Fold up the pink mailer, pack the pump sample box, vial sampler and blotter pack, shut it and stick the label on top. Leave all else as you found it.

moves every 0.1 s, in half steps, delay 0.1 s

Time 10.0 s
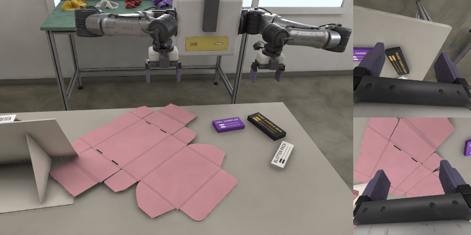C536 R491625479500600500599500512094e421590520 L592639510500600500599500512094e667605542

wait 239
R500492500e500492500 L500492500e500492500
R500480500e500480500 L500480500e500480500
R500466500e500466500 L500466500e500466500
R500454500e500458500 L500454500e500456500
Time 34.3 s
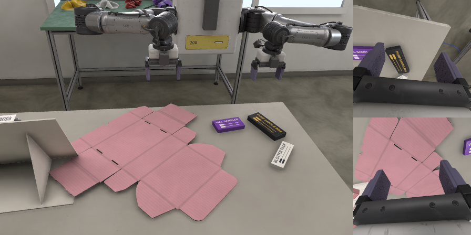C536 R491622479500600500599500512094e421588520 L592636510500600500599500512094e667603542

R500444500e502452500 L500444500e500450500
R500450500e502454500 L500450498e500454500
R500458500e500458500 L500458498e500460500
R500462500e500460500 L500460500e500460500
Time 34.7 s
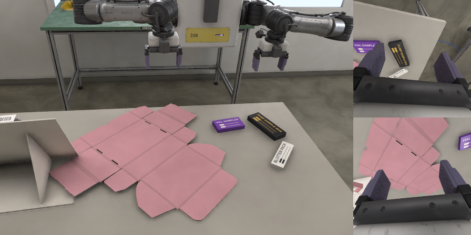C536 R491611479500600500599500512094e421579520 L592625510500600500599500512094e666594542

R500460500e500460500 L500458500e500458500
R500460500e500460500 L500460500e500460500
R500460500e500460500 L500462500e500460500
R500460500e500460500 L500462500e500460500
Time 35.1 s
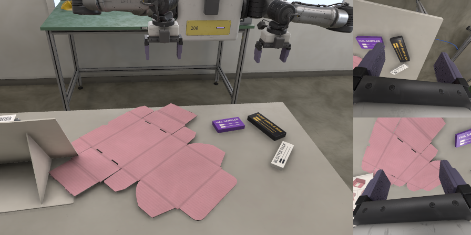C536 R491603479500600500599500512094e421570520 L592617510500600500599500512094e666585542

R500462500e500460500 L500460500e500460500
R500462500e500460500 L500460500e500460500
R500464500e500462500 L500464500e500462500
R500472500e500466500 L500474500e500468500
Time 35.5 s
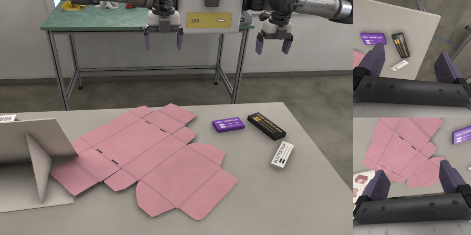C536 R491594479500600500599500512094e421561520 L592608510500600500599500512094e666576542

Re500480500 L500486500e500482500
hold
R500500500
hold
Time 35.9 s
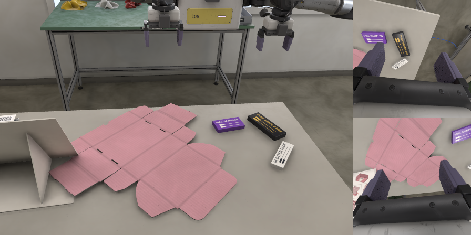C536 R491592479500600500599500512094e421557520 L592606510500600500599500512094e666572542

hold
hold
B500498498
B500488491
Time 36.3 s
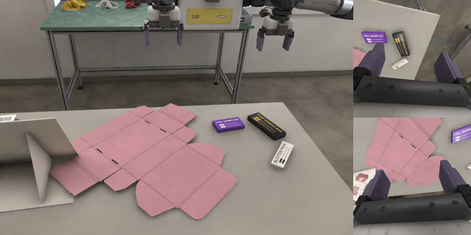C536 R491592479500600500599500512094e421557520 L592606510500600500599500512094e666572542

B500473480
L492502499 B500458469
B501449462
B503447461
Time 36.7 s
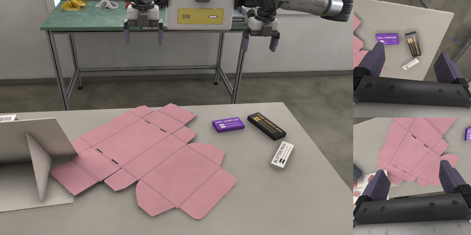C536 R470592481500600500600500505094e407557525 L573606505500600500600500505094e653572534

B504454466
B504466475
B502483487
hold
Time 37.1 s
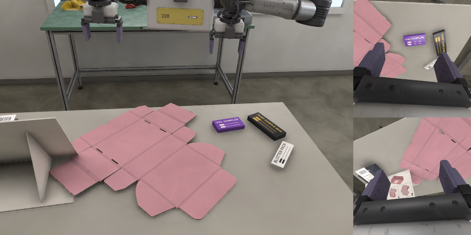C536 R440592484500600500600500496094e380557535 L545606498500600500600500496094e626572519

hold
hold
hold
hold
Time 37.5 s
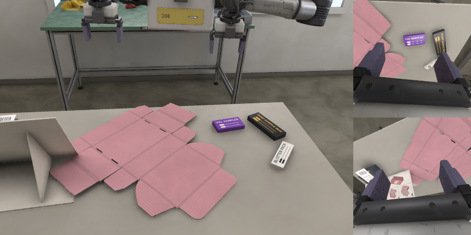C536 R442592484500600500600500496094e379557536 L547606499500600500600500496094e625572519

hold
hold
hold
hold
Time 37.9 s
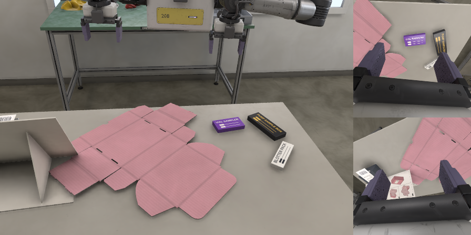C536 R441592484500600500600500496094e379557536 L546606499500600500600500496094e624572519

L501502497500502500494
L505516488500516500500
L506532479500530500500
L507540475500536500500
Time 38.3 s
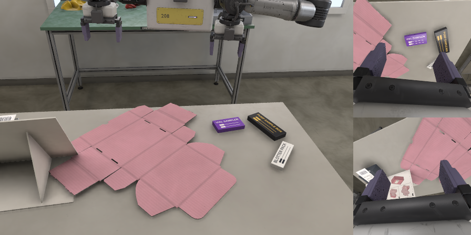C536 R441592484500600500600500496094e379557536 L547608497500600500599500488088e624573519

L508540472500538500500
L510540472500538500500
L508540472500538500500
L508540472500536500500
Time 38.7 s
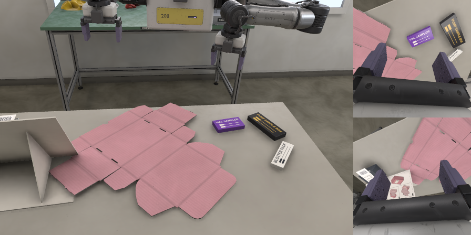C536 R441592484500600500600500496094e379557536 L548617491500600500592500461088e625578519

L508540472498536501500
L509540474498538501500
L509538474500538500500
L508538472500538500500
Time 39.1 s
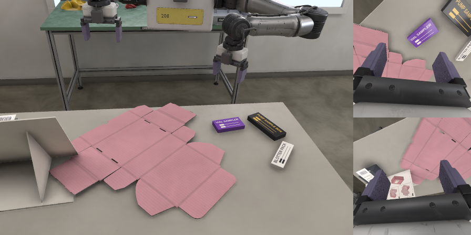C536 R441592485500600500600500496094e379557536 L550625485500600500578500437088e625583519

L507540470500536500500
L508540472500536500500
L509540474498538501500e495508497
L509538474498538501500
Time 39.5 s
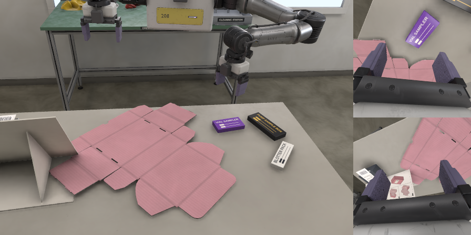C536 R441592485500600500600500496094e379557536 L552634479500600501558501419088e624587519

L508538472498538501500
L508540472500536500500
L509538474499534498500
L505524484500522500500
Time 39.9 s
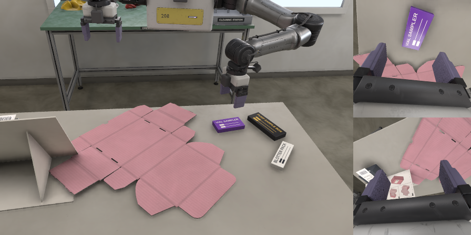C536 R441592485500600500600500496094e379557536 L554642474500600501534501406088e622589518

L503508495500508500500
L500500500
hold
hold
hold
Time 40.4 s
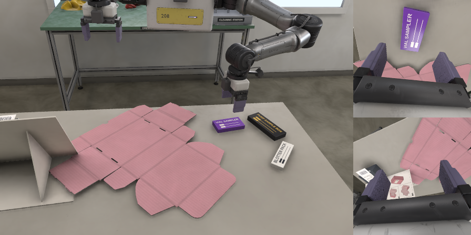C536 R441592485500600500600500496094e379557536 L554644472500600500527500404088e622590518

hold
hold
hold
hold
hold
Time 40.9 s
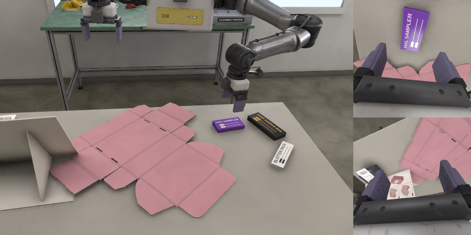C536 R441592485500600500600500496094e379557536 L554644472500600500527500404088e622590517

hold
hold
hold
hold
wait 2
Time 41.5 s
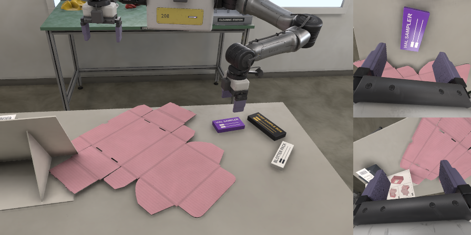C536 R441592485500600500600500496094e379557536 L554644472500600500527500404088e622590518

hold
hold
hold
hold
hold
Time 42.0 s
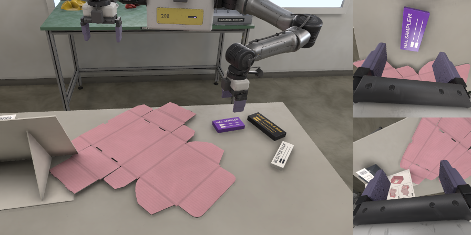C536 R441592485500600500600500496094e379557536 L554644472500600500527500404088e622590518

hold
hold
hold
hold
hold
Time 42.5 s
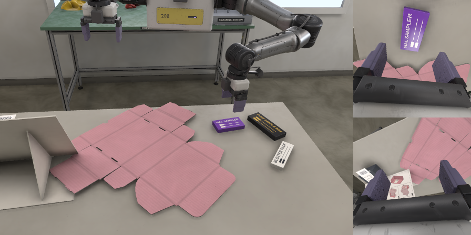C536 R441592485500600500600500496094e379557536 L554644472500600500527500404088e622590518

hold
hold
hold
hold
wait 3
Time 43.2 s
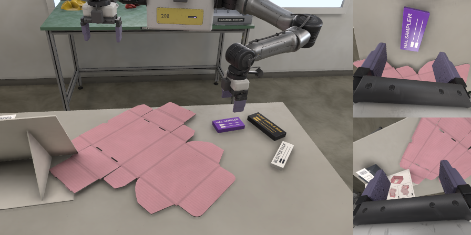C536 R441592485500600500600500496094e379557536 L554644472500600500527500404088e622590518

hold
hold
hold
hold
hold
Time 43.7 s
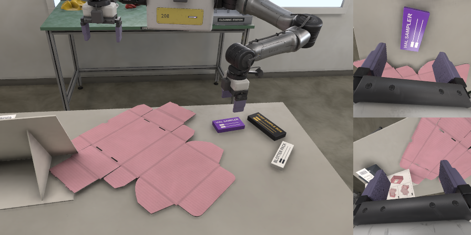C536 R441592485500600500600500496094e379557536 L554644472500600500527500404088e622590518

hold
hold
hold
hold
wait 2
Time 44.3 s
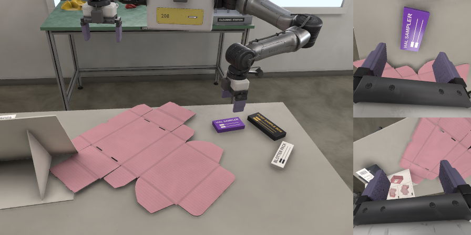C536 R441592485500600500600500496094e379557536 L554644472500600500527500404088e622590518

hold
hold
hold
hold
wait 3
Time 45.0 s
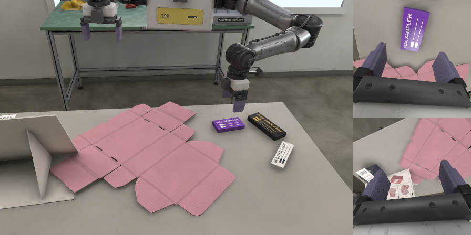C536 R441592485500600500600500496094e379557536 L554644472500600500527500404088e622590518

hold
hold
hold
hold
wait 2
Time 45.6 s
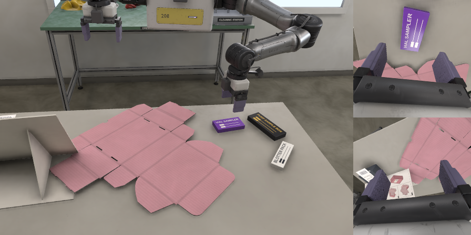C536 R441592485500600500600500496094e379557536 L554644472500600500527500404088e622590518

hold
hold
hold
hold
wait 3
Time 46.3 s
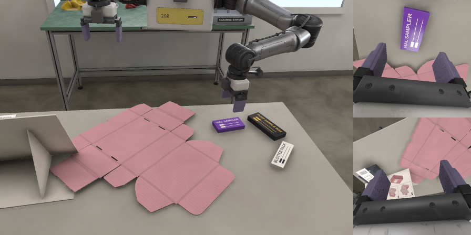C536 R441592485500600500600500496094e379557536 L554644472500600500527500404088e622590518

hold
hold
hold
hold
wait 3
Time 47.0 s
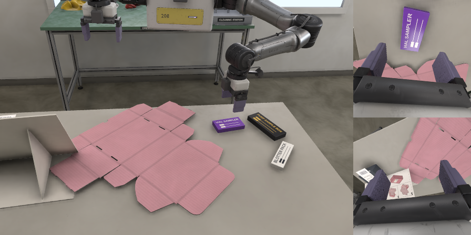C536 R441592485500600500600500496094e379557536 L554644472500600500527500404088e622590518

hold
hold
hold
hold
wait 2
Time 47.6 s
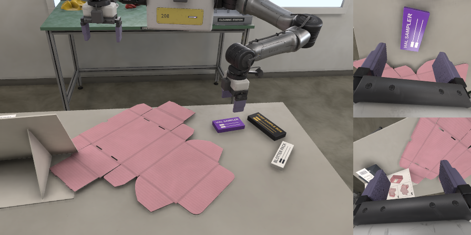C536 R441592485500600500600500496094e379557536 L554644472500600500527500404088e622590518

hold
hold
hold
hold
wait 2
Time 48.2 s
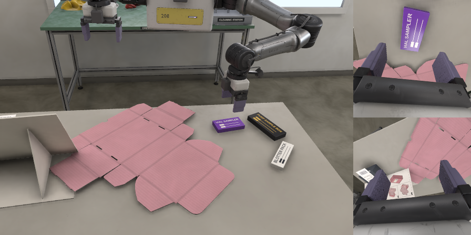C536 R441592485500600500600500496094e379557536 L554644472500600500527500404088e622590518

hold
hold
hold
hold
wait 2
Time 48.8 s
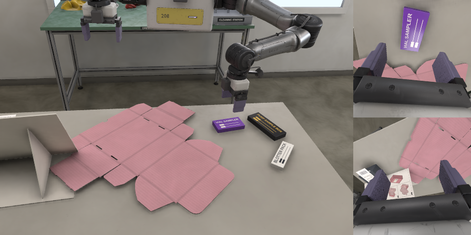C536 R441592485500600500600500496094e379557536 L554644472500600500527500404088e622590518

hold
R504540480500488500500 L500538500
R507578458500474500500 L500578500
R509598449500468500500 L500598500
R507596449500468500500 L500590500
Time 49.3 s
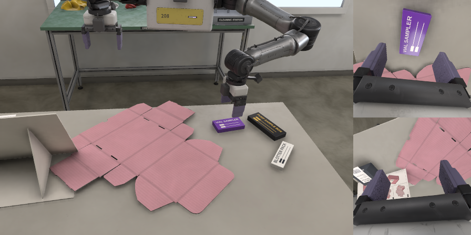C536 R442600480500600500600500505094e380561533 L554652472500600501527500404088e621594518

R507596449500468500500e526538469 L500568500e492526502
R509596449500468500500 L500544500498500501461
R508596447500468500500 L500520500
R509598449500468500500 L500502500
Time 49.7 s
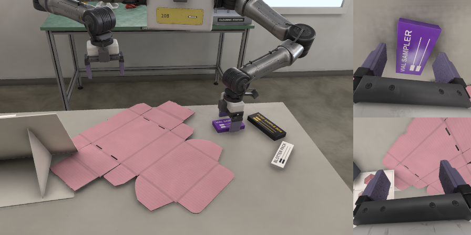C536 R444620470500600501596500528094e386569526 L554667472500600500527500404088e619601518

R507598449498468501500 L500476500
R509596449498468501500e541544470 L505452503
R509596449498468501500e547544468 L523440514500502500500
R508598451498468501500e548548472 L549444528
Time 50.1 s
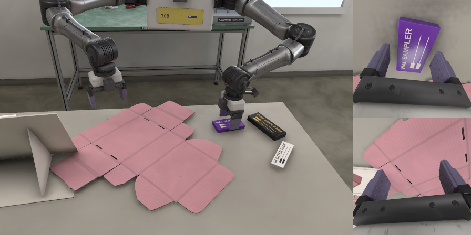C536 R445640459500600502587500550094e394580520 L554663473500600500527500404072e620599518

R507602462500468500500 L572466546502502499500
R505600475500470500500 L585484555502504499500
R502580487498480501500 L588498558
R499554496 L588498560500504500500
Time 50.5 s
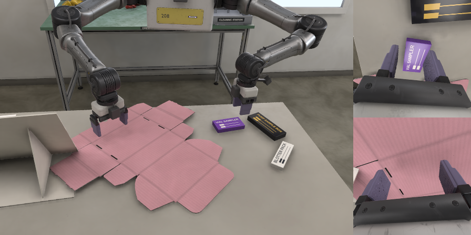C536 R447661451499600502573499568094e403591515 L568655481500600500525500403049e633594528

R494538502 L588498560
R492532507 L590498557500502500500
R492524507 L590500557500504500500
L588508558
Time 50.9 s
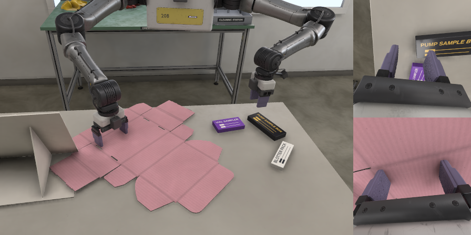C536 R447669450500600500571500571094e405596515 L586654493500600499523499403049e646590546

L570532549502502499500
L551552536502502499500
L525542519
L509516510500502500500
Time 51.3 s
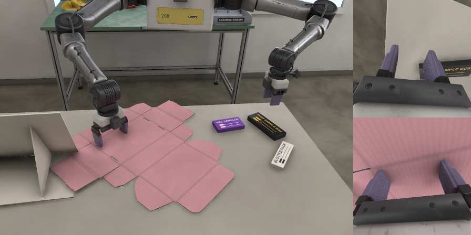C536 R447669450500600500571500571094e404596515 L602660503500600500521500402049e653588561

hold
hold
L499500503
hold
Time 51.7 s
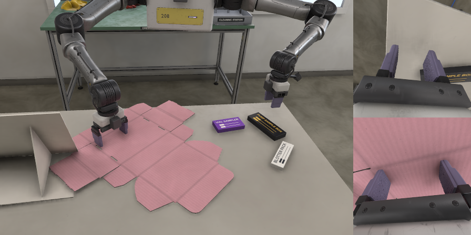C536 R447669450500600500571500571094e404596515 L603662503500600500520500402049e654588562

hold
R494522508503500503500 L499500504
hold
hold
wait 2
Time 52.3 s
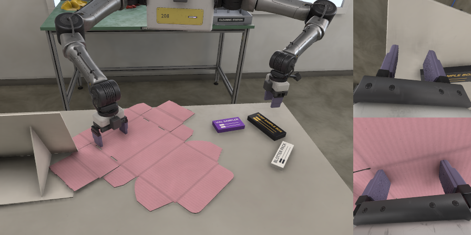C536 R447669450500600500571500571094e404596515 L603662504500600500520500402049e654588562

hold
hold
hold
hold
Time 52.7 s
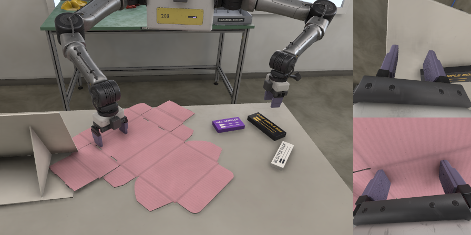C536 R446669450500600500571500571094e404596515 L603662504500600500520500402049e654588562

hold
hold
hold
hold
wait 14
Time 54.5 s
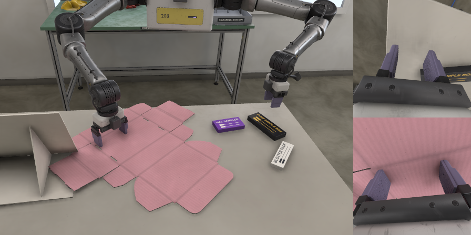C536 R446669450500600500571500570094e404596515 L603662504500600500520500402049e654588562

hold
hold
L499502504
hold
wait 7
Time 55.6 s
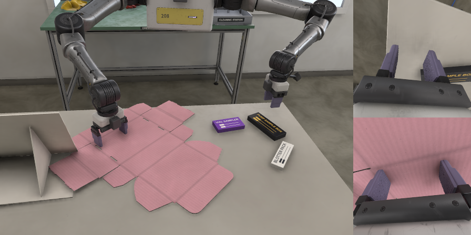C536 R446669450500600500571500570094e404596515 L603662504500600500520500402049e654588562

hold
hold
hold
hold
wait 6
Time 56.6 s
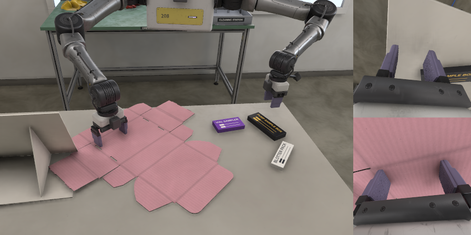C536 R446669450500600500571500571094e404596515 L603662504500600500520500402049e654588562

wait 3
L467498481500498500539e486504463
L432494459
L415492445500498500500
L417494449502496499500
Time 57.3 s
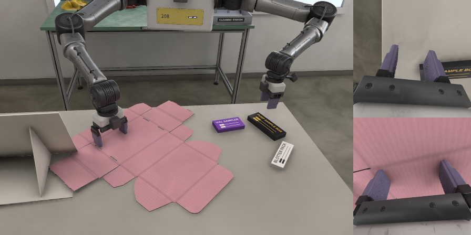C536 R446669450500600500571500571094e404596515 L596662499500600499521499402054e651589554

L417494451500496500500
L417494451500496500500
L417494451
L417492451500498500500e436508426
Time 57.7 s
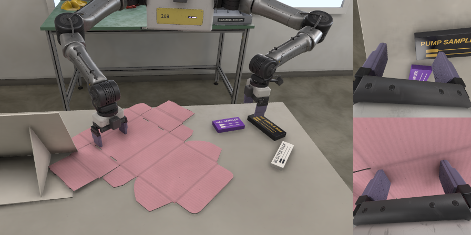C536 R446669450500600500571500571094e404596515 L578660488500600500524500403088e640594537

L417496451500496500500e434506431
L422502452
L433526461501498502500
L451548472500498500500
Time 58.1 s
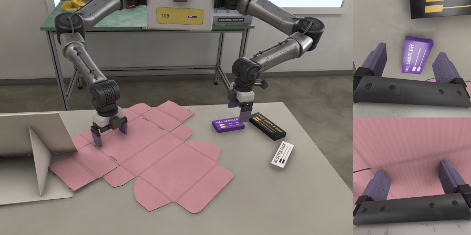C536 R446669450500600500571500571094e404596515 L560659476500600500526500403088e626596522

L475550487500498500500
L493538498
L504522505
hold
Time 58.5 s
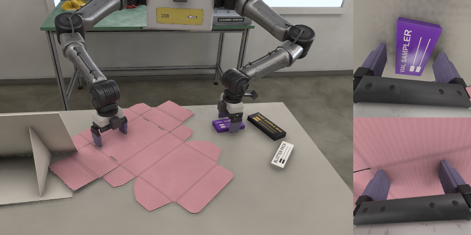C536 R446669450500600500571500571094e404596515 L553668472500600501527501404088e618602518

L501502504
L501502504500500500461
hold
hold
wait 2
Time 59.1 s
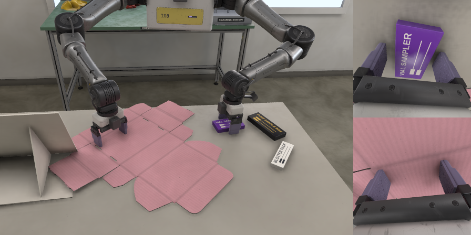C536 R446669450500600500571500571094e404596515 L554669472500600500527500404088e618602518

hold
hold
hold
hold
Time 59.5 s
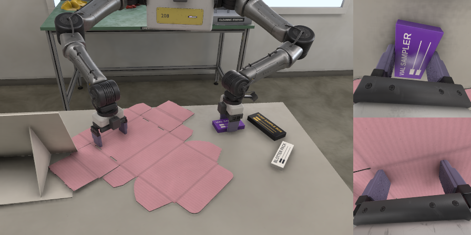C536 R446669450500600500571500571094e404596515 L554669472500600500527500404058e618602518

hold
L501496504
L501476504500500500490
L504454505
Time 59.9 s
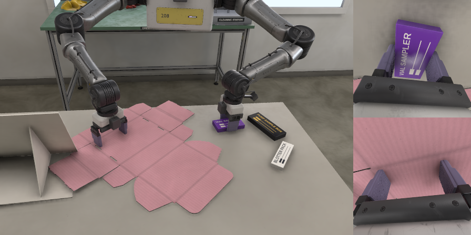C536 R446669450500600500571500571094e404596515 L554668472500600500527500404056e618602518

L524444517
L548446533500502500500
L572466548500504500500e566468548
L583486557
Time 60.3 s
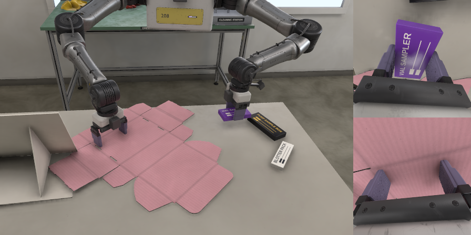C536 R446669450500600500571500571094e404596515 L560657476500600499526499403056e625597522

L590498564502502499500
L592498563502504499500
L591498561
L591500561502502499500
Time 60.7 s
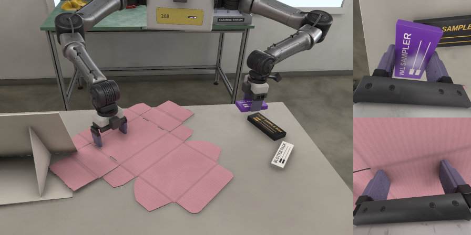C536 R446669450500600500571500571094e404596515 L579655488500600500524500403056e640592537

L592502563500502500500
L588508560500504500500
L573532550
L551552536502504499500
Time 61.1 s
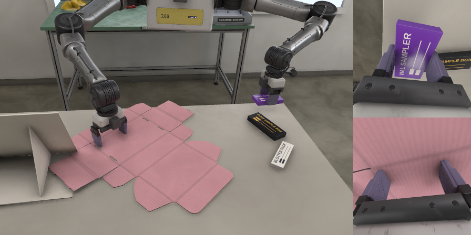C536 R446669450500600500571500571094e404596515 L598657500500600499521500402056e651588556

L528542521
hold
hold
hold
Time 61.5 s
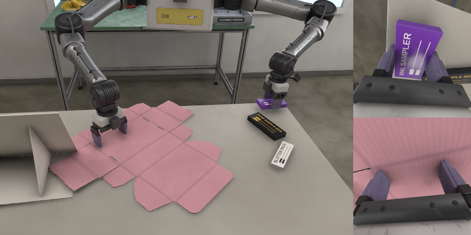C536 R446669450500600500571500571094e404596515 L603663504500600500520500402056e653588561

hold
hold
L504500505
hold
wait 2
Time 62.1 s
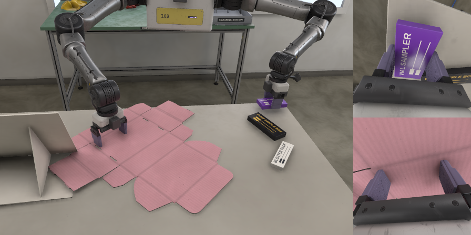C536 R446669450500600500571500571094e404596515 L603663504500600500520500402056e654588562

hold
L501516504
L501528504
L501526504
L501518504
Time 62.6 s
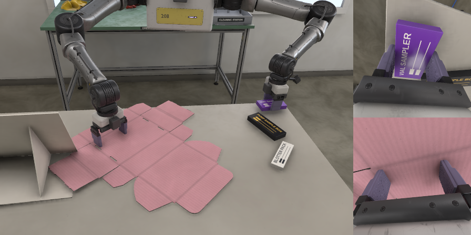C536 R446669450500600500571500571094e404596515 L603666504500600500520500402056e653589561

L501510504
L501506504500500500518
hold
L501502504
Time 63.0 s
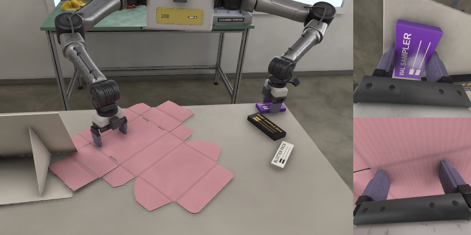C536 R446669450500600500571500571094e404596515 L603669504500600500520500402056e653590560

hold
hold
hold
hold
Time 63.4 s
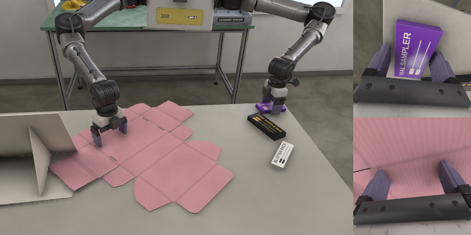C536 R446669450500600500571500571094e404596515 L603669504500600500520500402074e653590560

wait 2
L501470504
L497444499500496500500
L477452480500484500500e493488477
L455480458501468502520
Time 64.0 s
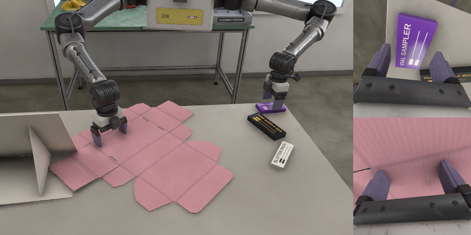C536 R446669450500600500571500571094e404596515 L602661503500600500523500403074e653588561

L442494443501462502500
L442498443503460501500
L442496443503460501500
L442494443501460502500
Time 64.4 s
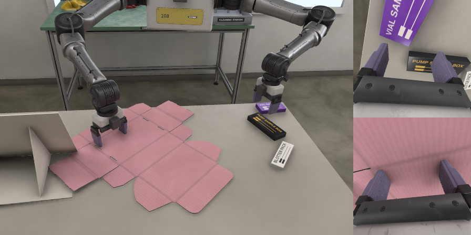C536 R446669450500600500571500571094e404596515 L590660491499600501549501413086e647591548

L442496443501460502500
L442496443501460502500
L440496444501462502500e449510439
L442496443501462502500e444504438
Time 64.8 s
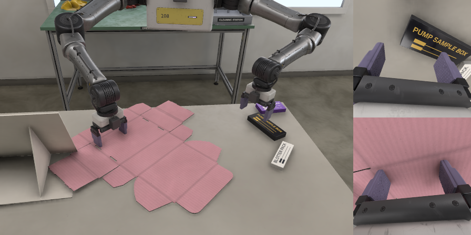C536 R446669450500600500571500571094e404596515 L577658478497600501572503431094e638595535

L442498443500460500500
L442498443500460500500
L443500445501460502500
L442500443501462502500
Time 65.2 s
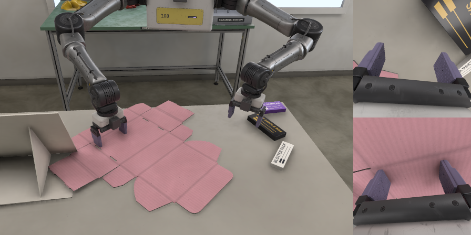C536 R446669450500600500571500571094e404596515 L564658465497600500589503455094e626596522

L442502443501462502500
L442502443501460502500
L442502443501460502500
L442502443500460500500
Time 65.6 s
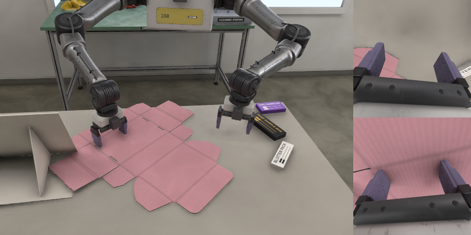C536 R446669450500600500571500571094e404596515 L552658452495600500598505483094e611599513

L442502443500460500500
L444502442501460502500
L444502442501462502500e409494470
L448502447500464500500
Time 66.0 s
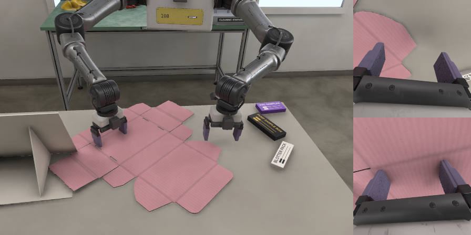C536 R446669450500600500571500571094e404596515 L539658439494600500599506512094e593600505

L466502467498478501500
L489502491498492501500
hold
hold
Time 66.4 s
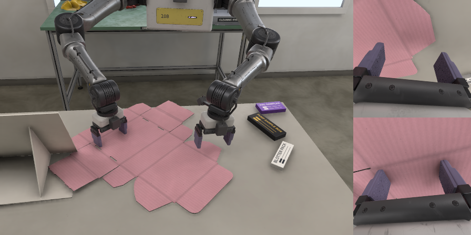C536 R446669450500600500571500571094e404596515 L533658432494600499596506526094e580599501

hold
hold
hold
L503504503
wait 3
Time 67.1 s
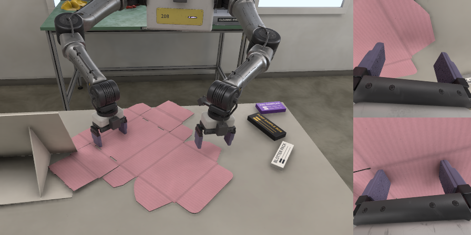C536 R446669450500600500571500571094e404596515 L533658432494600498597506525094e580599501

hold
hold
hold
hold
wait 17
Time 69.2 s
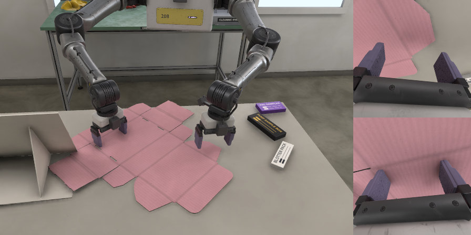C536 R446669450500600500571500571094e404596515 L533658432494600498597506525094e580599501

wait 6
L504502520500492500500
L508506531500486500500
L510532526
L504558511
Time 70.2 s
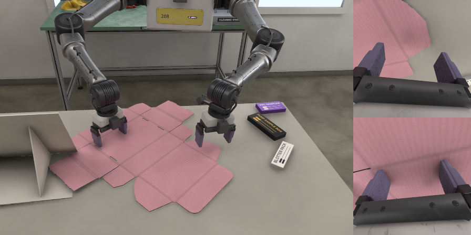C536 R446669450500600500571500571094e404596515 L534659436494600497595507531094e584600502

L499560504502500499500
L497544503
L490524501
L482510497
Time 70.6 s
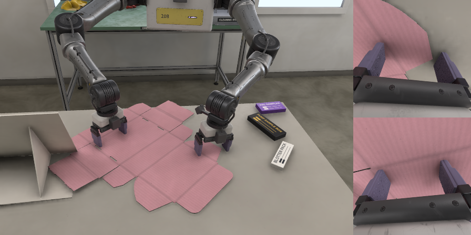C536 R446669450500600500571500571094e404596515 L534669436494600498595506531094e582605503

L473506496
L469504495
L476498497
L474490498497500505500
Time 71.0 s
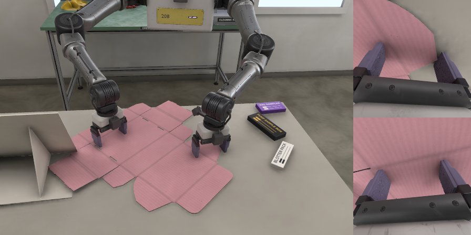C536 R446669450500600500571500571094e404596515 L532669435497600499595503532094e577606503

L476482497498494507500
L480476496498488507500
L483470493498480507500
L485466486497472509500
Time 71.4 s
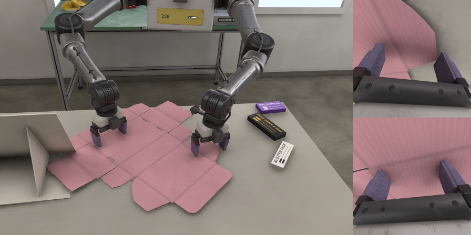C536 R446669450500600500571500570093e404596515 L531666433496600498592504538094e576604502

L485462480494466514500e504478494
L484460476491464518500
L481460473489466518500
L476466472486470521460
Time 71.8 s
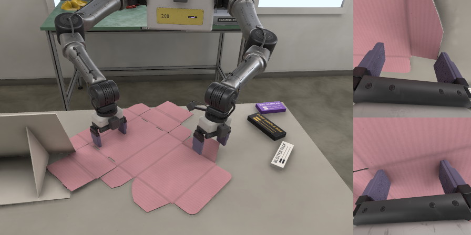C536 R446669450500600500571500570093e404596515 L530658428490599492580513558094e577600501

L473472473480472523460
L472484479477476526460
L478502497475484527500
L484518516472490530500
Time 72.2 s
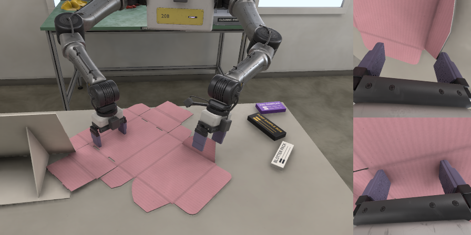C536 R446669450500600500571500570093e404596515 L527650422479595476566532568090e581599501

L489536531470494533460
L503532535468496531460
L512522532469498529460
L512524530473500527460
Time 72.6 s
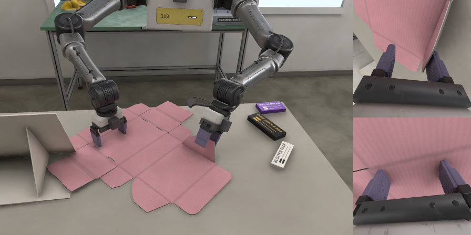C536 R446669450500600500571500570093e404596515 L527655427462582456554558561054e596607508

L509526527476500524460
L510524524479500519460e536532535
L509522520485500513500e525522526
L510522518492500507500
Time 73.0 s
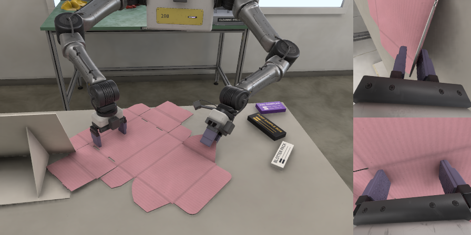C536 R446669450500600500571500570093e404596515 L529660432450566444544575550018e606616516

L511520513
L507516510
L500502506495500497500
L501496508493500492500
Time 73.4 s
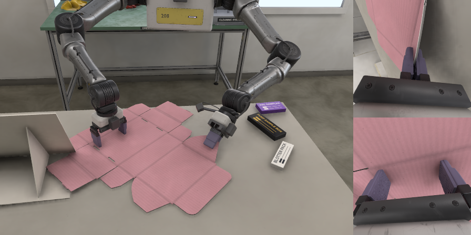C536 R446669450500600500571500570093e404596515 L531663434449564442543577548002e609618520

hold
hold
hold
hold
hold
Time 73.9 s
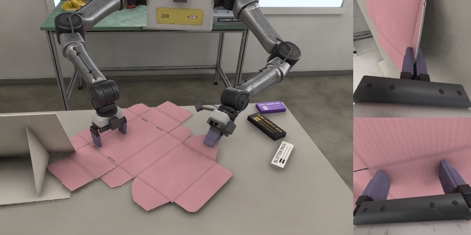C536 R446669450500600500571500570093e404596515 L531663435451564441545577546002e610619520

hold
hold
hold
hold
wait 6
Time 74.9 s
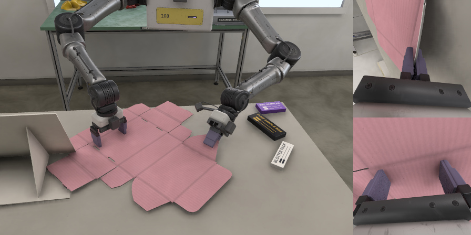C536 R446669450500600500571500570093e404596515 L531663435452564441545576546002e610619520

hold
hold
hold
hold
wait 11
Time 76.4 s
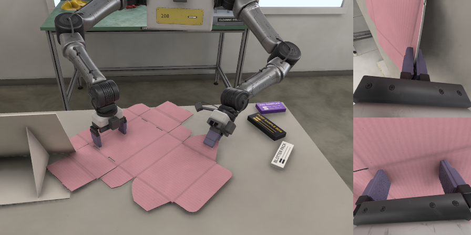C536 R446669450500600500571500571093e404596515 L531663435452564441545576546002e610619520

hold
hold
hold
hold
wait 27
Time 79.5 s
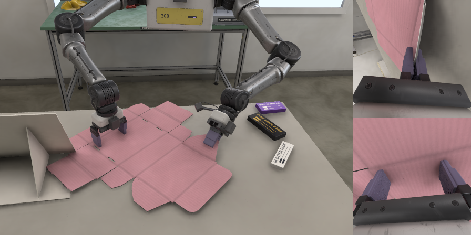C536 R446669450500600500571500571093e404596515 L531663435452564441545576546002e610619520

hold
hold
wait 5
R501498510
R501478508501502502460e492478501
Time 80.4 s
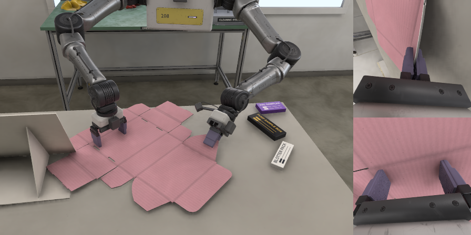C536 R446669450500600500571500571093e404596515 L531663435452564441545576546002e610619520

R492476494496510499460
R482484476491518497460
R478496469487524494500
R478498469487524492460
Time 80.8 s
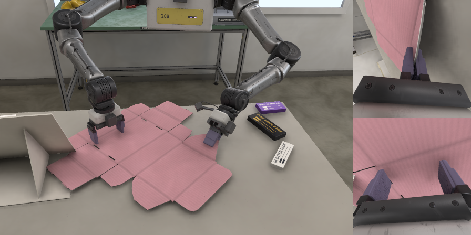C536 R443666448501600496577502564086e403593515 L531663435451564441545577546002e610619520

R476500470487524494460
R478500469487522494460
R478500469487522494460
R476498470486524494460
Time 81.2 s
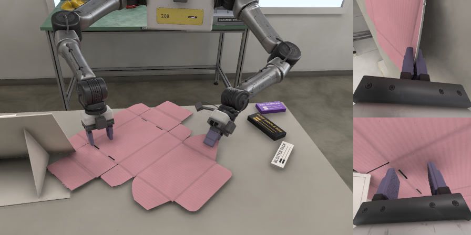C536 R439665441505599487587502550050e401594517 L531663435451564441544577546002e610619520

R478498469486524494460
R478498469487524494463
R478498471487524494500
R476500472487522494500
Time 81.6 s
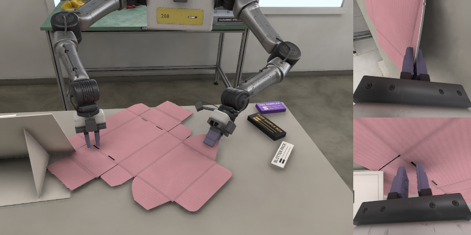C536 R434665435506597477594502533014e400596517 L531663435451564441544577546002e610619520

R476500472487522494500
R476498470487522494500
R474498479491514497500
R470500491e496496499
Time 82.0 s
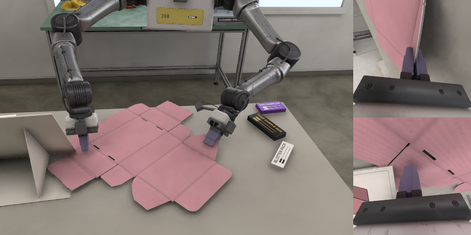C536 R429664429506594467598500518000e400597518 L531663435451564441545577546002e610619520

R472500496
R478500497
L507502502
L516502503
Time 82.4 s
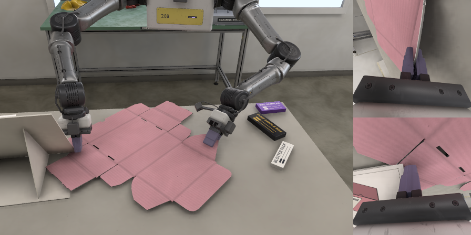C536 R424665428506594466599500517000e399597518 L530663435451564441544577546002e610619520

L527502504
R494500500 L535502506
L545502504
L552502506
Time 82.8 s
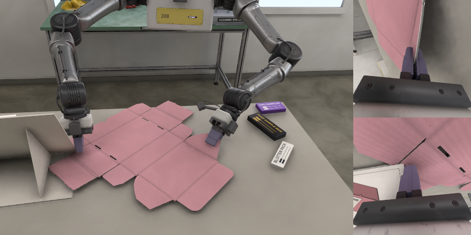C536 R426665428507594466598500519000e400597518 L533663436450562440543578546003e611619521

L559504506
L561504508e536478514
L565504507501500489500e538474513
L564502505
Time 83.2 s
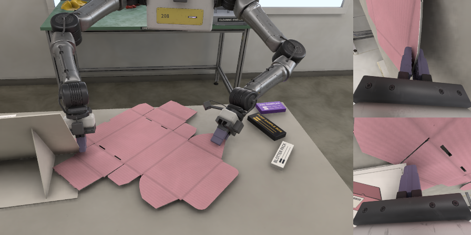C536 R428664428508594466598498520000e400597518 L538663437449562440542579545007e616618524

L549502503
L538500500
hold
hold
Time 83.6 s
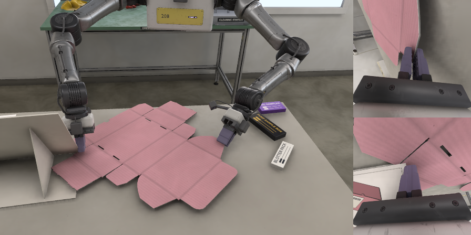C536 R427664428508593465598498519000e400597518 L542663438449563441544578545007e619616525

hold
hold
hold
hold
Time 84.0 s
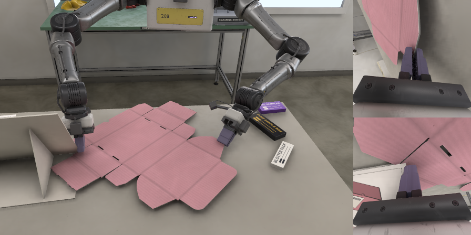C536 R427664428508594466598499519000e400597518 L543663438449563441544578545005e619616525

hold
hold
hold
hold
hold
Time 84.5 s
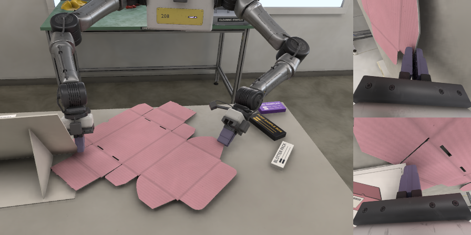C536 R426664428508594466598499519000e400597518 L543663438450563441544578545005e619616525

hold
hold
hold
hold
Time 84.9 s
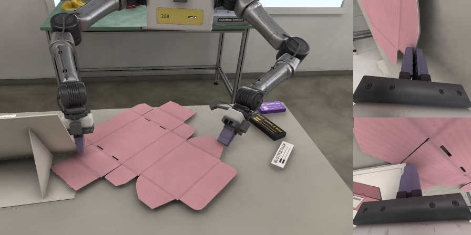C536 R426664428508594466598499519000e400597518 L543663438450563441544577545004e619616525

hold
hold
hold
hold
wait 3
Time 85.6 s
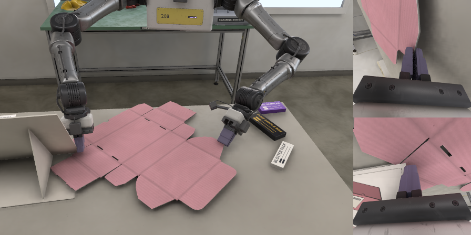C536 R426664428508594466598499519000e399597518 L543663438450563441545577545004e619616525

hold
hold
hold
hold
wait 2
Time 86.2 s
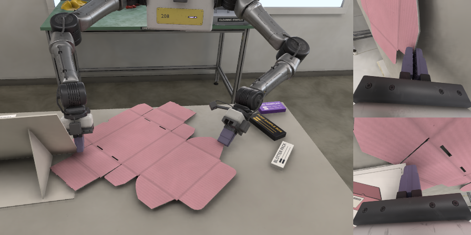C536 R426664428508594466598499519000e399597518 L543663438450563441545577545004e619616525

hold
hold
hold
hold
hold
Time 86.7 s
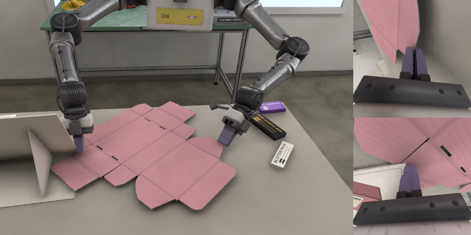C536 R426664428507594466598499519000e399597518 L543663438450563441545577545003e619615525

hold
hold
hold
hold
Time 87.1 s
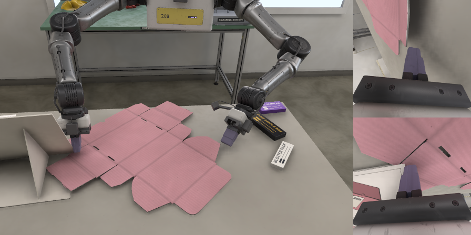C536 R423665428506594466599500517000e399597518 L546663438452564441546576546000e620615525

hold
hold
hold
hold
hold
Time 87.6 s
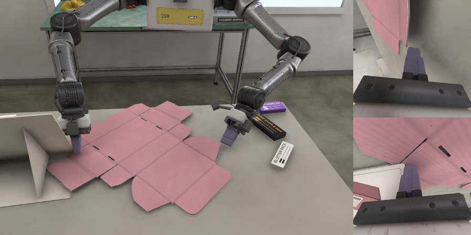C536 R423665428506594466599500517000e399597518 L545663438452564441546576546000e620615525

hold
hold
hold
hold
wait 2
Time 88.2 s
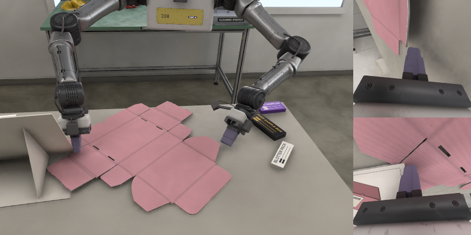C536 R423665428506594466599500517000e399597518 L545663438452564441546576546000e620615525

hold
hold
hold
hold
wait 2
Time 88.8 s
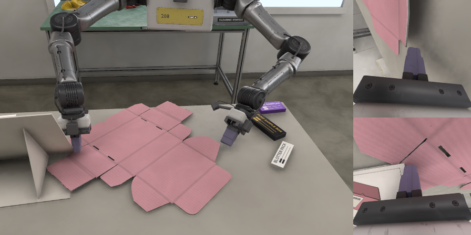C536 R423665428506594466599500517000e399597518 L545663438452564441546576546000e620615525

hold
hold
hold
hold
hold
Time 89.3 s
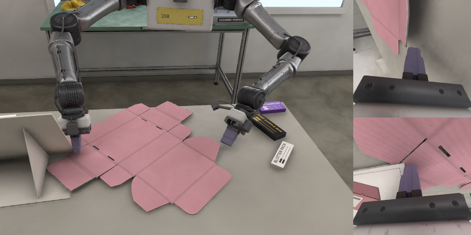C536 R423665428506594466599500517000e399597518 L545663438452564441546576546000e620615525

hold
hold
hold
hold
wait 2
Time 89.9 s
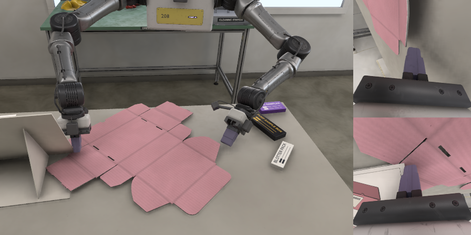C536 R423665428506594466599500517000e399597518 L545663438452564441546576546000e620615525

hold
hold
hold
hold
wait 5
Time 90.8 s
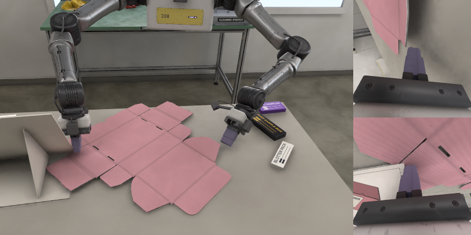C536 R423665428506594466599500517000e399597518 L545663438452564441546576546000e620615525

hold
hold
hold
hold
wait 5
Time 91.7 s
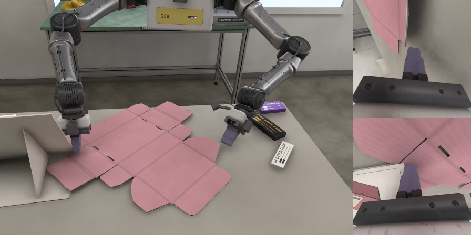C536 R423665428506594466599500517000e399597518 L545663438452564441546576546000e620615525

hold
hold
hold
hold
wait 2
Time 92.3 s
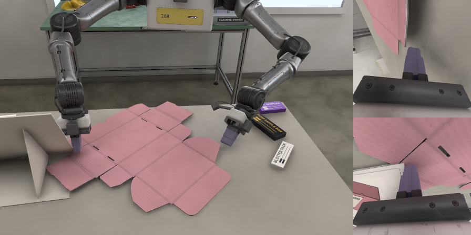C536 R423665428506594466599500517000e399597518 L545663438452564441546576546000e620615525

hold
hold
hold
hold
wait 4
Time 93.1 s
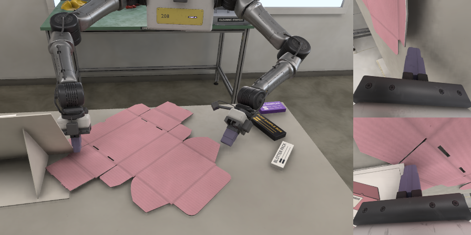C536 R423665428506594466599500517000e399597518 L545663438452564441546576546000e620615525

hold
hold
hold
hold
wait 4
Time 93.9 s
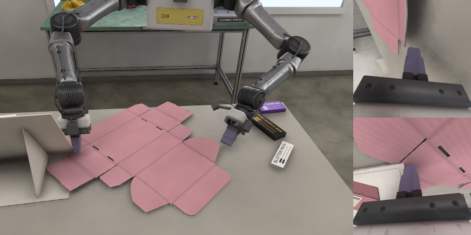C536 R423665428506594466599500517000e399597518 L545663438452564441546576546000e620615525

hold
hold
hold
hold
hold
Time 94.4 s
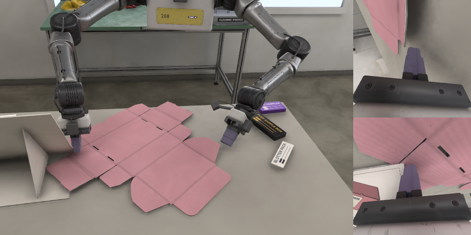C536 R423665428506594466599500517000e399597518 L545663438452564441546576546000e620615525

hold
hold
hold
hold
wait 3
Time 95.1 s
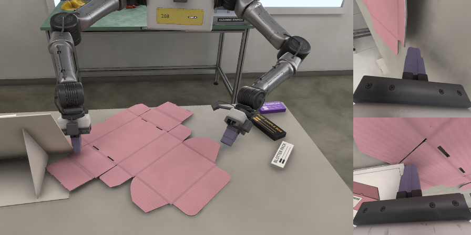C536 R423665428506594466599500517000e399597518 L545663438452564441546576546000e620615525

hold
hold
hold
hold
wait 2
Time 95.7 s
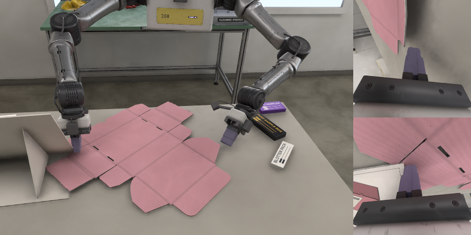C536 R423665428506594466599500517000e399597518 L545663438452564441546576546000e620615525

hold
hold
hold
hold
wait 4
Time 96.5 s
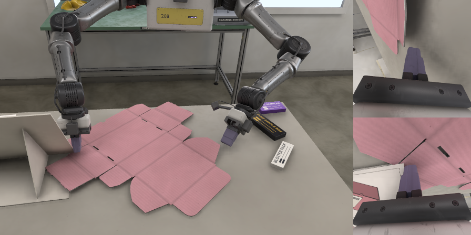C536 R423665428506594466599500517000e399597518 L545663438452564441546576546000e620615525

hold
hold
hold
hold
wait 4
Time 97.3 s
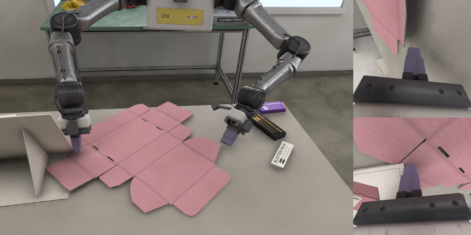C536 R423665428506594466599500517000e399597518 L545663438452564441546576546000e620615525

hold
hold
hold
hold
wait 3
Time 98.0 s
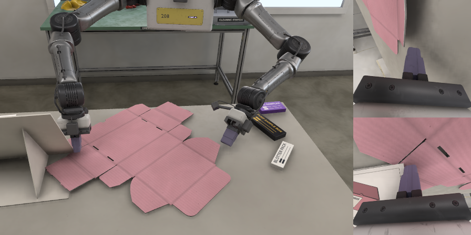C536 R423665428506594466599500517000e399597518 L545663438452564441546576546000e620615525

hold
hold
hold
hold
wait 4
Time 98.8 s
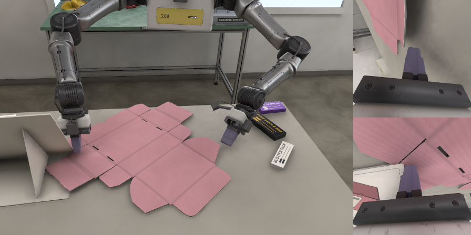C536 R423665428506594466599500517000e399597518 L545663438452564441546576546000e620615525

hold
hold
hold
hold
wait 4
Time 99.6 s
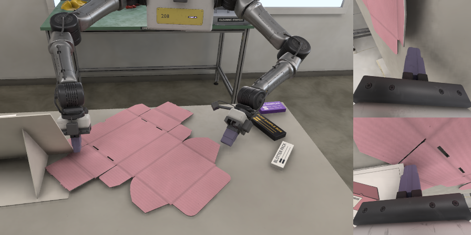C536 R423665428506594466599500517000e399597518 L545663438452564441546576546000e620615525

hold
hold
hold
hold
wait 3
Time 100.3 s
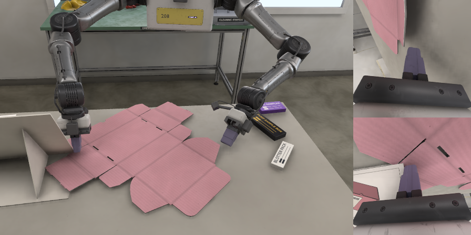C536 R423665428506594466599500517000e399597518 L545663438452564441546576546000e620615525

hold
hold
hold
hold
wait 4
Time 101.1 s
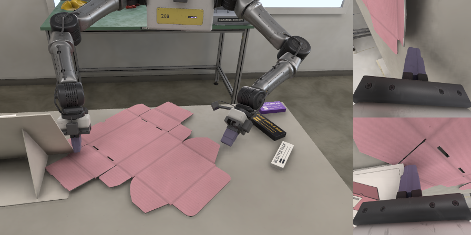C536 R423665428506594466599500517000e399597518 L545663438452564441546576546000e620615525

hold
hold
hold
hold
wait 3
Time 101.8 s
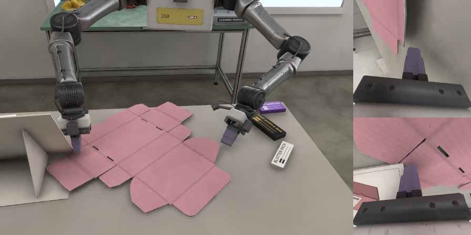C536 R423665428506594466599500517000e399597518 L545663438452564441546576546000e620615525

hold
hold
hold
hold
hold
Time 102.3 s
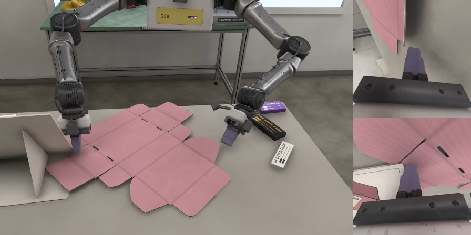C536 R423665428506594466599500517000e399597518 L545663438452564441546576546000e620615525

hold
hold
hold
hold
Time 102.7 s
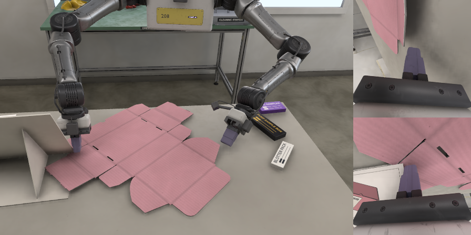C536 R423665428506594466599500517000e399597518 L545663438452564441546576546000e620615525

hold
hold
hold
hold
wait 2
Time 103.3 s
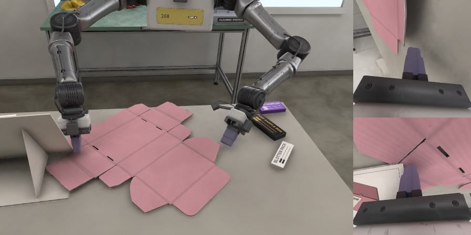C536 R423665428506594466599500517000e399597518 L545663438452564441546576546000e620615525

hold
hold
hold
hold
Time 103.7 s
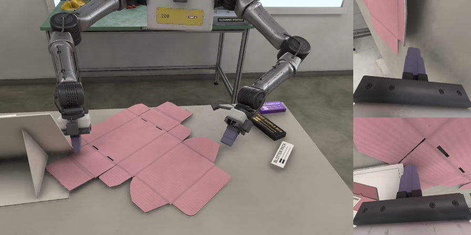C536 R423665428506594466599500517000e399597518 L545663438452564441546576546000e620615525

hold
hold
hold
hold
hold
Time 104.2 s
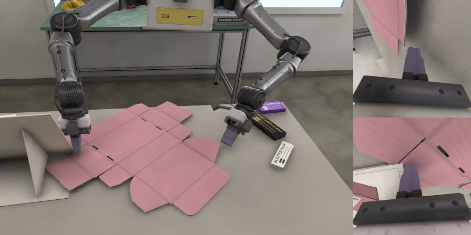C536 R423665428506594466599500517000e399597518 L545663438452564441546576546000e620615525

hold
hold
hold
hold
hold
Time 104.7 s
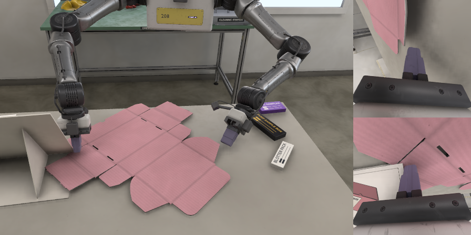C536 R423665428506594466599500517000e399597518 L545663438452564441546576546000e620615525

hold
hold
hold
hold
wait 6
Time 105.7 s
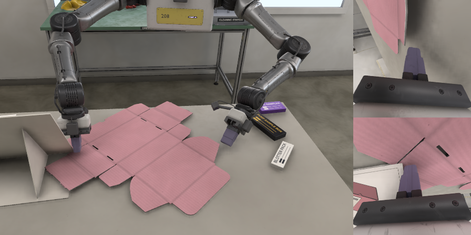C536 R423665428506594466599500517000e399597518 L545663438452564441546576546000e620615525

hold
hold
hold
hold
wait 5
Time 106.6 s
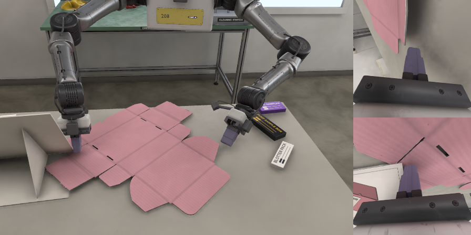C536 R423665428506594466599500517000e399597518 L545663438452564441546576546000e620615525

hold
hold
hold
hold
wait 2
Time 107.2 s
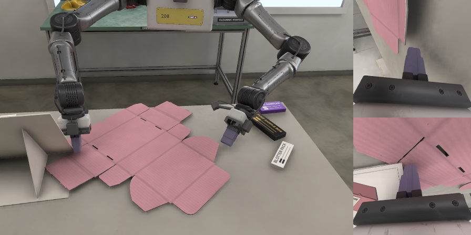C536 R423665428506594466599500517000e399597518 L545663438452564441546576546000e620615525

hold
hold
hold
hold
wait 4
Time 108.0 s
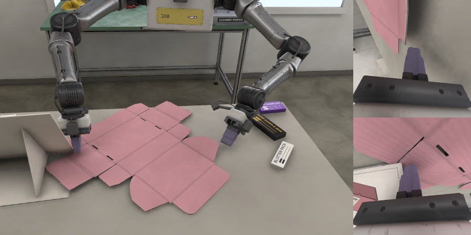C536 R423665428506594466599500517000e399597518 L545663438452564441546576546000e620615525

hold
hold
hold
hold
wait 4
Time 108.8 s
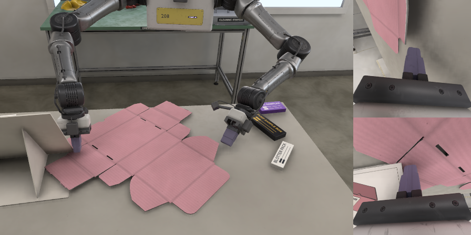C536 R423665428506594466599500517000e399597518 L545663438452564441546576546000e620615525

hold
hold
hold
hold
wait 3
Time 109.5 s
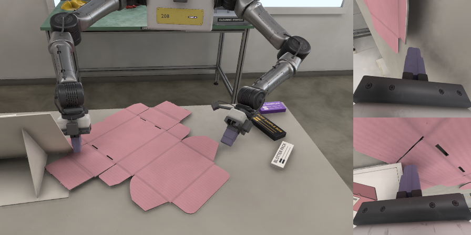C536 R423665428506594466599500517000e399597518 L545663438452564441546576546000e620615525

hold
hold
hold
hold
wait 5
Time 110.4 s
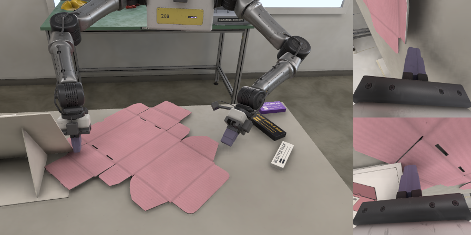C536 R423665428506594466599500517000e399597518 L545663438452564441546576546000e620615525

hold
hold
hold
hold
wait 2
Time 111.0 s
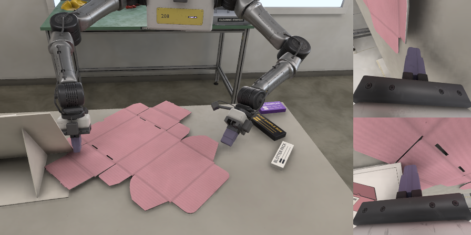C536 R423665428506594466599500517000e399597518 L545663438452564441546576546000e620615525

hold
hold
hold
hold
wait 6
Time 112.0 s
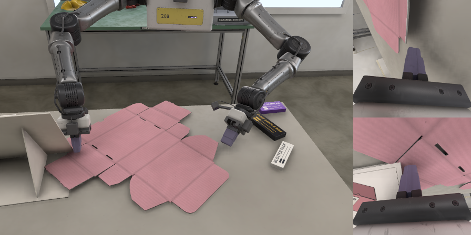C536 R423665428506594466599500517000e399597518 L545663438452564441546576546000e620615525

hold
hold
hold
hold
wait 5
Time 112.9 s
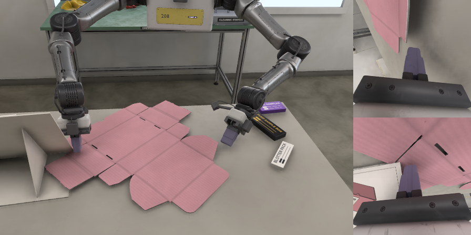C536 R423665428506594466599500517000e399597518 L545663438452564441546576546000e620615525

hold
hold
hold
hold
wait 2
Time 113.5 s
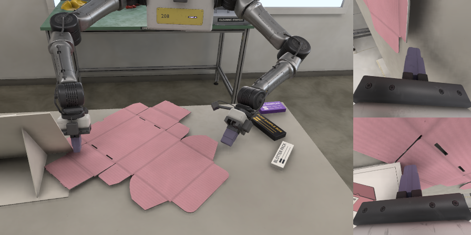C536 R423665428506594466599500517000e399597518 L545663438452564441546576546000e620615525

hold
hold
hold
hold
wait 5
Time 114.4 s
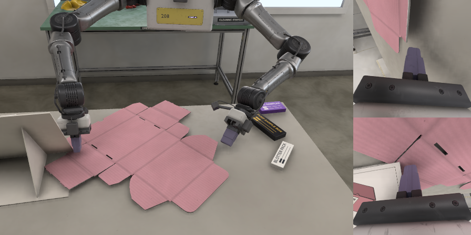C536 R423665428506594466599500517000e399597518 L545663438452564441546576546000e620615525

hold
hold
hold
hold
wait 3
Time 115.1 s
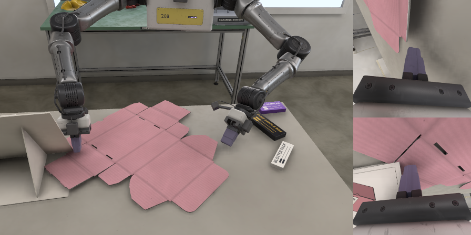C536 R423665428506594466599500517000e399597518 L545663438452564441546576546000e620615525

hold
hold
hold
hold
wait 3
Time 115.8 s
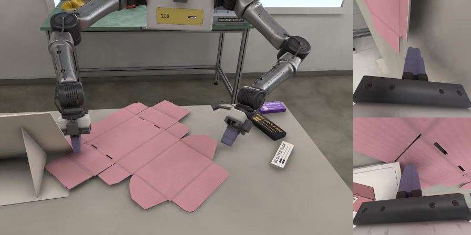C536 R423665428506594466599500517000e399597518 L545663438452564441546576546000e620615525

L487498511494500508524
L474494519489500518500
L468494525486500521500
L468494525484502522500
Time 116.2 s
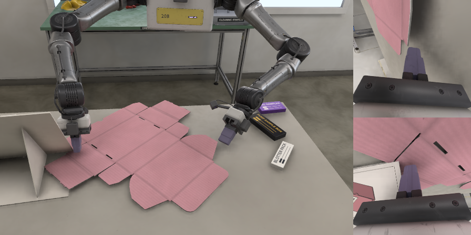C536 R424665428506594466599500517000e399597518 L543662440448559438541581543000e621618528

L467494523484502522500
L469494520486500521500
L470500503492500513500
L472508484
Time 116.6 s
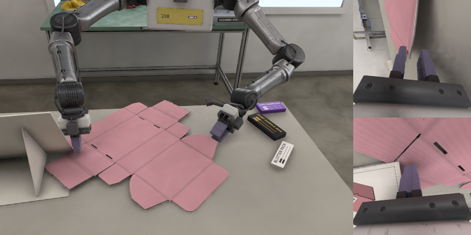C536 R424665428506594466599500517000e399597518 L536661444440543433528590533024e620627534

L472510471
L473512473498500501500
L474504479490500503500
L476494483483502505490
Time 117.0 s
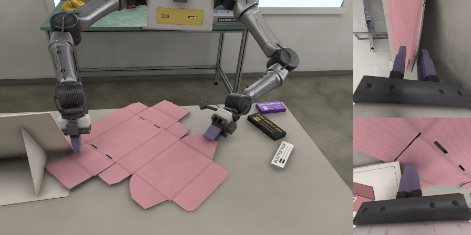C536 R423664427506594466599500517000e399597518 L530663440438540432526591531024e614630531

L476488485479502507500
L478488484479502507500
L486492490487500504500
hold
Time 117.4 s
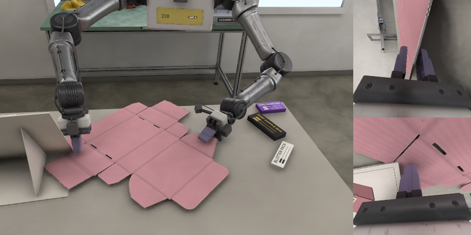C536 R424665428506594466599500517000e399597518 L525661437436528428522596518016e608635531

hold
L500500500500500500493
L500500500500500500486
hold
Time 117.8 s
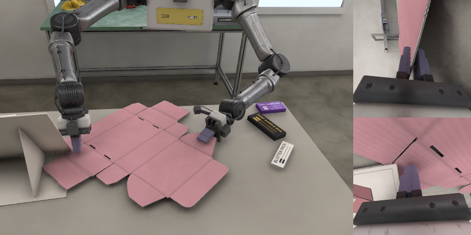C536 R424665428506594466599500517000e399597518 L525661436436526428521596516006e607636531

L497498499
hold
hold
L500500500
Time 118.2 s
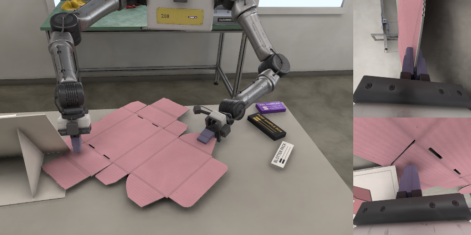C536 R424665428506594466599500517000e399597518 L525661436436526428521596516002e607636531

hold
hold
hold
hold
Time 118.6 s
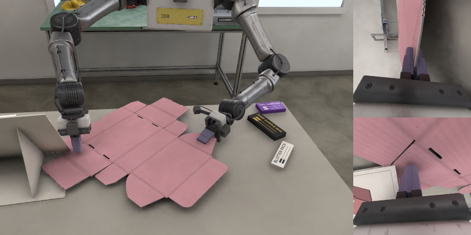C536 R423665428506594466599500517000e399597518 L524661436436526428521596516002e607636531

L499498496
L499496496
hold
hold
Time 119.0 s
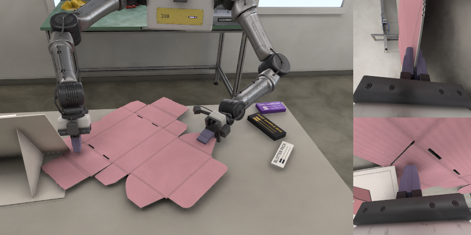C536 R424665428506594466599500517000e399597518 L524660436436526428521596516002e607635530

hold
hold
R510500499 L510500499
R519500500 L521500500
R528500502 L533500498
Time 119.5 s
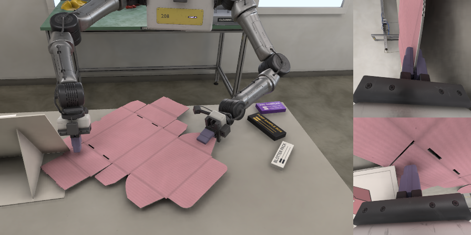C536 R424665428506594466599500517000e399597518 L525660436436526428521596516002e607635530

R528500502 L535500499
R523500501 L538500500
R518500498 L536500501
R510500499 L534500500
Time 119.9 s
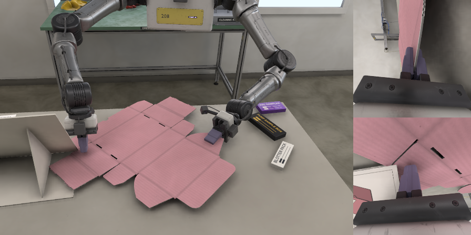C536 R429665428506594466599500517000e401597517 L532660436436526428521596516002e612631531

L531498498
L527498498
R492502501 L531500498
L534502500
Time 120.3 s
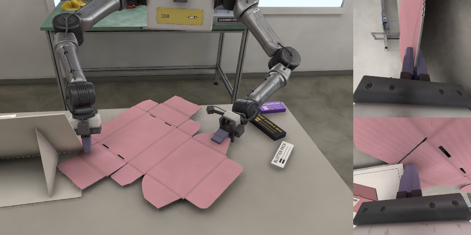C536 R432664428506594466598500518000e402597517 L537660436435526428521596516002e616628531

L538502500
L538502500
L538502500
L534502502
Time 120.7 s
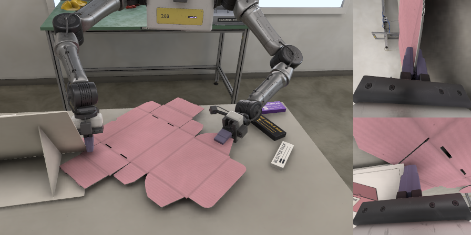C536 R434664428507594466598500519000e402597516 L539660436435525428520597516002e618626531

hold
hold
hold
hold
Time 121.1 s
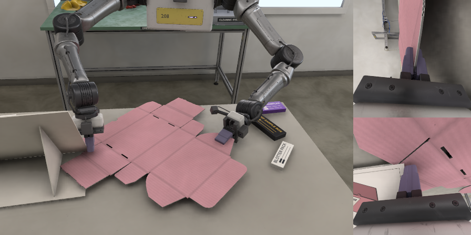C536 R434664428507594466598500520000e403597516 L540660436435525428520597516002e618626531

hold
hold
hold
hold
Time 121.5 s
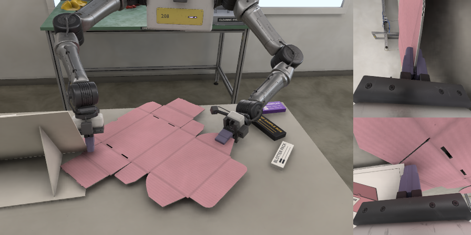C536 R435664428507594466598500520000e403597516 L540660436435525428520597516002e618626531

hold
hold
hold
hold
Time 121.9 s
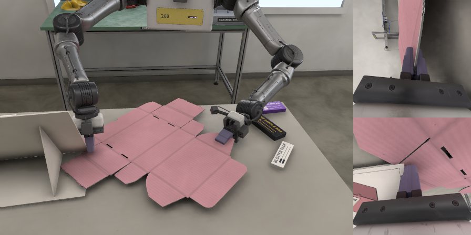C536 R434664428507594466598500520000e403597516 L540660436435525428520597516002e618626531

hold
hold
hold
hold
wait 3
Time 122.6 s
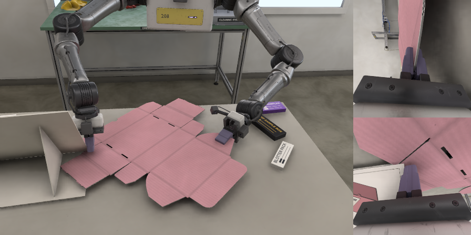C536 R434664428507594466598500520000e403597516 L540660436435525428520597516002e618626531

L534500502
L540500502
L547502502
L549502501
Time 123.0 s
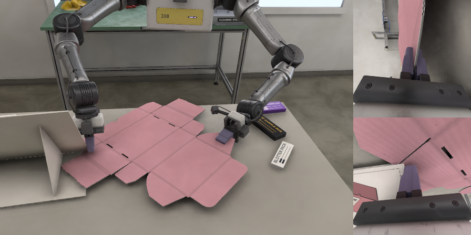C536 R435664428507594466598500520000e403597516 L540660436435525428520597516002e618626531

hold
hold
hold
L534502502
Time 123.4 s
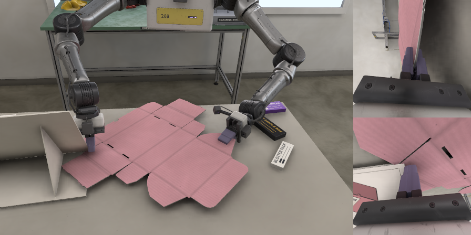C536 R435664428507594466598500520000e403597516 L542660436435525428520597516003e620624531

hold
hold
hold
hold
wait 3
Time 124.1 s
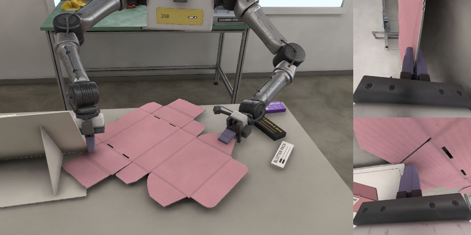C536 R435664428507594466598500520000e403597516 L542660436435525428520597516002e620624531

hold
hold
hold
hold
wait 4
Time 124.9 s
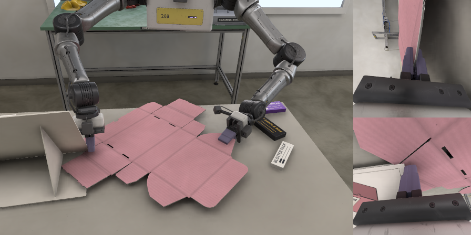C536 R435664428507594466598500520000e403597516 L542660436434525429520597516002e620624531

hold
hold
hold
hold
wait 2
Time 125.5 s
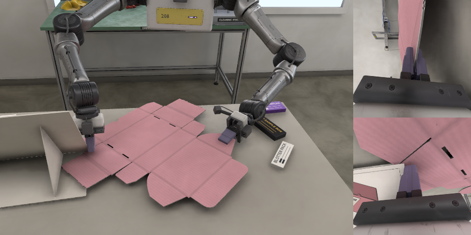C536 R435664428507594466598500520000e403597516 L542660436434525429520597516002e620624531

hold
hold
hold
hold
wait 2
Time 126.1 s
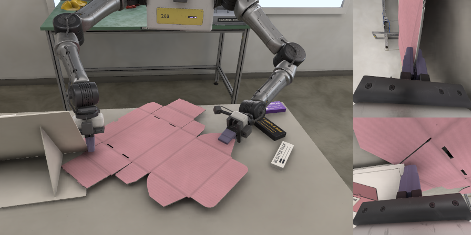C536 R435664428507594466598500520000e403597516 L542660436435525429520597516002e620624531

hold
hold
hold
hold
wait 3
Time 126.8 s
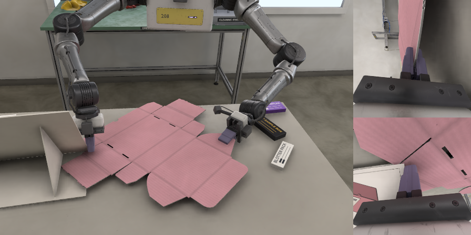C536 R435664428507594466598500520000e403597516 L542660436434525429520597516002e620624531

hold
hold
L532502500
hold
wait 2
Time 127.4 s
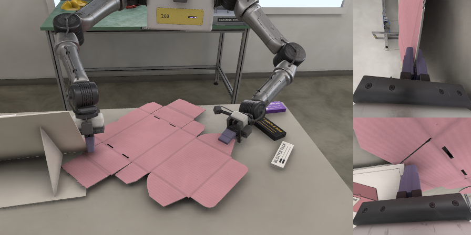C536 R435664428507594466598500520000e403597516 L542660436435525429520597516002e620624531

hold
hold
hold
hold
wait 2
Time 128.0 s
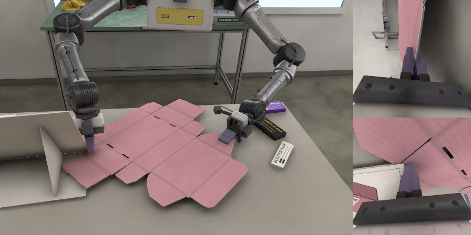C536 R435664428507594466598500520000e403597516 L542660436435525429520597516002e620624531

L532502500
hold
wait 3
L534502500
hold
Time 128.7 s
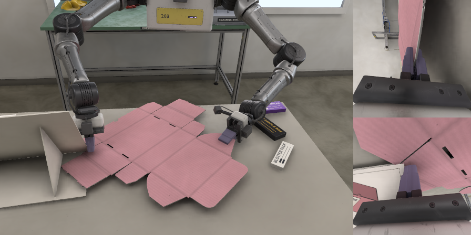C536 R435664428507594466598500520000e403597516 L543660436435525429520597516002e620624531

hold
hold
hold
hold
L534502502
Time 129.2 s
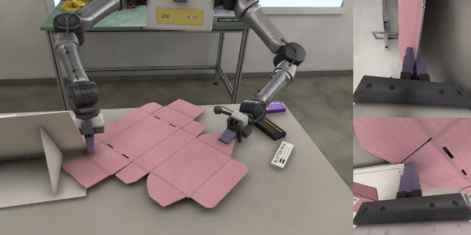C536 R435664428507594466598500520000e403597516 L543660436434525429520597516002e620623531

hold
hold
hold
hold
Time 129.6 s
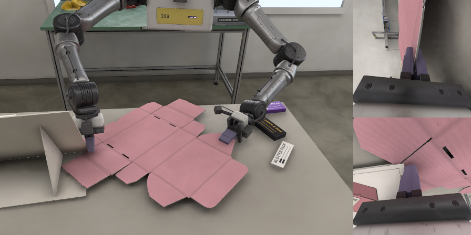C536 R435664428507594466598500520000e403597516 L543660436434525429520597516002e620624531

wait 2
L534502500
hold
L534502502
L534502502
hold
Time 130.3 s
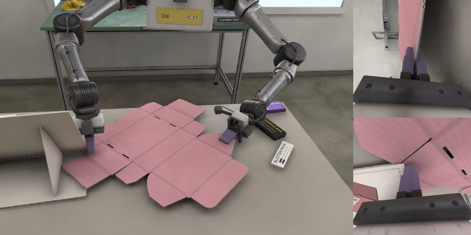C536 R435664428507594466598500520000e403597516 L543660436434525429520597516002e620623531

hold
hold
hold
L534502500
L535502499
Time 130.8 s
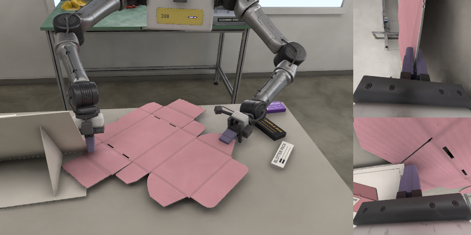C536 R435664428507594466598500520000e403597516 L543660436434525429520597516002e620623531

hold
hold
hold
hold
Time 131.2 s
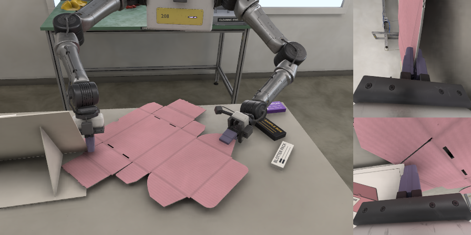C536 R435664428507594466598500520000e403597516 L543660436434525429519597516002e620623531

hold
L536502501
hold
hold
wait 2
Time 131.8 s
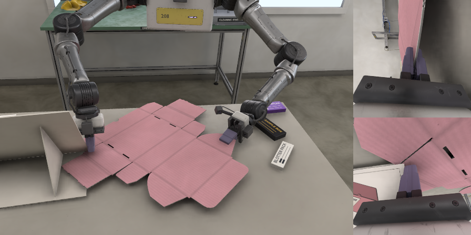C536 R435664428507594466598500520000e403597516 L543660436434525429520597516002e621623531

hold
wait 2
L536502501
hold
hold
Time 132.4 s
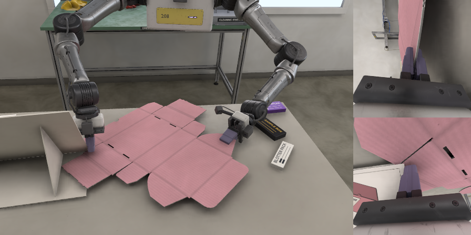C536 R435664428507594466598500520000e403597516 L544660436434525429519597516002e621623531

hold
hold
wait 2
L536502501
hold
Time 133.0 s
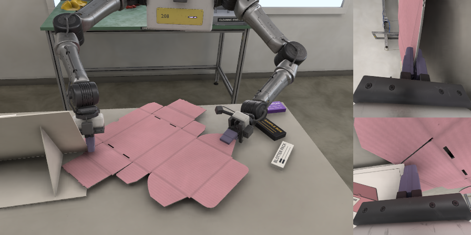C536 R435664428507594466598500520000e403597516 L544660436434525429519597516002e621623531

hold
L535502499
hold
hold
L536502501
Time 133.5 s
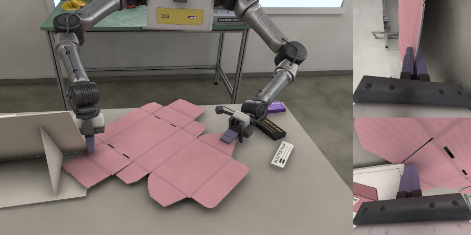C536 R435664428507594466598500520000e403597516 L544660436434525429519597516002e621622531

hold
hold
hold
hold
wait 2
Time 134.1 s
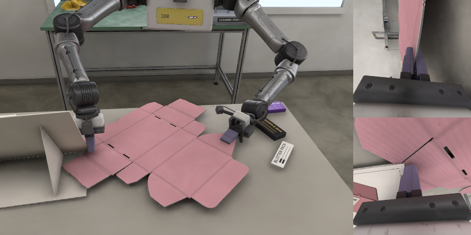C536 R435664428507594466598500520000e403597516 L544660436434525429520597516002e621622531

hold
hold
hold
L536502501
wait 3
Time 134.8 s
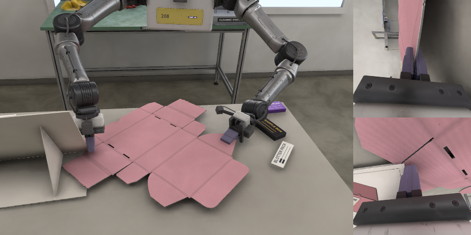C536 R435664428507594466598500520000e403597516 L544660436434525429519597516002e621622531

hold
hold
hold
hold
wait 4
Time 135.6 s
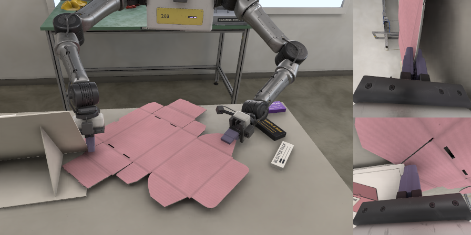C536 R435664428507594466598500520000e403597516 L545660436434525429519597516002e621622531

L536504501
hold
hold
L534502500501496496500
hold
hold
L534504502
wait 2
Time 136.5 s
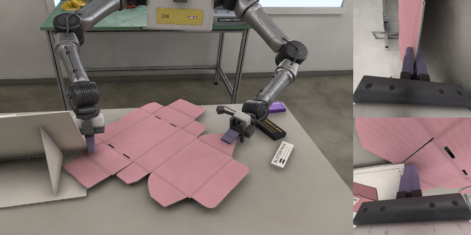C536 R435664428507594466598500520000e403597516 L545660436434524429519597515002e621622531

hold
hold
hold
L535502499
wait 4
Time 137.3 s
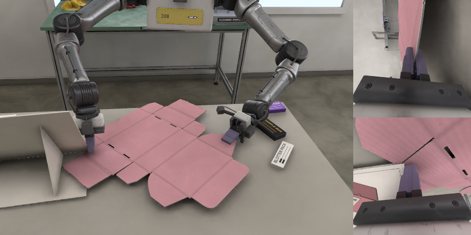C536 R435664428507594466598500520000e403597516 L545660436434524429519597515002e622621531

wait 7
L534502502
hold
hold
L535502499
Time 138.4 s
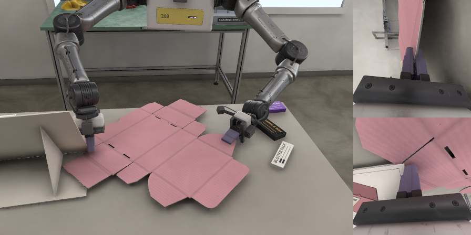C536 R435664428507594466598500520000e403597516 L545660436434524429519597515002e622622531

hold
hold
hold
hold
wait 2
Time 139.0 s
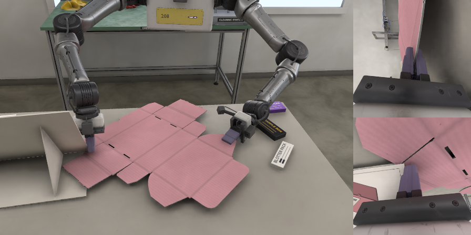C536 R435664428507594466598500520000e403597516 L545660436434525429519597515002e622621531

hold
hold
hold
L536502501
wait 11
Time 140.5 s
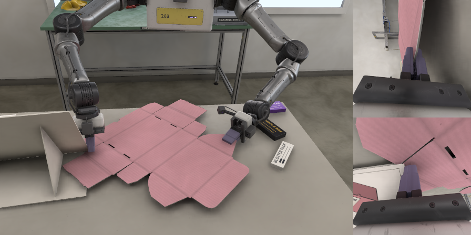C536 R435664428507594466598500520000e403597516 L546660436434524429519597515002e622621531

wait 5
L535502499
hold
hold
hold
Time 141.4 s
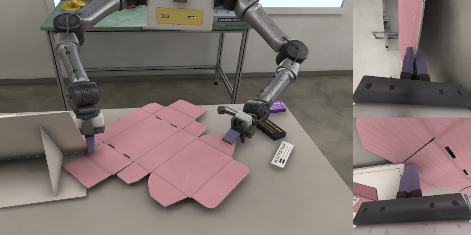C536 R435664428507594466598500520000e403597516 L546660436434524429519597515002e622621531

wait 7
L536502501
hold
hold
hold
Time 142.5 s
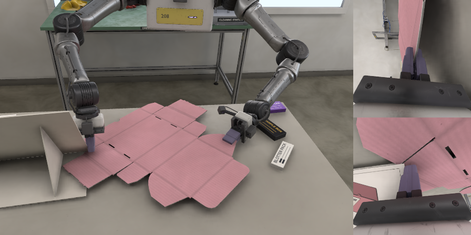C536 R435664428507594466598500520000e403597516 L546660436434524429519597515002e622621531

hold
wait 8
L535502499
hold
hold
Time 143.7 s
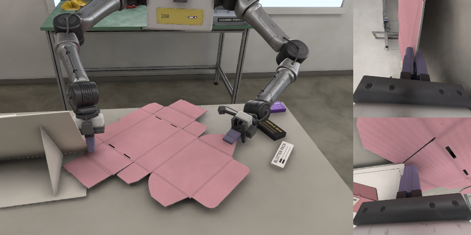C536 R435664428507594466598500520000e403597516 L546660436434524429519597515002e622621531

hold
hold
hold
L536502501
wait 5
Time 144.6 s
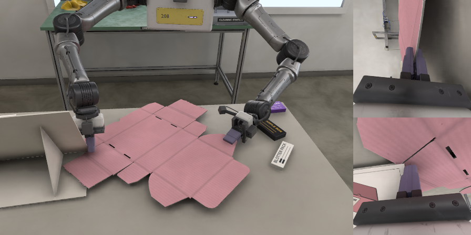C536 R435664428507594466598500520000e403597516 L547660436434524429519597515002e622620531

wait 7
L535502499
hold
hold
hold
hold
L536504501
hold
hold
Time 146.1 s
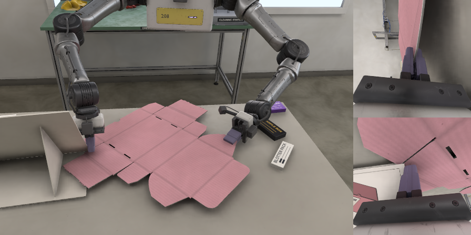C536 R435664428507594466598500520000e403597516 L547660436434524429519597515002e623620531

hold
hold
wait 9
L535502499
hold
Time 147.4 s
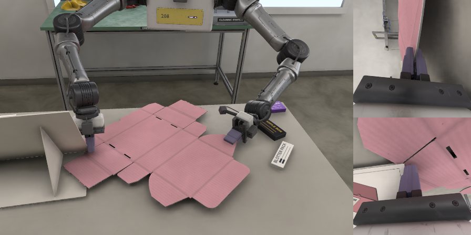C536 R435664428507594466598500520000e403597516 L547660436434524429519597515002e623620531

hold
L536502501
hold
hold
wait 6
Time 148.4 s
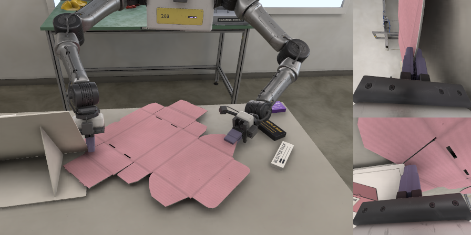C536 R435664428507594466598500520000e403597516 L547660436434524429519597515002e623620531

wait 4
L535502499
hold
hold
hold
L536504501
hold
hold
hold
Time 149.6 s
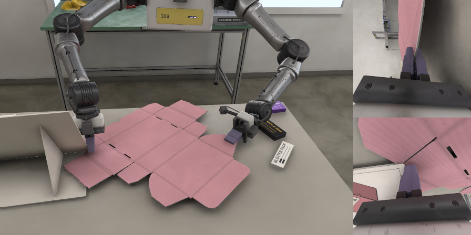C536 R435664428507594466598500520000e403597516 L548660436434524429519597515002e623620531

hold
hold
hold
L536502501
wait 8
L535502499
hold
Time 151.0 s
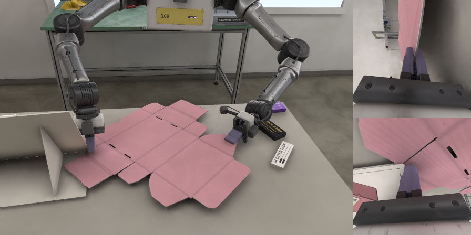C536 R435664428507594466598500520000e403597516 L548660436434524429519597515002e623619531

hold
hold
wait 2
L536502501
hold
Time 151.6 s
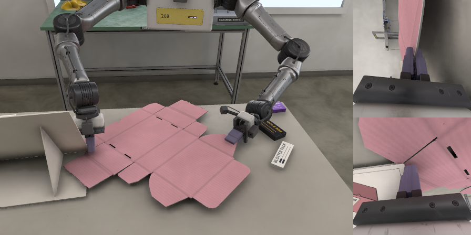C536 R435664428507594466598500520000e403597516 L548660436434524429519597515002e623619531

hold
hold
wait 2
L535504499
hold
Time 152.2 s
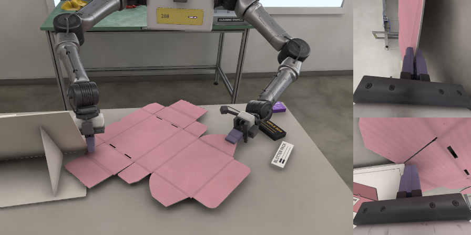C536 R435664428507594466598500520000e403597516 L548660436434524429519597515002e623619531

hold
hold
L536502501
hold
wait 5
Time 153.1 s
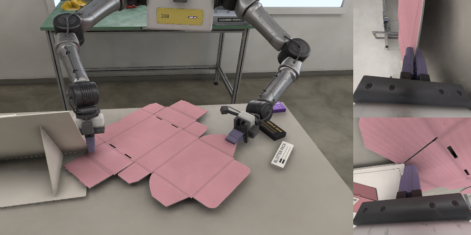C536 R435664428507594466598500520000e403597516 L548660436434524429519597515002e623619531

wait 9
L535502499
hold
hold
hold
hold
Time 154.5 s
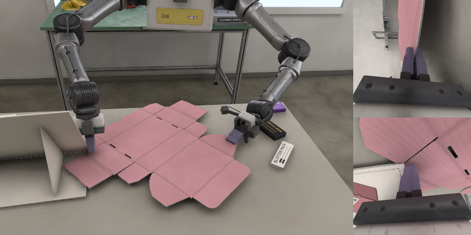C536 R435664428507594466598500520000e403597516 L549660436434524429519597515002e624619531

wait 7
L536502501
hold
hold
hold
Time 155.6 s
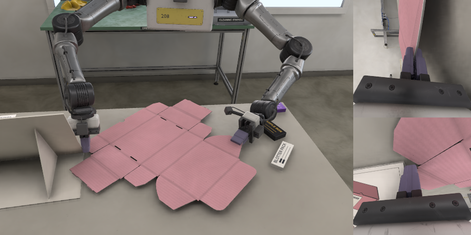C536 R431665428505594466598501518000e401597517 L554660436436526428521596516002e626618532

hold
hold
hold
hold
hold
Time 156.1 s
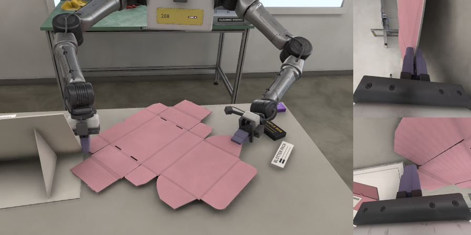C536 R431665428506594466599500517000e402597517 L553660436436526428521596516002e626618532

hold
hold
hold
hold
hold
L502500499
hold
hold
hold
hold
hold
hold
hold
hold
hold
hold
hold
L502500499
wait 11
L502498499
hold
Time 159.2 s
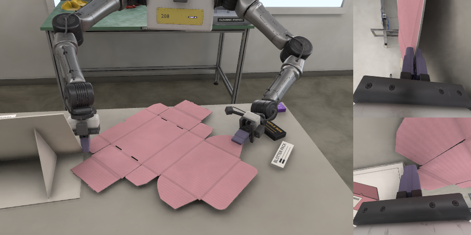C536 R431665428506594466599500517000e402597517 L554660436436526428521596516002e626618532

hold
L500500500
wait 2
L508500499508502493500
L518502498517504486500
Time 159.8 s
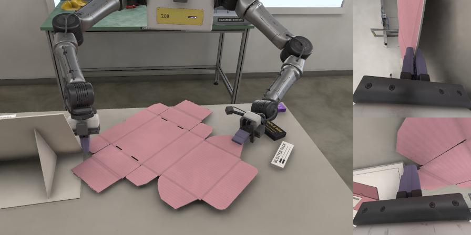C536 R431665428506594466599500517000e402597517 L554660436436526428521596516002e626617532

L530500497520504483500
R501498502 L537502497522506483500
R495496518495504497500 L539502498522508483500
R491492532487506494500 L541500495519508481500
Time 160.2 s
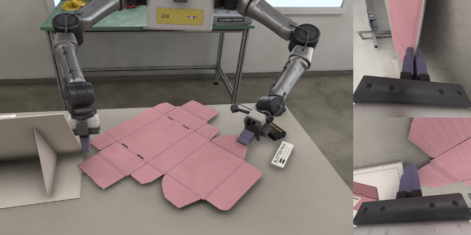C536 R431665428506594466599500517000e401597517 L559661436437542435532591528002e627600525

R481490538485506492500 L536502495521508479500
R472490532485506492500e444488541 L531502492519510481500
R464492512485508492500 L520498483511514488500e453450465
R458494494485508492500 L503498478504516494500e460484473
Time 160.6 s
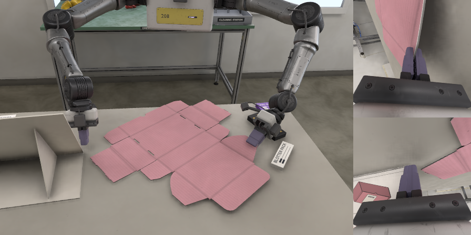C536 R427663435508590457599497512000e390595525 L567661435440559446546581537002e619578515

R455498489485506492500 L484502478501516497500e460502475
R455498485486506494500 L472502477500516500500e460510475
R467498469491504497500 L468502479500516500500
R487498452 L472498479500516500500
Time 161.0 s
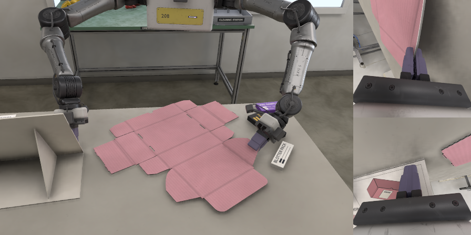C536 R418662433510584447599493508000e385596529 L566661430435561454552579533002e611577509

R498498442 L481498481499516498500
R498502442 L488500487500514500500
R496502447 L490502495500512500500
R496500453 L493502498500510500500e506526504
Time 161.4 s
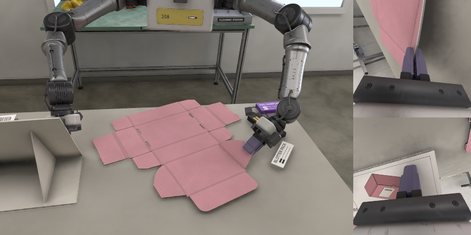C536 R416661422511583445599492508000e393599523 L561661426431561462555579527002e603580506

R496500461 L497500499500508500500e513524508
R498500473 L504500499500506500500e508518504
R500502485 Le500506500
R501500496
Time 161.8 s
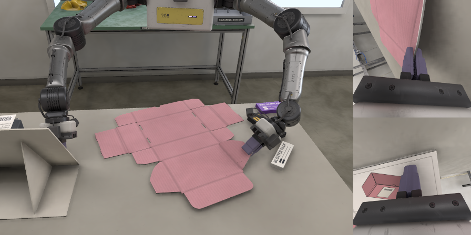C536 R415661413511583445599492508000e403600517 L560661426429562467557579523002e604584506

R512492517
R525486540500500500540
R547490561507496502540e448468523 L498500501
R570496568516490505540
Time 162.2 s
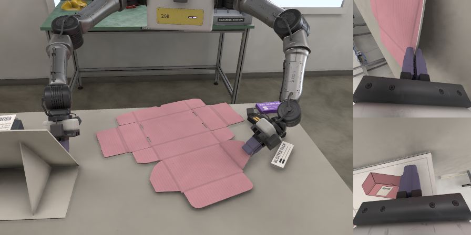C536 R418660417510583445599493507000e399599519 L560661426428562467557579523002e604584506

R585498569519488507540
R587498569519488507540
R585498569521488508540
R585496569521488508540e510482491
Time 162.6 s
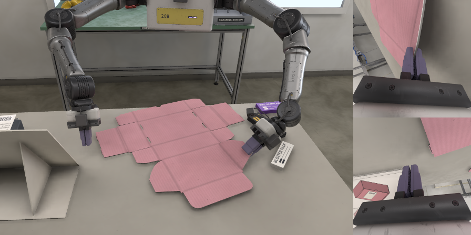C536 R434659431510589456599496514006e394594521 L560661426428562467557579523002e604584506

R585498569521488508540e518482484
R585498569521486508540e522484483
R585498569521486506540
R585496569521488506540
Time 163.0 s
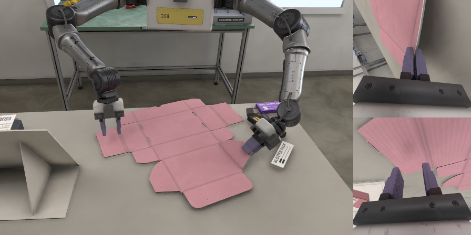C536 R451659446508595471597499522042e397590518 L560661426428562467557579523002e604584506

R585496569521488508540
R585496569519488508534
R585500569519488508500e548494474
R580506567521488506500e551500475
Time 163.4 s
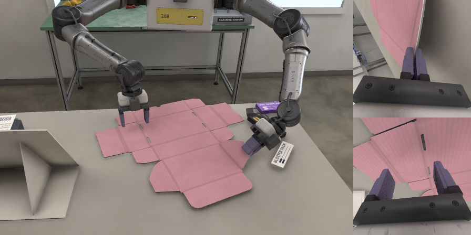C536 R469658460504599485595500531078e404589514 L560661426428562467557579523002e604584506

R569528558521488506500e552516479
R552548544519488507500e550528484
R527554527512492505500
R509546510
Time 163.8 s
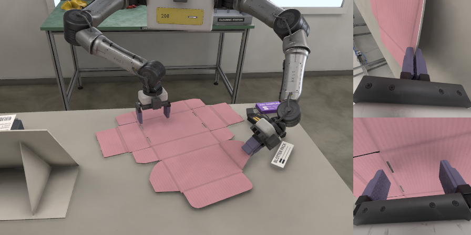C536 R484664473500600500592500539094e415592509 L560661426428562467557579523002e604584506

R496538506
R494530508
R494530508
hold
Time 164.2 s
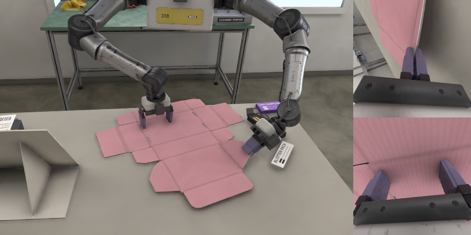C536 R485669474500600500592500540094e417596510 L560661426429562467557579523002e604584506

hold
L501500502500500500512
hold
hold
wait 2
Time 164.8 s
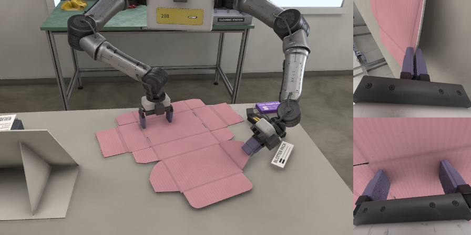C536 R485669474500600500592500540094e417596510 L560661425428562467557579523002e603584506

hold
L495504504499500498500
L485508505499498496500
L477510505498498494500
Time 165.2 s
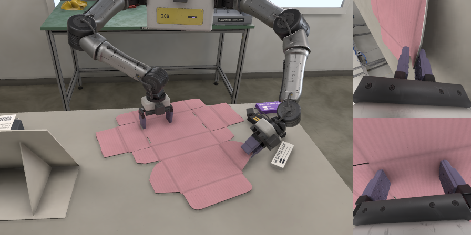C536 R485669474500600500592500540094e416596510 L560661425429562467558578523014e603584506

L477508505498500494500
L483506505
hold
hold
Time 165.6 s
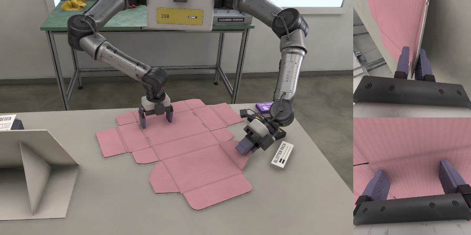C536 R485669474500600500592500540094e417596510 L555662425431564466560577522014e602583505

L499502504500500500485
hold
hold
hold
hold
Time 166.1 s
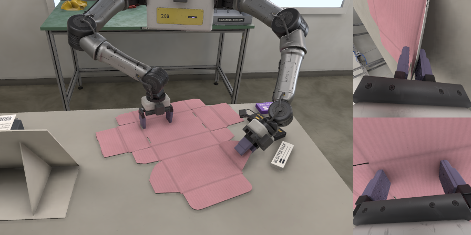C536 R485669474500600500592500540094e416596510 L555662426431564466560577522012e602583505

hold
R495530510
hold
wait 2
L494478508486500494500
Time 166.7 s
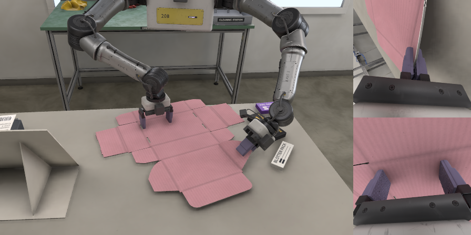C536 R485669474500600500592500540093e416596510 L556662426432564465561576522002e602583505

L490454514471500488500
L488440521464500486500
L486440523464502486500
L484440530464502486500
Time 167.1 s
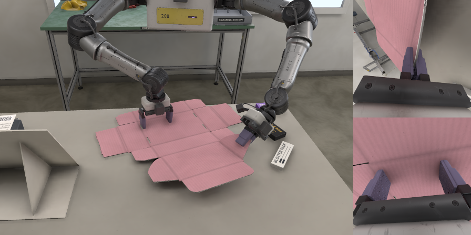C536 R485669474500600500592500540093e416596510 L555653428438562452568573507002e609576509

L482440535465502488500
L480440542467502488500
L475440548467502488500
L472444557467504488500
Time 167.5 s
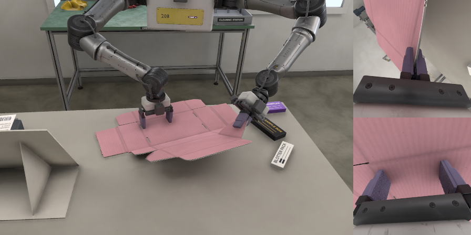C536 R485669474500600500592500540093e416596510 L552641435446554436577563488002e621573516

L469448562467504488500
L466456570467504488500e532510528
L463462575467504488500e521510519
L459470582469506487500e514514512
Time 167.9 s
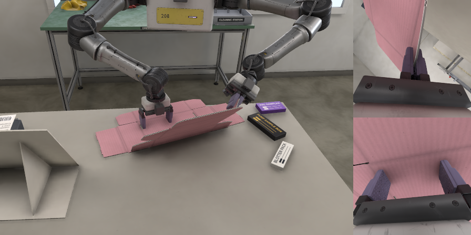C536 R485669474500600500592500540093e416596510 L546631447452540422584547473002e630576523

L457480587469506489500e507520508
L453494590469506489500
L453506590471506488500
L453522590473506488500e479546486
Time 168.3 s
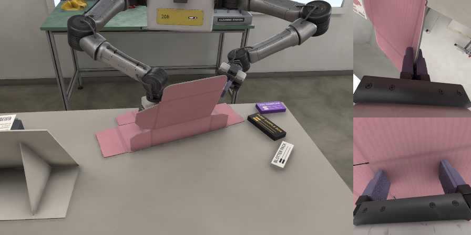C536 R485669474500600500592500540093e416596510 L540626463457523413589527463003e631581525

L454534586473506488500e471554482
L459546576475506489500e467558481
L464550560483504493500
L476540535491502497500
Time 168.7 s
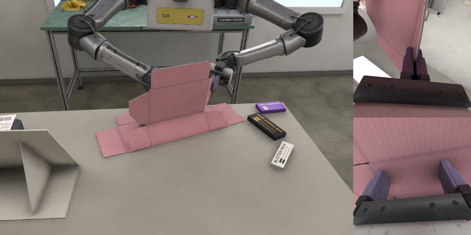C536 R485669474500600500591500540093e416596510 L533631480457507410590509457002e627591522

L485528513
L489522504
L494514495508504504500
L506488467514504506500
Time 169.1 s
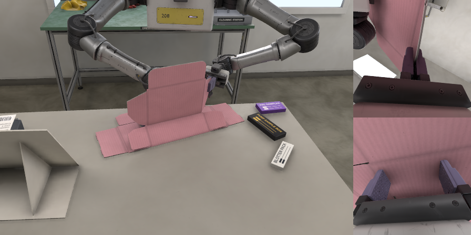C536 R485669474500600500591500540093e416596510 L531634483457504410590505457002e624596521

L519464435522502510500e526440509
L526464423520500510500e519440507
L523482428518500509500
L521494434518502509500
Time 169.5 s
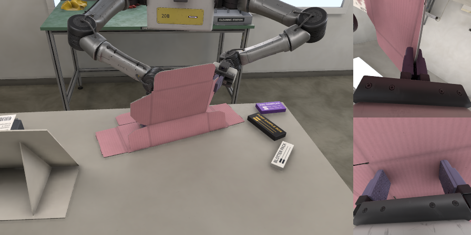C536 R485669474500600500592500540093e416596510 L536627471456513411589516458002e629587523

L523500434520502510500
L528514424525500513500e503482501
L532526416532500515500e496484495
L526528431535500516500e493482492
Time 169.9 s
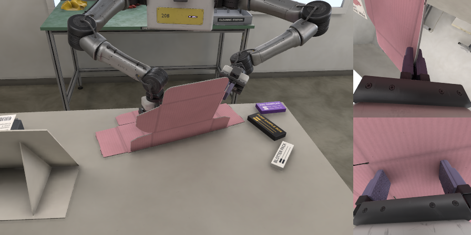C536 R485669474500600500592500539093e416595510 L543627455454525415588529462002e631581525

L514522458532500515528
L507514477528500514500
L505514482525500513500
L507514483523498512500
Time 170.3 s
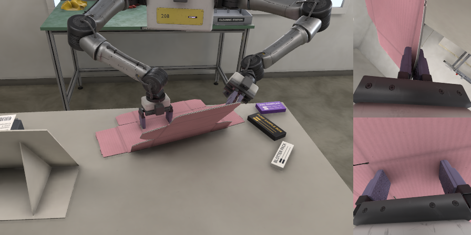C536 R485669474500600500592500539093e416596510 L546631445450539423583547470012e630577523

L509512489520498508500
L515502508512500505500
L521488527
L529478545
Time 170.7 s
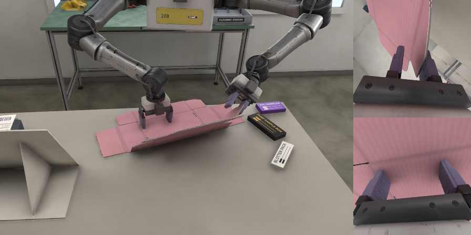C536 R485669474500600500592500539093e416596510 L549632444448545427581554476030e629574523

L533476552503500501470e536470541
L523500553512498505500e527478531
L509526548521498506500
L501542544528500510500
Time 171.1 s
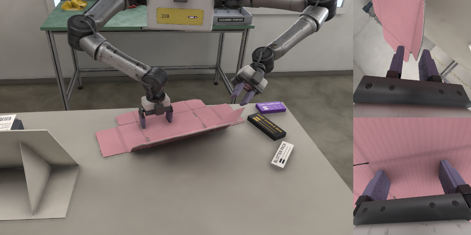C536 R485669474500600500592500539093e416596510 L554630454448548430580557480028e636569530

L503546541533500511500
L505550534535498512500
L505552523535498512500
L508552506535500510500
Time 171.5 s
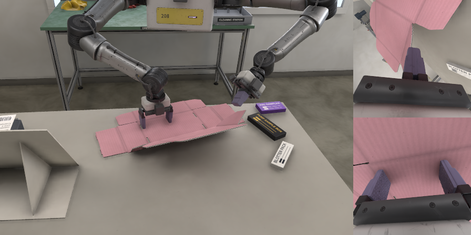C536 R485669474500600500592500539093e416596510 L555639461444559442575566495000e636568530

L510550491533500511500
L510546480533498512500
L511544475535498512500
L509542476533500511500e451496459
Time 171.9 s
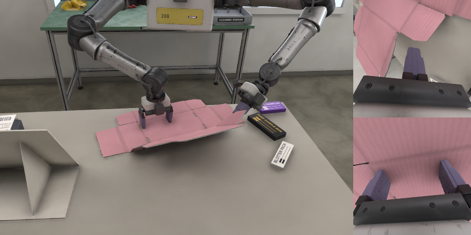C536 R485669474500600500592500539093e416596510 L557649458439566457568572513000e629565524

L506544486530500509500e465516469
L506534498520498504500e482514485
hold
L501502504502500499500
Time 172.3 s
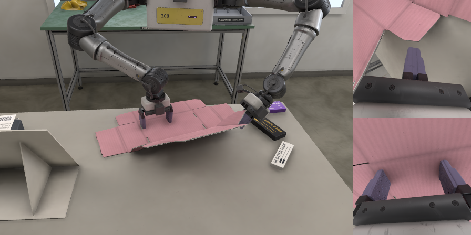C536 R485669474500600500592500539093e417596510 L558656455435569468565572526000e621566517

hold
L499502504
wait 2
L500504506
L501506508
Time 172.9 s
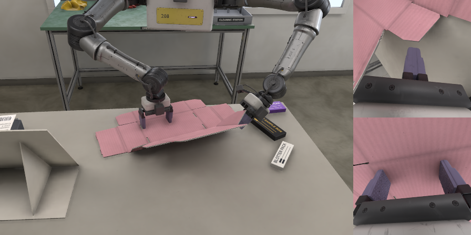C536 R485669474500600500592500539093e416596510 L558656455435570469565572526000e620565516

hold
hold
hold
L494512489
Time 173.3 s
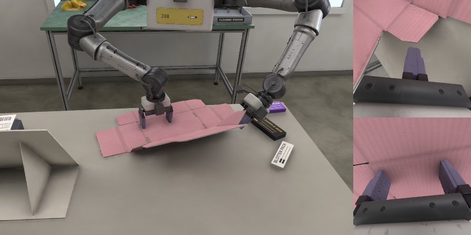C536 R485669474500600500592500539093e416596510 L558656455435570469565572526000e621566517

L485526473500502500500
L466542473
L457546491500502500500
L470530539495500491500
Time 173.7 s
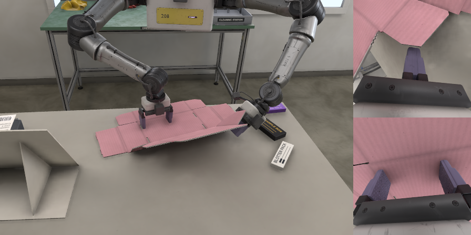C536 R485669474500600500592500539093e416596510 L553662450435570470565572525000e616571513

L489508585488500483500
L480494603486498475500
L454490592486496471500e504476505
L431490560489496466500e459476475
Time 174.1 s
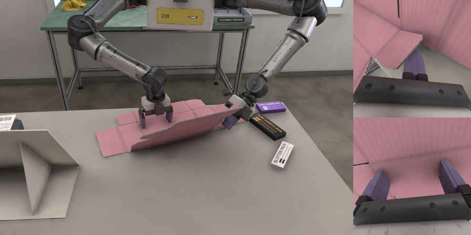C536 R485669474500600500592500539093e416596510 L548663465445575463574564520000e619570515

L429496533497494463500e418472455
L437500507503492463500e400468450
L451506497509490463500e398470457
L461510489514490466500e401476465
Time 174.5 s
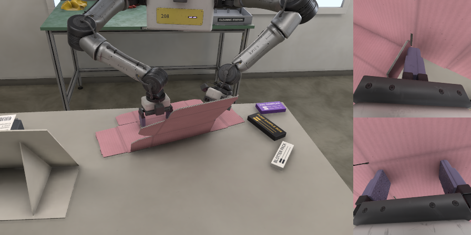C536 R485669474500600500592500539093e416596510 L534663470469586459587543523000e605565507

L465512488519490469500e407490471
L468514485524490471500e424504478
L471514482529492474500e442524483
L477514482533494479500e462542487
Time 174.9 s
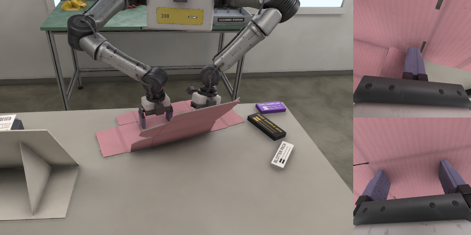C536 R485669474500600500592500539093e416596510 L527665467492596472592518535000e586562501

L481510487532496483500e476546491
L488508495520498491500
L495502504
L490490522e513504502
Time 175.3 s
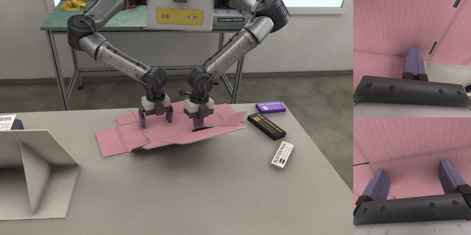C536 R485669474500600500592500539093e416596510 L524666464503599490592501539000e580570499

L480474536500500500540e522508503
L484452530501500502540
L494432514501500502540
L507424510501500502540
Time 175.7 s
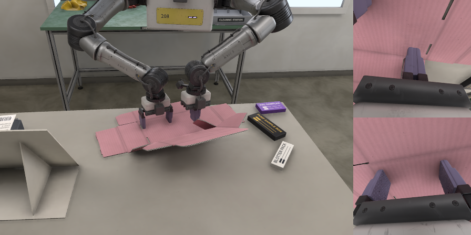C536 R485669474500600500592500539093e416596510 L521658469502599490592502539000e583570500

L518432517503500503540
L538456532505500503540
L553482546506500504540e560474523
L559506553506500504540e560488523
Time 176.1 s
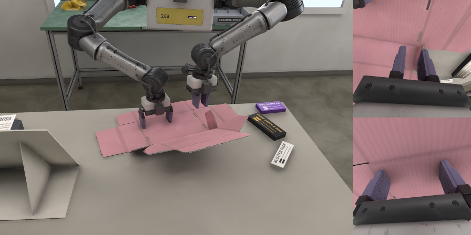C536 R485669474500600500592500539093e416596510 L526646473500600492592503538029e592562503

L561518552505500503540e567504525
L562528549505500503540e574530527
L563530547505500503540e575538531
L563532545504500505534e570530534
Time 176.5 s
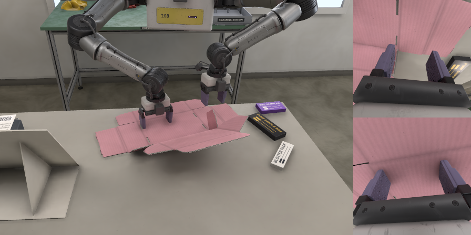C536 R485669474500600500592500539093e416596510 L539650483497600495592505539065e606562508

L562534543504500505500e567536538
L563536541e568542541
L560534537504500501500e559536540
L538522526
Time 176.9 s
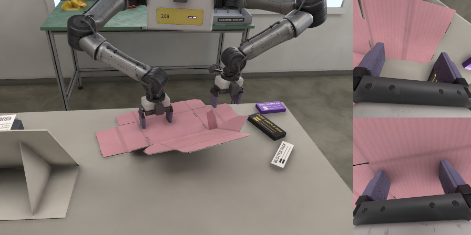C536 R485669474500600500592500539093e416596510 L552656491495600497592506539094e621570516

hold
hold
hold
hold
hold
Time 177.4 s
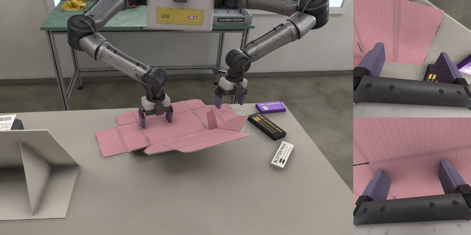C536 R485669474500600500592500539093e416596510 L555658492495600498592506539094e625572519

L501500504
L503500503
hold
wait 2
L499532504
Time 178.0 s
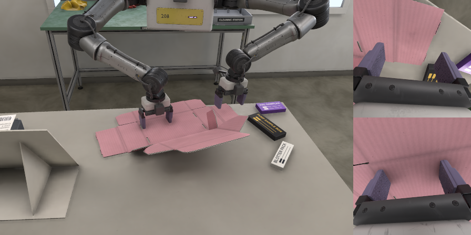C536 R485669474500600500592500539093e416596510 L556658492495600498592506539094e625572519

L499560504
L498562507e494546496
L497544505e500540500
L492524501e497530499
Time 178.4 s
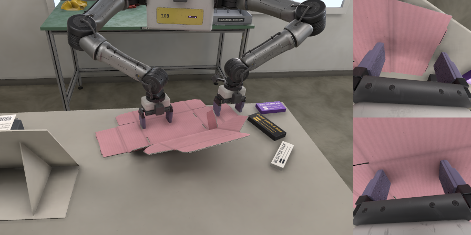C536 R485669474500600500592500539093e417596510 L555668492495600498592506539094e624579518

L484510497e491510492
L477506495499500503500
L473502494
L480496496
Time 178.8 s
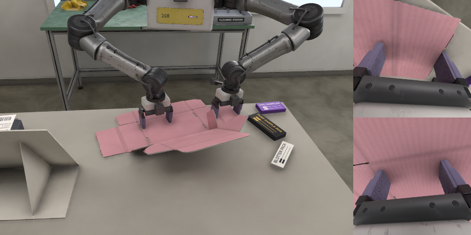C536 R485669474500600500592500539093e416596510 L554669491497600499592504539094e621582516

L482488497
L480478498
L480472496
L477466495
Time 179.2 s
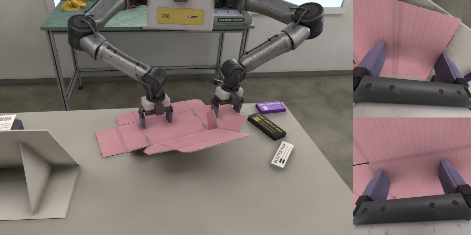C536 R485669474500600500592500539093e416596510 L553667491497600499592503539094e621581516

L473462494
L468462491
L465462490
L458466488
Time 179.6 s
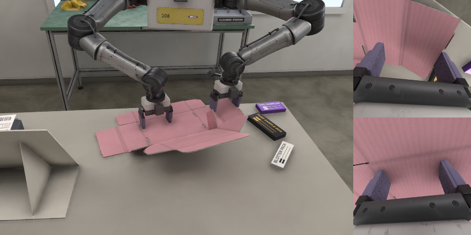C536 R485669474500600500592500539093e416595510 L551659490497600499592503539094e621577516

L453470485e478480484
L448478483
L443486480
L441498481
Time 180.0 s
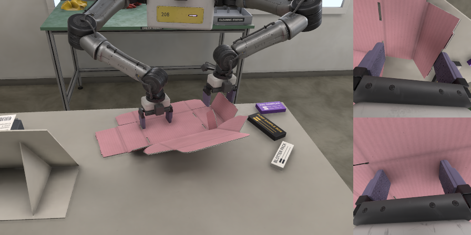C536 R485669474500600500592500539093e417595510 L542652486497600499592503539094e616573512

L446502482
L473484494
R495524512 L498464507497504505500
R495502512 L498470513499516503500
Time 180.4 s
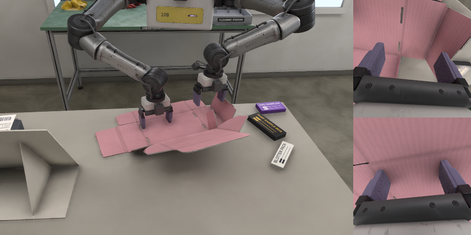C536 R485669474500600500592500539093e417595510 L534648483495600498592505539094e608573508

R498478507 L483494518497530499500e486488494
R508472481505500503500 L471510520499538498500e473492488
R522478445508500504500 L471510514499540498500e470500486
R535488419508500504500 L476508512499538496500
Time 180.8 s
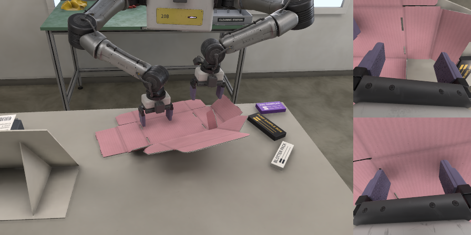C536 R485666472498600503592500540094e417594509 L530647487495600498598505518094e607570508

R536500417508502504500 L476514516499538496500
R519520448505502503500 L473516519499538496500
R505534482 L472514517497538497500
R495538504e505516503 L471512515497538499500
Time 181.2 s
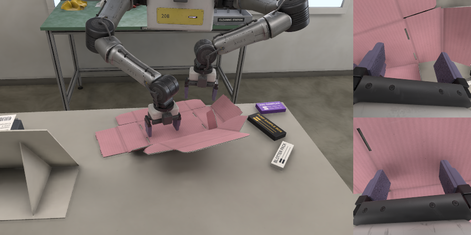C536 R491667458497600508592500539094e433596505 L525649490498600498599502490094e601571505

R495532510e499510503 L471512515499538498500
R495530510 L475512514499538496500
L474514519499538496500
L473514521499538496500
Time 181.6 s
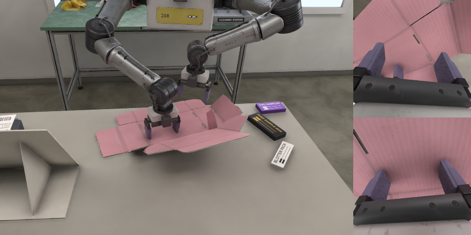C536 R491669458497600506592500539094e433597506 L519651493499600497593500462094e595572502

L474512519499538496500e465498490
L474510519499538496500
L474510517499538496500
L474514519499538496500
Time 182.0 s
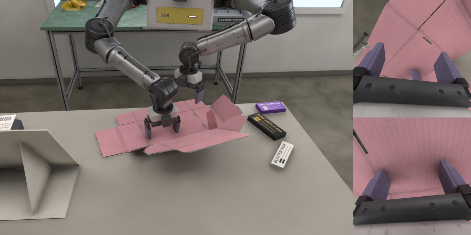C536 R491669458498600506592500539094e433597506 L514654496501600496578497438094e588572500

L473512519499538498500
L473512519499538498500
L474512519499538496500
L474512519499538496500
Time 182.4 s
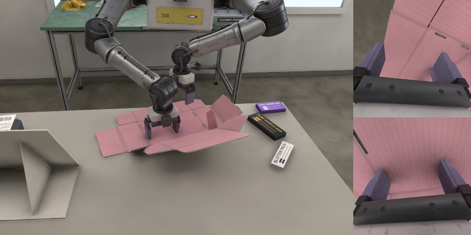C536 R491669458498600506592500539094e433597506 L508656499502600495557494418094e581574499

L476510518499536496500
L485508513499522498500e474498498
L496504508500508500500
hold
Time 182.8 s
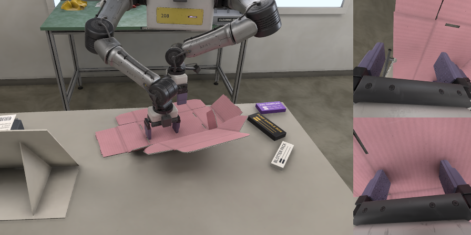C536 R491669458498600506592500539094e433597506 L504658502503600493539493408094e575574498

L501500504
L499506503
L499530503
L497556503
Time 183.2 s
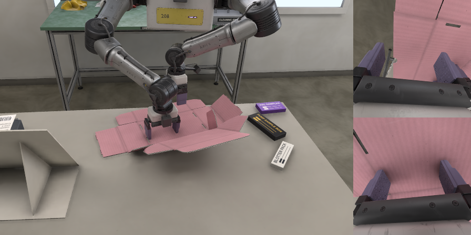C536 R491669458498600506592500539094e433597506 L504659501502600493539493408094e575574498

L499560504
L501544502
L505524496
L507510489
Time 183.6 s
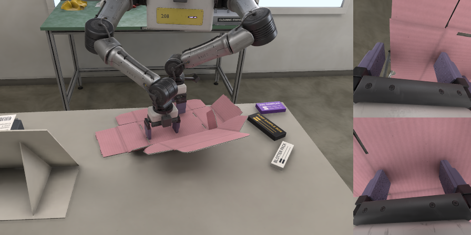C536 R491669458498600506592500539094e433597506 L503669501503600493539493408094e573582498

L508500487
L507498489
L504492492
L504486494
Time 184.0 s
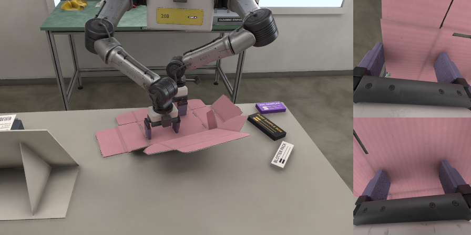C536 R491669458498600506592500539094e433597506 L504670499502600494539494408094e574582498

L504480492e502478499
L504474492
L505468488
L506466486
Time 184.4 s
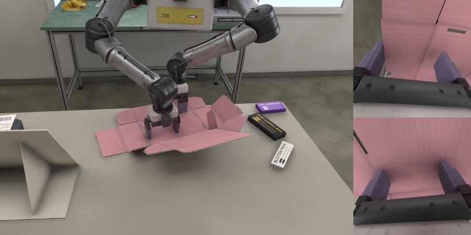C536 R491669458498600506592500538094e433597506 L505665499502600494539494408094e574579498

L508462481
L510460474
L514462466
L518468458
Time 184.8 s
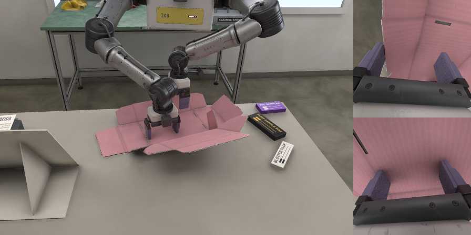C536 R491669458498600506592500538094e433597506 L506658495502600494538494408094e577574498

L522478451
L524490444
L525502441
L526510443e509504501
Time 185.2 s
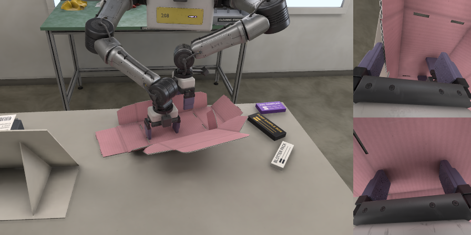C536 R491669458498600506592500538094e433597506 L510653485502600495539494408094e582571499

L527516447e504506501
L524522450
L521530460
L516532472497500499488
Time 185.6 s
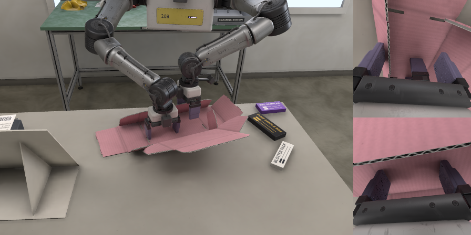C536 R491669458498600506592500538094e433597506 L515656474502600494539494408094e584573499

L508524491
L501514508499500498474
L498510513
L497506518497500499471
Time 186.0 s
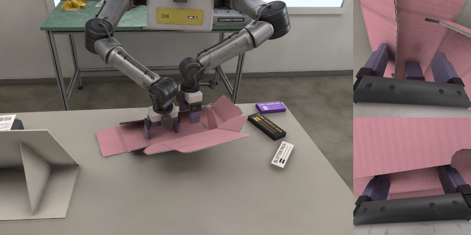C536 R491669458498600506592500538094e433597506 L515659473502600495539495408078e584576499

L489488533
L482470550497500497475
L472464570e485464499
L467466580500500500480e479464498
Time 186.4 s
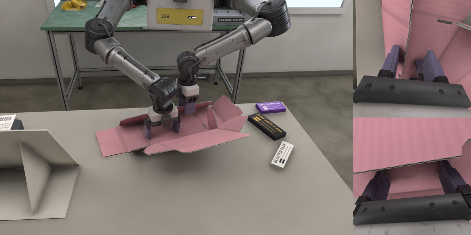C536 R491669458498600506592500538094e433597506 L512655480503600494539493408041e583574499

L473454567500500500500e485464500
L487446552497500499469e497462503
L516466558490500495500e508462506
L543500575481500492500
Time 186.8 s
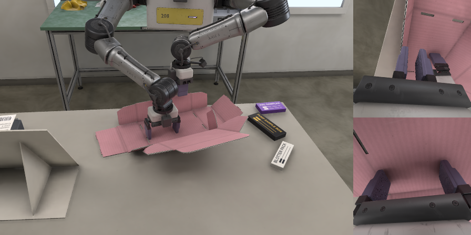C536 R491669458498600506592500538094e433597506 L508646493503600492539491408013e581566499

L555514585475500489500
L554512584475500489500
L546526571475500489500
L537542555477500488500
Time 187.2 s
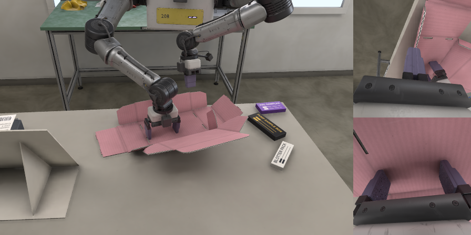C536 R491669458498600506592500538094e433597506 L519648509511596474538472412000e582562500

L519532534485500492500
hold
L501502504
hold
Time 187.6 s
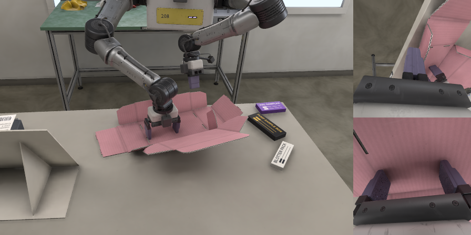C536 R491669458498600506592500538094e433597506 L523653514515592465536462415000e577566499

L501506502
L506528494
L513552483e508528498
L514562479500502500500e515548500
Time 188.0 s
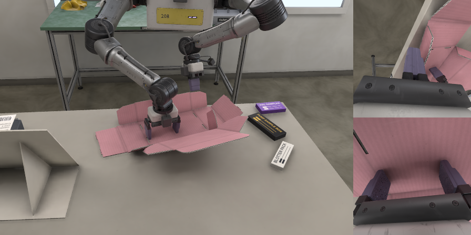C536 R491669458498600506592500538094e433597506 L524657513515593465536462415000e578568499

Re507514502 L514558479498500501500e532562502
L529532478497486505500e557546509
L541498472495472512500e567508514
L536480461494466514500e563488513
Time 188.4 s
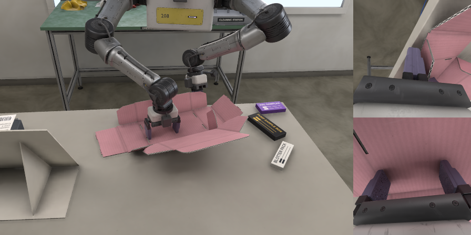C536 R491669458498600506592500538094e433597506 L529665507515592465543462418000e584578500

L521478453494464514500
L502478447495464512500
L486480444495464512500
L469484449494464513500
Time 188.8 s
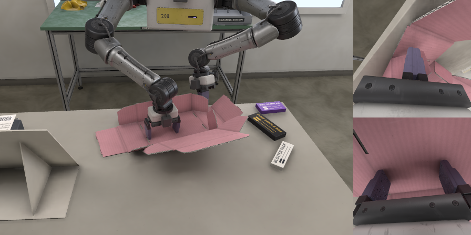C536 R491669458498600506592500538094e433597506 L532661497515593465566465433000e594577502

L458492461494466514500
L445500480494466514500e458516488
L440508496494464514500
L443510499494464513500
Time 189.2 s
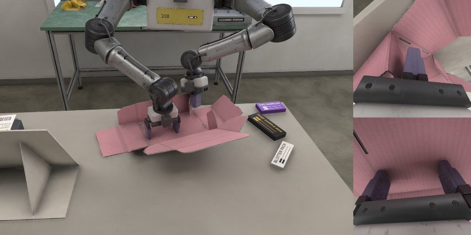C536 R491669458498600506592500538094e433597506 L522659489514593465584470455000e590579501

L453510498495466512500
L465508501494466514500
L473508507494464514500
L480508511494464514500e487520500
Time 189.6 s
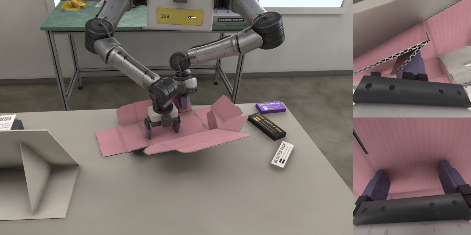C536 R491669458498600506592500538094e433597506 L513661488514592465595477480000e581585499

L485508511495468512500
L492506509498480507500
L502502506501492504500
L524490497513498506500
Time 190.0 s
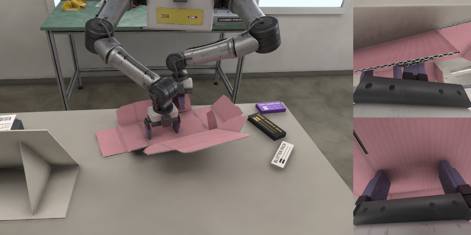C536 R491669458498600506592500538094e433597506 L510662489515593465599484499000e579589499

R495524510 L549480495525500511500
R495502510 L562470512529502512500
R495472510 L557464532529502512500
R496436508 L521458527519500508500e542474512
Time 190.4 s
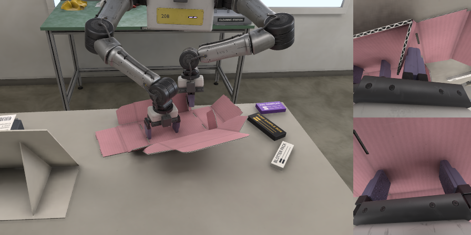C536 R491668459497600507592500539094e432597506 L520657490508598481600491497000e592586502

R497408499 L491454505e504466499
R496402495 L494444496
R497404499e485444499 L513438500
R503406503e492446496 L518458505
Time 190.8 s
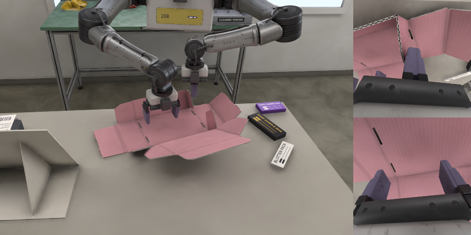C536 R490650459496600507592500539094e429588505 L521646492505599487600495496000e597580503

R504414501e492450501
R498446501
R498478501
hold
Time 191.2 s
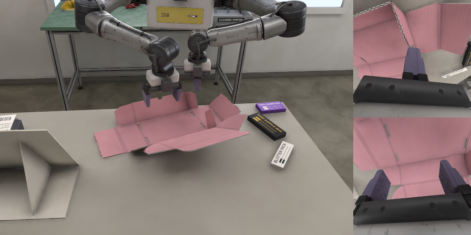C536 R490635459496600507592500539094e427578505 L523642492505599487600494496000e600576504

hold
hold
hold
L499500498
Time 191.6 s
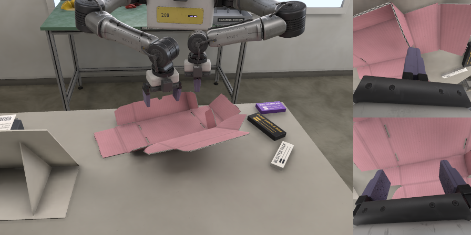C536 R491635459496600508592500539094e427578504 L523642493505599487600494496000e600576504

R500502500 L499500496
hold
R499502498 L499500498
hold
hold
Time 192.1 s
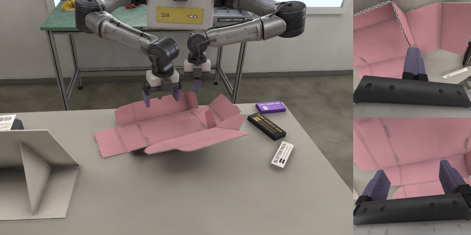C536 R490635459496600508592500539094e427578504 L523642492505599487600494496000e599576504

B500500501
B501497509
B502490522
L499500498 B502483537
B503477551
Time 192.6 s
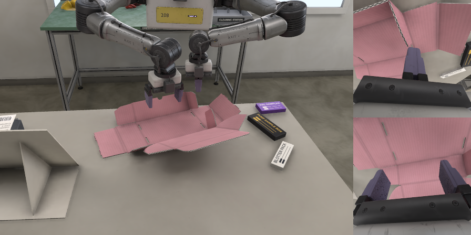C536 R493635458496600508591500542094e429578502 L525642492506599487600494499000e601576506

B503472561
B502468569
B500466574
B498465575
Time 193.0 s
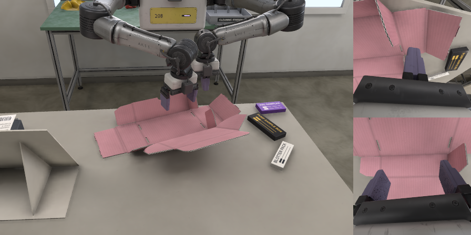C536 R507635457495600507582500557094e436578489 L532642496508599488598494516000e605576523

B497466572
B496469567
B494474559
B494480547
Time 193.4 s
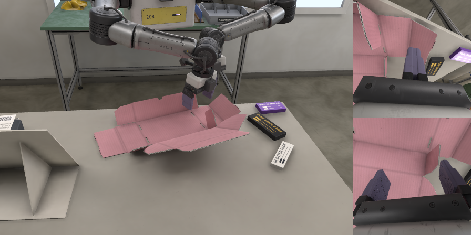C536 R523635461493600506569500573094e447578477 L539642504510599490593494537000e605576546

B496486534
B498492519
hold
hold
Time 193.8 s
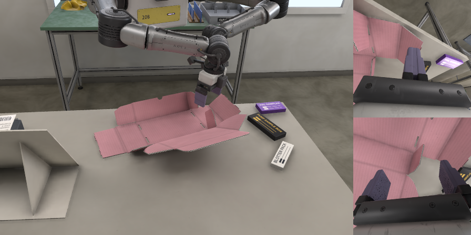C536 R531635466493600505560500580094e454578474 L543642511511599491588494547000e603576559

hold
hold
hold
hold
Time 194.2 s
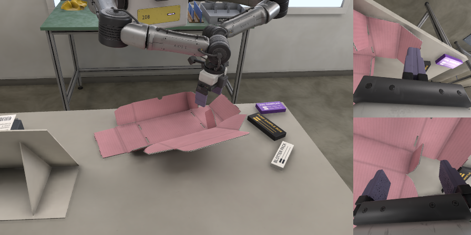C536 R531635466493600505560500580094e454578474 L543642511511599491588494547000e603576559

hold
R460512479500500500460 L474496468
R419524460500502498460 L448494436502500502540
R397530447506508489460 L430496419505502505540
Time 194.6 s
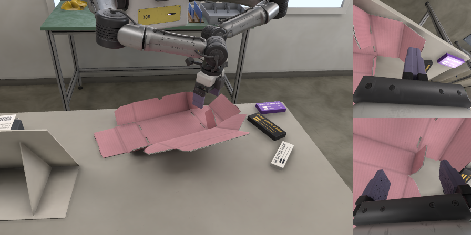C536 R526637464493600505560500580094e451579473 L540642507511599491588494547000e601576557

R402528450512514480460e385520485 L431502422509504506540
R410526452516518475460 L437506423509506506540
R413522448516520473460 L437510423509504508540e422514442
R413516438516520473460 L435516422509504508540
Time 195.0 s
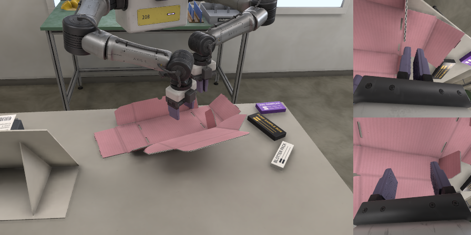C536 R506642453509599514567484572059e427583470 L526642490507600497590495544014e586579543

R417506431516520473460 L437524425507504508540
R425496422515520470460e430516513 L446546437507504508540
R432492418515520470463e448510511 L461570455509504508534
R437488415516520473500 L480590477509506508500
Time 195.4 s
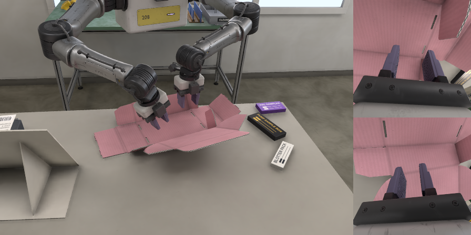C536 R489643438532592522571462559023e408589472 L513650475501600504591498541050e569585533

R439492413516520473500 L493598492507504506500
R446510419516520473500 L502580500503502503500
R452540430516522473500 L502556502
R474574458514522472500 L499540506
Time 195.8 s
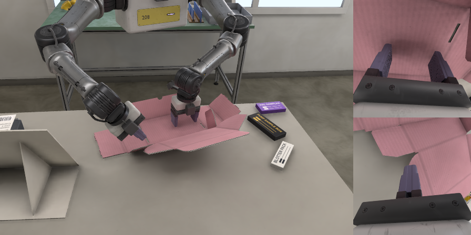C536 R476643420553581526569441542000e404593474 L511667473497600509592500539070e560598532

R493592484514520474500 L498532510
R504566501510512484500 L497530512
R502528502
hold
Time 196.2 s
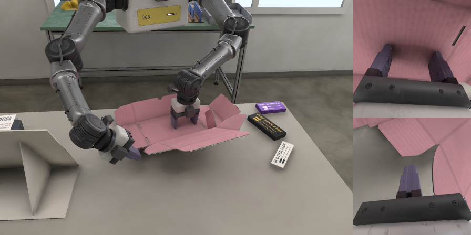C536 R474657415568569526563428529000e409605476 L511669473497600506592500539070e560600532

R497502503
hold
hold
R497500505
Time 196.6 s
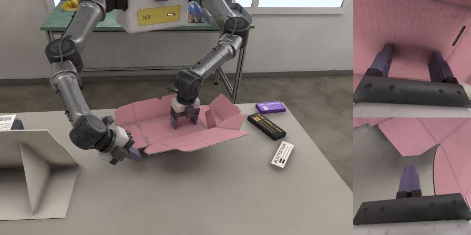C536 R474658415567569526563428529000e409605476 L511669473498600506592500539070e560600532

R496500507
R494500507
hold
hold
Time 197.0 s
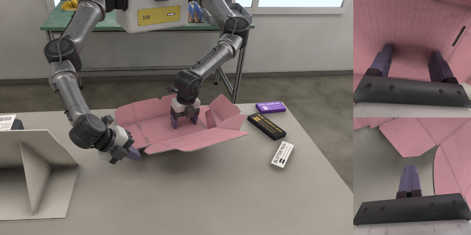C536 R474657416567569525563428529000e408605476 L511669473498600506592500539070e560600532

R503506507
R528532514500496500500
R546554524498494500500
R514542540493496503500e478510507
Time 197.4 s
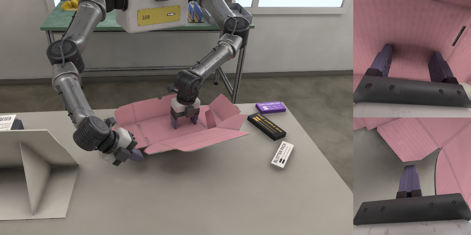C536 R478661417567569527562428530000e410606476 L511669473498600506592500539070e560600532

R456514550487498503500
R433496555483500504500
R456494560483502504500
R479492559483502504500
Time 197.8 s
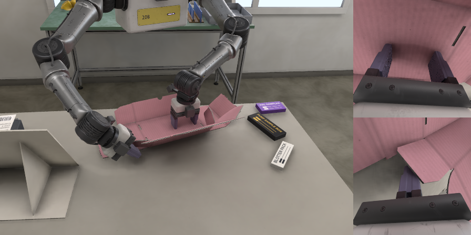C536 R472664427565573520564433538000e397606479 L511669473498600506592500539070e560600532

R483492558483502504500
R493492560482502508500
R515494565478504518500
R534496561475506523500e493462492
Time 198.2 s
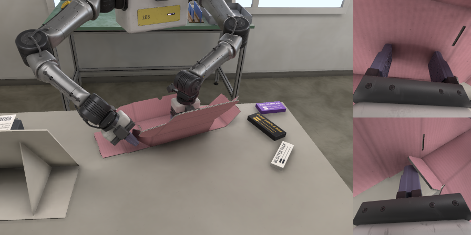C536 R471662439561579508568443545000e383602484 L511669473498600506592500539070e560600532

R540502543478508528500
R535508528483510531500
R533510519486512534500
R532512515492510535500
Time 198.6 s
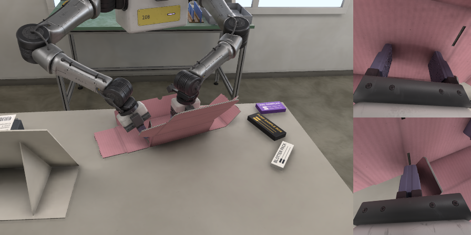C536 R479663446543590491581466548000e385596481 L511669473498600506592500539070e560600532

R532514511498508538500
R529514508504508540500
R527512506508506539500
R519510506510504531500
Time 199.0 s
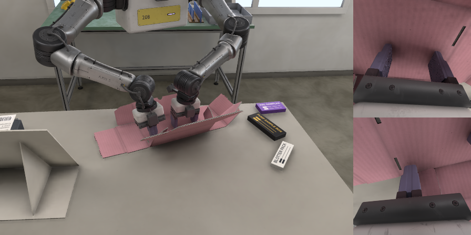C536 R485665448516598488590490543000e400596475 L511669473498600506592500539070e560600532

hold
R495498513
R487484532
R488464538502500500540
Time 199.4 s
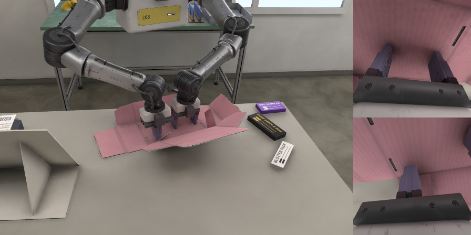C536 R487665449506599491591498542000e408595473 L511669473498600506592500539070e560600532

R493442525502500500540e486468497
R494428509504500501540e489458496
R487424501506500501540
R470440498508500502540
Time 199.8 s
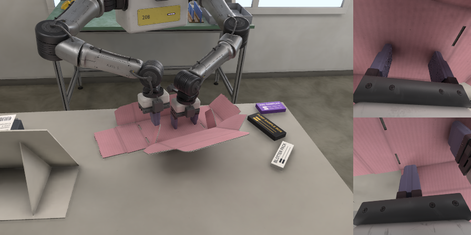C536 R485652453506600493591498542000e404589473 L511669473498600506592500539070e560600532

R446470494506500501540
R428498491506500499540
R421518489506500499540
R423526489506500501540
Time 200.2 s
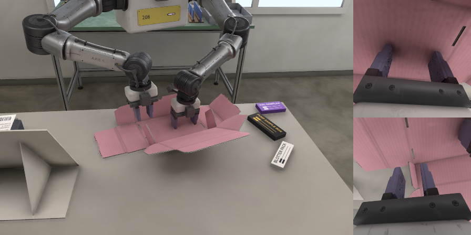C536 R474646451506600497591496541036e395586475 L511669473498600506592500539070e560600532

R425530488506498501540
R425528486506500501540
R423528485506500501535e457498521
R425530486e458496522
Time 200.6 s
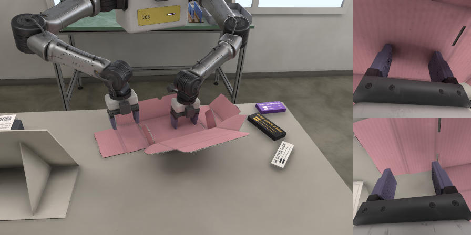C536 R458652448506600501591495541072e384587480 L511669473498600506592500539070e560600532

R427530486502500500500
R441526489
R468514495
R491504502
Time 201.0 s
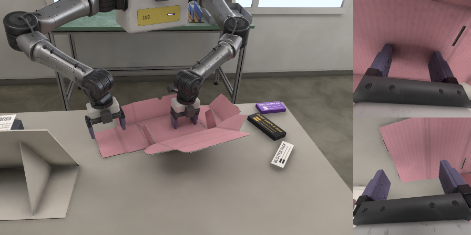C536 R445658444506600502591494542093e376587484 L511669473498600506592500539070e560600532

hold
hold
R497502503
hold
R497504503
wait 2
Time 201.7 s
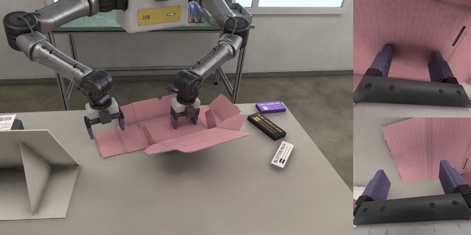C536 R445658444505600502591494541093e376587485 L511669473498600506592500539070e560600532

hold
R499532504
R499560504
R499562504
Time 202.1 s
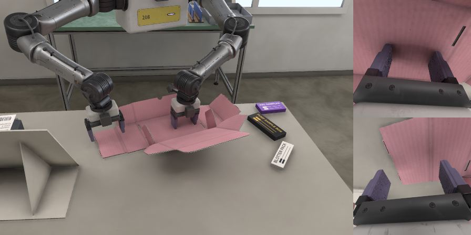C536 R445662444505600502591494541093e376588484 L511669473498600506592500539070e560600532

R501544504
R507524508
R512510511
R519506514
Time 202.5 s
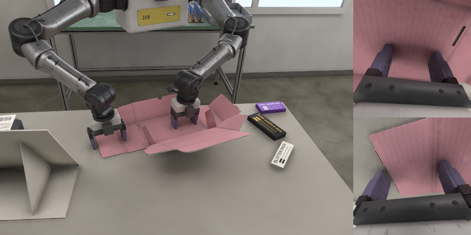C536 R446669444505600502591495541094e379592484 L511669473498600506592500539070e560600532

R525502518
R519496514
R514490513
R515480514
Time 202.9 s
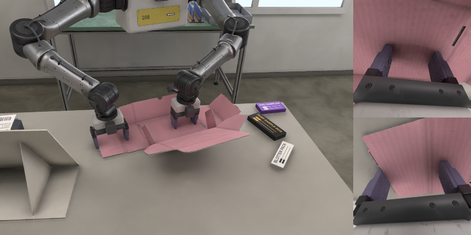C536 R448669445504600502591496541094e380592483 L511669473498600506592500539070e561600532

R515474514
R519470514e498482498
R521470517
R527466518
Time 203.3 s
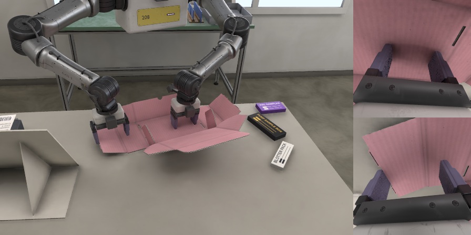C536 R449663446503600501591496541094e380590483 L511669473498600506592500539070e561600532

R531466519
R536466522
R542470525
R549478529
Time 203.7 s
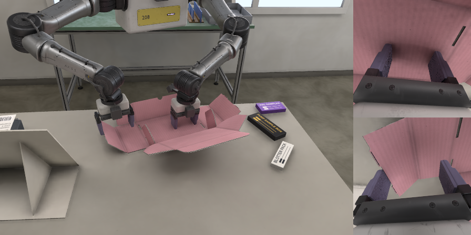C536 R454655448503600501591496541094e380587482 L511669473498600506592500539070e561600532

R551486529
R553492530
R549494527
R525474516
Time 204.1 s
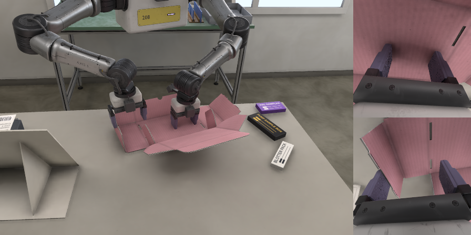C536 R464651453505600502591495541094e386587479 L511669473498600506592500539070e560600532

R497446503500500498460e489472502
R484414501500500498460e483458504
R479404504500500500460 Le494510501
R449432509500498500500
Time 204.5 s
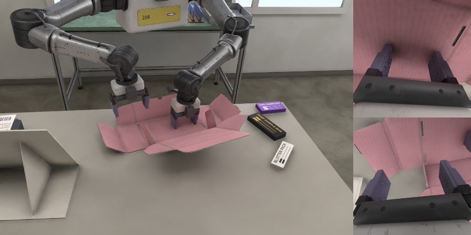C536 R465638454506600502591494541091e386582479 L511669473498600506592500539070e560600532

R411472513498496500460
R391510519486490499460
R396532527474484498460
R425546551470480498460
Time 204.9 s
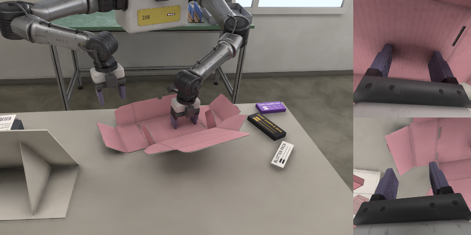C536 R447633456507600495588496547055e371579487 L511669473498600506592500539070e560599532

R461548575468478497460
R505544591468478497460
R535540594468478495467
R545552585468478495500
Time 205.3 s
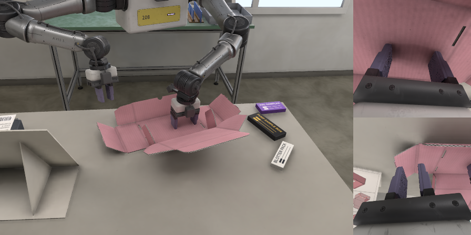C536 R442643471512595473580507560019e358581499 L511669473498600506592500539070e560599532

R538570570468478495500e530536476
R524590542468478495500e531548482
R511596517470480496500e523552491
R501566506482488498500
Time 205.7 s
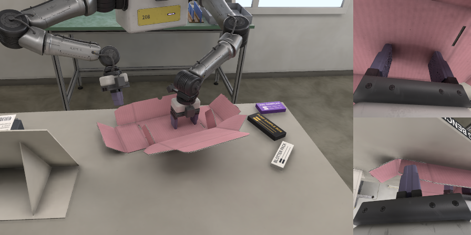C536 R449658483520587455571519568000e363589495 L511669473498600506592500539070e560599532

R500506502500500500505 L497502503500500500500
hold
hold
hold
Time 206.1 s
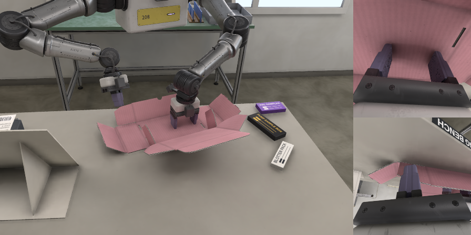C536 R449658484521587454571519568000e363591495 L511669473498600505592500539070e560599532

hold
hold
R499512496496498499500 L499510506506496501500
R502520492492496498500 L496518509507494504500
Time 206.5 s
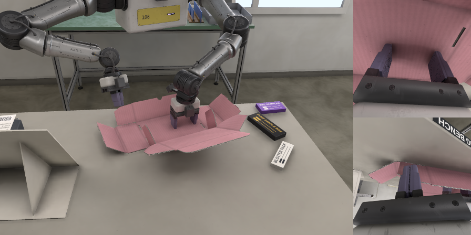C536 R449658483521586454571519568000e363590495 L511669473498600506592500539070e560599532

R502526492488496499500 L495524513
R504532491488496499500 L493530515504498501500
R504536491490496498500 L492530517
R508534483492492498500
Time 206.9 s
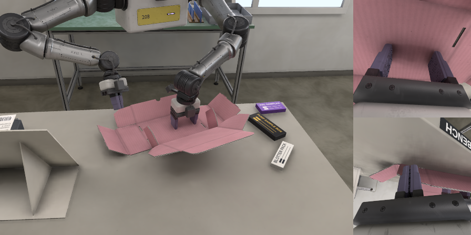C536 R448661483523582447569524568001e363592496 L511669473497600506590500543069e560599532

R512524462492484509500
R519508439490474516500
R498496518503506495500 L501502504500500500500
L499502506
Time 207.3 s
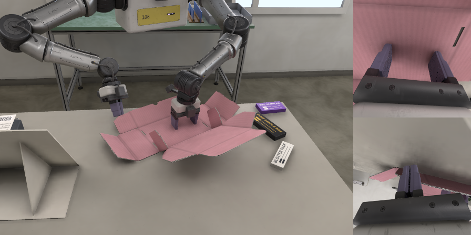C536 R450663475525579445560532573000e364593495 L511669473498600505590500544070e560599532

hold
hold
hold
hold
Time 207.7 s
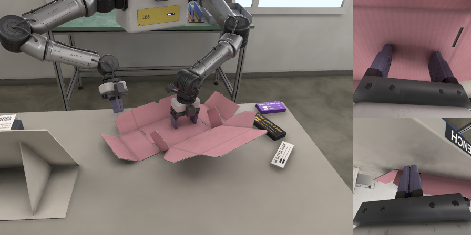C536 R449663481525580446568526569000e362594497 L511669473498600505590500544070e561599532

R501502496496486507500 L502498498505484503500
R503502484491472514500 L504496493507468504500
R504500480488468518500 L504504491505476503500
R502500480488468518500 L501514496
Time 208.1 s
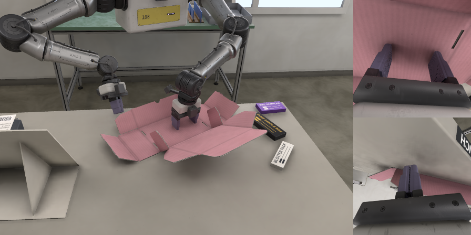C536 R449663480526580446556533576000e362593496 L512668472495600508583500556070e560600532

R502500482488466518500e501486496 L497522503500498500500
R502502482488466518500 L496532507
R502502482488468518500 L496532509
R501502484488468516500 L496532509
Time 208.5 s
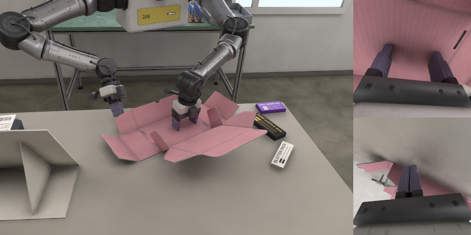C536 R450663475529578445531546583000e363591496 L512669472495600507582500557070e560600532

R501500486490468516500
R499500485490468518500
R499500484488466518500
R501502484488466518500
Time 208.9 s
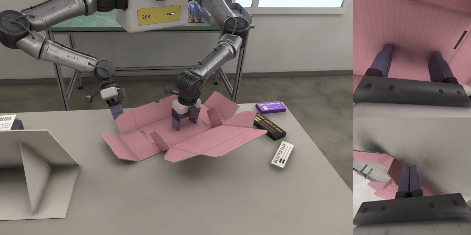C536 R451663471533578446505555583000e363590495 L512669472496600506582500557070e560600532

R501502486488468518500
R503504486490468516500
R503506486491472514500
R505508487491478512500
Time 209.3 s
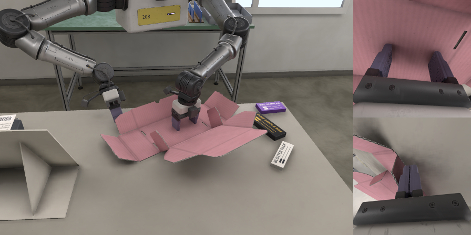C536 R452664467536578448478561576000e363588495 L512669472496600506582500557070e560600532

R506510491496488507500e515498487
R506510491e515498487
R505502487500498502500
R501498484498496502500
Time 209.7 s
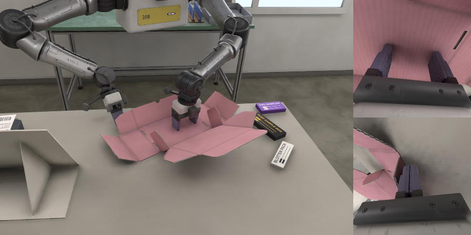C536 R454666464536578449470562572000e366588492 L512669472496600506582500557070e560600532

R504492480498496502500
R507490477499496504500
R518484473499496504500
R528478473497496503500
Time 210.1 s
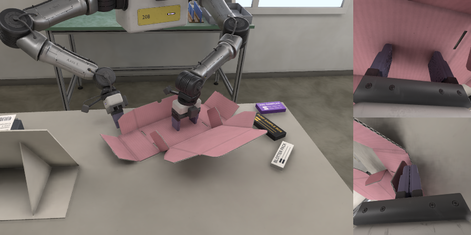C536 R455664459536578449466562571000e367587491 L512669472496600506582500557070e560600532

R541470480
R551468491498496502500
R556474504498496502500e546492469
R554482516498496502500e550494470
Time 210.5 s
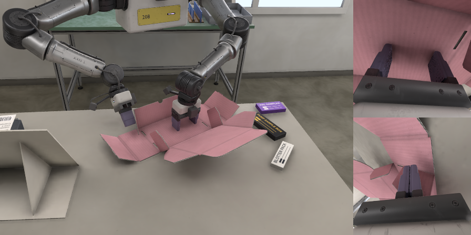C536 R465658456536578449463563568000e374585486 L512669472496600506582500557070e560600532

R549494527499496504500
R545502538499496504500
R533512544500496502500
R519522545498496502500
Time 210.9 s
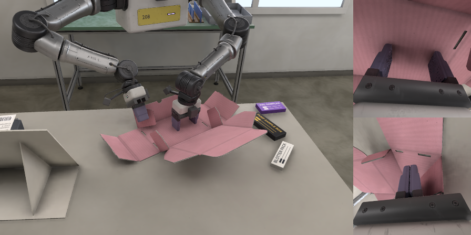C536 R476657461536578449460563566000e384585480 L512669472496600506582500557070e560600532

R507526542497496503500
R498526536499496504500
R492522527500496502500
R491516521500496502500
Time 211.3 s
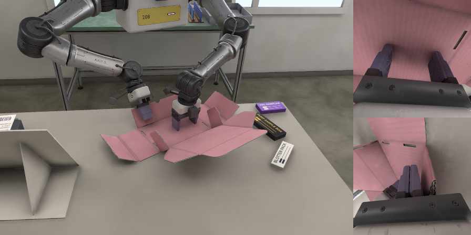C536 R477661468536578449456563564000e388590479 L512669472496600506582500557070e560600532

R493508513
R496500501502500502500
R497480477510500508500
R494458454521500517500
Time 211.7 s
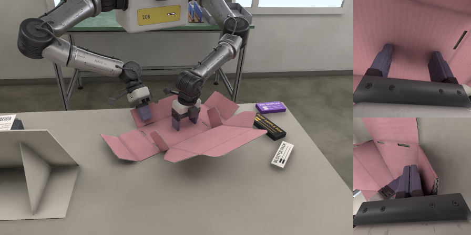C536 R477662469536579450455561564000e387591479 L512669472496600506582500557070e560600532

R467450452526500520500
R444454465525500518540e467434511
R453458482516500512540
R483460492507500504540
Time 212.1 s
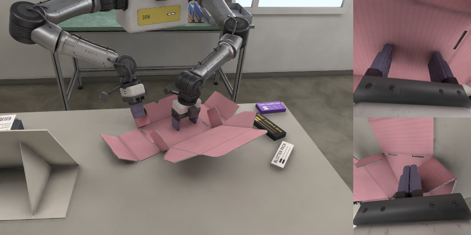C536 R470652460525590464448544573000e384578479 L512669472496600506582500557070e560600532

R504466493504500501540
R511472486503500503540
R515480479512500511540
R515484477521500517540
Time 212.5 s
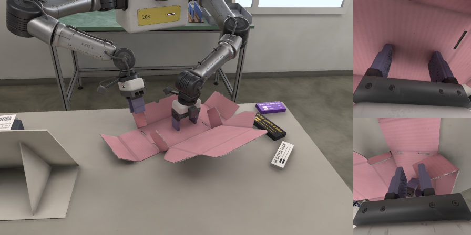C536 R471645457523592467447540575029e383573480 L512669472496600506582500557070e560600532

R516486475525500518540
R515488477525500518540
R515490477525500518540
R515488477525500518533
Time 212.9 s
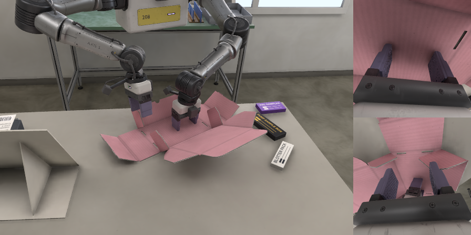C536 R475642451511598484443519580065e393569476 L512669472496600506582500557070e560600532

R515488477525500518500
R517490477523500517500
R518490475521500515500e560496486
R517490477516500512500e551496491
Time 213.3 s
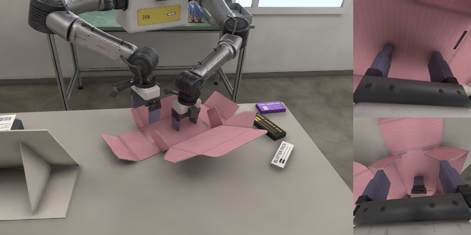C536 R479639446498600502442497581094e405568472 L512669472496600506582500557070e560600532

R509494486509500506500e532498495
hold
hold
hold
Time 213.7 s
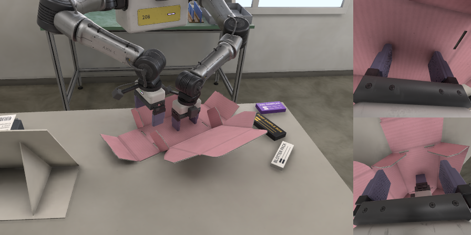C536 R481638443495600508442490581094e412567471 L512669472496600506582500557070e560600532

R497524503
R499544504498500500500
R499546506500500502500
R497530505503500503500
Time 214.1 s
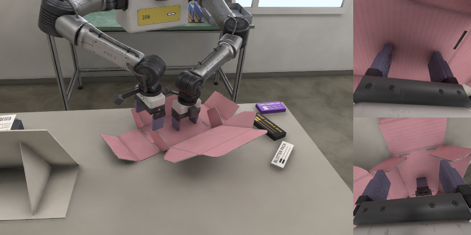C536 R481643443495600507442491581094e412569471 L512669472496600506582500557070e560600532

R492518509505500503500
R489512514505500503500
R486514519505500505500
R485514521507500506500
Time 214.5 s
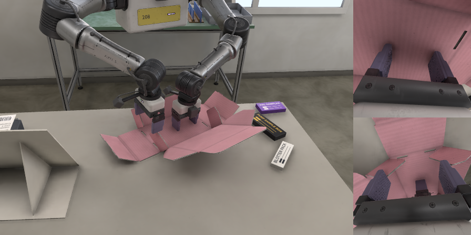C536 R480646444493599510442488581093e413571471 L512669472496600506582500557070e560600532

R485514521507500506500
R485516521509500506500
R485516521509500506500
R485516521e500500500
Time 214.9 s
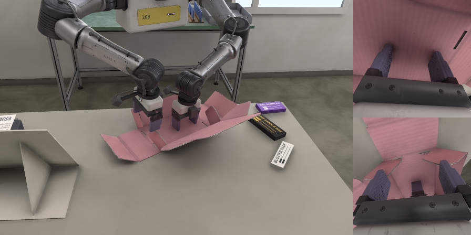C536 R478646447491599512443485581093e412571471 L512669472496600506582500557070e560600532

R488520518500500500500
R493522513493500494491
R496522509493500494500
R498522508495500495479
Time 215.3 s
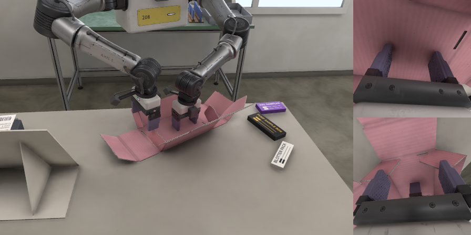C536 R477647449494600508442490581092e409571471 L512669472496600506582500557070e560600532

R499522504
R499520504502498500476 L496528509
R499520504503498503500 L496504509
R501518506503500503483 L500476510503500503480
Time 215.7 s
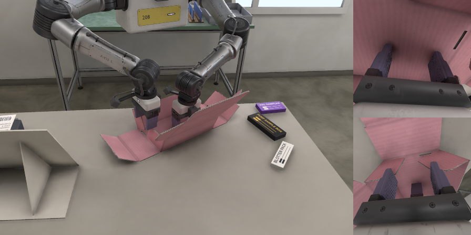C536 R478649448496600506442493581058e408571471 L512669472496600506582500557070e560600532

R501518504 L520452521498500500500e541462507
R503518503500500500487 L549440529493500494500
R504520501497500497500 L562440534490500492500
R504518501495500497489 L562442536490500492500
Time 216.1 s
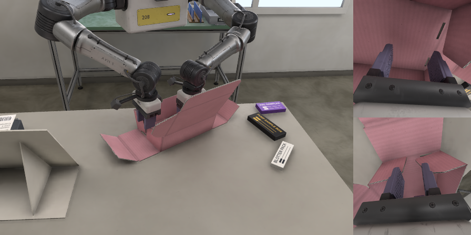C536 R478651448495600506442492581033e409572471 L518659476498600503582500557062e568594534

R502520500493500494500 L560442534490500492500
R504518501491500494490 L557452531489500494500
R502520502493500496500 L537504520e531490519
R502514502 L512562509498500498490
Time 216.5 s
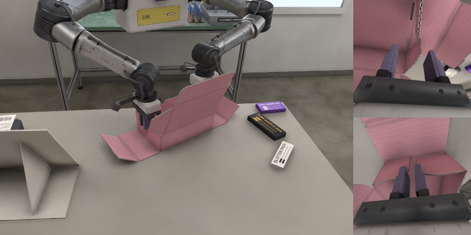C536 R479653448499600501442499582012e408573471 L529648483503600495582501557050e583585541

R500514502 L498590502
L494584501500500500472
L495554497
L493524496500500500464
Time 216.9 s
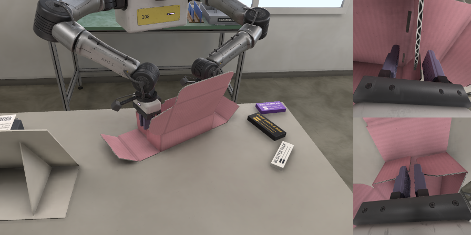C536 R479653448499600500442500582012e408573471 L529665483503600495582500557041e582593542

L491506494
L491504494500500500472
L495504497
L496502499
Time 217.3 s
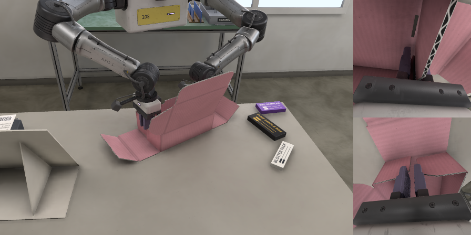C536 R479653448499600500442500582012e408573471 L527667481503600495582500557005e579595541

hold
hold
L500502502500500500500
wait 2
L499510504
R498508502 L497518505
R491490496 L496526507
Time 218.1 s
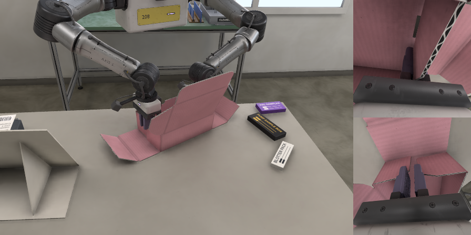C536 R479653448499600500442500582011e408573471 L527667481504600495582500558003e579595540

R480470489500502498500 L496532509
R470472485500514498500 L496534509
R462490486500530500540
R462500486500538500540e478496506
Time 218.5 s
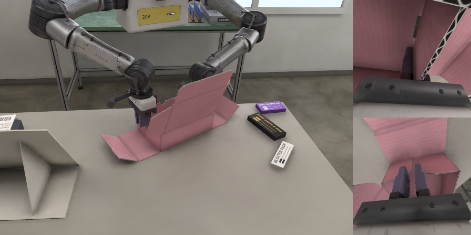C536 R475648445500600500448500585014e404571472 L527667481503600496581500558003e578596540

R460502485500538500540e478494506 Le496506499
R460502485502538500540
R460502487502538500540
R460504487500540500540
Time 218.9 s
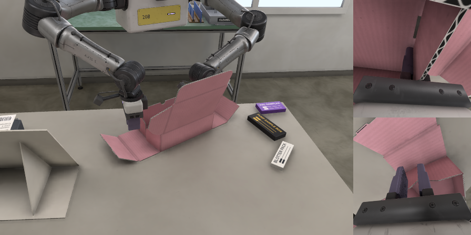C536 R467648441500600500474500597026e399571474 L527667481503600496582500558003e578595540

R460504485500540502539
R460504485500538502500
R462504486500538500500
R460506485500538500500e482500506
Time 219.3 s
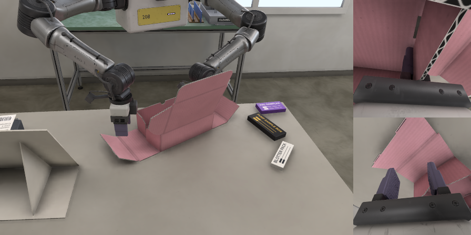C536 R459649437500600500503500600054e394572475 L527667481503600496581500558003e578595540

R462506486500538500500e484494507
R462504486500538500500
R460506487500538500500
R460508487500538500500
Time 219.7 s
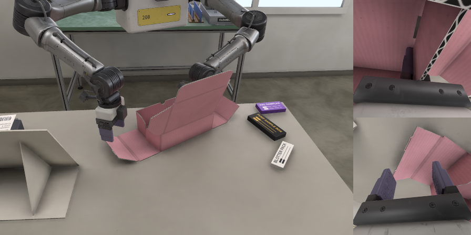C536 R452650433500600500531500595070e390571477 L527667481503600496582500558003e578595540

R460510485500538500500
R460508485502538500500
R462508486502538500500
R462508488500538500500
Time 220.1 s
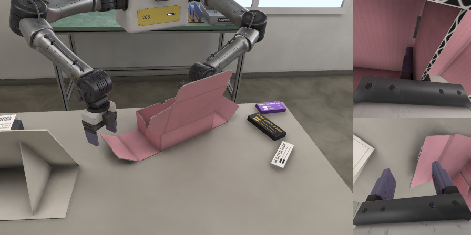C536 R444651429500600500556500583070e387573478 L527667481503600496581500558003e578595540

R462510488500538502500
R460510485500540502500e490496506
R464508486500536500500
R475504493500522500500
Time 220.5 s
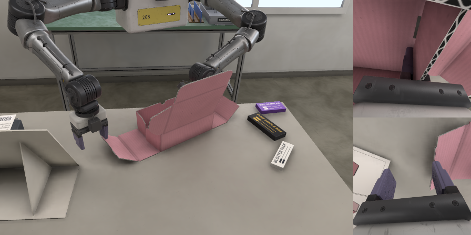C536 R437653425500600500578500563070e385574479 L527667481503600496581500558003e578595540

hold
hold
hold
R497544505
R503580507
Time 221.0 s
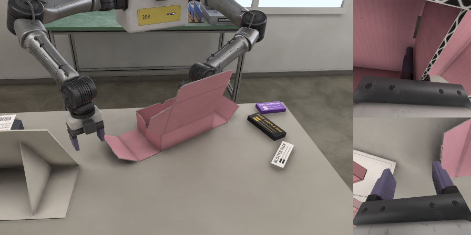C536 R435653424500600500581500558070e384574479 L527667481503600496581500558003e578595540

R530570515
R561526521
R584496528e545492481
R598488540e547482482
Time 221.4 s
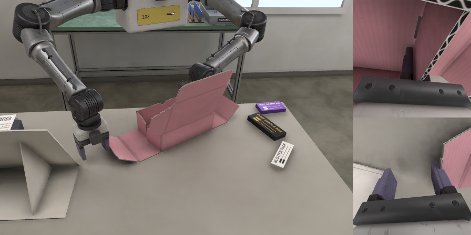C536 R439663425499600500581501558065e389579477 L527667481503600495581500559004e579595540

R586480545
R564478546
R549476539
R542466534
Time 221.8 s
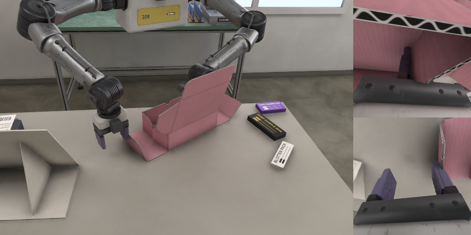C536 R454656431501600502580498560069e394574475 L527668481505600494581500559009e578595540

R543460536
R550466542
R558476545e530480492
R559488548e539484490
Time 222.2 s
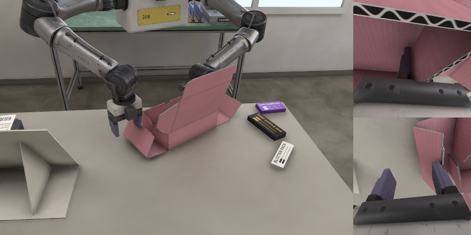C536 R465648438500600500581500559069e398570474 L527668481504600495581500559009e578595540

R561500550e543494489
R559512550500500500497e545500489
R543524538500500500497
R524530524
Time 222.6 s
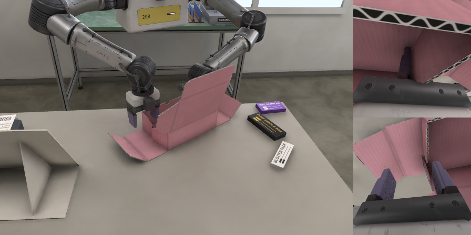C536 R478647448500600499581500558070e407568472 L527668481505600495581499558009e578595540

R509534514
R504538509500500500480
R499538506
R493534503502500500478
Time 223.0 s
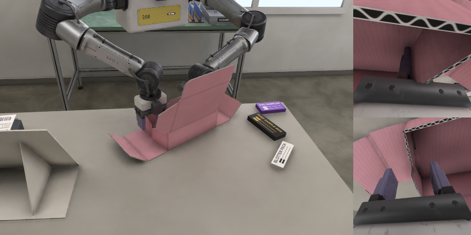C536 R482654451500600500581501558058e411572471 L527668481505600495581499558009e578595540

R490532500
R488530497500500500485
R488526499
R488522499500500500486
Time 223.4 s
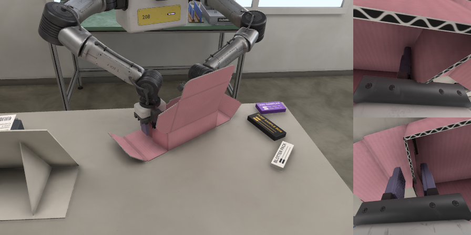C536 R481661450500600500581500558027e412576471 L527668481505600495581499558009e578595540

R492518500e504502499
R493514503500500500492
R493506503
hold
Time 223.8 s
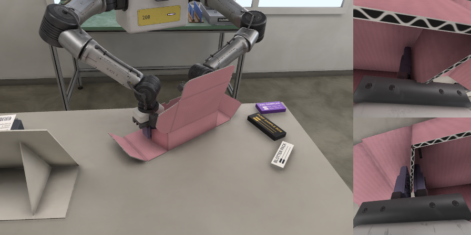C536 R480664449500600500581500558008e412577471 L527668481505600495581499558009e578596540

R493504503
R495506503
R495508503
R495512503
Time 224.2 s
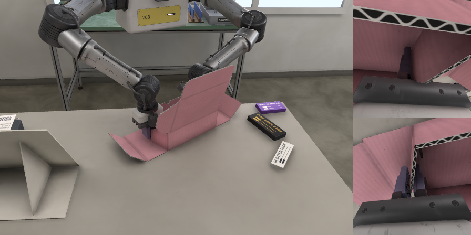C536 R480664449500600500581500558008e412577471 L527668481505600495581499558009e578596540

R495520505
R492526508
R492532510
R489532512
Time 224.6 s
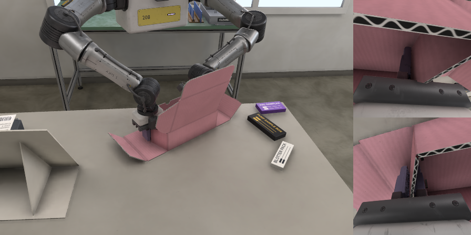C536 R480667449500600500581500558009e412578471 L527668481505600495581499559009e578596540

R491528512
R489526514500500500504
hold
hold
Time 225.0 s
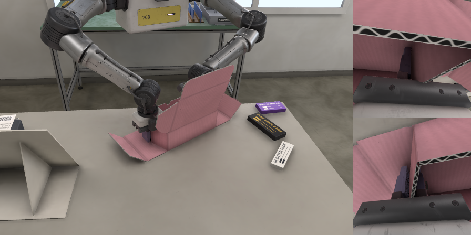C536 R480668449500600500582500558009e413579471 L527668481505600494581499559009e578596540

R491524514
hold
hold
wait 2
R492500509
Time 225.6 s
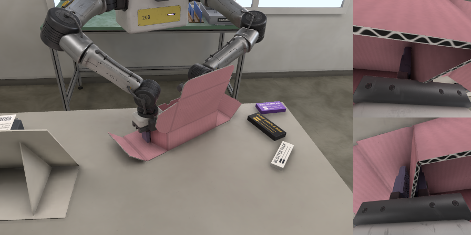C536 R480668449500600501582500558013e413580471 L527668481505600494581499559009e578596540

R495480505498498500503
R500478502
hold
hold
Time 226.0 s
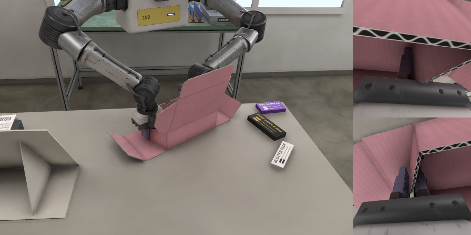C536 R479665449500600501581500558013e412578471 L527668481505600494581499558008e578596540

hold
R497500503
R497500503500500500493
hold
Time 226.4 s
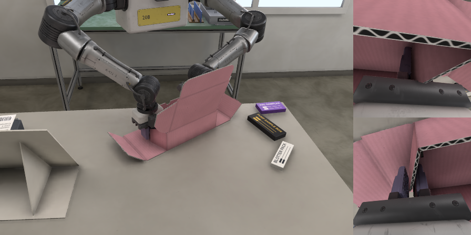C536 R479664449500600500581500558016e411578471 L527668481505600495581499558008e578596540

hold
hold
hold
hold
hold
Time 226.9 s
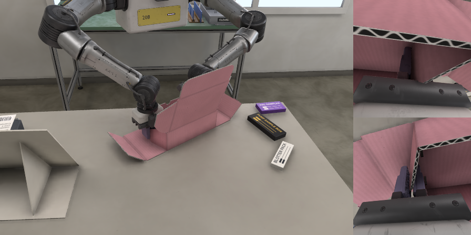C536 R479664449500600500581500558008e411578471 L527668481505600495581499558008e578596540

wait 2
R497506503
R497510503
R495518505
R494526509
R492534510e506512499
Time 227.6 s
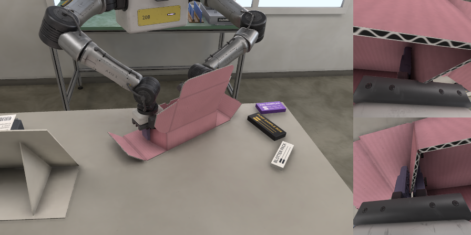C536 R480666449500600500581500558009e412578471 L527668481505600495581499558008e578596540

R492534510
R492530510
R492528510500500500504
hold
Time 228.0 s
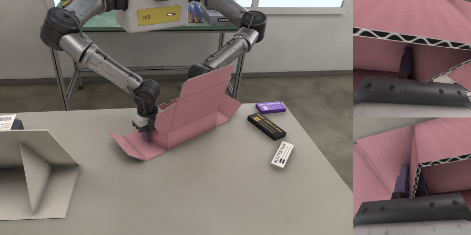C536 R479668449500600500581500558009e413579471 L527668481505600495581499558008e578596540

hold
hold
hold
hold
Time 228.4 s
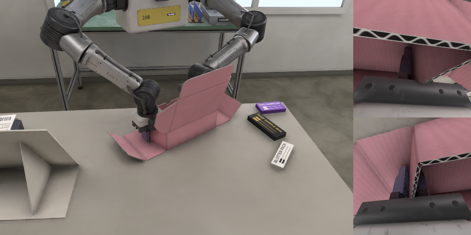C536 R479668449500600501581499558013e413579471 L527668481505600495581499558008e578596540

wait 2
L499518514503502505500
L502516519505500507500
L507514522507498508500
R492528509498500500537 L511512527509498508500
L514512530509498508500
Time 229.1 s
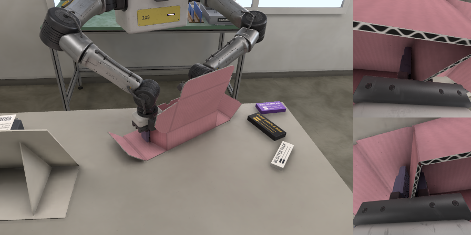C536 R479668449500600501582500558013e413579471 L527668481504600496581499559008e579596540

R494526509 L514510528509498508500
R496514507 L511510523
R501500504 L508512518505498505508
R504486499
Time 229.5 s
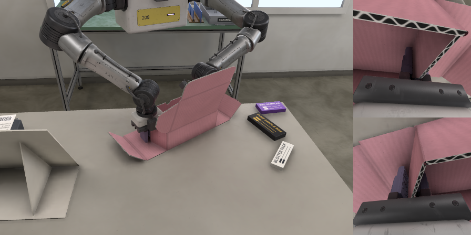C536 R479668449499600502582500558021e412579471 L529668484502600499580499560004e581596542

R507472495495500497500 L498514508505500505500
R514472493489498494500
R521484496484496488500
R525492499483496486500 L503512505
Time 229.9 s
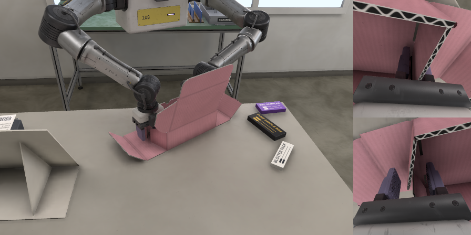C536 R480663449501600498581500558050e412577471 L529668485500600500580500560013e582596543

R525492499481498486500e500488500 L503512505
R525490497481498486500
R525490497483496486500
R513496499490498492500
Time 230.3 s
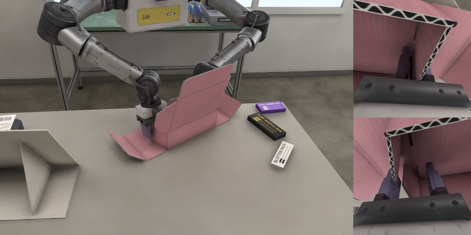C536 R486661448512598484580500560050e411575471 L529668485500600500580500560013e582596543

R504500501
hold
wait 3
R500502500
hold
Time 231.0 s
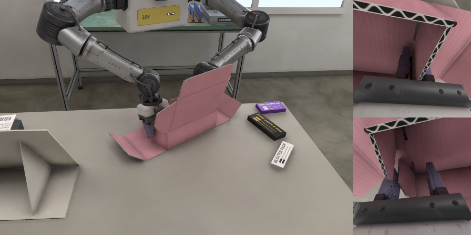C536 R488660447516597480579500561050e411575471 L529668485500600500580500560013e582596543

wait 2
R499500496 L503508507
R498500489 L502504509
R494502490
R490502498 L501504504
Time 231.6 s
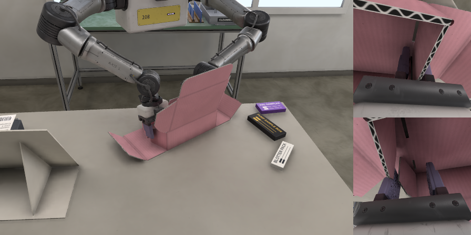C536 R488660446516597480579500561050e411575471 L530667486500600501580500560013e582596543

R492502500
hold
hold
hold
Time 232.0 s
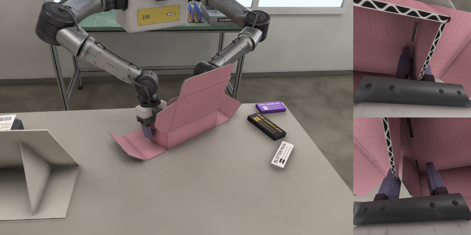C536 R486661446516597480579500561050e410575471 L530667486499600501580500560013e582596543

L499502504
L499500506
hold
L500502502
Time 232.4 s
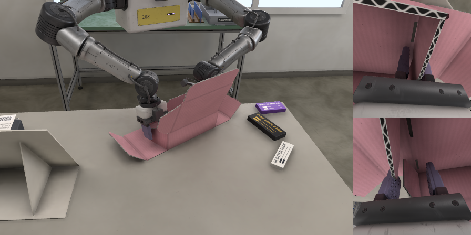C536 R486661446516597480579500561050e410575471 L529667487499600501580500560013e583596543

hold
L500504502500498500487
hold
hold
hold
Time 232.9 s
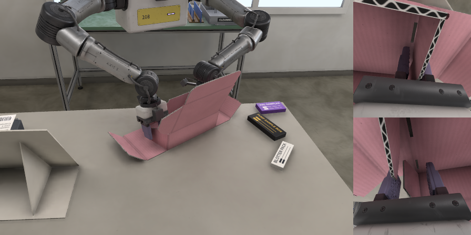C536 R486661446516597480579500561050e410575471 L529667487499600501579500561012e583596543

hold
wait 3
L500512502
R500500502 L497518503
R504500511 L496526507
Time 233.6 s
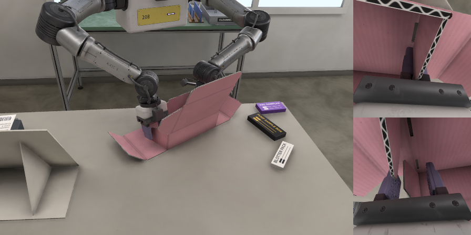C536 R486661446516597480579500561050e410575471 L529667487499600501579500561003e583596543

R507500522 L496532509
R516500532 L496532509
R523500536 L496532509
R531500535
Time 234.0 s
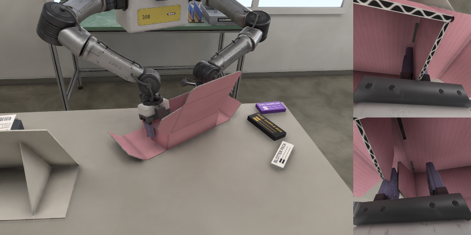C536 R489660449516597480579500561050e411575471 L529667486499600501579500561003e582596543

R534502530e538500496
R540504523e542498495
R542504513500500500500e544500495
R540502503
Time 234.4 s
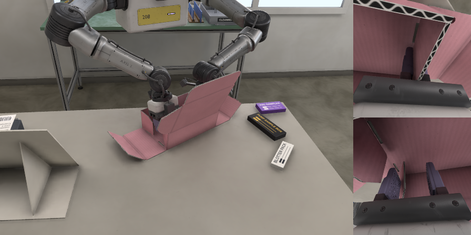C536 R497660454516597480579500561050e418576470 L529667486499600501580500561003e582596543

R536502495
R531502490
R524504491
R516504491
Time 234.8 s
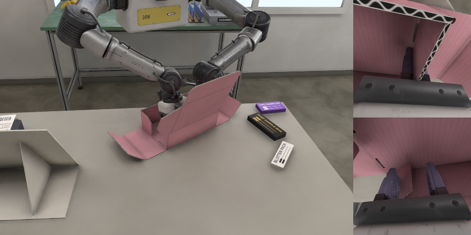C536 R505661453516597480579500561050e426577470 L529667486499600501580500561003e582596543

R510502492
R506500493
R500494498
R492456510
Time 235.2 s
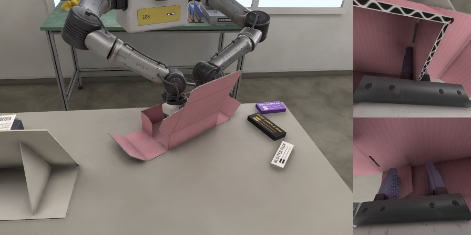C536 R508661451515597480579500561050e429578470 L529667486499600501579500562003e582596543

R480420518500498500500e465444501
R451432518507498506500
R428466511516500512500
R414490508519500514500
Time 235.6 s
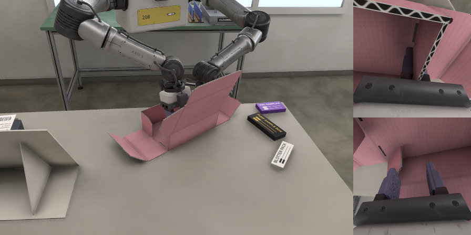C536 R504649453515597481579500562050e423570470 L529667486499600501579500562003e582596543

R415498506519500516500
R413504506519500516500
R421516505519500514500e456502507
R451550508512500509500e485520501
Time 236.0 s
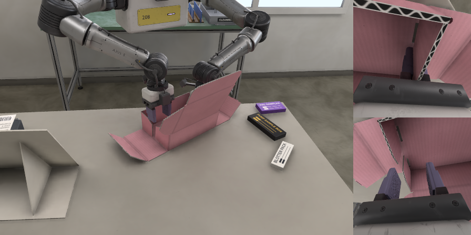C536 R487648453504600495579500561050e411569471 L529667486499600501579500562003e582596543

R488576510e517532496
R521560517e534530493
R540522521e540512494
R545502530
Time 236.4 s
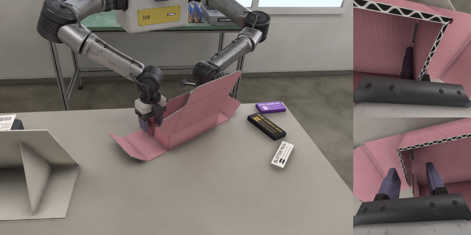C536 R483659455500600500579500561050e412574471 L529667486499600501579500562003e582596543

R537504539
R527502545 L499530512500502500500
R517502547
R508502547
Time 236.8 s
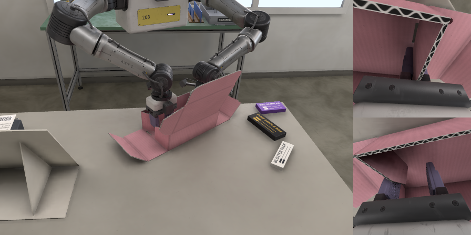C536 R491659461500600500579500561050e419574470 L529667486499600501579500562003e582596543

R500504547
R493504541
R488504534
R488504528e494494501
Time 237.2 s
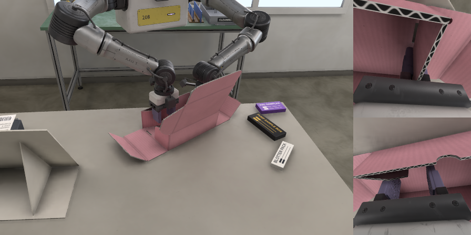C536 R492659470500600500579500561050e420574470 L529667486499600501579500561003e583596543

R489504522 Le494510499
R492504517
R496496509
R504460499
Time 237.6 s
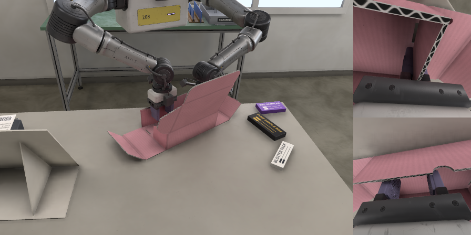C536 R491659473500600499579500562050e419573470 L529667486499600500580501560003e582596543

R505422487502502500520
R479428463
R445460443
R423488430
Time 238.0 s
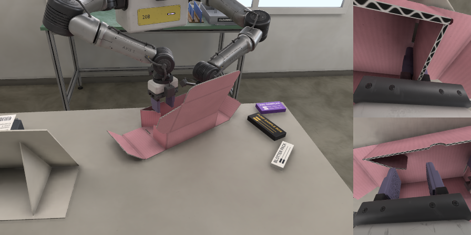C536 R490648469500600500579500561050e415567471 L529667486499600500580501560003e582596543

R418502427e436502513
R414510426e442502514
R414510426
R413512428
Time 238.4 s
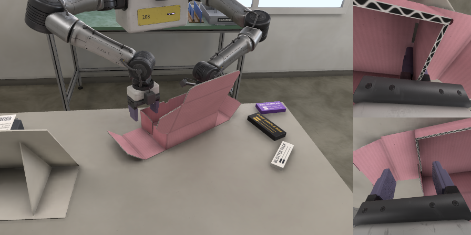C536 R474647453500600500579499561070e401567473 L529667486499600501580500560003e582596543

R413516430
R413518430500500502500e464510513
R412520432e473508511
R414520432
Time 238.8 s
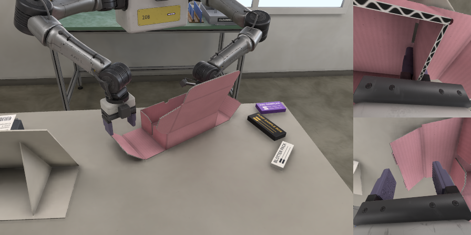C536 R456649437500600500579500561070e391570476 L529667486499600501580500560003e582596543

R417522439
R448514464
R480506489
hold
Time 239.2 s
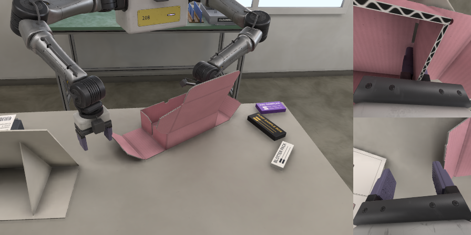C536 R440653424500600501579500561070e388574478 L529667486499600501580500560003e583596543

hold
R499502504
hold
R497526505
R494566509
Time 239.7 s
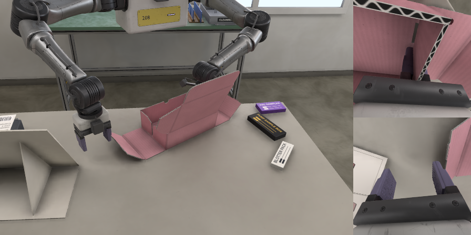C536 R440653424500600500579500561070e388574478 L529667486499600501580500560003e583596543

R511576515e527528488
R546546522
R574506526
R581486532
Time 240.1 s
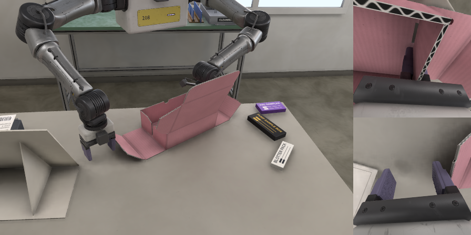C536 R444664426500600500579500561070e393578476 L529667486499600501580500560003e583596543

R569472533500502500500
R550458533
R536452530e509468498
R536454532
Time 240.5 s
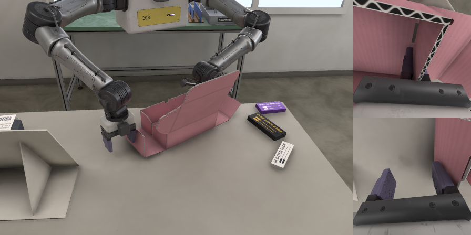C536 R459658432500600500580500560069e398576474 L529667486499600500580500561003e583596543

R541458538
R548464541
R553474546
R559484550e534482493
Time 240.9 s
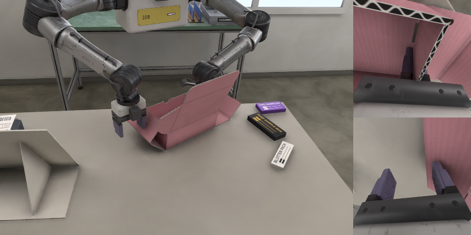C536 R467649438500600500580501560069e401570473 L529667486499600501580500561003e582596543

R562494552
R560508552
R549520546500500500497
R534528532
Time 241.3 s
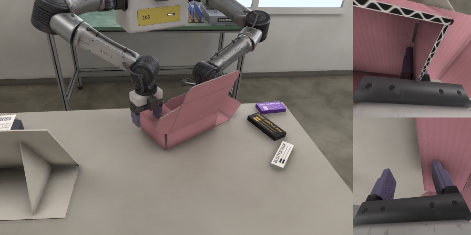C536 R480647448500600500580500560069e409568471 L529667486499600501580500561003e582596543

R518534520502500500488
R510538512
R502538509500500500477
R497538505
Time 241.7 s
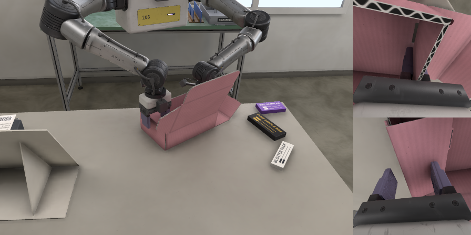C536 R486653452500600500580500560060e414571470 L529667486499600501580500561003e582596543

R491536502500500500484e504514499
R490534500e506508499
R488528497500500500486e504510499
R488524497
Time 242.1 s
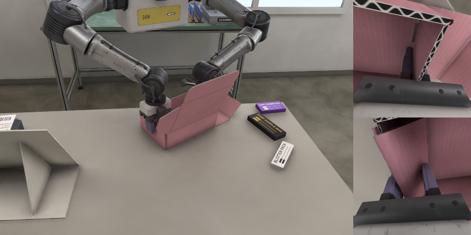C536 R486660452500600500580500560036e416574470 L529667486499600501580500561003e582596543

R486524497500500502486
R488522497
R490516500500500502491
hold
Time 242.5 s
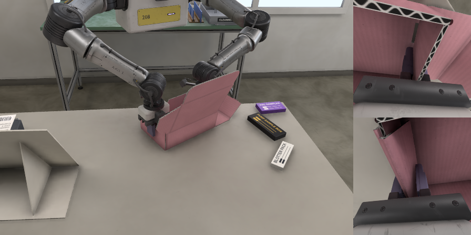C536 R485663451501600500580500561015e416576470 L529667486499600501580500561003e582596543

R491510502 L498530510
hold
R493512503500500502497
R493516503
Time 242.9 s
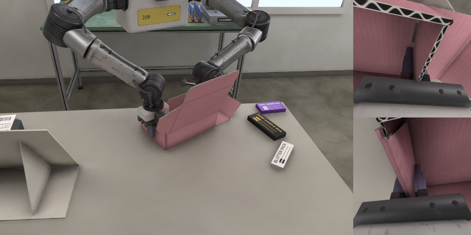C536 R484663451500600500580500561011e415576470 L529667486499600501580500561003e582596543

R493520505
R492528507
R490534510
R489540512
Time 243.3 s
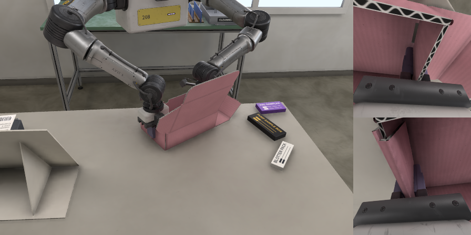C536 R484665451500600500580500561010e416577470 L529667486499600501580500561003e582596543

R489544514
hold
R489538514500500500503
hold
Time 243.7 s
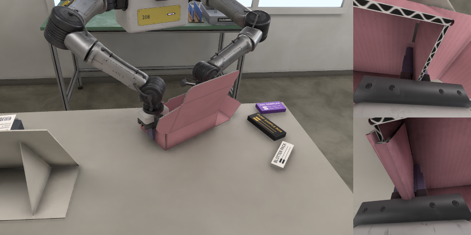C536 R484666450500600500580500561009e416578470 L529667486499600501580500560003e582596543

hold
hold
hold
hold
R489538514500500500500
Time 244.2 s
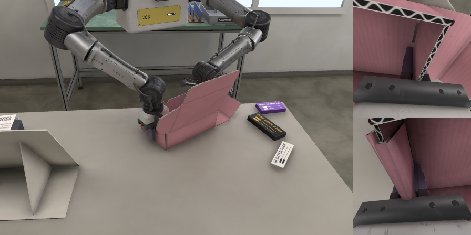C536 R484666450500600500580500561013e416578470 L528667486499600501580500560003e582596543

hold
hold
hold
L501516506500498498540
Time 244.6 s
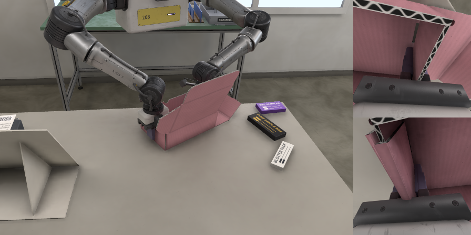C536 R484666451500600500580500561013e416578470 L528667486499600501580500560003e582596543

L499506504500498498540
L502500502500500500540
L502496500498500498540
L509484496488500491540
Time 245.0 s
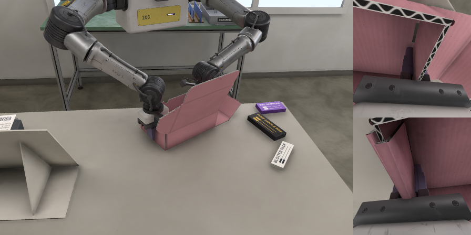C536 R484666450500600500580500560013e416578470 L529667486499600501580500560003e582596543

L513478495479500483539
L514476493474500480500
L508478491474500480500
L505486497484500488500e499480496
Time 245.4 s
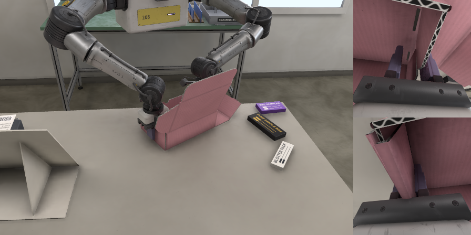C536 R484666450500600499580500560013e416578470 L531663483510599487580500560038e584591543

Le500486498
L498502508500500500500
hold
L498504508
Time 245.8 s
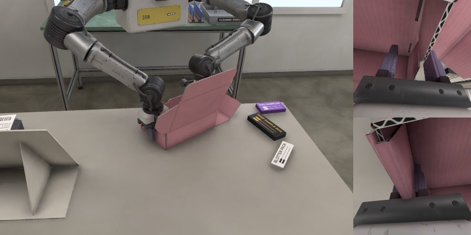C536 R484666450500600499580500560013e416578470 L532660482515597480580500560050e584589542

hold
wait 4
L497506512
L497508516
hold
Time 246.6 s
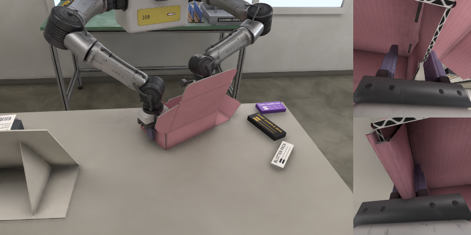C536 R484666450500600499580500560013e416578470 L532661483515597480580500560050e584589542

hold
hold
L483502502
L469502493
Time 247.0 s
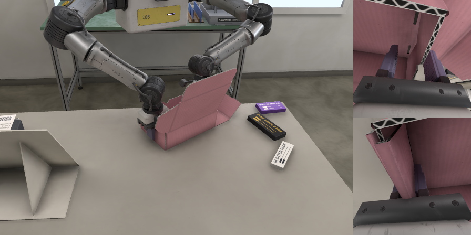C536 R484666450500600499580500560013e416578470 L532661483515597480580500560050e584589542

L455502480
L451504471
L461504465
L475504464
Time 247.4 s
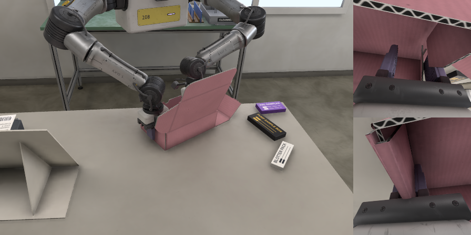C536 R484666450500600499580500560013e416578470 L523661477515597480580500560050e576591538

L489504465
L497504469
L502504472e478496489
L505504479
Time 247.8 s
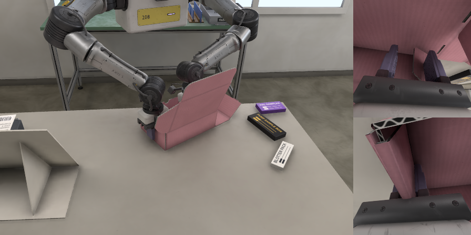C536 R484666450500600499580500560013e416578470 L521661468515597480580500560050e569592534

L507504485
L508506491
L505504497
L500496502
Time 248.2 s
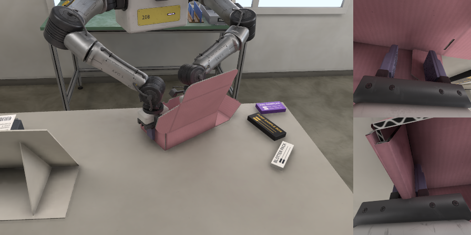C536 R484666450500600499580500560013e416578470 L522662464515597480580500560050e566592533

L493458515
L493422533
L518430557
L551462578504500501500e581462540
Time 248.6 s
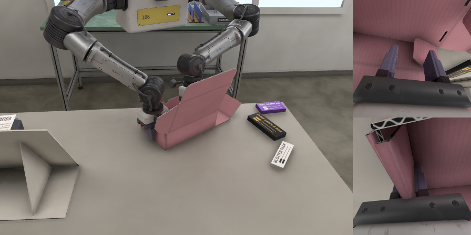C536 R484666450500600499580500560013e416578470 L522651467515597480580501560050e569587533

L572486593509500504500e591474552
L575492596511500506500e593482563
L576498594512500509500e593492573
L576504592512500509520e584496576
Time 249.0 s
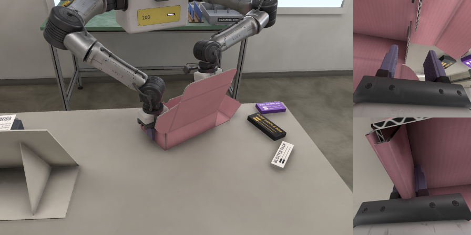C536 R484666450500600499580500560013e416578470 L536646484512598484580500560050e587581544

L578512593512500509500e579498581
L581516591512500509500
L583520588512500509500
L584526586513500507500
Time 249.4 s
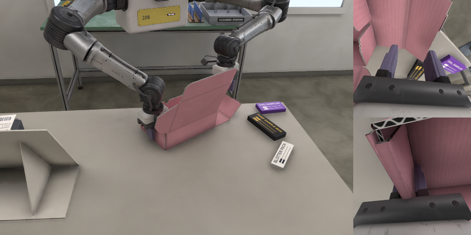C536 R484666450500600499580500560013e416578470 L553648502505600492580501560054e604581561

L582528583513500507500
L575526578513500507500e542500581
L546518551509500506500
L516508522
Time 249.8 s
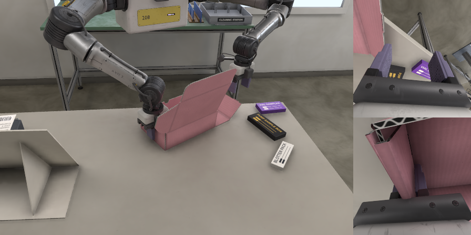C536 R484666450500600499580500560013e416578470 L570653517500600500580500560070e615582579

hold
hold
L498502508
hold
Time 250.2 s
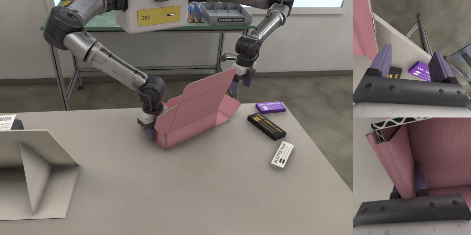C536 R484666450500600499580500560013e416579470 L571653517499600501580500560070e616582581

L498500508
hold
hold
L499502506
hold
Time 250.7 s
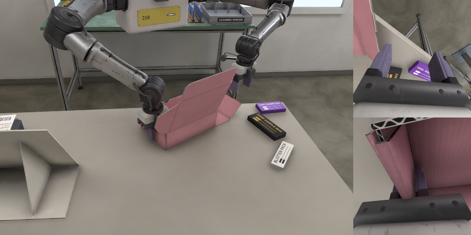C536 R484666450500600499580500560013e416578470 L571653517499600501580500560070e616582581

hold
L497544505
L491582502
L466570487
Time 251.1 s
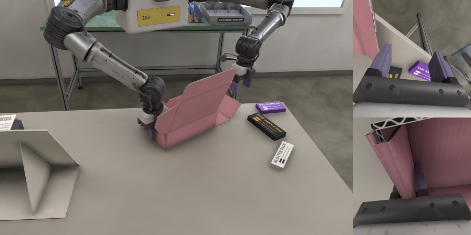C536 R484666450500600499580500560013e416578470 L571656517500600501580500560070e615584581

L442528467
L430494454e460500430
L432480457
L444464467
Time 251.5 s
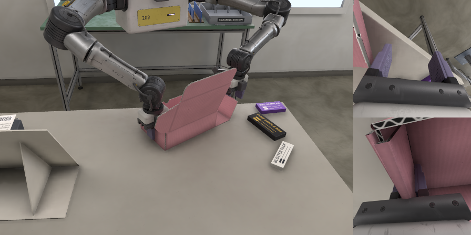C536 R484666450500600499580500560013e416578470 L561664510499600501580500560070e609589570

L458458479
L463454482
L458456477
L451460471
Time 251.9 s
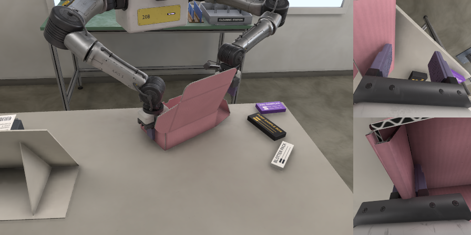C536 R484666451500600499580500560013e416578470 L552655503500600501580500560069e604586561

L444468467
L435476461e452486447
L431488458
L430504456
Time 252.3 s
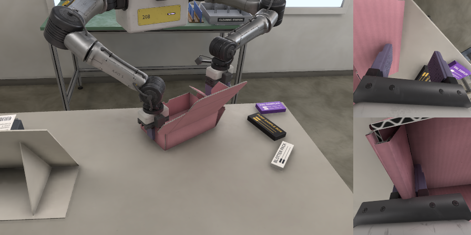C536 R484666451501600499580500560013e416578470 L541647495500600501580499560069e596582552

L433518461
L451526473
L470532487500500500488
L484538497
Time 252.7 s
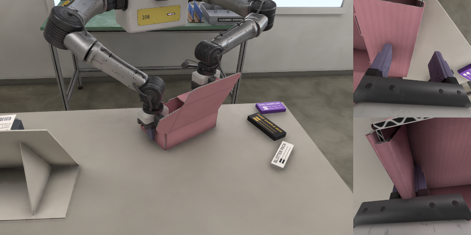C536 R484666450500600499580500560013e416578470 L529649486500600501580500560070e585585543

L491540502500500500477
L496540507
L502538511500502500472e496514499
L503534513
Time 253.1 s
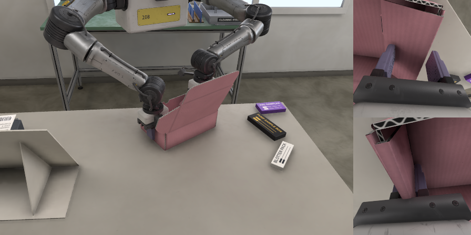C536 R484666450500600499580500560013e416578470 L527656484500600500580500560055e582589541

L505532513502500500479
L509530516
L509524516502500500485
L509524516
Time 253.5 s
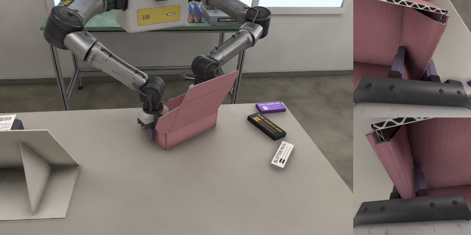C536 R484666450500600499580500560013e416578470 L527661485499600500580501560026e582592542

L505522513500500498490
L503518513500500498491
L504516511
L502516511
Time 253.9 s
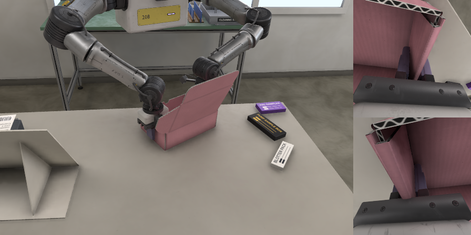C536 R484666450500600499580500560013e416578470 L529663486500600500580500560012e583593543

hold
L500518510
L500522510
L497528512
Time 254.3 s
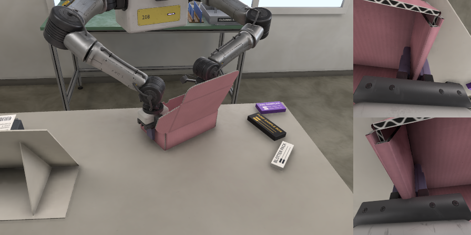C536 R484666450500600499580500560013e416578470 L529663486500600500580500560010e583593543

L497534514
L494540517
L492546519
L492546519
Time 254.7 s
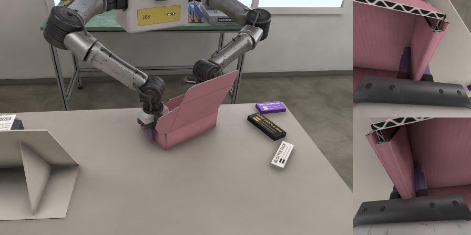C536 R484666450500600499580500560013e416578470 L529665486500600500580500560009e583594543

L492542519502502502503
hold
hold
hold
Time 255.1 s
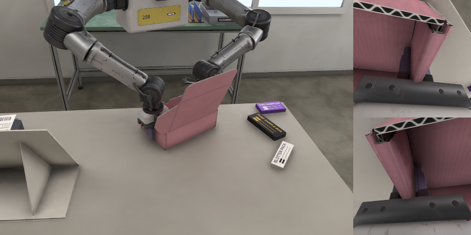C536 R484666450501600499580500560013e416578470 L529666486500600500580500560012e582595543

hold
hold
R492518507502500502495 L497520516502500498495
R496502501 L499504514e500490498
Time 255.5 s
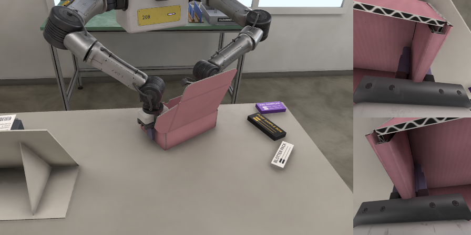C536 R484666450501600499580500560013e416578470 L529666486499600499580501560012e583595543

R498498500502500500500 L497502512
R498500498
R499500494500502500500 L502502502502502500500
R499500496500502500497 L502502502502504500500
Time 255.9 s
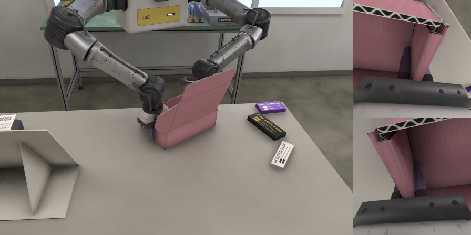C536 R484666451500600500579500561009e416578470 L528666487500600500580500561009e583594542

R497496495500506500500 L502498498502506500497
R495492495498510500500 L504494491502510500504
R491490494498518500500 L509492475500518500500
R487492495498524500500 L514494464500524500500
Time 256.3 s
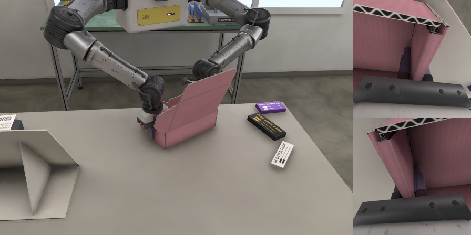C536 R483665451500600501581500559009e415578470 L529665486500600500581500558009e582593542

R485496495498528500500e492490500 L516498456502528500500
R486498497498530500500 L514502454502530500500
R488500497498530500500 L514504456500530500500
R490504498498526500500 L511506459500528500500
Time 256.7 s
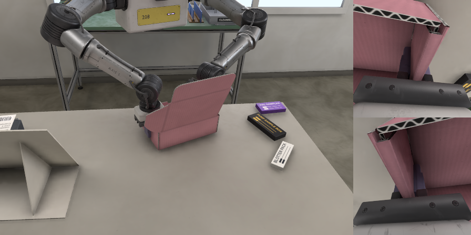C536 R481664451499600501590500543009e414576470 L532664477499600501591500543009e578593540

R492506498498520500500 L506508471500520500500
R495508497498512500513 L504510482500512498513
hold
L502504498500504500500
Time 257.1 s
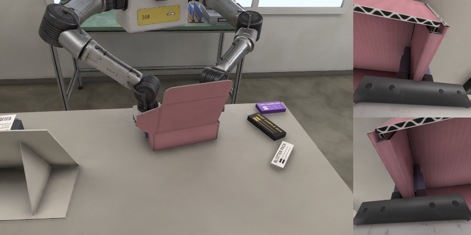C536 R479665451500600500595500531009e412577471 L533666470499600500595500530009e573595537

R498502498500502500500
R500502500 L500504502502502500500
hold
hold
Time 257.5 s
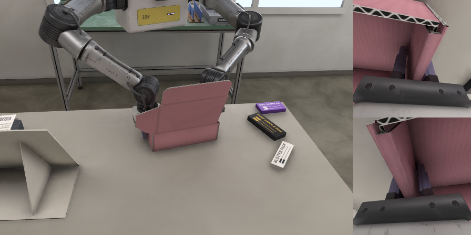C536 R479665451500600500596500529022e412577471 L534666470500600500596500529022e573595537

hold
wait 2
R500488502 L494494519
R500472502 L490482535
R500454500 L490462537e527468508
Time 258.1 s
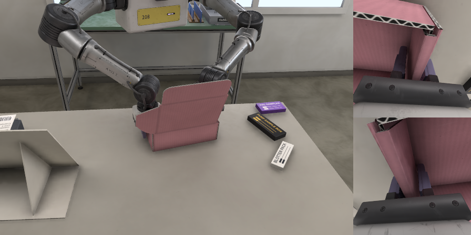C536 R479664451500600500596500529022e412577471 L533664472500600501596500528022e574595538

R500442498 L492442527
R500432498 L495426513
R502434500500498500528e491462504 L502426511500498500540
R504454501502486498500 L527444526500494500540
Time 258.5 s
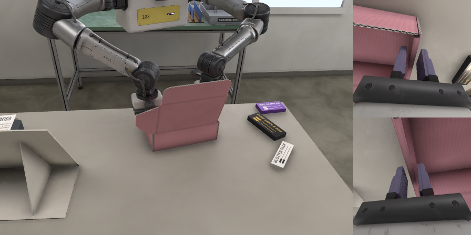C536 R479651451500600500596500530022e409571471 L532652477500600500596500529022e580587540

R506474499507470497500 L557468547502488500540
R510484500507462495500 L577488562502480500540e572482556
R510486502507462497500 L582500567500476500540e575488568
R508486500507462497500 L582506567500474500540e571492571
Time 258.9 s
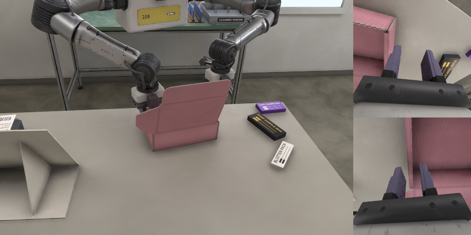C536 R481645451502600504587496549033e408567472 L544646488500600501592500539044e592582548

R508486500507462497500 L583506569502472500537
R508484502505462495500 L584504567502472500500
R508486500505462495500 L584504567500474500500
R508486500507464497500 L582504567500474500500
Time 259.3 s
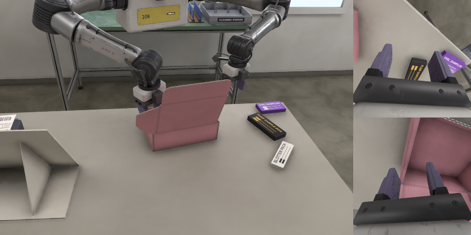C536 R482642451503600509570492571050e408567472 L561647502499600501583500556074e606581564

R508484500507464497500 L582502565502472498500e547492586
R508484500507462497500 L584502563502472498500e538490580
R506484499505462495500 L585500561500474500500e535492585
R508484502505462495500 L587500562500474500500e530498588
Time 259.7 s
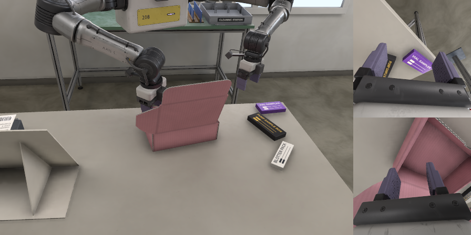C536 R484638451502599514547487587050e410568471 L579647516500600501570500572086e616580582

R506486501507462497500 L587496560500472500500e526494589
R508486500507462497500 L587496560502472500500e519492582
R508484500507462497500 L589496560502474500500
R508484500505464497500 L589496560500476498500
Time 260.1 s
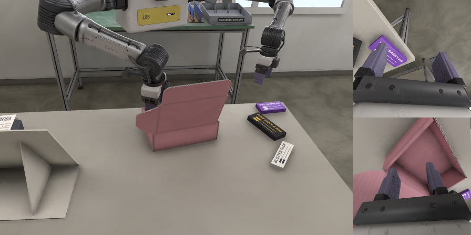C536 R486635451500598519521481596050e412568471 L598646528499600501554500584086e622578601

R508484500507464495500e515492499 L587498560500478498500
R506484499507462495500e517494498 L588498558500486500500
R507484497505462497500 L582496555500494500500
R506486499505462497500 L552498536
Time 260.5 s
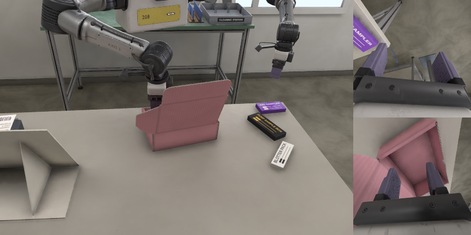C536 R487631451497597523493476597050e415567471 L616646541499600501542500591086e623578618

R506486501507462497500 L517500514
R506482499507462497500
R507484497507462495500
R506486499507462495500
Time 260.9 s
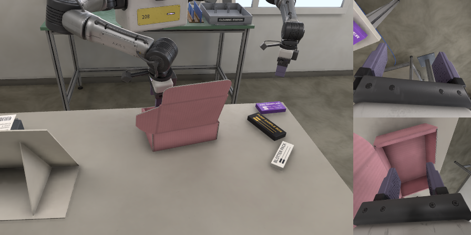C536 R489628451492596526466473590050e418567470 L621646544499600501542500591086e623578623

R506486501505466497500
R504490499502478498500e512490501
hold
hold
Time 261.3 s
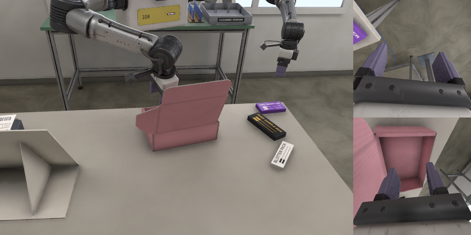C536 R490626450489596527448471580050e421567470 L621646544500600501542499591086e623578623

L500500500
hold
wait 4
L501500496
R500498500 L502498492
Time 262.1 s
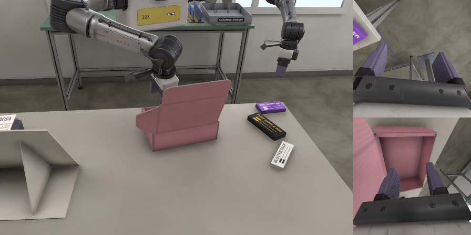C536 R490626450489596528448471580050e421567470 L621646544500600501542499591086e623578623

hold
hold
hold
B500500499
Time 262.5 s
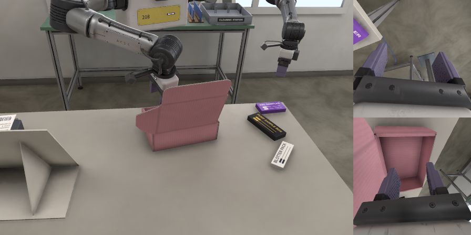C536 R490625450489596528448471580050e421566470 L621645543500600501542499591086e623578622

B500502493
B502506482
B504510468
B505514455
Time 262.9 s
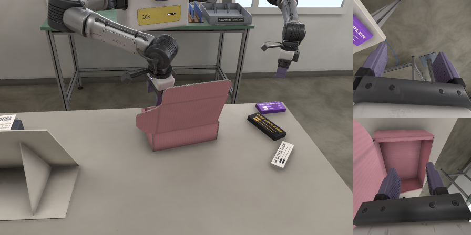C536 R486626450490595528451471582050e419566472 L620645539499600501545499589086e625578619

L500500498 B505517444
B506520436
B506522430
B504525425
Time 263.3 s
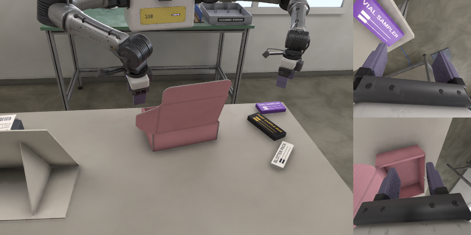C536 R468625451495596529465471589050e407566483 L616646515500600501560499580086e633578595

B503526422
B502526423
B501524426
B499522432
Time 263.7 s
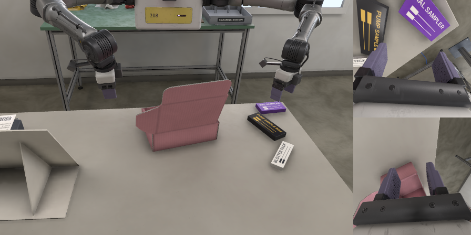C536 R446625460502596529486471595050e393567504 L604645489500600501576499565086e639578563

B498519440
B498516450
B498512461
B498508473
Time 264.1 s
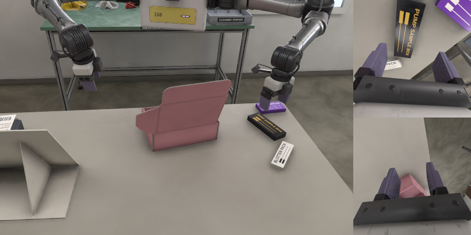C536 R430625471507596529503471596050e385567524 L591645473500600501586499551086e638578538

B499504487
hold
hold
hold
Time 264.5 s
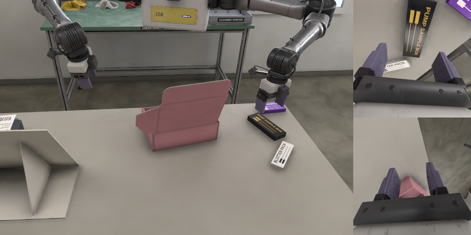C536 R427625473508596529506471596050e384567530 L588645470500600501588499548086e637578531

hold
L504538505
L508578507500498500500
L506596508
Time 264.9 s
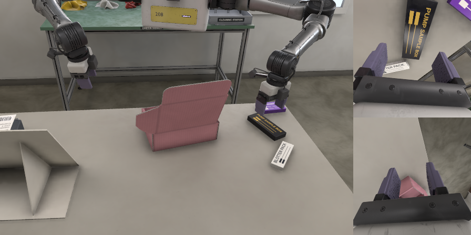C536 R427625473508596529506471596050e384566530 L589651470500600501588499548086e636579531

L502590504498498501500
L501568502
L503544501
L500520500
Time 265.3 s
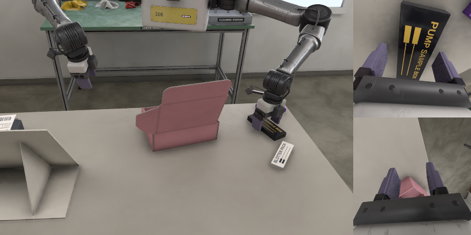C536 R427625473508596529506471596050e384566530 L589667471500600501587500549086e635585529

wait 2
L500498500500500500461
hold
L500500500
hold
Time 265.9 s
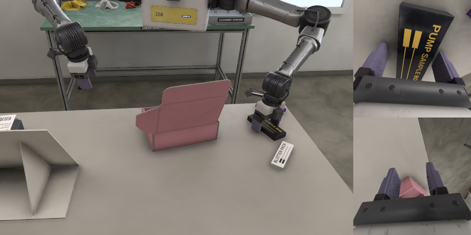C536 R427625473508596529506471596050e384566530 L589669471500600500587500549086e634586529

hold
hold
hold
hold
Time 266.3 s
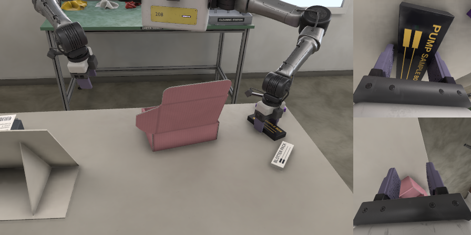C536 R427625473508596529506471596050e384567530 L589669471500600500587500549058e634586529

hold
hold
L500496500
L500476500500500500490e503486501
L496456502500502500500e507478506
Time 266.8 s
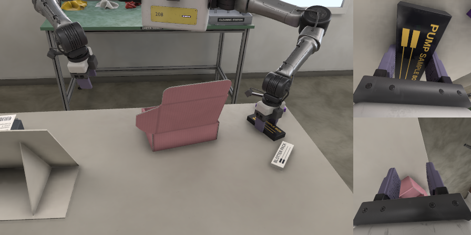C536 R427625473508596529506471596050e384567530 L589669471500600500587500549054e634586529

L475454509500516500500
L450464520500532500500
L435470527500540500500
L434470528500540500500
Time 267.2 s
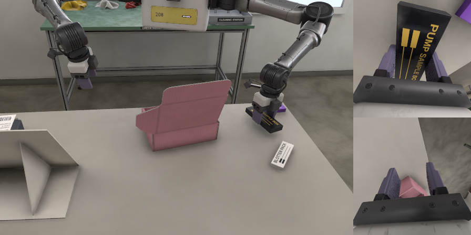C536 R427625473508596529506471595050e384567530 L584660473500600500592500539054e635583529

L435472527500540500500
L435472527500540500500
L435472527500540500500e480486474
L433470526500540500500
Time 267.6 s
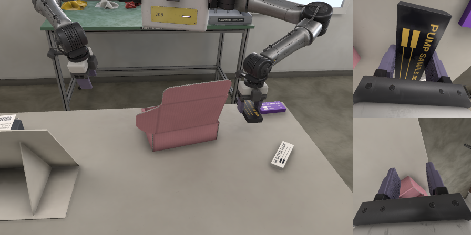C536 R427625473508596529506471596050e384567530 L570654479500600500600500510054e632582525

L435472525500540500500
L434472523502540499500
L430474516503540501500
L428478506501540502500
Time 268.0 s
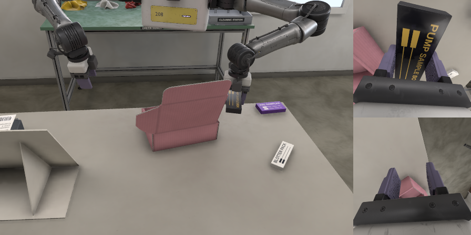C536 R427625473508596529506471595050e384566530 L556648484500600500598500480054e626579519

L428482495500540500500
L428486486500540500500e444490453
L430490477500540500500e437486452
Re500502500 L432494467500540500500e436494456
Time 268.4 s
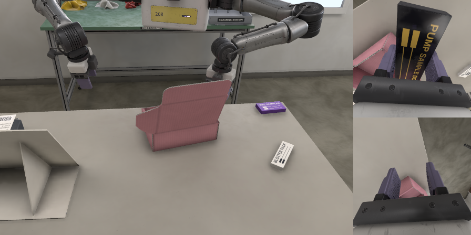C536 R427625473508596529506471595050e384566530 L541644484500600500588500452054e616578509

L436498461500540500500e436502461
L438500455499540503500e438500464
L440504455498540501500
L440502455500538500500
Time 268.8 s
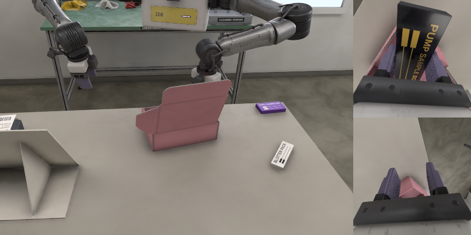C536 R427625473508596529506471596050e384567530 L527644476500600500570500428054e602577501

L438500455500538500500
L439502453498540501500
L440502455498540501500
L444502459500534500500
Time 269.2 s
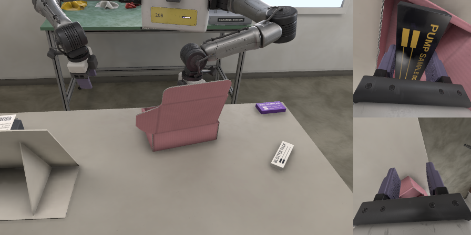C536 R427625473508596529506471596050e384567530 L514644466500600500546500411054e588578495

L464502474500520500500
L487502491498508501500
L502500499
hold
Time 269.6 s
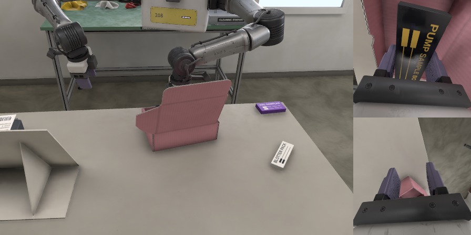C536 R427625473508596529506471596050e384567530 L506644460500600500530500405054e579580493

hold
hold
L502540499
L502580499
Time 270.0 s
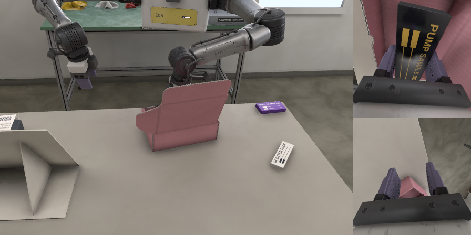C536 R427625473508596529506471596050e384567530 L506644461500600500530500405054e579580493

L501602502
L498594501e484550503
L500566500e485530500
L500536500e491514500
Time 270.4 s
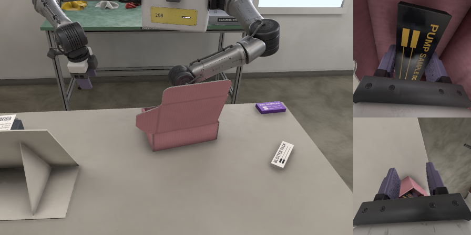C536 R427625474508596529506471595050e384567530 L506663461500600500531500405054e577590493

L500514500e496508500
L500508500500500500518e498506501
hold
L500502500
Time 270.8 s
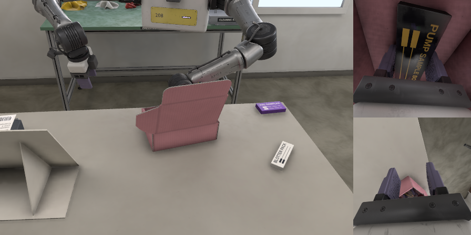C536 R427625473508596529506471596050e384567530 L506668460500600500531500405054e576592493

hold
hold
hold
L500494500
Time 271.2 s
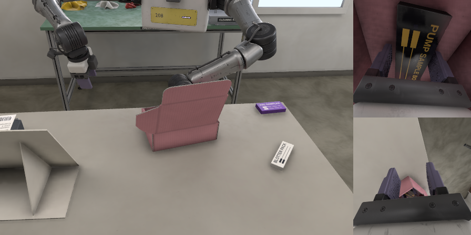C536 R427625473508596529506471595050e384567530 L506668460500600500531500405072e575593493

L500470500
L500442500
L499416498
L506406504
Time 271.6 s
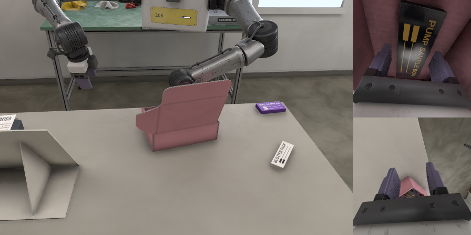C536 R427625473508596529506471595050e384567530 L506662461500600500531500405072e577590493

L537430525
L570464548e579466519
L590486563
L593490565502502499500
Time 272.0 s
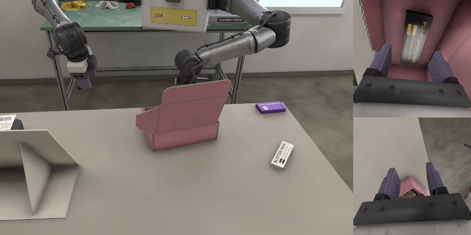C536 R427625473508596528506471596050e384568530 L513648465500600499531500405072e587581495

L593490565502504499500
L595492565502504499516
L597494564502504499500
L598496561500504500500e591490564
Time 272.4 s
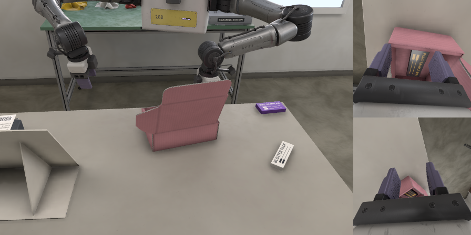C536 R427625473508596528506471596050e384568530 L533645479500600500529500404072e608579504

L600498556500504500500
L603498548502504499500
L607502542502504499500
L607500537500504500500
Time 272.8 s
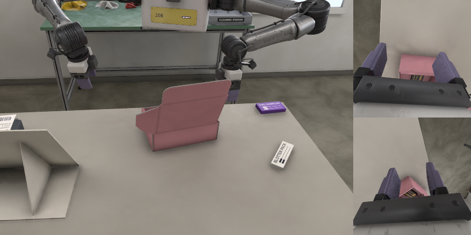C536 R427626473508596529506471595050e384567530 L554644491500600500526500403088e628577520

L609502532500504500500
L609504528502504499500
L611504527502504499500
L611502527499504498500
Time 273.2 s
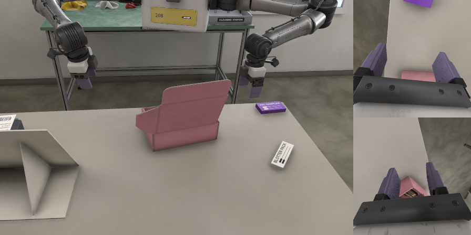C536 R427625473508596529506471596050e384567530 L577645498499600500523500403088e643579542

L611502527499504498500
L603504524
L564502515500502500500
L522500505
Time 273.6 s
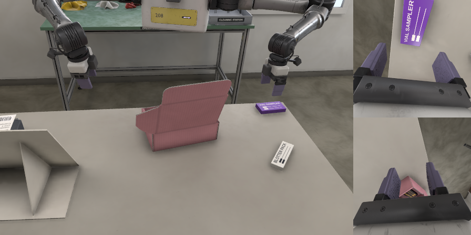C536 R427625473508596529506471596050e384567530 L600645503500600500520500402088e651579565

hold
hold
L499540498
L497578499
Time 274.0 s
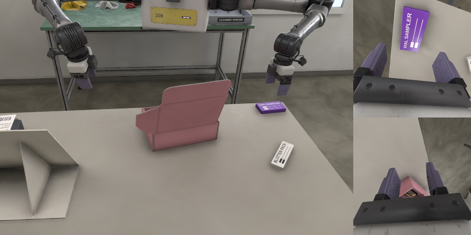C536 R427625473508596529506471596050e384567530 L603645504500600500519500402088e651579567

L496596500
L496590500500500500500
L500568500
L501542502
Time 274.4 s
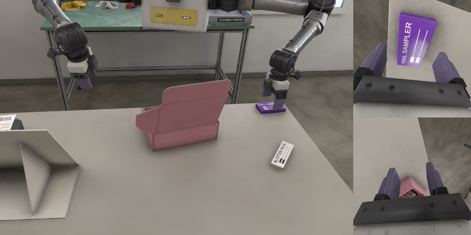C536 R427625473508596529506471595050e384567530 L602663504500600500519500402088e650581560

L500520500
L500506500
hold
L500498500500500500461
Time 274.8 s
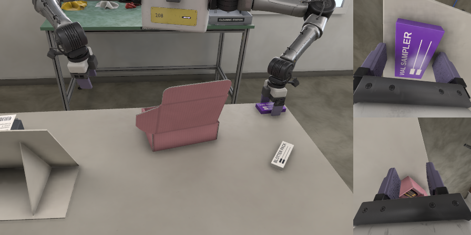C536 R427625473508596529506471596050e384567530 L603669504500600500520500402088e649582558

hold
hold
hold
hold
hold
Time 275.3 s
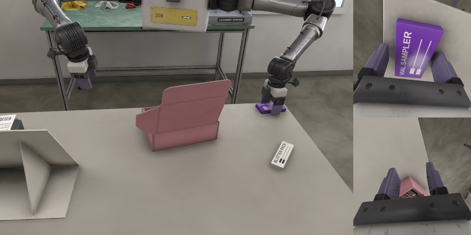C536 R427625473508596529506471596050e384567530 L602669504500600500520500402076e649582558

hold
hold
L500496500
L500476500
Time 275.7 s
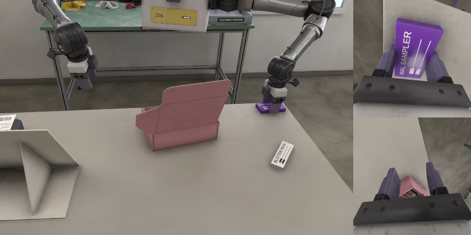C536 R427625473508596529506471596050e384567530 L602669504500600500520500402056e649582558

L493456499
L458452486500500500490
L419460475e479494435
L395462466e468492409
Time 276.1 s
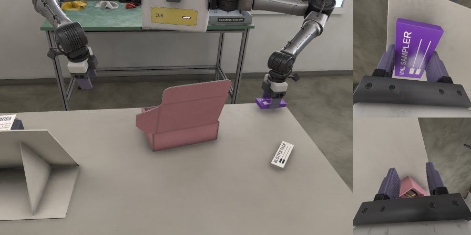C536 R427626474508595529506471595050e384567530 L599662503500600500520500402056e649582558

L392464465e462488405
L396466468500498500500
L396464470500496500500
L395466466501496502500
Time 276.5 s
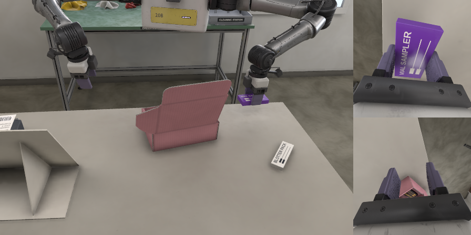C536 R427625473508596529506471595050e384567530 L577654496500600500520500402056e641580538

L396468464501496502500
L397472461500496500500e425486411
L397476456500496500500
L398482449500496500500
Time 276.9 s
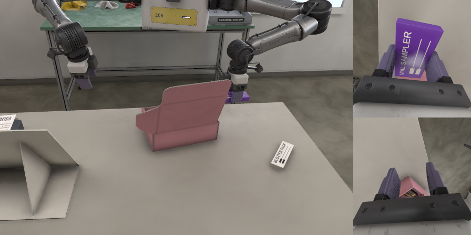C536 R427625473508596529506471595050e384567530 L555647489500600500523500403056e627578519

L401488446498496501500
L402494443498496501500
L403496441501494502500e406500442
L402496439e403498450
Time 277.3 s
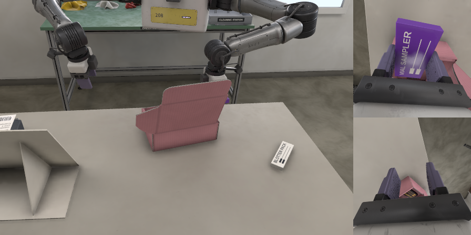C536 R427625473508596529506471595050e384567530 L534644477501600500526500403056e608577504

L402496439498496501500e401500457
L406500442498496501500
L414502446498496501500
L446502467
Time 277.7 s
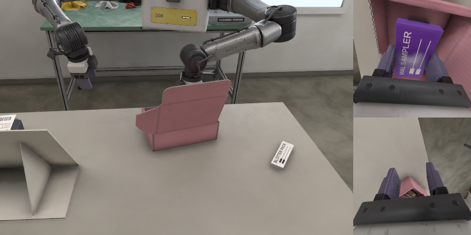C536 R427625473508596529506471595050e384567530 L513644465500600501529501404056e586578494

L481502487
hold
hold
hold
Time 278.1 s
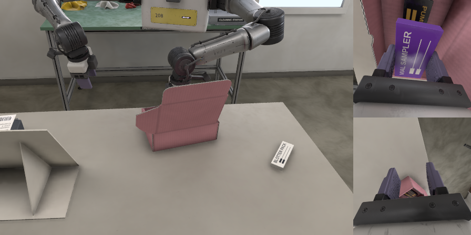C536 R427625473508596529506471595050e384567530 L506644460500600500530500405056e579579492

hold
L503530501
L503562501
L501576502
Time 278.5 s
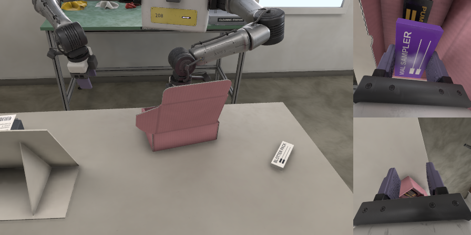C536 R427625473508596529506471596050e384567530 L506646460500600500530500405056e579580492

L500570500e487530499
L502552499e492524501
L502530499e496518502
L501516502e498510501
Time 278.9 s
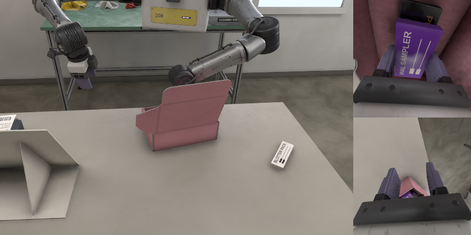C536 R427625473508596529506471595050e384567530 L506661460500600500530500405056e577588493

L500510500500500500518e497502499
Le497500499
hold
hold
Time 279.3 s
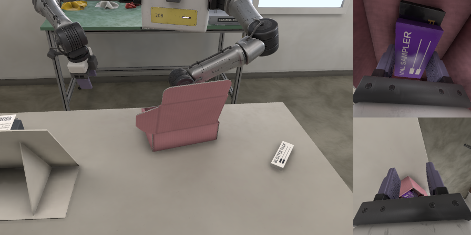C536 R427625473508596529506471595050e384567530 L506663460500600500530500405062e576589493

hold
hold
L500494500
L500470500
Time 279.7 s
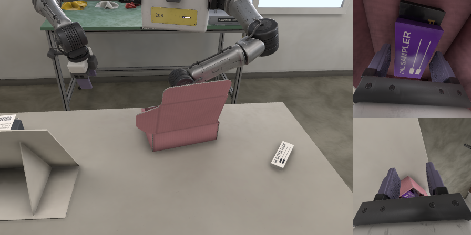C536 R427625473508596529506471596050e384567530 L506663460500600500530500405074e576589493

L500442500
L500416500
L502402499
Re500500500 L500390500e512438501
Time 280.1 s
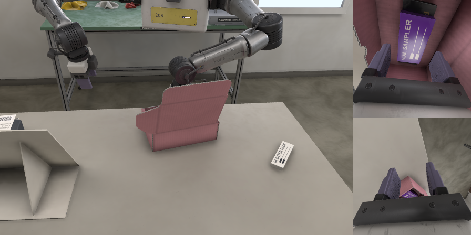C536 R427625473508596529506471596050e384567530 L506649461500600500530500405074e578583493

L504388500500498500496e512432503
L525396511500494500500
L552414523502490499500
L578442537502486499500
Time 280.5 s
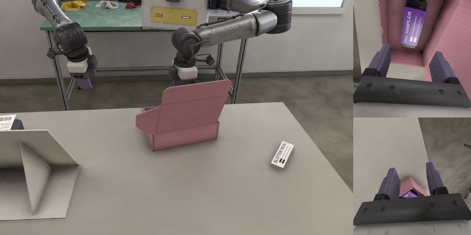C536 R427625473508596529506471596050e384567530 L510627462500600500533500406074e583570494

L597468544500482500500
L605486547500482500500
L605492549502482499500e599494554
L605496549502482499500e599492563
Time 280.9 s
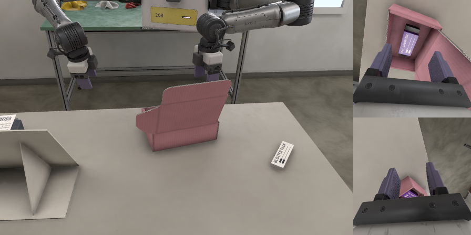C536 R427625473508596529506471596050e384567530 L530620471500600499544500410070e602566502

L606496546502482499500
L610498540502482499500
L611502527502484499500
L608510495500484500500
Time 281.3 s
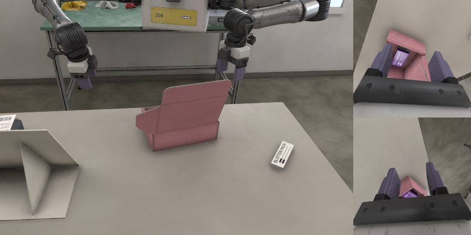C536 R427625473508596529506471596050e384567530 L553619480500600500556500417070e623566516

L599516462500482500500
L583522432502482499500
L566528413501482497500e494504492
L556530405499482498500
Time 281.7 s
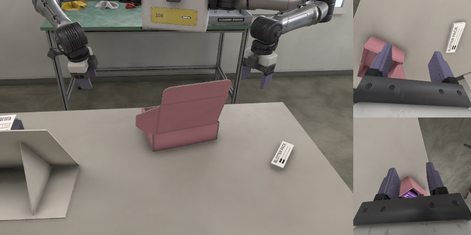C536 R427625473508596529506471596050e384567530 L572623471499600501566501425070e633570526

L553530399497482499500
L553530399499482498500
L553532399500482500500
L551534400498484501500
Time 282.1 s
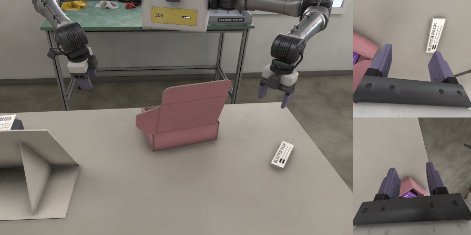C536 R427625473508596529506471595050e384567530 L584629450500600501575501434070e627572520

L548542406497484499500e447520451
L537564426499482498500e447524456
L522582453499482498500
L510560478
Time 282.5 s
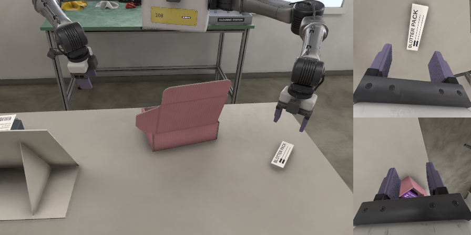C536 R427625473508596529506471596050e384567530 L593640433500600501583501444070e617576510

L501524493
hold
hold
L499540498
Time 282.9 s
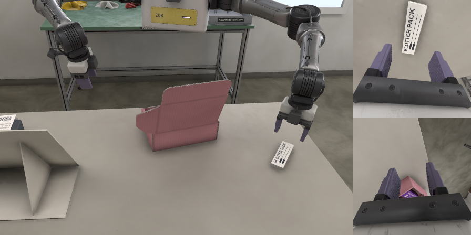C536 R427625473508596529506471596050e384567530 L594645431500600501584500446070e614580508

L498580501500502500500
L498600501500504500500
L498592501
L500570500
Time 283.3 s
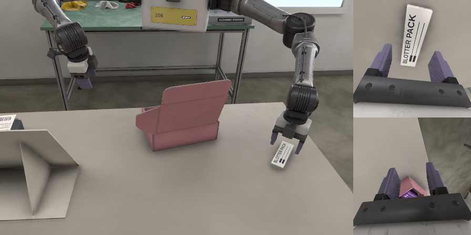C536 R427625473508596529506471595050e384567530 L594661431500600501584500445070e611587507

L500542500
L502518499
hold
L499500498
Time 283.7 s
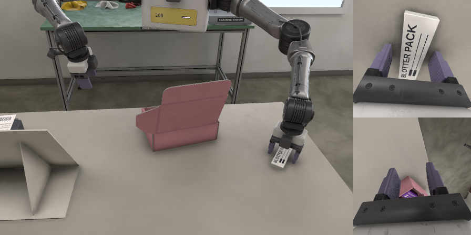C536 R427625473508596529506471596050e384567530 L594669431500600500584500445070e608593506

L500500500500502500461
hold
L500500500
hold
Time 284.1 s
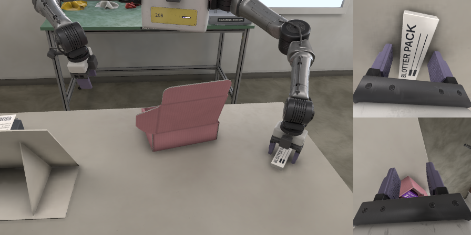C536 R427625473508596529506471596050e384567530 L594669431500600500583500444063e608593506

hold
hold
hold
hold
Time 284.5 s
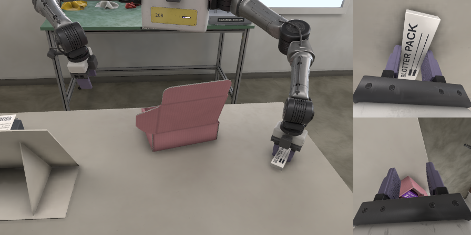C536 R427625473508596529506471596050e384567530 L594669431500600500583500444039e608593506

L500496500
L500476500e507480501
L500458500500500500490e512470503
L502464499
hold
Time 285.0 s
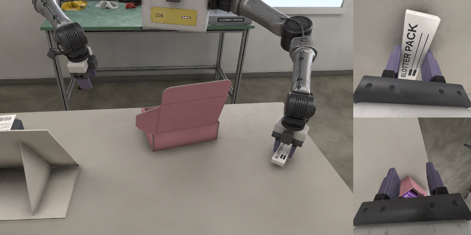C536 R427625473508596529506471596050e384567530 L594663431500600500583500444039e610590506

hold
hold
hold
hold
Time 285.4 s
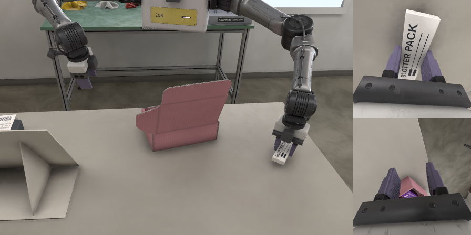C536 R427625473508596529506471595050e384567530 L594663431500600500583500444038e610589506

B501498505
B502491518
B504482536
B507474552
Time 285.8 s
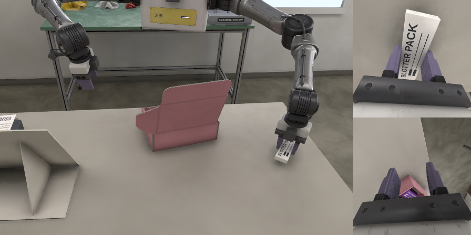C536 R430625471507596529503471596050e384567528 L597663434500600500585500447038e611589508

B508469561
B506468563
B503471557
B501478544
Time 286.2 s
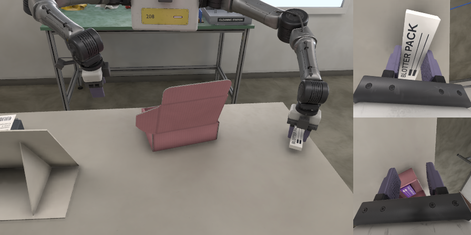C536 R441625458501596530486471595050e386567508 L612663452500600500593500463038e613589526

B501487526
hold
hold
hold
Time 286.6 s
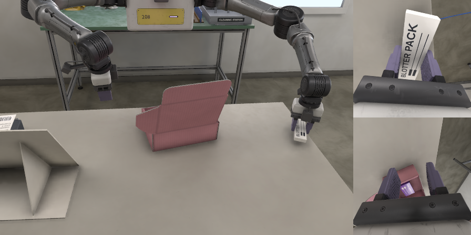C536 R445625455499596530480471593050e388567498 L617663460500600500595500469038e612589537

hold
hold
hold
L463484520500510500500
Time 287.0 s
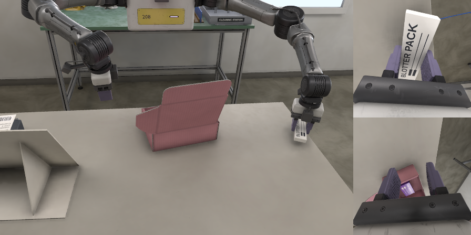C536 R445625455500596530480471594050e388567498 L617663460500600500595500469038e612589537

L423468542500520500500
L407460552500522500500
L407462552500522502500
L406462549500524502500e517472522
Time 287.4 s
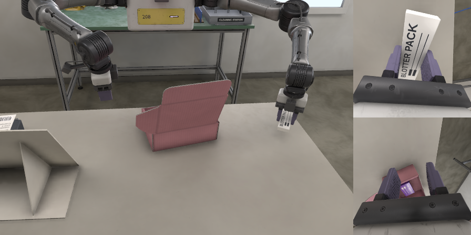C536 R445625456500596530480471594050e388567498 L602656468500600500590500457038e618584543

L406460549500524500500e513470516
L406460550502524500500
L406462550502524502500
L404462547502524502500
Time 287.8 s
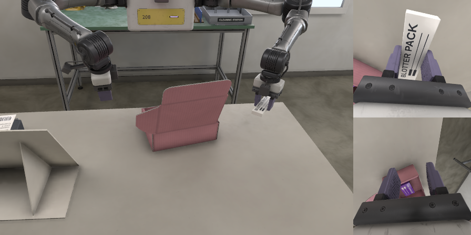C536 R445625456500595530480471593050e388567498 L582648479500600500581500442038e621579547

L400464537500522500500
L396468522500522500500e474482463
L391476504500524502500e459484445
L392482482500524502500e445492433
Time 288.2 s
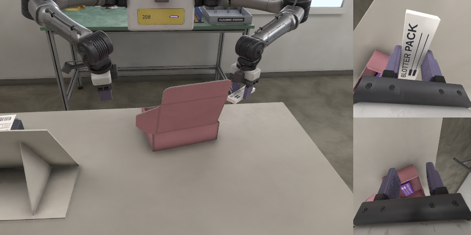C536 R445625456500595530480471593050e388567498 L561641485500600500571500429038e618576543

L394488465500524500500e434496425
L398492455500524500500e424498424
L399494448500524500500e418500427
L403500448500522500500e416506436
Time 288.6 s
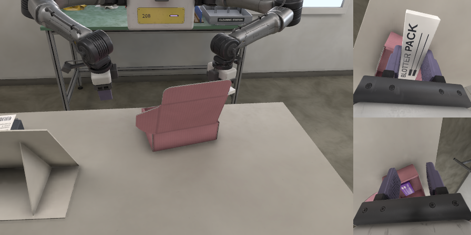C536 R445625455500596530480471594050e388566498 L539639478500600500557500418038e605574528

L401494448498522500500e412498440
L401498448498524500500
L403498448498524500500
L416524454500522500500
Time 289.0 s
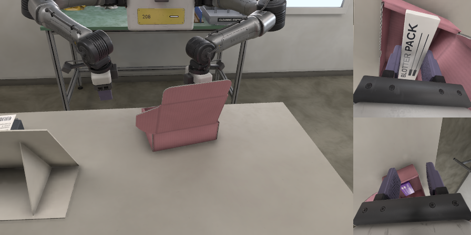C536 R445625455500596530480471594050e388567498 L518638467500600500542500409038e586575515

L432538464500520500500
L461530480498514500500
hold
L504502499
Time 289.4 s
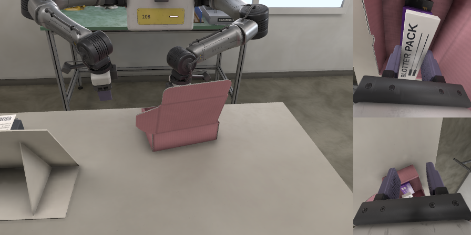C536 R445625455499596530480471593050e388567498 L506644460500600500530500405038e570580508

hold
hold
hold
L502544498e496520501
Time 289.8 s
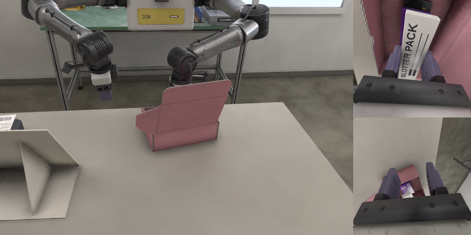C536 R445625455500596530480471594050e388567498 L506644461500600499530499405038e570580508

L502582498e486542498
L500576502e486540498
L498538500
L502516498
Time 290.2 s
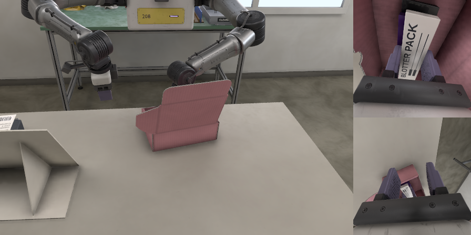C536 R445625456500595530480471593050e388567498 L506657460500600500531500405038e568587508

L502508500500500500518
hold
hold
hold
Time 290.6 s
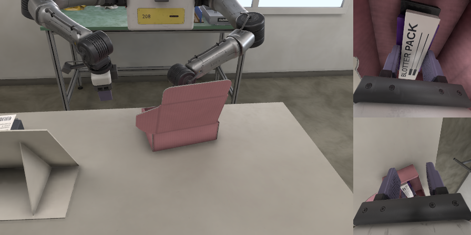C536 R445625456500596530480471594050e388567498 L506659460500600500531500405048e568588508

hold
L500500500
L500496500
L500472500
L500442500
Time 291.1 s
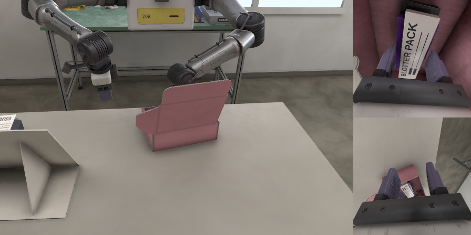C536 R445625455500596530480471594050e388567498 L506658460500600500531500405056e568588508

L500416498
L502404500e512446500
L508416499502494500500e512452502
L514436496504484499500e511464504
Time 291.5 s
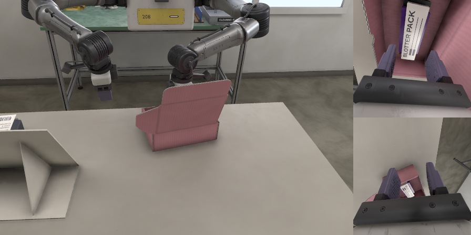C536 R445625455500596530480471594050e388567498 L507640460500600499531499405056e571579508

L521450495506474501500e511470504
L527456494508466499500
L533454493508462499500
R505496495 L533454491508460499494
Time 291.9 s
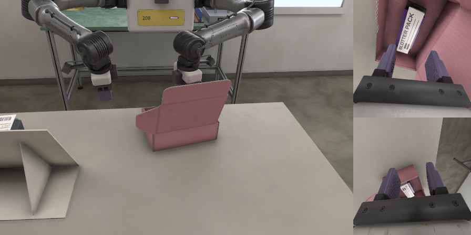C536 R445625456500596530480471594050e388568498 L512629459500600504550503413056e573573509

R530486473496498499500 L533456489508460499500
R557474451490498498500e561486477 L533458491510462499500
R574466438485496494500e575482475 L537458490510462499500
R575462436483496492500 L539460488508460499500
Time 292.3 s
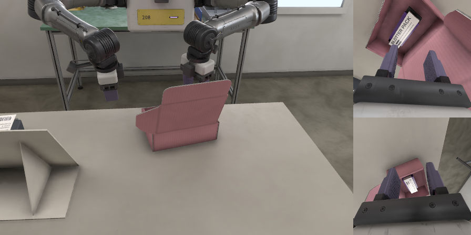C536 R453621449501597525478476595050e395567496 L519620457499599510572508432050e576568511

R572460439481496493500 L539466490508460499500
R570458439481494493500 L541466490508462499500
R570462441481494493500 L545470487508462497500
R565472446481496495500 L546474485508462499500
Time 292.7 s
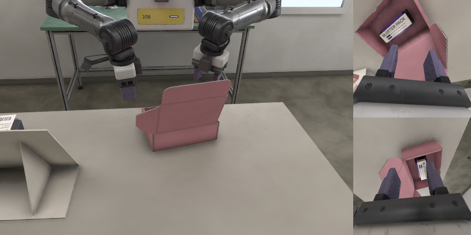C536 R468613435505599513474489596050e411564492 L527612455496599515589510456050e579565512

R540486468 L549480487508462499500
L549486487508460499500
R500500498498500498500 L547494487508460499500
L539502490508464499500
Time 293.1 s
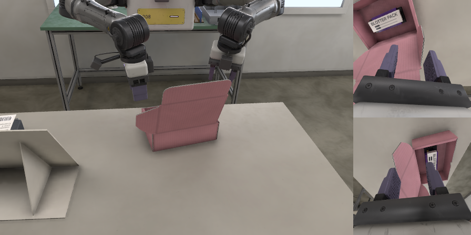C536 R475610430507600506472496596050e421564491 L538608452492598519598511484050e582563514

R500500500 L525502494506478499500e505496503
hold
L500500500
hold
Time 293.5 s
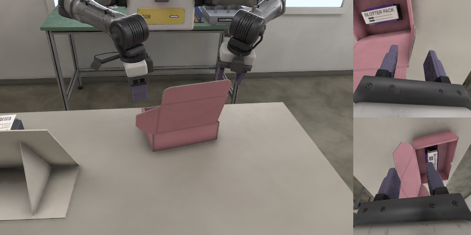C536 R475610430508600505472497596050e421563491 L542608451489597521599511498050e583563514

hold
hold
L499522504
L498548510
L494564515
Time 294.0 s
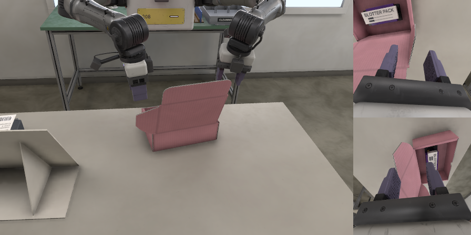C536 R475610430508600505472497596050e420564491 L542610451490597521599511497050e583564514

L494562515
L495540509498502500500
L498514502
L500500498500500500500
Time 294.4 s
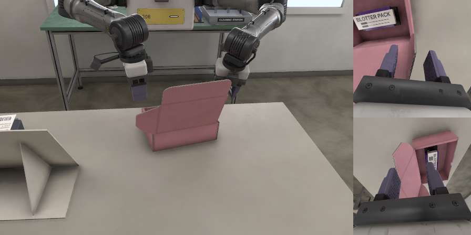C536 R475610430508600505472497596050e420564491 L541622454490597521599511497050e586570515

L500498500500500500460
L500500500500500500460
L500500500500500500460
L500500500500500500460
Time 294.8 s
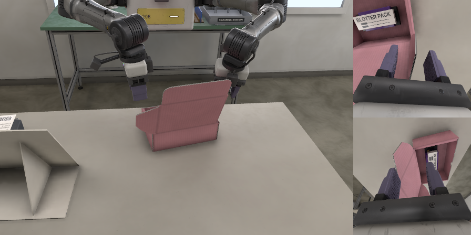C536 R475610430508600505472497596050e420564491 L541622454490597521599511497049e586570515

L500498500500500500460
hold
hold
hold
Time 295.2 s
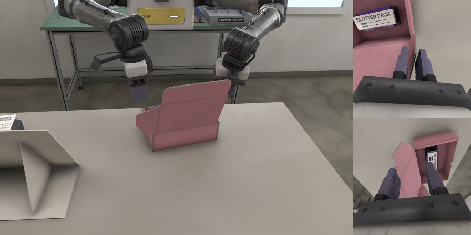C536 R475610430508600505472497596050e420564491 L541622454490597521599511497013e586570515

hold
hold
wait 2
L498502502498500498500
L494502515485498494500
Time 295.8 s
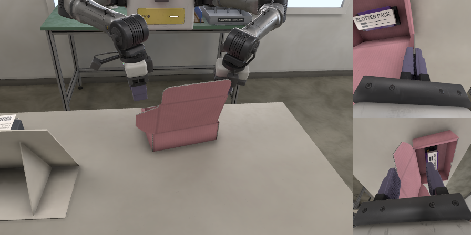C536 R475610430508600505472497596050e420564491 L541622454490597521599511497002e586570515

L490504528472496490500e540478524
L487508536466496489500e545476530
R500504502 L489508534468496491500e539478529
R502524500500498500500e504506499 L493506521481498495500e522490515
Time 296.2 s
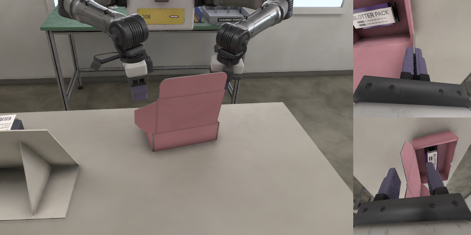C536 R475610430508600505472497596050e420564491 L539623458496600503600504498002e593567519

R504546499 L497502507494498499500
R506562501500498500500
R507564503
R504542501
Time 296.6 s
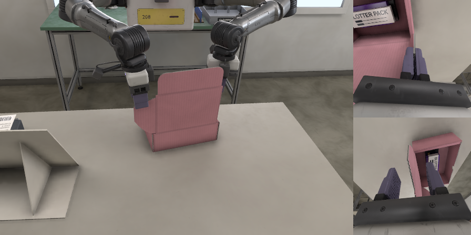C536 R476619430507600506471497596050e421567491 L538623461498600495600502499002e595565521

hold
hold
R500498500500500500460
R498500500500500500460
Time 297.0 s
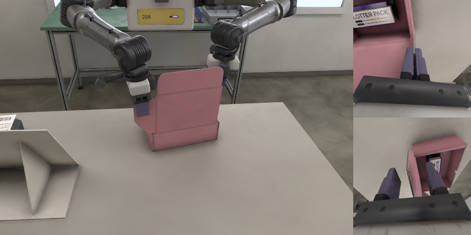C536 R477624430507600506471497596050e421570490 L538623461498600495600502499002e595565521

R500500500500500500460
R500500500
R500500500500500500460
R500500500500500500467
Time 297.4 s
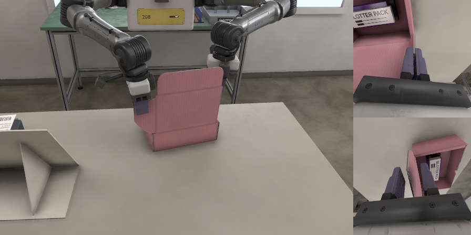C536 R477624430507600506471497596028e421570490 L538623461498600495600502499002e595565521

R500500500
hold
hold
hold
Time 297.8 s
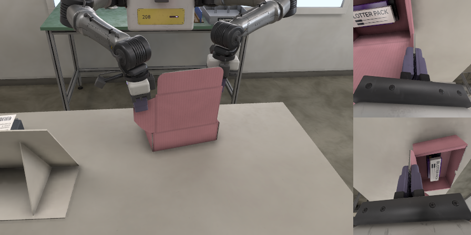C536 R476624430507600506471497596003e421570490 L538623461498600495600501499002e595565521

hold
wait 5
R499500506498514500500 L498500500500496500500
R498500512498530500500 L498500500500492500500
R498500514498538500500e476484504 L496500501500492500500
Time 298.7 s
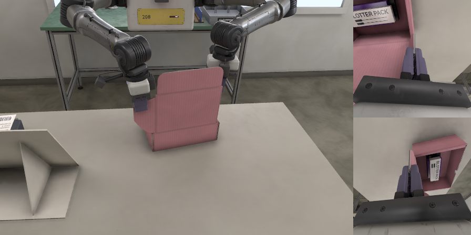C536 R476624431507600506474496597002e421570490 L538623461499600494600501500002e595565521

R498500514498538500500 L496500501500492500500
R500500512498534500500 L496500501500492500500
R502500512500530500500 L496500501500492500500
R501500510500530500500 L496500501500492500500
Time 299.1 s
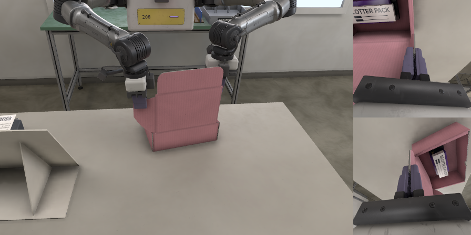C536 R476624434508600503501497600002e416567491 L537624461499600494600501506002e595565521

R502500512498530500500 L496500501500494500500
R502500512498530500500 L498500500500494500500
R502500512498530500500 L496500501500494500500
R504500512498530498500e492486501 L496500501500492500500
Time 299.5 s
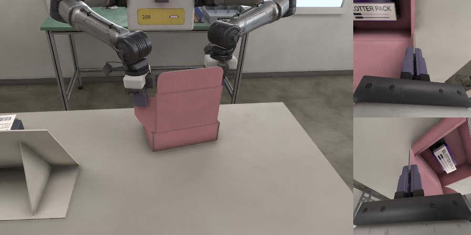C536 R476624436507600500522498597002e414566491 L537624461500600493599501511002e594565521

R504500512498530498500 L496500503500492500500
R506500511498532498500 L496500503500492500500
R505502509498532498500 L498500500500494500500
R505502509498530498500 L498500500500494500500
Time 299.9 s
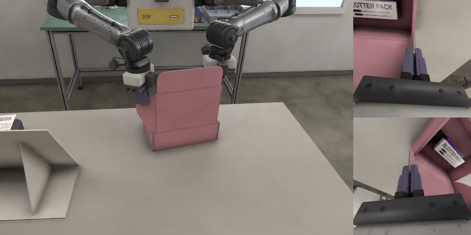C536 R477624439507600498543499590002e412564492 L536624461501600492599500517002e594564521

R505502509498530498500 L496500501500492500500
R506502511498532498500 L496500503500492500500
R508502511496532499500 L496500503498492500500
R507502509496532499500e500488502 L496502503498492500500
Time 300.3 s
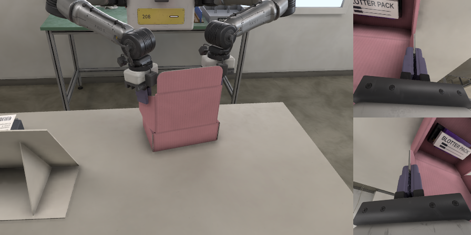C536 R478624441506600495562500578002e411563492 L535624461502600491598500522002e594564520

R507502509498532498500e502488502 L496500501500492500500
R507502507498532498500e502490502 L496500501500492500500
R507502509495530497500e498490502 L496500501498492500500
R509502509495530497500e500490502 L498502502498492500500
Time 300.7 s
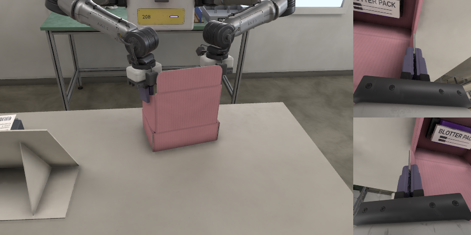C536 R480624443505600493579500562002e412560492 L534624462503599490596500528002e593564520

R509502507495532497500 L498500502498492500500
R511502504497532496500 L498500502500492500500
R509502505495532497500 L496500503500492500500
R509502507495532497500 L496502503498492500500
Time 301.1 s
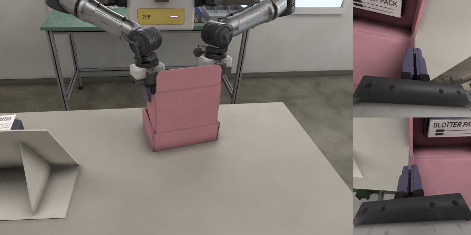C536 R482624445505599490590500543002e413559493 L534624462504599488595500533002e593564520

R507504507493530497500 L497502505496492501500
R502508512485520494500 L496508511488494498500
R495514519476508491500e471482508 L493512519479496493500
R489518524470504490500e465478511 L492516526474496492500e509488507
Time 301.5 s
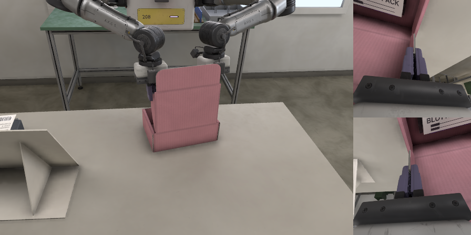C536 R484625447505599483597500525002e413557493 L533625463506598482593501537002e593564520

R490518526470504490500 L492516527473498492500
R491520522472502490500 L493518523474500492500
R491520520472498490500 L495518521474500492500
R491520520473498492500 L495520521474500492500
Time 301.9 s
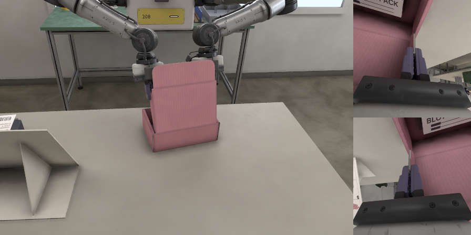C536 R482628452511592463597498523002e406554495 L531629468513592463593502538002e594562521

R491522520473498492500 L495520521474502492500
R492522515474498492500e482518501 L497520519476502491500
R492524515475498494500 L496522517476502491500
R494524513475500494500 L498522514477500493500e489514492
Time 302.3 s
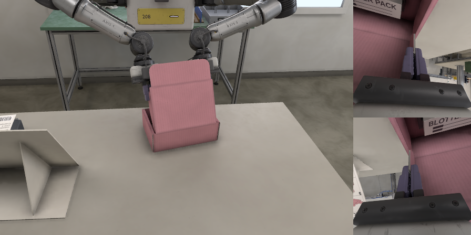C536 R481633456517582446597497526002e402556495 L530633472518582446593503536002e594565520

R494524513474500492500 L496522515477500493500
R494524511477498493500 L496520513478502491500
R493524509477498493500 L498520510478502491500
R495524509477500493500e493544497 L499520508479502493500
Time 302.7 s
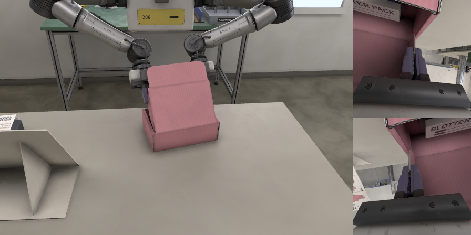C536 R480637458522570432596497528002e399564495 L529637475523570432594503534002e591569518

R495524509477500493500e493540497 L500522510478502491500
R495528507473498494500e498552498 L500526510476502489500
R493530507471498494500e496556499 L499528508474502490500
R495522507481498497500 L499520508483502492500
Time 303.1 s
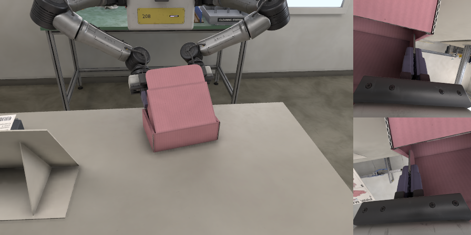C536 R479642460526556421596498529002e398573494 L529642476526556421595502532002e587575516

R498508502494500499500
hold
hold
L500500500
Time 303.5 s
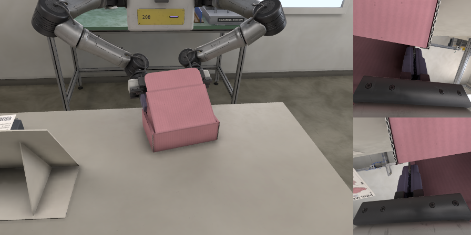C536 R478644461527549417595499530002e397578494 L529645477527548417595501531002e585578514

hold
L500500500500500502520
hold
hold
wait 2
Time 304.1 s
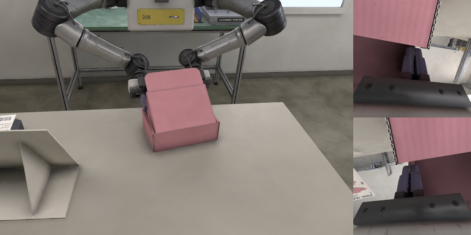C536 R478644461527549417595499530002e397578494 L529645477527549417595501532004e585578514

hold
hold
hold
L495490519
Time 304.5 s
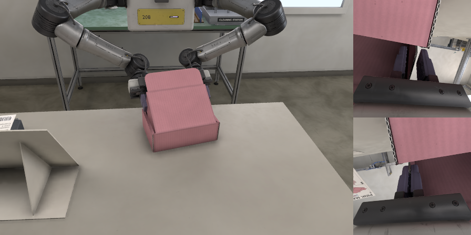C536 R478644461527548417595499530002e397578494 L529645477527549417595502531022e585578515

L483470551e493492495
L497468561504506497500e509480505
L533484546511520494500
L566496524517530491478e601472564
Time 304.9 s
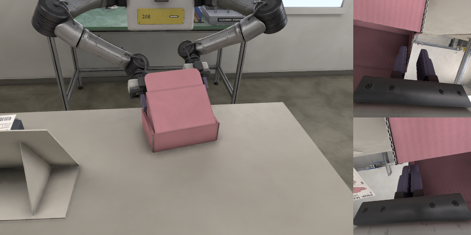C536 R478644461527548417595499530002e398578494 L528640487524550417596500528022e586576515

L578498506519534491500e621484589
L569494488521534491500e614492598
L558488467521534491500e591490592
L549482450519534491500e564488575
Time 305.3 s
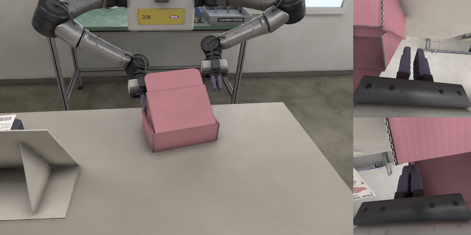C536 R478645461527548417595499530002e397578494 L543639486508561421600491503005e608572531

L543480439519534491500e545480556
L535480434519534491500e521470531
L526480431519534491500e503466510
L514486431519534491500e493476495
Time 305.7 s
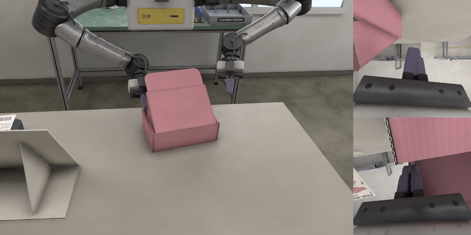C536 R478645461527548417595499530002e398578494 L551635473494571430596486477000e618568543

L499488427519536491500e476478473
L481496430519536491500e456476452
L464498435519534491500e447480443
L451508443519534491500e442498440
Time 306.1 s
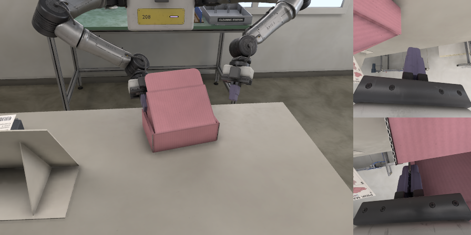C536 R478644461527548417595499530002e398578494 L550633458482581444586485451000e613562538

L442514450521534491500e436510437
L437516455521534491500e432512439
L435518459519534491500
L436524463519534491500
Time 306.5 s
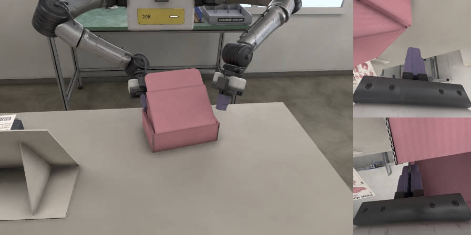C536 R478644461527548417595499530002e398578494 L538636447476590462570489430000e599563525

L434526463519534491500
L437534469519534491500
L440542475519534491500
L442550480519534491500
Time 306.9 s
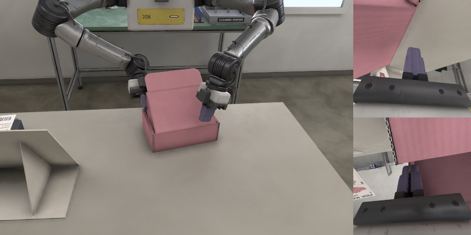C536 R478645461527548417595499530002e398578494 L524642440475595482550497414000e583572513

L443554484519534491500
L457554494511526490500e422538479
L476550504497512492500
L495540507487504494500
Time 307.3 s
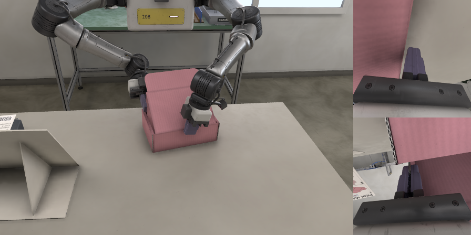C536 R478644461527548417595499530002e398578494 L513653438479598497531503405000e564582507

L503530506485500496500
R500500502500500498520 L500518502490500498500
hold
R500500500500500500500 L499510504498500500500
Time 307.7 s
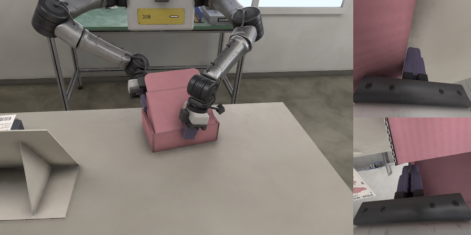C536 R478645461527548417595498530002e397578494 L514658438482598489530495405000e565583507

hold
hold
hold
hold
hold
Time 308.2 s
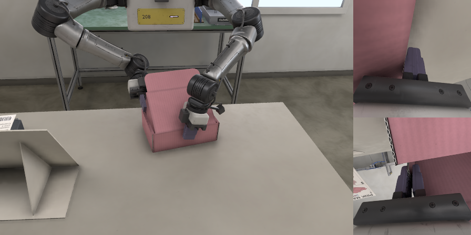C536 R478644460527548417595499530011e397578494 L514658438482598490530496405000e565584507

hold
hold
R493490521
R482472553
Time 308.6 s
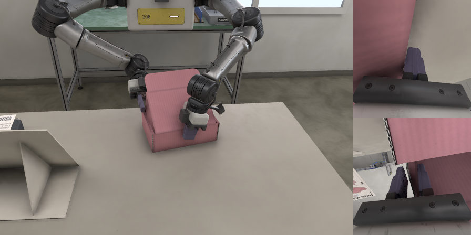C536 R478644461527548417595499530022e397578494 L514658438482598490530496405000e565584507

R476456581509500503500e473468510 Le504504501
R476448595519500507500e477446510
R494440592528498510500e497432507
R518432582530498512500e524422500
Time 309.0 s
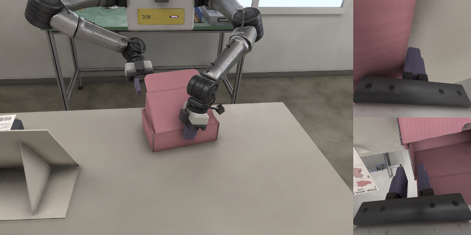C536 R474635478526556421595499530022e392572496 L513658439481598489530495405000e565584507

R548428562530500512500e552420494
R572430538528500510500e574424493 L500506502
R589436513519500507500e586438493
R600444493e590454493
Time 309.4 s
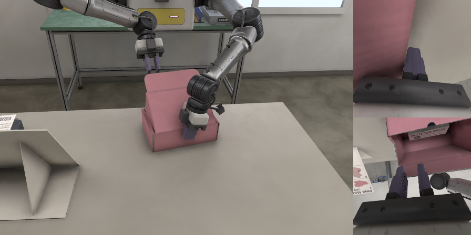C536 R485620488521572434595500531022e401556496 L513658438482598489530495405000e565584507

R581462488e570474496
R542482494502500500500
hold
hold
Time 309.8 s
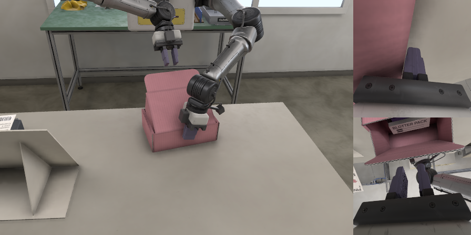C536 R498613486520574436595500530022e416549495 L513658438482598489530495405000e565584507

R498500500
R499514496
R500538490500498500500 L498506502
R501550494496498499500 L498506502498498500500
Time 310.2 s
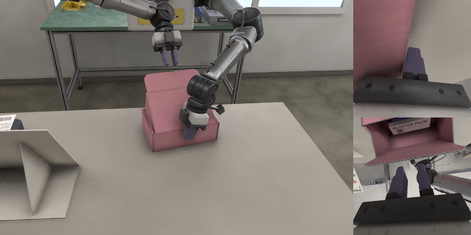C536 R498615486520574436595500531022e415550494 L513658438481598489530495405000e565584507

R499546504489500496500
R495540509483500494500e517532491
R497544505479500493500e521536491 L497504505
R498546500477500493500
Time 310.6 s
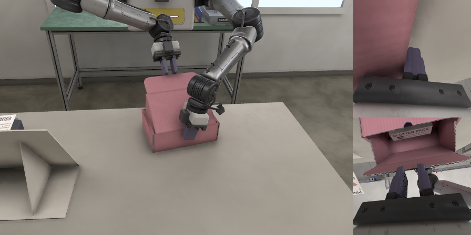C536 R497624487523568430595500531022e417557492 L514658438482598489531495405000e565584507

R501546494474500492500
R504544485476500491500 L495502507
R507544479479500493500e519548495
R508542474481500495500e522538497
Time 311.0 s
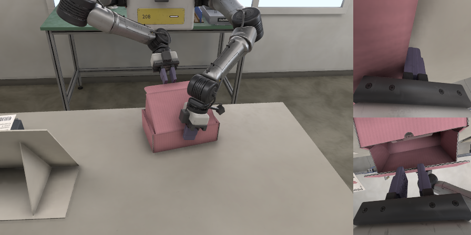C536 R497633487526555421595500531022e421567490 L514658438482598489531495405000e565584507

R510540472485500494500e518532497 L495504507498500500500
R509534468 L495506507
R511534464496500499500
R511526464502500502500 L497510507498500498500
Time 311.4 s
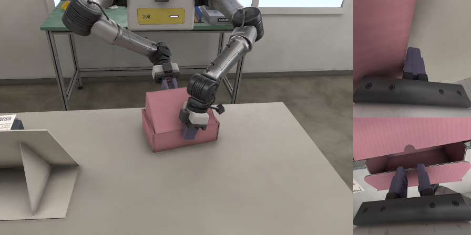C536 R499641481528548417595500531022e425574490 L513658438482598489531495405000e565584507

R508518473509500503500
R505510481517500506500 L497510505
R504508487524502509500e498476500
R501502492526502508500 L497512505496498501500
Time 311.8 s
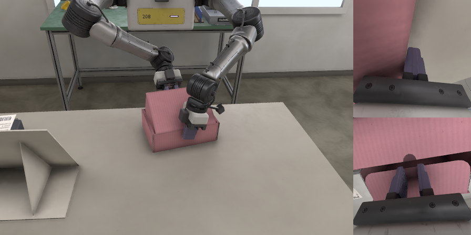C536 R501645476526555421595500531022e424576490 L514658438482598488530494405000e565583507

R498496500525500506500 L498516502
R497496507521500507500 L498520502
R497498507515500506500 L497526505498500500500e494504499
R499502506515500504500 L498528502e494506501
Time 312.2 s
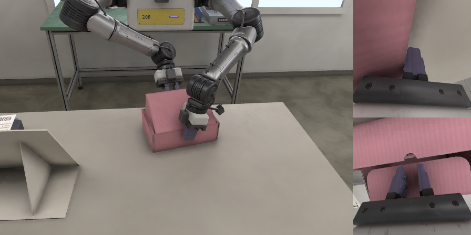C536 R501645476522569431595500531022e423571490 L514659438482598488531494405000e565584507

R497504509517500506500 L498530502e498516502
R496506511523500507500 L498532502e498522500
R494506513528500510500 L498532502e498518500
R492496517532500511500 L498530502
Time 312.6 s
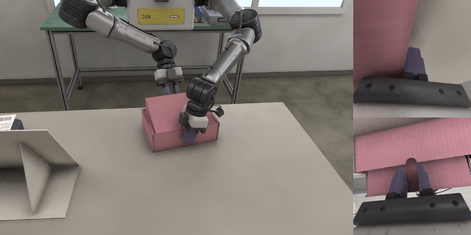C536 R500646479519579442595500531022e422569490 L514661438483598489531495405000e563585507

R493480523534500511500 L498526502
R494460515536502511500e493452507 L498522502
R498446502536502513500
R507452481536500511500
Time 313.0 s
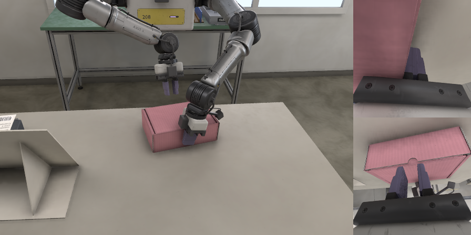C536 R499640482512592463595500531022e421562491 L513663438483598489531494405000e563587507

R513476464534498509500
R514510459530500510500
R512544470526500510500
R506568485521500507500 L500510502
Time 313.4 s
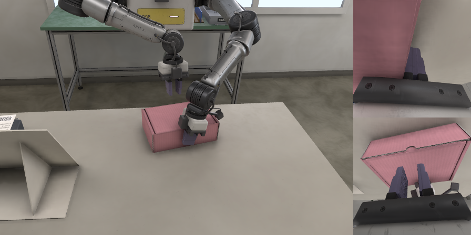C536 R501638475505599485595500531022e423560491 L513663438482598488531494405000e563587507

R499574496517500506500e523550494 L500508502
R496558503511500504500e518534497 L500506500
R501528504504500501500e506518499 L500504500
L500502500
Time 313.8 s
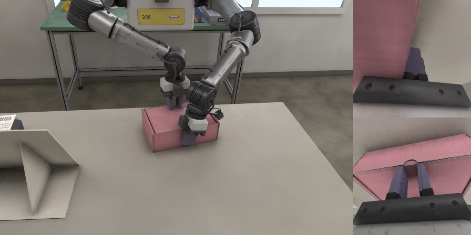C536 R502650473501600496595500531022e428571490 L513663438483598488531494405000e563587507

hold
R498502502 L502502500
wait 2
R498478502 L503470493
R498458502 L504442489
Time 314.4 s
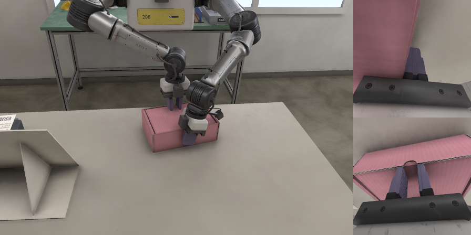C536 R502651473501600496595500531022e428571490 L513663438482598488531493405000e563587507

R502464500e480510499 L502450490
R502486498e479552497 L501482496
Re478578499 Le502504500
Re478586503
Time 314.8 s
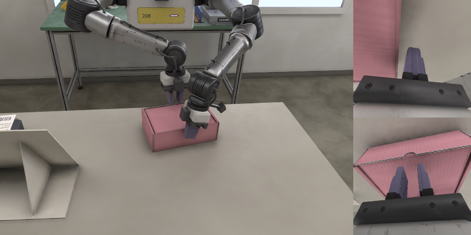C536 R502644474501600496595500531022e425574490 L514655436482598487531493405000e564582507

Re485580506
Re491582509
Re496582513
Re502578516
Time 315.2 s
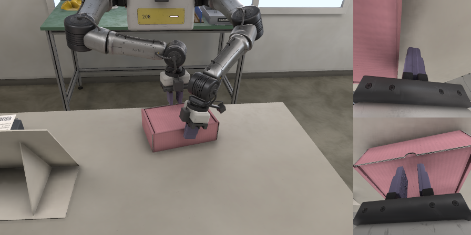C536 R502645474501600496595500531022e421591491 L514655436482598487531493405000e564583507

Re507580521
Re512580525
Re516576526
R500502500500500500520e521572529
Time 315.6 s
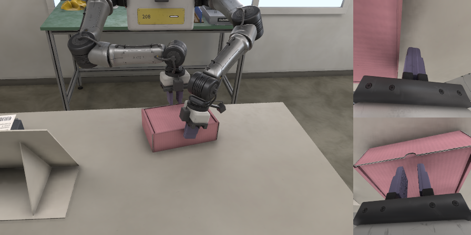C536 R502645474501600496595500531022e422608495 L514655436482598487531493405000e564582507

R471502498495492505500e486536516 L508472501
R427502497483482511500e429486499 L523432503e529450506
R394500494476476514500e394464496 L516412512503500495500e527434508
R386498495476474514500e390470506 L492418527509500491500e507436505
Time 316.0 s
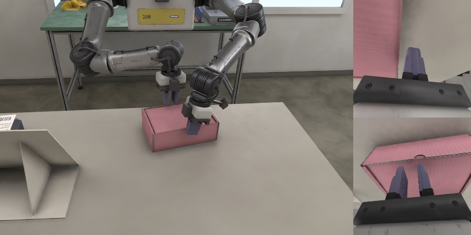C536 R495645474498600491593505537023e418615498 L517649437482598487531493405000e567578507

R387500499478474513500e395478516 L476430540512500486500e490442501
R387500499478474515500 L474434542512498484500e482442501
R388500497478474515500 L474432542512498484500
R390500494478474515500 L474430540514500484500
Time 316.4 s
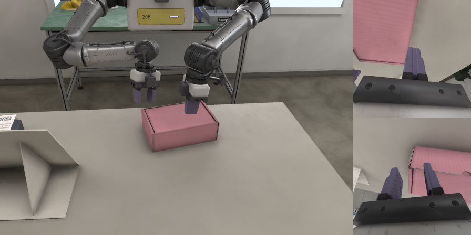C536 R471645473492596473583522551042e395610501 L514633444491599493531496405000e567565508

R390500496476474514500 L480448531510500486500
R391498498476474514500 L488476516
R391498498478476513500
R390498496478476515500
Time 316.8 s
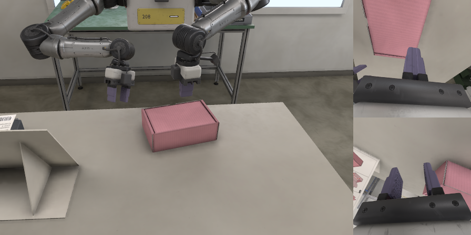C536 R447644472489588455569540561042e373605511 L510623450500600499531499405000e564557509

R390498496476474516500 L500500500
R391500498476474514500
R391498498476474514500
R393498498476474514500
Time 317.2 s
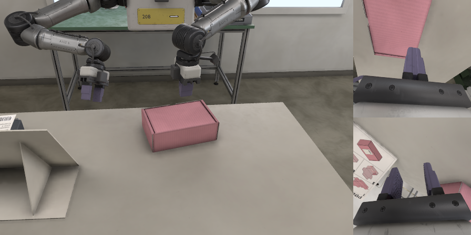C536 R424644471491578438552557564042e353599529 L510622450500600499531499405000e564557509

R393498498478474513500
R393498498478474515500
R393496498476474514500
R394496498476474514500
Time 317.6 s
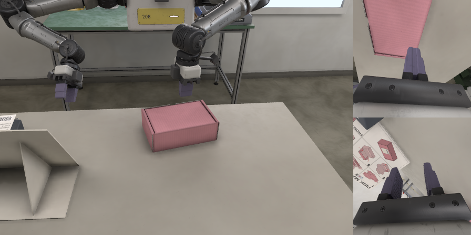C536 R401644471496566425533572561042e339590550 L510622450500600499531499405000e564557509

R393496498476474514500
R393496498476474514500
R403498500477478511500
R417498500481480511500
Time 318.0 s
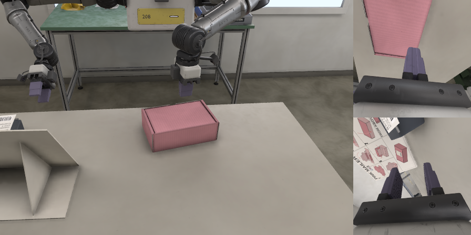C536 R378643470506551414514585551042e333580568 L510623450500600499531499405000e564557509

R429498501483482511500e495492535 Le500500500
R437496499485484508500
R445496500487486508500
R452500501491488507500
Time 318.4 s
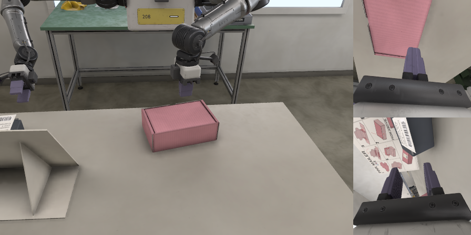C536 R362642470514540410501591541042e332577575 L510623450500600499531499405000e564557509

R455500499489490506500
R458500500491490505500
R474500502494492503500
hold
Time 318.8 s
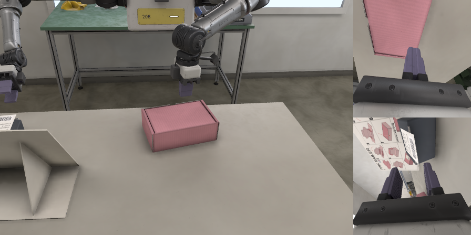C536 R352642470520535408494594534042e332578578 L510622450500600499531499405000e564557509

R500500498
hold
hold
R512514460
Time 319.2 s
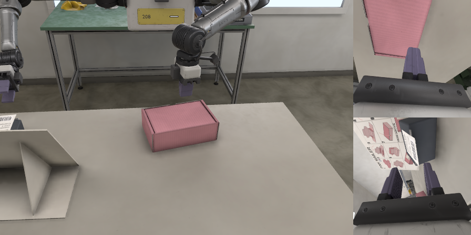C536 R351642470521534408493594533042e332578578 L510622450500600499531499405000e564557509

R522528420
R525530409
R518524431
R510518456
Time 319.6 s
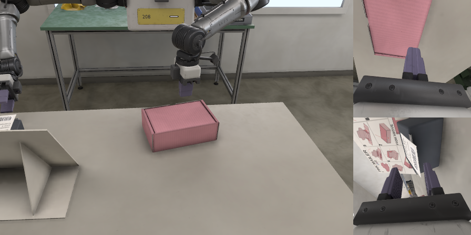C536 R355647457522534408493594533042e334582565 L510622450500600499531499405000e564557509

R506512471
R504506483
R501502494
hold
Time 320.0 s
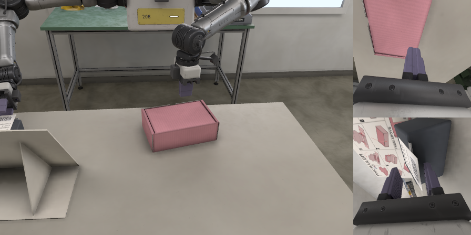C536 R357649450521534408493594533042e336585558 L510622450500600499531499405000e564557509

R498500502500500502460
R500500500500500502460
R500498500500500500460
R500500500
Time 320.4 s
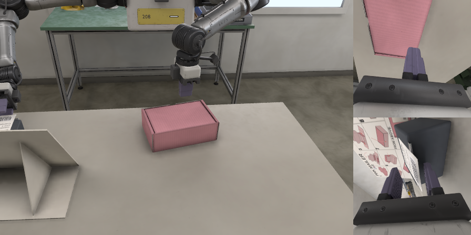C536 R356649450521534408492594533042e336585558 L510623450500600499531499405000e564557509

R500500500500500500462
hold
hold
hold
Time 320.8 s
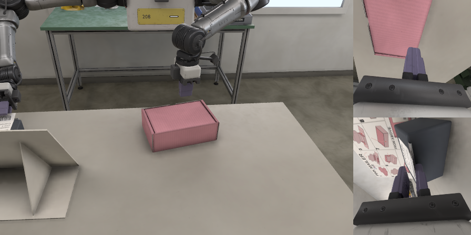C536 R356649450521534408492594533011e336585558 L510623450500600499531499405000e564557509

hold
hold
R500498500
R499486504
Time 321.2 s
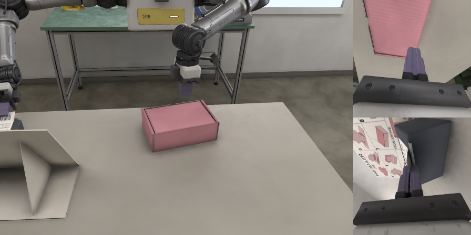C536 R356649450521534408492594533000e336585558 L510623450500600499531499405000e564557509

R499472506
R498454510
R496438513
R497432509
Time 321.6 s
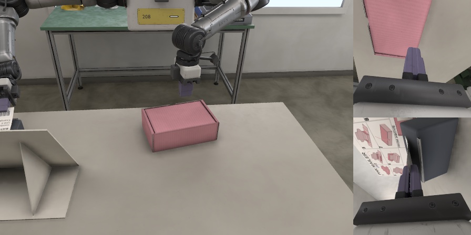C536 R356644452521534408492594533000e335583561 L510623450500600499531499405000e564557509

R503442504
R522464501
R541486502
R549500503
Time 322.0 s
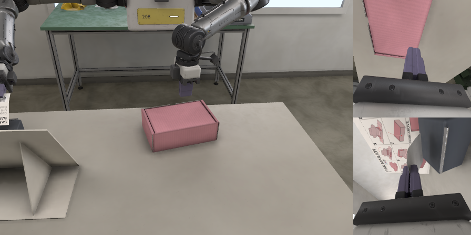C536 R357632453521534408492594533000e333580567 L510623450500600499531499405000e564557509

R549500505
R557500506500498500500
R582498508
R606498508500498500500
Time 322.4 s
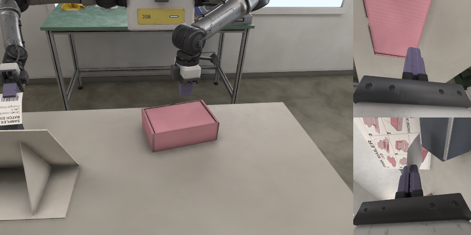C536 R368632454521534409492594533000e334580566 L510623450500600499531499405000e564557509

R617498509500496500500
R617500511e512508448
R615498511
R617496509498498500500
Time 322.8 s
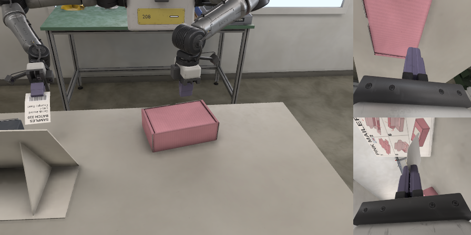C536 R391632456523535409491594533000e336583558 L510622450500600499531499405000e564557509

R617500511
R619498510500498500500e536514420
R617498511e542516417
R617498509500496498500e552516413
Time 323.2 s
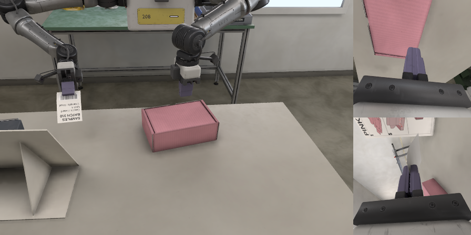C536 R416631458524534409491594533000e342586543 L510623450500600499531499405000e564557509

R617500511
R617498511500498500500
R615498511500498500500
R617498509e588520416
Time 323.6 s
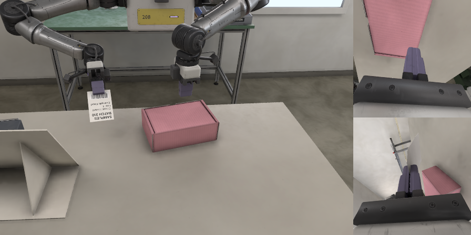C536 R441631461526534409491594533000e354590524 L510622450500600499531499405000e564557509

R617498509500498500500e593520421
R617498511500496500500e600518428
R617500513e604520436
R615498511500498500500e609518443
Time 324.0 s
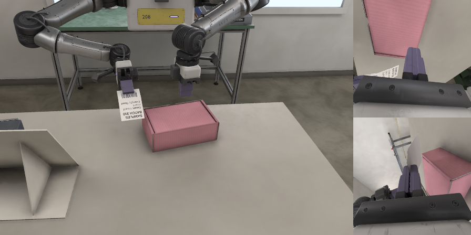C536 R466631463527534410490594532000e374594507 L510622450500600499531499405000e564557509

R617498511500498500500e610518451
R617496511500498500500e613520461
R615498511500498500500e613516469
R601498511500498500500e600514479
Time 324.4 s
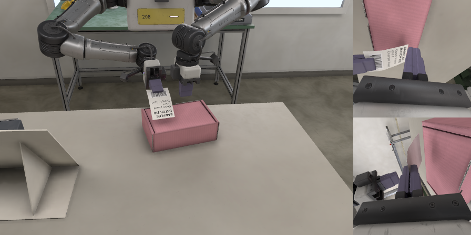C536 R490630465529534410490594532000e398598497 L510622450500600499531499405000e564557509

R559498505500498500500e557506489
hold
hold
hold
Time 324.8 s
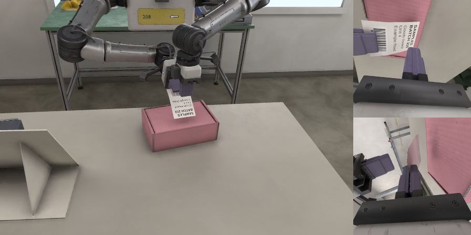C536 R505630466529534411489594532000e411600494 L510623450500600499531499405000e564557509

R498526500
R496550503 L502506500
R495558509 L498532500
R494550513 L496560503e493526493
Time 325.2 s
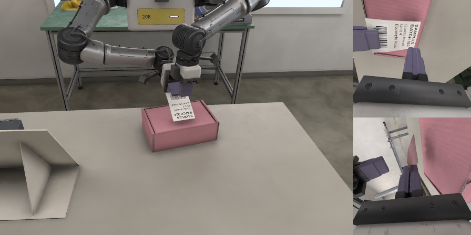C536 R504635466530534411489594532000e411603495 L510623450500600499531499405000e564558509

R494544515 L496576503
R494536515e501516506 L498576500
R497522509 L500576500
L500572500
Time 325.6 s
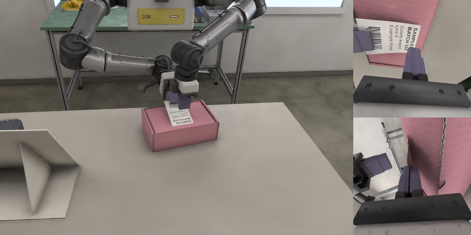C536 R503644469530534411489594532000e411609497 L509637450500600500531500405000e562565507

L498562500500500500500
L498544500
L500524500
R500500500500500500510
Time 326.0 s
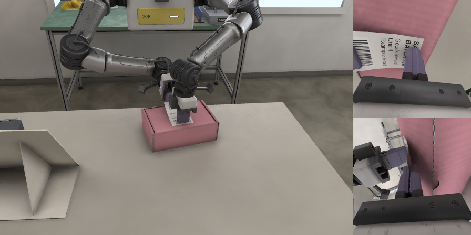C536 R502645469530534411489594532000e411609497 L509650450500600500531500405000e561573506

R500500502
hold
hold
hold
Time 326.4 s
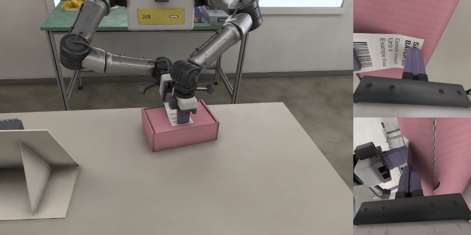C536 R503645469530534411490594532000e411609497 L509650450500600500531500405000e561573506

hold
hold
hold
R497500507
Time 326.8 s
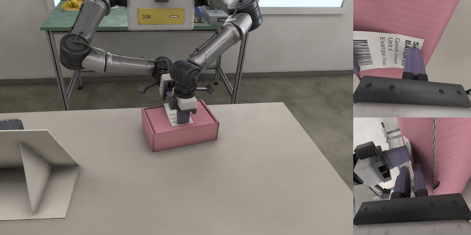C536 R503645469530534411489594532010e411609497 L509650450500600499531500405000e561573506

R486500543
R473498579
R470482594e487512506 L500512502e496500499
R467462588500500500540e490498501 L500514502
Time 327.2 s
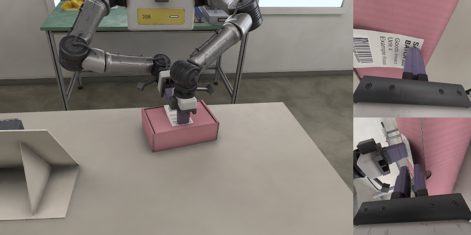C536 R500645478530534411489594532010e409612498 L509650450500600499531499405000e561573506

R454444559500500500540e471480498
R444438531500500500540 L501512504
R459458510500500500540 L499494508
R484484502500502500540 L497476519
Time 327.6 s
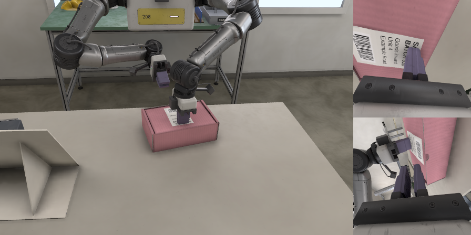C536 R491635491530534411489594532011e403608498 L509650450500600499531499405000e560573506

R500498500500502500539 L488476542
L483492559
L484520545e509494503
L493538519e498514498
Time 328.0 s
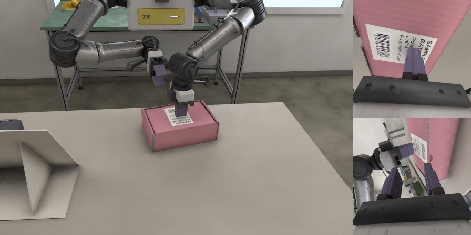C536 R489633491530534411490594533048e401607498 L507647458500600499531499405000e564568507

L499530504e493514497
R500500500 L500510500
L499494506
L496476517
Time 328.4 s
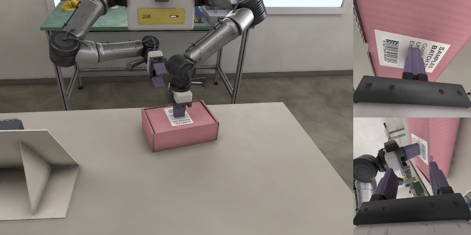C536 R489633491529534411490594532060e401607498 L506650460500600499531499405000e563569507

L488476538
L482492555
L484520543e498496500
L492538517
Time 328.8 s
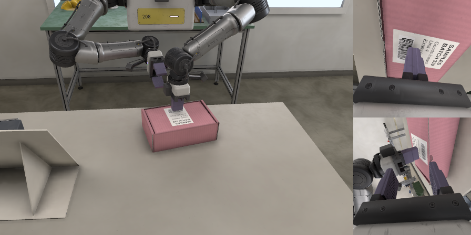C536 R489633491530534411490594533060e401607498 L503647467500600499531499405000e565565508

L498530502
hold
hold
hold
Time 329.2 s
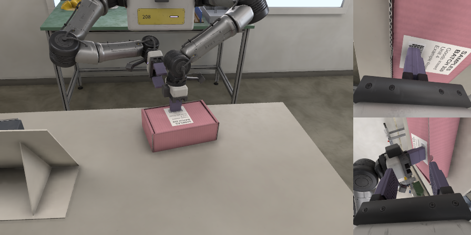C536 R489633491529534411490594533060e401607498 L503651470500600499531499405000e564566507

hold
L500490500
L502462500500500502540
L506430501500500502540e514454510
L517414508500500500540
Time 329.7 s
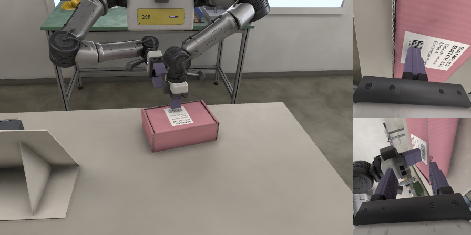C536 R488633491529534411489594533060e401608498 L503646470499600500531500405000e565565508

L539422520500500500540
L562440533500500500540
L579454541502500500540
L583460542502500500540e578466547
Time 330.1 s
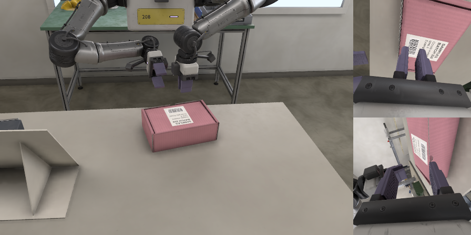C536 R489633491530534411490594533060e401607498 L512631475500600499531499405021e575554513

L581462542502500500535e576468551
L577464541e571474552
L549478527
L518494509
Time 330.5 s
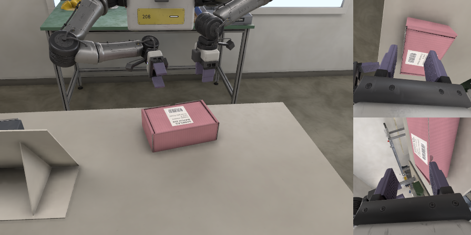C536 R489633491530534411490594533060e401607498 L529623483499600500532500405057e592547524

hold
hold
hold
hold
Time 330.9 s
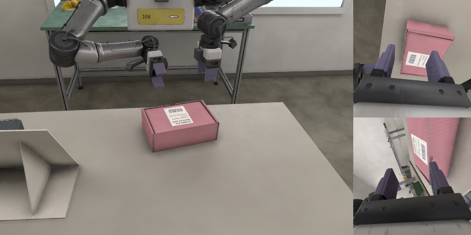C536 R489633491529534411489594533060e401607498 L529622484500600500531500405060e594547525

hold
hold
hold
hold
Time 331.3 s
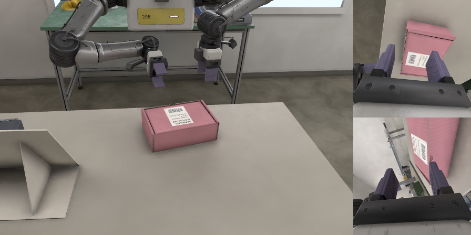C536 R489633491529534411490594533060e401607498 L529623484500600500531500405060e594547525

hold
hold
hold
hold
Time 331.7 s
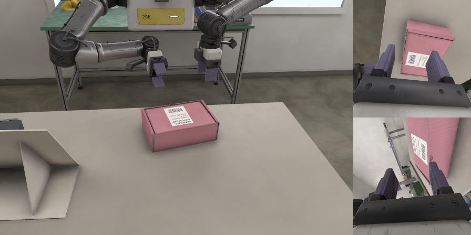C536 R489633491529534411490594533060e401607498 L529623484500600500531500405060e594547525

hold
hold
hold
hold
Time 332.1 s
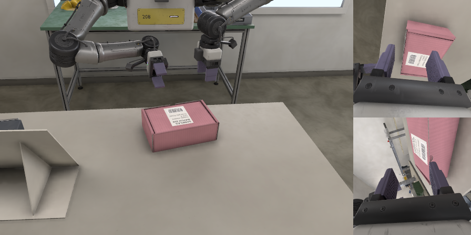C536 R489633491529534411490594533060e401607498 L529623484500600500531500405060e594547525

done
